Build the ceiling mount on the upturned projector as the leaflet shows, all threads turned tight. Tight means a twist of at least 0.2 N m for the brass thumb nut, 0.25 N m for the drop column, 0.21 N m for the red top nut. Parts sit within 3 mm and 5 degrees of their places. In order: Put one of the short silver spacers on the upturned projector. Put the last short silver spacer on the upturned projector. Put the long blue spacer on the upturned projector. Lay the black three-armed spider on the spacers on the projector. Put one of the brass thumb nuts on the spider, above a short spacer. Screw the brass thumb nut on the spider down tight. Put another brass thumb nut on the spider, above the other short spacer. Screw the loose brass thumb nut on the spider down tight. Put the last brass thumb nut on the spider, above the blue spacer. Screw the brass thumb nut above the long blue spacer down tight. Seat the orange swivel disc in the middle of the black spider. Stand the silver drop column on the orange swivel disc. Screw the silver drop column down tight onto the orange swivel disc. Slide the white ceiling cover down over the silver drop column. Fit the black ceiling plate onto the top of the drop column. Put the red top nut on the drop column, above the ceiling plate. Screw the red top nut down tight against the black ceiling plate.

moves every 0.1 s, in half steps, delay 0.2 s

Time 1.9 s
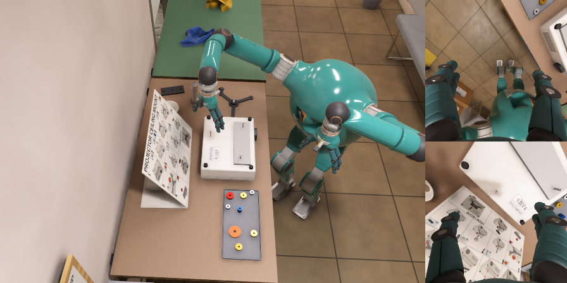C552 R503787504500600500573500431126t500425646i512574647m488574647e516742576 L604770445500600500428500569126t500575645i512426647m488426647e673735430

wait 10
B500499496
B501498485
B503496470
B504494456
B505492445
B506491436
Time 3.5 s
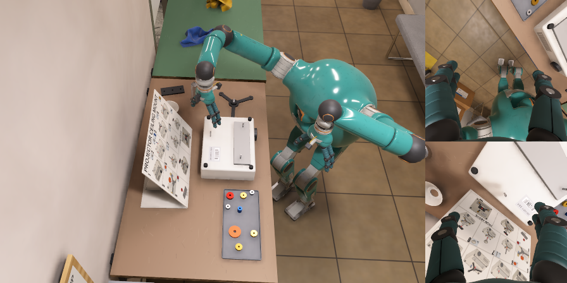C552 R499787513500600501568501427126t500425646i512574647m488574647e516742582 L596770448500600500432500573126t500575645i512426647m488426647e667735429

B506491430
B506490427
B506490428
B506491432
B506492439
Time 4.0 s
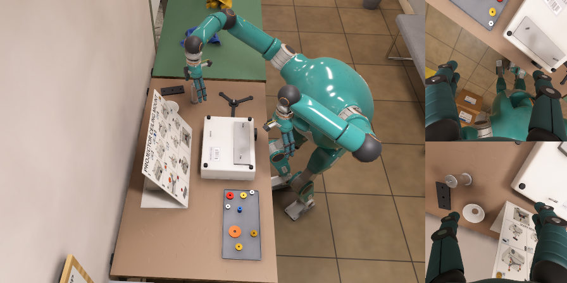C552 R487787552500600500548500412126t500425646i512574647m488574647e521743614 L565770465500600500453500588126t500575645i512426647m488426647e631735429

B505493449
B503494462
B502496476
B501499490
hold
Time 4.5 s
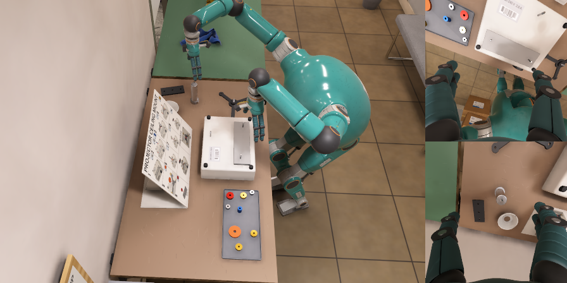C552 R485787584500600500530500405126t500425646i512574647m488574647e532743640 L545770484500600500471500596126t500575645i512426647m488426647e599735437

hold
hold
hold
hold
hold
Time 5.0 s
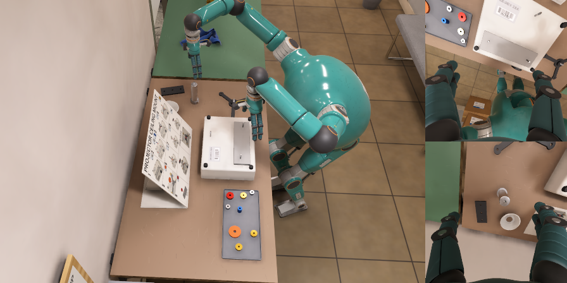C552 R486787585500600500529500404126t500425646i512574647m488574647e533742642 L544770484500600500471500596126t500575645i512426647m488426647e597735437

L498506493500504500500t500496500i500504500m500504500
L496512486500508500500t500488500i500512500m500512500
L492518478500510500500t500488500i500512500m500512500
L490522471500514500500t500490500i500511500m500511500
L488530464500520500500t500493500i500511500m500511500
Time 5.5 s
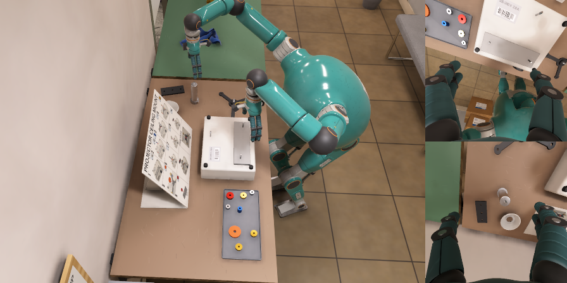C552 R486787586500600500529500404126t500425646i512574647m488574647e533742642 L543772482500600500475500597117t500568646i512434647m488434647e597736436

L485536459500524500500t500494500i500511500m500511500
L483538455500524500500t500494500i500511500m500511500
L484538453500524500500t500494500i500511500m500511500
L484538453500524500500t500493500i500511500m500511500
L484538453500524500500t500492500i500511500m500511500
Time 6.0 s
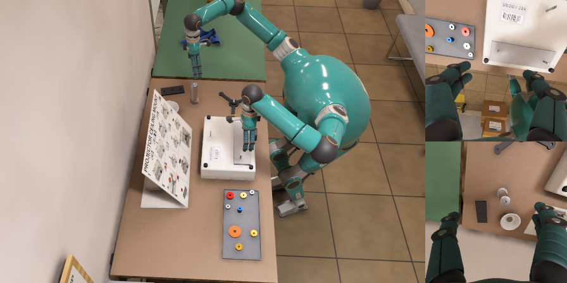C552 R486787586500600500529500404126t500425646i512574647m488574647e533742642 L540781472500600500495500600089t500556646i512450647m488450647e599742432

L484540453499526502500t500491500i500512500m500512500
L483540455500526503500t500491500i500512500m500512500e510516488
L483540455502524501500t500491500i500512500m500512500
L484538453500524500500t500492500i500512500m500512500
L483540452500526500500t500489500i500511500m500511500
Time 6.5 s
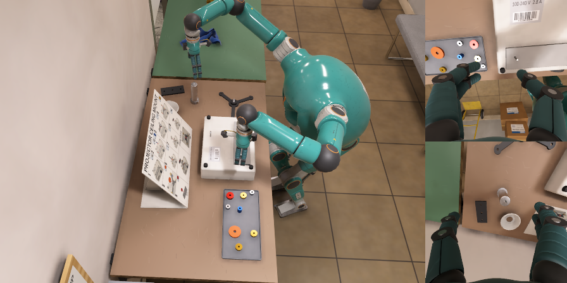C552 R486787586500600500529500404126t500425646i512574647m488574647e533742642 L535792459500600500518500598061t500545646i512466647m488466647e601749428

L481538453499526502500t500488500i500506500m500506500
L484538453499524502500t500488500i500505500m500505500
L484538453500524500500t500487500
L484538453500526500500t500492498i500508498m500508498
L483540455500526500500t500496500i500501500m500501500
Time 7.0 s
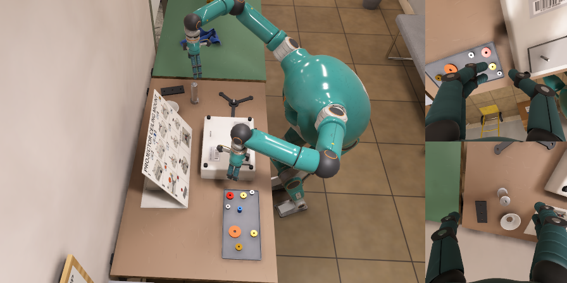C552 R486787586500600500529500404126t500425646i512574647m488574647e533742642 L531803446500600500541500591034t500529646i512478647m488478647e602754425

L483540455499524502500t500498500
L484540456499524502500
L485540459499524502500
L487540463500522500500i500499500m500499500e493512499
L490538471500518500500e494506501
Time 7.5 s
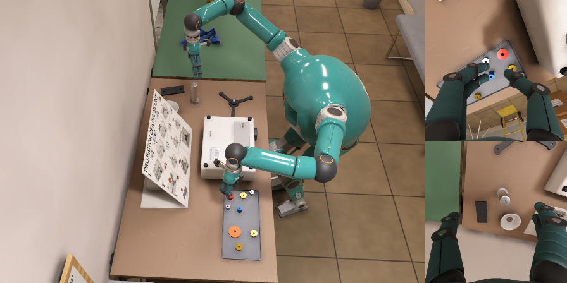C552 R486787586500600500529500404126t500425646i512574647m488574647e533742642 L526813434500600500561500579025t500522646i512480647m488480647e600758424

L492532481500514500500
L496526492
L498520496
L500514500
L500510500
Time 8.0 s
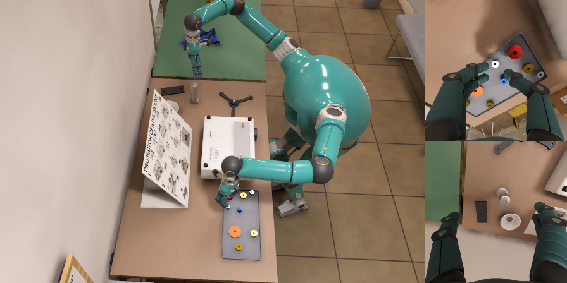C552 R486787586500600500529500404126t500425646i512574647m488574647e533742642 L524822428500600500570500571025t500522646i512480647m488480647e599761424

hold
hold
hold
L503512500
L506524499
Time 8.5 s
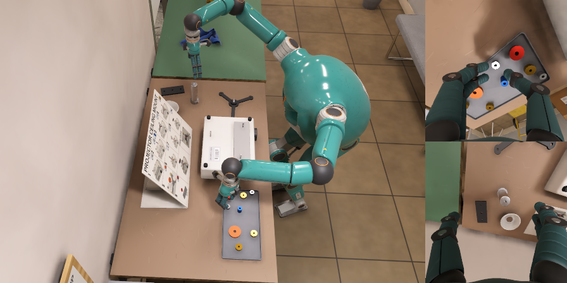C552 R486787586500600500529500404126t500425646i512574647m488574647e533742642 L524824428500600500570500571025t500522646i512480647m488480647e599762424

L506532499
L502530501499502502500
L500528500
L500522500500500500500
L506512505
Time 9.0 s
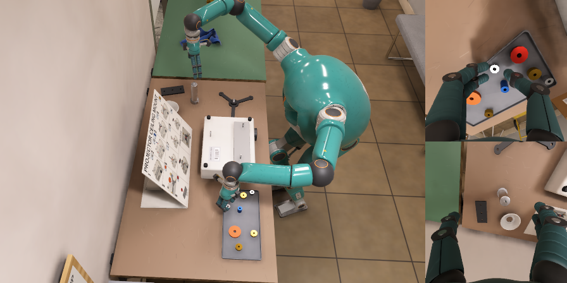C552 R486787586500600500529500404126t500425646i512574647m488574647e533742642 L525831428500600500571501571025t500522646i512480647m488480647e599764423

L511504512
L514500514
L514500514
L513500513
L513500513
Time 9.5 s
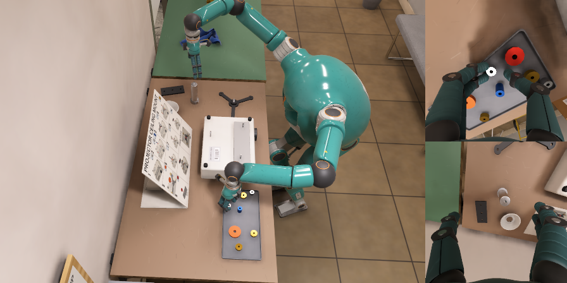C552 R486787586500600500529500404126t500425646i512574647m488574647e533742642 L527833430500600500571500571025t500522646i512480647m488480647e601765422

L513498513
L512500510
L508504506
L500508500
L498508499
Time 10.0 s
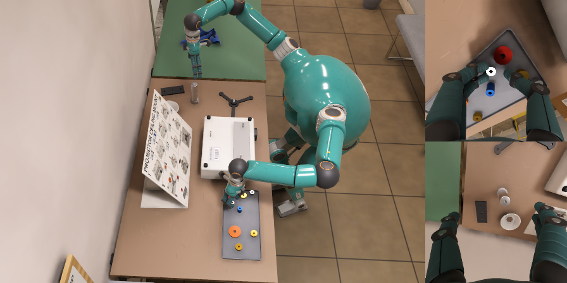C552 R486787586500600500529500404126t500425646i512574647m488574647e533742642 L531833433500600500571500571025t500522646i512480647m488480647e604764421

L498506499
L500504500
hold
hold
Lt500495500i500505500m500505500
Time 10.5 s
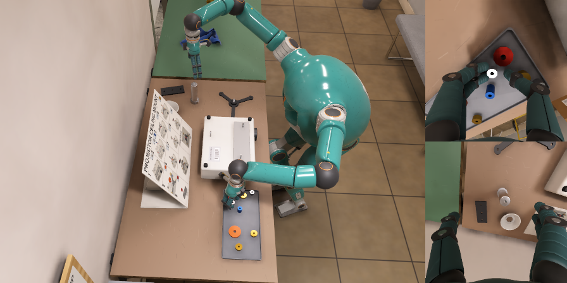C552 R486787586500600500529500404126t500425646i512574647m488574647e533742642 L531835433500600500571500571025t500522646i512480647m488480647e603765421

Lt500494500i500506500m500506500
Lt500494500
Lt500494500i500506500m500506500
Lt500494500i500506500m500506500
Lt500494500i500506500m500506500
Lt500499499i500503499m500501499
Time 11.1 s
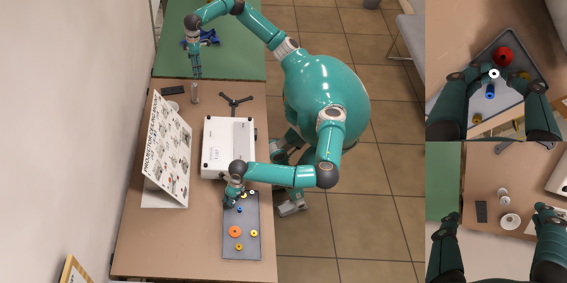C552 R486787586500600500529500404126t500425646i512574647m488574647e533742642 L531835433500600500571500571013t500515646i512485647m488485647e603765421

Lt500494497i500504498m500505498
Lt500489495i500507496m500508496
Lt500485494i500510496m500511496
hold
Lt500487494m500511496
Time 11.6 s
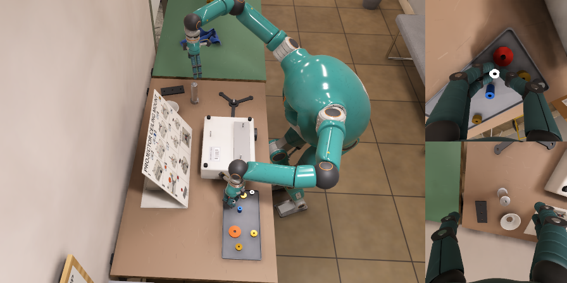C552 R486787586500600500529500404126t500425646i512574647m488574647e533742642 L531835433500600500571500571007t500513646i512489647m488488647e603765421

Li500510496
hold
hold
L500480503
L500458510500502500500
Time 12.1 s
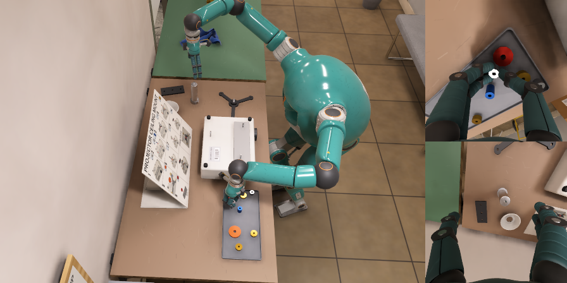C552 R486787586500600500529500404126t500425646i512574647m488574647e533742642 L531835433500600500571500571006t500511645i512489647m488488647e603765421

L497440532500514500500
L495430556500526500500e488474511
L492430576500532500500e479470516
L491434586500534500500e471472520
L490438590500534500500
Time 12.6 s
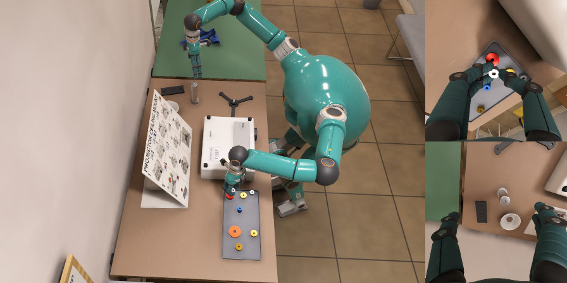C552 R486787586500600500529500404126t500425646i512574647m488574647e533742642 L530821442499600500579501561006t500511645i512489647m488488647e603761422

L491442589500534500500
L494446591501534498500
L498448594501534498500
L505456600500534500500e462472533
L514466602500534500500e464472535
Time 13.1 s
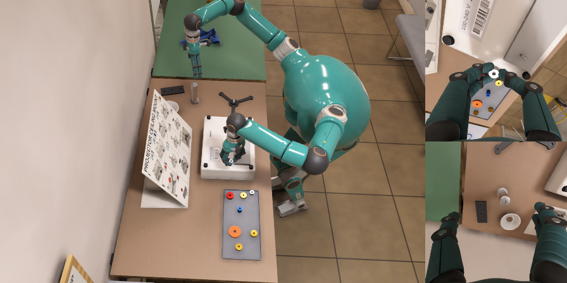C552 R486787586500600500529500404126t500425646i512574647m488574647e533743642 L528805467500600500594500533006t500511645i512489647m488488647e593754429

L522478602500534500500e465478533
L530488602501534498500e468480533
L535496602501534498500
L538500602500534500500
L536504597502532501500
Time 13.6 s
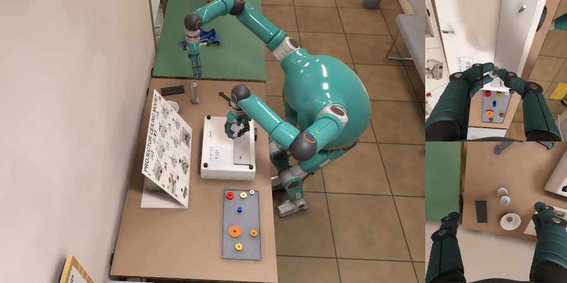C552 R486787586500600501529500404126t500425646i512574647m488574647e533742642 L533798494500600500600500501006t500511645i512489647m488488647e583748438

L532508586503530500500
L523516560501522498500
L513522534501512498500e485498519
L507522514
L502516504
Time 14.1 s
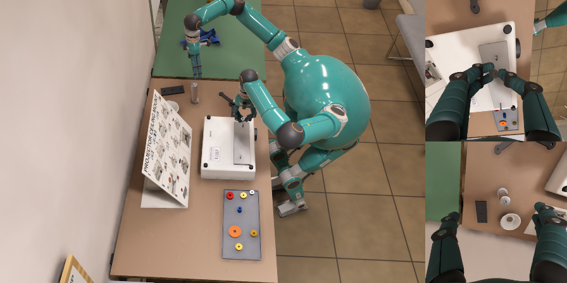C552 R486787586500600500529500404126t500425646i512574647m488574647e533742642 L541801516500600500597500475006t500511645i512489647m488488647e573746448

L500512500
L500508500t500489495m500512495
hold
hold
hold
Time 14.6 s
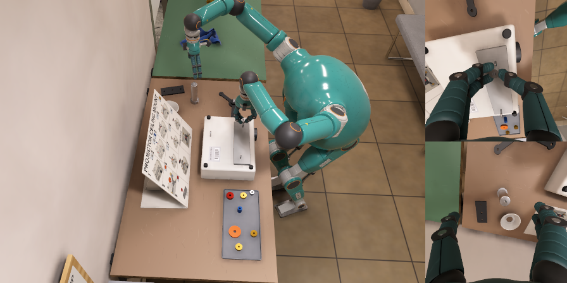C552 R486787586500600500529500404126t500425646i512574647m488574647e533743642 L542804517500600500597500474006t500511645i512489647m488488647e572746449

L500502500
L500504503
L500508503
L502508504
L502508501
L502506501
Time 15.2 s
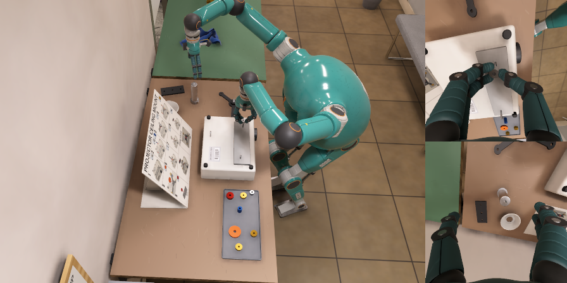C552 R486787586500600500529500404126t500425646i512574647m488574647e533743642 L542805518500600500597500474006t500511645i512489647m488488647e572747449

L500504500
L500504500
L500506500
L500508500
L500510500
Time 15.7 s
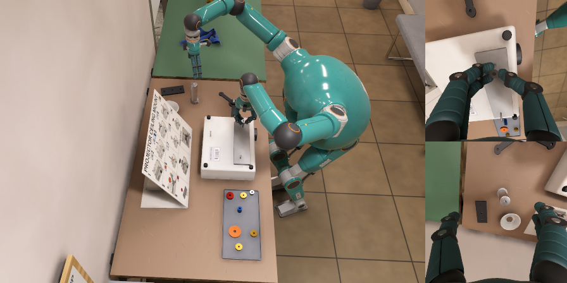C552 R486787586500600500529500404126t500425646i512574647m488574647e533743642 L542807518500600500597500474006t500511645i512489647m488488647e571747449

L500510500
L500510500
L500512500
L500512500
L500510500
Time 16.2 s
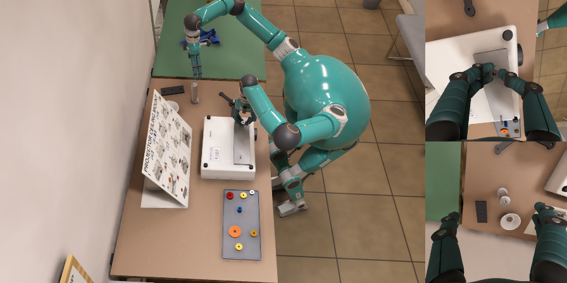C552 R486787586500600500529500404126t500425646i512574647m488574647e533743642 L542809518500600500597500475006t500511645i512489647m488488647e571748449

L500510500
L500510500
L500510500
L500510500
L500508500
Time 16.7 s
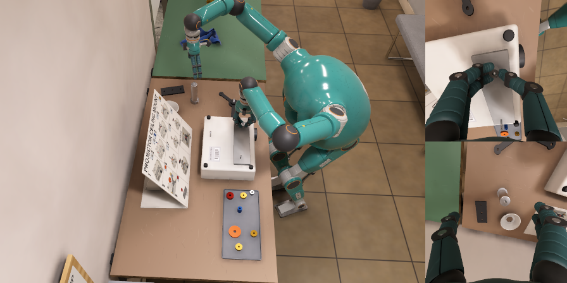C552 R486787586500600500529500404126t500425646i512574647m488574647e533743642 L542812518500600500597500474006t500511645i512489647m488488647e570750449

hold
hold
Lt500491496i500508497m500508497
Lt500497499i500503499m500503499
Lt500501500i500499500m500499500
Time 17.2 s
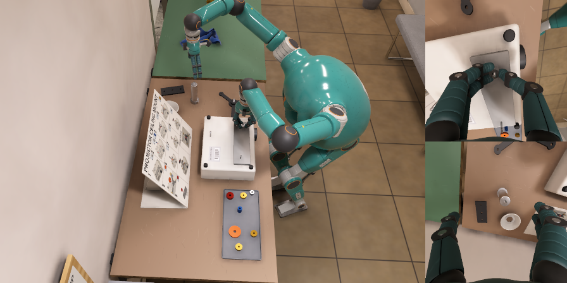C552 R486787586500600500529500404126t500425646i512574647m488574647e533743642 L542813518500600500597500474006t500512645i512489646m488489647e570751449

Lt500502500i500498500m500498500
Lt500503500i500496500m500497500
Lt500504500i500496500m500496500
Lt500508500i500491500m500492500
Lt500508500i500494500m500494500
Lt500507500
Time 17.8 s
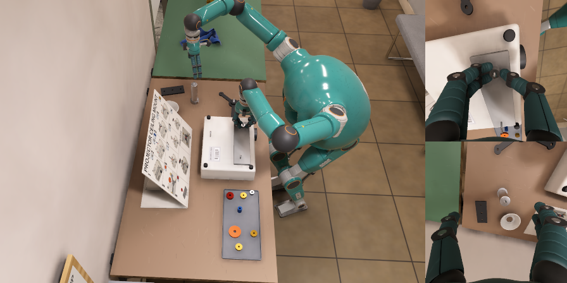C552 R486787586500600500529500404126t500425646i512574647m488574647e533743642 L542814518500600500597500474013t500515646i512485647m488486647e570751449

Lt500503500
L500496500t500499500
L500478497
L501460493500496500500
L506458484498472499500e522470495
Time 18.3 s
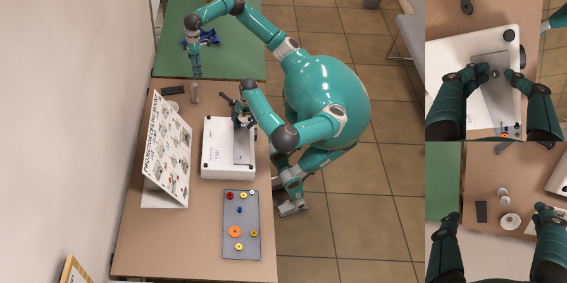C552 R486787586500600500529500404126t500425646i512574647m488574647e533743642 L542813518500600500597500474026t500523646i512480647m488480647e570751449

L509464471497446500500
L511474462499428502500
L513484456500422500500
L514490455500420500500e543486470
L514494455500420500500e543488473
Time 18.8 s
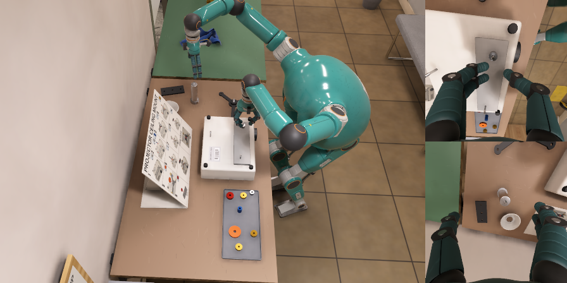C552 R486787586500600500529500404126t500425646i512574647m488574647e533742642 L544804512499600500600501509025t500521646i512480647m488480647e577745445

L513496456500420500500e542492475
L511498455498420499500e540496473
L511498455498420499500e539498475
L513500453500420500500e542500475
L514500455500420500500e543500476
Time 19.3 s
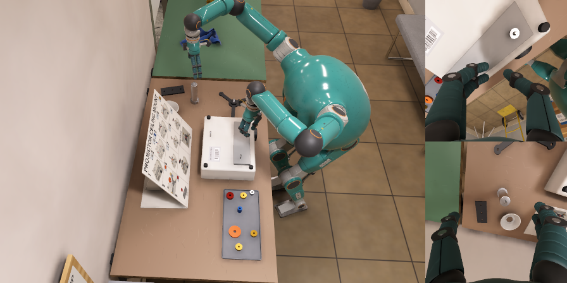C552 R486787586500600500529500404126t500425646i512574647m488574647e533743642 L547802500499600500567501575025t500521646i512480647m488480647e588742438

L514500455500420500500e540506476
L511500455500420500500e534518474
L513500453498420499500
L514500455498422499500
L514500455500420500500
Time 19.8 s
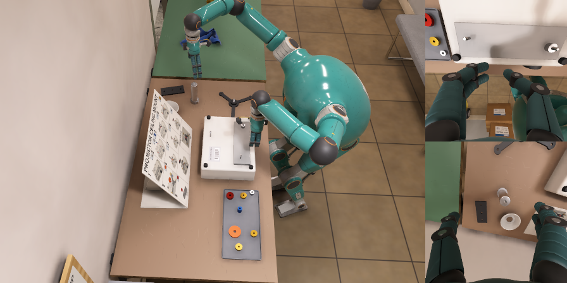C552 R486787586500600500529500404126t500425646i512574647m488574647e533742642 L551802487499600500497500600025t500521646i512480647m488480647e599744430

L511500455500420500500
L510502454498420499500
L509504455498420499500
L507506454500420500500
L505510453500420500500
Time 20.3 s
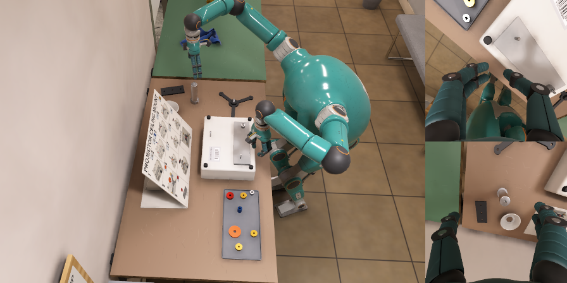C552 R486787586500600500529500404126t500425646i512574647m488574647e533742642 L554802475500600500430500571025t500521646i512480647m488480647e609748425

L504512454500420500500
L500514456500422500500
L496516458498422499500
L493520458498420499500
L490522458499420502500
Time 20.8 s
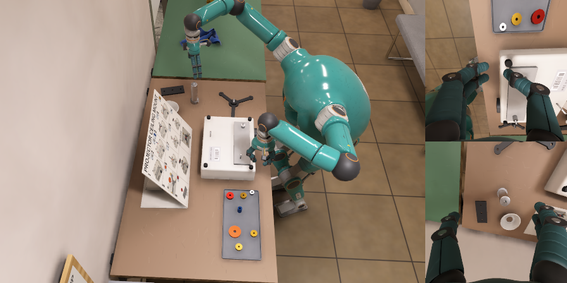C552 R486787586500600500529500404126t500425646i512574647m488574647e533742642 L556805462500600500400500505025t500521646i512480647m488480647e618753421

L488526461499420502500
L487528463500420500500
L485530464500420500500
L487530469500422500500e500502500
L487532471500424500500
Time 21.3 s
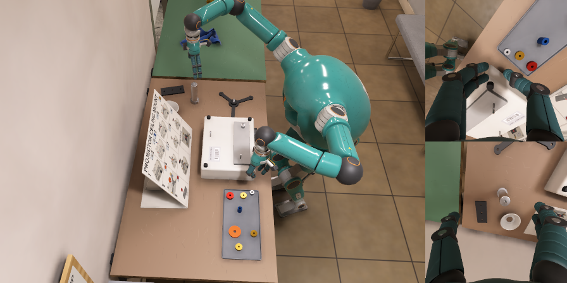C552 R486787586500600500529500404126t500425646i512574647m488574647e533742642 L553812451500600500424500435025t500521646i512480647m488480647e620756420

L489532475500430500500
L493532484500450500500
L496530492499474502500
L498522496499490502500
L501514498
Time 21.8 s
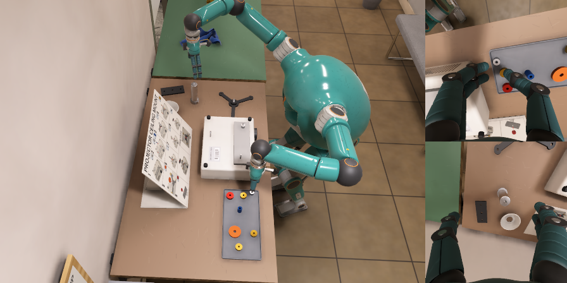C552 R486787586500600500529500404126t500425646i512574647m488574647e533743642 L550820444500600500478500402025t500521646i512480647m488480647e620758420

hold
L500502500500500500500
hold
hold
L500512500
L500526500503500500500
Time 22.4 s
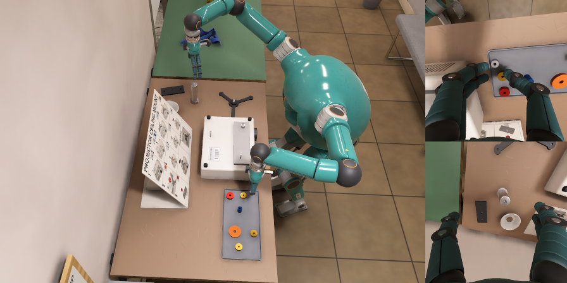C552 R486787586500600500529500404126t500425646i512574647m488574647e533743642 L550824444500600499483499401025t500521646i512480647m488480647e620758419

L500532500
L499532502
L500530503
L500522500
L499512492
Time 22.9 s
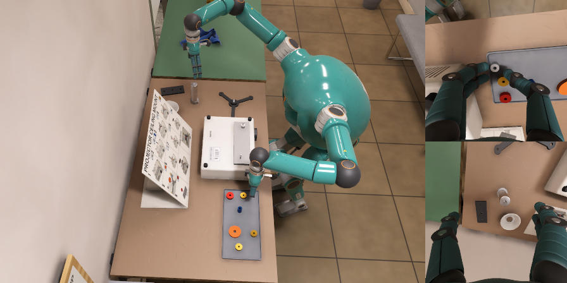C552 R486787586500600500529500404126t500425646i512574647m488574647e533743642 L550830444500600501483501401025t500521646i512480647m488480647e619760419

L497504485
L497500482
L497500482
L497500482
L498500483
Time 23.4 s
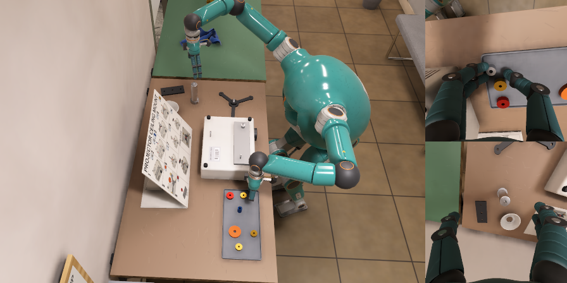C552 R486787586500600500529500404126t500425646i512574647m488574647e533743642 L549833441500600501483500401025t500521646i512480647m488480647e619760419

L499504492
L500508500
L499508502
L499506502
hold
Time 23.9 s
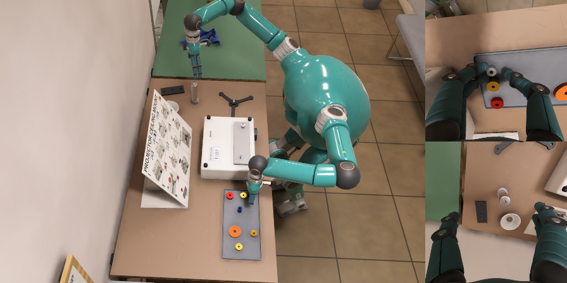C552 R486787586500600500529500404126t500425646i512574647m488574647e533743642 L549834438500600501483501401025t500521646i512480647m488480647e619761419

hold
L500500500t500495500i500504500m500504500
Li500505500m500505500
Lt500495500i500505500m500505500
Lt500495500i500505500m500505500
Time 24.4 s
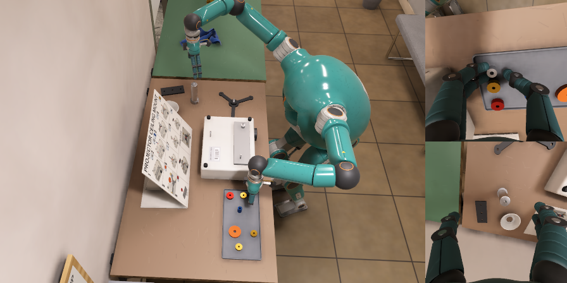C552 R486787586500600500529500404126t500425646i512574647m488574647e533743642 L549835438500600500483500401021t500519646i512481647m488481647e619761419

Lt500495500i500505500m500505500
Lt500495500i500505500m500505500
Lt500497500i500505500m500505500
Lt500497499i500502499m500502499
Lt500492497i500505498m500505498
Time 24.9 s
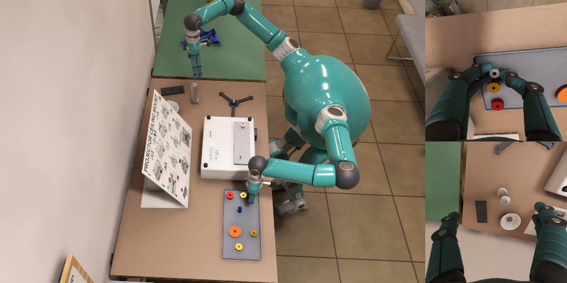C552 R486787586500600500529500404126t500425646i512574647m488574647e533743642 L549835438500600500483500401009t500513646i512487647m488487647e619761419

Lt500487494i500508496m500508496
Lt500486494i500509496m500510496
Li500510496m500511496
hold
hold
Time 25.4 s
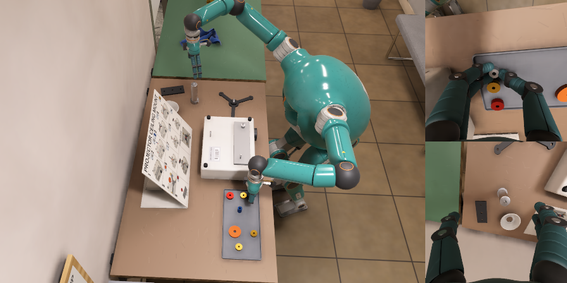C552 R486787586500600500529500404126t500425646i512574647m488574647e533743642 L549835438500600500483500401006t500511645i512488646m488488647e619761419

L500480500
L499456504e505486504
L495432519500498500500e496478507
L487418538498496499500
L480420559498494499500
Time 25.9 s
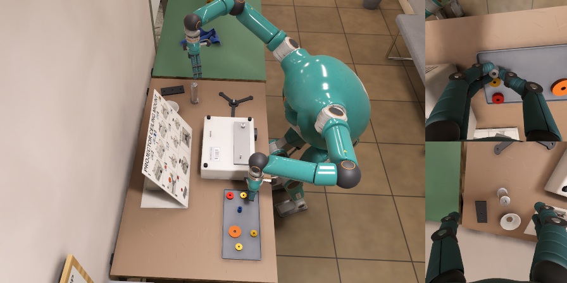C552 R486787585500600500529500404126t500425646i512574647m488574647e533743642 L549828439500600501483501401006t500511645i512488646m488488647e620760419

L476428576500494500500
L473436586500494500500
L471442588
L471448588500496500500
L474458582500494500500e445464535
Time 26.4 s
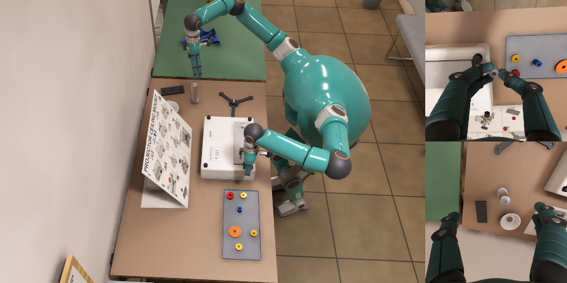C552 R486787586500600500529500404126t500425646i512574647m488574647e533743642 L542808458500600500488500401006t500511645i512488646m488488647e611752423

L480480559e460472529
L488500537501498498500
L494512516
L499514504
L501512498
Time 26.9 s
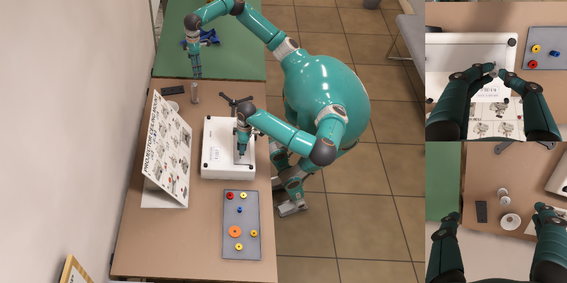C552 R486787586500600500529500404126t500425646i512574647m488574647e533743642 L537802474500600500491500400006t500511645i512488646m488488647e598745431

L501508498
hold
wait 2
L498502499
L498506499
L501508498
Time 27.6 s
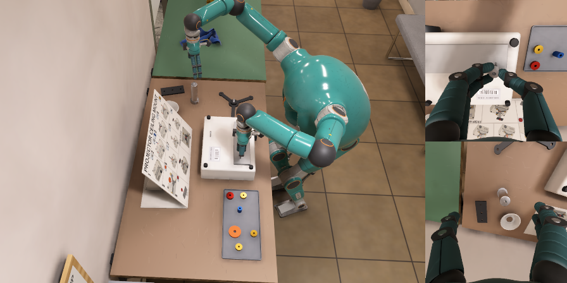C552 R486787586500600500529500404126t500425646i512574647m488574647e533743642 L537804474500600500491500400006t500511645i512488646m488488647e597746431

L501506498
L501506498
L501506498m500512495
L500504500
L500504500
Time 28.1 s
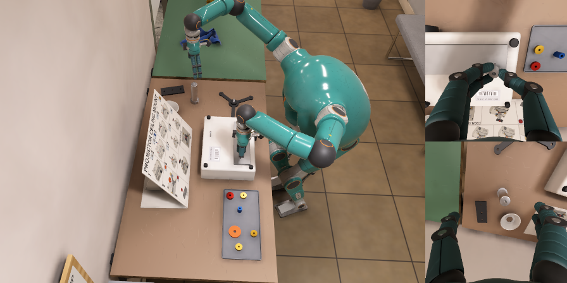C552 R486787586500600500529500404126t500425646i512574647m488574647e533743642 L537806474500600500491500400006t500511645i512488646m488488647e597746430

L500506500
L500510500502500501500
L500510500
L500510500
L500510500
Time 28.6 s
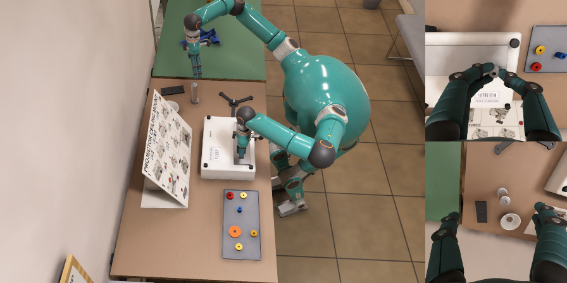C552 R486787586500600500529500404126t500425646i512574647m488574647e533743642 L537808474500600500491500400006t500511645i512489646m488488647e598747430

L500510500
L500510500
L500510500
L500510500
L500510500
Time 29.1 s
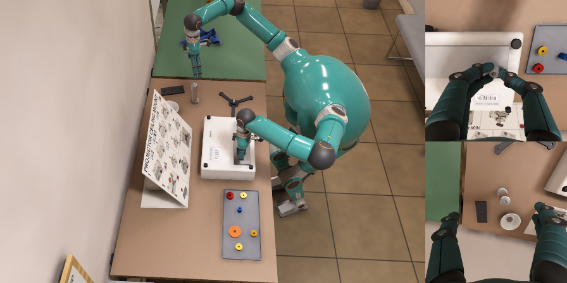C552 R486787586500600500529500404126t500425646i512574647m488574647e533743642 L537810474500600500491500400006t500511645i512489646m488488647e597748429

L500510500
L500510500
L500508500
hold
hold
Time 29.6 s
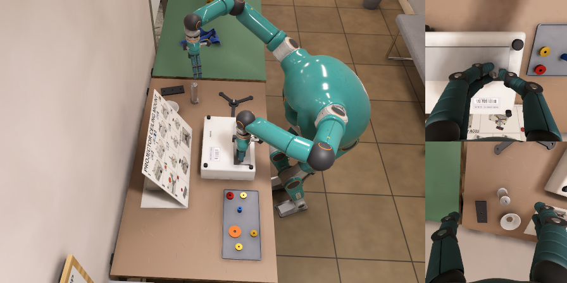C552 R486787586500600500529500404126t500425646i512574647m488574647e533743642 L537813474500600500491500400006t500511645i512489646m488488647e597749429

Lt500494498i500505499m500506498
Lt500499500i500500501m500501500
Lt500501500i500498500m500498500
Lt500502500i500497500m500497500
Lt500504499i500496499m500496499
Lt500509500i500492500m500492500
Lt500510500i500492500m500492500
Lt500509500i500495500m500495500
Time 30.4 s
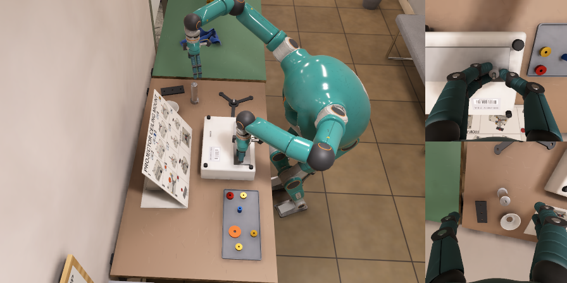C552 R486787586500600500529500404126t500425646i512574647m488574647e533743642 L537814474500600500491500400012t500515645i512485646m488485646e597749429

Lt500507500m500499500
hold
L500490500t500499500
L500474500t500497500
L499458489500512500500t500496500
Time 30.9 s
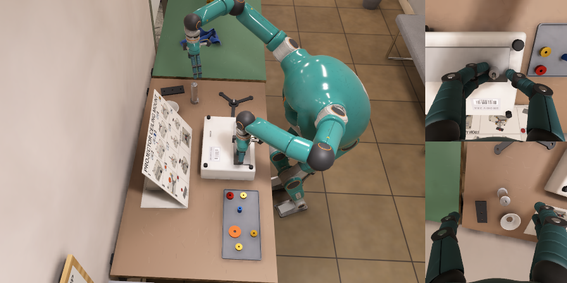C552 R486787586500600500529500404126t500425646i512574647m488574647e533743642 L537814474500600500491500400029t500526645i512479646m488479646e597749429

L499452470500532500500
L498458449500552500500e523498491
L498474436499564502500e526504488
L497492428499570502500e526512485
L497504425498574499500
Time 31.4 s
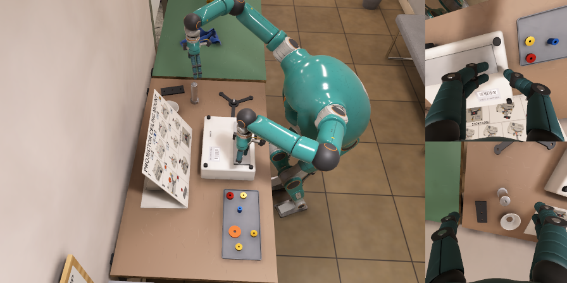C552 R486787586500600500529500404126t500425646i512574647m488574647e533743642 L537803466500600501464500407025t500521645i512479646m488480646e600748428

L497510425500574500500
L497516428499572502500
L498522431499572502500
L498526431499574502500
L496532432499574502500
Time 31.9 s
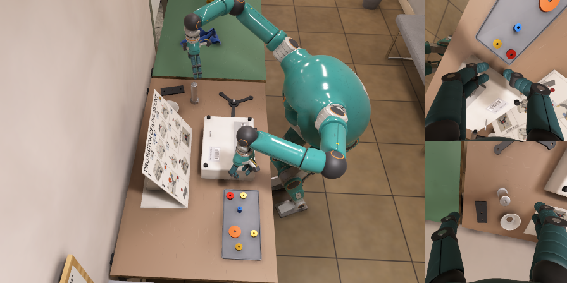C552 R486787586500600500529500404126t500425646i512574647m488574647e533742642 L536805446500600500414500449025t500521645i512479646m488480646e607753424

L497536435499574502500e511512493
L498538439497570500500e507510495
L499540448499566502500e504510495
L499540460500552500500e504512495
L501536477500532500500
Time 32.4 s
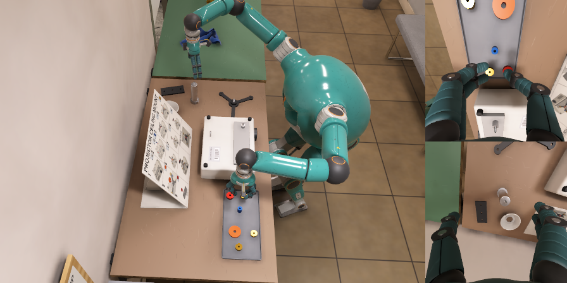C552 R486787586500600500529500404126t500425646i512574647m488574647e533742642 L536814428500600500401500514025t500521645i512479646m488480646e610757421

L499528492499514502500
L500518497
L500508500500500500500
hold
hold
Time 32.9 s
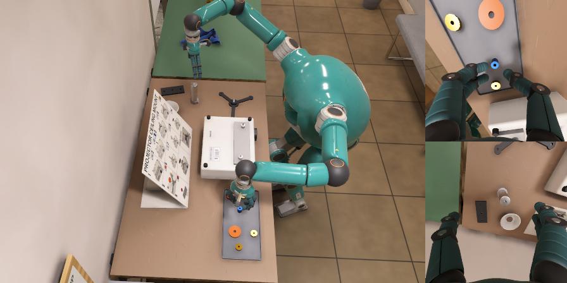C552 R486787586500600500529500404126t500425646i512574647m488574647e533742642 L536822424500600500406500534025t500521645i512479646m488480646e610760421

hold
L500516503
L500532503
L502538501
L500538500
L500534500
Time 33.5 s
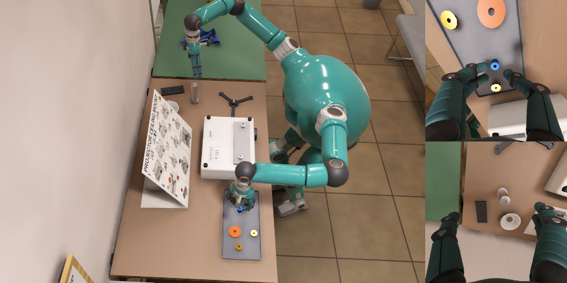C552 R486787586500600500529500404126t500425646i512574647m488574647e533742642 L536826424500600500406500534025t500521645i512479646m488480646e610760420

L500526500
L500514500
hold
hold
Lt500497500i500504500m500504500
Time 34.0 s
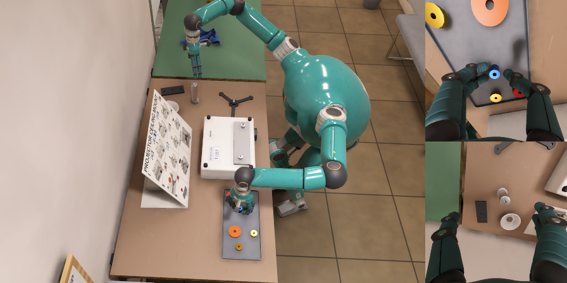C552 R486787586500600500529500404126t500425646i512574647m488574647e533742642 L536833424500600500406500534025t500521645i512479646m488480646e609762420

Lt500496500i500505500
Lt500496500m500505500
Lt500496500i500505500m500505500
Lt500496500i500505500m500505500
Lt500496500i500505500m500505500
Lt500496500i500505500m500505500
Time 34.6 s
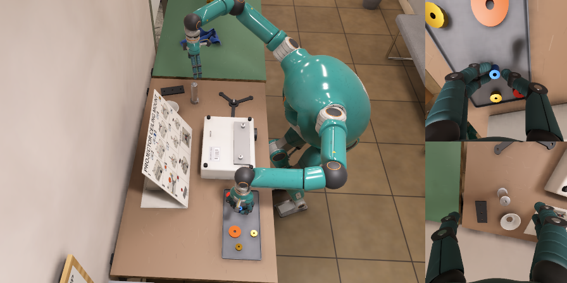C552 R486787586500600500529500404126t500425646i512574647m488574647e533742642 L536833424500600500406500534016t500517645i512484646m488484646e609762420

Lt500500501i500501500m500501500
Lt500495498i500503498m500503498
Lt500490496i500507497m500506497
Lt500487494i500509496m500509496
Lt500490495i500507497m500507497
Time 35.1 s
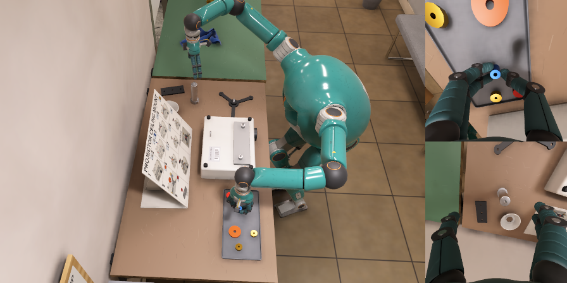C552 R486787586500600500529500404126t500425646i512574647m488574647e533742642 L536833424500600500406500534011t500515646i512487647m488488647e609762420

Lt500493497i500506498m500507498
hold
hold
L500480500
L499458504500502500500
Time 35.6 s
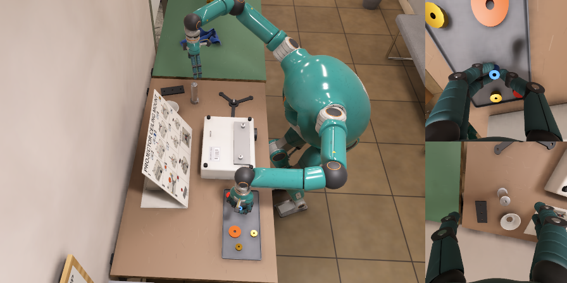C552 R486787586500600500529500404126t500425646i512574647m488574647e533742642 L536833424500600500406500534007t500513645i512488646m488488646e609762420

L492438522500512500500
L481428544500524500500
L474436569500530500500e469476516
L467452587500532500500e457474521
L464464594500532500500
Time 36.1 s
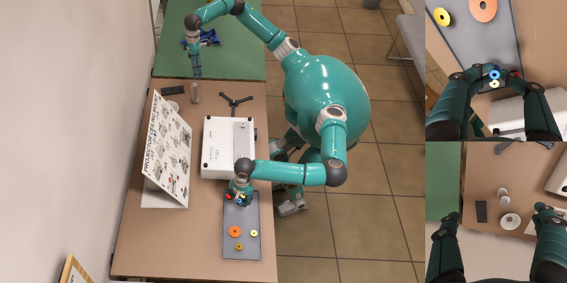C552 R486787585500600500529500404126t500425646i512574647m488574647e533742642 L534821429500600500409500542007t500513645i512489646m488489646e608760421

L464470597501532498500
L464474597501530498500
L463472599502530501500
L464472597502532501500e443478541
L465472596500532500500
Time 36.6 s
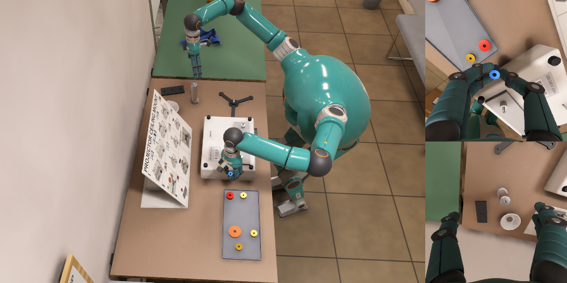C552 R486787586500600500529500404126t500425646i512574647m488574647e533742642 L525811454500600500426500567007t500513645i512489646m488489646e594755428

L464472597500532500500
L464474597500532500500
L462472596502530501500
L462474596502530501500
L465478593502530501500e446486572
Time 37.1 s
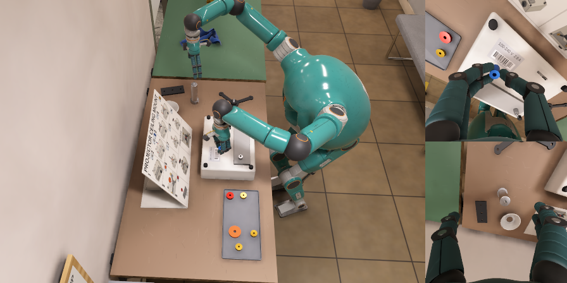C552 R486787586500600500529500404126t500425646i512574647m488574647e533742642 L515803481500600500449500586007t500513645i512489646m488489646e577750441

L468484585500528500500
L477500562500520500500
L486514535502510501500
L494518513
L497514503
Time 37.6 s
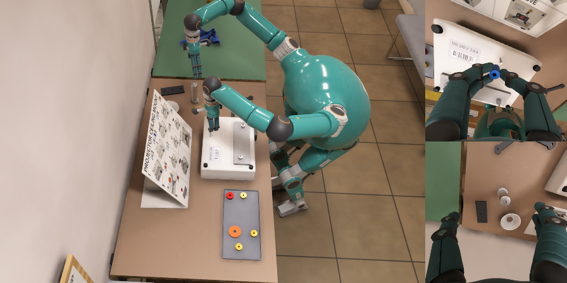C552 R486787586500600500529500404126t500425646i512574647m488574647e533742642 L506799504500600500472500596007t500513645i512489646m488489646e564748458

L500512500
L500508500
L500504500
hold
hold
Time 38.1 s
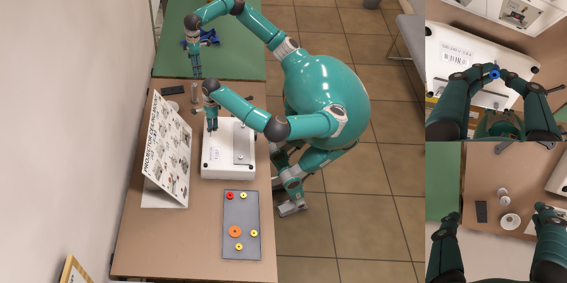C552 R486787586500600500529500404126t500425646i512574647m488574647e533742642 L505802506500600501474499596007t500513645i512489646m488489646e563750459

hold
L501502498
L501506498498500499500
L500508500
L500508503
L502508501
L502506501
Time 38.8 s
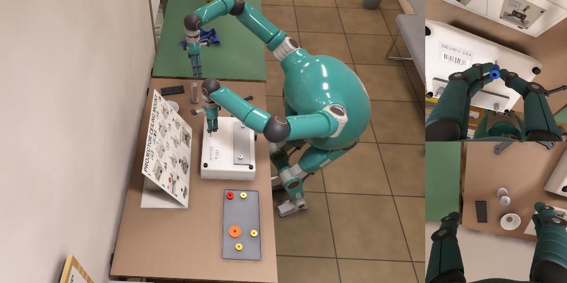C552 R486787586500600500529500404126t500425646i512574647m488574647e533742642 L505803506500600500473500596007t500513645i512489646m488489646e563750459

L500504500
L500504500m500508496
L500506500
L500508500
L500510500
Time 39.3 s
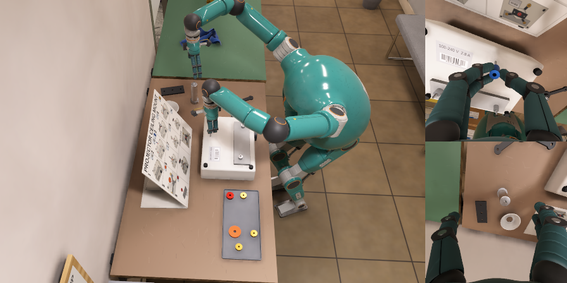C552 R486787586500600500529500404126t500425646i512574647m488574647e533742642 L505805506500600500474500596007t500513645i512489646m488489646e563751459

L500512500
L500512500m500507497
L500510500
L500510500
L500510500
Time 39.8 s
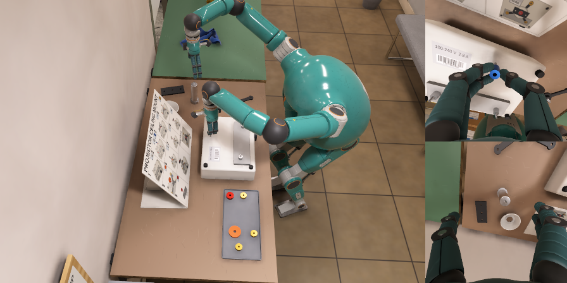C552 R486787586500600500529500404126t500425646i512574647m488574647e533742642 L505808506500600500474500596007t500513645i512489646m488489646e563752458

L500510500
L500510500
L500510500
L501510498
L501510498
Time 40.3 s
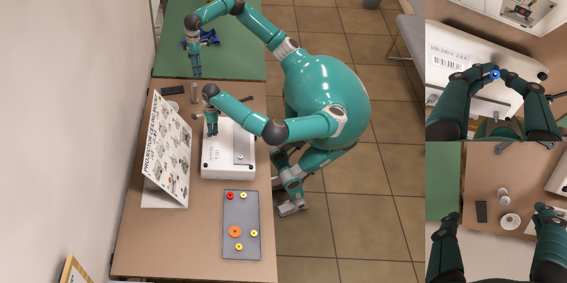C552 R486787586500600500529500404126t500425646i512574647m488574647e533742642 L505811506500600500474500596007t500513645i512489646m488489646e562753458

L500510500
L500512500
L500512500
L500508500
Lm500506498
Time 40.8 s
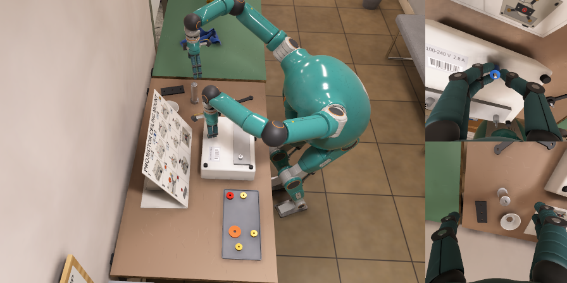C552 R486787586500600500529500404126t500425646i512574647m488574647e533742642 L505813506500600500474500596007t500513645i512489646m488489646e562755458

hold
hold
R507504498500496500500t500508500i500492500m500492500 Lt500496499i500503499m500503499
R514510496500490500500t500512500i500488500m500488500 Lt500501500i500501500m500501500
R522516495500484500500t500511500i500489500m500489500 Lt500502500i500498500m500499500
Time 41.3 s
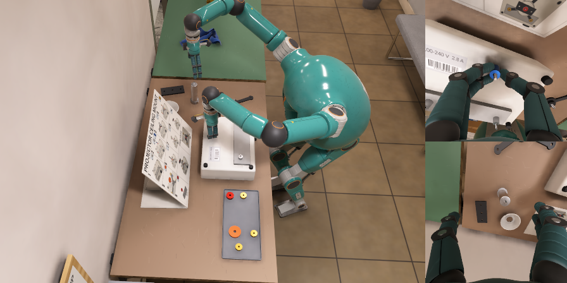C552 R486787586500600500529500404126t500425646i512573647m488573647e533742642 L505814506500600500474500596007t500513645i512489646m488489646e562755457

R529520493500480500500t500509499i500490499m500490499 L500498500t500503500i500497500m500497500
R538526492500474500500t500507500i500489500m500489500 L500480500t500503500i500496500m500496500
R543530489500470500500t500506500i500489500m500489500 L501458496t500499500i500499500m500500499
R547532487498468499500t500506500i500488500m500488500 L511436480499490502500t500507500i500491500m500492500e519462495
R549532488498466499500t500507500i500489498m500489498 L522424458499480502500t500508500i500490500m500490500
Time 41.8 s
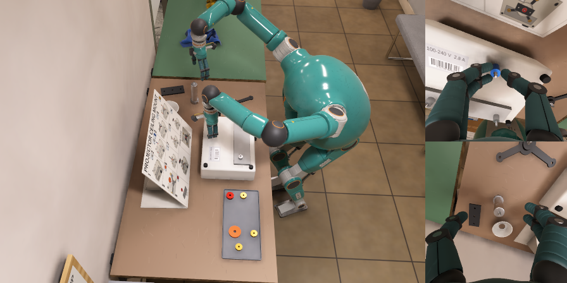C552 R493792584500600501547501412097t500441646i512555647m488555647e534744646 L505811506500600500474500596014t500517645i512486646m488486646e562754458

R550534490500466500500t500507499i500489493m500489493 L536436431500474500500t500509500m500490501
R550534487500466500500t500508500i500488488m500488488 L546462413501472498500
R550534487500466500500t500508498i500488486m500488486 L549480403498472499500i500497500
R550534487500464500500t500509495i500489490m500489490 L550486401498472499500m500498500
R549534488500466497500t500509492i500497495m500497495 L550488401500470500500
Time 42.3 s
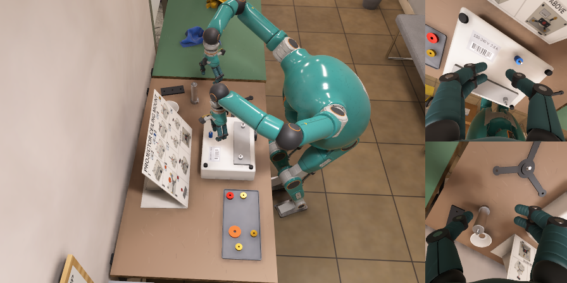C552 R507801580500600500572500431068t500451645i512537638m488537638e535747650 L514797489500600500454500589032t500526645i512476646m488477646e573747448

R549534488500466497500t500510488i500497498m500497498e500502503 L550490401500470500500m500499500e574502445
R549532488500466500500t500512488i500497499m500497499e502500501 L550492401498472499500e574502452
R549532488500466500500t500510492e498502499 L550490401498472499500e571506458
R549536488498466499500t500505500 L549490400500472500500e572514461
R549536488498466499500t500504503i500492498m500492498 L549490400500472500500e569514466
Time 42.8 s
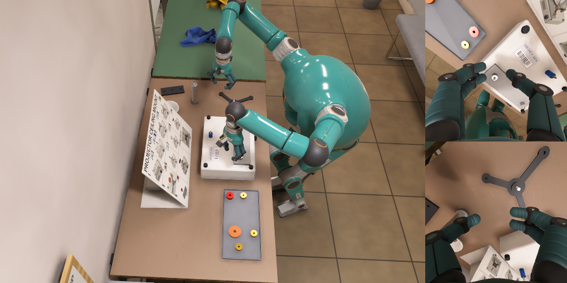C552 R520811577500600500591500457044t500468632i512528631m488528631e535748651 L528794463500600500432500573034t500526645i512475646m488475646e592747432

R545536490500468500500t500497500i500499500m500499500 L548490405498472499500e563512474
R538536492500470500500t500500497 L546490413498474499500
R529534493500476500500t500501497i500503501m500503501 L535492433500480500500
R519530495500482500500 L523496454500486500500
R510524498 L512498476
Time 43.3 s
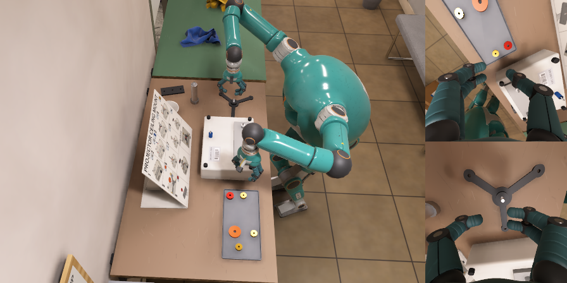C552 R532820575500600500599500486038t500470630i512525630m488525630e533750649 L541791437500600500416500554034t500526645i512475646m488475646e610751424

R503518500
R500514500
R500510500
hold
hold
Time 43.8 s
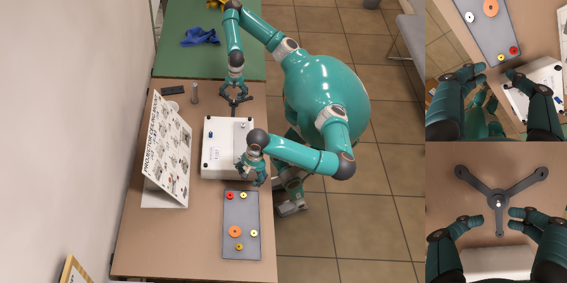C552 R534826574500600500600500492037t500472630i512526630m488526630e531752648 L543791433500600500414500550034t500526645i512475646m488475646e614752422

R500500500
hold
R500502500
R502516507
R505532512501498498500
R505542512
R505546509
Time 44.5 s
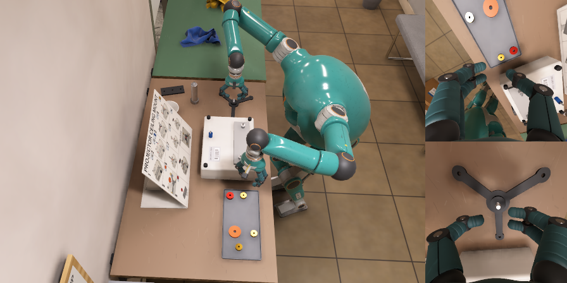C552 R534829575500600500600500492037t500472630i512526630m488526630e531752648 L543791433500600500414500550034t500526645i512475646m488475646e614752422

R502540507
R502530501e494506495
R500516500
hold
hold
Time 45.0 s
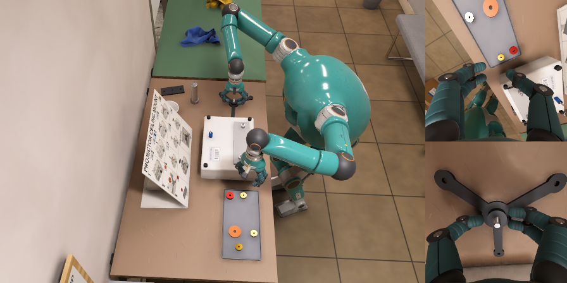C552 R535839577501600500600499493037t500472630i512526630m488526630e529757648 L543791433500600500414500550034t500526645i512475646m488475646e614752422

Rt500505500i500496500m500496500
Rt500506500i500495500m500495500
hold
Rt500503500i500495500m500495500
Rt500502500i500495500m500498500
Rt500497500i500495500m500501500
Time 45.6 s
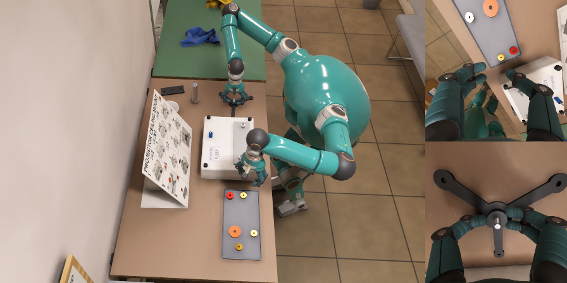C552 R535839577501600500600499493027t500478630i512522630m488522631e529757648 L543791433500600500414500550034t500526645i512475646m488475646e614752422

Rt500500499i500499499m500498499
Rt500504497i500497498m500495498
hold
Rt500503498i500498499m500497499
Rt500504499i500497499m500497499
Rt500505498i500496498m500496498
hold
Rt500506497i500494498m500494498
R500496500t500506498
R500490500
R500478500
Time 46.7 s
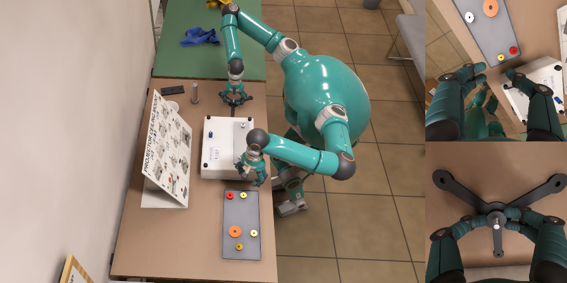C552 R535839577501600500600499493025t500478629i512519630m488520630e529757648 L543791433500600500414500550034t500526645i512475646m488475646e614752422

R500462497
R499436489500494500500t500507497m500493497
R498414477500488500500t500508497i500493497
R496410458499484502500t500509496m500492496e501460470
R496418439500484500500i500492496m500491496e492456447
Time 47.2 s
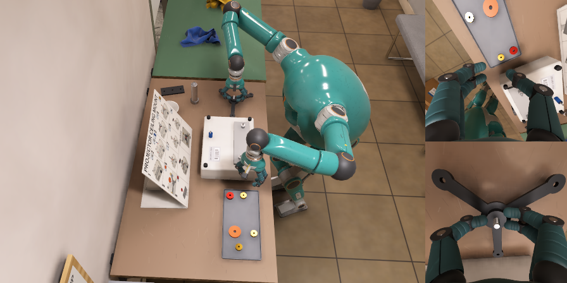C552 R535830576501600500600499494024t500478629i512519631m488520631e531754649 L543791433500600500414500550034t500526645i512475646m488475646e614752422

R493430421500484500500e483462426
R491444410500484500500e479468413
R491452404500484500500e481474407
R491456404499484502500e487478406
R491464401499484502500e491484404
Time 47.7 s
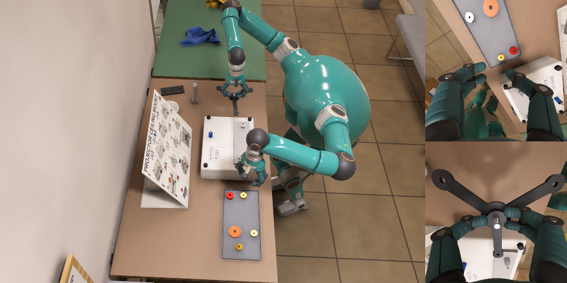C552 R533810559500600500600500509024t500478629i512519631m488520631e528743633 L543791433500600500414500550034t500526645i512475646m488475646e614752422

R490468399499484502500e495488402
R490478396500484500500e498496399
R490484396499484502500
R490492396499484502500
R489498397499484502500
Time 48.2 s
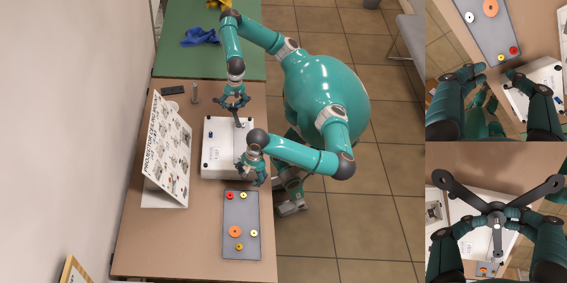C552 R531801531500600501597500524024t500478629i512519631m488520631e525740606 L543791433500600500414500550034t500526645i512475646m488475646e614752422

R491502401499486502500
R491508410499486502500
R493516437499490502500
R495520465
R497518487
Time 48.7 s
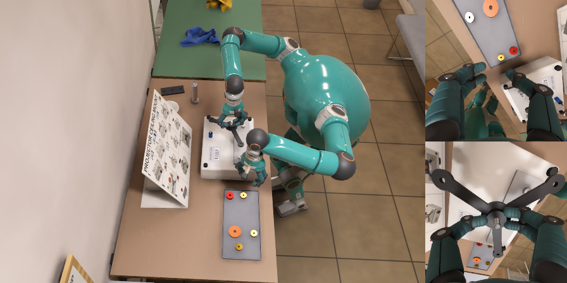C552 R529801504500600501592500538024t500478629i512519631m488520631e529744579 L543791433500600500414500550034t500526645i512475646m488475646e614752422

R498514499
R499510502
R500506500
R500502500
hold
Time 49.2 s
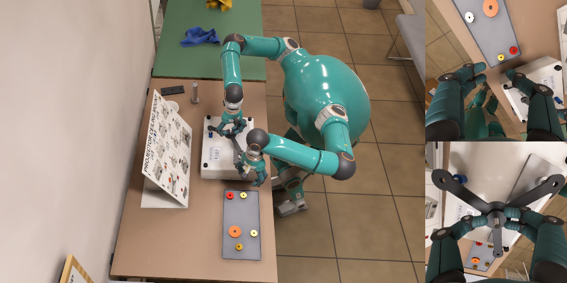C552 R528806500500600500592500540024t500478629i512519631m488520631e529747575 L543791433500600500414500550034t500526645i512475646m488475646e614752422

hold
R502500501501498496500
R503504503502496494500
R502504501
R502502501
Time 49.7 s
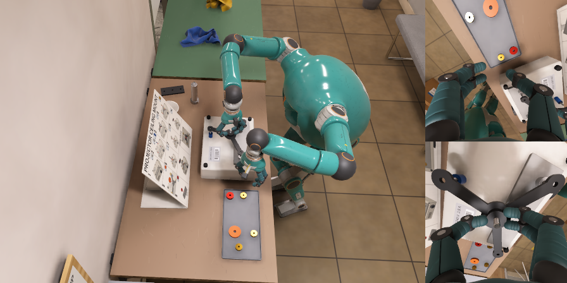C552 R528807500501600501591499541024t500478629i512519631m488520631e529748575 L543791433500600500414500550034t500526645i512475646m488475646e614752422

R502502501
hold
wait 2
R500500500
R498502499501502498500
R498504499
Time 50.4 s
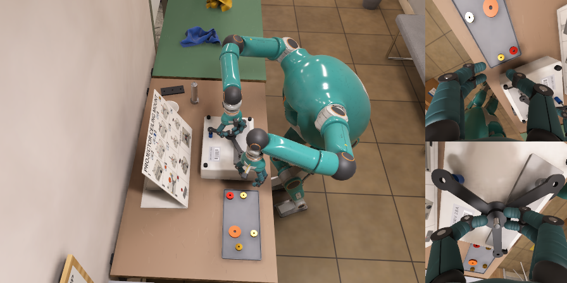C552 R528808500502600501591498541024t500478629i512519631m488520631e529749575 L543791433500600500414500550034t500526645i512475646m488475646e614752422

R500504500t500508497i500491495
R502504501
R500504500
R500506500
R500508500
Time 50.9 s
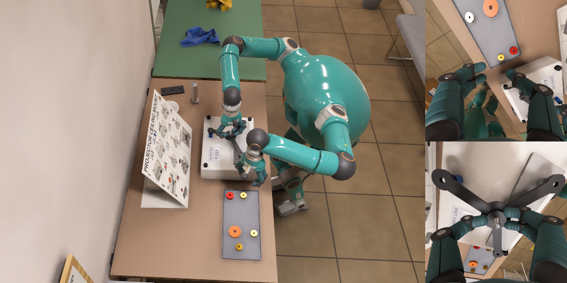C552 R528809500503600502591497541024t500478629i512519631m488520631e528750574 L543791433500600500414500550034t500526645i512475646m488475646e614752422

R500508500
R500506500
R500506500
R500508500
R502506501
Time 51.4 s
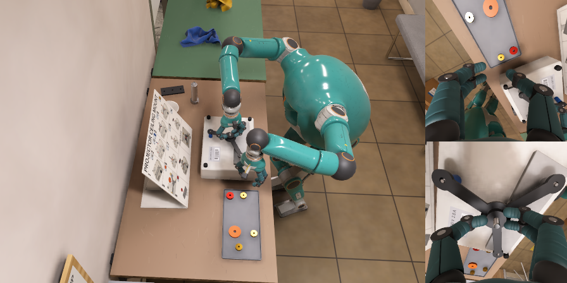C552 R528811500503600502591497541024t500478629i512519631m488520631e528751574 L543791433500600500414500550034t500526645i512475646m488475646e614752422

hold
R500498500
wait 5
R500500500t500506498i500494497m500494497 L498520506
Rt500502499i500498499m500498499 L497544513
Rt500499500i500501500m500501500 L495572519
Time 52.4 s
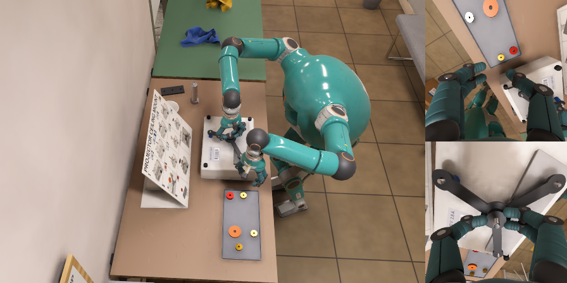C552 R528813500503600502591497541024t500478629i512519631m488520631e528751574 L543791433500600500414500550034t500526645i512475646m488475646e614752422

R500498500t500498500i500503500m500502500 L492592525
R500482500t500496500i500504500m500504500 L494600526
R498462506500498500500t500500499i500500499m500500499 L494596523
R487446525500486500500t500495500i500506500m500505500 L497576516503498500500
R475442549500474500500t500492500i500510500m500509500 L498552509e494502501
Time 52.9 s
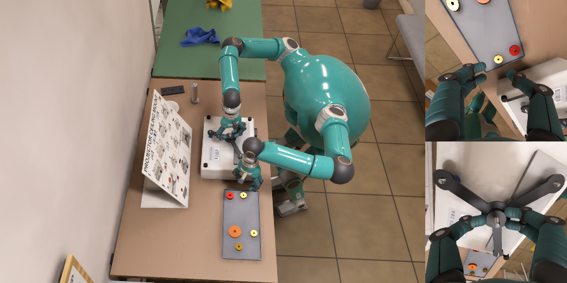C552 R528811500503600502591497541029t500476630i512521631m488522631e528751574 L541811438500600499414500550034t500526645i512475646m488475646e614757421

R463452570499462502500 L499530504e497500500
R456470585499456502500 L499514502
R452484593500454500500m500503500
R452488593500452500500
R452490593500452500500
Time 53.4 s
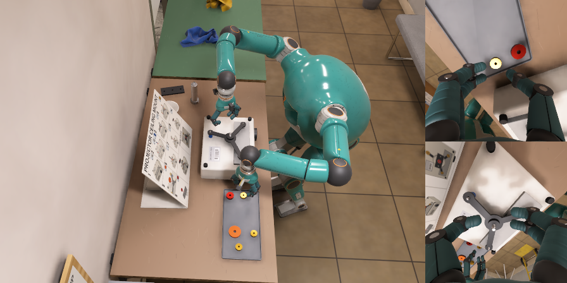C552 R520799514501600501577498563046t500468629i512531631m488531631e525746589 L541824441500600500413500550034t500526645i512475646m488475646e612759420

R452490593500452500500
R449492593502452501500
R450490591502452501500
R452490593500454500500e506508575
R452490593499454502500e510506573
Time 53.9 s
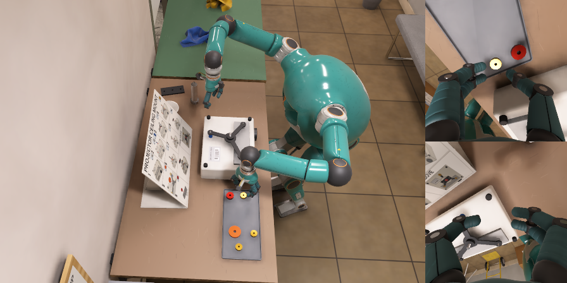C552 R507796539501600501542499591048t500467629i512532631m488532631e521749612 L541824440500600500413500550034t500526645i512475646m488475646e612759420

R451488594499452502500
R450488591500452500500
R453490585500454500500
R458492579500458500500
R467494561502468501500
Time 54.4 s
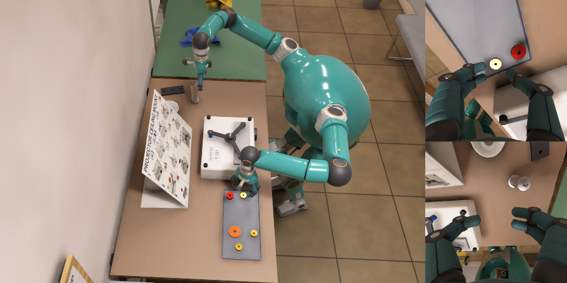C552 R494793565500600500500500600048t500467629i512532631m488532631e523752632 L541824440500600500413500550034t500526645i512475646m488475646e612759420

R478496542502478501500
R488496521
R496498507500496500500
hold
hold
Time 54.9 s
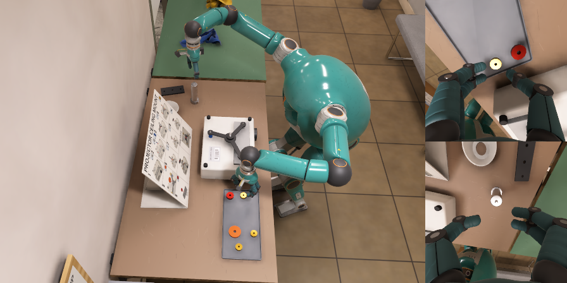C552 R486791579500600500474500597048t500467629i512532631m488532631e525754640 L541824440500600500413500550034t500526645i512475646m488475646e612759420

L500516500
L500532503
L500540503
L500538500499500502500
L500532500
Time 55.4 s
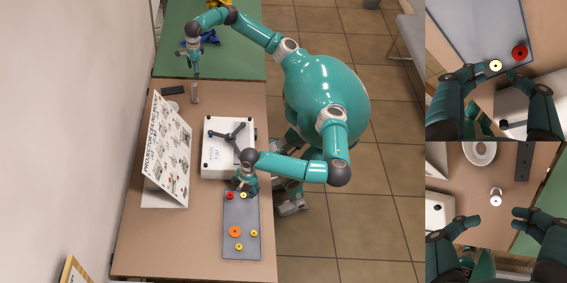C552 R486791579500600500474500596048t500467629i512532631m488532631e525754640 L541827441500600500413500550034t500526645i512475646m488475646e612760420

L500526500
L499514502
L500504500
hold
Lt500495500i500504500m500504500
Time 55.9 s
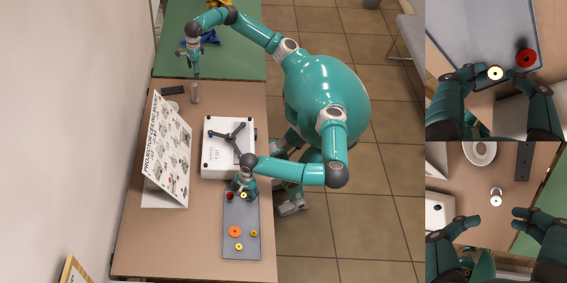C552 R486791579500600500474500596048t500467629i512532631m488532631e525754640 L540835441500600500413500550034t500526645i512475646m488475646e611762420

hold
L500500500m500505500
Lt500495500i500504500m500505500
Lt500495500i500504500m500504500
Li500504500m500505500
Lt500501500i500504500m500505500
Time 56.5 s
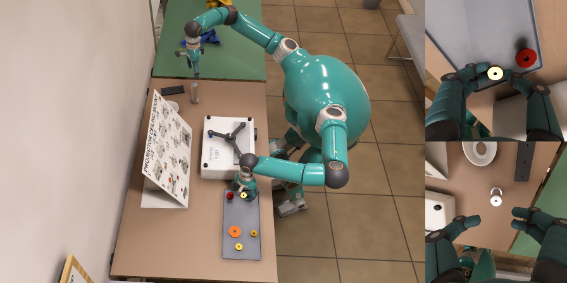C552 R486791579500600500474500596048t500467629i512532631m488532631e525754640 L540835441500600500413500550024t500521645i512479646m488480646e611762420

Lt500497499i500501500m500502500
Lt500491497i500505498m500505498
Lt500485494i500508497m500508496
Lt500485494i500509497m500509496
Li500511497m500510497
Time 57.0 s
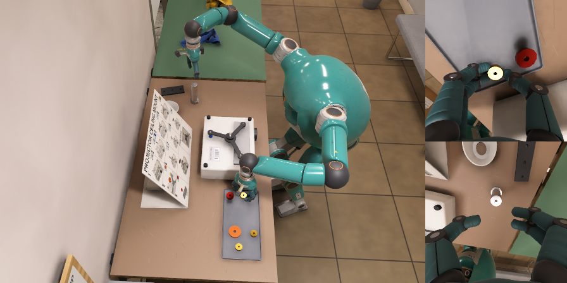C552 R486791579500600500474500596048t500467629i512532631m488532631e525754640 L540835441500600500413500550019t500519645i512482646m488483647e611762420

hold
Li500511496
Lm500510496
L500490500
L500472500
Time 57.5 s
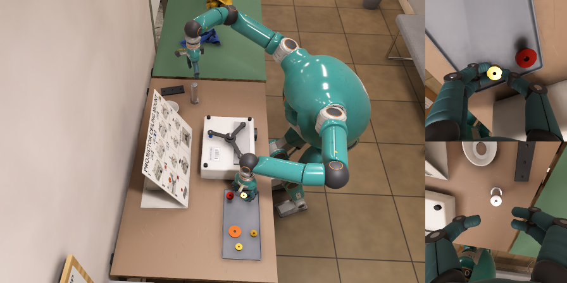C552 R486791579500600500474500596048t500467629i512532631m488532631e525754640 L540835441500600500413500550017t500517645i512482646m488483647e611762420

L503448505500490500500
L510426519500470500500e509478505
L519418537500454500500e511474506
L529420553500446497500e511474506
L532432568500446497500
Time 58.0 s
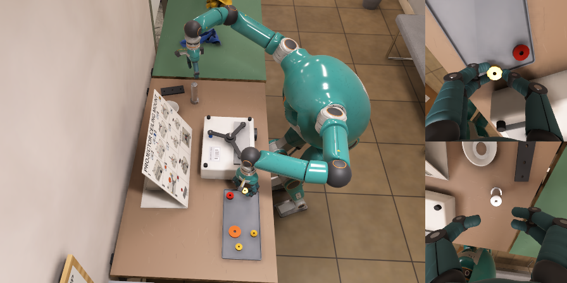C552 R486791579500600500474500596048t500467629i512532631m488532631e525754640 L541825442499600500409500541017t500517645i512482646m488484646e613759420

L527442580501446498500
L520454589501444498500
L509464596501444498500
L498474600501444498500
L491482602501444498500e437460539
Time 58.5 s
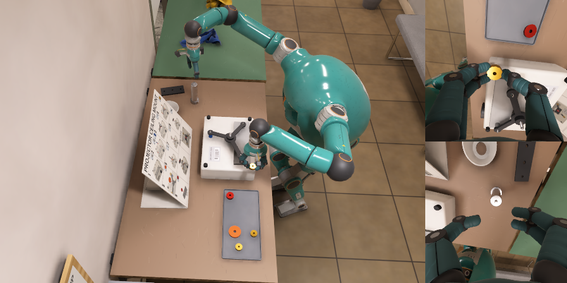C552 R486791579500600500474500596048t500467629i512532631m488532631e525754640 L548807462500600500400500491017t500517645i512482646m488484646e612753423

L486486602501444498500
L484486601500444500500
L483488603500442500500
L483488603501442498500
L484490598501446498500e435478563
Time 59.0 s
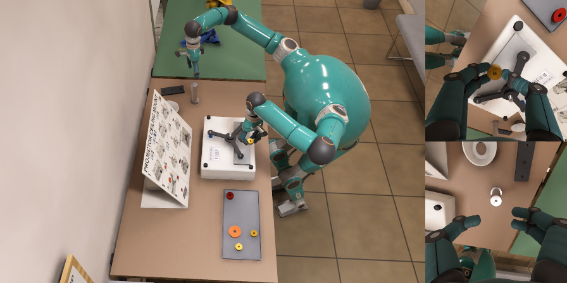C552 R486791579500600500474500596048t500467629i512532631m488532631e525754640 L546801489500600499418500443017t500517645i512482646m488484646e595743433

L486496595500450500500
L489506576500458500500
L492514548502474501500
L497518523502488501500
L499518507
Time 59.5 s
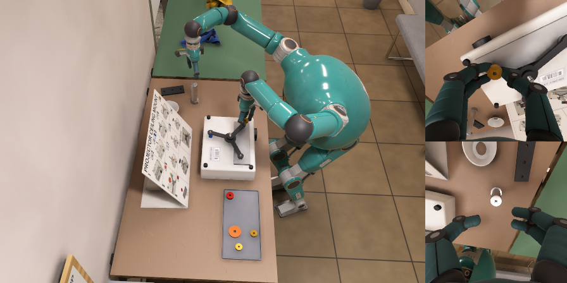C552 R486791579500600500474500596048t500467629i512532631m488532631e525754640 L542800515501600499453500412017t500517645i512482646m488484646e578736451

L500514500
L501510498
hold
L500502500
hold
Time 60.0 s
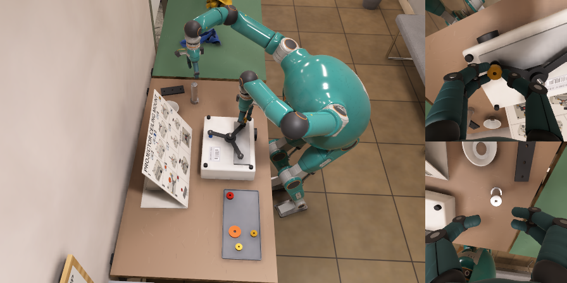C552 R486791579500600500474500596048t500467629i512532631m488532631e525754640 L541804518500600500458500409017t500517645i512482646m488484646e576737452

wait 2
L500500500
L497504500
L497506500
L497506500
L499506502
L500506500
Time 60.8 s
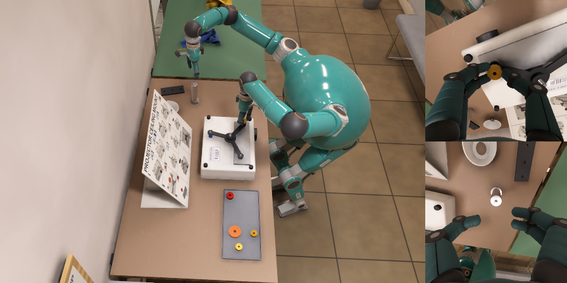C552 R486791579500600500474500596048t500467629i512532631m488532631e525754640 L541805518500600500458500409017t500517645i512482646m488484646e576737453

L500506500
L500504500
L500504500
L500504500
L500504500
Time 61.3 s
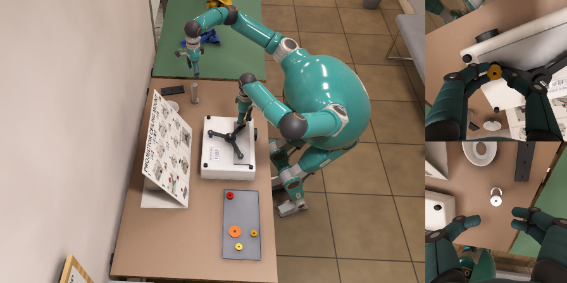C552 R486791579500600500474500596048t500467629i512532631m488532631e525754640 L541807518500600500457500409017t500517645i512482646m488484646e575738453

L500504500
L500506500
L500500500
hold
hold
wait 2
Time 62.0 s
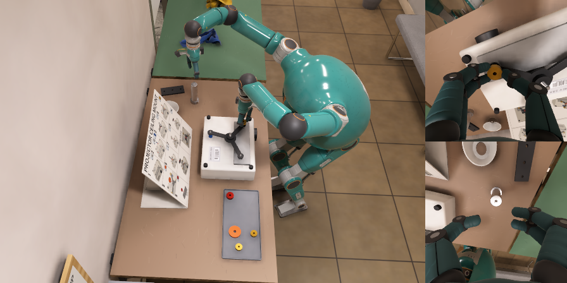C552 R486791579500600500474500596048t500467629i512532631m488532631e525754640 L541807518500600500457500410017t500517645i512482646m488484646e575738452

hold
L499500502500548500500
L499500502502598501500
L499500502503618500500
L499500502500620500500e489522494
L500500503502620501500
L502500501502620501500
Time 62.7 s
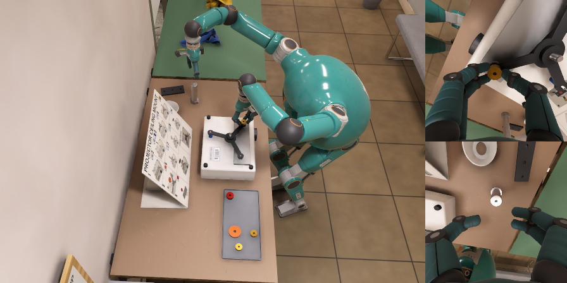C552 R486791579500600500474500596048t500467629i512532631m488532631e525754640 L541807518501600501410501457017t500517645i512482646m488484646e573743451

L500500500502620501500e491520495
L502500501500620503500
L503500500500620503500
L501500498500620500500
L501500498500620500500e491522498
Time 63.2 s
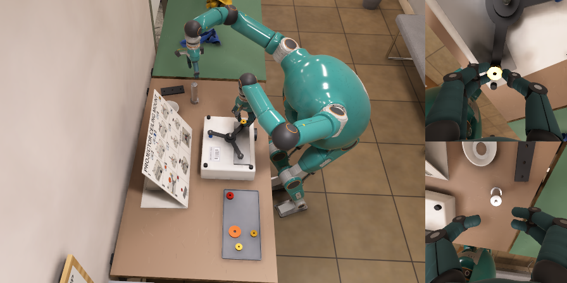C552 R486791579500600499474500596048t500467629i512532631m488532631e525754640 L541808519500600500422500562017t500517645i512482646m488484646e570749450

L501500498502620501500
L500500497502620501500
L500500497502620501500e491524498
L500500497502620501500
L500500497500620503500e494520498
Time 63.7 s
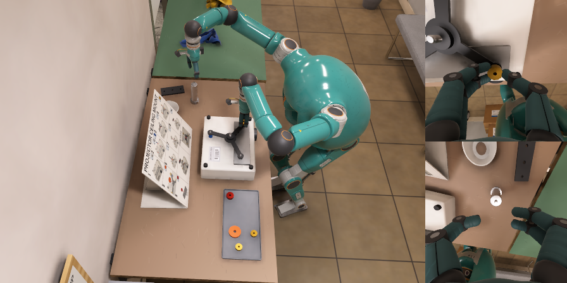C552 R486791579500600500474500596048t500467629i512532631m488532631e525754640 L541808519500600500522500598017t500517645i512482646m488484646e567756449

L500500497500620503500
L497500497500620500500e494520498
L497500497500620500500
L497500497502620501500t500490496i500508497m500506498
L497500497502620501500t500497499i500503499m500502499e493520502
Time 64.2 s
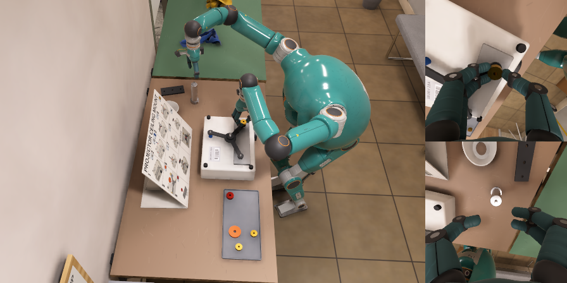C552 R486791579500600500474500596048t500467629i512532631m488532631e525754640 L542808518500600500597499523017t500517645i512483646m488484646e565762449

L497500497502604501500t500501500i500499500m500499500
L498500499500520500500t500502500i500498500m500497500
L499500502498432499500t500503500i500497500m500496500
L499500502498390499500t500503500i500496500m500496500e508472499
L500500500498380499500t500502500i500498500m500497500
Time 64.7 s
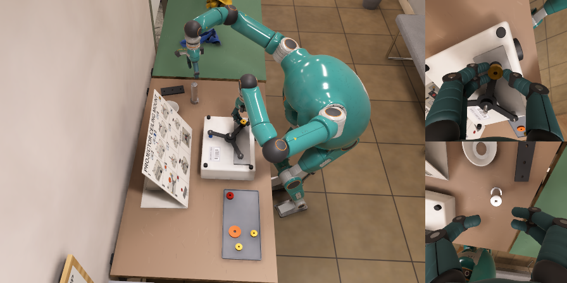C552 R486791579500600500474500596048t500467629i512532631m488532631e525754640 L541808518501600500593500462021t500520645i512481646m488483646e564767449

L500500500498380499500
L502500501500380500500t500501500m500498500
L502500501500380500500t500501500i500499501
L500500500498380499500t500501500e510472500
L499500502498380499500t500501500i500499500m500498501
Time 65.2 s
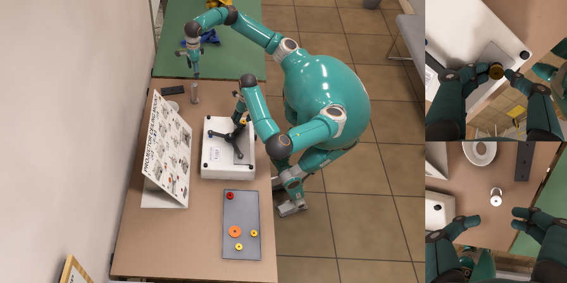C552 R486791579500600500474500596048t500467629i512532631m488532631e525754640 L541808518500600500575500566027t500523645i512478646m488479646e566761448

L499500502498380499500t500501500
L500500500500380500500
L500500500500380500500i500499500e512472502
L500500500498380499500
L500500500498380499500
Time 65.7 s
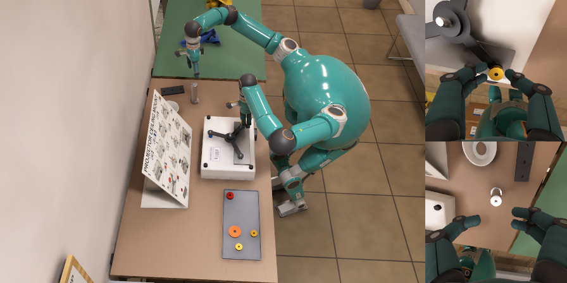C552 R486791579500600500474500596048t500467629i512532631m488532631e525754640 L541808518500600500474500597030t500524645i512477646m488477647e568755449

L500500500498380499500
L500500500500380500500e512472505
L500500500500380500500
L500500500498380499500t500496500i500503500m500504500
L500500500498380499500t500495500i500504500m500505500e511474509
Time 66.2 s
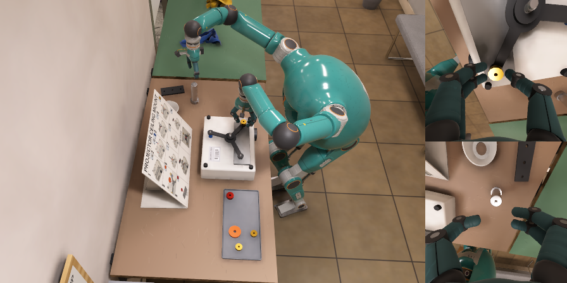C552 R486791579500600500474500596048t500467629i512532631m488532631e525754640 L541808518500600500402500518030t500524645i512477646m488477647e571748450

L500500500498380499500t500495500m500505500
L500498500500380500500t500495500i500504500m500505500
L499500502500388500500t500501500i500504500m500505500
L502500501500430500500t500501500i500504500m500505500e508482506
L502500501500474500500i500499501m500505500
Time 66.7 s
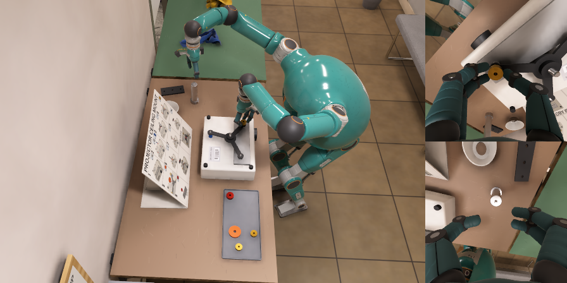C552 R486791579500600500474500596048t500467629i512532631m488532631e525754640 L541808518500600500440500420021t500519646i512481646m488482647e574741452

Lt500495499i500501500m500502499
Lt500490497i500504498m500504498
L500500500501508498500t500487495i500507497m500506497
L500500500500550500500t500488496m500507497
L500500500500594500500
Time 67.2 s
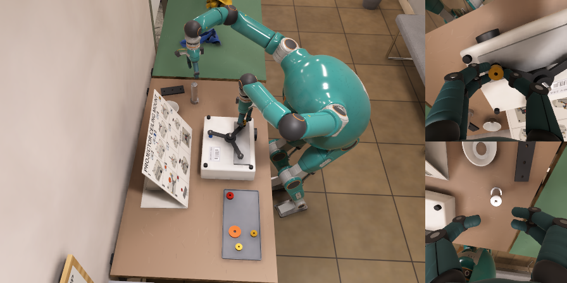C552 R486791579500600500474500596048t500467629i512532631m488532631e525754640 L541808518500600500457500410019t500519646i512483646m488485647e575739452

L502498501502616501500t500490497i500507498e491522492
L500498500502620501500
L500500500502622501500
L501500498500620500500e489524494
L501498498502620501500
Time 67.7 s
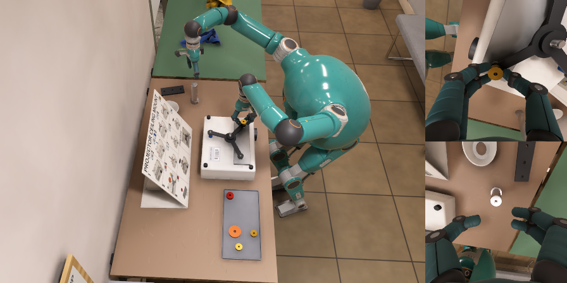C552 R486791579500600500474500596048t500467629i512532631m488532631e525754640 L541808518500600500402500478017t500518645i512483646m488485646e572744451

L500498500502620501500t500489496i500508498m500508497
L501500498500620503500t500490496i500506498e493520496
L501500498500620503500t500489496i500507498
L501498498502620501500t500490496i500506498m500507498
L498500499500620500500t500488495i500507497m500508497e490522500
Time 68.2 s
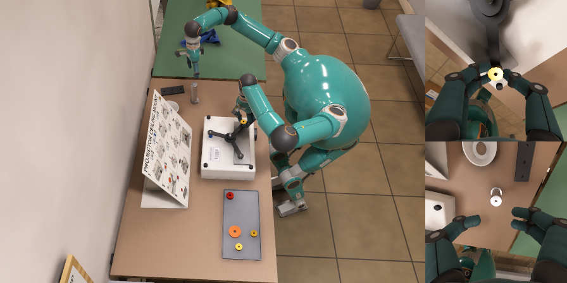C552 R486791579500600500474500596048t500467629i512532631m488532631e525754640 L541808519500600500438500578017t500519646i512483646m488485646e569751449

L498500499500622500500t500490496i500506498m500507498
L498498499502620501500t500488496i500507498
L498500499502620501500t500487495i500508498m500509497e493520499
L498500499502620501500t500485494i500509497m500510496
L498498499502620501500
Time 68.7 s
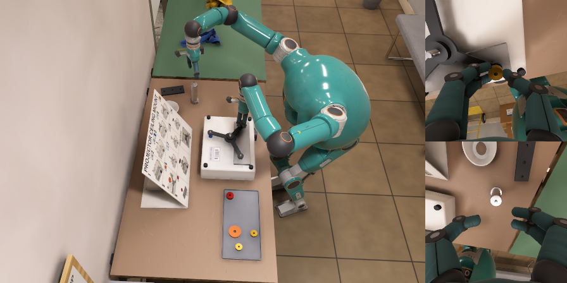C552 R486791579500600500474500596048t500467629i512532631m488532631e525754640 L541808518501600500543499590017t500519646i512484646m488486646e567758449

L498500499502620501500e492524501
L497500500502620501500
L497498500502620501500t500489496i500506498m500507498e493518502
L497498500502620501500t500496498i500502499m500502499
L499500502500604503500t500501500i500499500m500499500
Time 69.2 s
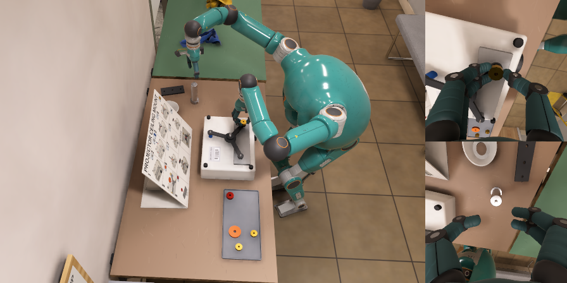C552 R486791579500600500474500596048t500467629i512532631m488532631e525754640 L541808518501600500600499501017t500519645i512484646m488486646e565764449

L499500502500522500500t500502500i500498500m500498500
L500498500498432499500t500503500i500497500m500496500e506480499
L500500500498388499500t500504500i500496500m500495500
L502500501500382500500t500504499i500495500m500493500
L500500500500380500500t500502499
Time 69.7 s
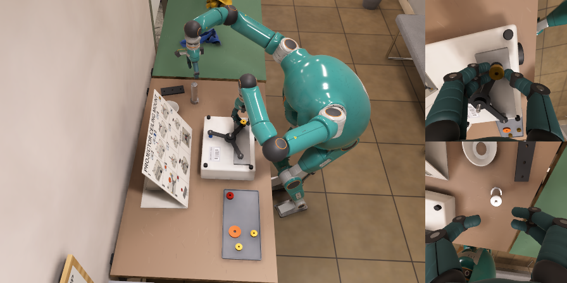C552 R486791579500600500474500596048t500467629i512532631m488532631e525754640 L541808518500600500598500483023t500523646i512481646m488483646e564766449

L500500500498380499500e508474499
L500500500498380499500t500499500m500498500
L500500500498380499500
L501500498500380500500e510476500
L500500500500380500500
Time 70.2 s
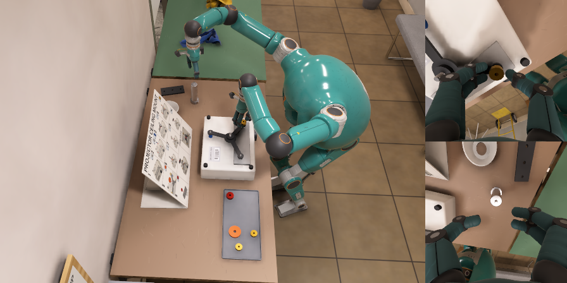C552 R486791579500600500474500596048t500467629i512532631m488532631e525754640 L541808518500600500559500581031t500525645i512477646m488477646e566759449

L500500500498380499500
L500500500498380499500e510472503
L500500500500380500500
L500500500500380500500
L500500500498380499500
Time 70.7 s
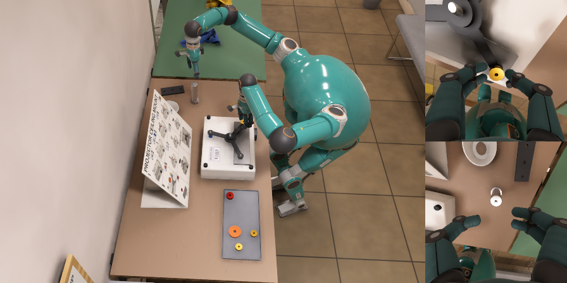C552 R486791579500600500474500596048t500467629i512532631m488532631e525754640 L541808518500600500453500588030t500524645i512477646m488477646e568753449

L500500500498380499500e511472506
L500500500498380499500
L501500498498380499500t500497500i500503500m500504500
L500500500500380500500t500496500i500504500m500505500
L498500499500380500500e513472506
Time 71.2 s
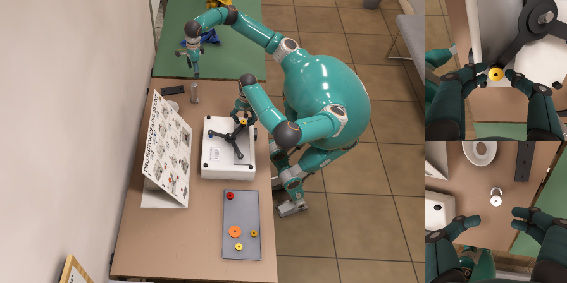C552 R486791579500600500474500596048t500467629i512532631m488532631e525754640 L541808518501600500400501496030t500524645i512477646m488477646e571746450

L500500500498380499500t500496500i500504500m500505500
L500498500498388499500t500496500i500504500m500505500
L500500500498430499500t500496500i500504500m500505500
L500500500500474500500t500501500i500499500m500501500
Lt500495498i500503499m500504498
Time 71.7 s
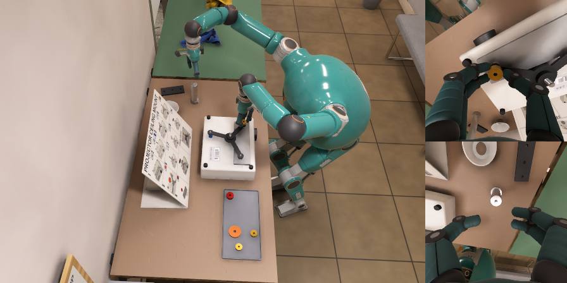C552 R486791579500600500474500596048t500467629i512532631m488532631e525754640 L541808518501600500454500411020t500519645i512482646m488483647e574740452

Lt500490496i500507498m500508497
L500500500500508500500t500486495i500510497m500510496
L500500500500550500500
L500500500502594501500t500487495i500510496m500510496e492520494
L500500500502616501500
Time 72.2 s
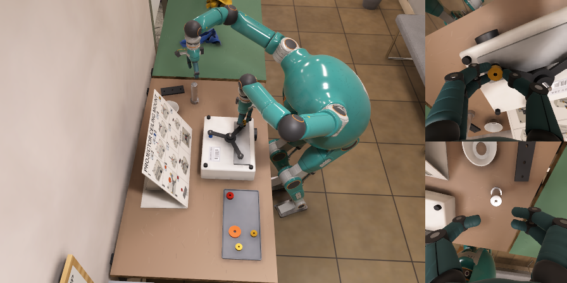C552 R486791579500600500474500596048t500467629i512532631m488532631e525754640 L541808518500600500452500412017t500518645i512484646m488484646e574740452

L500500500502620501500i500509497e489524494
L500500500500620500500
L501500498500620500500
L501500498502620501500e492522494
L501500498502620501500
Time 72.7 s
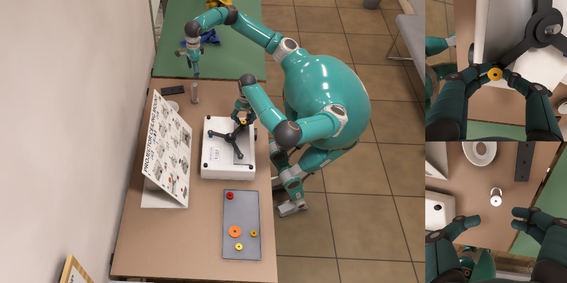C552 R486791579500600500474500596048t500467629i512532631m488532631e525754640 L541808518500600500400500500016t500518645i512484646m488484646e571746450

L501500498502620501500
L501500498500620500500e491524495
L501500496500620500500
L501500496502620501500e493520499
L500500497502620501500
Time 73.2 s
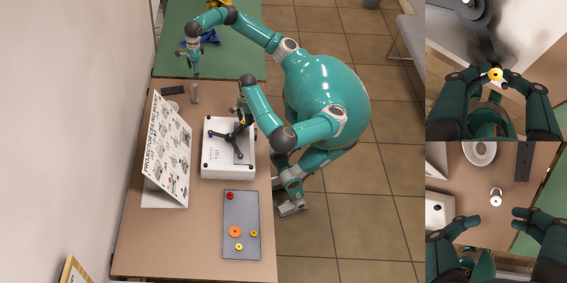C552 R486791579500600500474500596048t500467629i512532631m488532631e525754640 L541808519501600500456500590016t500518645i512485646m488485646e569753449

L500500497502622501500
L500500497500622500500e492520501
L498500496502620501500
L498498496502620501500
L498500496500620503500e494522498
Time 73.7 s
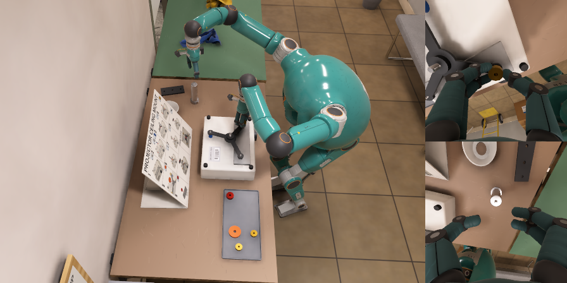C552 R486791579500600500474500596048t500467629i512532631m488532631e525754640 L541808518501600500563499578016t500518645i512485646m488485646e566759449

L498500496500618503500
L497498497500618500500t500489496i500506498m500506498
L497500497500620500500t500496499i500502500m500502500e493518502
L497500497502604501500t500501500i500499500m500499500
L498500499500520500500t500502500i500498500m500498500
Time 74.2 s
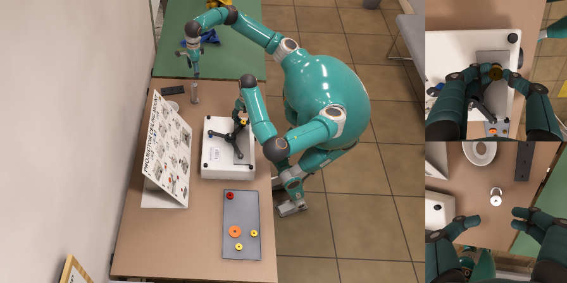C552 R486791579500600500474500596048t500467629i512532631m488532631e525754640 L541808518501600500598499478016t500519645i512485646m488485646e564765449

L498500499498432499500t500503500i500497500m500497500
L498500499497390500500t500504500i500496500m500495500
L500500500499380502500m500496500e510472498
L502500501500380500500t500503500
L500498500500380500500t500501500i500498500m500498500
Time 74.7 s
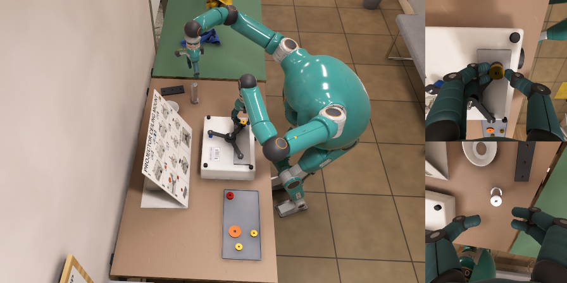C552 R486791579500600500474500596048t500467629i512532631m488532631e525754640 L541808518501600500600499504025t500523646i512481646m488481646e564765449

L500500500498380499500i500498500m500497500e508476499
L500500500498380499500i500498500
L500500500500380500500i500498500
L500500500500380500500e510476500
L500498500498380499500
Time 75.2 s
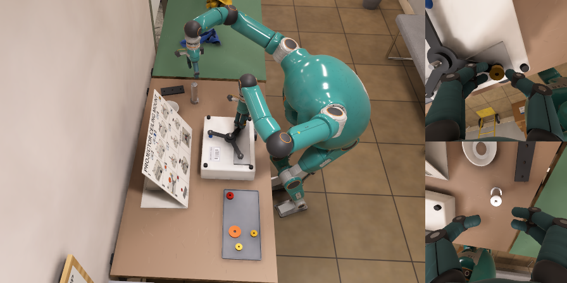C552 R486791579500600500474500596048t500467629i512532631m488532631e525754640 L541808518500600500540500592030t500525646i512478646m488478646e566758449

L500498500498380499500
L500500500500380500500e510474503
L500500500500380500500
L500500500498380499500
L500500500498380499500
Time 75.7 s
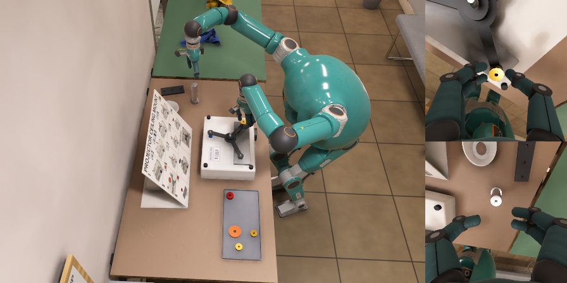C552 R486791579500600500474500596048t500467629i512532631m488532631e525754640 L541808518500600500435500576031t500525646i512477646m488477646e569752449

L500500503500380500500e512470507
L500500500500380500500t500496500i500504500m500503500
L500500500498380499500t500495500m500504500
L500500500498380499500t500495500i500504500
L500500500498380499500t500495500i500504500m500504500e512472510
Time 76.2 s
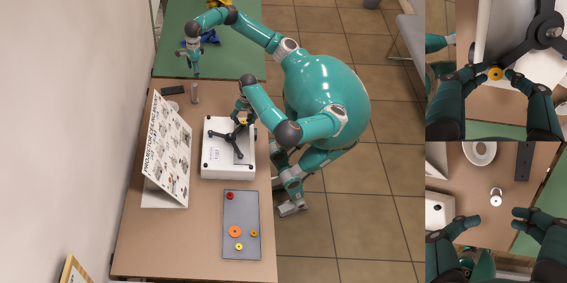C552 R486791579500600500474500596048t500467629i512532631m488532631e525754640 L541808518500600500403500474028t500523646i512478646m488478646e572745450

L500500500500388500500t500499500i500504501m500504501
L500498500500430500500i500504501
L502498501500474500500i500499500m500504500
Li500499500m500506500
Lt500499499i500502499m500501499
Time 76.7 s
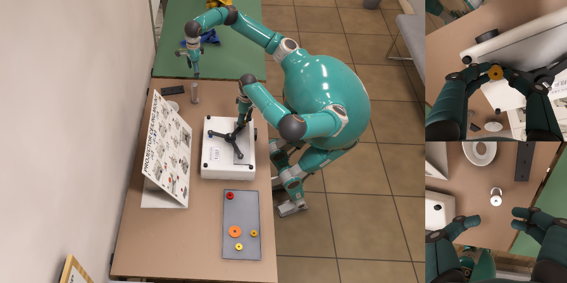C552 R486791579500600500474500596048t500467629i512532631m488532631e525754640 L541808518500600500457500409020t500520646i512483647m488483647e574740452

L500500500500510500500t500493497i500507498m500504498
L500500500500550500500t500488496i500510497m500507497
L500500500500594500500
L500500500502616501500e490524490
L500500500502620501500
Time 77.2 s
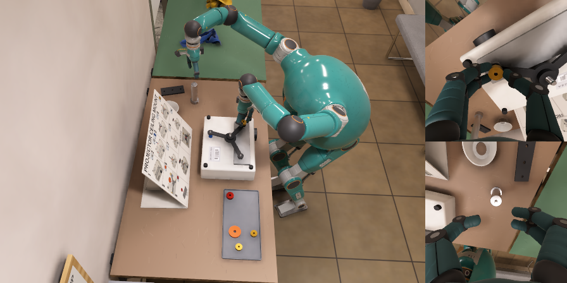C552 R486791579500600500474500596048t500467629i512532631m488532631e525754640 L541808518500600500437500422017t500519645i512485647m488485646e574741452

L500500500500620500500
L500500500500620500500e490522497
L500500500502620501500
L501500498502620501500
L501500498502620501500e491524495
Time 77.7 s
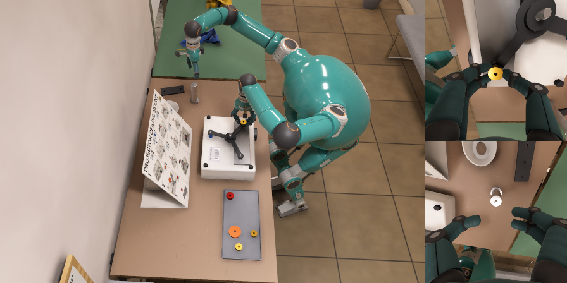C552 R486791579500600500474500596048t500467629i512532631m488532631e525754640 L541808518500600500403500522017t500518645i512485647m488485646e571747450

L498500499500620500500m500508497
L498500499499622502500t500488496i500509497m500509497e491520498
L498500499502620501500t500487495i500510497
L498500499502620501500t500486494i500510496m500510496
L498500499502620501500e494518498
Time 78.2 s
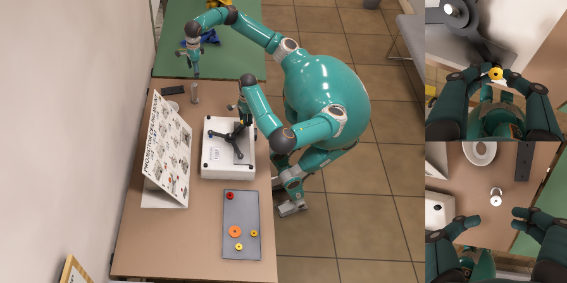C552 R486791579500600500474500596048t500467629i512532631m488532631e525754640 L541808518500600500478500598016t500519645i512485646m488486646e568754449

L498500499502620501500
L498500499502620501500
L498500499502620501500
L498500499500620503500e493518502
L498500499499620502500
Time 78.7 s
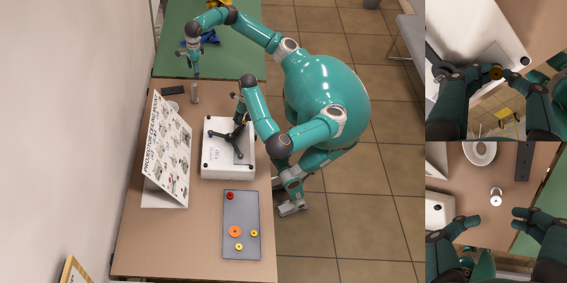C552 R486791579500600500474500596048t500467629i512532631m488532631e525754640 L541808518500600500578499563016t500519645i512486646m488486646e566760449

L498498499500620500500t500489496i500507498m500506498
L498498499500620500500t500496499i500503499m500502499e492520504
L498500499502604501500t500501500i500499500m500499500
L500500500500522500500t500502500i500498500m500498500
L500500500500432500500t500503500i500497500m500497500e504484501
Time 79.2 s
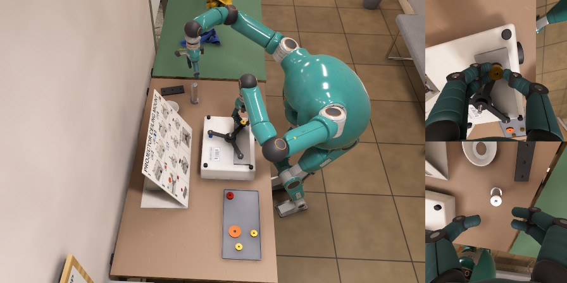C552 R486791579500600499474500596048t500467629i512532631m488532631e525754640 L541808518500600500591500459017t500520646i512485647m488486646e564766449

L500500500500388500500t500504500i500496500m500496500
L500500500498380499500t500505500i500493500m500493500
L500500500498380499500e508474499
L500500500500380500500t500501500i500496500
L500498500500380500500t500499500
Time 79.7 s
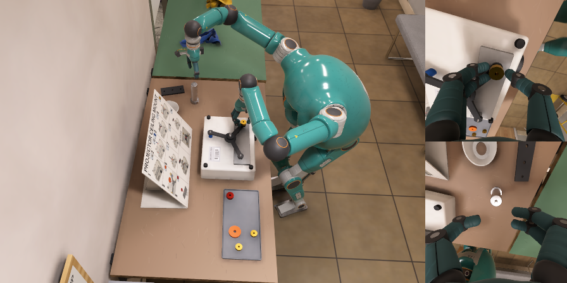C552 R486791579500600500474500596048t500467629i512532631m488532631e525754640 L541808518500600500596500527029t500525646i512479647m488480646e564764449

L500498500498380499500
L500500500498380499500e510472500
L500502500500380500500
L500500500500380500500
L500500500500380500500
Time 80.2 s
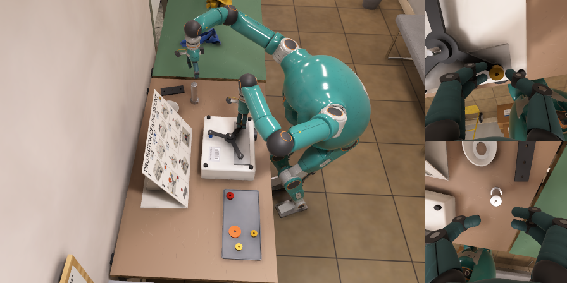C552 R486791579500600500474500596048t500467629i512532631m488532631e525754640 L541808518500600500518500598031t500525646i512476647m488477646e567757449

L500500500498380499500e510472503
L502498501498380499500
L500498500500380500500
L500500500500380500500
L500500500498380499500e511472506
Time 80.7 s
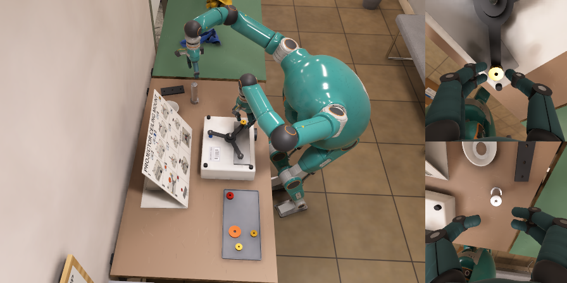C552 R486791579500600500474500596048t500467629i512532631m488532631e525754640 L541808518500600500419500559031t500525646i512476647m488477646e569751449

L500500500498380499500t500495500i500504500m500504500
L500500500500380500500i500505500
L500500500498380499500t500495500i500505500m500504500
L500500500498380499500t500495500i500505500m500504500e512470510
L500500500498390499500t500499500i500505500m500504500
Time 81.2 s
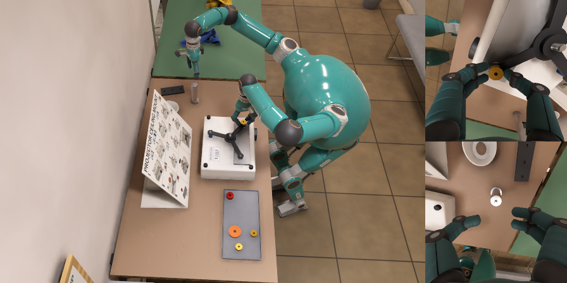C552 R486791579500600500474500596048t500467629i512532631m488532631e525754640 L541808518500600500412500453024t500521646i512480647m488480646e572744451

L500500500500430500500i500505500m500504501
Li500501500m500505500
L500500500500496500500m500505500
Lt500495499i500503499m500502499
Lt500490497i500508498m500506498
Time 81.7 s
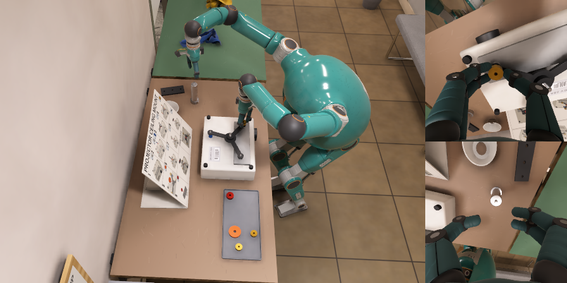C552 R486791579500600500474500596048t500467629i512532631m488532631e525754640 L541808518500600500458500409019t500520646i512484647m488484647e574740452

L500500500500508500500t500488496i500509497m500507497
L500500500500550500500i500509497m500508497
L500500500502594501500t500489496i500509497m500508497
L500500500502616501500e491522492
L500500500502620501500
L500500500500620500500
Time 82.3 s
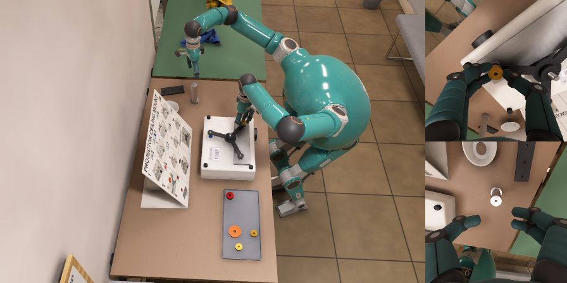C552 R486791579500600500474500596048t500467629i512532631m488532631e525754640 L541808518500600500429500430017t500519646i512485647m488485647e573742451

L500500500500620500500e489524494
L500500500502620501500
L500500500502620501500
L500500500502620501500e493520496
L500500500500620500500
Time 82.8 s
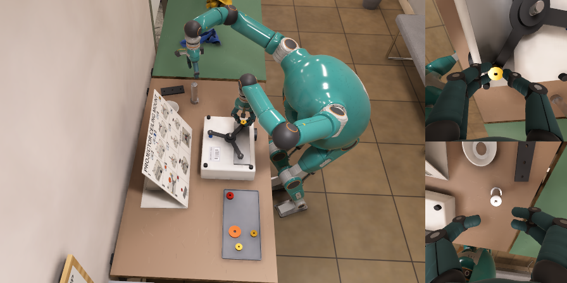C552 R486791579500600500474500596048t500467629i512532631m488532631e525754640 L541808518500600500406500533016t500518646i512485647m488485647e570749450

L500498497500620500500
L500500497502620501500
L498500499502620501500t500488496i500509497m500508497e494518498
L498500499502620501500t500487495i500510496m500509497
L498500499502620501500t500485494i500511496m500510496
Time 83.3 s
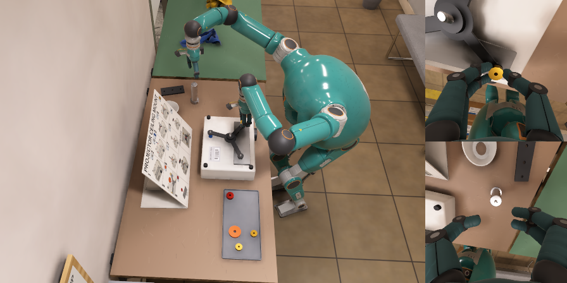C552 R486791579500600500474500596048t500467629i512532631m488532631e525754640 L541808518500600500489500599016t500519646i512486647m488485647e567756449

L498500499502620501500t500484494
L498498499500620500500e492516504
L498498499500620500500
L498500499502620501500
L498498499502620501500t500488496i500508497m500507498
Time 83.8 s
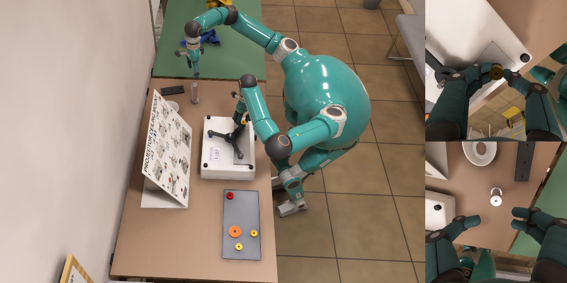C552 R486791579500600500474500596048t500467629i512532631m488532631e525754640 L541808518501600500584499553016t500519646i512486647m488486646e565762449

L498498499502620501500t500496499i500503499m500502499e495514503
L498500499502604501500t500501500i500499500m500499500
L498498499499522502500t500502500i500498500m500498500
L500500500497432500500t500503500i500497500m500497500
L500500500498388499500t500504500i500496500m500496500
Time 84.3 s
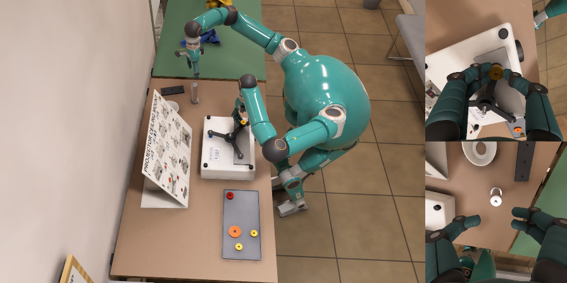C552 R486791579500600500474500596048t500467629i512532631m488532631e525755640 L541808518501600500587500451018t500520646i512485647m488485647e564767449

L500500500500380500500t500505499i500492499m500493500e511476493
L500500500500380500500i500494500
L500500500500380500500t500501499
L500500500500380500500t500499500e510476498
L500500500498380499500m500499500
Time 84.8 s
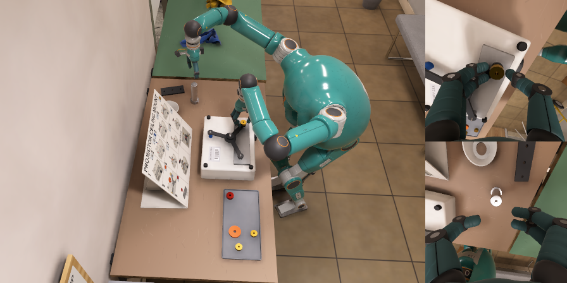C552 R486791579500600500474500596048t500467629i512532631m488532631e525754640 L541808518500600500593500537030t500526646i512478646m488479647e565762449

L500498500498380499500
L500500500500380500500e509476502
L500500500500380500500
L502500501500380500500
L500500500500380500500e510474503
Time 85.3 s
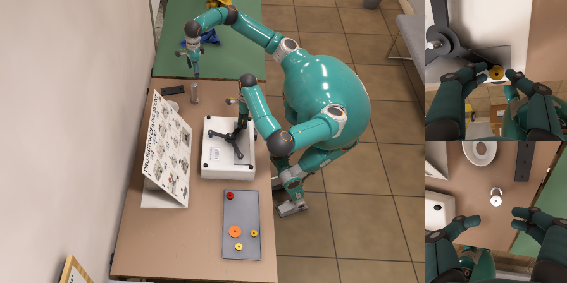C552 R486791579500600500474500596048t500467629i512532631m488532631e525754640 L541808518500600500507500600031t500525646i512477647m488477647e567756449

L500500500500380500500
L500500500498380499500
L500500500500380497500e511472506
L500498500500380500500
L500498500500380500500t500495500i500505500m500504500
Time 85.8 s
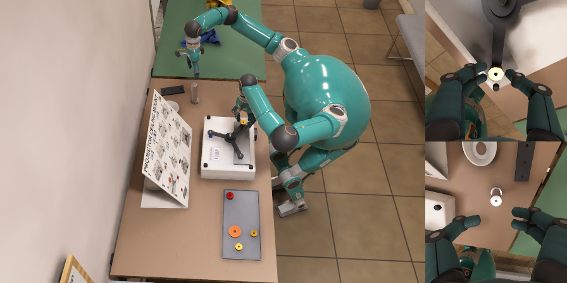C552 R486791579500600500474500596048t500467629i512532631m488532631e525754640 L541808518500600500413500550031t500525646i512477647m488477647e570750449

L500500500500380500500m500505500
L500500500498380499500t500494500i500506500m500505500
L500500500498380499500t500494500i500506500m500505500e512470510
L500500500500388500500t500499500i500506500m500505500
L502500501500430500500i500503500m500505500
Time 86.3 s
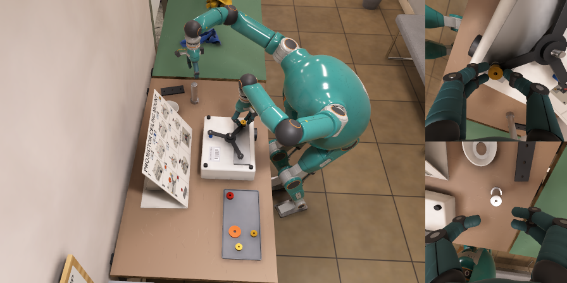C552 R486791579500600500474500596048t500467629i512532631m488532631e525754640 L541808518500600500417500444023t500520646i512481647m488481647e572744451

L500500500500474500500t500495498i500503499m500502499
Lt500488496i500505498m500505498
Lt500483494i500509496m500508496
L500500500500508500500t500481492i500513494m500512495
L502498501500544500500t500473486i500521490m500520491
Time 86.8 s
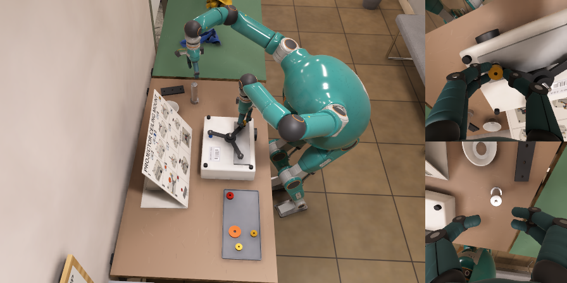C552 R486791579500600500474500596048t500467629i512532631m488532631e525754640 L541808518500600500458500409018t500519646i512484647m488484647e574740452

L500498503500584500500t500476487i500519491m500518492
L500498503502602501500i500518492e491522492
L502498501502606501500t500473486i500521491m500519492
L502498501500608500500t500470483i500523489m500522490
L502498501500608500500t500469482i500524488m500523489e493516496
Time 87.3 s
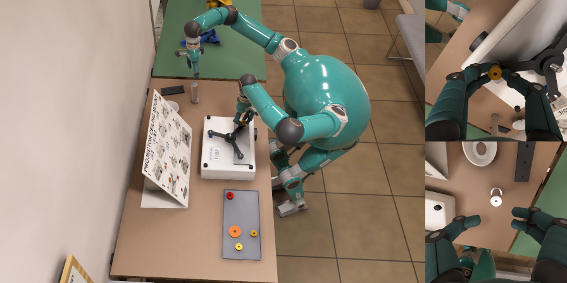C552 R486791579500600500474500596048t500467629i512532631m488532631e525754640 L541808518500600500419500441015t500517645i512485646m488485646e573743451

L502498501500608500500
L503496500502608501500
L503496500502606501500
L501496498500606500500e493518496
L501496498499606502500
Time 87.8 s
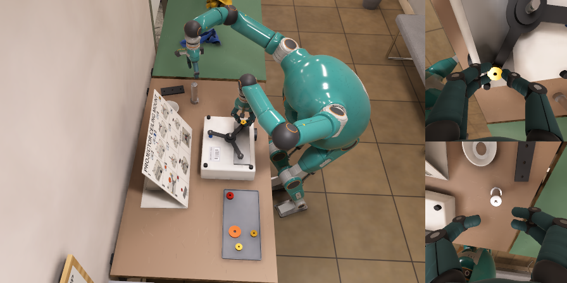C552 R486791579500600500474500596048t500467629i512532631m488532631e525754640 L541808518500600500407500536014t500516645i512485646m488485646e570749450

L501496498500606503500
L501496496502608501500e495518496
L501496496500604500500
L500496497500586500500
L500496497500568500500
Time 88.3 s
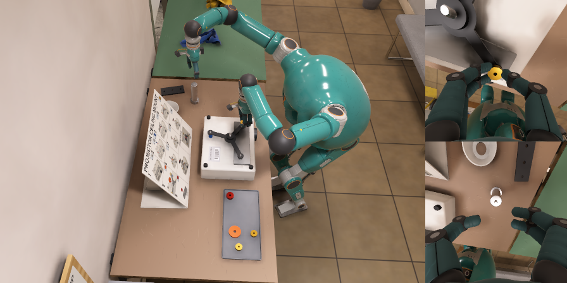C552 R486791579500600500474500596048t500467629i512532631m488532631e525754640 L541808519500600500480500598014t500517645i512486646m488485646e568755449

L498496496500560503500
L498496496500558503500
L498496496500558500500e501504496
L498496496500554500500
L498496496500542500500
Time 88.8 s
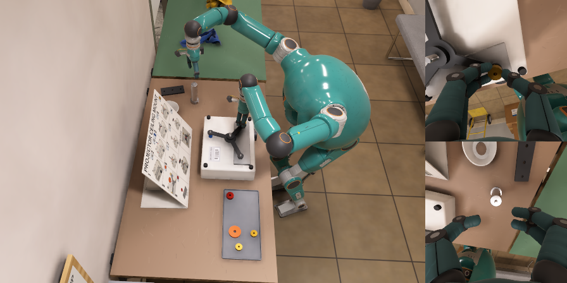C552 R486791579500600500474500596048t500467629i512532631m488532631e525754640 L541809519500600500544500590014t500517645i512486646m488485646e566759449

L497496497500528500500
L497496497500522500500
L497496497500520503500
L500500500500496500500
hold
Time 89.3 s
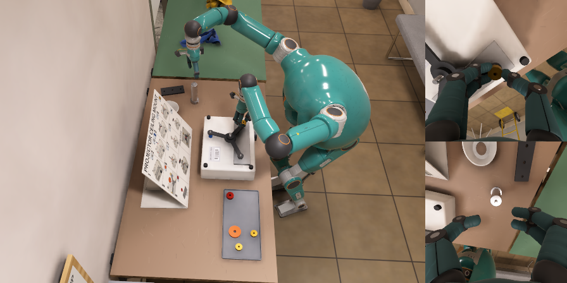C552 R486791579500600500474500596048t500467629i512532631m488532631e525754640 L542809519501600500572499569014t500517645i512485646m488485646e566761449

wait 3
Lt500478489i500517493m500516493
Lt500493497i500505498m500505498
Lt500501500i500499500m500499500
Lt500502500i500498500m500498500
Lt500503500i500497500m500497500
Lt500504500i500495500m500496500
Lt500507500i500491500m500492500
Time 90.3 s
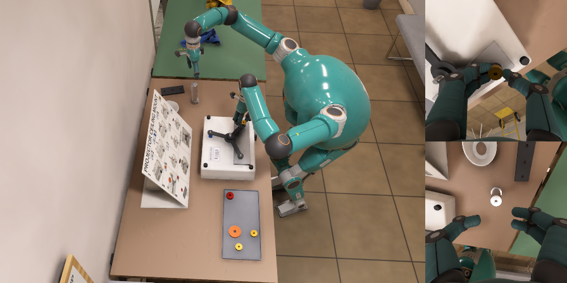C552 R486791579500600500474500596048t500467629i512532631m488532631e525754640 L542809519501600500571500570019t500519645i512483646m488483646e565761449

Lt500505500m500492500
Li500496500m500495500
hold
L500496500
L500478497
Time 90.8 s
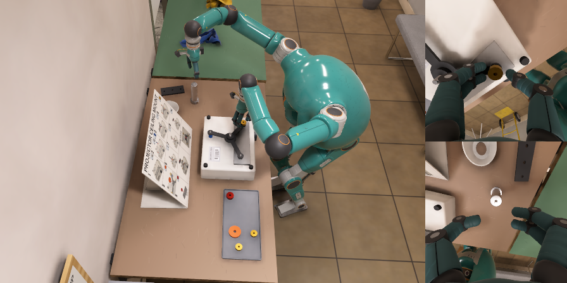C552 R486791579500600500474500596048t500467629i512532631m488532631e525754640 L541809519501600500571499570034t500526645i512475646m488475646e565761449

L500460484500498500500
L502454450500494500500
L506462417500490500500
L507478397500486500500e570494434
L508492390500486500500
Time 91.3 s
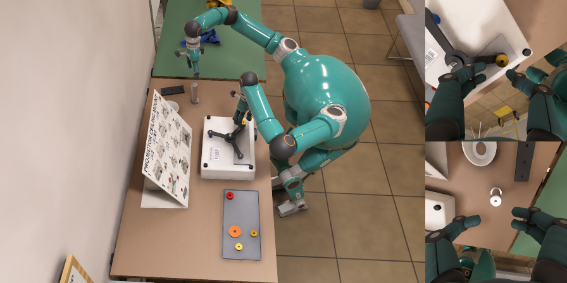C552 R486791579500600499474501596048t500467629i512532631m488532631e525754640 L542800511501600500569499572034t500526645i512475646m488475646e569758446

L506498389499486502500
L505500387497486500500
L505500387498486499500
L508502387500486500500e577506463
L508506387500486500500e578502468
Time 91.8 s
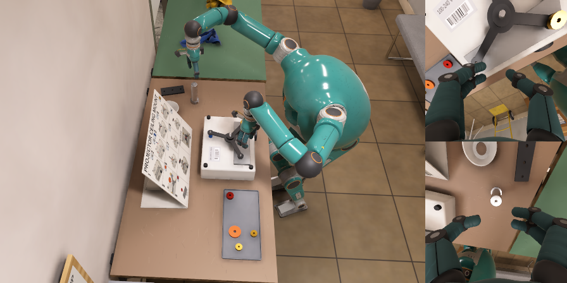C552 R486791579500600499474501596048t500467629i512532631m488532631e525754640 L544799481500600500559500581034t500526645i512475646m488475646e589760429

L506512389499486502500
L505520390497486500500
L507524391498486499500
L507528391500486500500
L505530393499486502500
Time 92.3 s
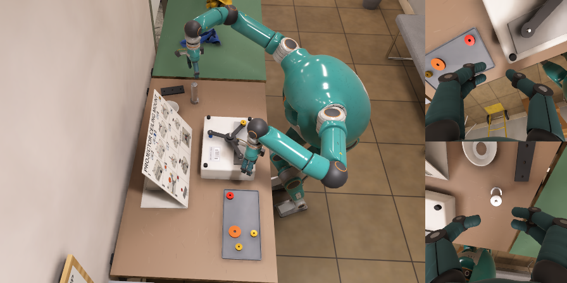C552 R486791579500600499474501596048t500467629i512532631m488532631e525754640 L546802451501600500548499588034t500526645i512475646m488475646e609762420

L505532393499486502500
L505534393499486502500
L505536393499486502500
L504536394497486500500
L505538400498486499500
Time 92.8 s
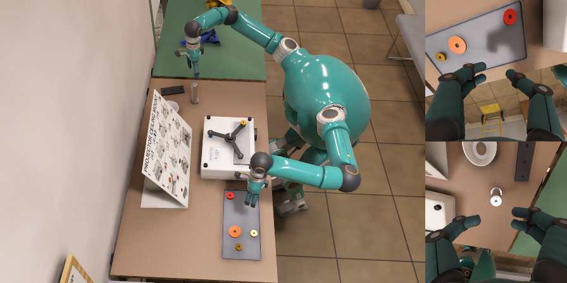C552 R486791579500600500474500596048t500467629i512532631m488532631e525754640 L548811421500600501536499593034t500526645i512475646m488475646e621764418

L505542413499488502500
L503542443499492502500
L503536471
L499524492
L500512500
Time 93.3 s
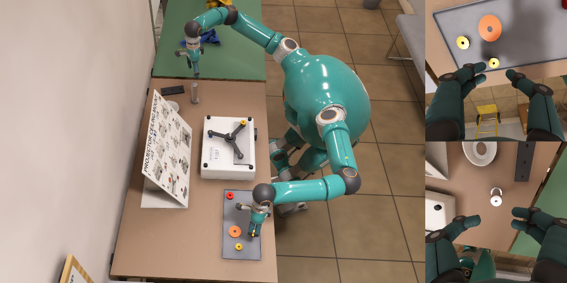C552 R486791579500600500474500596048t500467629i512532631m488532631e525754640 L549821400500600500526500597034t500526645i512475646m488475646e622767417

L499506502
L500502500
hold
hold
L503514500
L504530501e504496501
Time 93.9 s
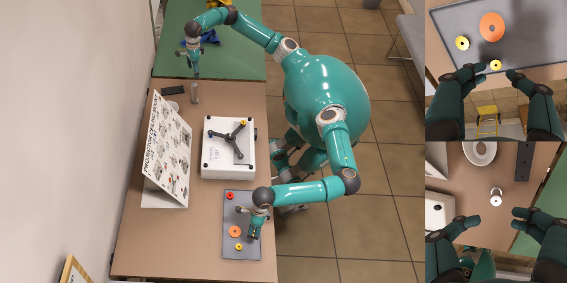C552 R486791579500600500474500596048t500467629i512532631m488532631e525754640 L549824399500600500526500597034t500526645i512475646m488475646e622768417

L504538501
L502536501
L502534501
L502528501
L500514500
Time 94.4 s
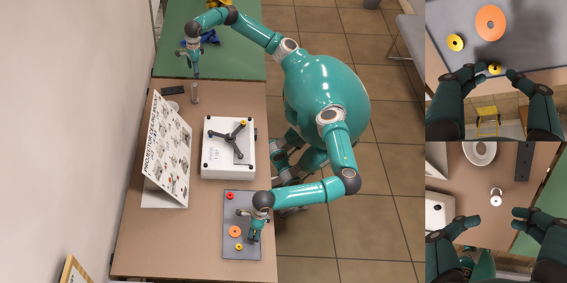C552 R486791579500600500474500596048t500467629i512532631m488532631e525754640 L550831399500600500526500597034t500526645i512475646m488475646e622768417

hold
hold
Lt500496500i500504500m500504500
hold
Lt500496500i500504500
Lt500496500i500504500m500504500
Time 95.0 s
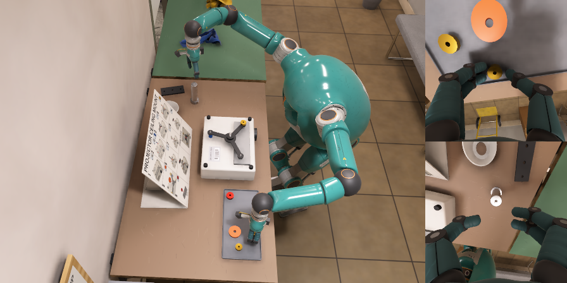C552 R486791579500600500474500596048t500467629i512532631m488532631e525754640 L550835399500600500526500597031t500524645i512477646m488476646e622768417

Lt500496500i500504500
Lt500496500i500504500m500504500
Lt500496500i500504500
Lt500501500i500499500m500503501
Li500499500m500503501
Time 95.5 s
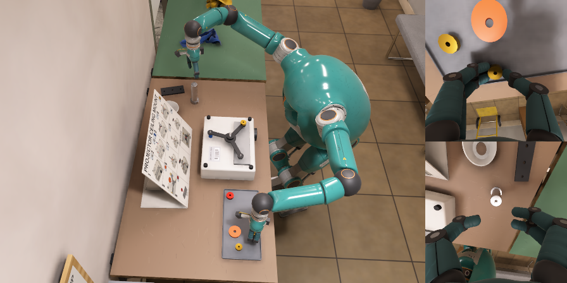C552 R486791579500600500474500596048t500467629i512532631m488532631e525754640 L550835399500600500526500597021t500519645i512481647m488481646e622768417

Lm500504501
Lm500505500
Lm500506500
Lt500496499i500503499m500503499
Lt500492498i500505499m500504498
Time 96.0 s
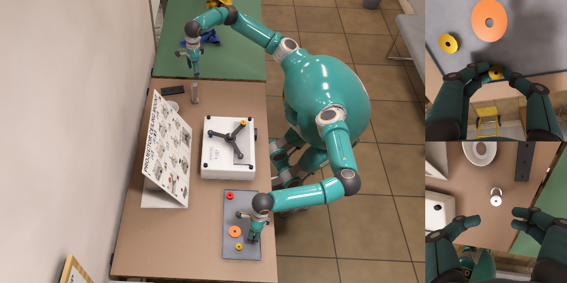C552 R486791579500600500474500596048t500467629i512532631m488532631e525754640 L550835399500600500526500597021t500521646i512480647m488485647e622768417

hold
Lt500493498i500505499m500505498
Lt500492497i500506498m500507497
Lt500491497i500507498m500508497
hold
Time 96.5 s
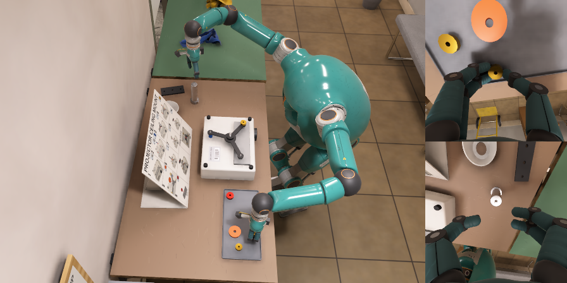C552 R486791579500600500474500596048t500467629i512532631m488532631e525754640 L550835399500600500526500597018t500519645i512482646m488485647e622768417

L499490502t500491497m500508497
L499470504500498500500
L497452523500482500500
L491442552501454498500
L484444575501432498500
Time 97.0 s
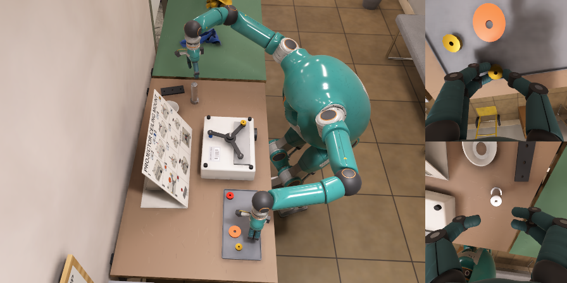C552 R486791579500600500474500596048t500467629i512532631m488532631e525754640 L550831400500600500524500597017t500518645i512483646m488486647e622768417

L483452590500424500500t500490497i500507498
L482460597501420498500t500489495i500508497m500510496
L482462600501420498500t500487495i500509497m500511496
L482464597501420498500i500510497
L482464597501420498500e462488508
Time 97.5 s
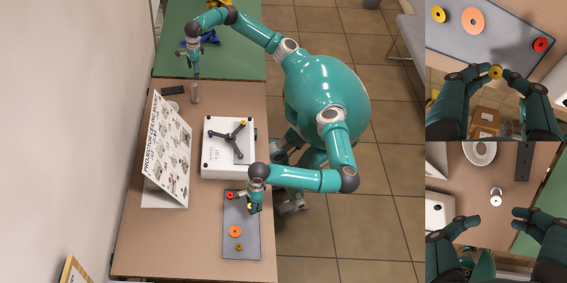C552 R486791579500600500474500596048t500467629i512532631m488532631e525754640 L546817422500600500460500592016t500518645i512483646m488486647e620766417

L482464597501420498500
L482464597501420498500
L484464598501420498500
L482464600500420500500
L482466597500420500500
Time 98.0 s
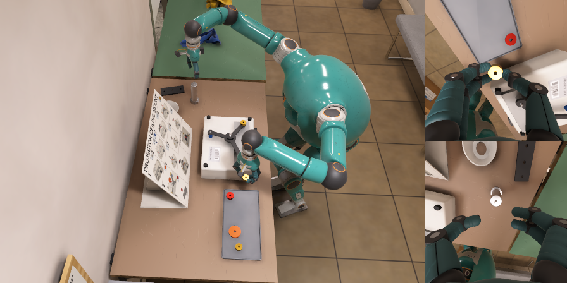C552 R486791579500600500474500596048t500467629i512532631m488532631e525754640 L541808449500600500409500541016t500518645i512483646m488486647e609763420

L483472593501424498500e443478528
L487484575501440498500
L490502549501462498500
L494514526500480500500t500490497i500508497m500509497
L498516509500492500500t500492497i500507497m500508497
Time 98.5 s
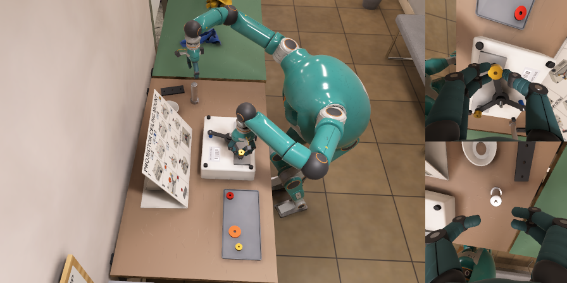C552 R486791579500600500474500596048t500467629i512532631m488532631e525754640 L536801473500600500402500479016t500518645i512483646m488486647e594759426

L499512502
L500510500t500491497
Li500506498
hold
hold
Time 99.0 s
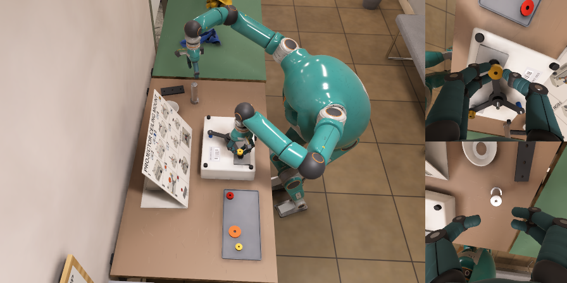C552 R486791579500600500474500596048t500467629i512532631m488532631e525754640 L536804475500600500404500474017t500518645i512483646m488486647e591760427

L501502498
L503504500
L504506501502500501500
L504508501
L504508501
L503506500
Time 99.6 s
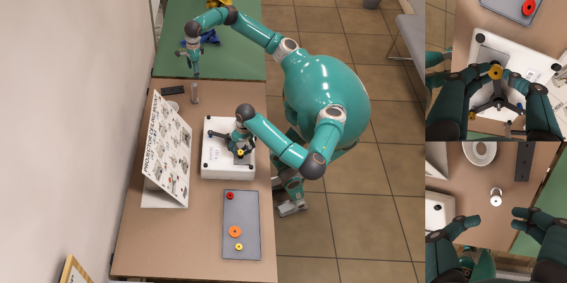C552 R486791579500600500474500596048t500467629i512532631m488532631e525754640 L536805475500600500404500474017t500518645i512483646m488486647e592760427

L500504500
L500504500
L500504500
L500504500
L500504500
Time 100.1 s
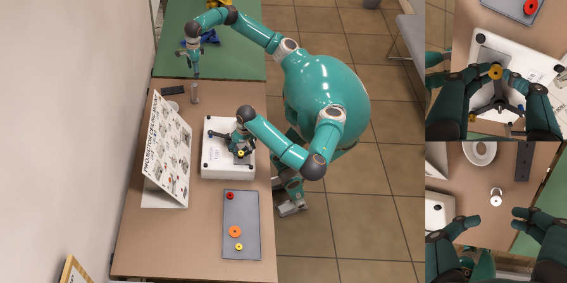C552 R486791579500600500474500596048t500467629i512532631m488532631e525754640 L537807475500600500403500474017t500518645i512483646m488486647e593761426

L500504500
L500506500
L500508500t500490496i500507497
L500500500t500488495i500508497m500509497
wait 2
L500500500
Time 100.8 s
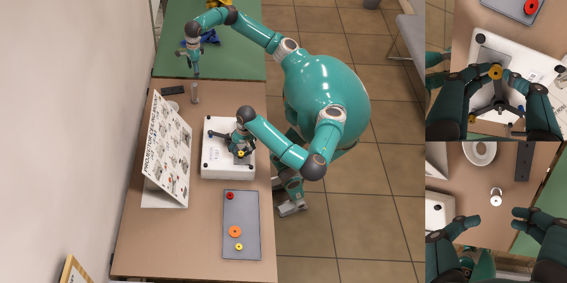C552 R486791579500600500474500596048t500467629i512532631m488532631e525754640 L537807475500600500403500474016t500518645i512483645m488486647e593761426

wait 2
L500500500500548500500t500491497i500506498m500507497
L501500498499598502500
L501500498499618502500
L501500498499620502500i500507498m500508497e498508499
L501500498502620501500t500489496i500508498m500509497
L500500497502620501500t500490496i500507498m500508497
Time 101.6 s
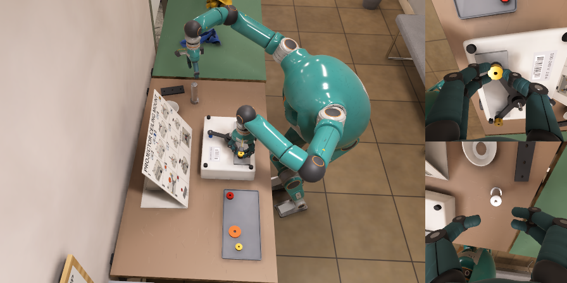C552 R486791579500600500474500596048t500467629i512532631m488532631e525754640 L537807475500600500405500531017t500518645i512483646m488486646e592763426

L500500497499620502500t500489496i500508498m500509497e497506500
L500500497499620502500t500487495i500508497m500510497
L500500497499620502500i500509497
L498502496502620501500e498510499
L498500496502620501500
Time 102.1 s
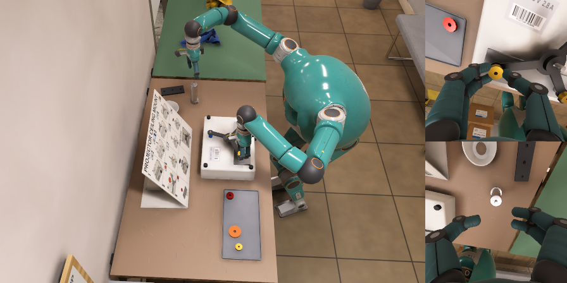C552 R486791579500600500474500596048t500467629i512532631m488532631e525755640 L537807475500600500486500599016t500518645i512484646m488486646e592765426

L497500497499620502500
L497502497499620502500e498506499
L497502497500620503500t500489496i500506498m500507497
L497500497500620503500t500496499i500502499m500502499
L497502497500604500500t500501500i500499500m500499500
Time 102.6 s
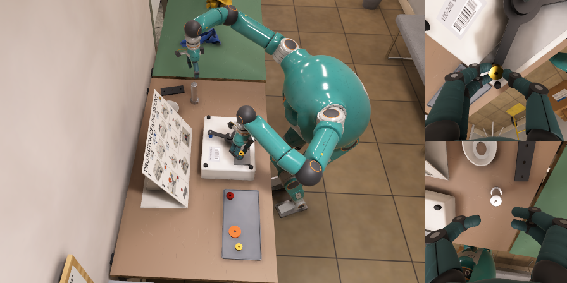C552 R486791579500600499474500596048t500467629i512532631m488532631e525754640 L537808474500600500583500556016t500519645i512484646m488487647e591768426

L497502500500522500500t500502500i500498500m500498500
L498502499500432500500t500503500i500497500m500496500e502492501
L500500500498388499500t500503500i500495500m500495500
L499500502500380500500t500504499i500495500m500491500
L499500502500380500500t500504499m500493500e504486501
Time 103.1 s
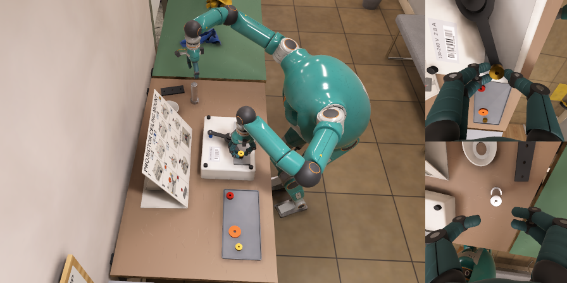C552 R486791579500600500474500596048t500467629i512532631m488532631e525754640 L537808474500600500598500519021t500522646i512482646m488485647e590769425

L500500500501380498500t500502500i500498501
L502500501501380498500t500499500i500499501
L500500500501380498500i500499501
L500500500498380499500e503484503
L500500500498380499500
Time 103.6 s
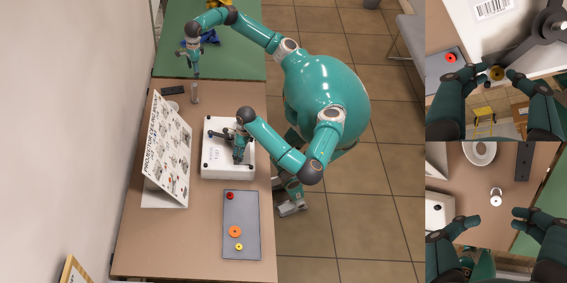C552 R486791579500600500474500596048t500467629i512532631m488532631e525754640 L537808474500600500526500597032t500526645i512477646m488477647e591766426

L500500500500380500500
L500502500500380500500
L500500500501380498500
L502500501501380498500e504488501
L500500500500380500500
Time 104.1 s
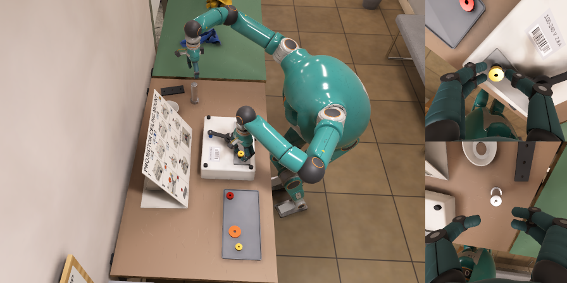C552 R486791579500600500474500596048t500467629i512532631m488532631e525754640 L537808474500600500425500566031t500525645i512477647m488477647e592764426

L500500500498380499500t500497500i500505500m500504500
L500502500500380497500t500496500m500505500
L500500500500380500500i500506500m500505500e503488503
L500500500500380500500t500496501i500506500m500505500
L502498501500388500500t500496501i500506500m500505500
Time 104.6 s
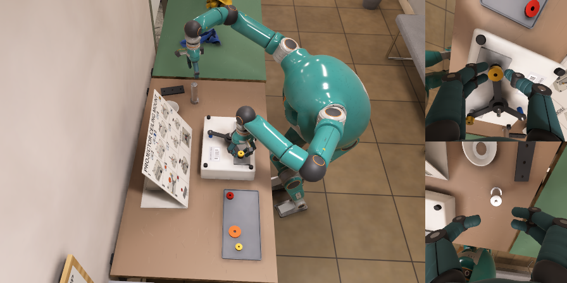C552 R486791579500600500474500596048t500467629i512532631m488532631e525754640 L537808474500600500408500461026t500522645i512480647m488479647e593762426

L500500500500430500500t500496500i500501500m500505500
L499500502500474500500t500500499m500505500
Lt500494498i500506498m500504499
Lt500489496i500510497m500507497
L498500499500508500500t500487496
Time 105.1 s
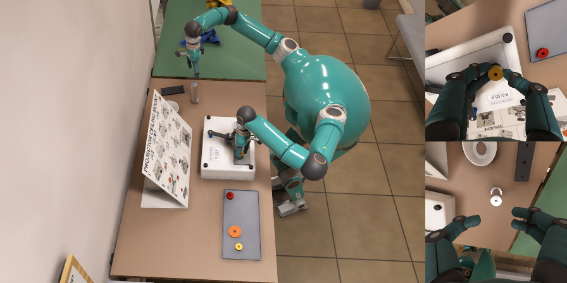C552 R486791579500600500474500596048t500467629i512532631m488532631e525754640 L537808474500600500460500408020t500520646i512483647m488484647e593760426

L498500499500550500500e500500500
L500500500500596500500t500489496
L500500500500616500500i500510496m500507497
L500500500500618500500e498506499
L500500500500620500500
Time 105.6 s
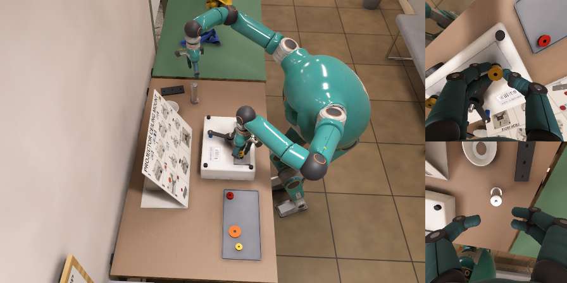C552 R486791579500600500474500596048t500467629i512532631m488532631e525754640 L537808474500600500430500428017t500518646i512484647m488484647e593760426

L500500500502620501500
L500500500502620501500
L500500500499620502500e498506499
L500500500499620502500
L501500498500622500500
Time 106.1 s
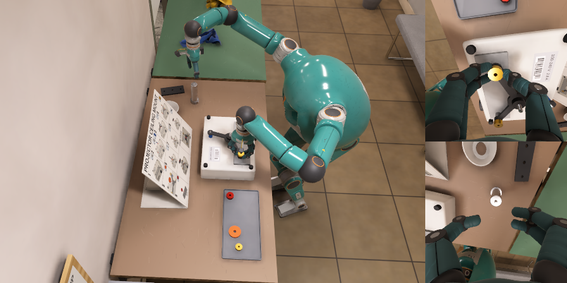C552 R486791579500600500474500596048t500467629i512532631m488532631e525754640 L537808474500600500405500530017t500518646i512485647m488485646e592763426

L500500497500620500500i500509497
L500500497500620500500t500488496e497506500
L500500497500620500500t500487495i500510497m500508497
L500500497500620503500t500485494i500511496m500509497
L500500497500620503500e503506497
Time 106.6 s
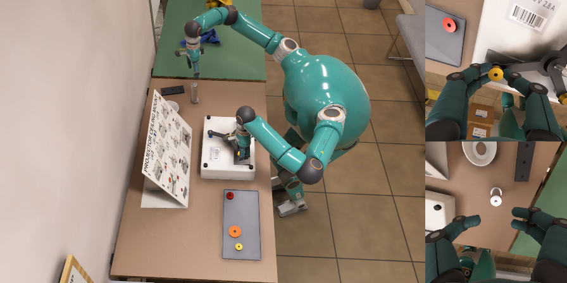C552 R486791579500600500474500596048t500467629i512532631m488532631e525754640 L537808475500600500486500599017t500519646i512485647m488485646e591766426

L500500497500620500500
L498500499500620500500
L498500499499620502500t500488496i500508497m500506498
L500500497499620502500t500496499i500503499m500502499e497508500
L498500499500604500500t500501500i500499500m500499500
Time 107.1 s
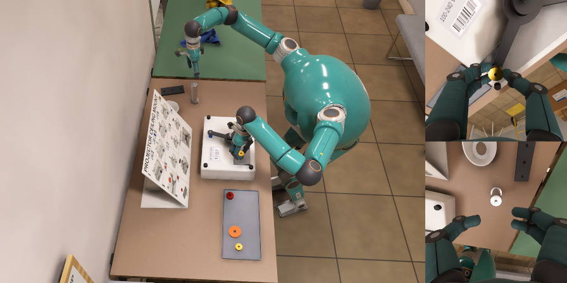C552 R486791579500600500474500596048t500467629i512532631m488532631e525754640 L537808475500600500583500556016t500519646i512485647m488486646e590768426

L497500497500522500500t500502500i500498500m500498500
L498500499500432500500t500503500i500497500m500497500
L500500497500388500500t500504500i500496500m500496500e504486501
L500500500500380500500t500505499i500493500m500494500
L499500502500380500500m500495500
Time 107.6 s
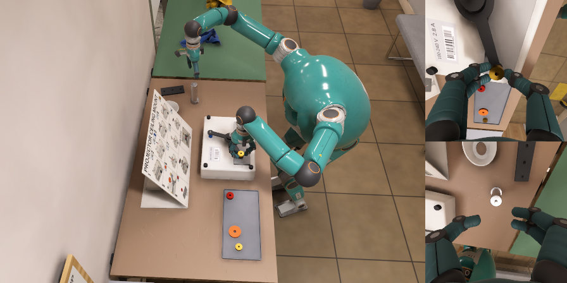C552 R486791579500600500474500596048t500467629i512532631m488532631e525755640 L537808474500600500598500519022t500522646i512483647m488484646e590770426

L502500501501380498500t500501500i500496500e504488501
L500500500501380498500t500499500m500498500
L500500500500380500500
L500500500500380500500
L500500500500380500500t500499500e504486501
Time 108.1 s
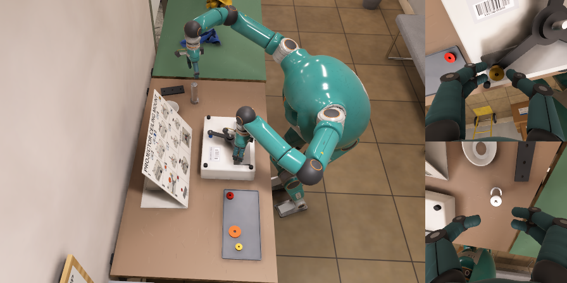C552 R486791579500600500474500596048t500467629i512532631m488532631e525755640 L537808474500600500526500596032t500526646i512477647m488478646e591766426

L500500500500380497500m500499500
L500500500501380498500
L500500500500380500500
L500498500498380499500e503486503
L500500500500380497500
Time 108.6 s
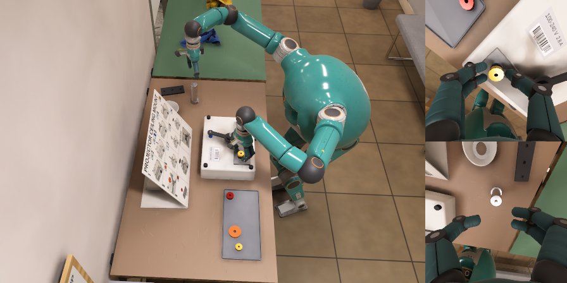C552 R486791579500600500474500596048t500467629i512532631m488532631e525754640 L537808474500600500425500566031t500525646i512476647m488477646e592764426

L500500500500380500500t500496500i500505500m500504500
L500500500500380500500t500495500i500506500
L500500500500380500500t500495500m500504500e503488503
L500500500501380498500t500495500i500506500m500504500
L500500500501388498500t500495500i500506500m500504500
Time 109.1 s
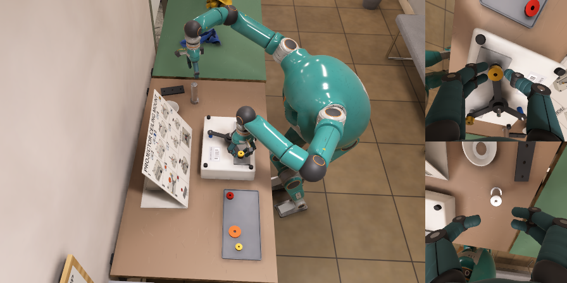C552 R486791579500600500474500596048t500467629i512532631m488532631e525754640 L537808474500600500408500461026t500522646i512479647m488479646e593762426

L500500500498430499500t500499500i500501500m500504501
L500500500498474499500m500504500
Lt500500499m500505500
Lt500495498i500505498m500502499
L500502500500508500500t500490497i500509497m500505498
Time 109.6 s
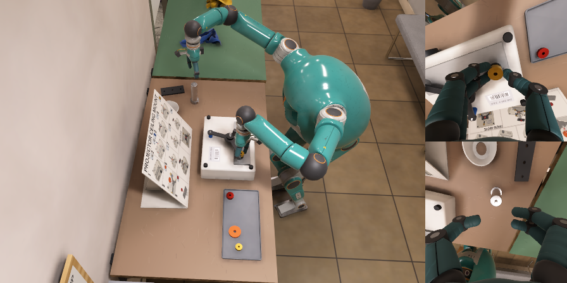C552 R486791579500600500474500596048t500467629i512532631m488532631e525754640 L537808474500600500460500408020t500520646i512482648m488483647e593760427

L500502500502550501500t500487496i500511497m500507497
L500500500502594501500i500510497e501502498
L501500498500616500500
L500500500499620502500i500511496m500507497
L501500498500620503500t500487495i500512496m500508497
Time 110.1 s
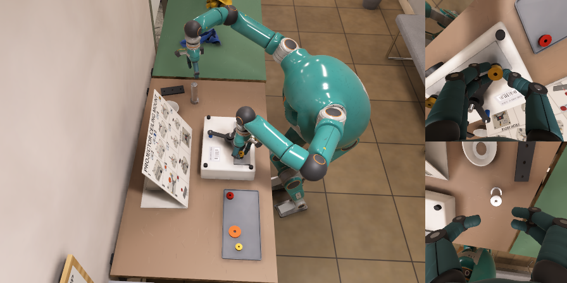C552 R486791579500600500474500596048t500467629i512532631m488532631e525754640 L537808474500600501431500428017t500518646i512483647m488485646e593760426

L501500498502620501500m500509497e498508499
L501500498500620500500t500486495i500513496
L501500498499620502500t500485494i500513495
L500500497499620502500m500509497e497506500
L500500497500620500500
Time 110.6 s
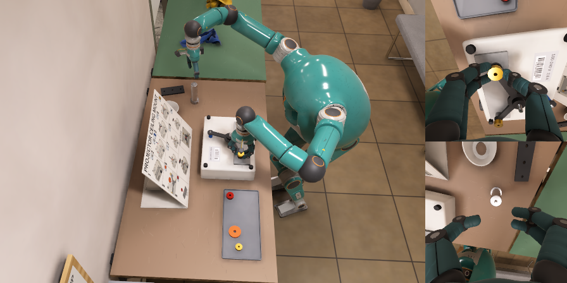C552 R486791579500600500474500596048t500467629i512532631m488532631e525754640 L537808475500600500405500531017t500518646i512484647m488485646e592763426

L500500497500620500500i500512496
L500500497500620503500
L500500497500620503500e503506497
L498500496500620500500
L497500497500620500500
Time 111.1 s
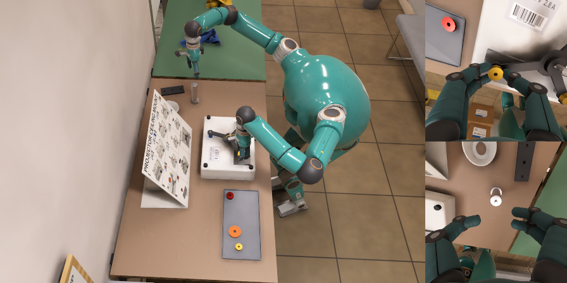C552 R486791579500600500474500596048t500467629i512532631m488532631e525754640 L537808475500600500486500599016t500518646i512484647m488485646e591766426

L497500497502620501500
L497500497500620503500e501504498
L497500497500620503500t500488496i500509497m500506498
L498500499499620502500t500496499i500503499m500502499
L498500499500604500500t500501500i500499500m500499500
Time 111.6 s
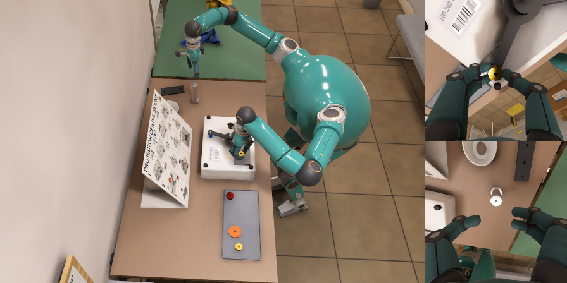C552 R486791579500600500474500596048t500467629i512532631m488532631e525754640 L537808474500600500583500556016t500519646i512484647m488486646e591768426

L497500500500522500500t500502500i500498500m500498500
L498500499500432500500t500503500i500497500m500496500e502492501
L500500500500388500500t500503500i500496500m500495500
L499500502500380500500t500504499i500494500m500493500
L499500502501380498500e504484501
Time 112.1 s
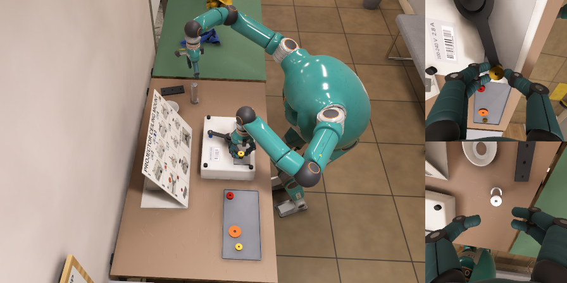C552 R486791579500600500474500596048t500467629i512532631m488532631e525755640 L537808474500600500598500519022t500522646i512482647m488484646e590769426

L500500500501380498500t500501499
L503500500500380500500
L502500501498380499500
L500500500500380500500
L500500500501380498500e504488501
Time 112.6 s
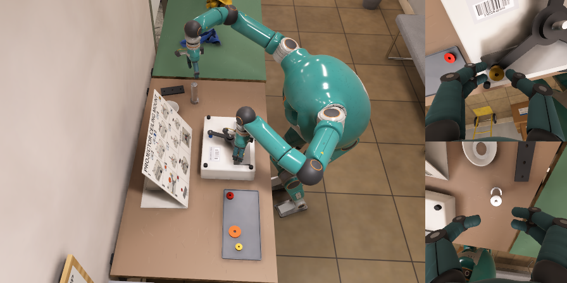C552 R486791579500600500474500596048t500467629i512532631m488532631e525754640 L537808474500600500526500596031t500525645i512476647m488477646e591766426

L500500500501380498500
L500498500500380500500
L500500500498380499500
L500500500500380497500e503486503
L500500500501380498500
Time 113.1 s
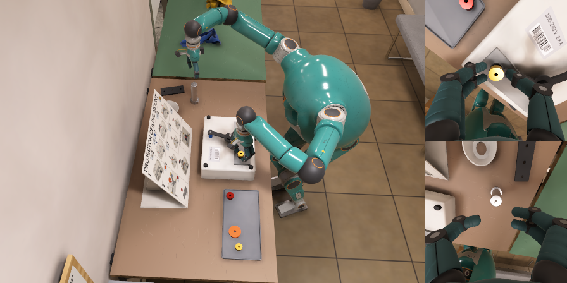C552 R486791579500600500474500596048t500467629i512532631m488532631e525754640 L537808474500600500425500566031t500525645i512476647m488477646e592764426

L500498500500380500500t500496500i500505499m500503500
L500500500500380500500i500506499m500504500
L500500500500380500500t500496500
L500500500501380498500t500496500i500505500m500504500e502486504
L502500501501388498500t500496500i500504500m500504500
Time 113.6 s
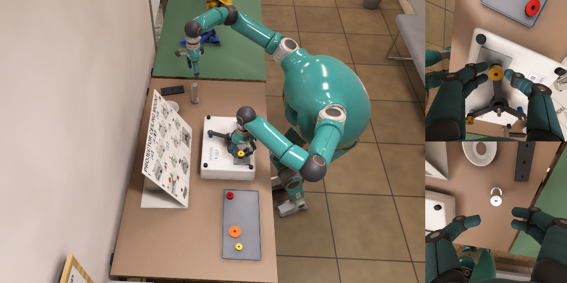C552 R486791579500600500474500596048t500467629i512532631m488532631e525754640 L537808474500600500408500461026t500522645i512479647m488479646e593762426

L500500500500430500500t500501500i500504500m500504500
L502500501500474500500t500501500i500505500m500504500
Lt500498500i500501500m500501500
L500500500t500492498i500503499m500503499
L498500499500508500500t500486495i500506497m500506497
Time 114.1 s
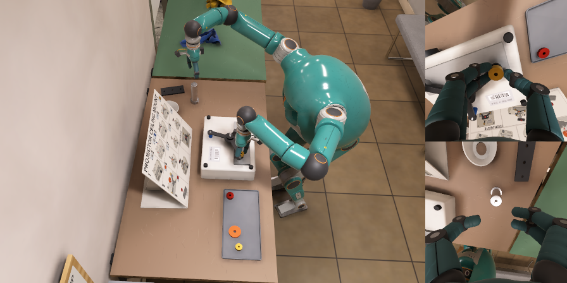C552 R486791579500600500474500596048t500467629i512532631m488532631e525754640 L537808475499600500460500408021t500522646i512485647m488483647e594760426

L500500500500550500500t500484494i500509496m500509496
L500500500500596500500m500510496
L500500500500616500500i500510497e497504500
L500500500499620502500
L502498501499620502500
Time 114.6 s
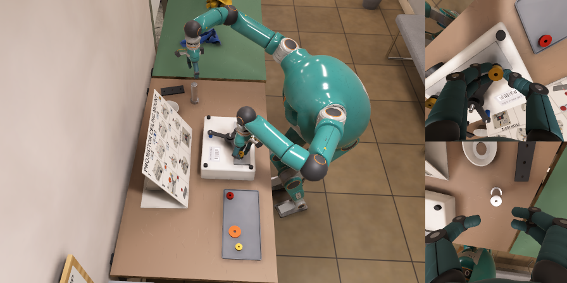C552 R486791579500600500474500596048t500467629i512532631m488532631e525754640 L537808474500600501431500428017t500519645i512486646m488484646e593761426

L502500501499620502500
L500500500500620500500
L500500500500620500500e498506499
L500500500502620501500
L500500500500620503500
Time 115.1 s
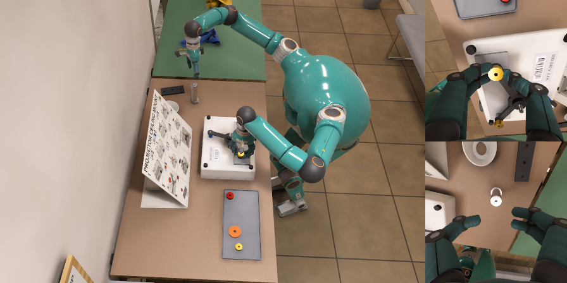C552 R486791579500600500474500596048t500467629i512532631m488532631e525754640 L537808474500600500405500531017t500519645i512486646m488484646e592763426

L501500498499620502500
L501500498499620502500e497506500
L500500500500620500500
L501500498500620500500
L501500498502620501500e497508500
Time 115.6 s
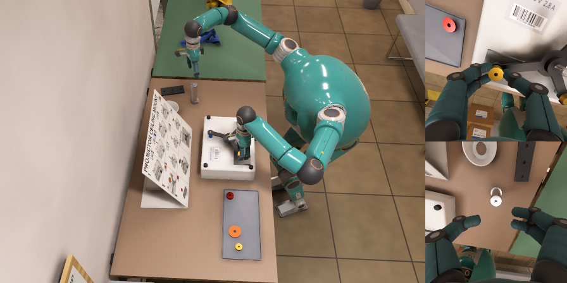C552 R486791579500600500474500596048t500467629i512532631m488532631e525754640 L537808475500600500486500599017t500519645i512486646m488484646e591766426

L500500500502622501500
L500500500499622502500
L500500500499620502500t500489496i500507497m500507498e497506500
L500500500500620500500t500496499i500503499m500502499
L498500499500604500500t500501500i500499500m500499500
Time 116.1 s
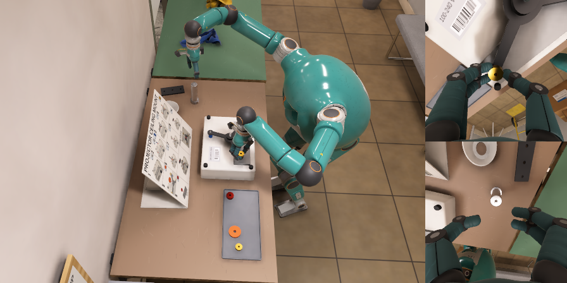C552 R486791579500600500474500596048t500467629i512532631m488532631e525754640 L537808475500600500583500555017t500519645i512486646m488484646e591769426

L498500499500520500500t500502500i500498500m500498500
L500500500500432500500t500503500i500497500m500497500
L500500500500390500500t500504500i500496500m500496500e506488499
L500498500501380498500t500504500i500492500m500495500
L500498500501380498500
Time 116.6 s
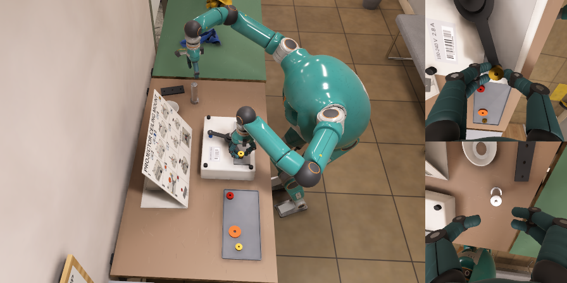C552 R486791579500600500474500596048t500467629i512532631m488532631e525754640 L537808475500600500598500519022t500521646i512483647m488482646e590770426

L500500500501380498500t500501500i500496500e504486501
L500500500498380499500
L500500500498380499500
L500500500501380498500
L500500500501380498500e504488501
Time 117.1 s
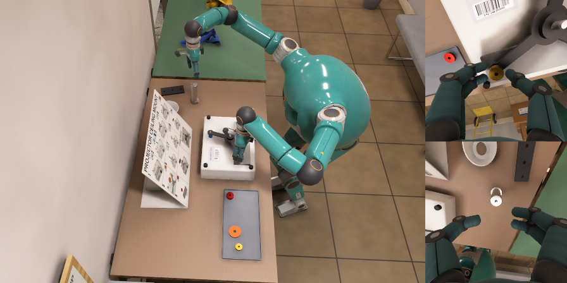C552 R486791579500600500474500596048t500467629i512532631m488532631e525754640 L537808474500600500526500596031t500525646i512476647m488477646e591766426

L500500500498380499500m500499501
L500498500498380499500
L500498500500380500500
L498500499500380500500t500495500i500504500m500504500e503488503
L500500500500380497500i500505500m500506500
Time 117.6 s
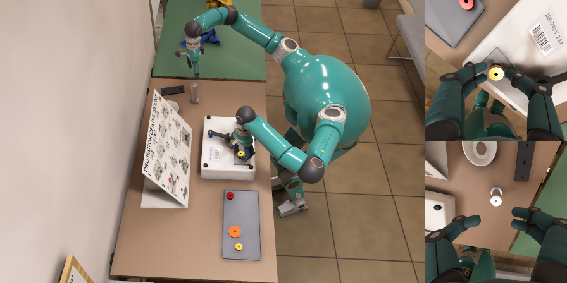C552 R486791579500600500474500596048t500467629i512532631m488532631e525754640 L537808474500600500425500566032t500525646i512476647m488476647e592764426

L500498500500380497500t500495500i500505500
L500500500498380499500t500495500i500505500m500506500e504488501
L500500500500388500500t500495500i500505500m500506500
L500500500500430500500t500500499i500505500m500506500
L500500500500474500500t500496499i500502500m500503499
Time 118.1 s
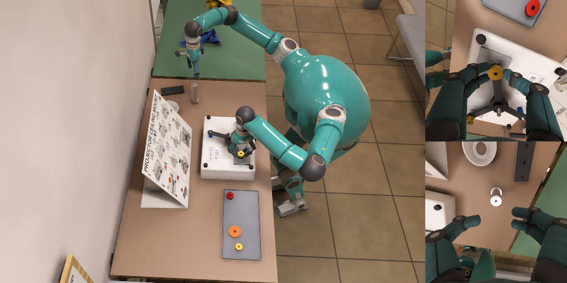C552 R486791579500600500474500596048t500467629i512532631m488532631e525754640 L537808474501600500408501461021t500520646i512481647m488482647e593761426

Lt500490496i500505498m500506497
Lt500484494i500508496m500509495
L500500500500508500500t500484494i500510496m500511496
L500500500500550500500m500511496
L500500500500594500500
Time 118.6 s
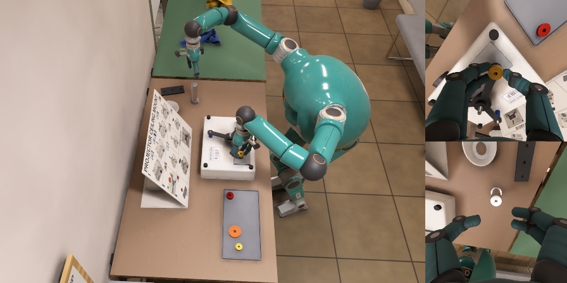C552 R486791579500600500474500596048t500467629i512532631m488532631e525755640 L537808474500600500425500434018t500519646i512483647m488484647e593760426

L501500498500616500500t500487495i500509497m500508497e497504500
L501500498502620501500t500490496i500508497m500507497
L501500498500620503500t500489496
L501500498499620502500t500487495i500510496m500509497
L500500497500620500500t500486495m500510497e497504500
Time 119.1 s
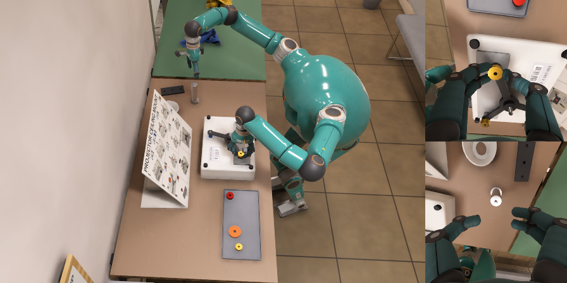C552 R486791579500600500474500596048t500467629i512532631m488532631e525754640 L537808475501600500400501509018t500518645i512483647m488484646e592762426

L500500497500620500500t500485494i500511496
L500498497502620501500
L500500497502620501500
L498500496502620501500
L498498496500620503500e497508500
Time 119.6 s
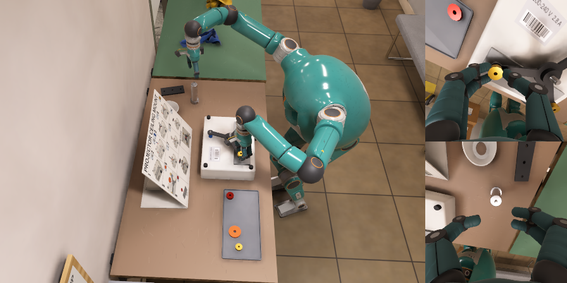C552 R486791579500600500474500596048t500467629i512532631m488532631e525754640 L537808475501600500465500594017t500519645i512483646m488485646e591765426

L497500497500620503500
L497500497500620503500e498508499
L497498497500620500500
L496500499500620500500t500488496i500508498m500506498
L497500500502620501500t500496499i500503499m500502499e497506500
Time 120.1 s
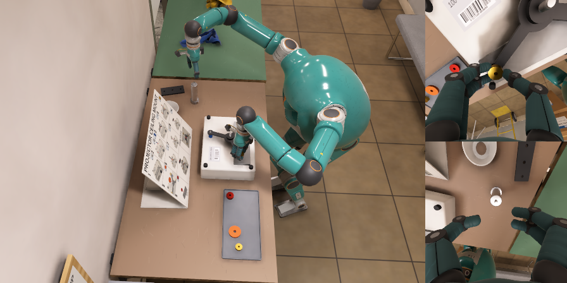C552 R486791579500600500474500596048t500467629i512532631m488532631e525754640 L537808474500600500569500573017t500519645i512484646m488485646e591768426

L497498500500604503500t500501500i500499500m500499500
L497500500499522502500t500502500i500498500m500498500
L498500499500432500500t500503500i500497500m500496500
L500500500500388500500t500503499i500495500m500495500
L500500500500380500500t500504499i500495500m500493500e504486501
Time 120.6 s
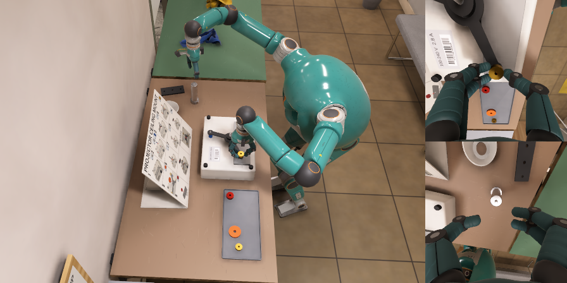C552 R486791579500600500474500596048t500467629i512532631m488532631e525754640 L537808474500600500600500500021t500521646i512483646m488484646e590770426

L500500500500380500500t500502499
L500498500501380498500
L502500501501380498500i500499500
L500500500498380499500e504486501
L500500500498380499500
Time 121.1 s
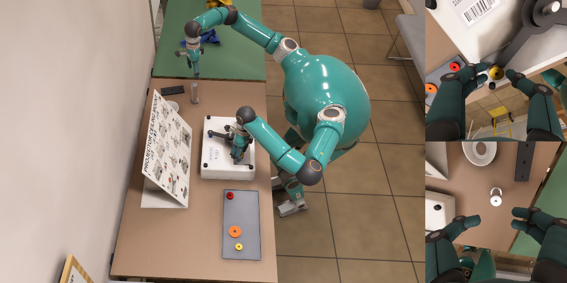C552 R486791579500600500474500596048t500467629i512532631m488532631e525754640 L537808474500600500547500588031t500525645i512477646m488477647e591767426

L500500500500380500500
L500500500500380500500
L500500500500380500500e503486503
L500500500498380499500
L500498500498380499500
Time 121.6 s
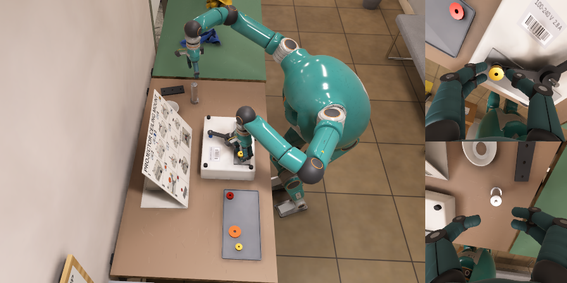C552 R486791579500600500474500596048t500467629i512532631m488532631e525754640 L537808474500600500441500581031t500525645i512477646m488477647e592765426

L500500500500380500500
L500500500500380500500t500497500i500504500m500504500e504490501
L500500500500380500500t500496500i500505500m500505500
L500498500500380500500
L500500500500380500500t500496500i500505500m500505500e503488503
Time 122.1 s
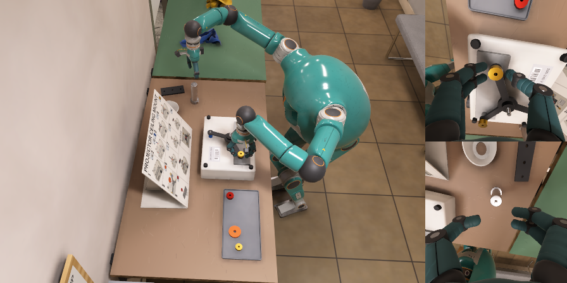C552 R486791579500600500474500596048t500467629i512532631m488532631e525754640 L537808474500600500402500482030t500525645i512477646m488477647e593762426

L500500500500388500500t500496500i500505500m500505500
L500500500500430500500i500505500m500505500
L500500500501474498500t500499500i500501500m500502500
Lt500494498i500504498m500505498
L500500500500500500500t500489495i500508496m500509496
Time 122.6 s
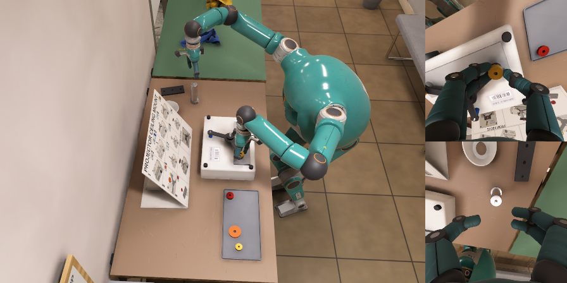C552 R486791579500600500474500596048t500467629i512532631m488532631e525754640 L537808474500600500458500409019t500520645i512484647m488483647e593760427

L500500500500510500500t500487495i500509496m500510496
L500500500500550500500t500487495i500510497m500510496
L500500500500594500500e497504500
L500500500499616502500
L500498500500620503500
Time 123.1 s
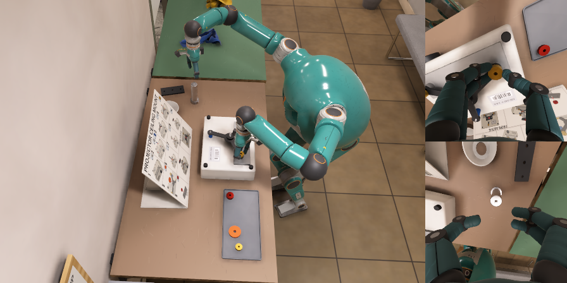C552 R486791579500600500474500596048t500467629i512532631m488532631e525754640 L537808474500600500447500415016t500518645i512485646m488484646e593760426

L500500500500620500500
L500500500500620500500e497504500
L500500500500620500500
L500500500502620501500
L500500497502620501500
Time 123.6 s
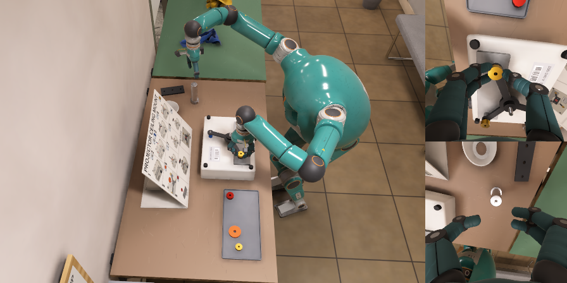C552 R486791579500600500474500596048t500467629i512532631m488532631e525754640 L537808474500600500400500509016t500518645i512485646m488485646e592762426

L500500497500620500500e498506499
L498500499499620502500
L498500499499620502500
L500500497500620500500
L500500497500620500500e497506500
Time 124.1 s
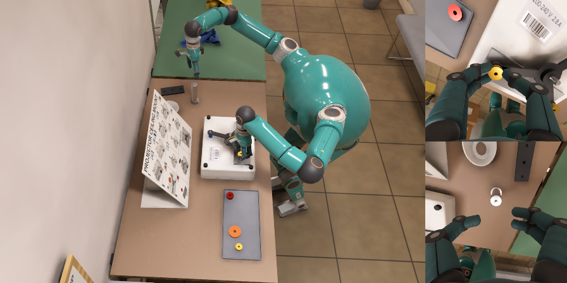C552 R486791579500600499474501596048t500467629i512532631m488532631e525754640 L537808475500600500464500593016t500518645i512486646m488485646e591765426

L498500499502620501500
L498500499502620501500
L498500499500620500500
L498500499500620500500t500490497i500506498m500507498e497506500
L498500499500620500500t500497499i500502499m500502499
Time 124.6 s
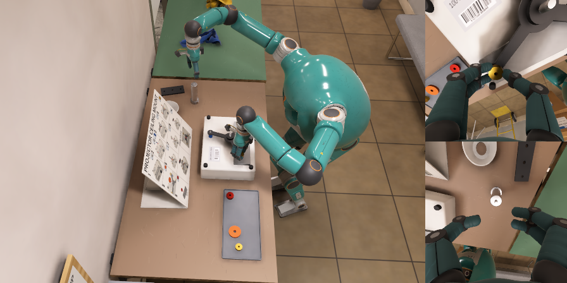C552 R486791579500600500474500596048t500467629i512532631m488532631e525754640 L537808475500600500568500573016t500519645i512486646m488485646e591768426

L498500499499604502500t500501500i500499500m500499500
L498500499500522500500t500502500i500498500m500498500
L498500499500432500500t500503500i500497500m500496500
L500500500500388500500t500504500i500496500m500495500e506488499
L500500500500380500500t500504500i500492500m500494500
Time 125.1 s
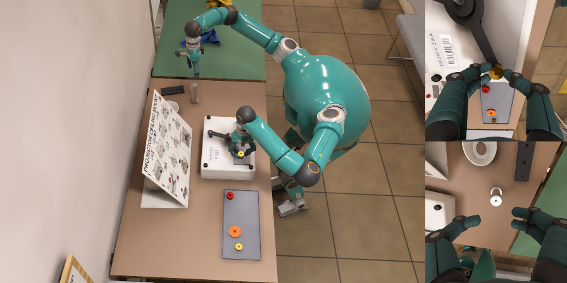C552 R486791579500600500474500596048t500467629i512532631m488532631e525754640 L537808474500600500600500500020t500521645i512484646m488484646e590770426

L500500500500380500500t500504500i500494500
L500500500500380500500t500501500e506488499
L502500501500380500500t500499500
L502500501500380500500m500499500
L500500500500380500500e504488501
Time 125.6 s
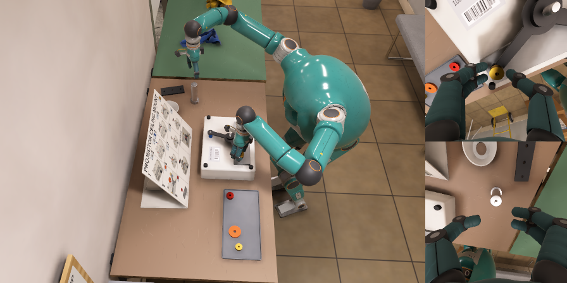C552 R486791579500600500474500596048t500467629i512532631m488532631e525754640 L537808474500600500547500588032t500526645i512477646m488478646e591767426

L500500500500380500500
L500500500500380500500
L500500500501380498500
L500500500500380500500e503486503
L500500500500380500500t500496500i500504500m500503500
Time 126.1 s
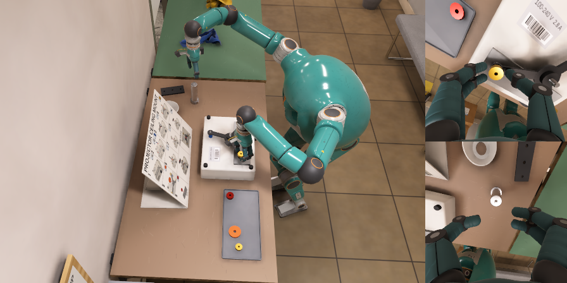C552 R486791579500600500474500596048t500467629i512532631m488532631e525754640 L537808474500600499441500581031t500525645i512477646m488477646e592765426

L500500500500380500500t500495500i500505500m500504500
L500500500500380500500
L500500500500380500500t500495500i500505500m500504500e503488503
L500500500501388498500t500498500i500505500m500504500
L500500500501430498500t500501500i500505500m500504500
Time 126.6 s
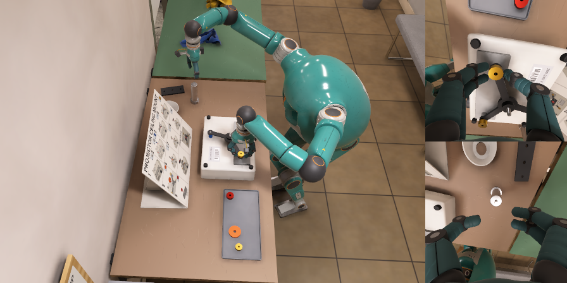C552 R486791579500600500474500596048t500467629i512532631m488532631e525754640 L537808474500600499402500482023t500521645i512481646m488480646e593762426

L500500500500474500500t500500499i500500501m500504500
Lt500496499i500501500m500501500
Lt500490497i500505498m500505498
L500500500500510500500t500486495i500510496m500508497
L500500500500550500500t500480491i500515493m500514494
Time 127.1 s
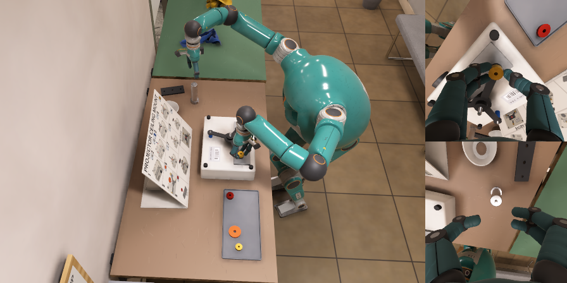C552 R486791579500600500474500596048t500467629i512532631m488532631e525755640 L537808474500600500425500434020t500521645i512484647m488483647e593761426

L500500500500592500500t500477489i500518492m500517493e497504500
L502498501500612500500
L502498501500616500500t500478490
L500498500500618500500
L500498500502618501500t500475487i500520491m500518492e497506500
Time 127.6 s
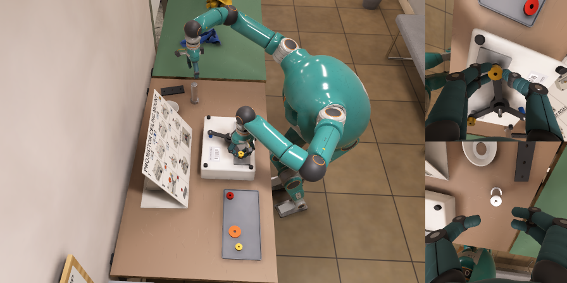C552 R486791579500600500474500596048t500467629i512532631m488532631e525754640 L537808474500600500401500485015t500517645i512485646m488485646e592762426

L500498500500618503500t500478490i500517493m500516494
L501498498499616502500
L501498498500616500500e498506499
L501498498500614500500t500476489i500518492m500517493
L500498497499592502500t500473486i500521490m500520491
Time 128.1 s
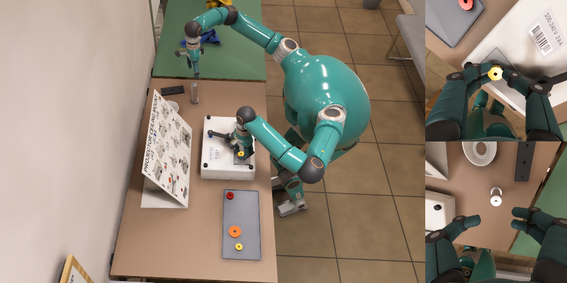C552 R486791579500600500474500596048t500467629i512532631m488532631e525754640 L537808475500600500441500581015t500517645i512486646m488485646e592765426

L498498499499570502500t500470484i500523489m500522490
L498498499500560500500t500469483i500524488m500523489
L500498497500558500500
L500498497500558500500e503496500
L498498499500556500500
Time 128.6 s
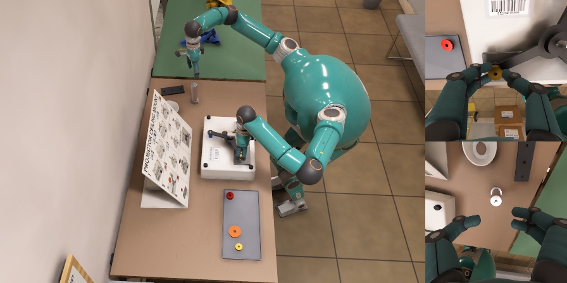C552 R486791579500600500474500596048t500467629i512532631m488532631e525754640 L537809475500600499517501599015t500517645i512486646m488485646e591767426

L498498499502542501500
L498498499502528501500
L498498499500522500500
L498498499500520500500
L498498499500520500500
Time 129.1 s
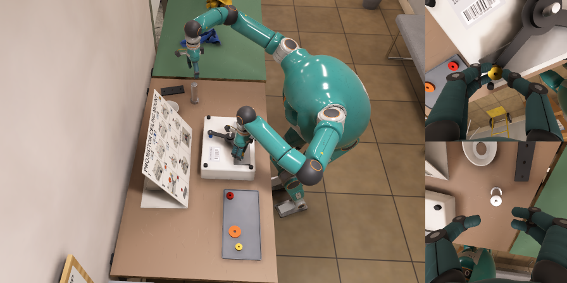C552 R486791579500600500474500596048t500467629i512532631m488532631e525754640 L537809475500600500556500583015t500517645i512486646m488485646e591767426

L498498499500520500500
L498498499500520500500
L500500500500500500500
hold
hold
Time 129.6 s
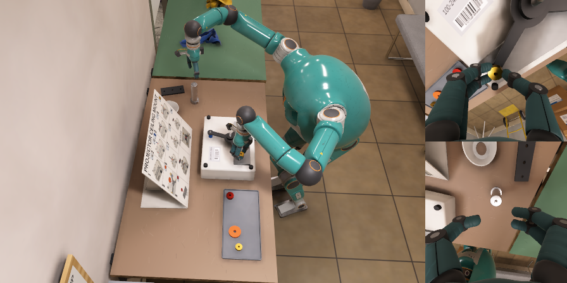C552 R486791579500600500474500596048t500467629i512532631m488532631e525754640 L537809475500600500570500571015t500517645i512486646m488485646e591768426

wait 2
Lt500472485i500522490m500520491
Lt500487495i500510497m500509497
Lt500501500i500499500m500499500
Lt500502500i500498500m500498500
Lt500503500i500497500m500498500
Lt500503500i500497500m500497500
Lt500506500i500492500m500493500
Lt500506500m500491500
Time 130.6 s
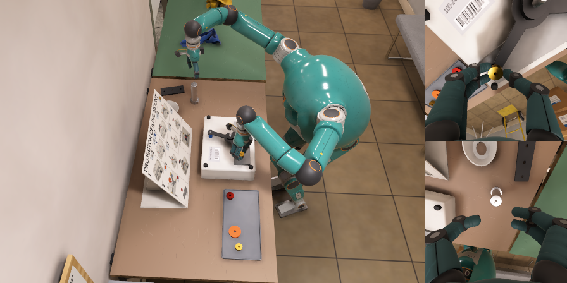C552 R486791579500600500474500596048t500467629i512532631m488532631e525754640 L537808475500600500567500574020t500520645i512483646m488483646e591768426

Lt500503500m500494500
Lt500501500
hold
L500486497
L499466494500498500500
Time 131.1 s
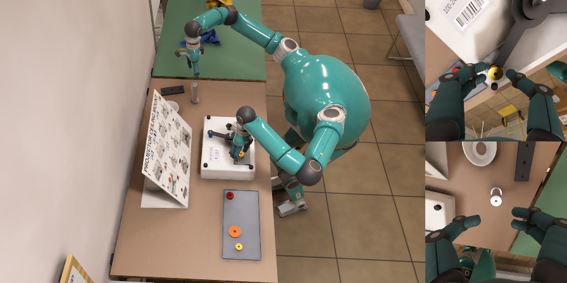C552 R486791579500600500474500596048t500467629i512532631m488532631e525754640 L537809475500600500568500574034t500526645i512476646m488475646e591768426

L499462470500478500500
L497472438500450500500
L496488417500432500500
L497506409500424500500
L497516409500422500500
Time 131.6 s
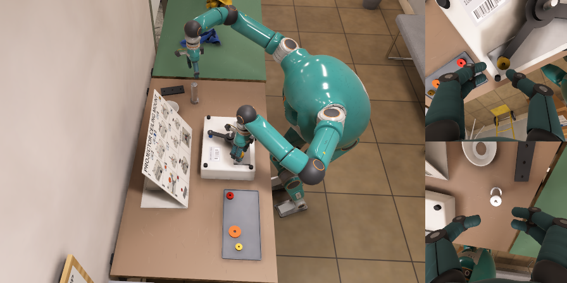C552 R486791579500600499474500596048t500467629i512532631m488532631e525754640 L537802468500600500553500585034t500526645i512475646m488475646e594765425

L497518409500422500500e540500486
L496520408498422499500e535498490
L496518408498422499500e528500492
L496518411500422500500e524500494
L497520409500422500500
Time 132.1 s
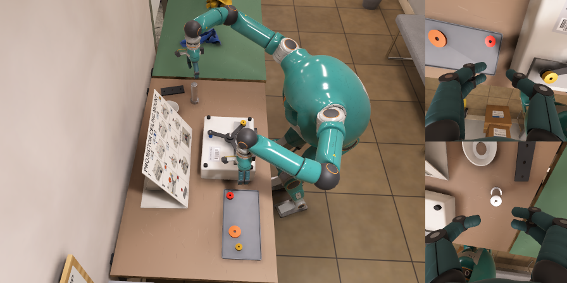C552 R486791579500600500474500596048t500467629i512532631m488532631e525754640 L536805443501600501483500599034t500526645i512475646m488475646e605765420

L496520408497422500500
L496520408497422500500
L497520409500422500500
L497520409500422500500
L494520410498422499500
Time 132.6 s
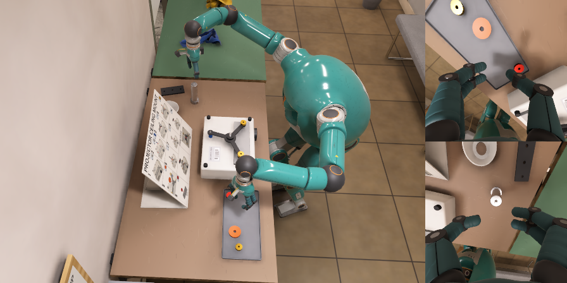C552 R486791579500600500474500596048t500467629i512532631m488532631e525754640 L535811418500600500421500561034t500526645i512475646m488475646e608767419

L494520410497422500500
L496524414497424500500
L498528421500430500500
L497532441500448500500
L498534465497470500500
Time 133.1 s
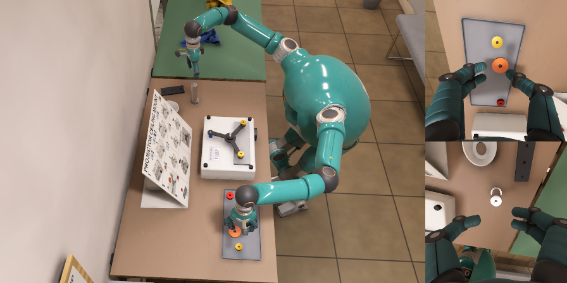C552 R486791579500600500474500596048t500467629i512532631m488532631e525754640 L535816394500600501400500492034t500526645i512475646m488475646e603770420

L499528486497486500500
L500516497
L499506502
hold
hold
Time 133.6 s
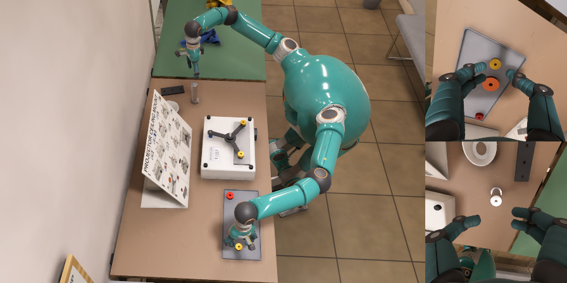C552 R486791579500600500474500596048t500467629i512532631m488532631e525754640 L534824385500600500406500465034t500526645i512475646m488475646e599773421

L500516500
L502532501
L502540501
L500538500
L500532500
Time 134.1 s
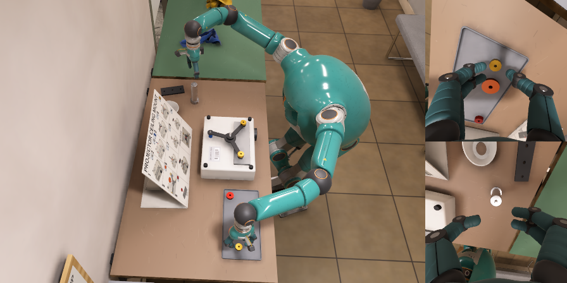C552 R486791579500600500474500596048t500467629i512532631m488532631e525754640 L534827385500600500406500465034t500526645i512475646m488475646e600775420

L500526500
L500514500
hold
hold
Lt500497500i500504500m500503500
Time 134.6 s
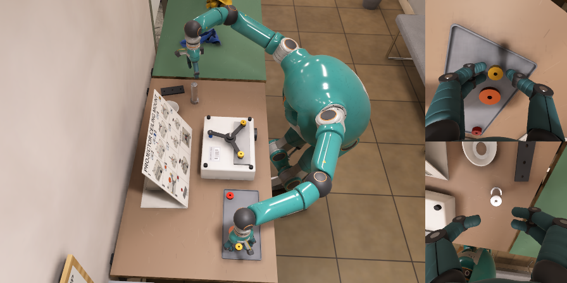C552 R486791579500600500474500596048t500467629i512532631m488532631e525754640 L534835385500600500406500465034t500526645i512475646m488475646e600777420

Lt500496500m500504500
Lt500496500i500504500
Lt500496500i500504500m500504500
Lt500496500i500504500m500504500
Lt500496500i500504500
Lt500496500i500504500m500504500
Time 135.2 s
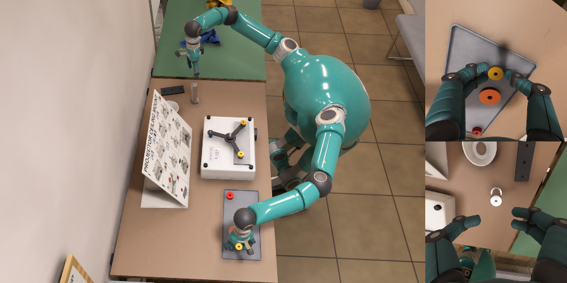C552 R486791579500600500474500596048t500467629i512532631m488532631e525754640 L534835385500600500406500465025t500522645i512480646m488479646e601777420

Lt500501500i500499500m500504500
hold
Lt500499500i500501500m500499501
Lt500493498i500505499m500502499
Lt500490497i500507498m500504498
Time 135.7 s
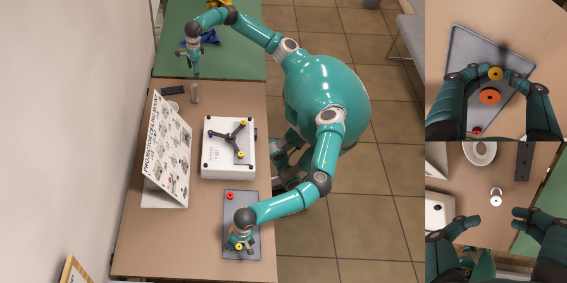C552 R486791579500600500474500596048t500467629i512532631m488532631e525754640 L535835385500600500406500465021t500520646i512481647m488483646e601777420

Lt500493498i500506498m500504498
Lt500493498i500507498m500505499
Lt500492497i500508497m500506498
Lt500491497i500509497
Lt500490497m500507498
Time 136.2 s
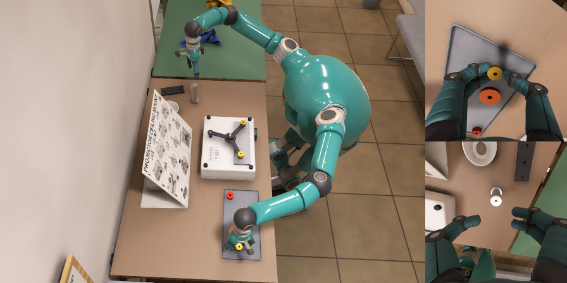C552 R486791579500600500474500596048t500467629i512532631m488532631e525754640 L534835385500600500406500465018t500518645i512482647m488484646e601777420

L500496500
L499482502t500490496i500509497
L498464509502498501500
L491452536502490501500t500489496i500510497m500507497
L484448567500480500500m500508497e510468500
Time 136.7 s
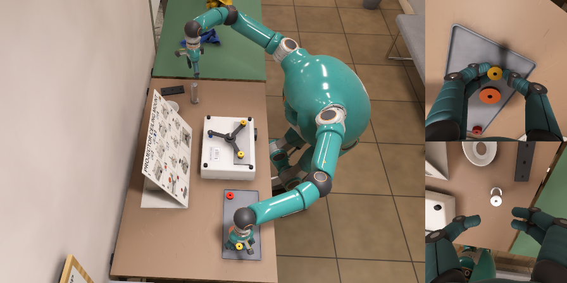C552 R486791579500600500474500596048t500467629i512532631m488532631e525754640 L534834385500600500406500465017t500517645i512482646m488484646e600777420

L480456587500476497500
L478466596501474498500
L477474600501472498500i500511496
L477476600500472500500t500488495m500508497
L476476602502472501500
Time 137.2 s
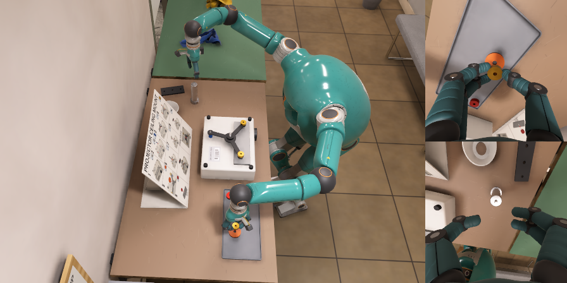C552 R486791579500600500474500596048t500467629i512532631m488532631e525754640 L530822403500600500413500450017t500517645i512483646m488484646e602771420

L476476602503472500500m500509497
L475476599501472498500
L477476600501472498500t500487495i500512496
L476476602503472500500
L476476602503472500500e456484526
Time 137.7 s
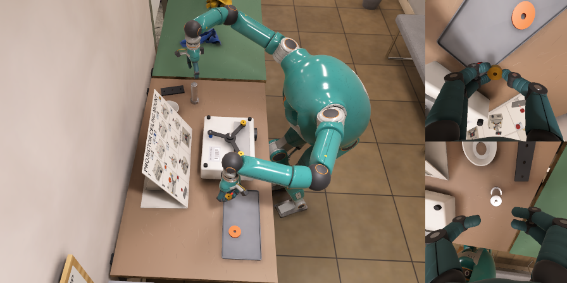C552 R486791579500600500474500596048t500467629i512532631m488532631e525754640 L523815430500600500429500429017t500517645i512483646m488484646e597769423

L475476599500472500500e453486529
L475476599500474500500e449486533
L477476600501474498500
L477476600501472498500
L475476599500472500500
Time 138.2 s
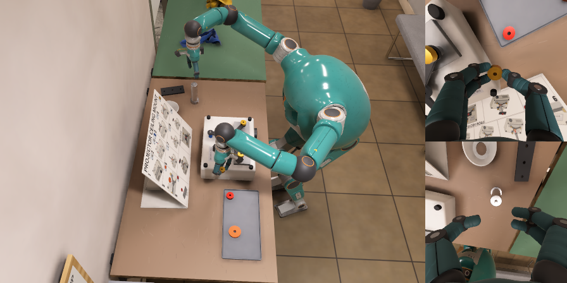C552 R486791579500600500474500596048t500467629i512532631m488532631e525754640 L517809458500600500450500414016t500517645i512483646m488484646e584766430

L475476599502472501500
L477476600503472500500
L475478599501472498500
L476482595500474500500
L478488586500478500500
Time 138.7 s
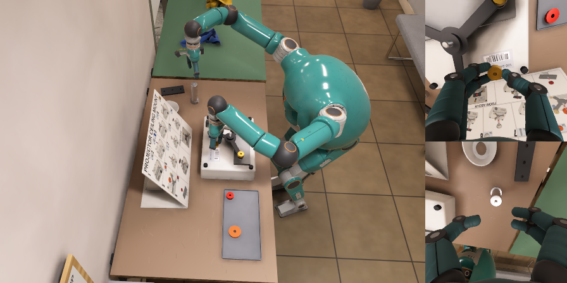C552 R486791579500600500474500596048t500467629i512532631m488532631e525754640 L510802485500600501473501404016t500517645i512483646m488484646e570762443

L486502561500484500500
L492514535500490500500
L496518515
L499516504
L500512500
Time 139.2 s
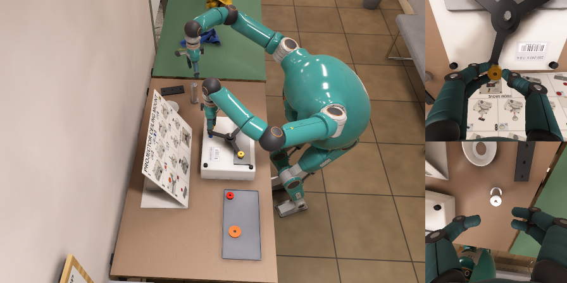C552 R486791579500600500474500596048t500467629i512532631m488532631e525754640 L505801504500600500491500400016t500517645i512483646m488484646e560760457

L501508498
hold
hold
hold
L500500500
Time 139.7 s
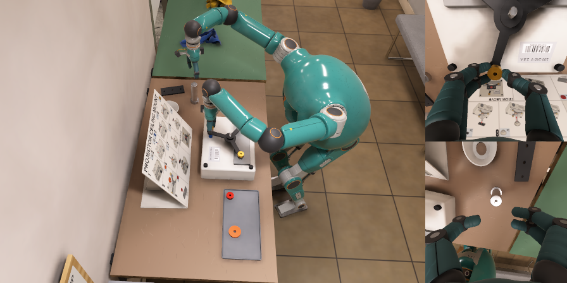C552 R486791579500600500474500596048t500467629i512532631m488532631e525754640 L505804505500600500491500400016t500517645i512483646m488484646e560762457

L500504500
L500508500
L499510502
L499508502
L500506500
L500506500
L500506500
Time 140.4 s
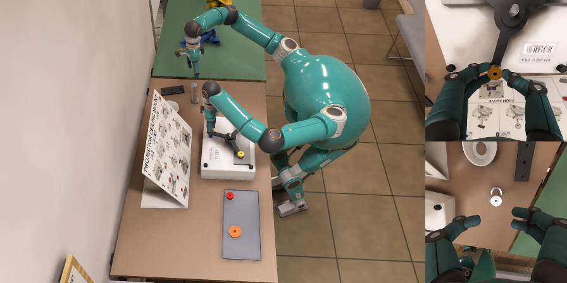C552 R486791579500600500474500596048t500467629i512532631m488532631e525754640 L505806505500600500491500400016t500517645i512483646m488484646e560763456

L500506500
L500504500
L500504500
L500504500
L500504500
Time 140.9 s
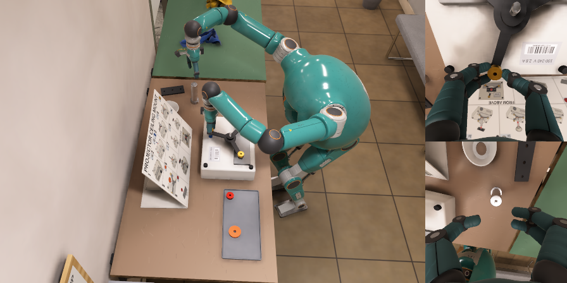C552 R486791579500600500474500596048t500467629i512532631m488532631e525754640 L505807505500600500491500400016t500517645i512483646m488484646e560764456

L500506500
hold
L500500500
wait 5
L500500500499550502500
L500500500499600502500
L500500500500618500500
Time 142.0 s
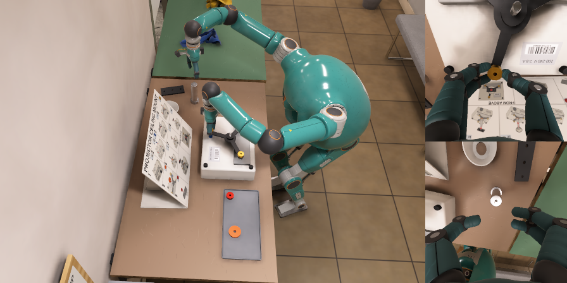C552 R486791579500600500474500596048t500467629i512532631m488532631e525754640 L505808505500600500491500400016t500517645i512483646m488484646e560764456

L500500500500618500500
L500502500499620502500
L500502500500622503500
L500500500500620500500
L500500500499620502500
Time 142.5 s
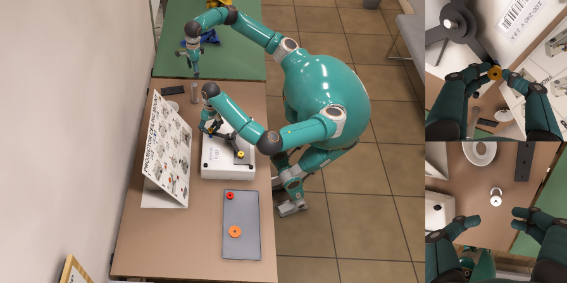C552 R486791579500600500474500596048t500467629i512532631m488532631e525754640 L505808505500600500410500456016t500517645i512483646m488484646e559766456

L500502500499620502500
Re500500500 L501500498499620502500e501496498
Re500500500 L501500498500620500500e505482497
L501502498502620501500
L501500498502620501500
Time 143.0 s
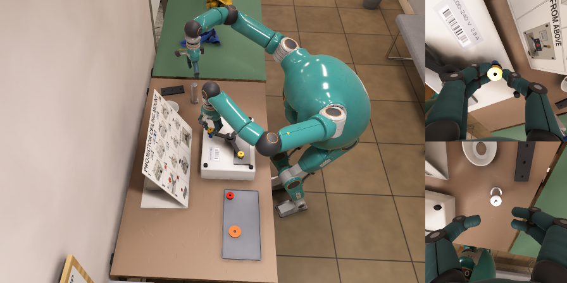C552 R486791579500600500474500596048t500467629i512532631m488532631e525754640 L505808506500600500421500561016t500517645i512484646m488484646e558768457

L500500497499620502500
L500502497499620502500
L500502497499620502500
Re500500500 L500502497502620501500m500507498e503492497
L500502497502620501500e508484494
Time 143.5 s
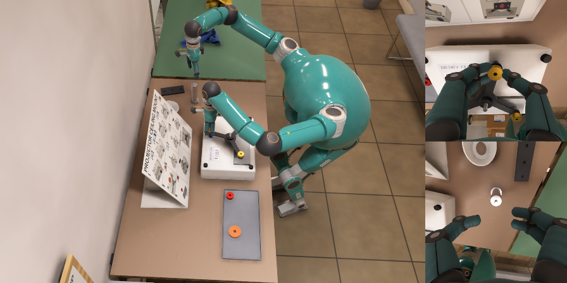C552 R486791579500600500474500596048t500467629i512532631m488532631e525754640 L505808506500600500521500598016t500517645i512484646m488485646e558768457

L500502497499620502500
L500502497499620502500t500490496i500508497m500505498
L500502497500620500500t500497499i500503499m500502499
L498502499500604500500t500501500i500499500m500499500
L498502499500522500500t500502500i500498500m500498500e500498500
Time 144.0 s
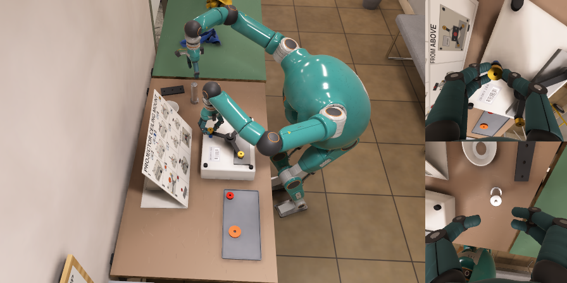C552 R486791579500600500474500596048t500467629i512532631m488532631e525754640 L506808506500600500597500524016t500517645i512484646m488485646e559767456

L498502499500432500500t500503500i500497500m500497500
L498502499500388500500t500504500i500496500m500496500
L500502500501380498500t500505500i500495500m500495500
L499498502500380500500t500504500m500495501
L499498502500380500500t500502500e504482501
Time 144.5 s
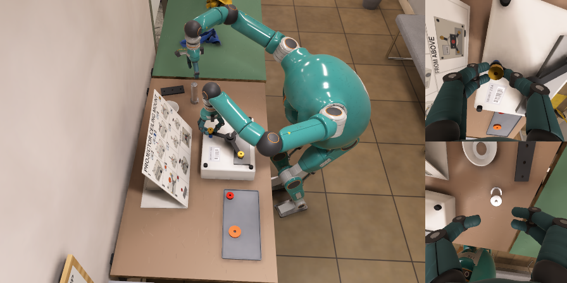C552 R486791579500600500474500596048t500467629i512532631m488532631e525754640 L505808505500600500596500528024t500522646i512480646m488482646e559767456

L502498501501380498500
L501498498501380498500m500499500
L500498500500380500500
L500502500498380499500
L500500500500380497500
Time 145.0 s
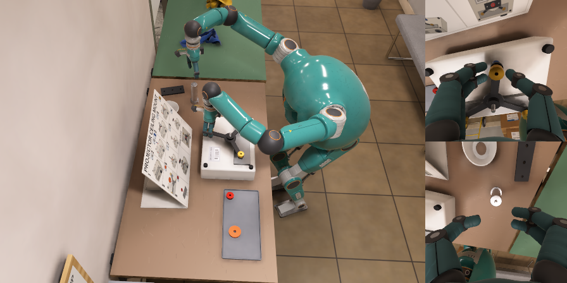C552 R486791579500600500474500596048t500467629i512532631m488532631e525755640 L505808505500600500517500599031t500525646i512476646m488477647e560764456

L499500502501380498500
L500500500500380500500
L500500500500380500500
L500500500500380500500
L500500500500380497500e503484503
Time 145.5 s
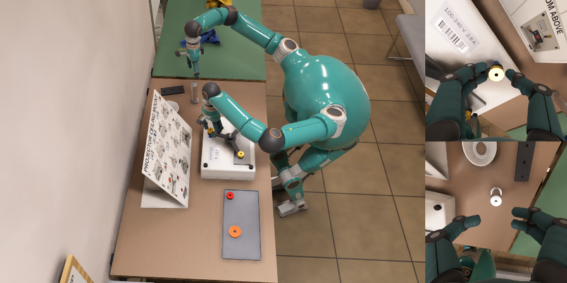C552 R486791579500600500474500596048t500467629i512532631m488532631e525755640 L505808505500600500419500558032t500525646i512476646m488477647e560762456

L500500500500380497500
L499500502500380500500t500495500i500504500m500504500
L500504500500380500500i500505500m500505500
L500500500500380500500t500495500m500505500
L500498500501380498500t500495500i500505500m500505500
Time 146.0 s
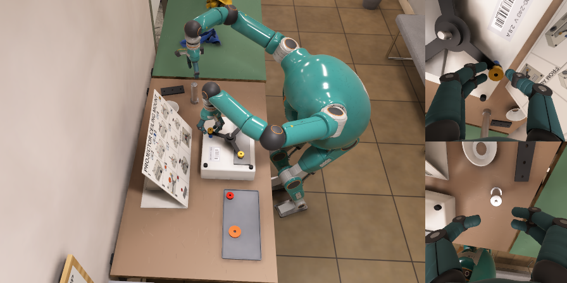C552 R486791579500600500474500596048t500467629i512532631m488532631e525754640 L505808505500600500412500452030t500524646i512477646m488477647e561759457

L500498500501388498500t500499500i500505500m500505500e502480507
L500500500498430499500i500505500m500505500
L500500500500474500500t500499500i500499500m500501500
Lt500492498i500503499m500503499
Lt500487495i500506497m500507497
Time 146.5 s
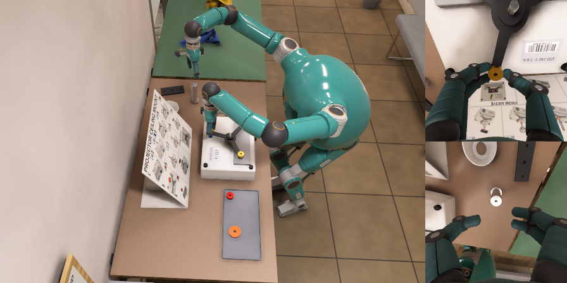C552 R486791579500600500474500596048t500467629i512532631m488532631e525754640 L505808505500600500489500401020t500520646i512483647m488484647e562755457

L500500500500508500500t500484494i500510496m500511496
L499500502500550500500t500490496i500507497m500507497
L499500502500596500500
L500500503499616502500
L502500501499620502500i500507498
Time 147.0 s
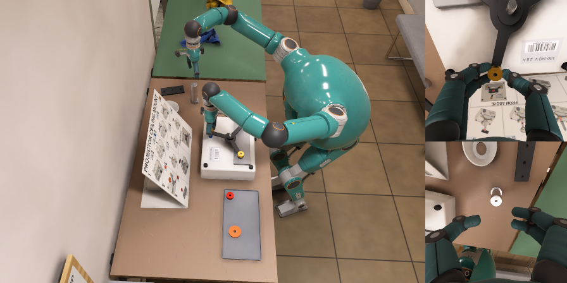C552 R486791579500600500474500596048t500467629i512532631m488532631e525754640 L505808505500600500477500403016t500518645i512484646m488484647e562756457

L502500501500620500500
L500498500500620500500t500489496i500507498m500508497
L500500500500620500500t500487495i500508497
L501500498500620500500t500489496i500507498e498508499
L501498498502620501500t500490497i500506498m500506498
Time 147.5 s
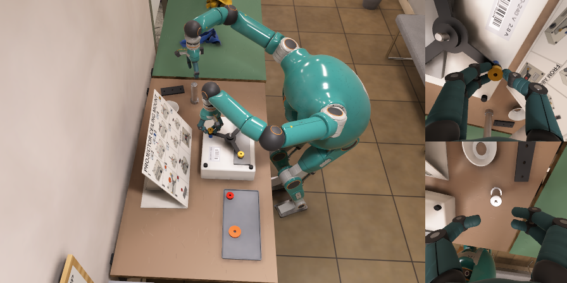C552 R486791579500600500474500596048t500467629i512532631m488532631e525754640 L505808505500600500403500477017t500518645i512484646m488484646e560760457

L501498498502620501500t500490496i500507498m500507498
L501500498499620502500t500488495i500508497m500508497
L501500498499620502500t500489496i500506498m500507498
L500500497500620500500t500488495i500507497m500508497e500502500
L500500497500620500500t500487495i500508497m500509497
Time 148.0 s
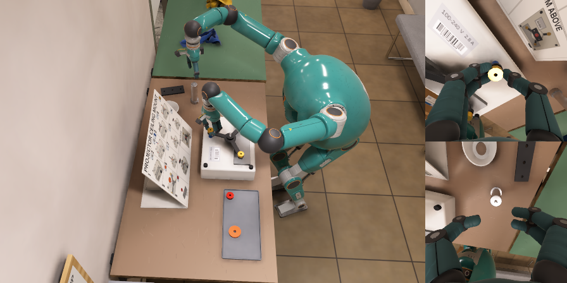C552 R486791579500600500474500596048t500467629i512532631m488532631e525754640 L505808506500600500437500577016t500518645i512484646m488485646e560763456

L500498497499620502500t500486494i500509497
L500498497499620502500
L500500497500620500500
L500500497500620500500
L497498497502620501500
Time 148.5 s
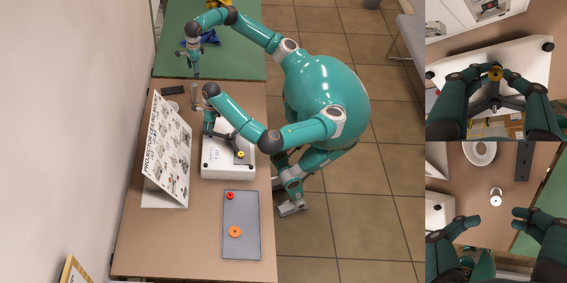C552 R486791579500600500474500596048t500467629i512532631m488532631e525755640 L505808506500600499542501591016t500518645i512485646m488485646e559765457

L497500497502620501500t500489496i500506498m500507498
L497500497499620502500t500496499i500502499m500502499e499500502
L498498499499604502500t500501500i500499500m500499500
L498500499500520500500t500502500i500498500m500498500
L498500499500432500500t500503500i500497500m500496500
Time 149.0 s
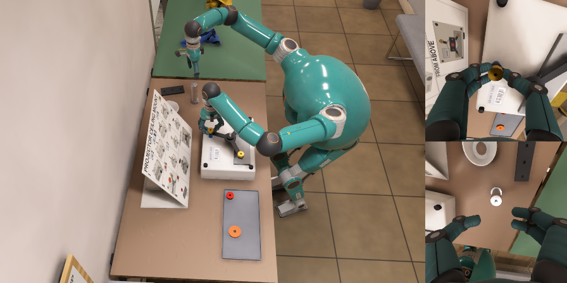C552 R486791579500600500474500596048t500467629i512532631m488532631e525754640 L505809506500600500600500502017t500519646i512484646m488485646e559767456

L498500499500388500500t500504500i500495500m500495500
L500500500500380500500t500504499i500494500m500494500
L500498500500380500500t500504499m500495500
L499498502500380500500t500501499
L500500500501380498500e503488500
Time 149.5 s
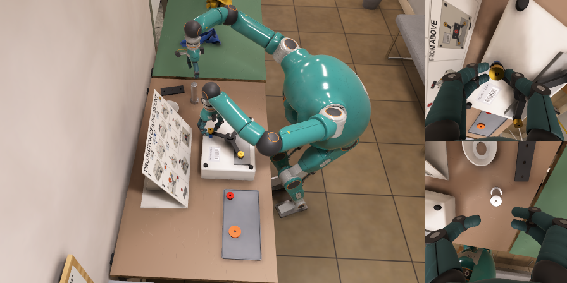C552 R486791579500600500474500596048t500467629i512532631m488532631e525754640 L505809505500600499587500549027t500524646i512479646m488480646e559767456

L502502501501380498500t500499500
L500500500500380500500
L500500500500380500500
L500498500500380500500
L500500500500380497500
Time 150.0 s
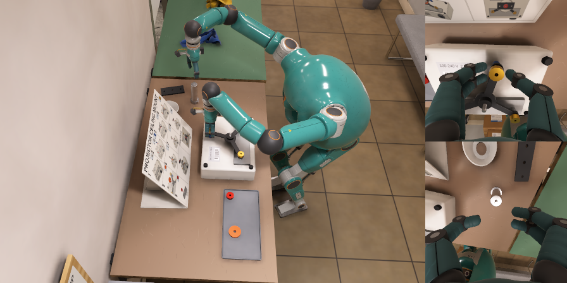C552 R486791579500600500474500596048t500467629i512532631m488532631e525754640 L505808505500600500495500600031t500525645i512476646m488477646e559764456

L500500500500380497500e503486503
L500500500500380500500
L500498500500380500500
L500500500498380499500
L500500500498380499500
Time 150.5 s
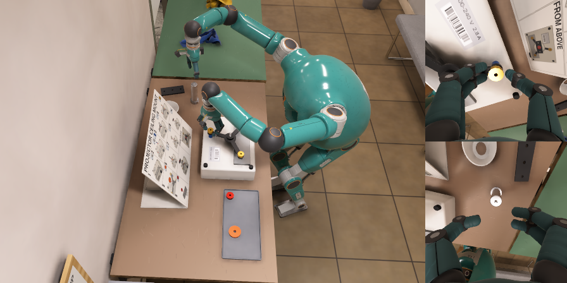C552 R486791579500600500474500596048t500467629i512532631m488532631e525754640 L505808505500600500408500539031t500525645i512476646m488477646e560761456

L500500500500380500500t500497500i500503500m500504500
L500500500500380500500t500496500i500504500m500505500e507480501
L500500500501380498500
L500498500501380498500t500496500i500504500m500505500
L500500500498388499500t500496500i500504500m500505500
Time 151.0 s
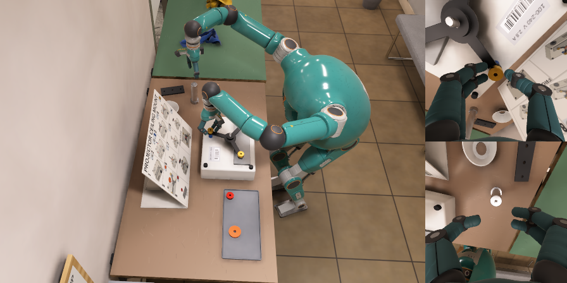C552 R486791579500600500474500596048t500467629i512532631m488532631e525754640 L505808505500600499425500434027t500523645i512478646m488479646e561758457

L500500500500430500500i500504500m500505500
L500500500500474500500t500501500i500504500m500505500
Lt500499500i500499500m500501500
Lt500494498i500503499m500504498
L500502500500508500500t500488496i500507498m500507497
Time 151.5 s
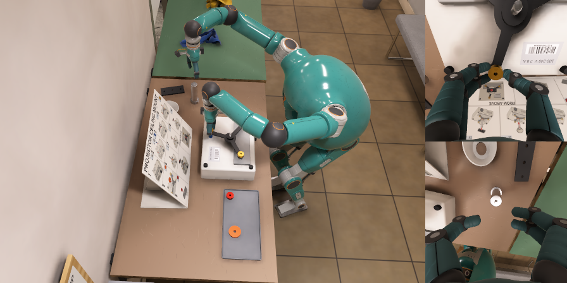C552 R486791579500600500474500596048t500467629i512532631m488532631e525754640 L505808505500600500491500400019t500520645i512482647m488484647e562755457

L500502500500550500500t500486495i500510497m500511496
L500500500500596500500i500510496m500510496
L502500501502616501500t500487495i500510496m500511496
L502500501502618501500
L500500500500620500500i500509497
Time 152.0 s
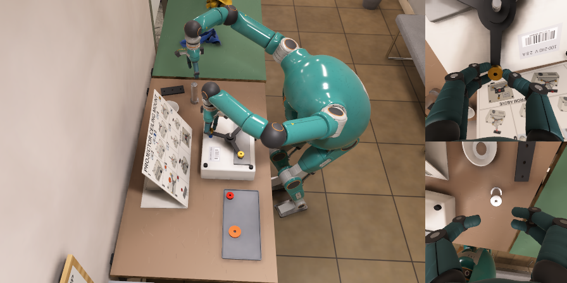C552 R486791579500600500474500596048t500467629i512532631m488532631e525754640 L505808505500600500457500410016t500518645i512484646m488485646e561757457

L500500500500622500500e496508502
L501500498499620502500
L501500498500620503500
L501500498500620500500
L501500498500620500500
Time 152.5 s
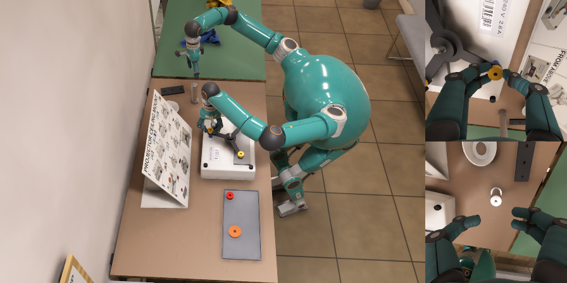C552 R486791579500600500474500596048t500467629i512532631m488532631e525754640 L505808506500600500400500499016t500518645i512484646m488485646e560760457

L500500497500620500500
L500500497502620501500e500506497
L500500497502620501500
L500500497499620502500
L500500497499620502500
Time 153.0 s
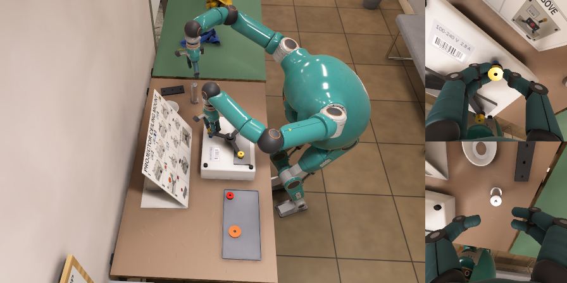C552 R486791579500600500474500596048t500467629i512532631m488532631e525754640 L505808506500600500456500590016t500518645i512484646m488486646e560763457

L498500499500620500500
L497500497500620500500
L497500497502620501500
L498500499502620501500e501500498
L498500499500620503500t500490496i500506498m500507498
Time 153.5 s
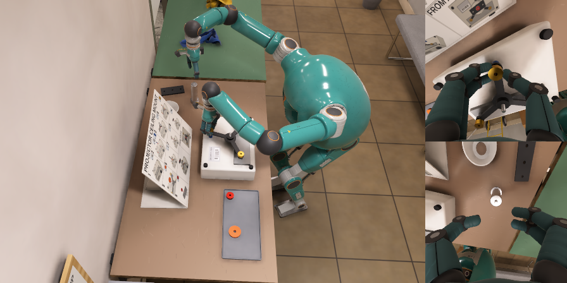C552 R486791579500600500474500596048t500467629i512532631m488532631e525754640 L505808506501600499561500579016t500518645i512484646m488486646e559766457

L498500499500620503500t500497499i500502499m500502499
L498500499500604500500t500501500i500499500m500499500
L498500499500520500500t500502500i500498500m500498500
L498500499500432500500t500503500i500497500m500497500
L500500500500388500500t500504500i500496500m500496500
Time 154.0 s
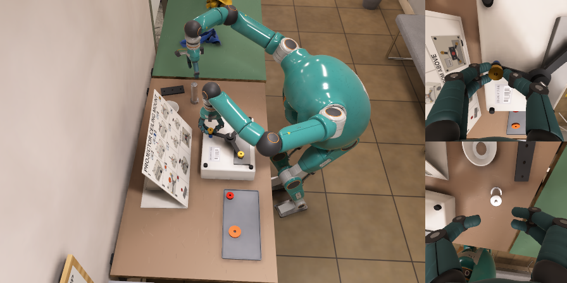C552 R486791579500600500474500596048t500467629i512532631m488532631e525754640 L505808505500600500599500484018t500519645i512483646m488485646e559768456

L499500502501380498500t500504500i500495500m500493500
L499500502501380498500t500504500
L500500500498380499500t500501500
L502498501498380499500e504482501
L502500501500380500500m500499500
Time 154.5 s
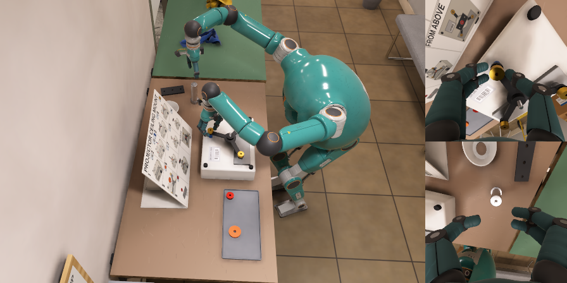C552 R486791579500600500474500596048t500467629i512532631m488532631e525754640 L505809505500600500574500567029t500525645i512478646m488479646e559767456

L500500500500380500500
L500500500500380500500
L498500499501380498500i500499500
L500500500501380498500
L500498500498380499500
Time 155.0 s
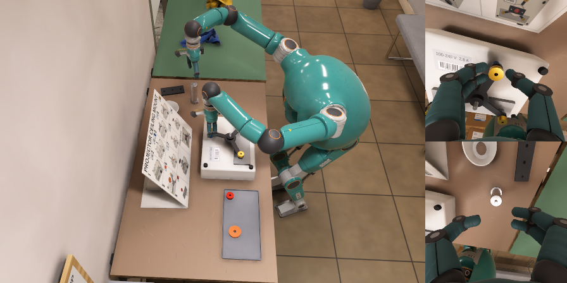C552 R486791579500600500474500596048t500467629i512532631m488532631e525755640 L505808505500600500472500596031t500525645i512477646m488477646e560763456

L500498500498380499500
L500500500500380500500
L500500500500380500500e504482501
L500500500500380500500
L500500500500380500500t500496500i500503500m500504500
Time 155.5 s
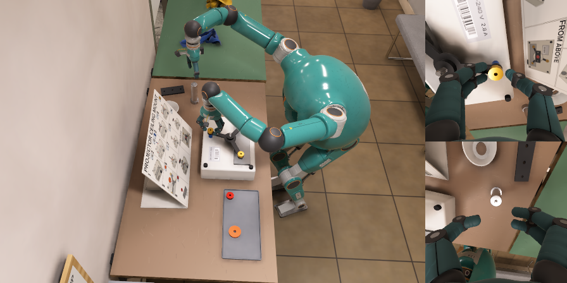C552 R486791579500600500474500596048t500467629i512532631m488532631e525755640 L505808505500600500402500517031t500525645i512476646m488477646e560761457

L501502498501380498500t500495500i500504500
L500500500501380498500t500495500m500504500
L500500500501380498500t500495500i500504500m500505500
L500500500498388499500t500498500i500504500
L500500500498430499500t500501500i500504500m500504500
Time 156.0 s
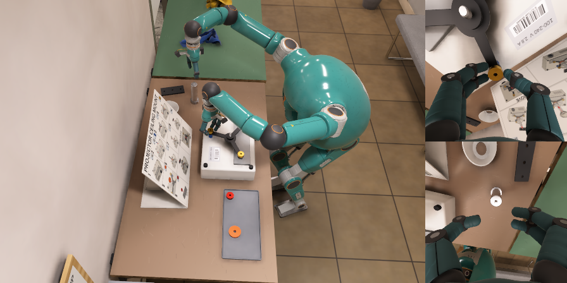C552 R486791579500600500474500596048t500467629i512532631m488532631e525754640 L505808505500600500441500419024t500521645i512479646m488480646e561758457

L500498503500474500500i500504500m500499500
L500500500t500494498i500502499m500503499
Lt500488496i500505498m500507497
hold
Li500507498
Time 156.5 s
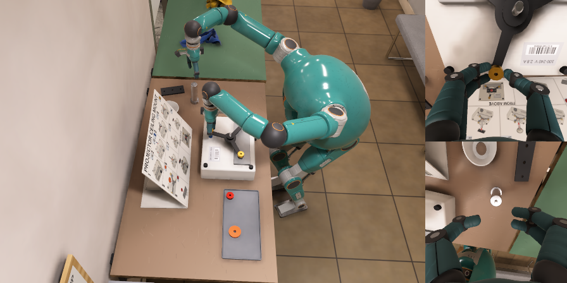C552 R486791579500600500474500596048t500467629i512532631m488532631e525754640 L505808505500600500491500400020t500521646i512483646m488483646e562756457

L499498502500526500500
L499498502500574500500
L500500500500608500500e498506499
L502500501502618501500
L502500501502620501500
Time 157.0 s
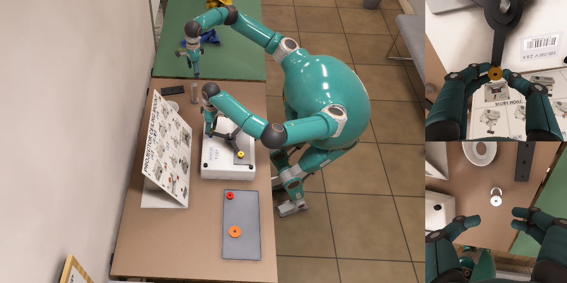C552 R486791579500600500474500596048t500467629i512532631m488532631e525754640 L505808505500600500467500406017t500518645i512483646m488484646e561757457

L500498500500620500500
L500498500499620502500t500489496i500507497m500507498
L502500501499620502500t500491497i500506498m500506498
L503498500500620500500
L501498498500622500500e497508500
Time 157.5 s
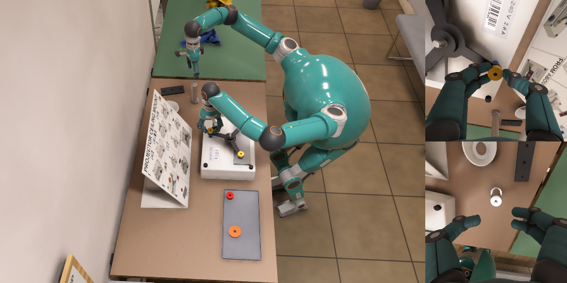C552 R486791579500600500474500596048t500467629i512532631m488532631e525754640 L505808505500600500401500488017t500518645i512484646m488484646e560760457

L501500498502620501500t500489496i500507498m500507498
L501500498502620501500t500488495i500508497m500508497
L501498498499620502500t500489496i500506498m500507498
L500500497499620502500t500487495i500507497
L500500497500620500500t500486495i500508497m500508497e501502498
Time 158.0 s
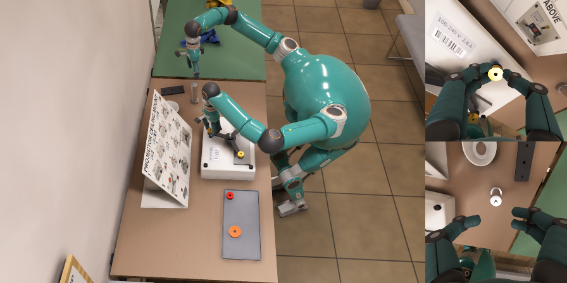C552 R486791579500600500474500596048t500467629i512532631m488532631e525754640 L505808506500600500446500584017t500518645i512484646m488485646e560764456

L500498497500620500500
L500498497500620503500
L500500497500620503500
L500500497500620500500
L497498497500620500500
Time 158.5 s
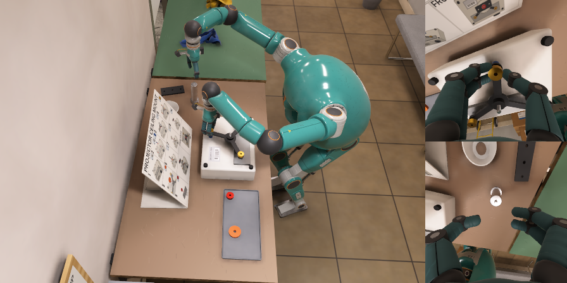C552 R486791579500600500474500596048t500467629i512532631m488532631e525754640 L505808506500600500552500585016t500518645i512485646m488485646e559765456

L497498497499620502500t500493498i500504499m500504499
L498500499500620503500t500500499i500500501m500501500
L498500499500566500500t500501500i500498500m500498500
L498500499500472500500t500503500i500497500m500497500
L498500499500404500500t500503500i500496499m500496500e503488500
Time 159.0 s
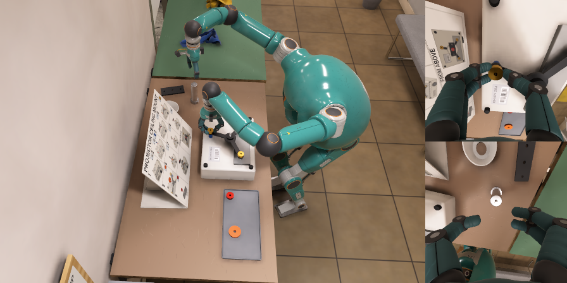C552 R486791579500600500474500596048t500467629i512532631m488532631e525754640 L505809506500600500600500491018t500519646i512484646m488485646e558768456

L500498500500382500500t500504500i500495500m500494500
L500498500501380498500t500504499
L499500502501380498500t500502500i500497501
L500500500498380499500m500498501
L500500500498380499500
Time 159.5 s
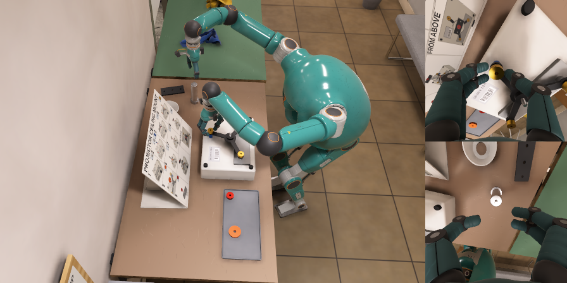C552 R486791579500600500474500596048t500467629i512532631m488532631e525754640 L505808505500600500582500558028t500524646i512479646m488479646e559767456

L500500500501380498500i500499500m500499500e502486501
L500500500501380498500
L500500500500380500500
L500500500498380499500
L500500500500380497500
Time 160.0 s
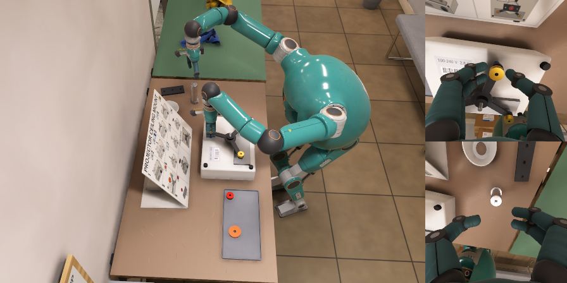C552 R486791579500600500474500596048t500467629i512532631m488532631e525754640 L505808505500600500484500599031t500525646i512477647m488477646e560764456

L500498500501380498500
L500498500500380500500
L500500500498380499500e503484503
L500500500500380497500
L500500500500380497500
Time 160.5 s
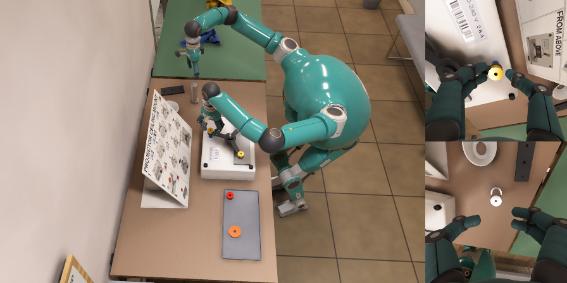C552 R486791579500600500474500596048t500467629i512532631m488532631e525754640 L505808505500600500404500528031t500525646i512477647m488477646e560762456

L500500500498380499500t500495500i500505500m500504500
L500500500498380499500
L500500500500380500500t500495500i500505500
L500500500500380500500t500495500i500505500m500504500e507480501
L502498501500406500500t500494500i500505500m500504501
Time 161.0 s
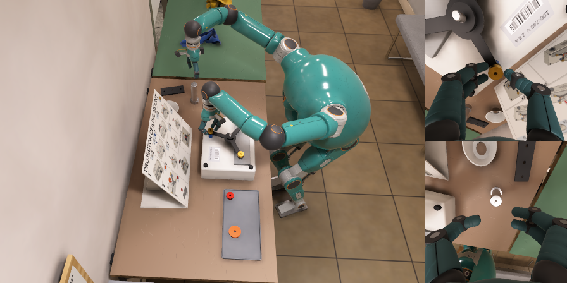C552 R486791579500600500474500596048t500467629i512532631m488532631e525754640 L505808505500600500433500426025t500522646i512480647m488479646e561758457

L502498501501454498500t500499500i500505500
L500500500501488498500i500500499m500505500
Lt500500499i500499499m500506499
Lt500495498i500503499m500503499
L500500500500526500500t500490497i500508498m500505498
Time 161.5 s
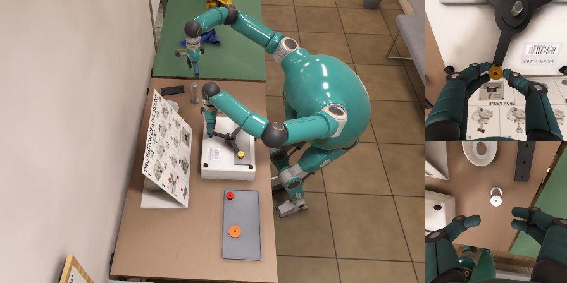C552 R486791579500600500474500596048t500467629i512532631m488532631e525754640 L505808505500600501491501400019t500520646i512484647m488483647e562755457

L500500500499574502500t500489497i500509498m500505498
L500500500500608503500t500489496i500509497m500507497
L500500500502618501500t500489496m500508497
L500500500500620500500
L500500500499620502500
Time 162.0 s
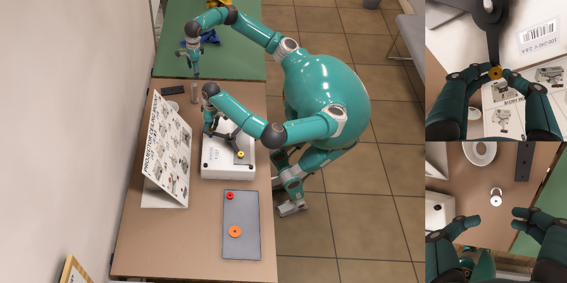C552 R486791579500600500474500596048t500467629i512532631m488532631e525754640 L505808505500600500447500415017t500518646i512485647m488485647e561757457

L500500500500620503500
L501500498502620501500e498506499
L501500498500620500500
L501500498499620502500
L501500498500620503500t500487495i500509497m500508497
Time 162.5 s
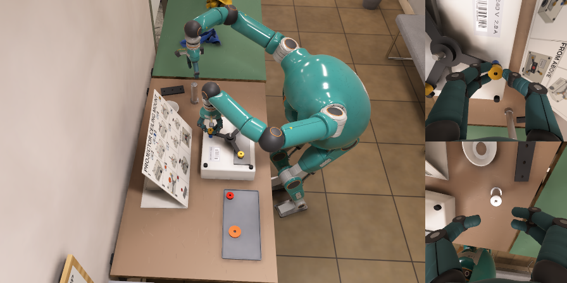C552 R486791579500600500474500596048t500467629i512532631m488532631e525754640 L505808506500600501401500510016t500518646i512485646m488485647e560761456

L500500497502620501500t500486495i500510497m500509497
L500500497502620501500t500485494i500511496m500510496
L500500497500620503500
L500498497499620502500e500502500
L498498499499620502500
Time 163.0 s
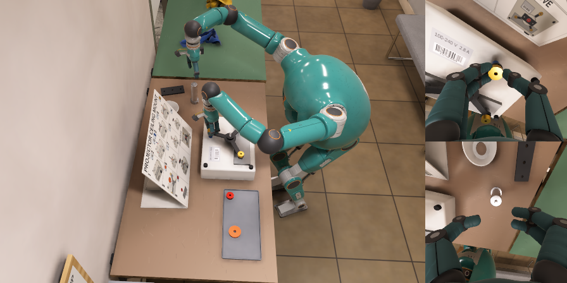C552 R486791579500600500474500596048t500467629i512532631m488532631e525754640 L505808506500600501466500594016t500518646i512485646m488485646e559764456

L498500499502620501500
L498500499502620501500
L498498499500620503500t500492497i500505498m500505498
L498498499500620503500t500499500i500501500m500500501
L498500499500568500500t500501500i500498500m500498500
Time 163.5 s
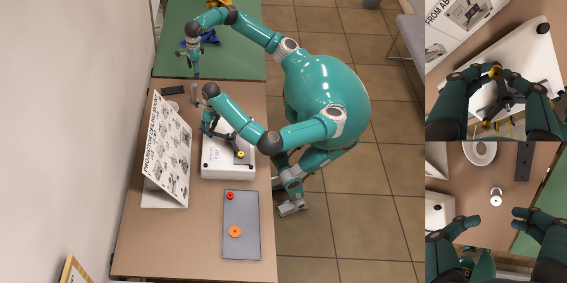C552 R486791579500600500474500596048t500467629i512532631m488532631e525754640 L505808506500600501570499572016t500518646i512485646m488486646e559766456

L498500499498472499500t500502500i500497500m500497500
L500500500498404499500t500503500i500496500m500496500e502490501
L500500500500382500500t500505499i500493500m500493500
L500500500500380500500t500505499
L500500500500380500500t500503499
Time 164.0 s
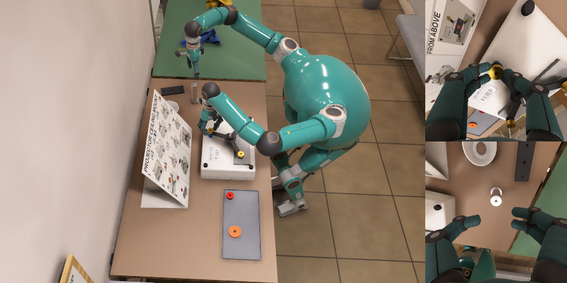C552 R486791579500600500474500596048t500467629i512532631m488532631e525754640 L505808505500600500581500558022t500522646i512482646m488483646e559767457

L500500500500380500500t500495500i500505500m500505500e502486501
L500500500501380498500t500495500i500505500m500505500
L500500500501380498500t500495500i500505500m500505500
L500500500498380499500t500495500i500505500m500505500
L500500500498406499500t500495500i500505500m500505500
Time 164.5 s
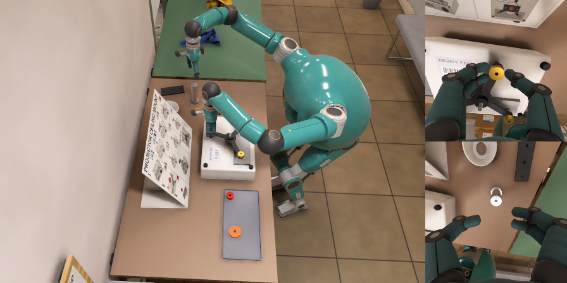C552 R486791579500600500474500596048t500467629i512532631m488532631e525754640 L505808505500600500484500599025t500522646i512481647m488481647e560764456

L500500500500454500500t500500499i500505500m500505500
Lt500497499i500502499m500503499
Lt500491497i500505498m500506497
L500500500500500500500t500485495i500508497m500509496
L500500500t500484494i500509496m500511496
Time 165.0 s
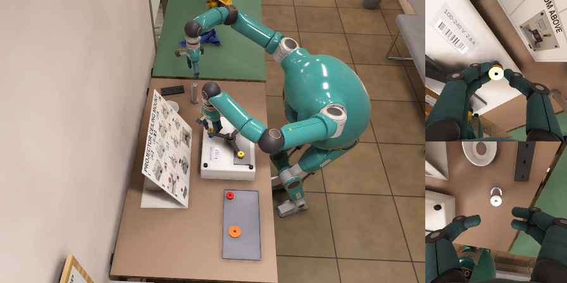C552 R486791579500600500474500596048t500467629i512532631m488532631e525754640 L505808505500600500427500568020t500522646i512485647m488484647e560763456

L500500500500526500500i500510496
L500500500500574500500t500489496i500506497m500508497
L500500500500608500500i500506498
L500500500499618502500e501502498
L501500498500620503500i500507498m500509497
L501500498500622500500m500508497
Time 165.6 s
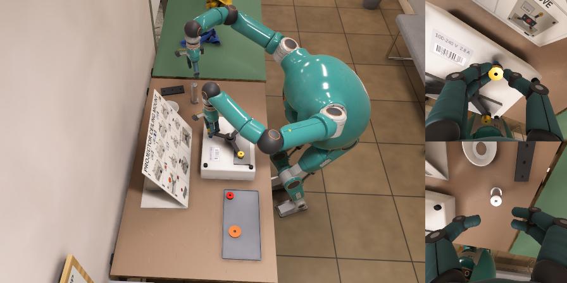C552 R486791579500600500474500596048t500467629i512532631m488532631e525754640 L505808506500600500466500594018t500520645i512485646m488484647e559764457

L500500497500620500500t500488496i500508497m500509497
L500500497500620500500t500486495i500509497m500510496
L500500497499620502500t500485494i500510496m500511496
L500500497499620502500
L500500497500620500500t500492497i500505498m500506498
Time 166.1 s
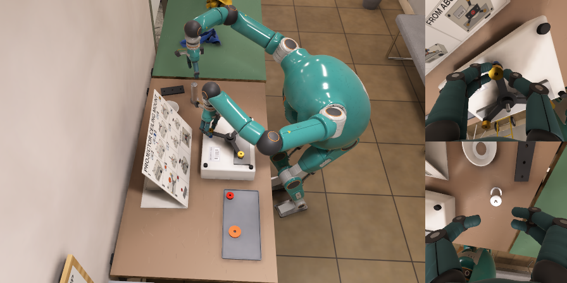C552 R486791579500600500474500596048t500467629i512532631m488532631e525754640 L505808506500600500570500572018t500520646i512485646m488485646e559766456

L500500497500620500500t500501500i500499500m500500501e501502498
L498500499500566500500t500502500i500498500m500498500
L498500499500472500500t500503500i500497500m500497500
L498500499500404500500t500503500i500497500m500496500
L500500500500382500500t500504500i500494500m500494500
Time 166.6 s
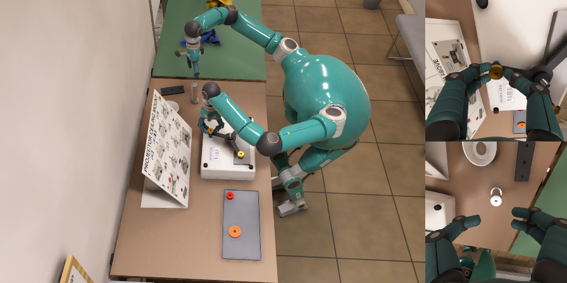C552 R486791579500600500474500596048t500467629i512532631m488532631e525754640 L505808505500600500599500483021t500522646i512484647m488484647e559768456

L502500501500380500500t500502500
L500500500501380498500i500496500
L500500500501380498500m500498500
L500500500500380500500e503488500
L500500500500380500500t500494500i500505500m500505500
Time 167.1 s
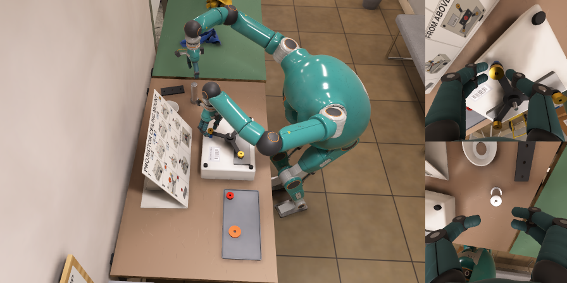C552 R486791579500600500474500596048t500467629i512532631m488532631e525754640 L505808505500600500567500575030t500525646i512478646m488478647e559766456

L500500500501380498500i500505500
L500500500500380497500m500505500
L500500500498380499500t500499500i500505500m500506500
L500500500500406500500i500505500m500505500
L501500498500454500500i500505500m500506500
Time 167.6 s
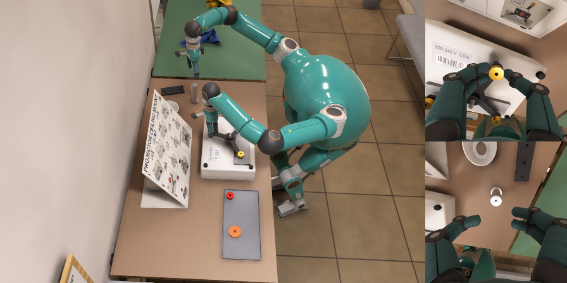C552 R486791579500600500474500596048t500467629i512532631m488532631e525754640 L505808505500600500462500592023t500521646i512481647m488481647e559764456

L500500500500488500500i500505500m500501499
Li500505500
Lt500493498i500503499m500506498
L500500500500526500500t500485494i500509495m500513495e500498500
L500500500500570500500t500477490i500516492m500519492
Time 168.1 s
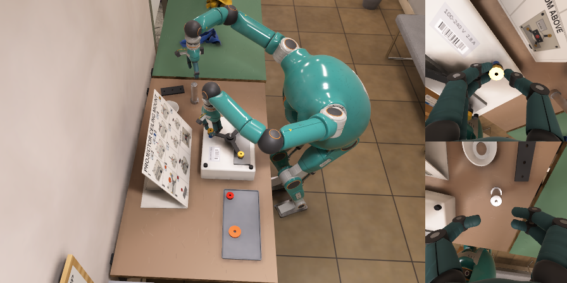C552 R486791579500600500474500596048t500467629i512532631m488532631e525754640 L505808505500600500427500568020t500522646i512486647m488483647e560763456

L500500500500600500500t500476489i500518492m500520492
L500500500500610500500
L500498500502600501500i500516493
L500498500502578501500
L500498500500562500500t500473487i500519491m500521491
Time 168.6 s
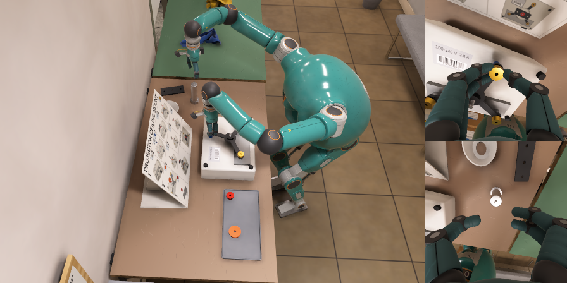C552 R486791579500600500474500596048t500467629i512532631m488532631e525754640 L505808505500600500482500598016t500519645i512487646m488485646e559765456

L500498500500556500500t500470485i500521490m500523489
L501498498500556500500t500468482i500523488m500526487e500498500
L501498498499556502500
L501498498500548503500m500525488
L501498498502534501500
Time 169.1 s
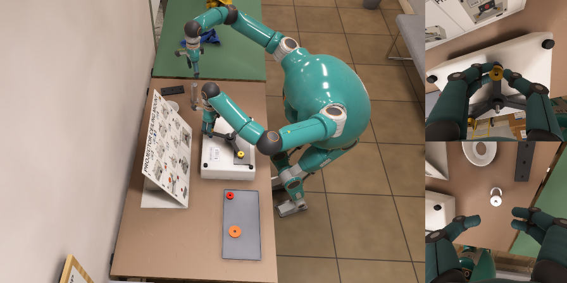C552 R486791579500600500474500596048t500467629i512532631m488532631e526754640 L505808505501600500542500591016t500519645i512487646m488486646e559766457

L501498498500522500500
L501498498500520500500
L500500500500494500500
hold
hold
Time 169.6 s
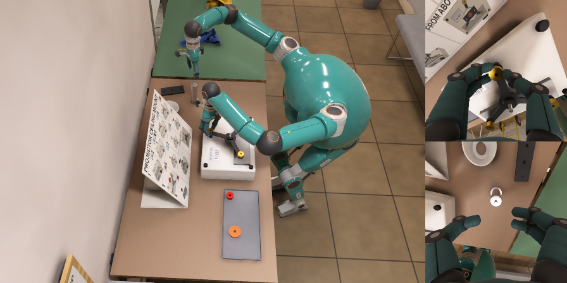C552 R486791579500600500474500596048t500467629i512532631m488532631e526753640 L505809506500600500568500574015t500519645i512487646m488486646e559766456

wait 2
Lt500483493i500512495m500514495
Lt500500501i500501500m500501500
Lt500501500i500499500m500499500
Lt500502500i500498500m500498500
Lt500503499i500497499m500497499
Lt500506500i500490500m500491500
Lt500507500m500491500
Lt500504500m500494500
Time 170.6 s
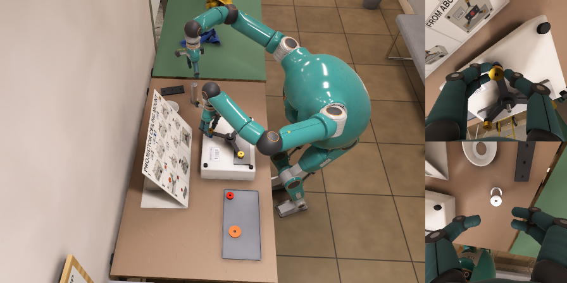C552 R486791579500600500474500596048t500467629i512532631m488532631e526753640 L505808506500600500563500578021t500522645i512485646m488483647e559766457

Lt500500501
Lt500498500
L500490500
L501474498
L500462500
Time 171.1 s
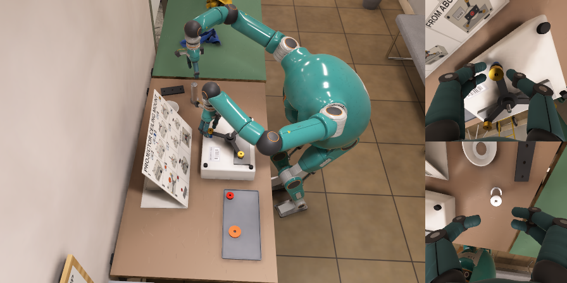C552 R486791579500600500474500596048t500467629i512532631m488532631e526753640 L505808506500600500563500578034t500526646i512475646m488475646e559766457

L500460500501500498500e504466508
L500470500e505466507
L500484500e506478502
R500502500 L500498500e503494500
hold
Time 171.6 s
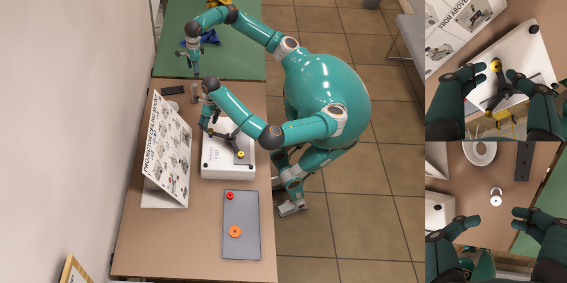C552 R486791579500600500474500596048t500467629i512532631m488532631e526753640 L505800506500600500563499578034t500526645i512475646m488475646e560760458

hold
Lt500503501i500497501m500498501
Lt500515504i500486504m500486504
Lt500532505i500468504m500473504
Lt500539501i500462501m500459500
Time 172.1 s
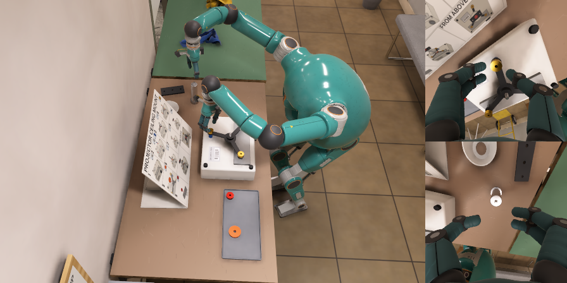C552 R486791579500600500474500596048t500467629i512532631m488532631e526753640 L505800506500600500563499578036t500527646i512474647m488474647e560759458

Lt500534497i500464497m500463497
Lt500520496
Lt500511497i500488497
Lt500505498m500496498
hold
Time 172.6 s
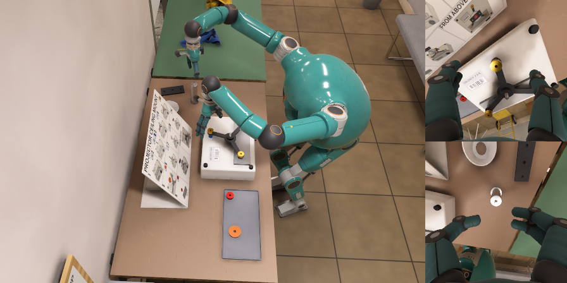C552 R486791579500600500474500596048t500467629i512532631m488532631e526753640 L505800506500600500563499578126t500571647i512429648m488428648e560759458

Re498510496 L502500488t500493499i500508499m500508499e502512491
L501504470500498500500t500488500i500512500m500512500e511510480
L503508443500496500500i500510499m500512500e522506464
L505504419500494503500t500491499i500510499m500511499e531504450
L508512400500494500500t500493499i500510499m500511499
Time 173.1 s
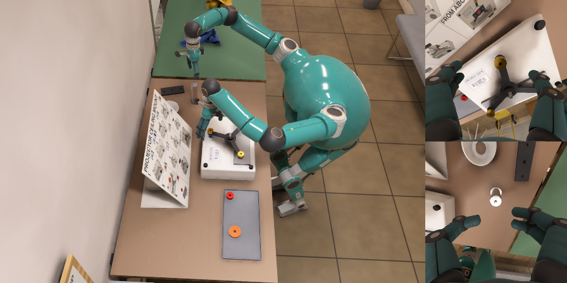C552 R486791579500600500474500596048t500467629i512532631m488532631e525755640 L505801501500600501562499578113t500566646i512436647m488436647e561761456

L507514394500494500500t500494500i500511500m500511500
L507516391500492500500t500494500i500512500m500513499
L507514391500492500500t500494500i500513497m500513495
L508514393498494499500t500492500i500512493m500513491
L513516394498494499500t500492500i500513487m500510489
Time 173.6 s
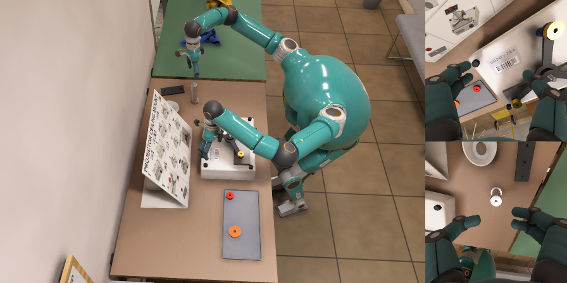C552 R486791579500600499474500596048t500467629i512532631m488532631e525755640 L507804474500600501557499582086t500555646i512451647m488453646e571764442

L517518395499492502500t500491498i500505493m500504493
L524522395499492502500t500491494i500504493m500503493
L532524399500494500500t500491491i500502496
L536528403500494500500t500491488m500502497e554504466
L541528404500494500500t500496493
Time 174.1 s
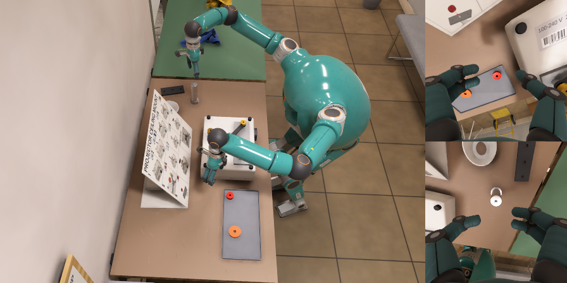C552 R486791579500600499474500596048t500467629i512532631m488532631e525755640 L512809445500600501552500586060t500542642i512465635m488466633e582767431

L542528405500492500500t500497495
L542530405497492500500t500498499i500501499m500501500
L543532404497494500500t500494501i500505498m500505499
L542534408500494500500t500499499i500499500m500500501
L540538414500494500500t500500498i500499500
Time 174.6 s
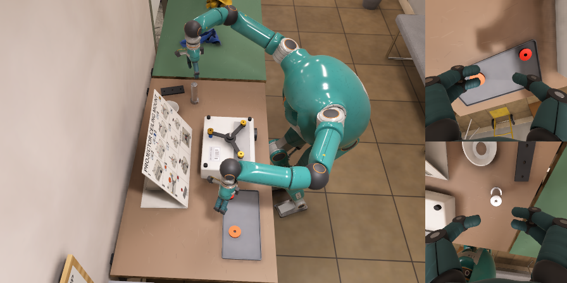C552 R486791579500600499474500596048t500467629i512532631m488532631e525755640 L523817419500600500546500589050t500535632i512468632m488467632e596769423

L531538435500494500500m500498501
L518538463
L507530485
L501518496
L500510500
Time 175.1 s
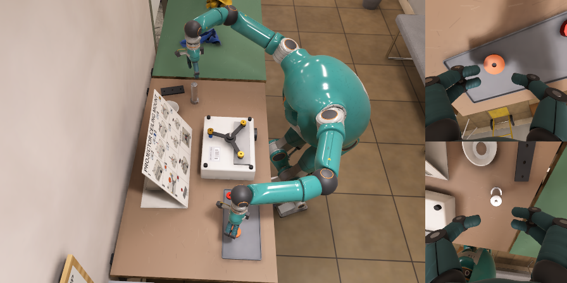C552 R486791579500600500474500596048t500467629i512532631m488532631e525755640 L532827402500600501542499591049t500534631i512467632m488468632e604772419

hold
hold
hold
L498514499
L498528499
L498538499498500499500
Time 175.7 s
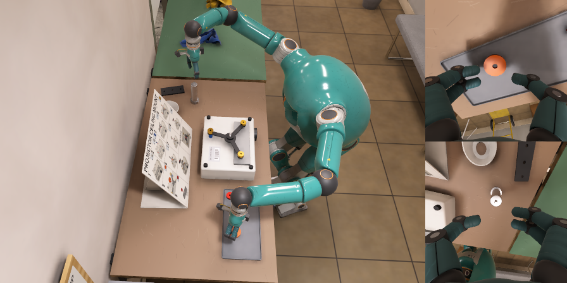C552 R486791579500600500474500596048t500467629i512532631m488532631e525755640 L532829401500600500542500591049t500534631i512467632m488468632e604773419

L499538502
L499532502
L500524500e502502501
L500514500e502496501
hold
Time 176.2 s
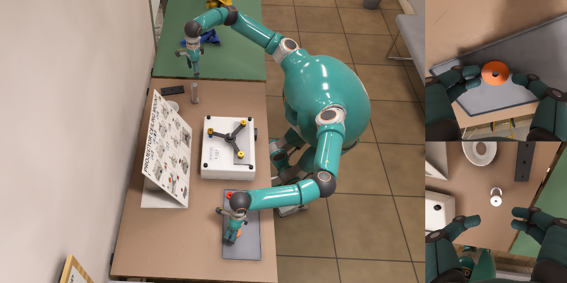C552 R486791579500600500474500596048t500467629i512532631m488532631e525755640 L531837401500600500542500591049t500534631i512467632m488468632e604776419

Lm500499500
Lt500496499i500504499m500503499
Lt500495499i500505499m500504499
Lt500496499m500504499
Lt500496499i500505499m500504499
Lt500498500i500505500m500505500
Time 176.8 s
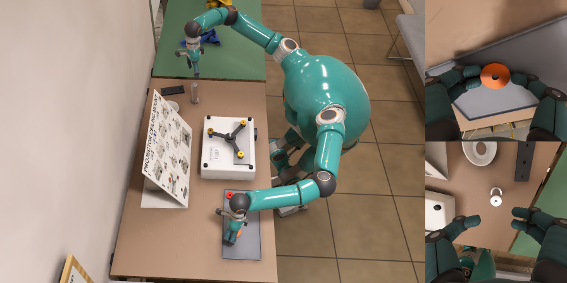C552 R486791579500600500474500596048t500467629i512532631m488532631e525755640 L531839401500600500542500591044t500531630i512470631m488469631e604775419

Lt500499500i500500499m500502500
Lt500497499i500501499m500501499
Lt500495498i500502499m500502499
Lt500493497i500504499m500504498
Lt500494498
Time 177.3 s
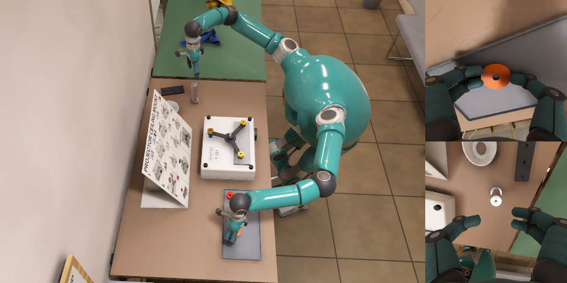C552 R486791579500600500474500596048t500467629i512532631m488532631e525755640 L531839401500600500542500591040t500529630i512472630m488472631e604775419

hold
Li500504499
hold
hold
L500496500
L500490500
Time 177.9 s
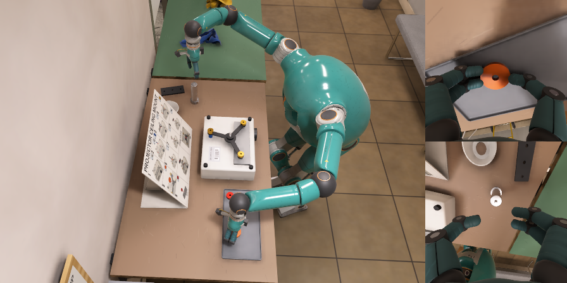C552 R486791579500600500474500596048t500467629i512532631m488532631e525755640 L531839401500600500542500591039t500528629i512472630m488472631e604775419

L499478502
L498466509
L493454536500504500500
L489448566500508500500
L486452587500510500500
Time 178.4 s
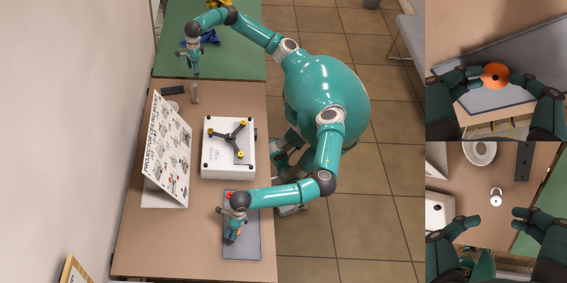C552 R486791579500600500474500596048t500467629i512532631m488532631e525755640 L531835402500600500542500591039t500528629i512472630m488472630e604774419

L483460595500510500500
L482466600500510500500
L481468601501510498500
L481468601501510498500
L481468601503510500500e462486518
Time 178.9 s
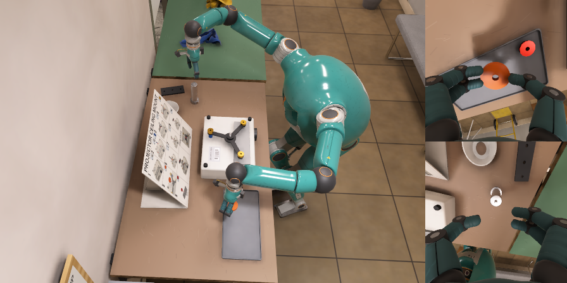C552 R486791579500600500474500596048t500467629i512532631m488532631e525755640 L527823425500600499550501587039t500528629i512473630m488472630e602770420

L482468600503510500500e459484521
L482468600500510500500e454490524
L484470601500510500500e451492527
L485468599500510500500e450486532
L492466600501510498500e455484533
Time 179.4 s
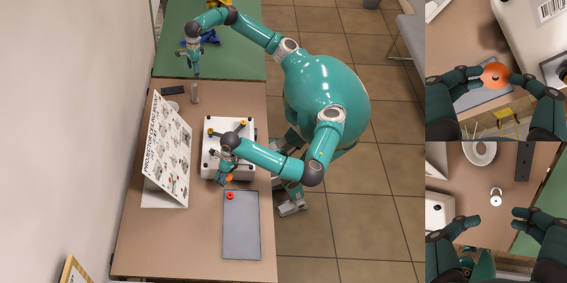C552 R486791579500600500474500596048t500467629i512532631m488532631e525755640 L522814452500600500558501582039t500528629i512473630m488472630e591768426

L501466599501510498500e455482536
L509466599500510500500
L519462596502510501500
L527468593503510500500
L528476583500510500500
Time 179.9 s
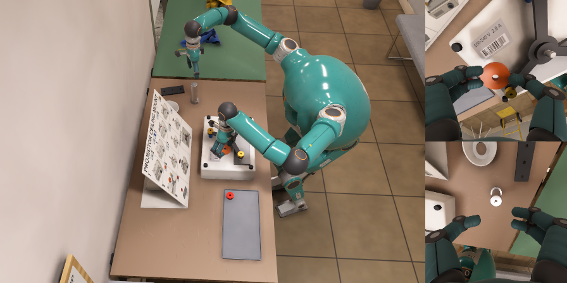C552 R486791579500600500474500596048t500467629i512532631m488532631e525754640 L521805479500600499565501576039t500528629i512473630m488472630e578763435

L521494559
L513510534501504498500
L507518514
L502516504
L498510499
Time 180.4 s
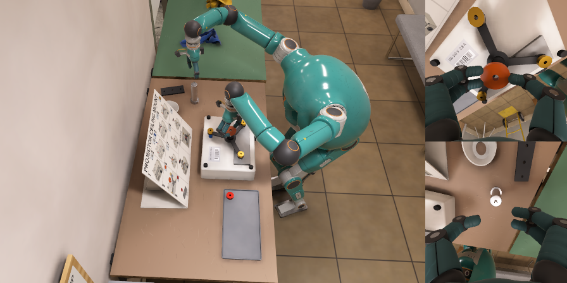C552 R486791579500600500474500596048t500467629i512532631m488532631e525755640 L527801498500600500570501571039t500528629i512473630m488472630e572761442

L498508499
hold
hold
hold
L500502500
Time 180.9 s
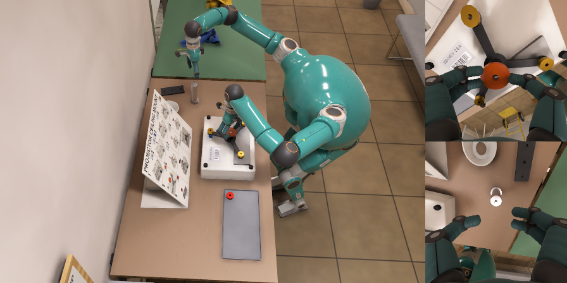C552 R486791579500600500474500596048t500467629i512532631m488532631e525755640 L527804499500600500571500571039t500528629i512473630m488472630e572762441

L499504502
L499508502
L500510503
L500508503
L499506502
L500504500
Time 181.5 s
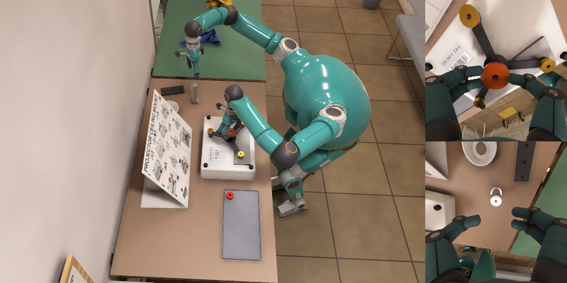C552 R486791579500600500474500596048t500467629i512532631m488532631e525755640 L527805499500600500571500571039t500528629i512473630m488472630e571763441

L500504500
L500506500
L500508500
L500508500
L500508500
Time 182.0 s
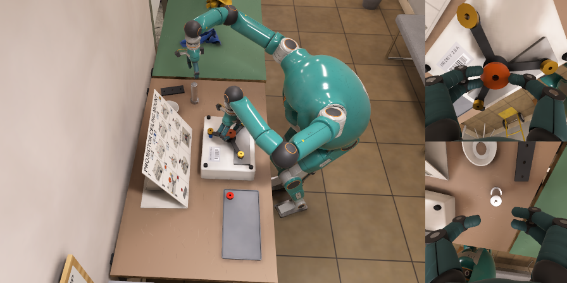C552 R486791579500600500474500596048t500467629i512532631m488532631e525755640 L527807499500600500571500571039t500528629i512473630m488472630e571764441

L500508500
L500508500
L500510500
L500510500e504494498
L500506500e504494498
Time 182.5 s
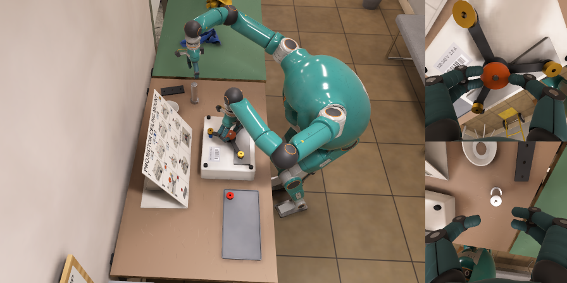C552 R486791579500600500474500596048t500467629i512532631m488532631e525755640 L527809499500600500571500571039t500528629i512473630m488472630e571765441

Le501500498
hold
hold
hold
R490514497500498500500 Lt500497499i500502500m500502500
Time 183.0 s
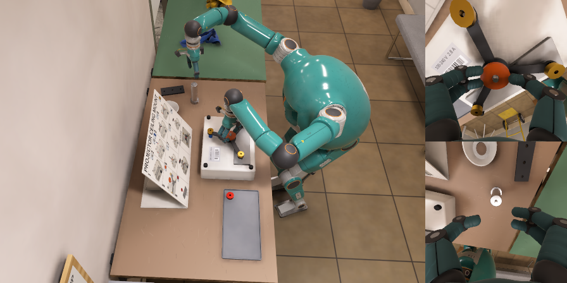C552 R486791579500600499474501596048t500467629i512532631m488532631e525754640 L527810499500600500571500571039t500528629i512473630m488472630e572764441

R481530492500496500500 Lt500500501i500501500m500501500
R467552486500496500500 Lt500502500i500498500m500498500
R456566484500494500500 L500498500t500503500i500497500m500497500
R453572485502492501500 L498482499t500504500i500496501m500496501
R456566484502492501500 L498464496499496502500i500496502m500496502
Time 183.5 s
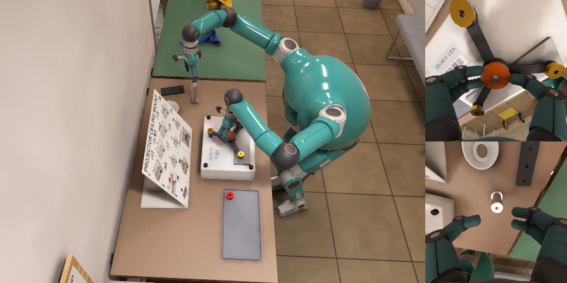C552 R482797577500600499471501596048t500467629i512532631m488532631e523757638 L527810499500600500571500571040t500529630i512472631m488471631e572764441

R467552486 L501456486499474502500t500503501i500497501m500498501
R476536491500496500500 L503460471500450500500
R488522495 L502468460501436498500
R497512497 L503476456501428498500
L503484456500424500500
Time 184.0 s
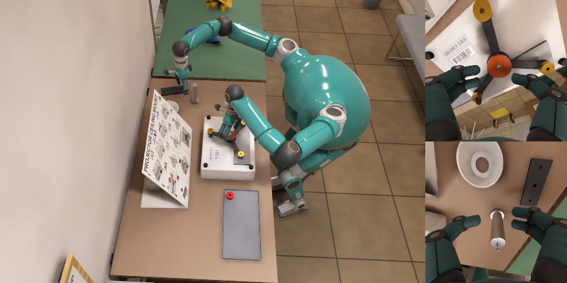C552 R472813574501600500466500594048t500467629i512532631m488532631e519765631 L527802496499600500556501583049t500533630i512467632m488467632e574760440

L501488454500424500500e531484481
L501490452500424500500
L501492452500424500500
R500500500 L503494453498424499500
L503494453498424499500
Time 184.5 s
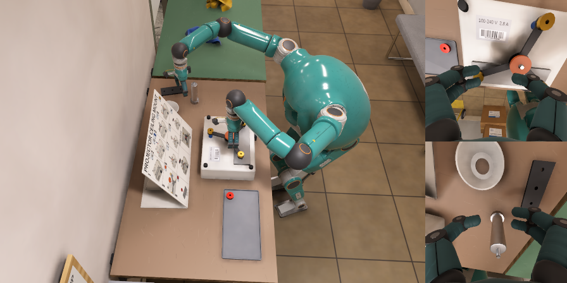C552 R472815573500600500466500594048t500467629i512532631m488532631e519765631 L527797483499600500489500599049t500534631i512467632m488467632e582757435

L503494453500424500500
L502494450500424500500
L502494450500424500500e529490487
L501494452500424500500
L503494453500424500500
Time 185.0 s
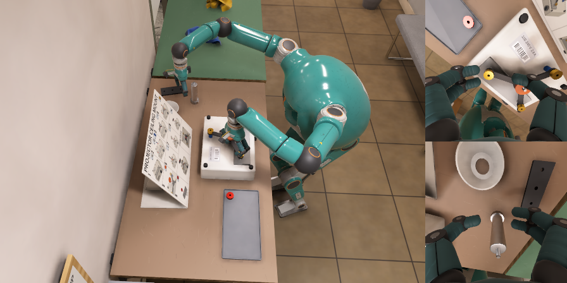C552 R472815573500600500466500594048t500467629i512532631m488532631e519765631 L528796470500600500427500568049t500534631i512467632m488467632e588756430

L503494453500426500500
L501494452500426500500
L501494452500424500500
L504494451500424500500
L503494453500424500500e517492496
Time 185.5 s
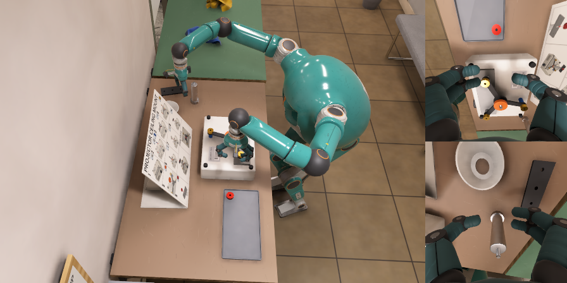C552 R472815573500600500466500594048t500467629i512532631m488532631e519765631 L529794457499600500400499504049t500534631i512467632m488467632e595755427

L501494452501424498500
L501494452501424498500
L502496450498424499500
L503496453498426499500
L501494454500428500500
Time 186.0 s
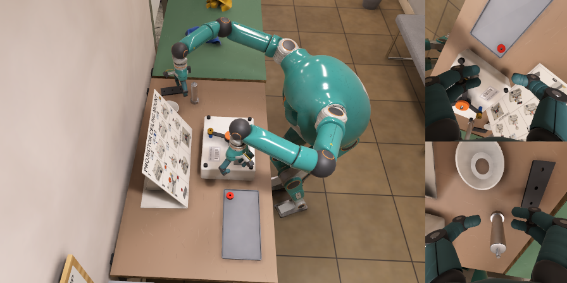C552 R472815573500600500466500594048t500467629i512532631m488532631e519765631 L529792444500600500422500437049t500534631i512467632m488467632e599754426

L502494457500432500500
L502496466500446500500
L502498476500464500500
L500498487499482502500
L500500497499494502500
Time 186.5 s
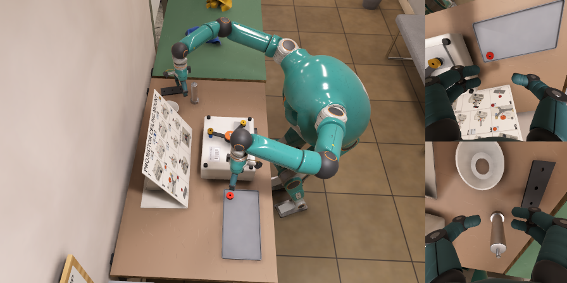C552 R472815573500600500466500594048t500467629i512532631m488532631e519765631 L530791432500600500475500403049t500534631i512467632m488467632e601755425

hold
hold
R512508505
R526516509
R537520512
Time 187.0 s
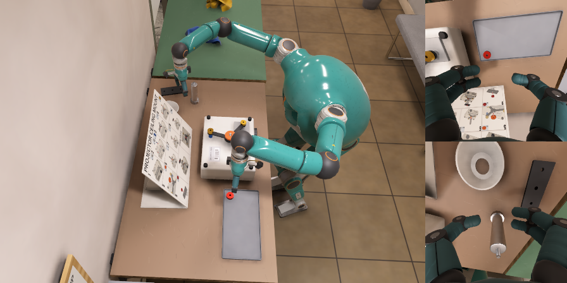C552 R472815573500600500466500594048t500467629i512532631m488532631e519765631 L530791431499600500483500401049t500534631i512467632m488467632e602755425

R543520514
R543516514e516494537
R538510513500500500500
R531504510
R524504509500500500500
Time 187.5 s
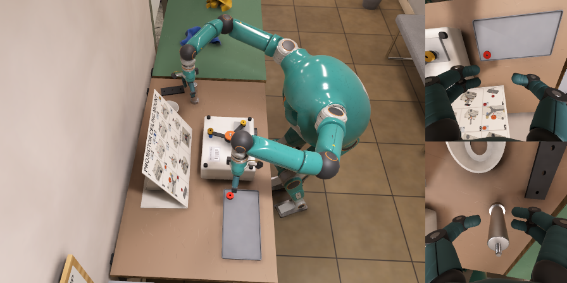C552 R481819577500600500466500594048t500467629i512532631m488532631e522766640 L530791431499600500483500401049t500534631i512467632m488467632e602755425

R512502505
hold
R500500500
Rt500504500i500495500m500495500
hold
Rt500504500i500495500m500495500
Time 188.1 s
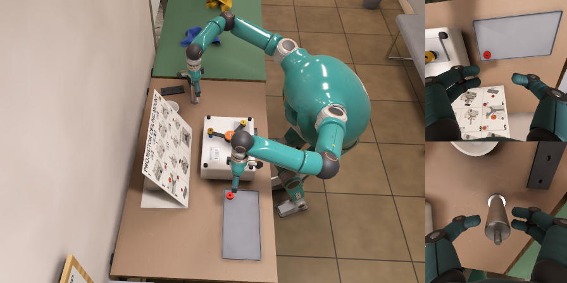C552 R486820579499600500466500594048t500467629i512532631m488532631e524765644 L530791431499600500483500402049t500534631i512467632m488467632e602755425

Rt500506500i500495500m500495500
Ri500495500m500495500
Ri500495500m500495500
Rt500503500i500495500m500495500
Ri500495500m500495500
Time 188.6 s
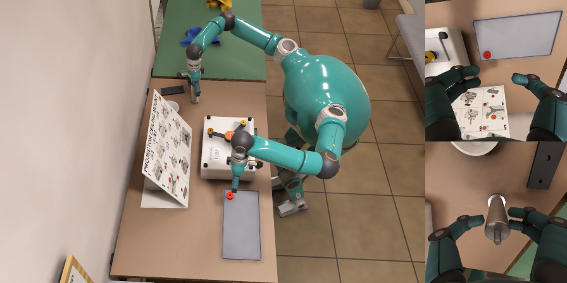C552 R486820579500600500466500594034t500474630i512525631m488525631e524765644 L530791431499600500483500402049t500534631i512467632m488467632e602755425

Rt500503500i500498500m500495500
Rt500503500i500501500m500495500
Rt500501499i500498499m500499499
Rt500504497i500494498m500496498
Rt500507496i500492497m500493496
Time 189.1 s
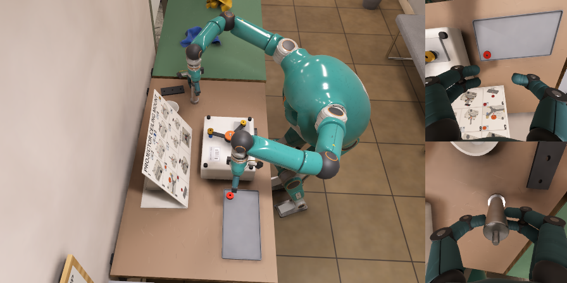C552 R486820579500600500466500594026t500477630i512521631m488519631e524765644 L530791431499600500483500402049t500534631i512467632m488467632e602755425

hold
Rt500508497i500493498m500493497
hold
hold
R502482491500498500500i500493497
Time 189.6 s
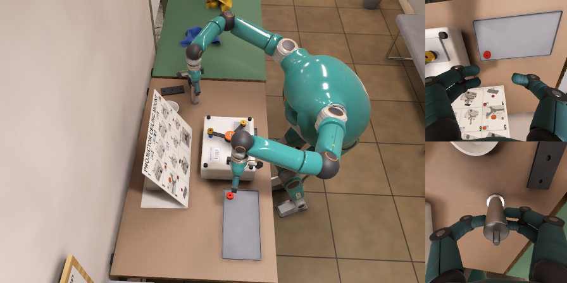C552 R486820579500600500466500594024t500478629i512519630m488518630e524765644 L530791431499600500483500402049t500534631i512467632m488467632e602755425

R505464478500496500500
R513448453500490500500t500508496i500492496m500492496
R520440428500484500500t500509496m500491496
R523438413500482500500t500510496i500491496
R525442409500480500500t500511495i500490495m500489495
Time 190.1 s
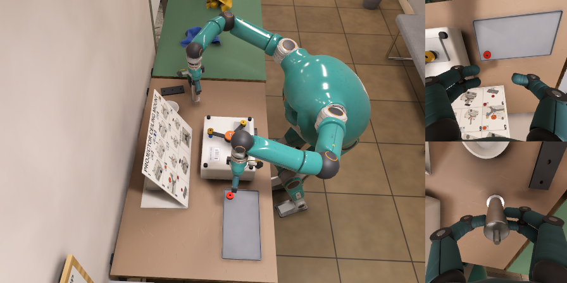C552 R487814574500600500462500593024t500478629i512519631m488518631e522763640 L530791431499600500483500402049t500534631i512467632m488467632e602755425

R527442408500480500500e489470419
R527442408500480500500e495468415
R530446408498482499500e500470415
R535450407498482499500 Le500492503
R544454409499480502500
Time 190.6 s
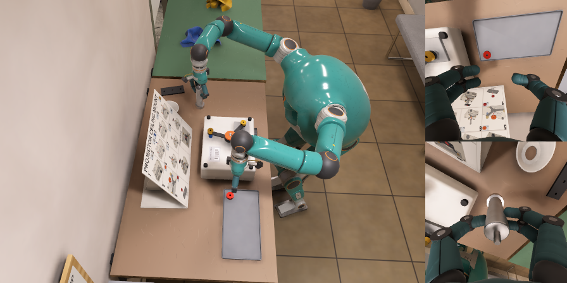C552 R494798549500600500446499584024t500478629i512519631m488518631e519756618 L530791431499600500483499402049t500534631i512467632m488467632e602755425

R550456411499480502500 L500496500500500500500
R559462413500480500500e524468421
R564468416500480500500e531462425 L500500500
R568470418500482500500e534468427
R569472420500482500500
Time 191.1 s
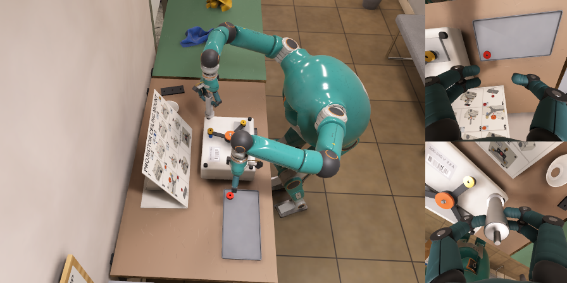C552 R507786525500600500431500573024t500478629i512519631m488518631e522748595 L530791431500600500483500401049t500534631i512467632m488467632e602754425

R568476421497480500500
R561484429497482500500
R545498449500488500500
R527512470500494500500
R510516488
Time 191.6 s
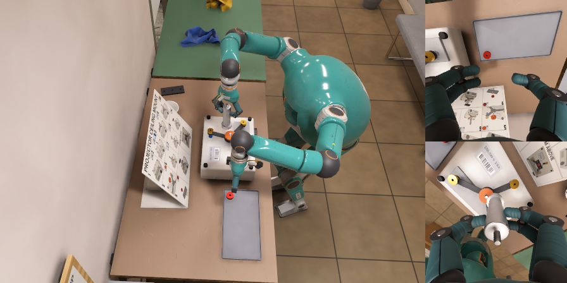C552 R525780504500600500420500559024t500478629i512519631m488518631e532743575 L530791431500600500483500401049t500534631i512467632m488467632e602754425

R503516497
R500512500
R500506500
hold
hold
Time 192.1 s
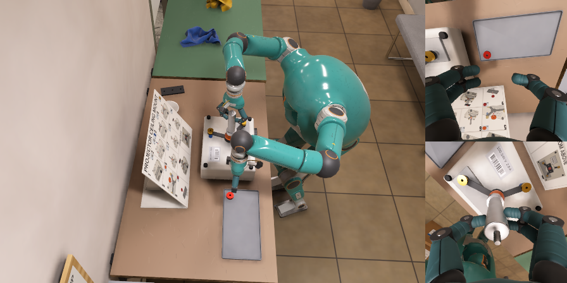C552 R528783499500600500418500557024t500478629i512519631m488518631e532744572 L530791431500600500483500402049t500534631i512467632m488467632e602754425

hold
R499502502
R499504502502500501500
R499506502
R500506503500500503500
R499506504500500503500
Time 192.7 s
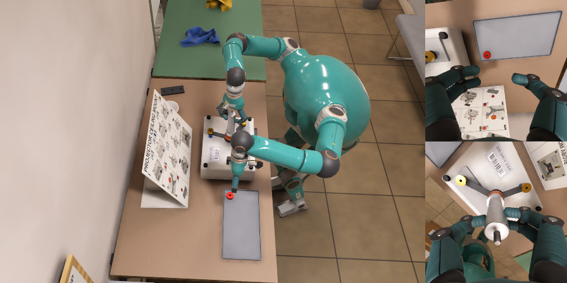C552 R528784500500600500418499557024t500478629i512519631m488518631e532745572 L530791431499600500483500401049t500534631i512467632m488467632e602754425

R499504502
R500504500
R500504500
R500504500
R500504500
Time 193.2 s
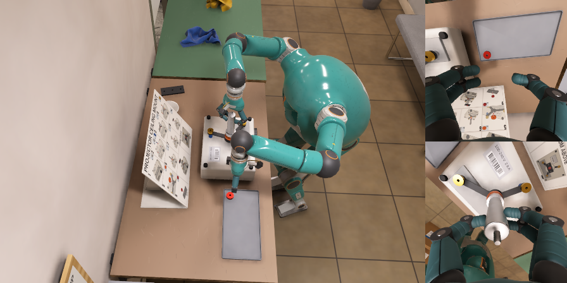C552 R528786500498600500418498557024t500478629i512519631m488518631e532745573 L530791431499600500483500401049t500534631i512467632m488467632e602754425

R500506500t500510496i500489495m500489494
R499506502
R500498500
hold
hold
hold
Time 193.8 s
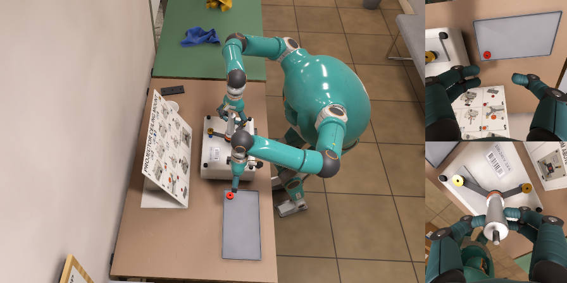C552 R528787500498600500418498557024t500478629i512519631m488518631e531746573 L530791431499600500483500401049t500534631i512467632m488467632e602754425

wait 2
R499498502500550500500
R500498503497600500500
R502498501497618500500
R500500500498618499500
R500498500497620500500
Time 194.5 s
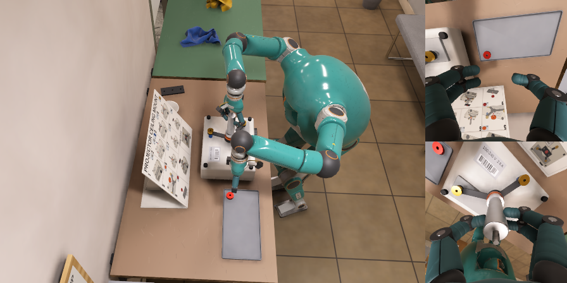C552 R528787500498600500443498582024t500477630i512519631m488518631e532744573 L530791431499600500483500401049t500534631i512467632m488467632e602754425

R500498500497620500500e513476503
R500500500497622500500
R500498500497622500500
R500498500497620500500
R500498500497620500500
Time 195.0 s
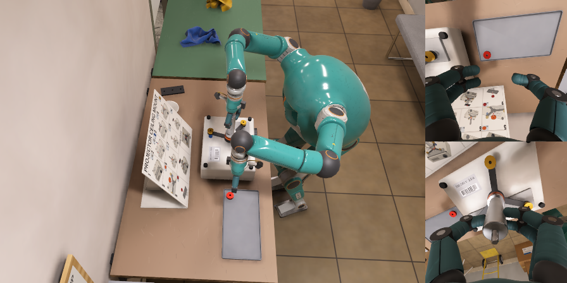C552 R528787500498600501549500587024t500477630i512519631m488518631e535739573 L530791431499600500483500401049t500534631i512467632m488467632e602754425

R498498499497620500500
R497498500496620502500e519474502
R497494500496620502500
R497492500497612500500
R499492502497570500500
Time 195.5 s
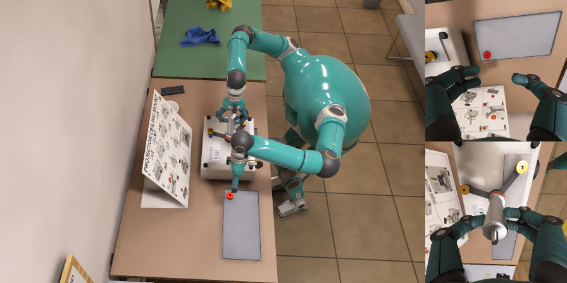C552 R528787499498600501600502494024t500477630i512519631m488518631e538734573 L530791431499600500483500401049t500534631i512467632m488467632e602754425

R499492502499526502500
hold
hold
R500498500500500500500
hold
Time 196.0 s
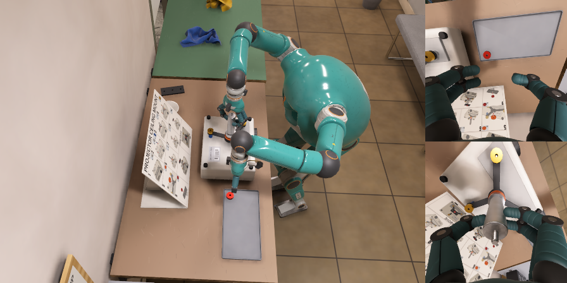C552 R528787499498600501582502443024t500477630i512519631m488518631e541732573 L530791431500600500483500401049t500534631i512467632m488467632e602754425

hold
hold
R500498500500500500500
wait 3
R500498500499508502500i500490495
R500496500499546502500t500505498i500495498m500495498e497502503
R499494502499578502500t500499500i500500501m500501500
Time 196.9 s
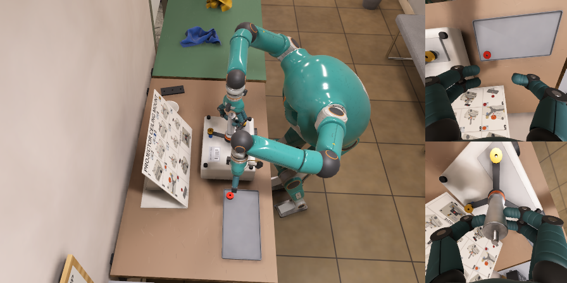C552 R528787499499600501582501442024t500477630i512519631m488518631e541732573 L530791431499600500483500401049t500534631i512467632m488467632e602753425

R499494502500522500500t500498500i500502500m500502500
R500494500502436501500t500497500i500503500m500503500
R500500500503390500500t500496500i500504499m500504500
R500502500503382500500t500492500i500509499m500509499
R500502500503380500500t500495499i500507499
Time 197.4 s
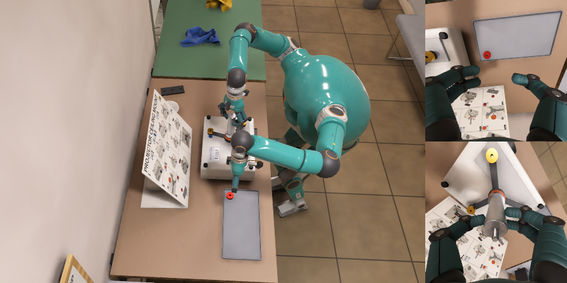C552 R528786499498600501582502443029t500475631i512521632m488520631e540733573 L530791431499600500483500401049t500534631i512467632m488467632e602753425

R502500501503380500500t500498499
R502500501503380500500
R500502500501380498500
R500502500501382498500
R500500500502384501500e496506502
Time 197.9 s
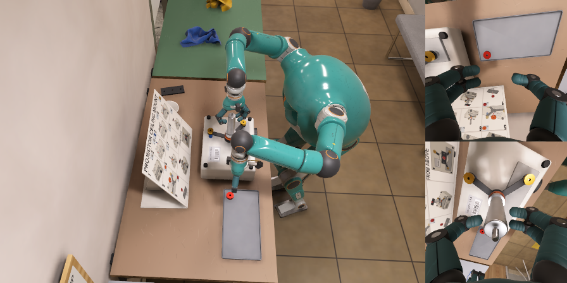C552 R528786500499600501587501550042t500470630i512528631m488528630e535739573 L530791431499600500483500401049t500534631i512467632m488467632e602753425

R500500500502384501500
R500500500500382500500
R500502500500380500500
R499502502502380501500
R500500500502380501500
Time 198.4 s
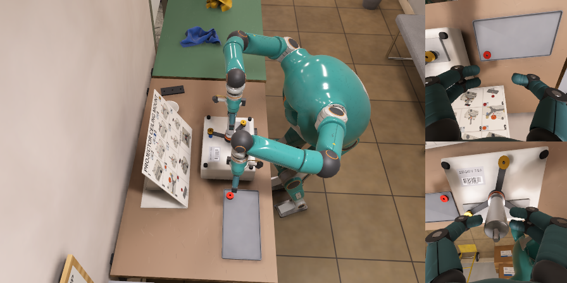C552 R528786500499600500495500600041t500470630i512529631m488529630e533743573 L530791431499600500483500401049t500534631i512467632m488467632e602753425

R502500501503380500500e497510495
R500500500502380501500
R501500498500380500500t500504500i500497500m500498500
R500502500500380500500t500506500i500495500m500495500
R500502500502380501500i500495500
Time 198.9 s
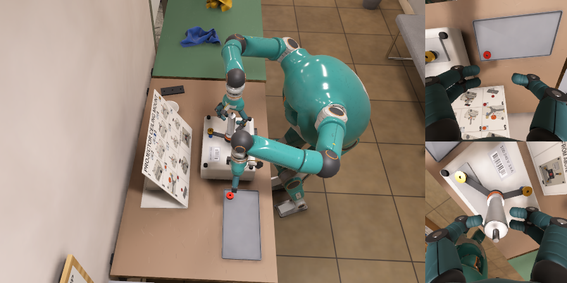C552 R528786500499600500408499539041t500470630i512529631m488529630e531747573 L530791431499600500483500401049t500534631i512467632m488467632e602753425

R500500500502380501500i500495500m500495500e502498501
R502500501500384500500t500502500i500495500m500495500
R502498501500422500500i500495500m500495500
R500502500500468500500t500502500i500495500m500495500
Rt500503500i500500499m500495500
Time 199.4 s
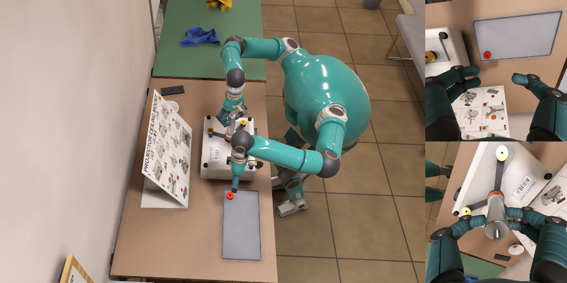C552 R528786500500600499421499438029t500476630i512522631m488522630e530749572 L530791431499600500483500401049t500534631i512467632m488467632e602753425

R500500500t500500499i500499499m500499500
R500500500500504500500t500504497i500496498m500497498
R500500500500540500500t500507496i500492497m500494497e504488501
R500500500501586498500i500493497
R500498500500614500500t500508497i500493498m500493497
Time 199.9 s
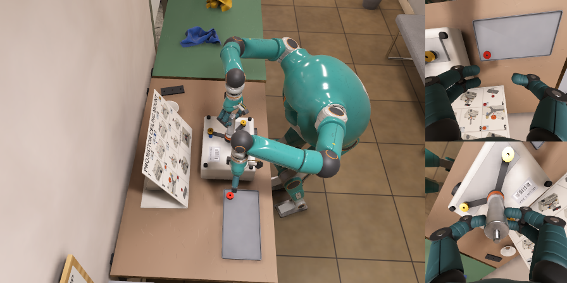C552 R528787500500600499423500436025t500477629i512520630m488519630e530750572 L530791431499600500483500401049t500534631i512467632m488467632e602753425

R502498501498620499500
R500498500498620499500i500492497m500493497
R500500500500620497500t500508496m500492497e509480505
R500500500498620499500t500509496
R500498500500620500500
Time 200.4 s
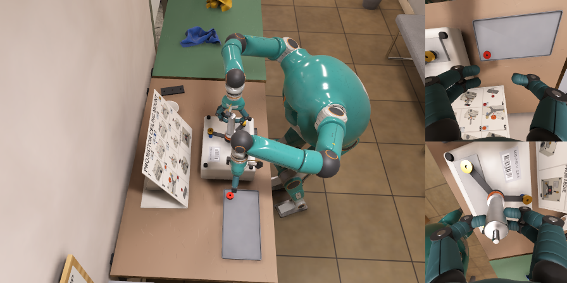C552 R528787500500600500406500535024t500478629i512519630m488519630e531746573 L530791431499600500483500401049t500534631i512467632m488467632e602754425

R500498500500620497500t500510495i500491496m500491496
R500498500498622499500
R500500500498620499500
R500498500498620499500e513476503
R500498500498620499500t500511495
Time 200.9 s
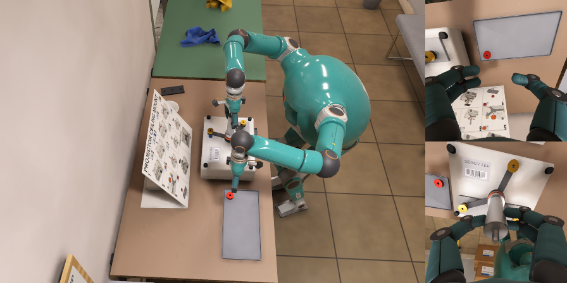C552 R528787500500600500491500600024t500478629i512519631m488519631e533741574 L530791431499600500483500401049t500534631i512467632m488467632e602753425

R499498502498620499500
R499498502498620499500
R499498502500620500500t500511494i500490496m500490495
R499498502500620500500e521474499
R499498502498620499500t500510495i500491497m500491496
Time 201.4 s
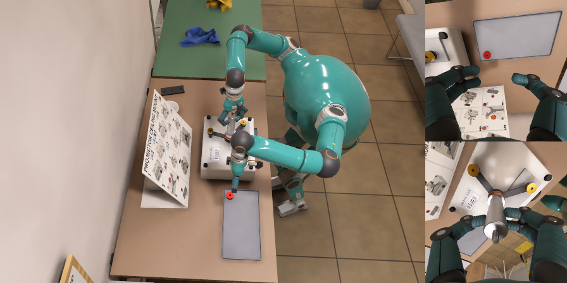C552 R528787500500600500586500552024t500478630i512519631m488519631e537736574 L530791431500600500483500401049t500534631i512467632m488467632e602753425

R499498502498620499500t500504498i500496498m500496498
R499498502500614500500t500499500i500501500m500501500
R502500501500540500500t500498500i500502500m500502500e492510501
R502500501500446500500t500497500i500503500m500503500e471534504
R499500502502394501500t500496500i500504500m500504500
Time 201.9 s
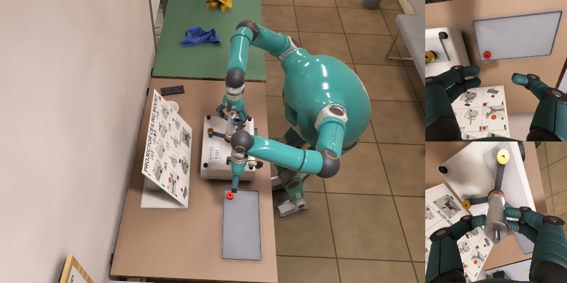C552 R528787500500600500588500453026t500477630i512520631m488520631e542730574 L530791431499600500483500402049t500534631i512467632m488467632e602753425

R500500500500382503500t500492501i500508500m500508500
R501502498502380501500t500495500
R500502500502380501500
R500502500502380501500t500500499
R500500500500380500500
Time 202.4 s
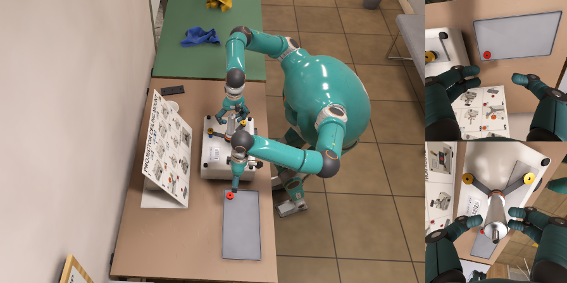C552 R528787500500600500588500548041t500470630i512527631m488527631e536738574 L530791431499600500483500401049t500534631i512467632m488467632e602754425

R501500498500380500500t500501500e493512499
R500502500502380501500
R502502501502380501500
R500502500500380500500
R500500500500380500500e494512498
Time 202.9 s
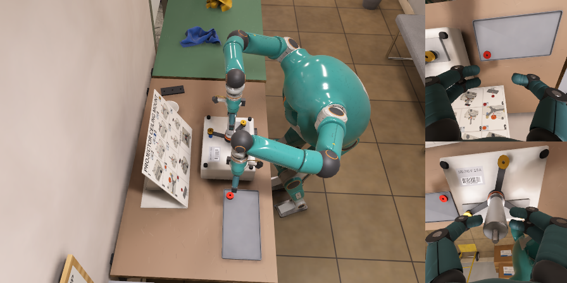C552 R528787500500600500496500600041t500470630i512529631m488529631e533742573 L530791431499600500483500401049t500534631i512467632m488467632e602754425

R500500500502380501500t500503500i500497500m500497500
R500500500502380501500t500505500i500495500m500495500
R501500498500380500500i500495500m500494500
R501502498500380500500t500504500i500495500m500495500
R502502501502384501500i500495500m500495500
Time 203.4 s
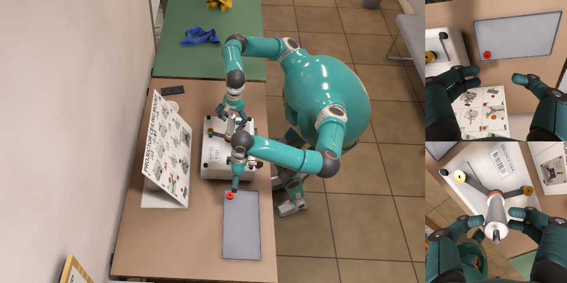C552 R528787500500600500408500540035t500474630i512526631m488526631e531747572 L530791431499600500483500401049t500534631i512467632m488467632e602754425

R500500500502420501500t500502500i500495500m500495500
R500500500500466500500t500502500i500495500m500495500
Rt500503500i500500499m500500499
Rt500502498i500497498m500497498
R501500498500504500500t500506496i500494497m500494497
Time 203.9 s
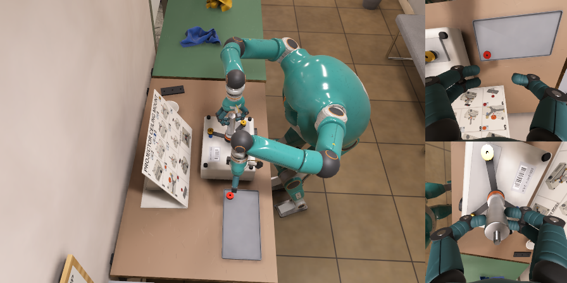C552 R528787500500600500404500471026t500477630i512520631m488520631e530750572 L530791431499600500483500401049t500534631i512467632m488467632e602754425

R500500500500540500500t500509494i500490495m500490495
R500498500500588500500t500509495e506484502
R502498501500614500500t500509496i500490496m500489496
R502498501500620500500t500507497i500492497m500492497
R502498501498620499500m500491497
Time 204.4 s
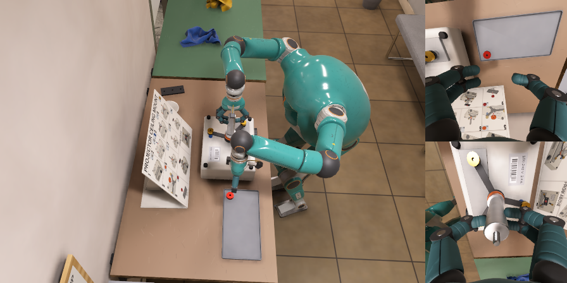C552 R528787500500600501401499514024t500478629i512520630m488519630e530749572 L530791431499600500483500401049t500534631i512467632m488467632e602754425

R502498501498620499500t500509496i500491496
R502498501500620500500i500490496m500490496e511478506
R502498501500620500500t500511495m500489495
R502498501498620499500
R502498501497620500500
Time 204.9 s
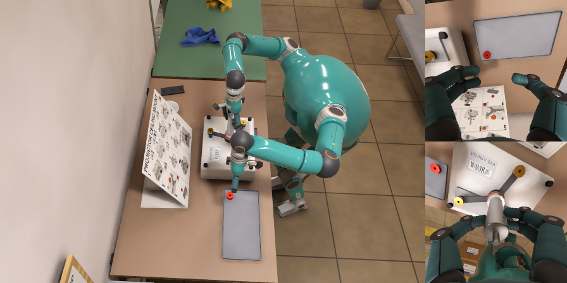C552 R528787500500600501469499595024t500478629i512519631m488519631e532744573 L530791431500600500483500401049t500534631i512467632m488467632e602753425

R502498501500620500500
R502498501500620500500
R500498500499620502500e515476504
R500498500497620500500
R500498500498620499500t500510495i500491496m500490496
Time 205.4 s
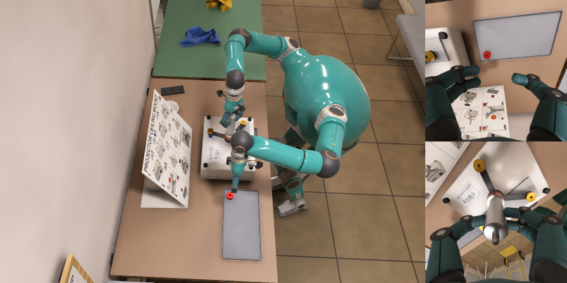C552 R528787500500600501572499570024t500478629i512519631m488519631e534740573 L530791431500600500483500401049t500534631i512467632m488467632e602753425

R500498500500620500500t500506497i500494497m500494497
R502498501499622502500t500503499i500497499m500497499e520474501
R502498501499614502500t500499500i500501500m500501500
R502498501500540500500t500498500i500502500m500502500e497502500
R502500501500446500500t500497500i500504500m500503500
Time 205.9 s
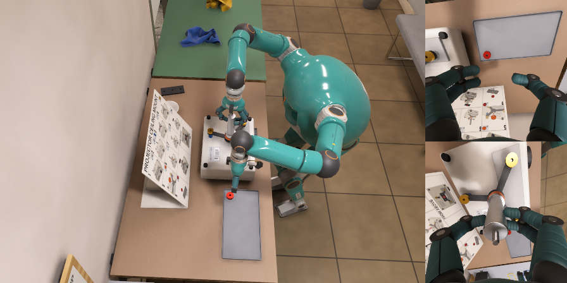C552 R528787500500600500594500466025t500477630i512519631m488519631e539734574 L530791431500600500483500401049t500534631i512467632m488467632e602754425

R500502500500394500500t500497500i500505500m500504500
R500502500500380500500t500493501i500508500m500508500
R501500498502380501500t500496500
R500500500502380501500m500505499
R500500500500382500500t500500499
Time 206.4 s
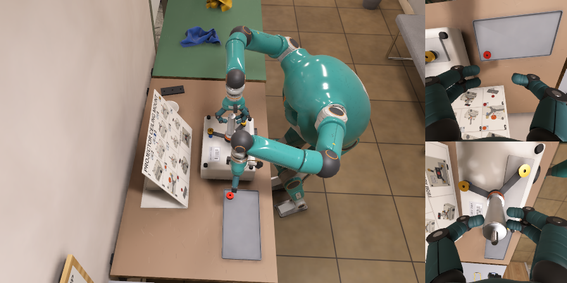C552 R529787500500600500596500527037t500471630i512525631m488525631e536738574 L530791431499600500483500402049t500534631i512467632m488467632e602753425

R500500500500384500500e492514501
R500502500500384500500
R500500500502382501500e495510496
R498500499502380501500
R500500500500380500500
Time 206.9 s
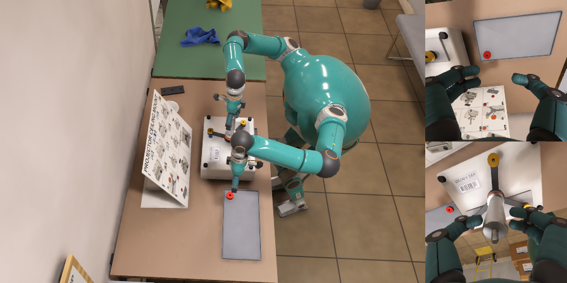C552 R529787500500600500520500598041t500470629i512528631m488528630e533742573 L530791431499600500483500401049t500534631i512467632m488467632e602753425

R500502500500382500500
R500500500500380500500t500503500i500498499m500499500
R501500498500380500500t500506500i500494499m500495500
R501500498500380500500t500506500i500495500
R500500500500380500500i500495500m500495500
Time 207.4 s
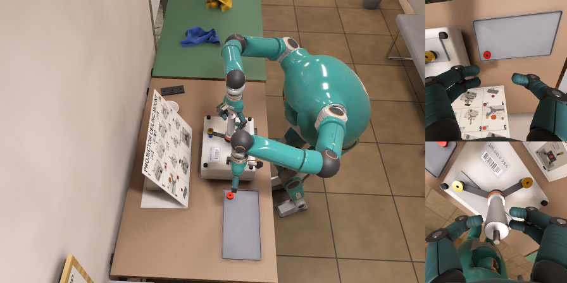C552 R528787500500600500421500561039t500471629i512528631m488528630e531747572 L530791431499600500483500401049t500534631i512467632m488467632e602753425

R500502500500382500500t500502500i500495500m500495500e497508497
R500500500500416500500i500495500m500495500
R502498501500464500500t500502500i500495500m500495500
R502500501500492500500t500503500i500499500m500501500
Rt500501500i500501500m500501500
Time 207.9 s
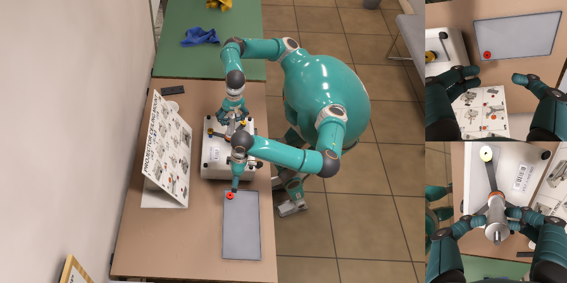C552 R528787500500600500404500473027t500477630i512521631m488521631e530750572 L530791431499600500483500401049t500534631i512467632m488467632e602753425

R500500500500502500500t500502498i500497498m500497498
R500500500500536500500t500506497i500492497m500492497
R500500500500584500500t500510494i500489495m500489495
R502500501500612500500m500490496
R502500501500620500500t500510495i500489496m500489496
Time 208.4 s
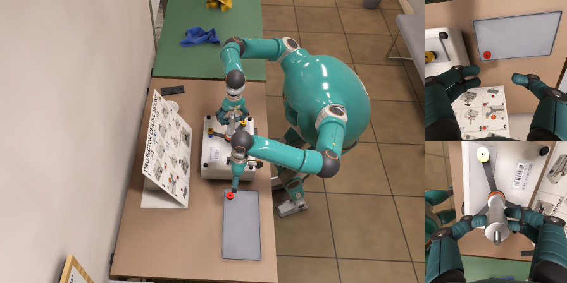C552 R528787500500600500400500490025t500478629i512520630m488520630e530750572 L530791431500600500483500401049t500534631i512467632m488467632e602753425

R502498501500620500500
R502498501500620500500
R503500500500622500500e511478506
R504500501498622499500
R504500501498620499500
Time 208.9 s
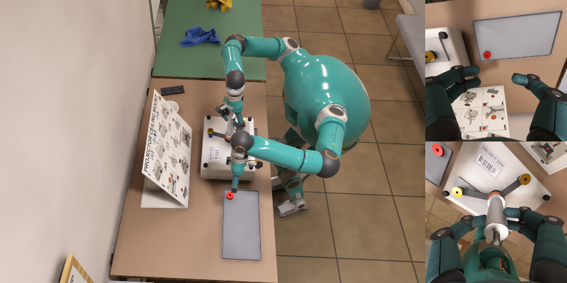C552 R528787500500600501446499584024t500478629i512519631m488520631e531747572 L530791431500600500483500401049t500534631i512467632m488467632e602753425

R504500501498620499500
R503500500498622499500
R503500500498620499500
R503500500500620500500e516476503
R503498500500622500500
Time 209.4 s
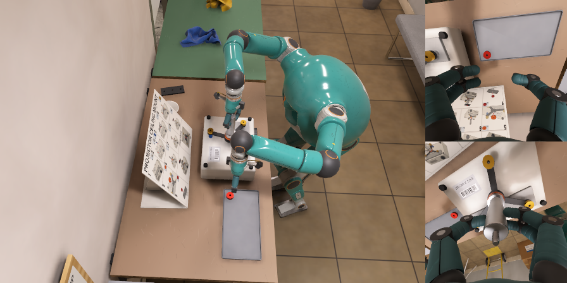C552 R528788500500600500553500585024t500478629i512519631m488519631e533742573 L530791431500600500483500401049t500534631i512467632m488467632e602753425

R503498500500622500500
R503498500499620502500t500510495i500492496m500492496
R501498498499620502500t500505498i500496498m500496498
R501498498498616499500t500499500i500501500m500501500
R501498498500548500500t500498500i500502500m500502500
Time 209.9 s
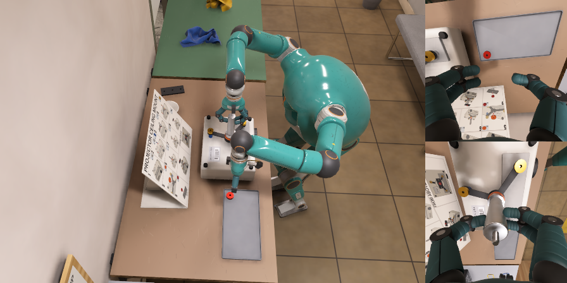C552 R528788500500600501599500489024t500478629i512518631m488519631e537736574 L530791431500600500483500401049t500534631i512467632m488467632e602754425

R501500498500454500500t500497500i500503500m500503500
R500500500500398500500t500496500i500504500m500504500e489512501
R500500500499382502500t500493501i500509500m500508500
R502500501500380503500t500494500
R499502502502380501500t500498500
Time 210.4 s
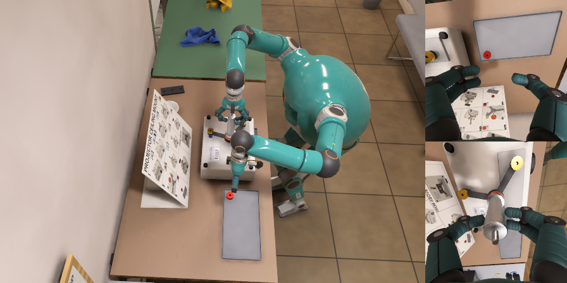C552 R529787500501600500600499502032t500473629i512522631m488522631e537736574 L530791431499600500483500402049t500534631i512467632m488467632e602753425

R500500500502380501500
R500500500500380500500
R500500500500380500500
R500500500502380501500
R500500500502380501500
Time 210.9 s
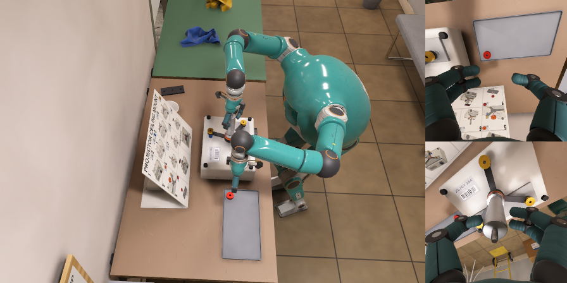C552 R529787500500600500541500591042t500470630i512529631m488528631e533741574 L530791431499600500483500402049t500534631i512467632m488467632e602753425

R500500500500380500500e494512498
R500502500500380500500
R500500500500380503500t500503500i500498500m500498500
R501500498502380501500t500506500i500495500m500495500
R500500500500382500500t500506500
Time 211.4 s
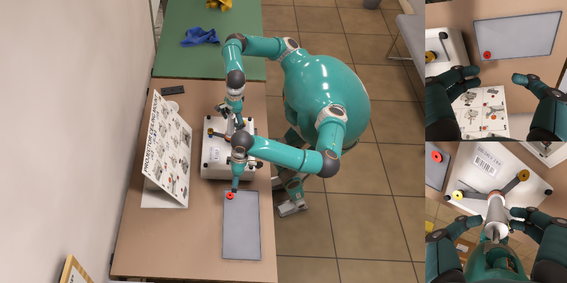C552 R529787500500600500436500577041t500470630i512529631m488528631e531746573 L530791431499600500483500401049t500534631i512467632m488467632e602753425

R500500500500380500500i500495500m500495500
R500500500502382501500i500495500m500495500
R500500500502416501500t500501500i500495500m500495500
R500500500500464500500t500502500i500495500m500495500
R500500500500492500500t500503500i500499500m500500499
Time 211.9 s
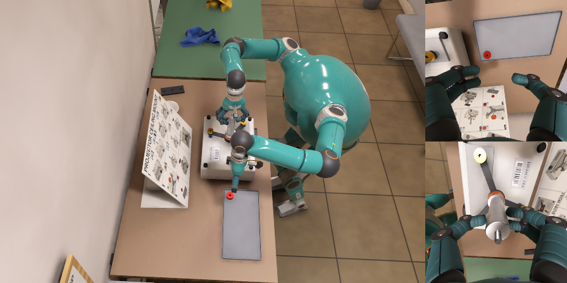C552 R529787500499600500402499480029t500476630i512522631m488522631e530750572 L530791431499600500483500401049t500534631i512467632m488467632e602753425

Rt500501500
Rt500502498i500497498m500497498
R501500498500500500500t500506496i500492496m500492497
R500500500500514500500t500510494i500489495m500488496
R501500498500560500500
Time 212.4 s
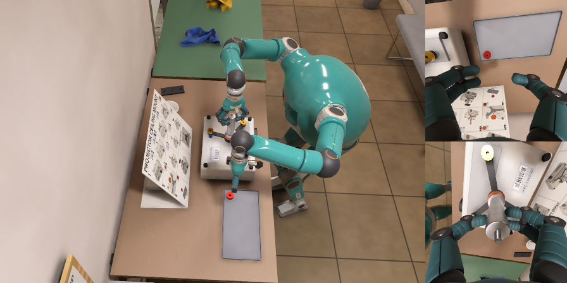C552 R529787500499600500404499472026t500478629i512521631m488521630e529751572 L530791431499600500483500401049t500534631i512467632m488467632e602753425

R503500500498600499500t500510495i500490496m500489496e505484504
R503500500498616499500
R503500500498620499500
R503500500498622499500
R503500500498620499500
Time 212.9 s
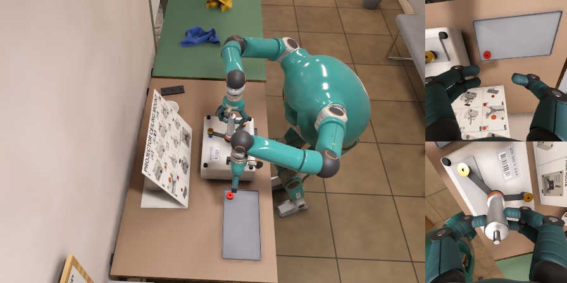C552 R528787500499600500410499543024t500478629i512519631m488520630e530748572 L530791431500600500483500401049t500534631i512467632m488467632e602754425

R503500500498620499500e509480505
R503500500498622499500
R503500500498622499500
R503500500498620499500
R503500500498620499500
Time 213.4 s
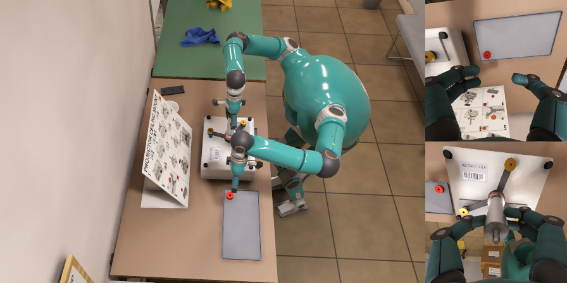C552 R528787500499600500500500600024t500478629i512519631m488519630e532744573 L530791431500600500483500401049t500534631i512467632m488467632e602754425

R503500500497620500500e512476505
R503498500497620500500
R503498500498622499500
R503498500498620499500
R503498500500620500500t500508496i500494497m500494497
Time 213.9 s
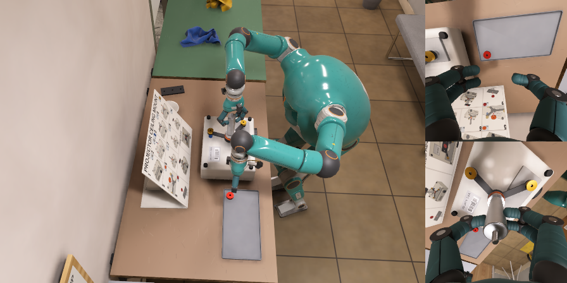C552 R528788500500600500590500544024t500478629i512519630m488519630e535739574 L530791431499600500483500401049t500534631i512467632m488467632e602754425

R503498500500620500500t500502499i500499499m500498499
R503498500499592502500t500499500i500501500m500501500e516478500
R502498501499502502500t500498500i500503500m500503500
R502500501500420500500t500497500i500504500m500504500
R500500500502386501500t500495500i500507500m500507500
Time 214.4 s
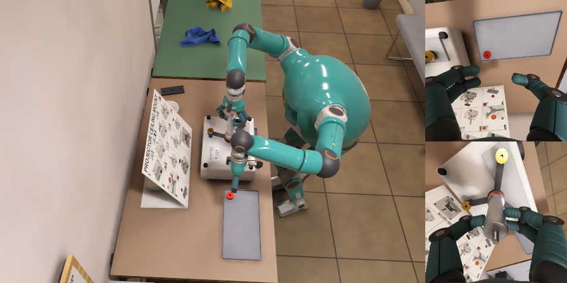C552 R528788500499600500589501455026t500476630i512519631m488519631e538734574 L530791431499600500483500401049t500534631i512467632m488467632e602754425

R498500499502380501500t500493501i500508500m500508500
R500500500502380501500t500496500m500506500
R500500500502380501500t500499500e491516498
R500500500500380500500
R500500500500380500500
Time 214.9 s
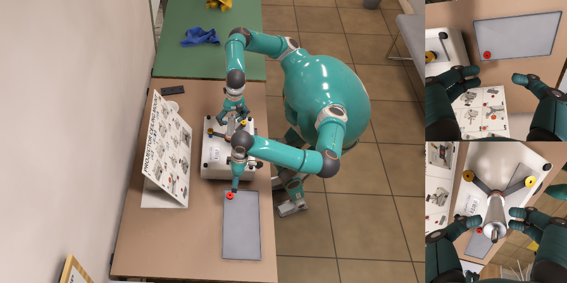C552 R529787500500600500583500555041t500469630i512528631m488528631e535739574 L530791431499600500483500401049t500534631i512467632m488467632e602753425

R498502499502380501500
R500502500502380501500
R500500500500380500500
R500498500500380500500
R500500500502380501500e495512496
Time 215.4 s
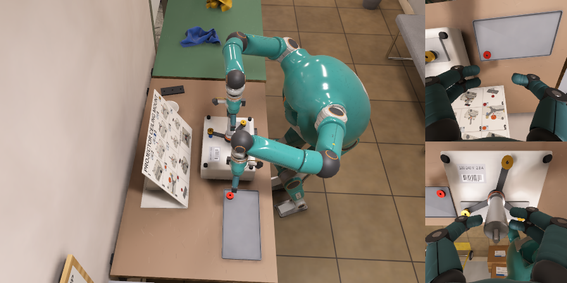C552 R528787500500600500487500599041t500470630i512529631m488528631e532744573 L530791431499600500483500401049t500534631i512467632m488467632e602754425

R500500500502380501500t500507500i500495500m500495500
R501500498500380500500
R500502500500380500500i500495500m500495500
R500500500500380500500i500495500m500495500
R500500500500394500500i500495500m500495500
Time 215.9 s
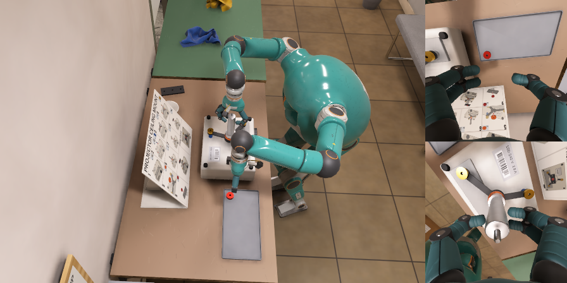C552 R529787500500600500405500531032t500476630i512525631m488525631e530748572 L530791431499600500483500401049t500534631i512467632m488467632e602753425

R500500500500440500500t500501500i500495500m500495500
Rt500502500i500495500m500499500
R500500500500498500500t500499500i500499500m500499500
Rt500504497i500497498m500496498
Rt500507496i500494497m500493497
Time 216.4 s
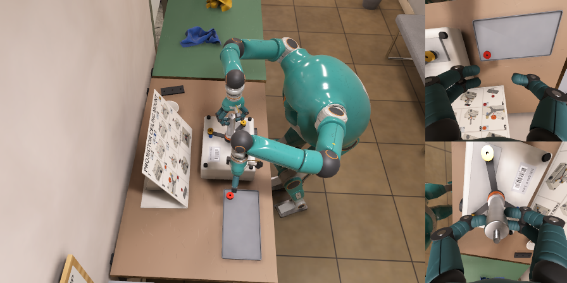C552 R528787500500600500404500472026t500477630i512520631m488520631e529751571 L530791431499600500483500401049t500534631i512467632m488467632e602753425

R500500500500514500500i500494497e506482505
R500500500500560500500t500508497i500493497m500492497e511468509
R500500500500600500500
R500500500500616500500
R500500500498620499500
R502500501498620499500
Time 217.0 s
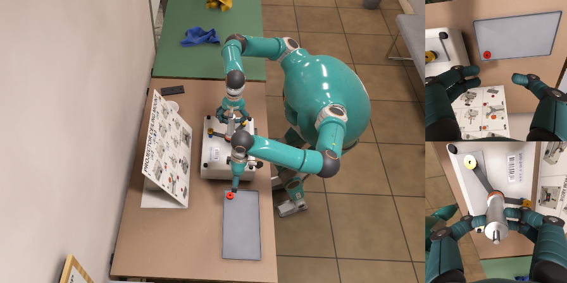C552 R528787500500600500402500522024t500478629i512519630m488520630e531747573 L530791431499600500483500401049t500534631i512467632m488467632e602753425

R502500501501620498500e512478505
R503500500501618498500t500508496i500492497
R503500500500616500500t500510495i500491496m500491496
R503500500498616499500t500511495i500490496m500489496
R503498500498620499500
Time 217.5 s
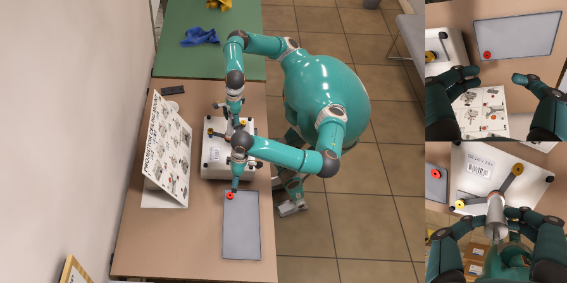C552 R528787500500600501476499597024t500478629i512519630m488519631e533742573 L530791431500600500483500401049t500534631i512467632m488467632e602753425

R503498500500620500500
R501500498500620500500m500490495
R501500498497620500500
R501500498497620500500
R501500498500620500500
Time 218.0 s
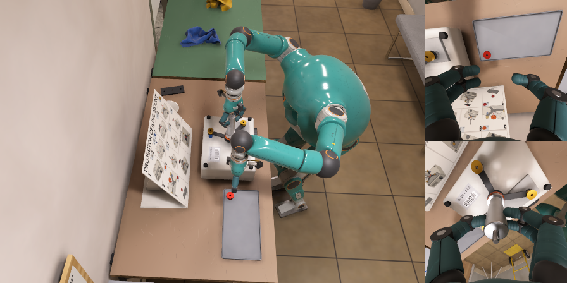C552 R528788500501600501577499564024t500478629i512519631m488519631e536738574 L530791431499600500483500401049t500534631i512467632m488467632e602753425

R501498498500620500500t500508496i500493497m500493497
R501498498500620500500t500502499i500498499m500498499
R501498498500596500500t500499500i500501500m500501500
R501500498500512500500t500498500i500503500m500502500e493508502
R500500500499426502500t500497500i500504500m500504500
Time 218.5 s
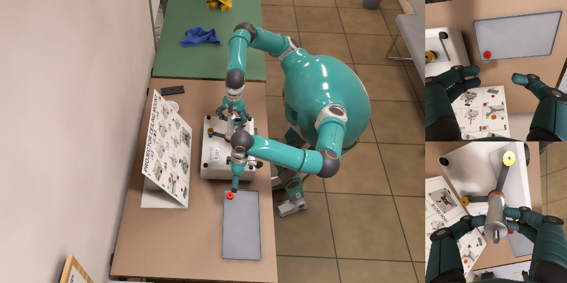C552 R528788500500600500592500461025t500477630i512519631m488519631e539733574 L530791431500600500483500401049t500534631i512467632m488467632e602753425

R500500500500386500500t500496500i500506500m500506500
R500500500502380501500t500493500i500508500m500508500
R500500500502380501500t500496500
R500500500500380500500
R500500500500380500500
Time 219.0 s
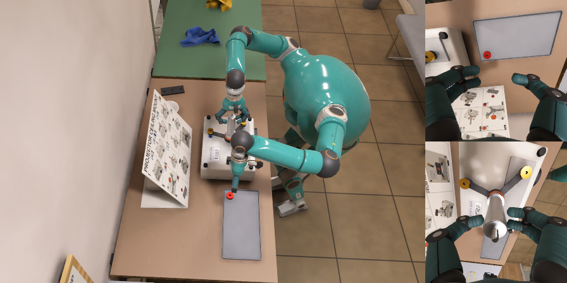C552 R529787499500600500594500533038t500471630i512526631m488526631e536737574 L530791431499600500483500401049t500534631i512467632m488467632e602753425

R499502502500380503500
R500502500500382503500e496508499
R500500500500384500500
R500498500500384500500
R500500500502382501500
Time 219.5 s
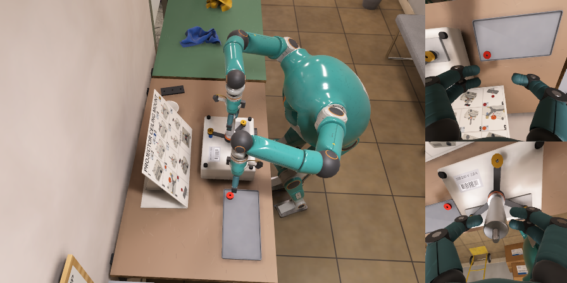C552 R528787500500600500512500599042t500470630i512529631m488529631e533742573 L530791431500600500483500401049t500534631i512467632m488467632e602754425

R500500500502380501500e495512496
R500500500500380500500t500507500i500495500m500495500
R500500500500380500500t500508500
R500500500502380501500i500495500m500494500
R500500500502380501500i500495500m500494500
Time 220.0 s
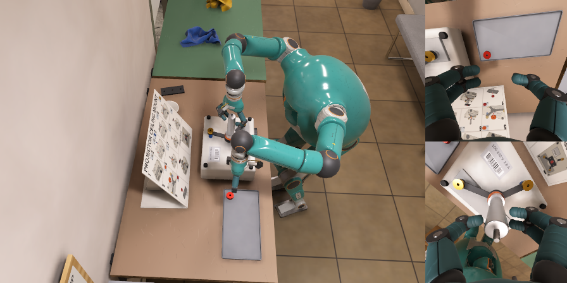C552 R528787500500600500417500556037t500473630i512527631m488527631e531746573 L530791431499600500483500401049t500534631i512467632m488467632e602754425

R500500500502388501500t500496500i500495500m500494500
R500502500500430500500i500495500m500494500
R500500500500474500500i500495499m500499499
Ri500495499
Rt500504499i500498499m500497499
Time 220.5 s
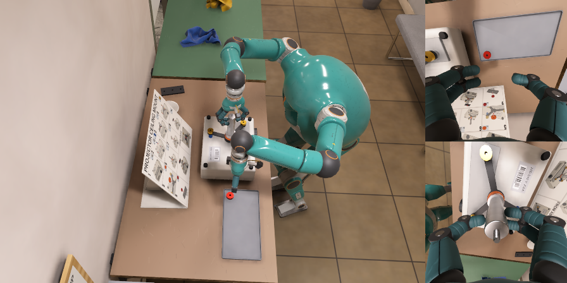C552 R528787500500600500404500472029t500474630i512520631m488519631e530750572 L530791431500600500483500402049t500534631i512467632m488467632e602754425

Rt500509496i500495497m500493497
Rt500513495i500492496m500490496
R503500500500508500500t500513493i500489494m500488494
R503500500500544500500t500517491i500485492m500484492
R503500500498584499500m500483491e505484504
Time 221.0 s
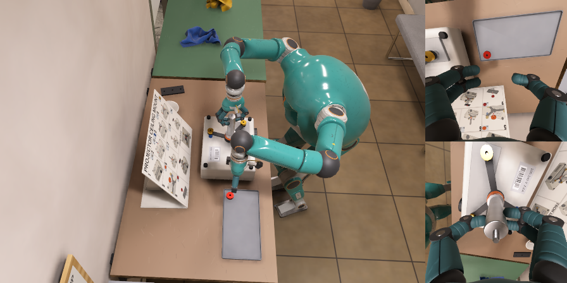C552 R528787500499600500404500472024t500477629i512519630m488519630e530750572 L530791431500600500483500401049t500534631i512467632m488467632e602754425

R503500500498604499500t500519490i500483491m500481491
R503500500498608499500
R503500500498608499500
R503500500498608499500m500481490
R503500500498608499500
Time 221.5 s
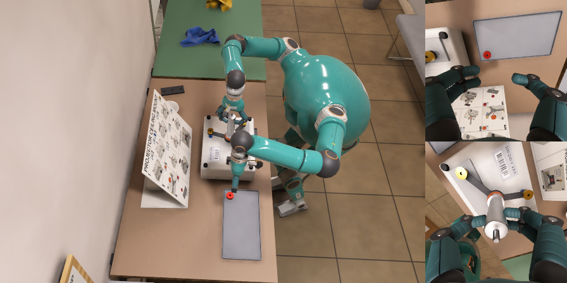C552 R528787500499600500413499550024t500478629i512519631m488519631e531747573 L530791431500600500483500401049t500534631i512467632m488467632e602754425

R503500500498608499500
R503500500498608499500e509480505
R501500498498608499500
R501500498498608499500
R501500498498604499500
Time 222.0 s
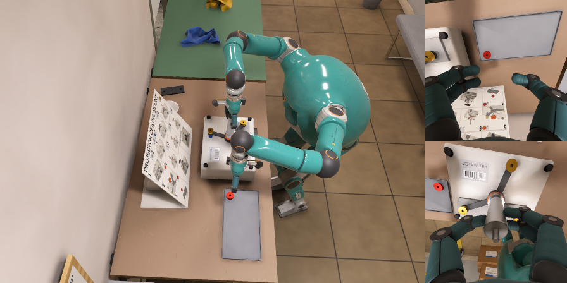C552 R528787500499600501494499600024t500478629i512519631m488519631e533743573 L530791431500600500483500401049t500534631i512467632m488467632e602754425

R501500498498584499500
R501500498499560502500
R501500498499550502500
R501500498497546500500
R500500500500488500500
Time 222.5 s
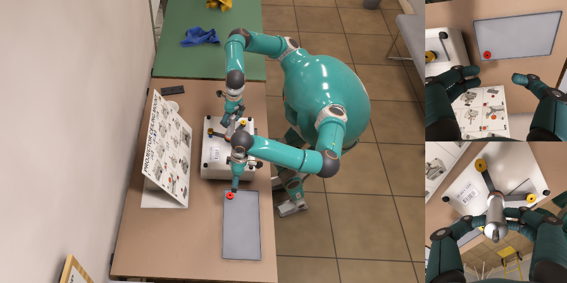C552 R528788500500600501564500577024t500478629i512518631m488519631e534740573 L530791431500600500483500401049t500534631i512467632m488467632e602753425

R501500498
hold
hold
hold
R500500500499506502500
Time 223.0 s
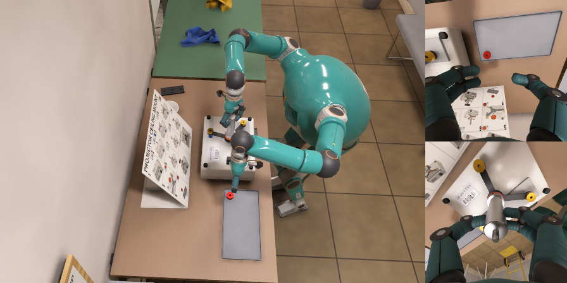C552 R528787500500600501564499577024t500478629i512518631m488519631e534740573 L530791431500600500483500401049t500534631i512467632m488467632e602753425

R500500500499512502500
R500500500500514500500
R501500498500516500500
R501500498499518502500
R501500498499516502500
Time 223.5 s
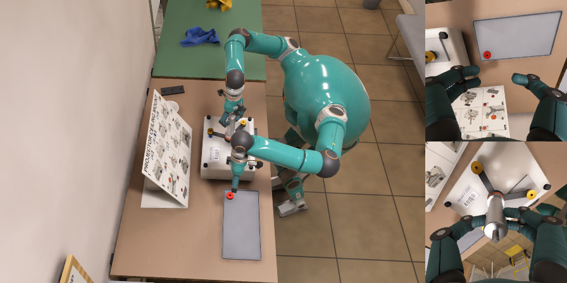C552 R528787500500600501570499571023t500478629i512518631m488519631e534740573 L530791431499600500483500401049t500534631i512467632m488467632e602753425

R501500498500514500500
R501500498500512500500
R500500500500496500500
hold
hold
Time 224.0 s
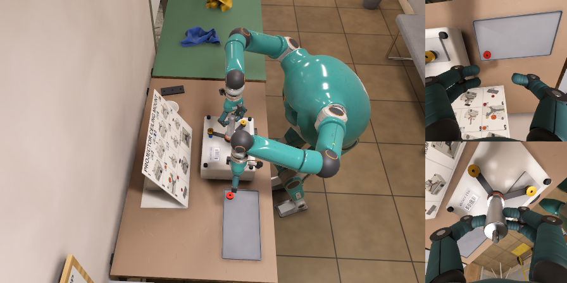C552 R528788500500600502576499565023t500478629i512518631m488519631e535739573 L530791431500600500483500401049t500534631i512467632m488467632e602753425

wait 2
Lt500502502i500499502m500498502
Lt500508507i500491508m500490508
Lt500521514i500476514m500476514
Lt500534513i500470513m500470513
Lt500532508i500473508m500474508
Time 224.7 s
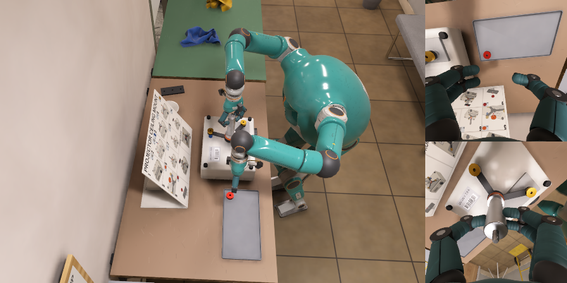C552 R528788500500600502574499567023t500478629i512518631m488519631e535740573 L530791431499600500483500401054t500536633i512465634m488464635e602753425

hold
Lt500510499i500490499m500490499
Lt500503499i500494499m500494499
Li500496499
Rt500511495i500491496m500489495 Lt500492500i500508500m500507500
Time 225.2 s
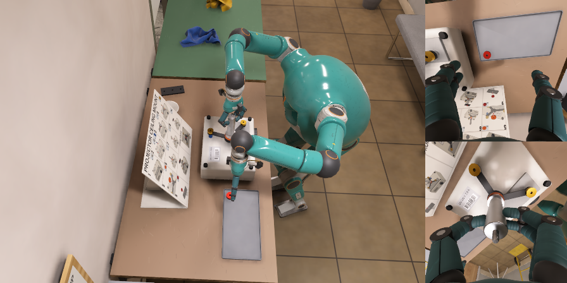C552 R528788500500600502574499567023t500478629i512518631m488519631e535740573 L530791431499600500483500401126t500574646i512430647m488430648e602753425

Rt500501500i500499500m500499500 Lt500488500i500512500m500512500
Rt500499500i500501500m500501500 Lt500488500i500512500m500511500
Rt500497500i500503500m500503500 Lt500491499i500511499m500510499
Rt500496500i500504500m500504500 Lt500493500i500511500m500511500
Rt500493500i500509500m500508500 Lt500494500i500512500m500511500
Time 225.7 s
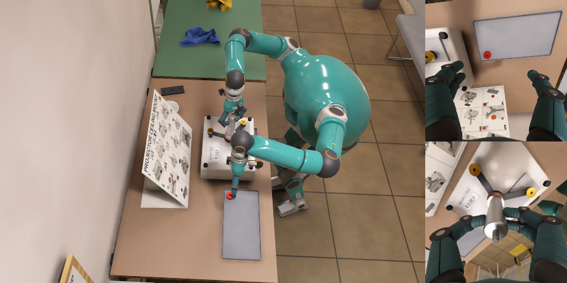C552 R528787500500600502574499567025t500477630i512518631m488519631e535739573 L530791431499600500483500401109t500564646i512438647m488437647e602753425

Rt500490501i500512499m500511499 Lt500494500i500512500m500512500
Rt500493500 Lt500493500i500512500m500511500
Rt500497500i500506500 Lt500493500i500512500m500511500
Rm500502500 Lt500492500i500512500m500512500
Ri500501500 Lt500491500i500512500m500512500
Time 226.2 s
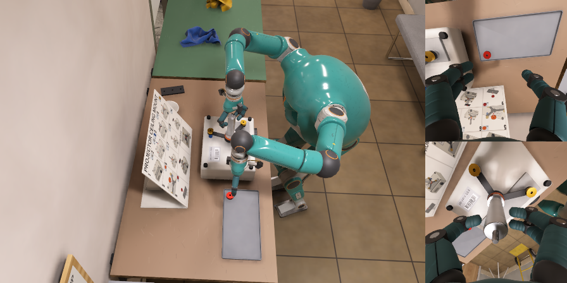C552 R528788500500600501575499567046t500467630i512529631m488530631e535739573 L530791431499600500483500401083t500554646i512454647m488453647e602753425

Lt500491500i500511500m500512500
Lt500491500i500505500m500505500
Lt500490500i500505500m500505500
Lt500488500m500504500
Lt500499500i500502500m500502500
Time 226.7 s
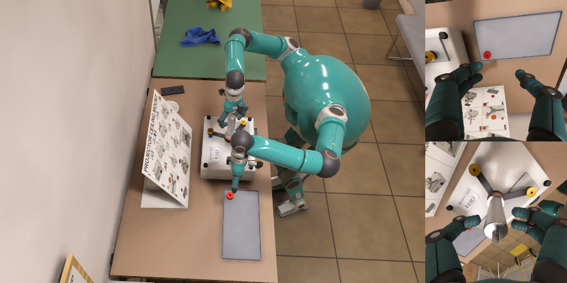C552 R528788500500600501575499567048t500467630i512532631m488532631e535739573 L530791431499600500483500401056t500542646i512470647m488469647e602753425

Lt500496499i500505499m500506499
Lt500495500i500501500m500501500
Lt500494499i500502499m500503499
Lt500498500i500498500m500499500
Lt500498500
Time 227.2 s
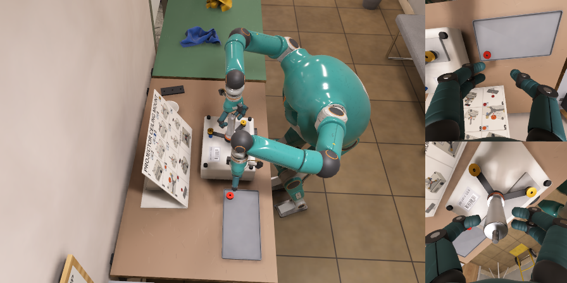C552 R528787500500600501575499567048t500467630i512532630m488532631e535739573 L530791431499600500483500401042t500533645i512474646m488474647e602753425

hold
R500492500 Lt500499500
R500476500
R499452502
R496428505
R485424519t500497505i500508511m500508511
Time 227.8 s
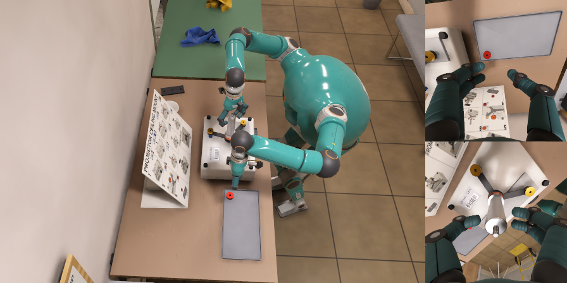C552 R528784500500600501575499567048t500467630i512532630m488532631e535739573 L530791431500600500483500401039t500529645i512472646m488473646e602753425

R464442543t500490513i500516516m500516516
R445472561t500480514i500523514m500523514
R435506569t500474511i500522507m500522507
R435530569500498500500
R437540570t500489501
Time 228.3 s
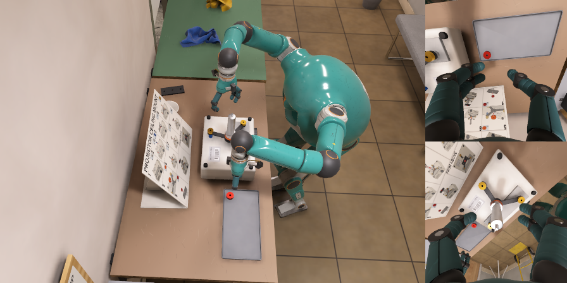C552 R519770510500600501575499567081t500453643i512551646m488551646e537734577 L530791431499600500483500402039t500529645i512472646m488473646e602753425

R437540570
R437540570500498500500t500499499
R437540570e477520562
R437542570e483518558
R437540567499500502500
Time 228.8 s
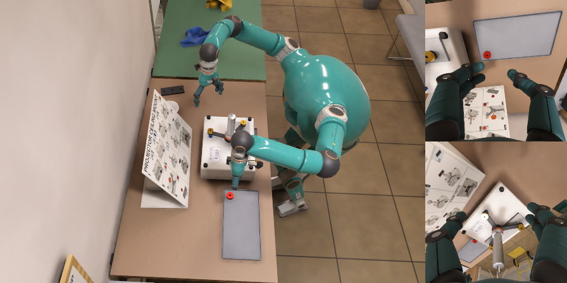C552 R502780529500600501573500568107t500438646i512561647m488561647e527739596 L530791431499600500483500401039t500529645i512472646m488473646e602753425

R437542567499498502500
R434542565500498500500
R432546560
R430550554
R427556544500498500500
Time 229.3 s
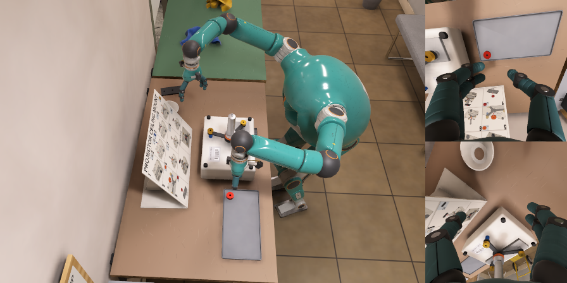C552 R484792547500600500573500569107t500437645i512561647m488561647e522746610 L530791431499600500483500401039t500529645i512472646m488473646e602754425

R427558535
R425562528500498503500
R428562524
R437562520
R452558515
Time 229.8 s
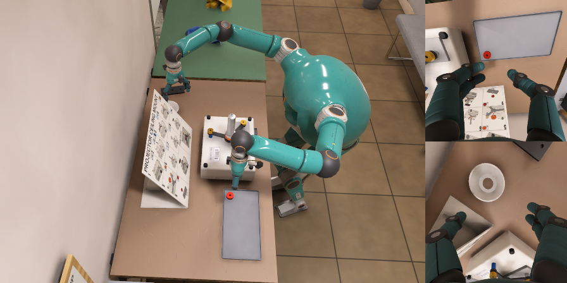C552 R464808557500600500572500570107t500437645i512561647m488561647e518756611 L530791431499600500483500401039t500529645i512472646m488473646e602754425

R471548507
R487532503
R497518500500498500500
R500510500
hold
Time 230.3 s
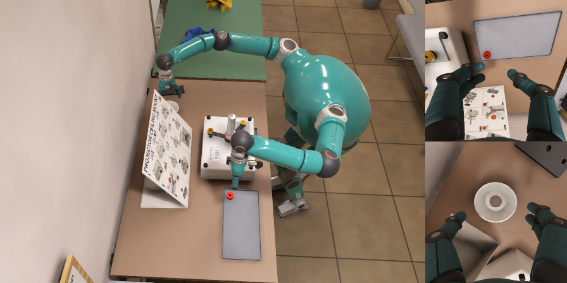C552 R455820560500600499572501570107t500437645i512561647m488561647e515765605 L530791431499600500483500401039t500529645i512472646m488473646e602754425

hold
hold
R497516497
R495536496
R495550496502500501500
R497552497
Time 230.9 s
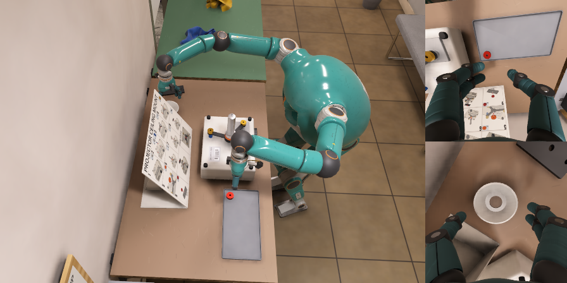C552 R455822560500600499571501570107t500437645i512561647m488561647e515767605 L530791431499600500483500401039t500529645i512472646m488473646e602754425

R501542498
R500530500
R500516500
hold
hold
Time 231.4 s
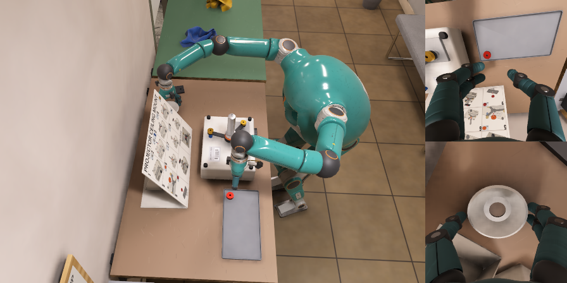C552 R454834559499600500571501570107t500437645i512561647m488561647e514772605 L530791431499600500483500401039t500529645i512472646m488473646e602754425

Rt500505500i500497500m500497500
Rt500506500i500496500m500496500
Rt500505500i500496500
Ri500496500m500496500
Rt500501500i500496500m500496500
Rt500501500i500496500m500496500
Rt500502500i500496500m500496500
Rt500503500i500496500m500496500
Rt500503500i500496500m500496500
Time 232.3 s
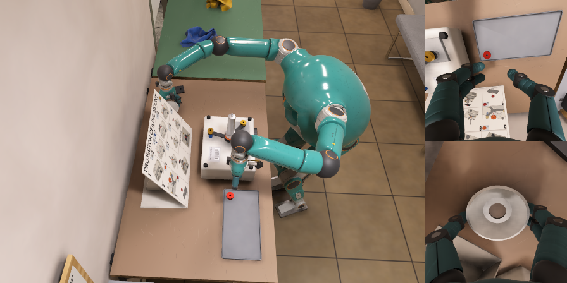C552 R454835559499600500571501570092t500444645i512554647m488554647e514773605 L530791431499600500483500401039t500529645i512472646m488473646e602754425

Rt500503500i500495500m500496500
Rt500503500i500495500m500496500
Rt500499500i500501500m500496500
Ri500501500m500496500
Rt500503500i500497500m500499500
Rt500509501i500493500m500497500
Rt500514500i500490500m500493500
Rm500492500
Rt500513500i500490500m500490500
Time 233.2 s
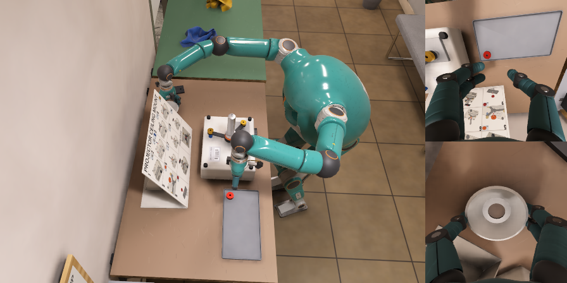C552 R454835559499600500571501570085t500446645i512549647m488549647e514772605 L530791431499600500483500401039t500529645i512472646m488473646e602754425

Ri500489500
Rt500511500
Ri500491500
R500496500
R500482500
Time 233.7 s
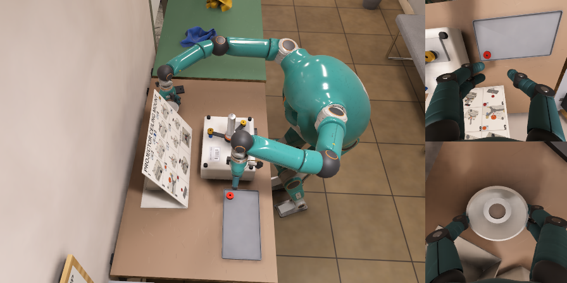C552 R454835559499600500571501570081t500449645i512547646m488547646e514773605 L530791431499600500483500401039t500529645i512472646m488473646e602754425

R504462498501496498500
R521440497501474498500
R536424494500448500500
R550420492500432500500e512444536
R560422490500426497500e513452534
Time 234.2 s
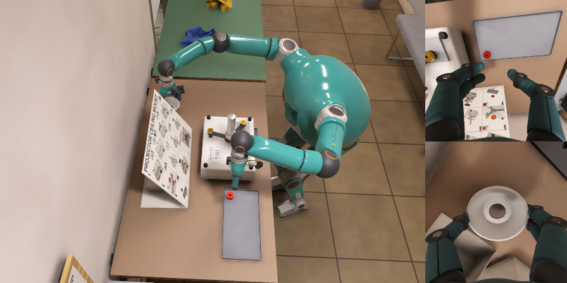C552 R457825559500600500561500579081t500449645i512547646m488547646e515769606 L530791431500600500483500401039t500529645i512472646m488473646e602754425

R564424485500426497500e514458530
R565428481500426500500
R566432474500426500500
R566434467500426497500
R564438457501426498500
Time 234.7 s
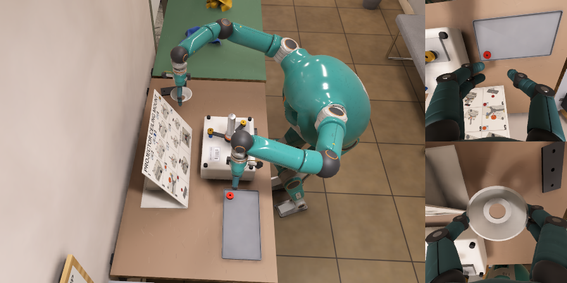C552 R474804555499600500496500600081t500449645i512547646m488547646e518756615 L530791431500600500483500401039t500529645i512472646m488473646e602753425

R563442449501426498500
R564446444501428498500
R563448443501426498500
R560448440498426499500
R560448440498426499500e515474450
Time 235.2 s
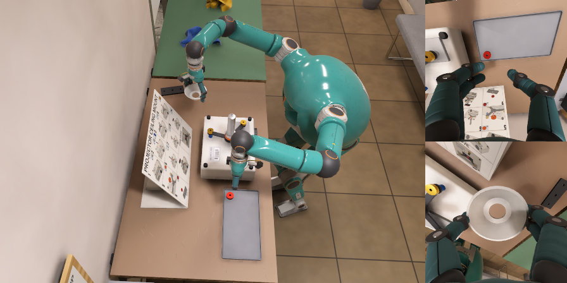C552 R491788542500600500433500574080t500449645i512547646m488547646e521749610 L530791431500600500483500401039t500529645i512472646m488473646e602753425

R561448442500426500500e519472448
R561448442500426500500e520474444
R561448442500426500500
R561448442500428500500
R560454443500432500500
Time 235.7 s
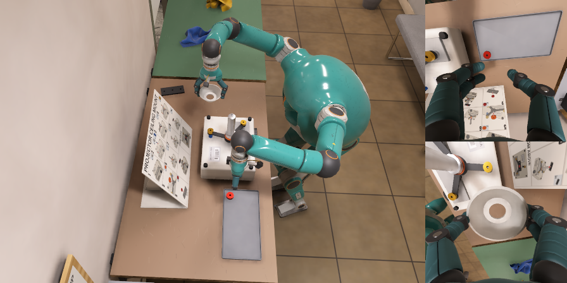C552 R508774526500600500401500514080t500449645i512547646m488547646e525742596 L530791431499600500483500401039t500529645i512472646m488473646e602753425

R553460448500438500500
R539476462500454500500
R526494475498472499500
R512508489
R503514497500498500500
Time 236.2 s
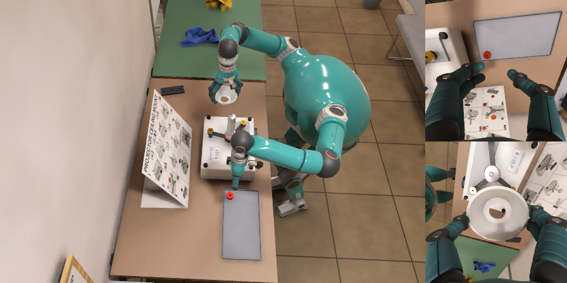C552 R522764513500600501408500461080t500449645i512547646m488547646e532738581 L530791431499600500483500401039t500529645i512472646m488473646e602753425

R500512500
R500506500
hold
R499502502
hold
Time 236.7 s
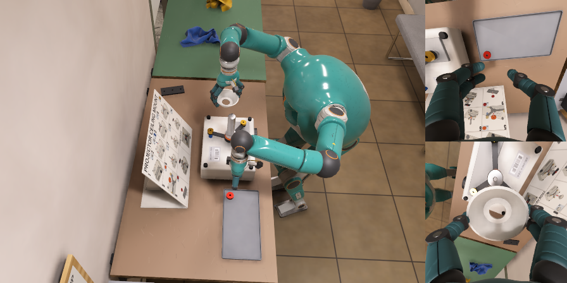C552 R523767512500600500409501458080t500449645i512547646m488547646e532739580 L530791431499600500483500401039t500529645i512472646m488473646e602753425

R500500500
R503500497
R510500482
R516500464
R525502451
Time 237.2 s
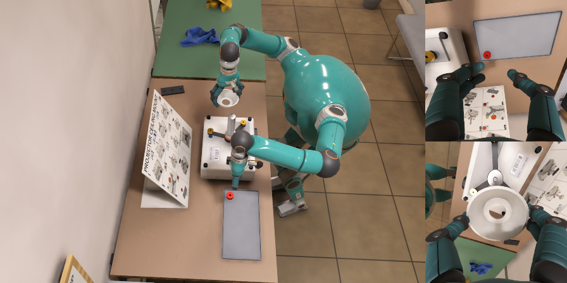C552 R523767512501600500409501458080t500449645i512547646m488547646e531739580 L530791431499600500483500401039t500529645i512472646m488473646e602753425

R528504448499500502500
R520514460
R511526478
R505522491
R501510496
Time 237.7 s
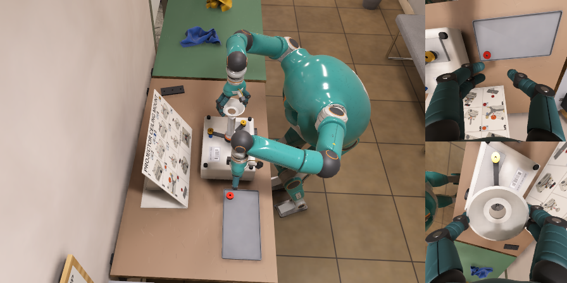C552 R529769501500600500409500458080t500449645i512547646m488547646e537739570 L530791431499600500483500401039t500529645i512472646m488473646e602753425

R500504500
hold
hold
hold
R500500500
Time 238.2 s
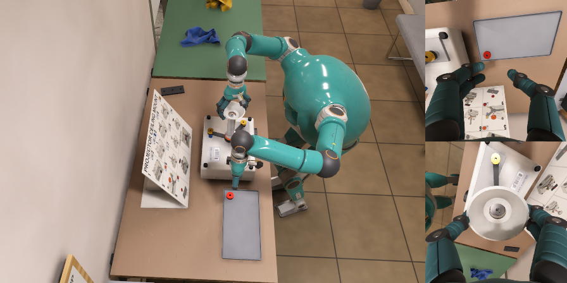C552 R529772500500600500409500458080t500449645i512547646m488546646e536741569 L530791431499600500483500402039t500529645i512472646m488473646e602753425

R500502500
R500504500500498500500
R500504500
R500504500
R500506500
R500508500
R500508500
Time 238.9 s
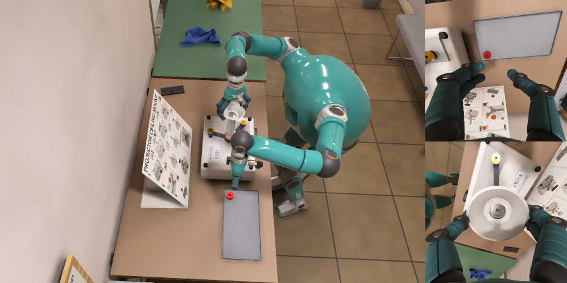C552 R529772500500600500410500457080t500449645i512547646m488546646e536741570 L530791431499600500483500401039t500529645i512472646m488473646e602753425

R500508500
R500510500
R500510500
R500510500
hold
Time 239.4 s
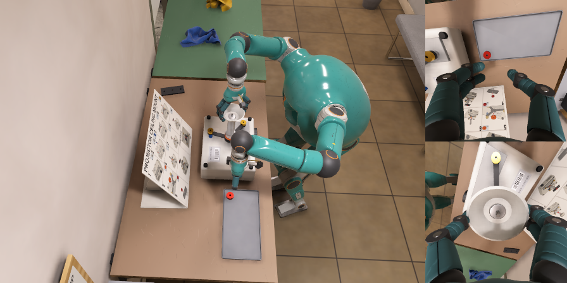C552 R529775500500600500410500457080t500449645i512547646m488546646e534742570 L530791431499600500483500401039t500529645i512472646m488473646e602753425

R500502500
hold
hold
R500520500
R500542500
R500556500e482520509
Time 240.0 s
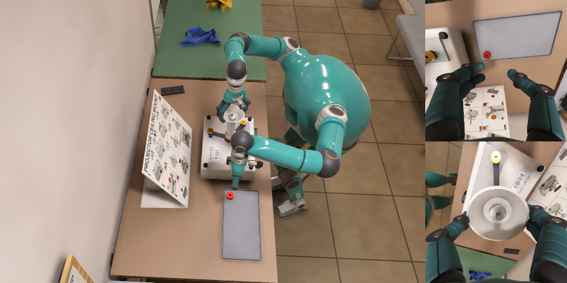C552 R529776500500600500410500457080t500449645i512547646m488546646e534743571 L530791431499600500483500401039t500529645i512472646m488473646e602753425

R500558500e484518510
R500556500e484522507
R500550500500500500500
R500540500
R500526500
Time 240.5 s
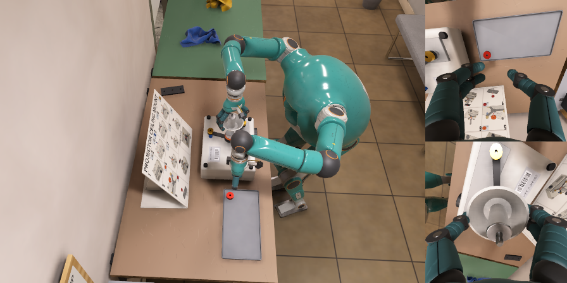C552 R529790500500600500410500457080t500450645i512547646m488546646e530749573 L530791431499600500483500401039t500529645i512472646m488473646e602754425

R500512500
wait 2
Rt500508500i500494501m500494500
Rt500503500i500498500m500498500
Rt500499500i500501500m500501500
Rt500498500i500502500m500502500
Rt500497500i500503500m500503500
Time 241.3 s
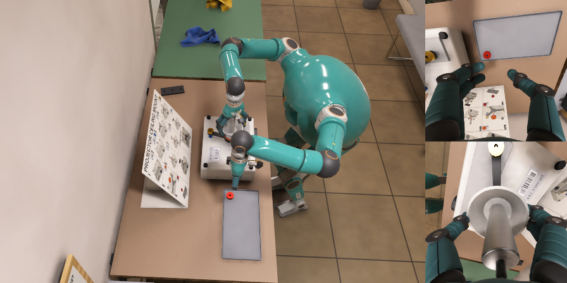C552 R529796500500600500409500458081t500449645i512547646m488547646e528752574 L530791431499600500483500401039t500529645i512472646m488473646e602754425

Rt500497500i500504500m500504500
Rt500489500i500513500m500514500
Rt500489500
Rt500492500i500509500m500509500
Rt500498500i500503500
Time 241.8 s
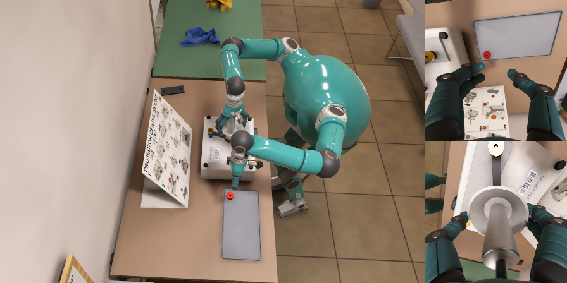C552 R529796500500600500409500458093t500443645i512554646m488553647e528752574 L530791431499600500483500401039t500529645i512472646m488473646e602754425

Rt500501500
hold
R500498500
R500480500
R500456500
R499428502
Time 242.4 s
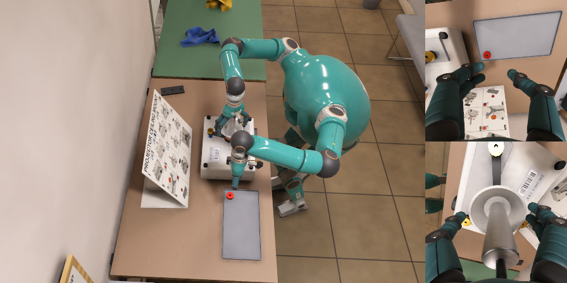C552 R529796500500600500409500458108t500437645i512562646m488562647e528752574 L530791431499600500483500401039t500529645i512472646m488473646e602754425

R495410509500504500500t500505500i500495500m500496500
R477416531500518500500t500512500i500487500m500488500
R460438555500534500500t500512500m500488500
R444480573500542500500t500509500i500488500m500488500
R440520582502542501500t500505500i500488495m500488496
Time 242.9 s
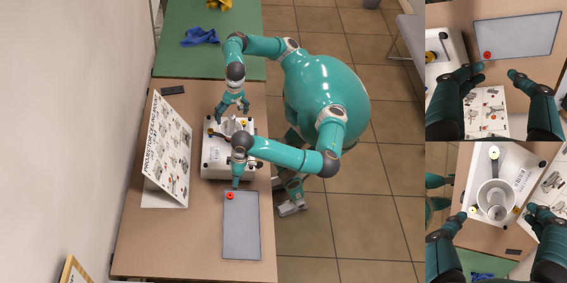C552 R527777503500600500407500463100t500441645i512558646m488558647e532743574 L530791431499600500483500401039t500529645i512472646m488473646e602753425

R437540586501542498500t500504500i500488491m500488492
R437542583501544498500t500505500i500492494m500491492e470518584
R438544581500544500500t500507496i500495493m500495493e477516582
R440544582500542500500t500509493
R440544582500542500500t500509490
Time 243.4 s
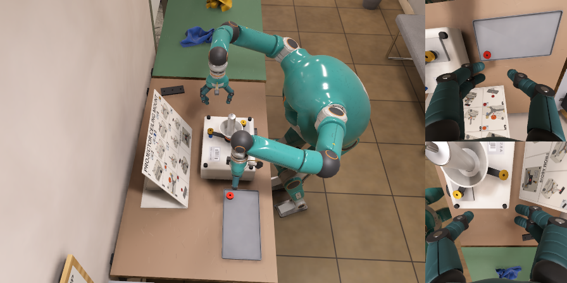C552 R511781524500600500400500502070t500452645i512538640m488538640e524745595 L530791431499600500483500401039t500529645i512472646m488473646e602753425

R440544582500542500500t500504501i500498499m500497499
R440542582500542500500t500498502i500501500m500500499
R438542584503542500500t500501497i500500501
R440544582503542500500t500502498i500498500m500499500
R438544581500542500500t500501497i500501500m500501500e504518555
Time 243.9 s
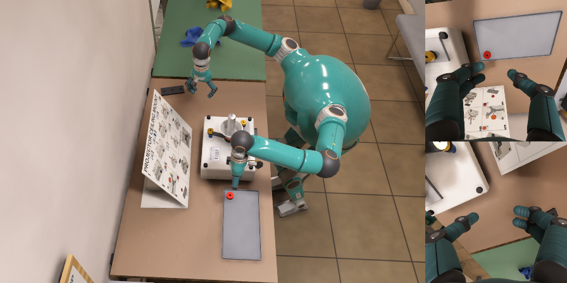C552 R494792547500600500409500541057t500461641i512535636m488535636e520752615 L530791431499600500483500401039t500529645i512472646m488473646e602753425

R440542582500542500500t500500498i500501500e506516552
R440540582500544500500i500501500m500501500e507518548
R440542582502544501500t500501498
R440544582502542501500
R440544582499542502500
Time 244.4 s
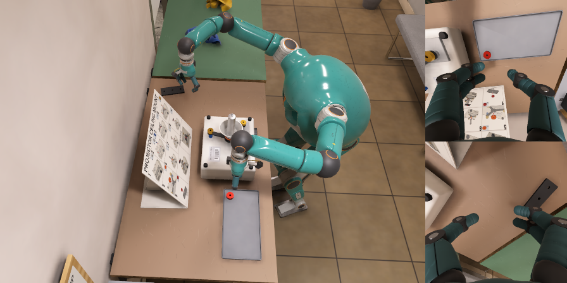C552 R478804569501600500433500574057t500462636i512536636m488536636e521757629 L530791431499600500483500401039t500529645i512472646m488473646e602753425

R440544582499542502500
R443546578502540501500
R450548567502536501500
R466546544502524501500
R482538522500512500500
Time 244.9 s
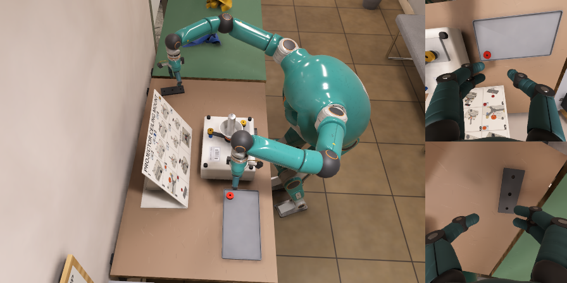C552 R461816591500600500467500594056t500463635i512536636m488536636e521764636 L530791431499600500483500401039t500529645i512472646m488473646e602754425

R495526506500506500500
R500514500
hold
hold
R500500500
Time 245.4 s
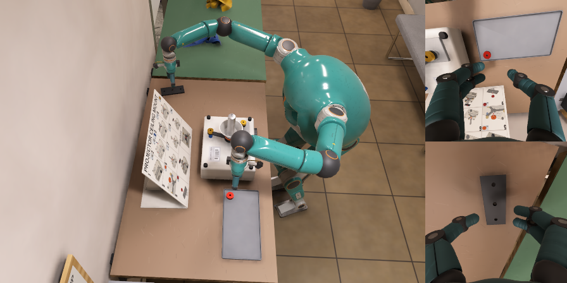C552 R456825597500600500479500598056t500463635i512536636m488536636e520768637 L530791431499600500483500401039t500529645i512472646m488473646e602754425

hold
R500504500
R500518497
R498534496
R498544496
R500546497499498502500
R498540499e497512503
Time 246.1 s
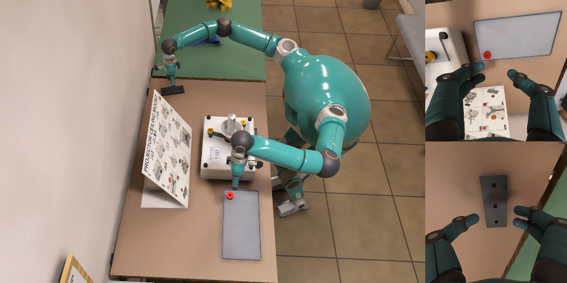C552 R456829597500600500479500598056t500463635i512536636m488536636e520770637 L530791431499600500483500401039t500529645i512472646m488473646e602754425

R500530500t500502497i500496495m500496495e497502500
R500518500t500504494i500495495m500495495e498500499
R500508500t500504495m500495496e500502500
R500504500t500503497i500496498m500496498e500504500
R500504500i500496499m500496499
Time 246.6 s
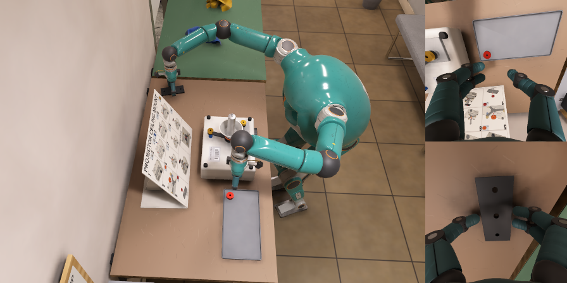C552 R456838596500600500478500598050t500465633i512533633m488533632e519772637 L530791431499600500483500402039t500529645i512472646m488473646e602753425

Rt500502500i500495500m500499500
Rt500500501i500499500
R500500500t500502501i500498499m500498499
R500500500m500497499
R500498500t500503499i500497499m500496499
R500496500
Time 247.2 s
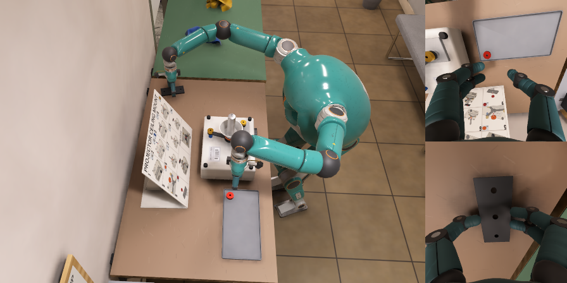C552 R456839596500600500478500598045t500467630i512529631m488529630e519773637 L530791431499600500483500401039t500529645i512472646m488473646e602753425

R500496500t500504499
R500494500t500505498i500496499m500496499
R500494500
R500494500t500506498i500495499m500495499
R500494500
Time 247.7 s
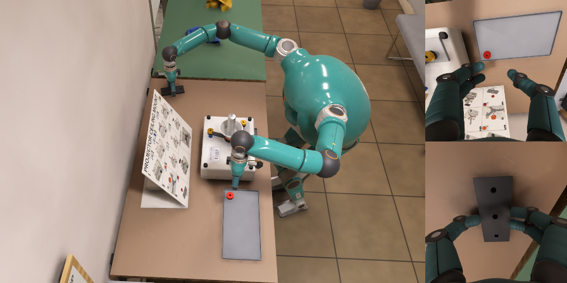C552 R456838596500600500478500598044t500467631i512529631m488529631e519773637 L530791431499600500483500401039t500529645i512472646m488473646e602753425

Rt500507497i500494498m500494498
hold
R500498500t500509497i500493498m500493498
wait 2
R501480498
R505458491
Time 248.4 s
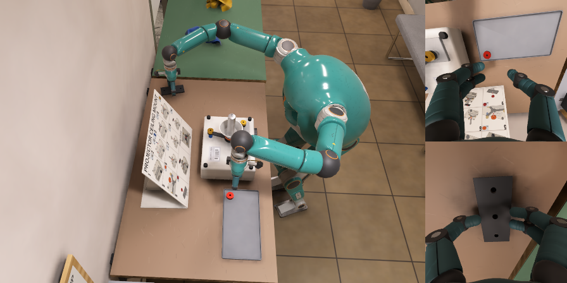C552 R456837596500600500478500598044t500467631i512529631m488529631e519772637 L530791431499600500483500401039t500529645i512472646m488473646e602753425

R517440473500488500500
R531434453500476500500
R542434436500470500500
R547438427501468498500
R548442423501468498500
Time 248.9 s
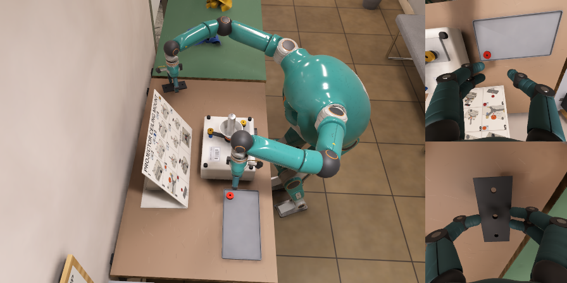C552 R461824589499600500467500594044t500467631i512529631m488529631e520767636 L530791431500600500483500401039t500529645i512472646m488473646e602753425

R549446421500468500500
R551446423500466500500
R551444423500466500500e498470459
R551446423501468498500e500470456
R551446423500468497500e500472450
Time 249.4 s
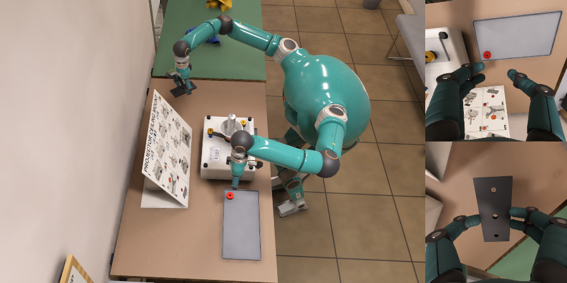C552 R474809569499600500439499580044t500467631i512529631m488528631e520761629 L530791431500600500483500401039t500529645i512472646m488473646e602753425

R549446421498468499500e501472446
R548446423500468500500
R551446423500468500500
R551446423500468500500
R551446423500468500500
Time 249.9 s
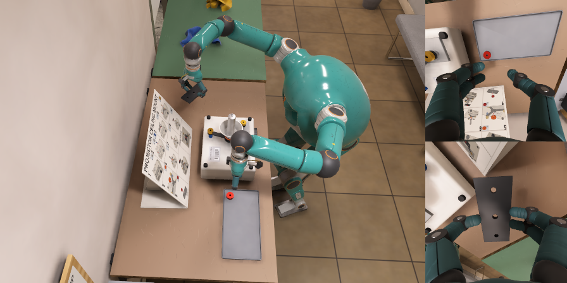C552 R488794548500600501418499558044t500467631i512529631m488528631e520753615 L530791431500600500483500401039t500529645i512472646m488473646e602754425

R550446424498468499500
R550444424498468499500
R548444423500468500500
R551446423500468500500
R551448423500468500500t500509496i500494498
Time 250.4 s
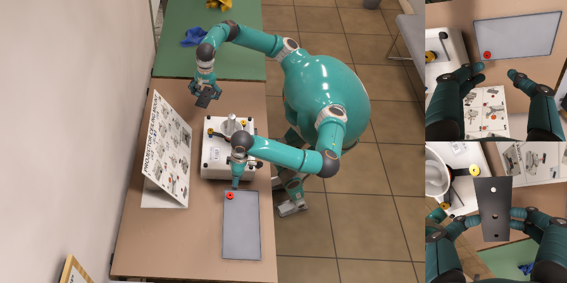C552 R502779527500600500405500530044t500467631i512529631m488528631e523746597 L530791431500600500483500401039t500529645i512472646m488473646e602754425

R548450426500468500500
R545458433500472500500
R534482450499482502500
R520502470499490502500
R506512487
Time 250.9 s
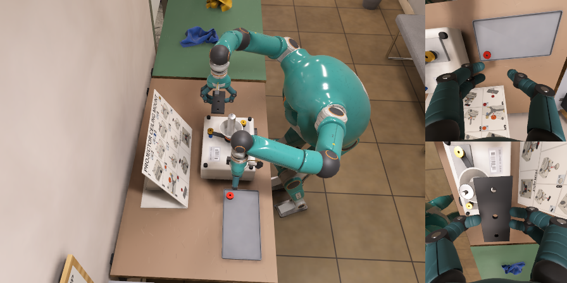C552 R515767507500600501400500503044t500467631i512529631m488529631e534740574 L530791431500600500483500401039t500529645i512472646m488473646e602754425

R500514497
R500512500500500500500
R500506500
R500502500
hold
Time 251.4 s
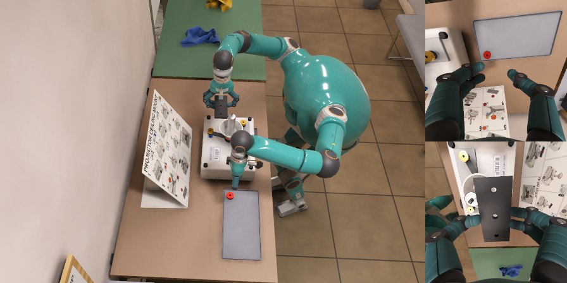C552 R516770505500600500400500500044t500467631i512529631m488529631e535741571 L530791431500600500483500402039t500529645i512472646m488473646e602754425

hold
hold
R514500496
R527500489
R540500483e508490496
R544502482e509490495
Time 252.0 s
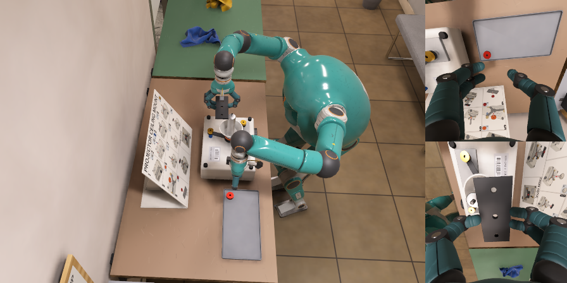C552 R518770504500600500400500500044t500467631i512529631m488529631e535741571 L530791431500600500483500401039t500529645i512472646m488473646e602754425

R538504482
R529506487
R516504493
R507504498
hold
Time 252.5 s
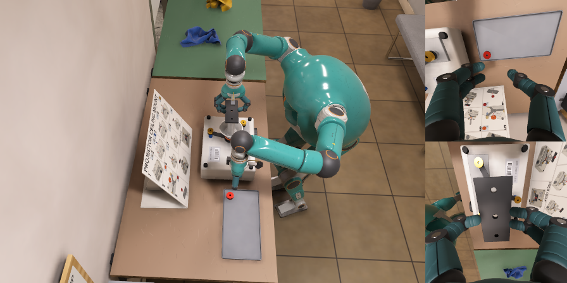C552 R528771500500600501400500500044t500467631i512529631m488529631e537739569 L530791431500600500483500401039t500529645i512472646m488473646e602753425

R497502500
hold
hold
hold
hold
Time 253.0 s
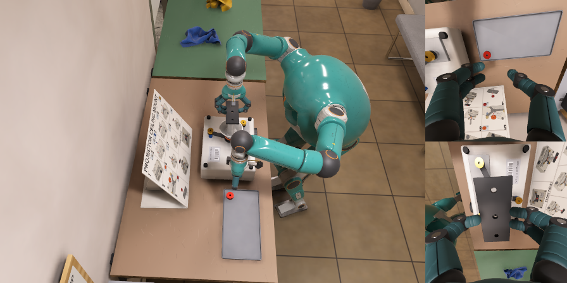C552 R528772500500600500400500500044t500467631i512529631m488529631e537740569 L530791431499600500483500401039t500529645i512472646m488473646e602753425

hold
R502500501
R502502501
R501504498
R501504498
R500506500
R499508502
R500510500
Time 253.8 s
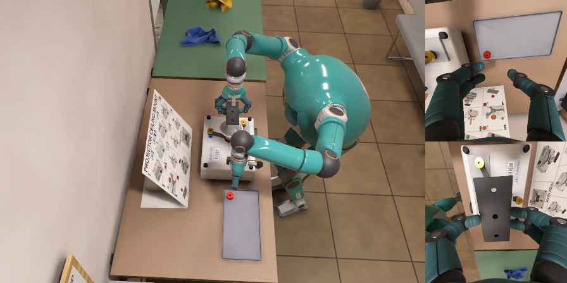C552 R528773500500600500400500500044t500467631i512529631m488529631e537740570 L530791431499600500483500401039t500529645i512472646m488473646e602753425

R500510500
R500510500
R500510500
R500508500
R500504500498500499500
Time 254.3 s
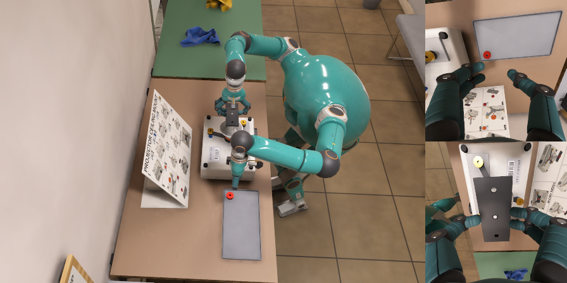C552 R528776500500600500400500500044t500467631i512529631m488529631e535741570 L530791431499600500483500401039t500529645i512472646m488473646e602753425

hold
hold
R502500501t500507496i500496499m500495498 L499520507
Rt500502499i500498500m500498500 L496544515
R500500500t500499501i500501500m500501500 L491572524
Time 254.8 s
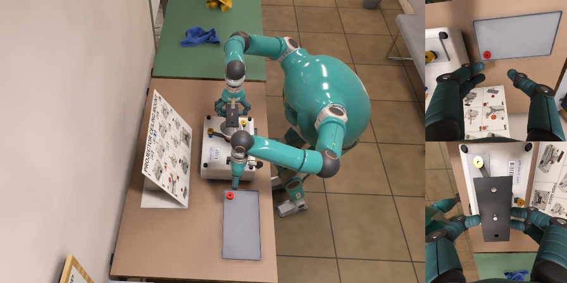C552 R528777500500600500400500500044t500467631i512529631m488529631e534742571 L530791431499600500483500401039t500529645i512472646m488473646e602753425

R500496500t500498503i500502500m500502500 L490590531
R500480500t500496506i500504500m500504500 L492600532501500498500
R498464506t500495507i500508506m500508506 L491596529
R489462535t500498502 L493576521
R480472569 L497552510
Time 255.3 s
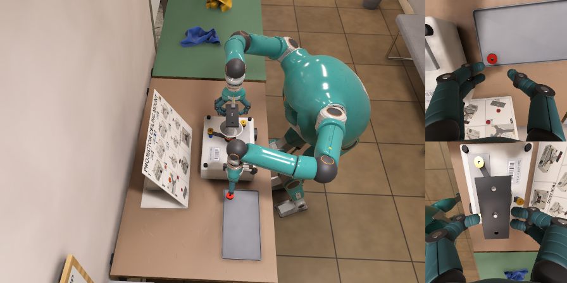C552 R528774500500600500400500500050t500465634i512531632m488531631e535741571 L528813438501600500483500402039t500529645i512472646m488473646e601759423

R473498589 L499530504e497502500
R471524598 L499516502
R471536598t500499500e462512606
R472538596e478502609
R472540596t500499501e484506604
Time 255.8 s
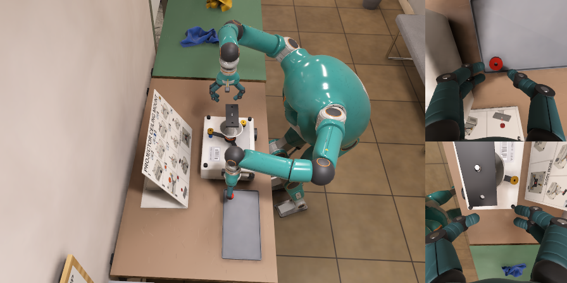C552 R522773521500600499400500500057t500463636i512537637m488537637e528740588 L527824440500600500483500402039t500529645i512472646m488473646e599762423

R472540596e487518598
R469540597 L500500500
R469540597502500501500
R472538594
R477534585
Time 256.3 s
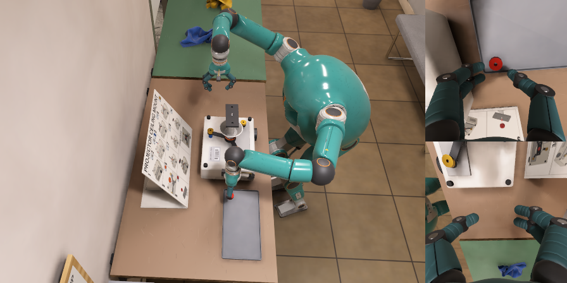C552 R514784547500600499400500500058t500462636i512537637m488537637e523744617 L527824440500600500483500402039t500529645i512472646m488473646e600762423

R481526564
R487516544
R492508522
Re503498505
hold
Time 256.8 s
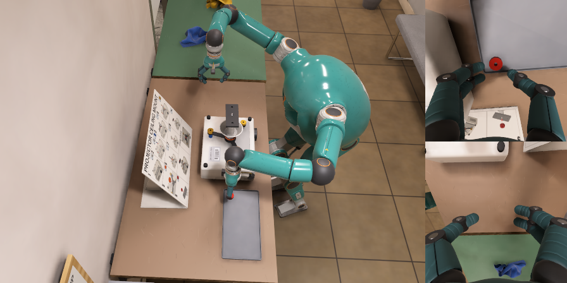C552 R509791565499600499400499500058t500462636i512537637m488537637e525751635 L527824440500600500483500402039t500529645i512472646m488473646e600762423

hold
R500500500 L500512500
L501526498
L501534498
L500534500
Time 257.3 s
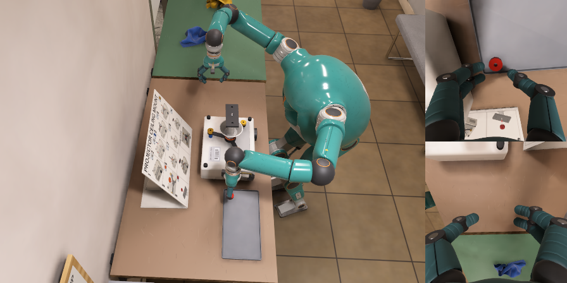C552 R508791565499600500400499500058t500462636i512537637m488537637e525751636 L527826440500600500483500402039t500529645i512472646m488473646e599762423

L499528502502500501500
L498522499
L499512492
L499504486
L497500482
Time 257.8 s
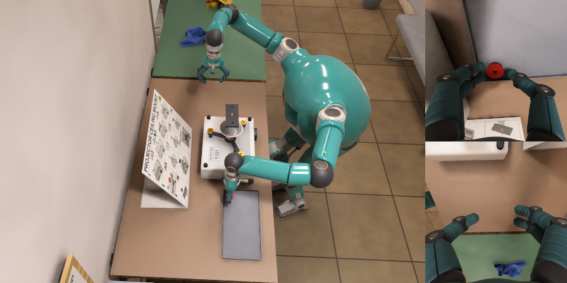C552 R508791565499600500400499500058t500462636i512537637m488537637e525751636 L527833439500600500483500402039t500529645i512472646m488473646e599765422

L497500485
L498504493
L500508500
L500508503
L500506500
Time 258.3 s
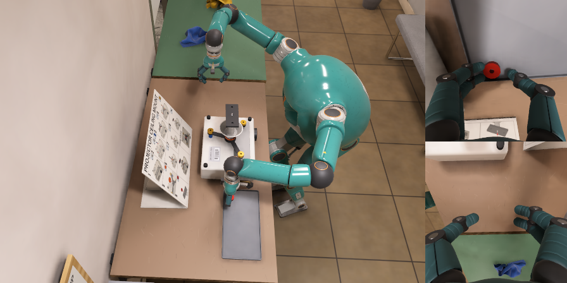C552 R508791565499600500400499500058t500462636i512537637m488537637e525751636 L526834436500600500483500402039t500529645i512472646m488473646e599766422

L500504500
hold
hold
Lt500496500i500503500m500504500
Lt500495500i500504500m500505500
hold
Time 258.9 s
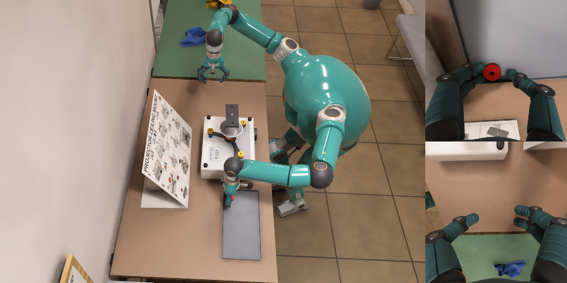C552 R508791565499600500400499500058t500462636i512537637m488537637e525751636 L526835436500600500483500402039t500529645i512472646m488473646e599766422

Lt500495500i500504500m500505500
Lt500496500i500504500m500505500
Lt500496500i500504500m500505500
Lt500498500i500504500m500505500
Li500501500m500501500
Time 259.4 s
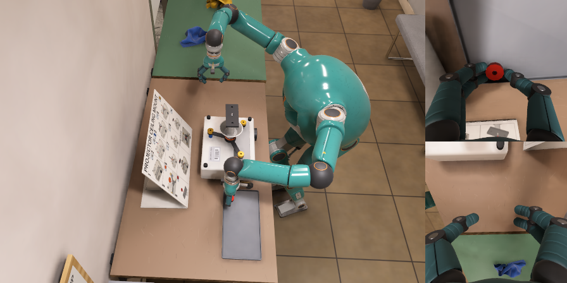C552 R508791565499600500400499500058t500462636i512537637m488537637e525751636 L526835436500600500483500402027t500522645i512477646m488479647e599766422

Lt500492497i500504498m500505498
Lt500487495i500508497m500508496
Lt500485494i500510497m500510496
hold
Lm500510497
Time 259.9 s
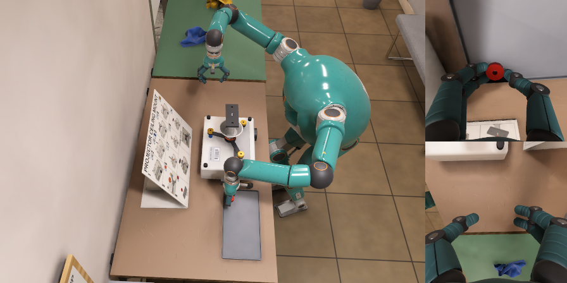C552 R508791565499600500400499500058t500462636i512537637m488537637e525751636 L526835436500600500483500402023t500520645i512479646m488481646e599766422

Lt500488496i500510497
hold
L500496500
L500480500
L499460504
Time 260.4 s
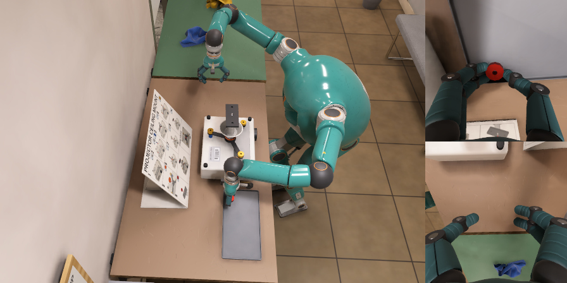C552 R508791565499600500400499500058t500462636i512537637m488537637e525751636 L526835436500600500483500402022t500519645i512479646m488482646e599766422

L499436514
L498416524
L499406533e494462513
L498404540498500499500e486462517
L497402544
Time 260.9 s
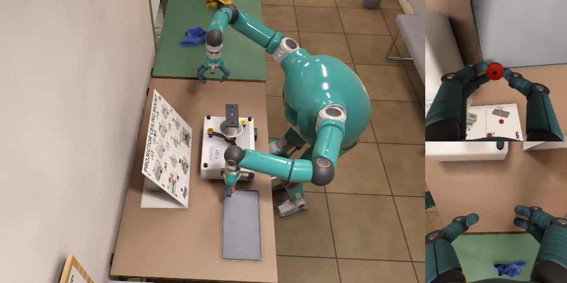C552 R508791565499600500400499500058t500462636i512537637m488537637e525751636 L526819440499600501483500402022t500519645i512479646m488482646e599762423

L496404546
L497406547
L499406546
L497406544
L496406546e474458535
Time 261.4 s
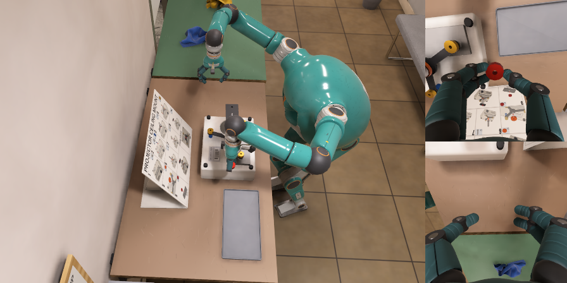C552 R508791565499600500400499500058t500462636i512537637m488537637e525751636 L525793452500600500483500401022t500519645i512479646m488482646e595753428

L496408551e474454541
L497412557
L495426569
L495440581
L493462593
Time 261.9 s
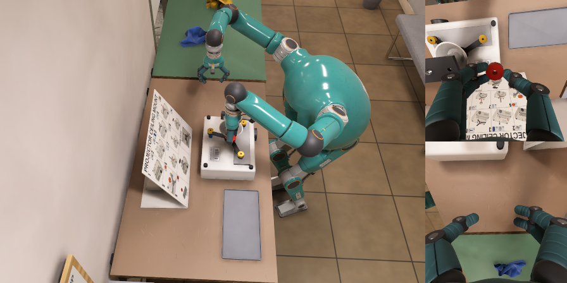C552 R508791565499600500400499500058t500462636i512537637m488537637e525751636 L525768467500600500483500401022t500519645i512479646m488482646e588742438

L494482601
L494498599
L496508590
L497518563
L499522536
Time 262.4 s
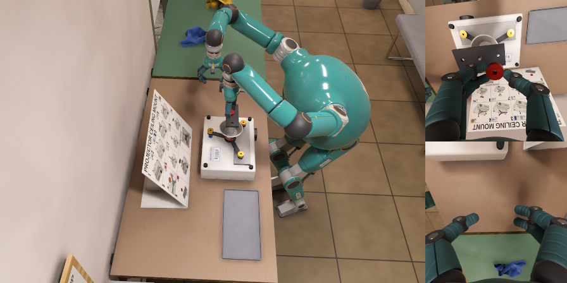C552 R508791565499600500400499500058t500462636i512537637m488537637e525751636 L523761492500600500483500401022t500519645i512479646m488482646e578735452

L500522513
L500518503
L498512499
L498506499
hold
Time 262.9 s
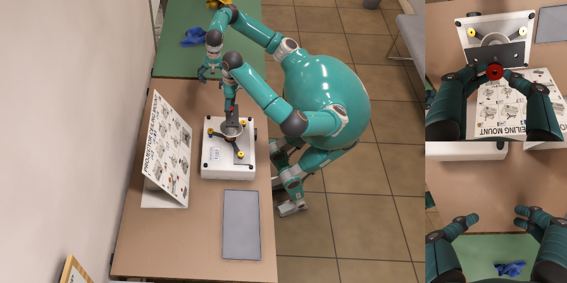C552 R508791565499600500400499500058t500462636i512537637m488537637e525751636 L523766499500600500483500401022t500519645i512479646m488482646e575736454

hold
hold
L510502498
L518504497498500499500
L517506498
L511508499e509498492
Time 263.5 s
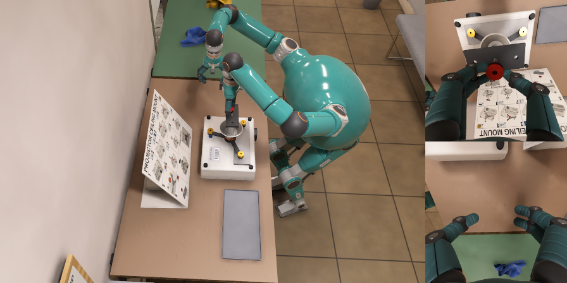C552 R508791565499600500400499500058t500462636i512537637m488537637e525751636 L524767499500600500483500401022t500519645i512479646m488482646e576737453

L506508499501500498500e508498494
L503506500
L500504500
L498504499
hold
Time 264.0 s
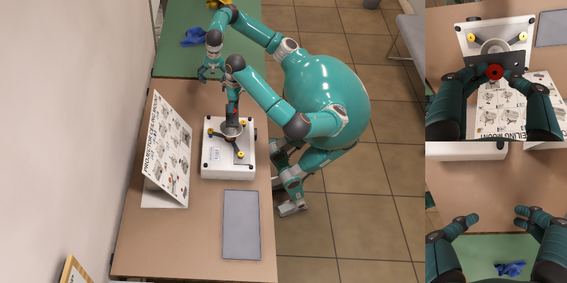C552 R508791565499600500400499500058t500462636i512537637m488537637e525751636 L526769499501600500483500402022t500519645i512479646m488482646e578736452

hold
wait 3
L502502501500500503500
L502504501
L500506500i500511496m500509497
L500506500
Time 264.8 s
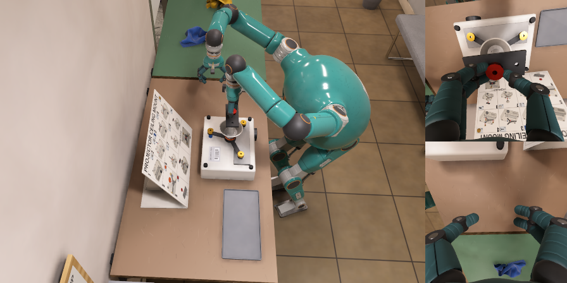C552 R508791565499600500400499500058t500462636i512537637m488537637e525751636 L526770499500600500483500401022t500519645i512479646m488482646e578737451

L500506500
L500504500
L500506500
L500508500
L500500500
hold
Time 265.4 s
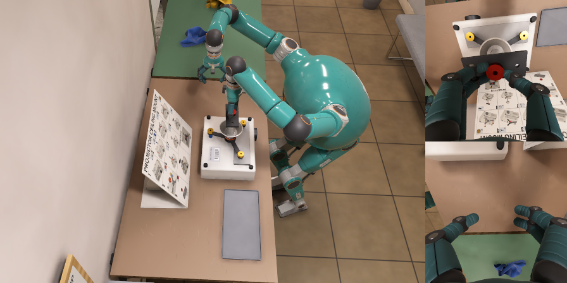C552 R508791565499600500400499500058t500462636i512537637m488537637e525751636 L526771499499600500483500401022t500520645i512480645m488482646e578737450

hold
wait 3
L500500503500548500500
L500500503500598500500
L500500503500618500500
L500500503500620500500
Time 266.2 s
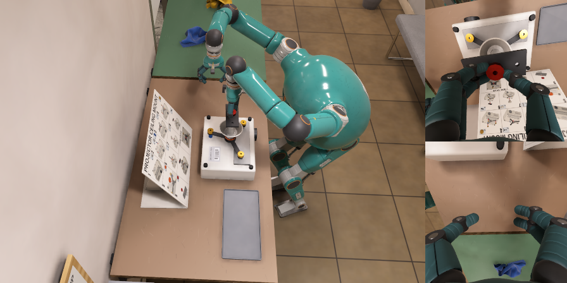C552 R508791565499600500400499500058t500462636i512537637m488537637e525751636 L526771499500600500470500405022t500520645i512480645m488482646e577738450

L502500504500620500500e489514501
L502500504499620502500e502498501
L503500503499620502500
L503500503500620500500e501500498
L503500500500620500500e503498497
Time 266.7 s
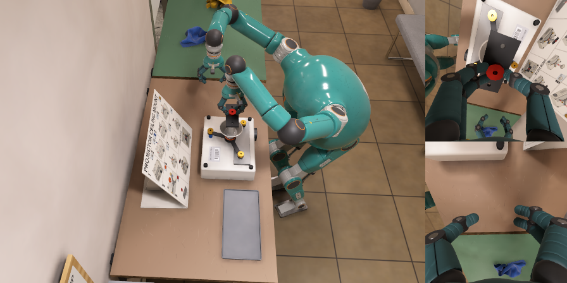C552 R508791565499600500400499500058t500462636i512537637m488537637e525751636 L526771499500600500401500485022t500520645i512480645m488482646e574742451

L503500500502620501500
L503500500500618500500e503502497
L503500500500616500500
L503500500500614500500e500504497
L501500498500614500500e503500497
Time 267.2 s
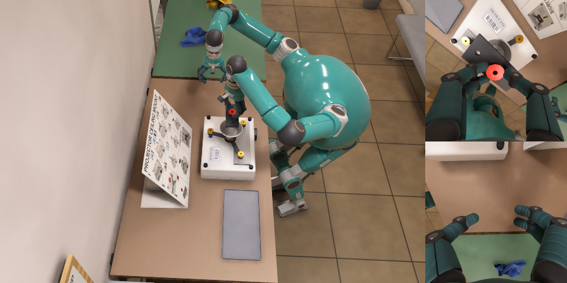C552 R508791565499600500400499500058t500462636i512537637m488537637e525751636 L527771500500600500443500582022t500520645i512480645m488483646e574742450

L501500498500614500500
L501500498500616500500e500506497
L500500497502618501500e505498497
L500500497502618501500
L500498497500618500500e496508499
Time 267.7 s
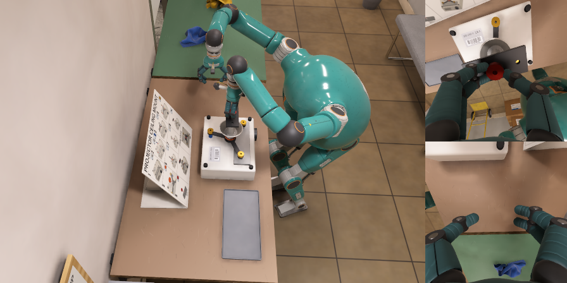C552 R508791565499600500400499500058t500462636i512537637m488537637e525751636 L528771499500600500544500590022t500520645i512480645m488482646e574744450

L498494499500616500500e499498502
L498494499500586500500t500487495i500510497m500507498
L500494500500540500500
hold
hold
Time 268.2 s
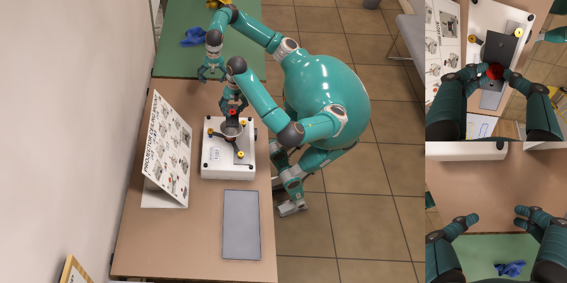C552 R508791565499600500400499500058t500462636i512537637m488537637e525750636 L527771498500600500599500511022t500520645i512479645m488482646e573744449

L500500500
hold
hold
hold
L500500500
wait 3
L500498500500548500500t500489496i500510497m500507498e507490501
L500494500500584500500t500495498i500504499m500503499
L500492503500524500500t500501500i500499500m500499500e513478503
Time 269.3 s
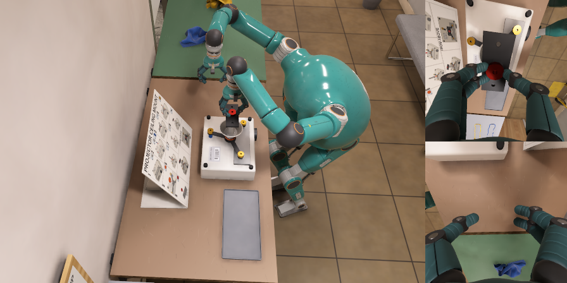C552 R508791565499600500400499500058t500462636i512537637m488537637e525750636 L527771498500600500600500503022t500519645i512479646m488482646e573745449

L500492503500436500500t500502500i500499500m500498500e520466504
L502492501502392501500t500503500i500497500m500497500e517470504
L500498503500382500500t500503500i500496500m500497500e515478504
L499502502500380500500t500505500i500495500m500495500
L500500500500380500500i500497500m500495500
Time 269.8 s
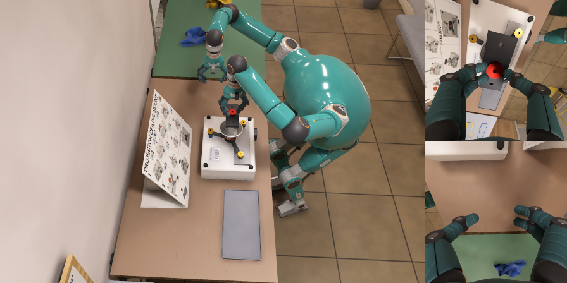C552 R509791565499600500400499500058t500462636i512537637m488537637e525750636 L527769498500600500596500528027t500522645i512477646m488479646e577739450

L498500499500382500500t500503500i500499500
L500500500500384500500
L500500500500382500500
L500500500500382500500e513480506
L500500500500380500500
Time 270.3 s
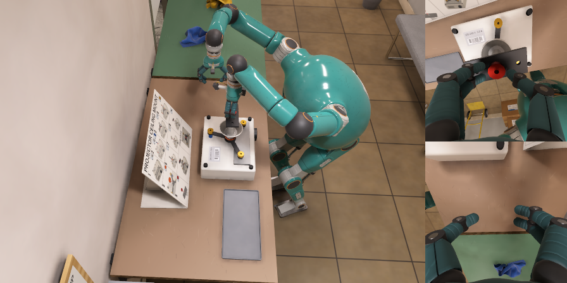C552 R508791565499600500400499500058t500462636i512537637m488537637e525751636 L527770499500600500518500598036t500527645i512473646m488474646e579735451

L499500502500380500500
L499500502501380498500e515478510
L499500502500380500500
L500498500500380500500
L500500500500382500500e517478511
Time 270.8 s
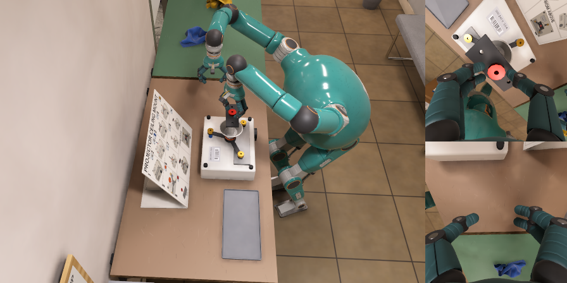C552 R508791565499600500400499500058t500462636i512537637m488537637e525751636 L527770499500600500419500559036t500527645i512473646m488474646e583729453

L500500500500382500500
L500500500500384500500t500499500m500501500e505492504
L499500502500386500500t500496500i500504500m500505500e497504497
L498502499500386500500
L500502500500386500500t500496500e498502499
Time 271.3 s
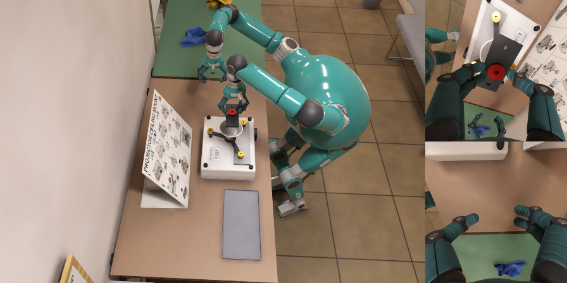C552 R508791565499600500400499500058t500462636i512537637m488537637e525750636 L527769499499600500411499455036t500527645i512473646m488474646e586725455

L500502503500386500500t500496500i500504500m500505500
L500502500501412498500t500496500i500504500e498502499
L500500500502456501500t500501500m500504500
Li500504501m500505500
L502500501500500500500t500497499i500501500m500501499
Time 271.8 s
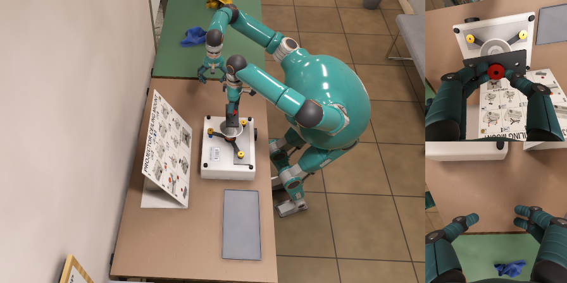C552 R508791565499600500400499500058t500462636i512537637m488537637e525750636 L527770499499600500481500402025t500522646i512479646m488481646e586725455

Lt500491498i500504499m500504499
L500500500500528500500t500485495i500507497m500507497
L500500500500574500500t500484495i500509497m500510497
L502500501500608500500i500510497
L502500501500620500500
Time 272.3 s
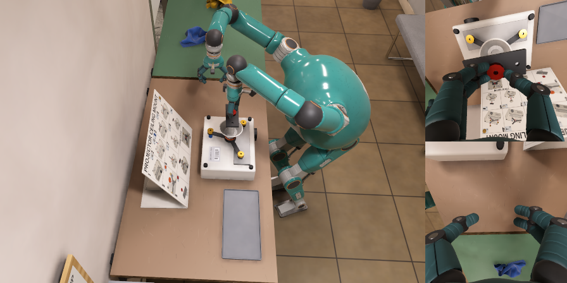C552 R508791565499600500400499500058t500462636i512537637m488537637e525750636 L526770499499600500468500405023t500521645i512481646m488482646e586725455

L502500501499620502500
L501500498499620502500
L501500498500620500500
L501500498500620500500e487518494
L501500498499620502500
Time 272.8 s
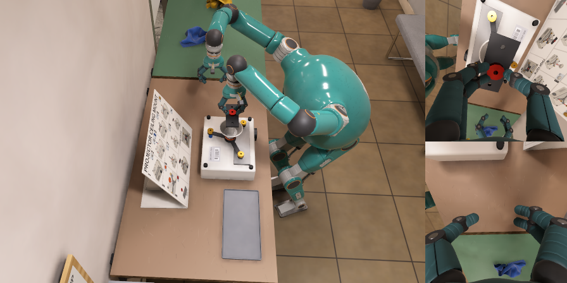C552 R508791565499600500400499500058t500462636i512537637m488537637e525750636 L527770499499600500401499485022t500521645i512481646m488483646e581732452

L501500498499620502500
L500500497499620502500
L498500499499620502500e488516498
L498500499499620502500
L498498499500620500500
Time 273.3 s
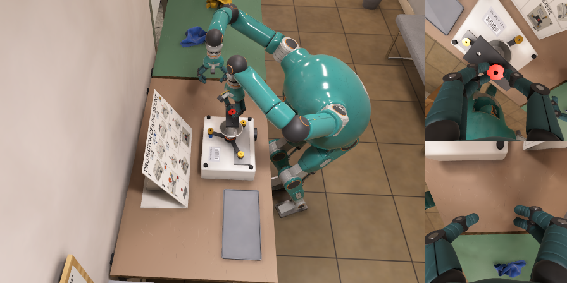C552 R508791565499600500400499500058t500462636i512537637m488537637e525750636 L527770499499600500444499583022t500521645i512481646m488483646e577738450

L498500499500618500500
L498500499499616502500e493512499
L498500499499614502500e499500502
L497498500499614502500e504492501
L497498500500616500500t500491497i500506498m500506498
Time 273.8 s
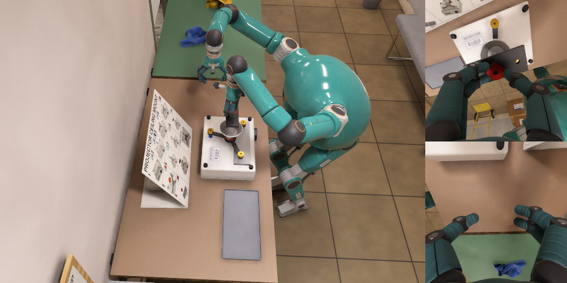C552 R508791565499600500400499500058t500462636i512537637m488537637e525750636 L527770499499600500548500588022t500521645i512481646m488483646e574743450

L497500500500614500500t500499500i500501500m500501500e502498501
L497498500500586500500t500501500i500499500m500499500
L499496502500498500500t500502500i500497500m500497500
L499498502500418500500t500503500i500496500m500496500
L500498500500386500500t500505500i500494500m500492500
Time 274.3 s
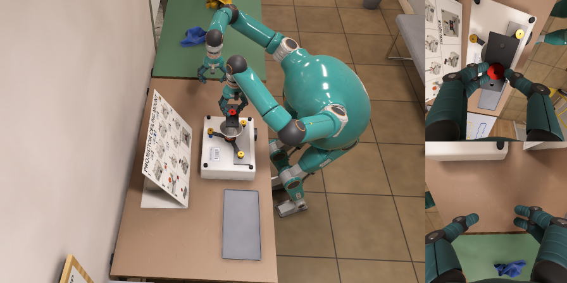C552 R508791565499600500400499500058t500462636i512537637m488537637e525751636 L527770499500600500598500519025t500523646i512480647m488482647e574742450

L500498500500380500500t500505499e514478501
L500500500500380500500t500502500m500495500
L500500500500380500500
L500502500501380498500t500499500e515480504
L499500502501380498500
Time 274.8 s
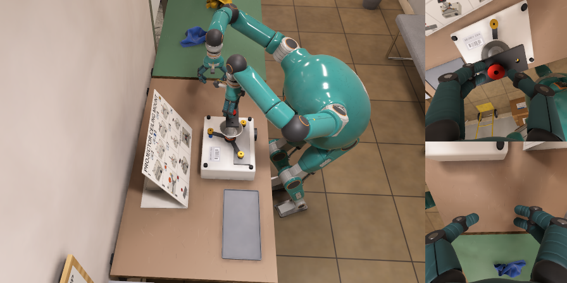C552 R508791565499600500400499500058t500462636i512537637m488537637e525750636 L527770499500600500531501595037t500528646i512474647m488474647e577738450

L500500500500380500500
L500500500500380500500e516478506
L500502500498380499500
L500500500498380499500
L500500500500380500500
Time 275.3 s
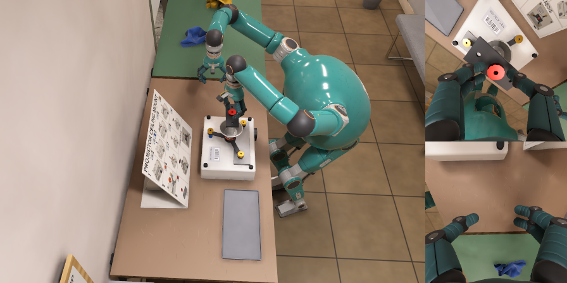C552 R508791565499600500400499500058t500462636i512537637m488537637e525751636 L527770499500600500428500570037t500527645i512474647m488474647e580733452

L500500500500380500500e516476508
L500502500498380499500
L500500500498380499500t500495500i500505500m500505500
L500502500500384500500
L500502500500386500500t500495500i500505500m500505500
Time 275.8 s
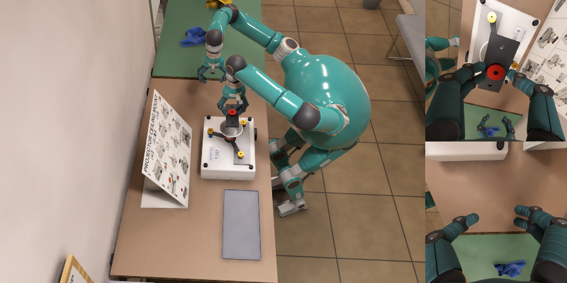C552 R508791565499600500400499500058t500462636i512537637m488537637e525750636 L527770499500600500406500466037t500527645i512474647m488474647e584727454

L500504500498386499500t500495500i500505500m500505500e503498503
L500502500498392499500t500499500i500505500m500505500e497506497
L500502500500432500500i500505500m500505500
Lt500498500i500501500m500501500
Lt500492498i500503499m500504499
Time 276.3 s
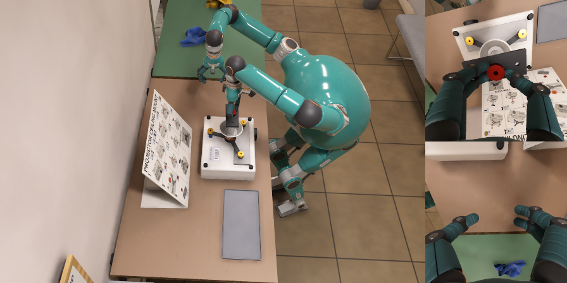C552 R508791565499600500400499500058t500462636i512537637m488537637e525751636 L527771499501600500479500402025t500523646i512481647m488480647e585725456

Lt500487496i500507498m500508497
L500500500500508500500t500484494i500510496m500511496
L502500501500550500500
L502500501500594500500t500485494i500511496m500512496
L500500500501616498500
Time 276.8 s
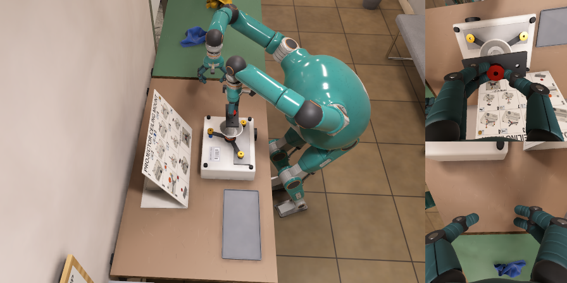C552 R508791565499600500400499500058t500462636i512537637m488537637e525750636 L527771499500600500477500403022t500521646i512482647m488481647e586725455

L500498500501620498500
L500498500502620501500
L502498501502620501500
L502498501502620501500e488518493
L500498500500620500500
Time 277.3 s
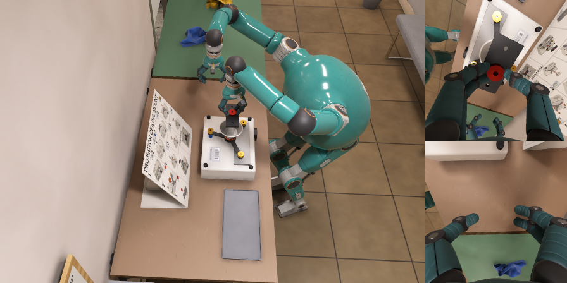C552 R508791565499600500400499500058t500462636i512537637m488537637e525751636 L527771499501600500403501474022t500521645i512482646m488481647e581732452

L500498500502622501500
L500500500502620501500e488518495
L500498500502620501500
L500498500500620500500
L500498500500620500500
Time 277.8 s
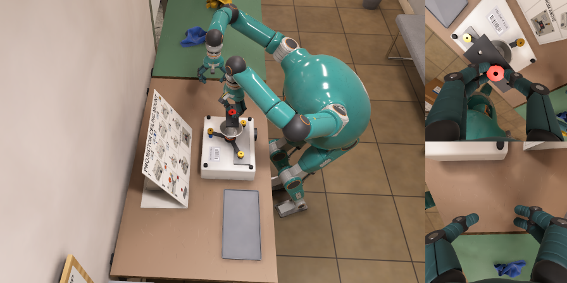C552 R508791565499600500400499500058t500462636i512537637m488537637e525750636 L527771499500600500434500575022t500521645i512482646m488481647e577737450

L500498500502620501500e491516498
L500498497502618501500
L498498499502616501500e496508499
L498498499500614500500e500500500
L498498499500614500500t500487495i500508497m500510496e502496501
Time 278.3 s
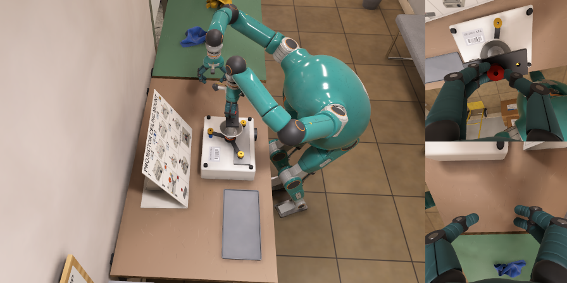C552 R508791565499600500400499500058t500462636i512537637m488537637e525751636 L527771499501600500538500592022t500521645i512482646m488481647e574743450

L498498499502614501500t500494499i500504499m500504499e500500500
L500498500502612501500t500501500i500499500m500499500e503496500
L500498500500546500500t500502500i500498500m500498500
L500496500500452500500t500502499i500497500m500497500
L500496500500396500500t500503500i500496500m500496500
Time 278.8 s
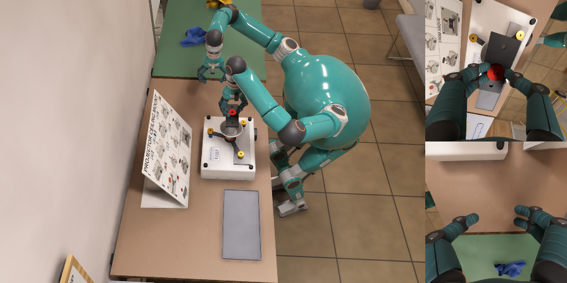C552 R508791565499600500400499500058t500462636i512537637m488537637e525751636 L527771499500600500598500518025t500523646i512481647m488480647e574743450

L500498500498382499500t500505500i500492500m500494500
L500500500500380497500i500494500
L499500502500378500500t500502500e513480503
L500502500500380500500
L500500500500380500500
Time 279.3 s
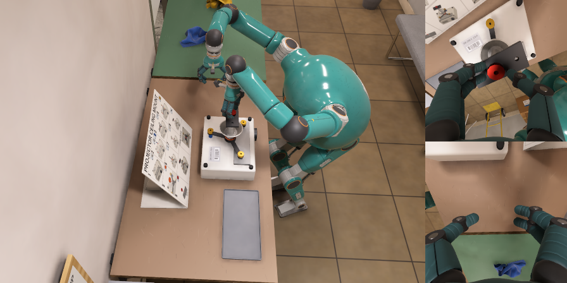C552 R508791565499600500400499500058t500462636i512537637m488537637e525750636 L527770499501600500542500591037t500528646i512474647m488474647e576739451

L500500500498380499500e515478507
L500500500498380499500
L500500500498380499500
L500500500500380500500e515476507
L500500500500380500500
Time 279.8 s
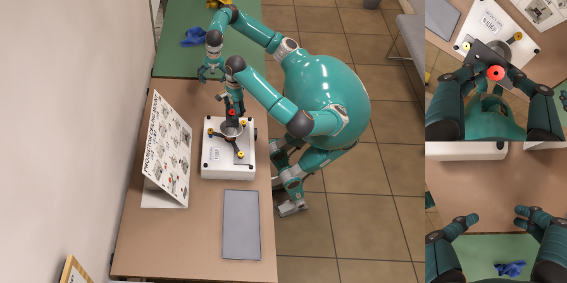C552 R508791565499600500400499500058t500462636i512537637m488537637e525751636 L527770499501600500436501577037t500528646i512473647m488474647e580733452

L502500501498380499500
L500502500498380499500e514478511
L500500500498380499500
L500498500498382499500
L500500500497384500500t500499500i500501500m500502500
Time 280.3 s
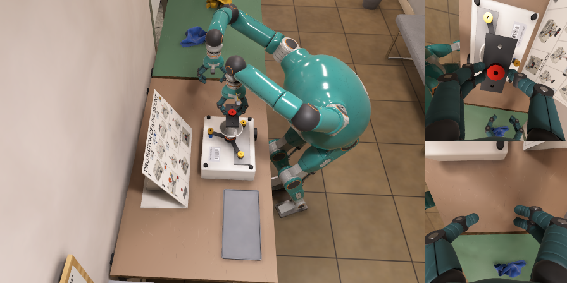C552 R508791565499600500400499500058t500462636i512537637m488537637e525750636 L527771499501600500403501477037t500528646i512473647m488473647e584728454

L500502500500386500500t500494500i500505500m500506500e507492504
L500502500500386500500e500504497
L498502499498386499500t500494500i500505500m500506500e495508496
L500502500498386499500t500494500i500505500m500506500e498502499
L502502501500406500500t500500499i500505500m500506500
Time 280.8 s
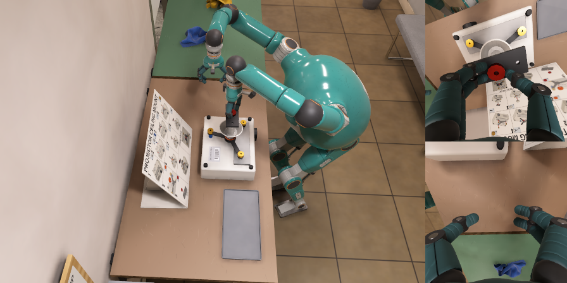C552 R508791565499600500400499500058t500462636i512537637m488537637e525751636 L527771499500600500475500403029t500523646i512477647m488478647e586725456

L502500501500450500500t500500499i500505500m500501500
Li500502500
Lt500492498i500502499m500505498
Lt500486497i500505498m500510497
L500500500500524500500t500488497m500509497e489518488
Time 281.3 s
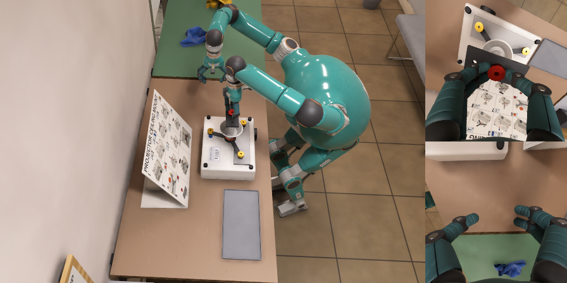C552 R508791565499600500400499500058t500462636i512537637m488537637e525750636 L527771499501600500528500404025t500524646i512482647m488481647e586724456

L500500500502570501500t500489497i500507498m500509497e472542477
L500500500502606501500t500488496i500507497m500510497
L500500500502618501500i500508497
L499500502500620500500t500487495i500509497m500511496
L500498500500620500500t500489497i500507498m500510497
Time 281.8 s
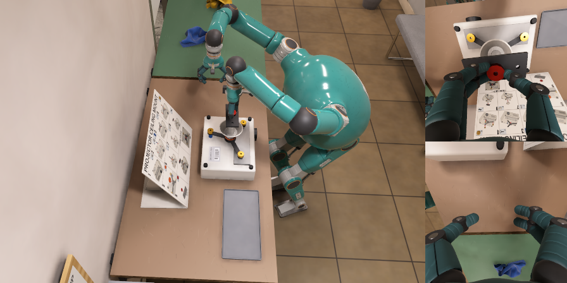C552 R508791565499600500400499500058t500462636i512537637m488537637e525751636 L527771499500600500472500404022t500521646i512482646m488482647e582731452

L500498500502618501500e491514495
L502500501502616501500t500490497
L502500501500616500500e491512498
L500500500500618500500
L500500500502620501500t500489496
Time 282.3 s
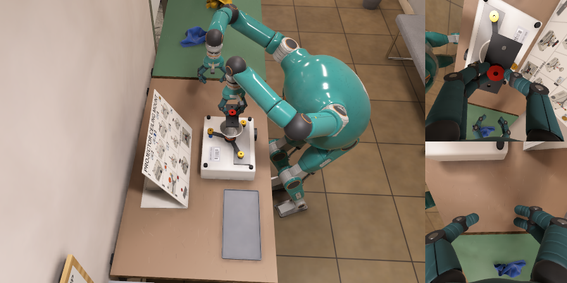C552 R508791565499600500400499500058t500462636i512537637m488537637e525750636 L527771499500600500402500481022t500521646i512482647m488482647e578736451

L500500500502620501500
L500498500500620500500e488518498
L500498500500620500500
L500500500502620501500
L500500500502618501500e501502498
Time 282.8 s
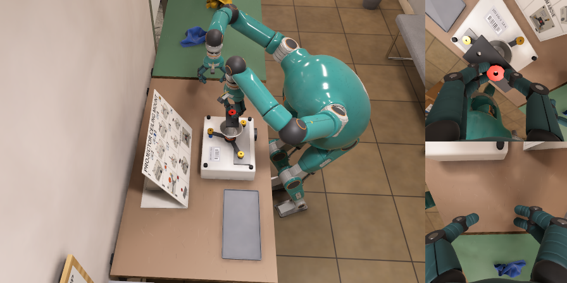C552 R508791565499600500400499500058t500462636i512537637m488537637e525750636 L527771499501600500440500580022t500521646i512482647m488481647e575741450

L500498500502616501500
L498498499502614501500t500488496i500508497m500511496e500500500
L498500499500614500500e506492499
L500500500500614503500t500487495i500509497e503494500
L498498499502614501500t500490496i500507498m500509497e498504499
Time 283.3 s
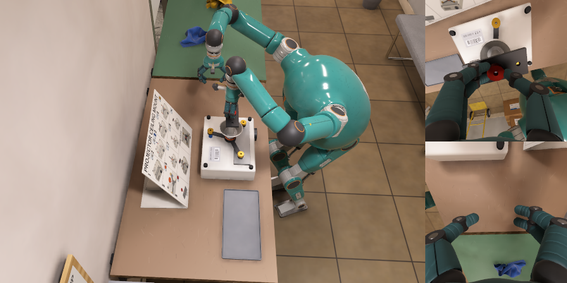C552 R508791565499600500400499500058t500462636i512537637m488537637e525751636 L527771499501600500542499591022t500521646i512482646m488482647e574743450

L498498499502614501500t500497499i500502499m500503499e500500500
L500498500500604500500t500501500i500499500m500499500
L500496500500526500500t500502500i500497500m500497500
L500496500500438500500t500503500i500496500m500496500
L500496500500392500500t500504500i500495500m500496500
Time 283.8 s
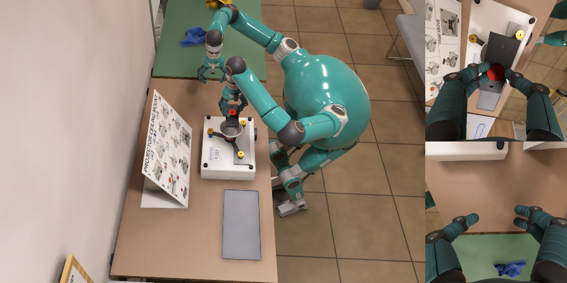C552 R508791565499600500400499500058t500462636i512537637m488537637e525750636 L527771499501600500598499518025t500523646i512481646m488481647e574743450

L500500500498380499500t500505500i500494500m500493500
L500500500498378499500t500503499e513478503
L500500500500380500500m500497499
L500500500500380500500
L500500500498380499500e513480506
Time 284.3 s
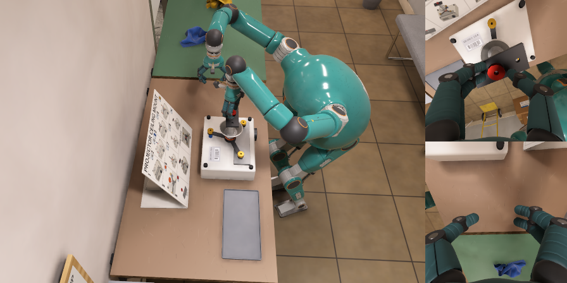C552 R508791565499600500400499500058t500462636i512537637m488537637e525750636 L527771499500600500537500593037t500528646i512475646m488474647e576740450

L500498500498380499500
L500500500500380500500
L500500500500380500500e516478506
L500500500500380500500
L500498500500380500500
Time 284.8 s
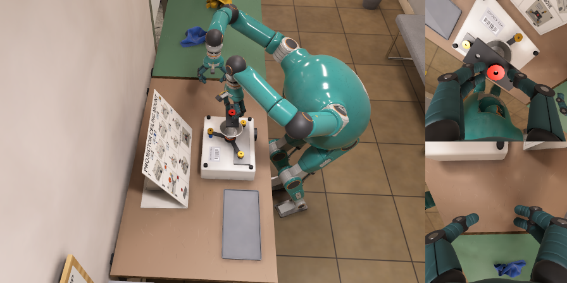C552 R508791565499600500400499500058t500462636i512537637m488537637e525751636 L527771499500600500433500574037t500528645i512474646m488474646e579735451

L500500500498380499500e515476510
L500500500498380499500
L500500500500380500500
L500500500500382500500
L500500500500386500500t500498500i500502500m500502500
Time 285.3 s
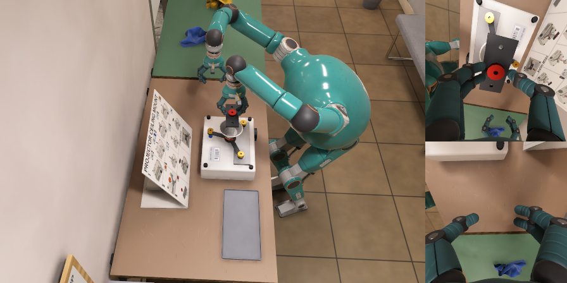C552 R508791565499600500400499500058t500462636i512537637m488537637e525750636 L527770499500600500404500472037t500528645i512474647m488474646e583728453

L500500500500386500500t500496500i500505500m500504500
L500502500500386500500t500496500e505494504
L500502500500386500500t500496500i500505500m500504500e497504497
L500504497500386497500t500496500i500505500m500504500
L500502500501416498500t500496500i500505500m500504500
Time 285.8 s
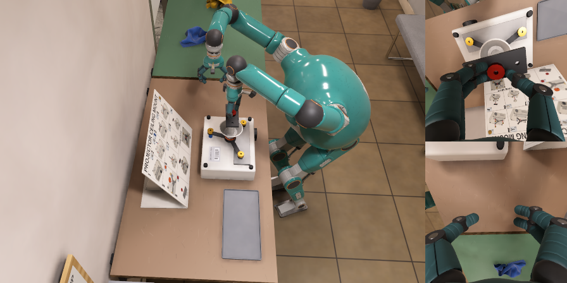C552 R508791565499600500400499500058t500462636i512537637m488537637e525751636 L527771499499600500479500402030t500525645i512478646m488477646e586725455

L500500500500460500500t500496500i500499500m500504500
L500500500t500501500i500499500m500504500
Lt500499500i500502500m500501500
Lt500494498i500508498m500504499
L500500500500532500500t500491497i500509497e481528485
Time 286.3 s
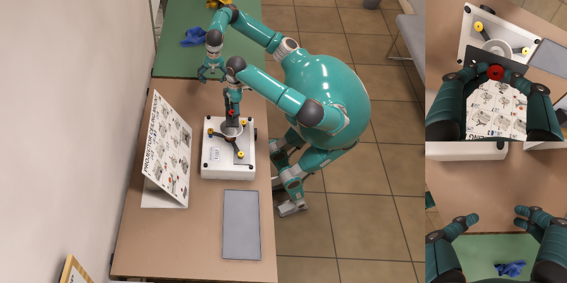C552 R508791565499600500400499500058t500462636i512537637m488537637e525750636 L527771499500600500528500404025t500522646i512479647m488481647e586724456

L500500500500580500500t500490497i500509497m500505498e468550473
L498500499500610500500m500506498
L498500499502618501500
L500500500502618501500t500491497
L500500500499616502500e489518494
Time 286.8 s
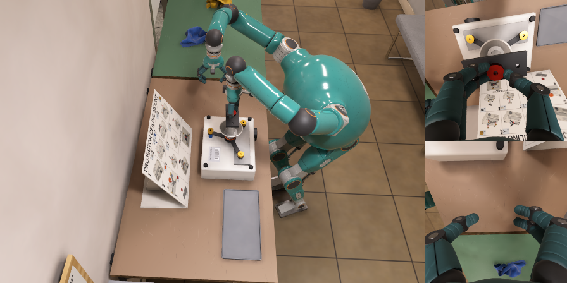C552 R508791565499600500400499500058t500462636i512537637m488537637e525750636 L527771499500600500468500405022t500521645i512481646m488481646e582731452

L500500500499618502500e494508498
L500500500500618500500
L501498498500618500500
L501500498500620500500e490518497
L500500497500620500500
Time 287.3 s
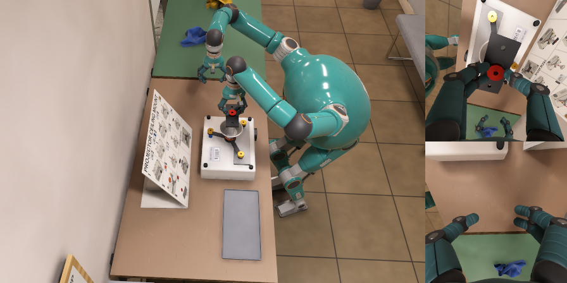C552 R508791565499600500400499500058t500462636i512537637m488537637e525750636 L527771499500600500401500485022t500521645i512482646m488481646e578736450

L500498497499620502500t500489496i500509497m500508497
L500500497500620503500t500487495i500510497m500509497
L500500497502620501500e490516497
L500498497500620500500
L498498499499616502500e499500502
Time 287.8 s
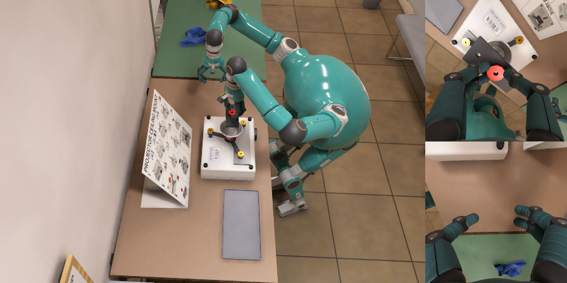C552 R508791565499600500400499500058t500462636i512537637m488537637e525751636 L527771499500600500443499582022t500521645i512482646m488482646e575742449

L500500497500614500500e502496501
L500498497500614500500e500500500
L498498499500614500500e506494499
L498500499502614501500
L498498499502614501500t500491497i500506498m500505498e501500498
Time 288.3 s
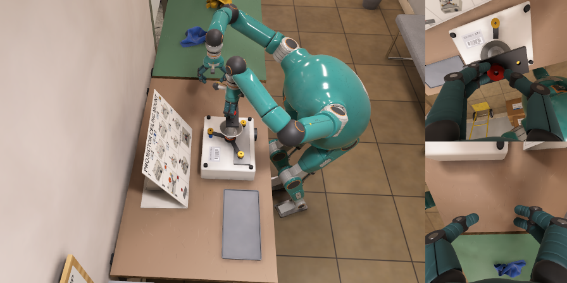C552 R508791565499600500400499500058t500462636i512537637m488537637e525750636 L527771499500600500546500589022t500521645i512483646m488482646e574743450

L498498499499614502500t500498500i500502500m500501500e503496500
L498498499499592502500t500501500i500499500m500499500
L498496499500508500500t500502500i500497500m500497500
L498494499500426500500t500503500i500496500m500496500
L500494500500388500500t500504500i500493500m500494500
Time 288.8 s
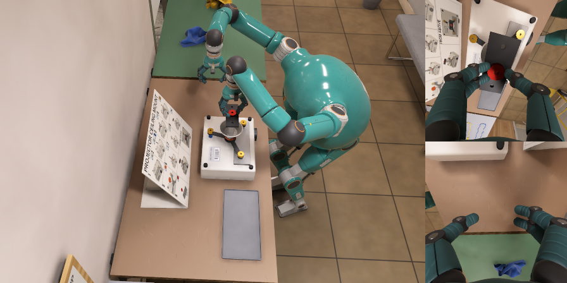C552 R508791565499600500400499500058t500462636i512537637m488537637e525750636 L527771499500600500598500519025t500523646i512482647m488481646e574743450

L502498501500380500500t500504499i500494500m500494500
L500500500500380500500
L500500500501380498500t500501500e516478503
L500500500501380498500i500499500
L500500500500380500500t500499500i500499500
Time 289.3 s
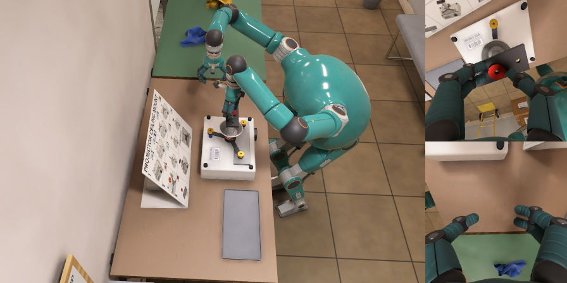C552 R508791565499600500400499500058t500462636i512537637m488537637e525750636 L527770499500600500534500594037t500528645i512475647m488475646e576740450

L499500502500380500500t500499500e513478506
L500500500498380499500
L500500500498380499500
L500502500500380500500e515478507
L500500500500380500500
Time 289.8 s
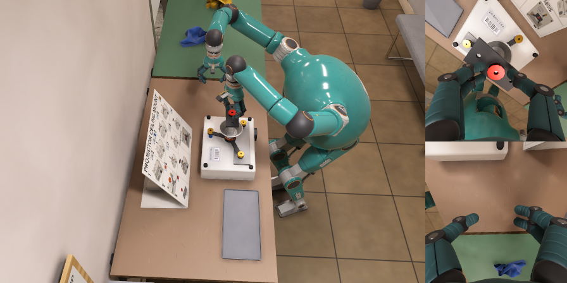C552 R508791565499600500400499500058t500462636i512537637m488537637e525750636 L526770499500600500430500571037t500528645i512474647m488474646e580734451

L502500501500380500500
L502500501500380500500
L500500500500380500500t500495500i500505500m500504500e515476513
L500502500498380499500
L499504502500382500500t500495500i500505500
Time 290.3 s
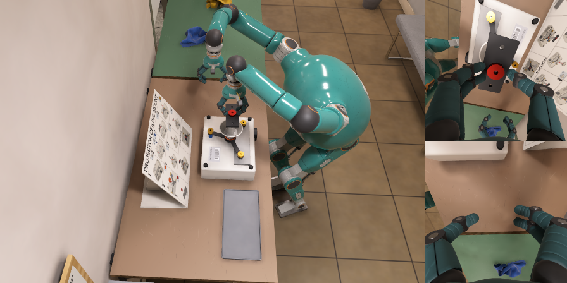C552 R508791565499600500400499500058t500462636i512537637m488537637e525750636 L527770499500600500405500468036t500527645i512474647m488474646e583729453

L499506502500382500500t500495500i500505500m500504501e505494504
L500504500500392500500t500495500i500505500m500504501
L501504498500434500500t500500499i500505500m500504500e498502499
L502500501500476500500t500501500i500500499m500506500
Lm500506500
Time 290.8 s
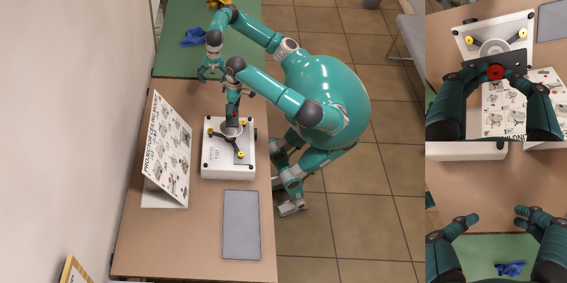C552 R508791565499600500400499500058t500462636i512537637m488537637e525751636 L526771499500600500479500402025t500522646i512480647m488480647e586725456

Li500499500
L500500500500508500500t500492498i500506499m500504498
L500500500500546500500t500483493i500513496m500510495e478532482
L501500498500586500500t500482493i500513496m500511495
L500500497500606500500t500480492i500514495m500512495
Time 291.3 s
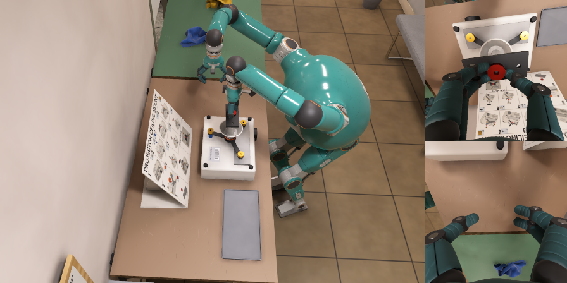C552 R508791565499600500400499500058t500462636i512537637m488537637e525751636 L526771499500600500477499403023t500523646i512481646m488484647e586725455

L501500498500608500500t500479491i500517494m500515494
L501500498500608500500t500476489i500520492m500518492
L500500497500610500500t500474488i500521492m500519492
L500500497500610500500t500472486i500524490m500522490e493512496
L500498497500608500500t500469484i500526489m500524489
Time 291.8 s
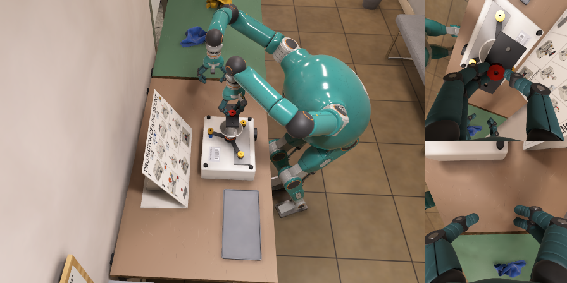C552 R508791565499600500400499500058t500462636i512537637m488537637e525751636 L526772499500600500406500465021t500521645i512482646m488484646e580734451

L500498497500608503500
L500498497500608503500
L498498496502610501500t500470484e490514497
L497498497500610500500
L497498497499610502500e497504500
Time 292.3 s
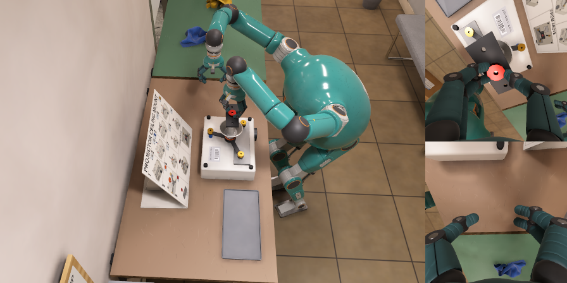C552 R508791565499600500400499500058t500462636i512537637m488537637e525751636 L527772499500600500421500561020t500520645i512482646m488485646e577739450

L497498497500604503500e502498501
L496498499502586501500
L496498499502566501500
L496498499502558501500e500498500
L496498499500556500500
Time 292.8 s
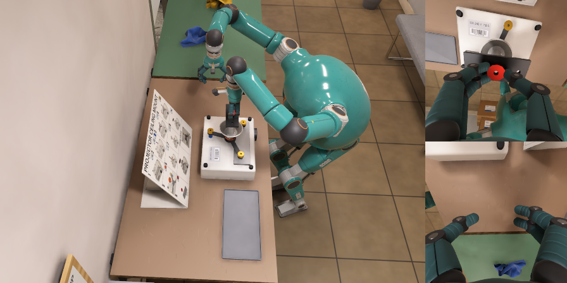C552 R509791565499600500400499500058t500462636i512537637m488537637e525751636 L527772499500600500499500600020t500520645i512482646m488485646e575741450

L496498499500556500500e500496503
L494498501502556501500e506490502
L496498502502556501500
L496498502502552501500
L495498503502540501500i500527488m500520490
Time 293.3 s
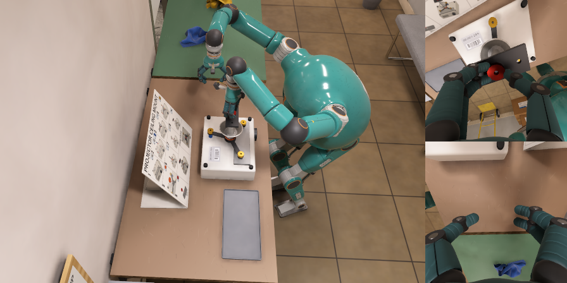C552 R509791565499600500400499500058t500462636i512537637m488537637e525751636 L527772499500600500549500587020t500520645i512482646m488486646e576740450

L495498503500528500500
L499500502500490500500
hold
hold
hold
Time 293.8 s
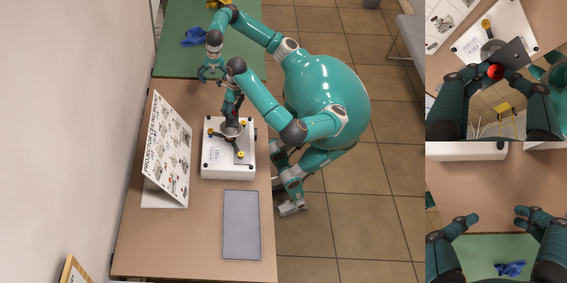C552 R509791565499600500400499500058t500462636i512537637m488537637e525750636 L527772498500600500563500578019t500520645i512481646m488486646e575741449

hold
Lt500482493i500516494m500511495
Lt500498500i500502500m500501500
Lt500501500i500499500m500499500
Lt500502500i500498500m500498500
Lt500503500i500497500m500497500
Lt500506500i500493500m500490500
Lt500508500m500488500
L500500500t500504500m500489500
Lt500501500m500495500
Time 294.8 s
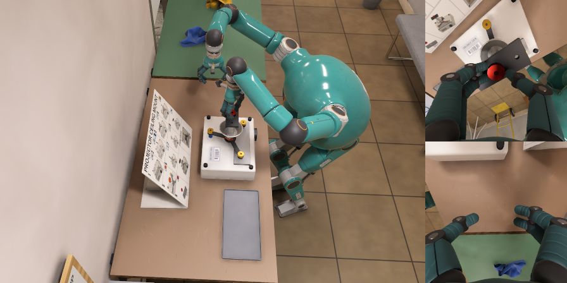C552 R508791565499600500400499500058t500462636i512537637m488537637e525751636 L527772499500600500563500578032t500526645i512476647m488479646e575741449

hold
L500492497
L501472496m500501500
L501458486500486500500
L501458467500458500500
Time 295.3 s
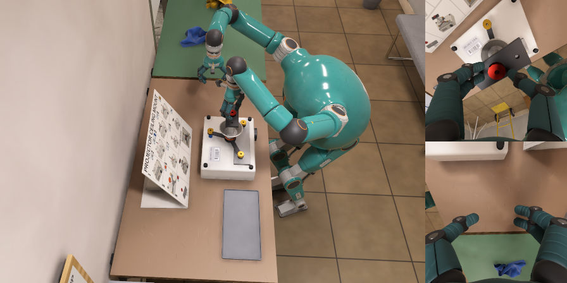C552 R508791565499600500400499500058t500462636i512537637m488537637e525751636 L527770498500600500562500578040t500529645i512472647m488472646e575741449

L502468450500434500500
L503480440498424499500e531486481
L503488437498422499500e533488478
L503494437500420500500
L504498436500420500500
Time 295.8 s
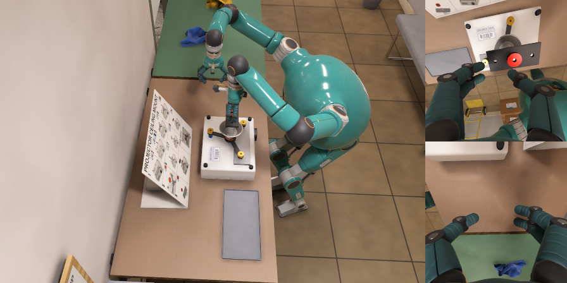C552 R508791565499600500400499500058t500462636i512537637m488537637e525750636 L528762487501600500517500598039t500529645i512472647m488473646e580737448

L504498436498420499500
L503498437497420500500
L503498437499422502500
L503498437500424500500e526498485
L503498437500424500500e523496488
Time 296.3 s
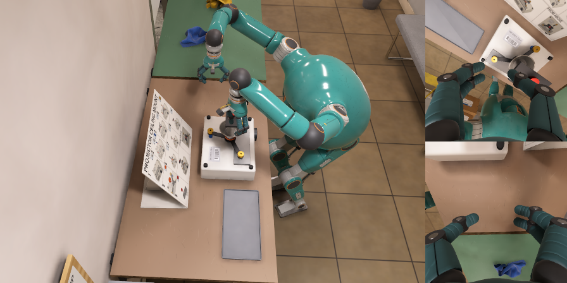C552 R508791565499600500400499500058t500462636i512537637m488537637e525750636 L529761470500600500445500584039t500529645i512472647m488473646e587737442

L503498446500432500500e519498490
L503498461500450500500
L502500476498470499500
L500500490497486500500
hold
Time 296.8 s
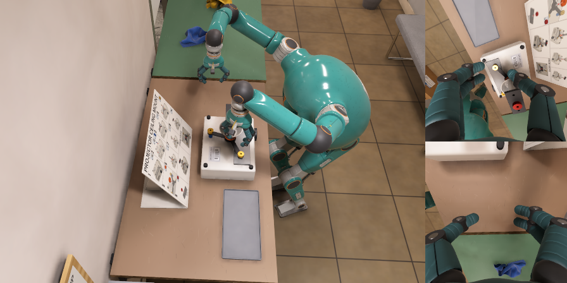C552 R508791565499600500400499500058t500462636i512537637m488537637e525750636 L530761456500600501408500539039t500529645i512472647m488473646e593737438

hold
hold
hold
hold
hold
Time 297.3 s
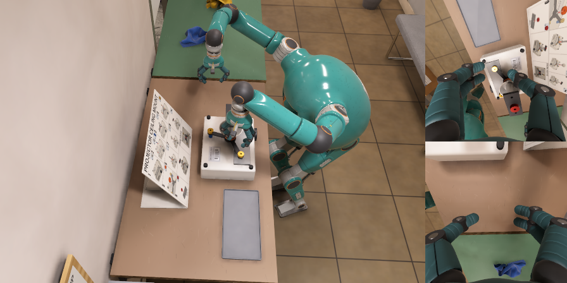C552 R508791565499600500400499500058t500462636i512537637m488537637e525750636 L530761455500600500407500536039t500529645i512472647m488473646e593737438

hold
hold
hold
hold
hold
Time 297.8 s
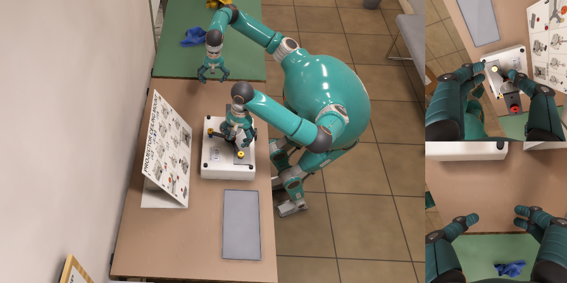C552 R508791565499600500400499500058t500462636i512537637m488537637e525750636 L530761455500600500407500536039t500529645i512472647m488473646e593737438

done
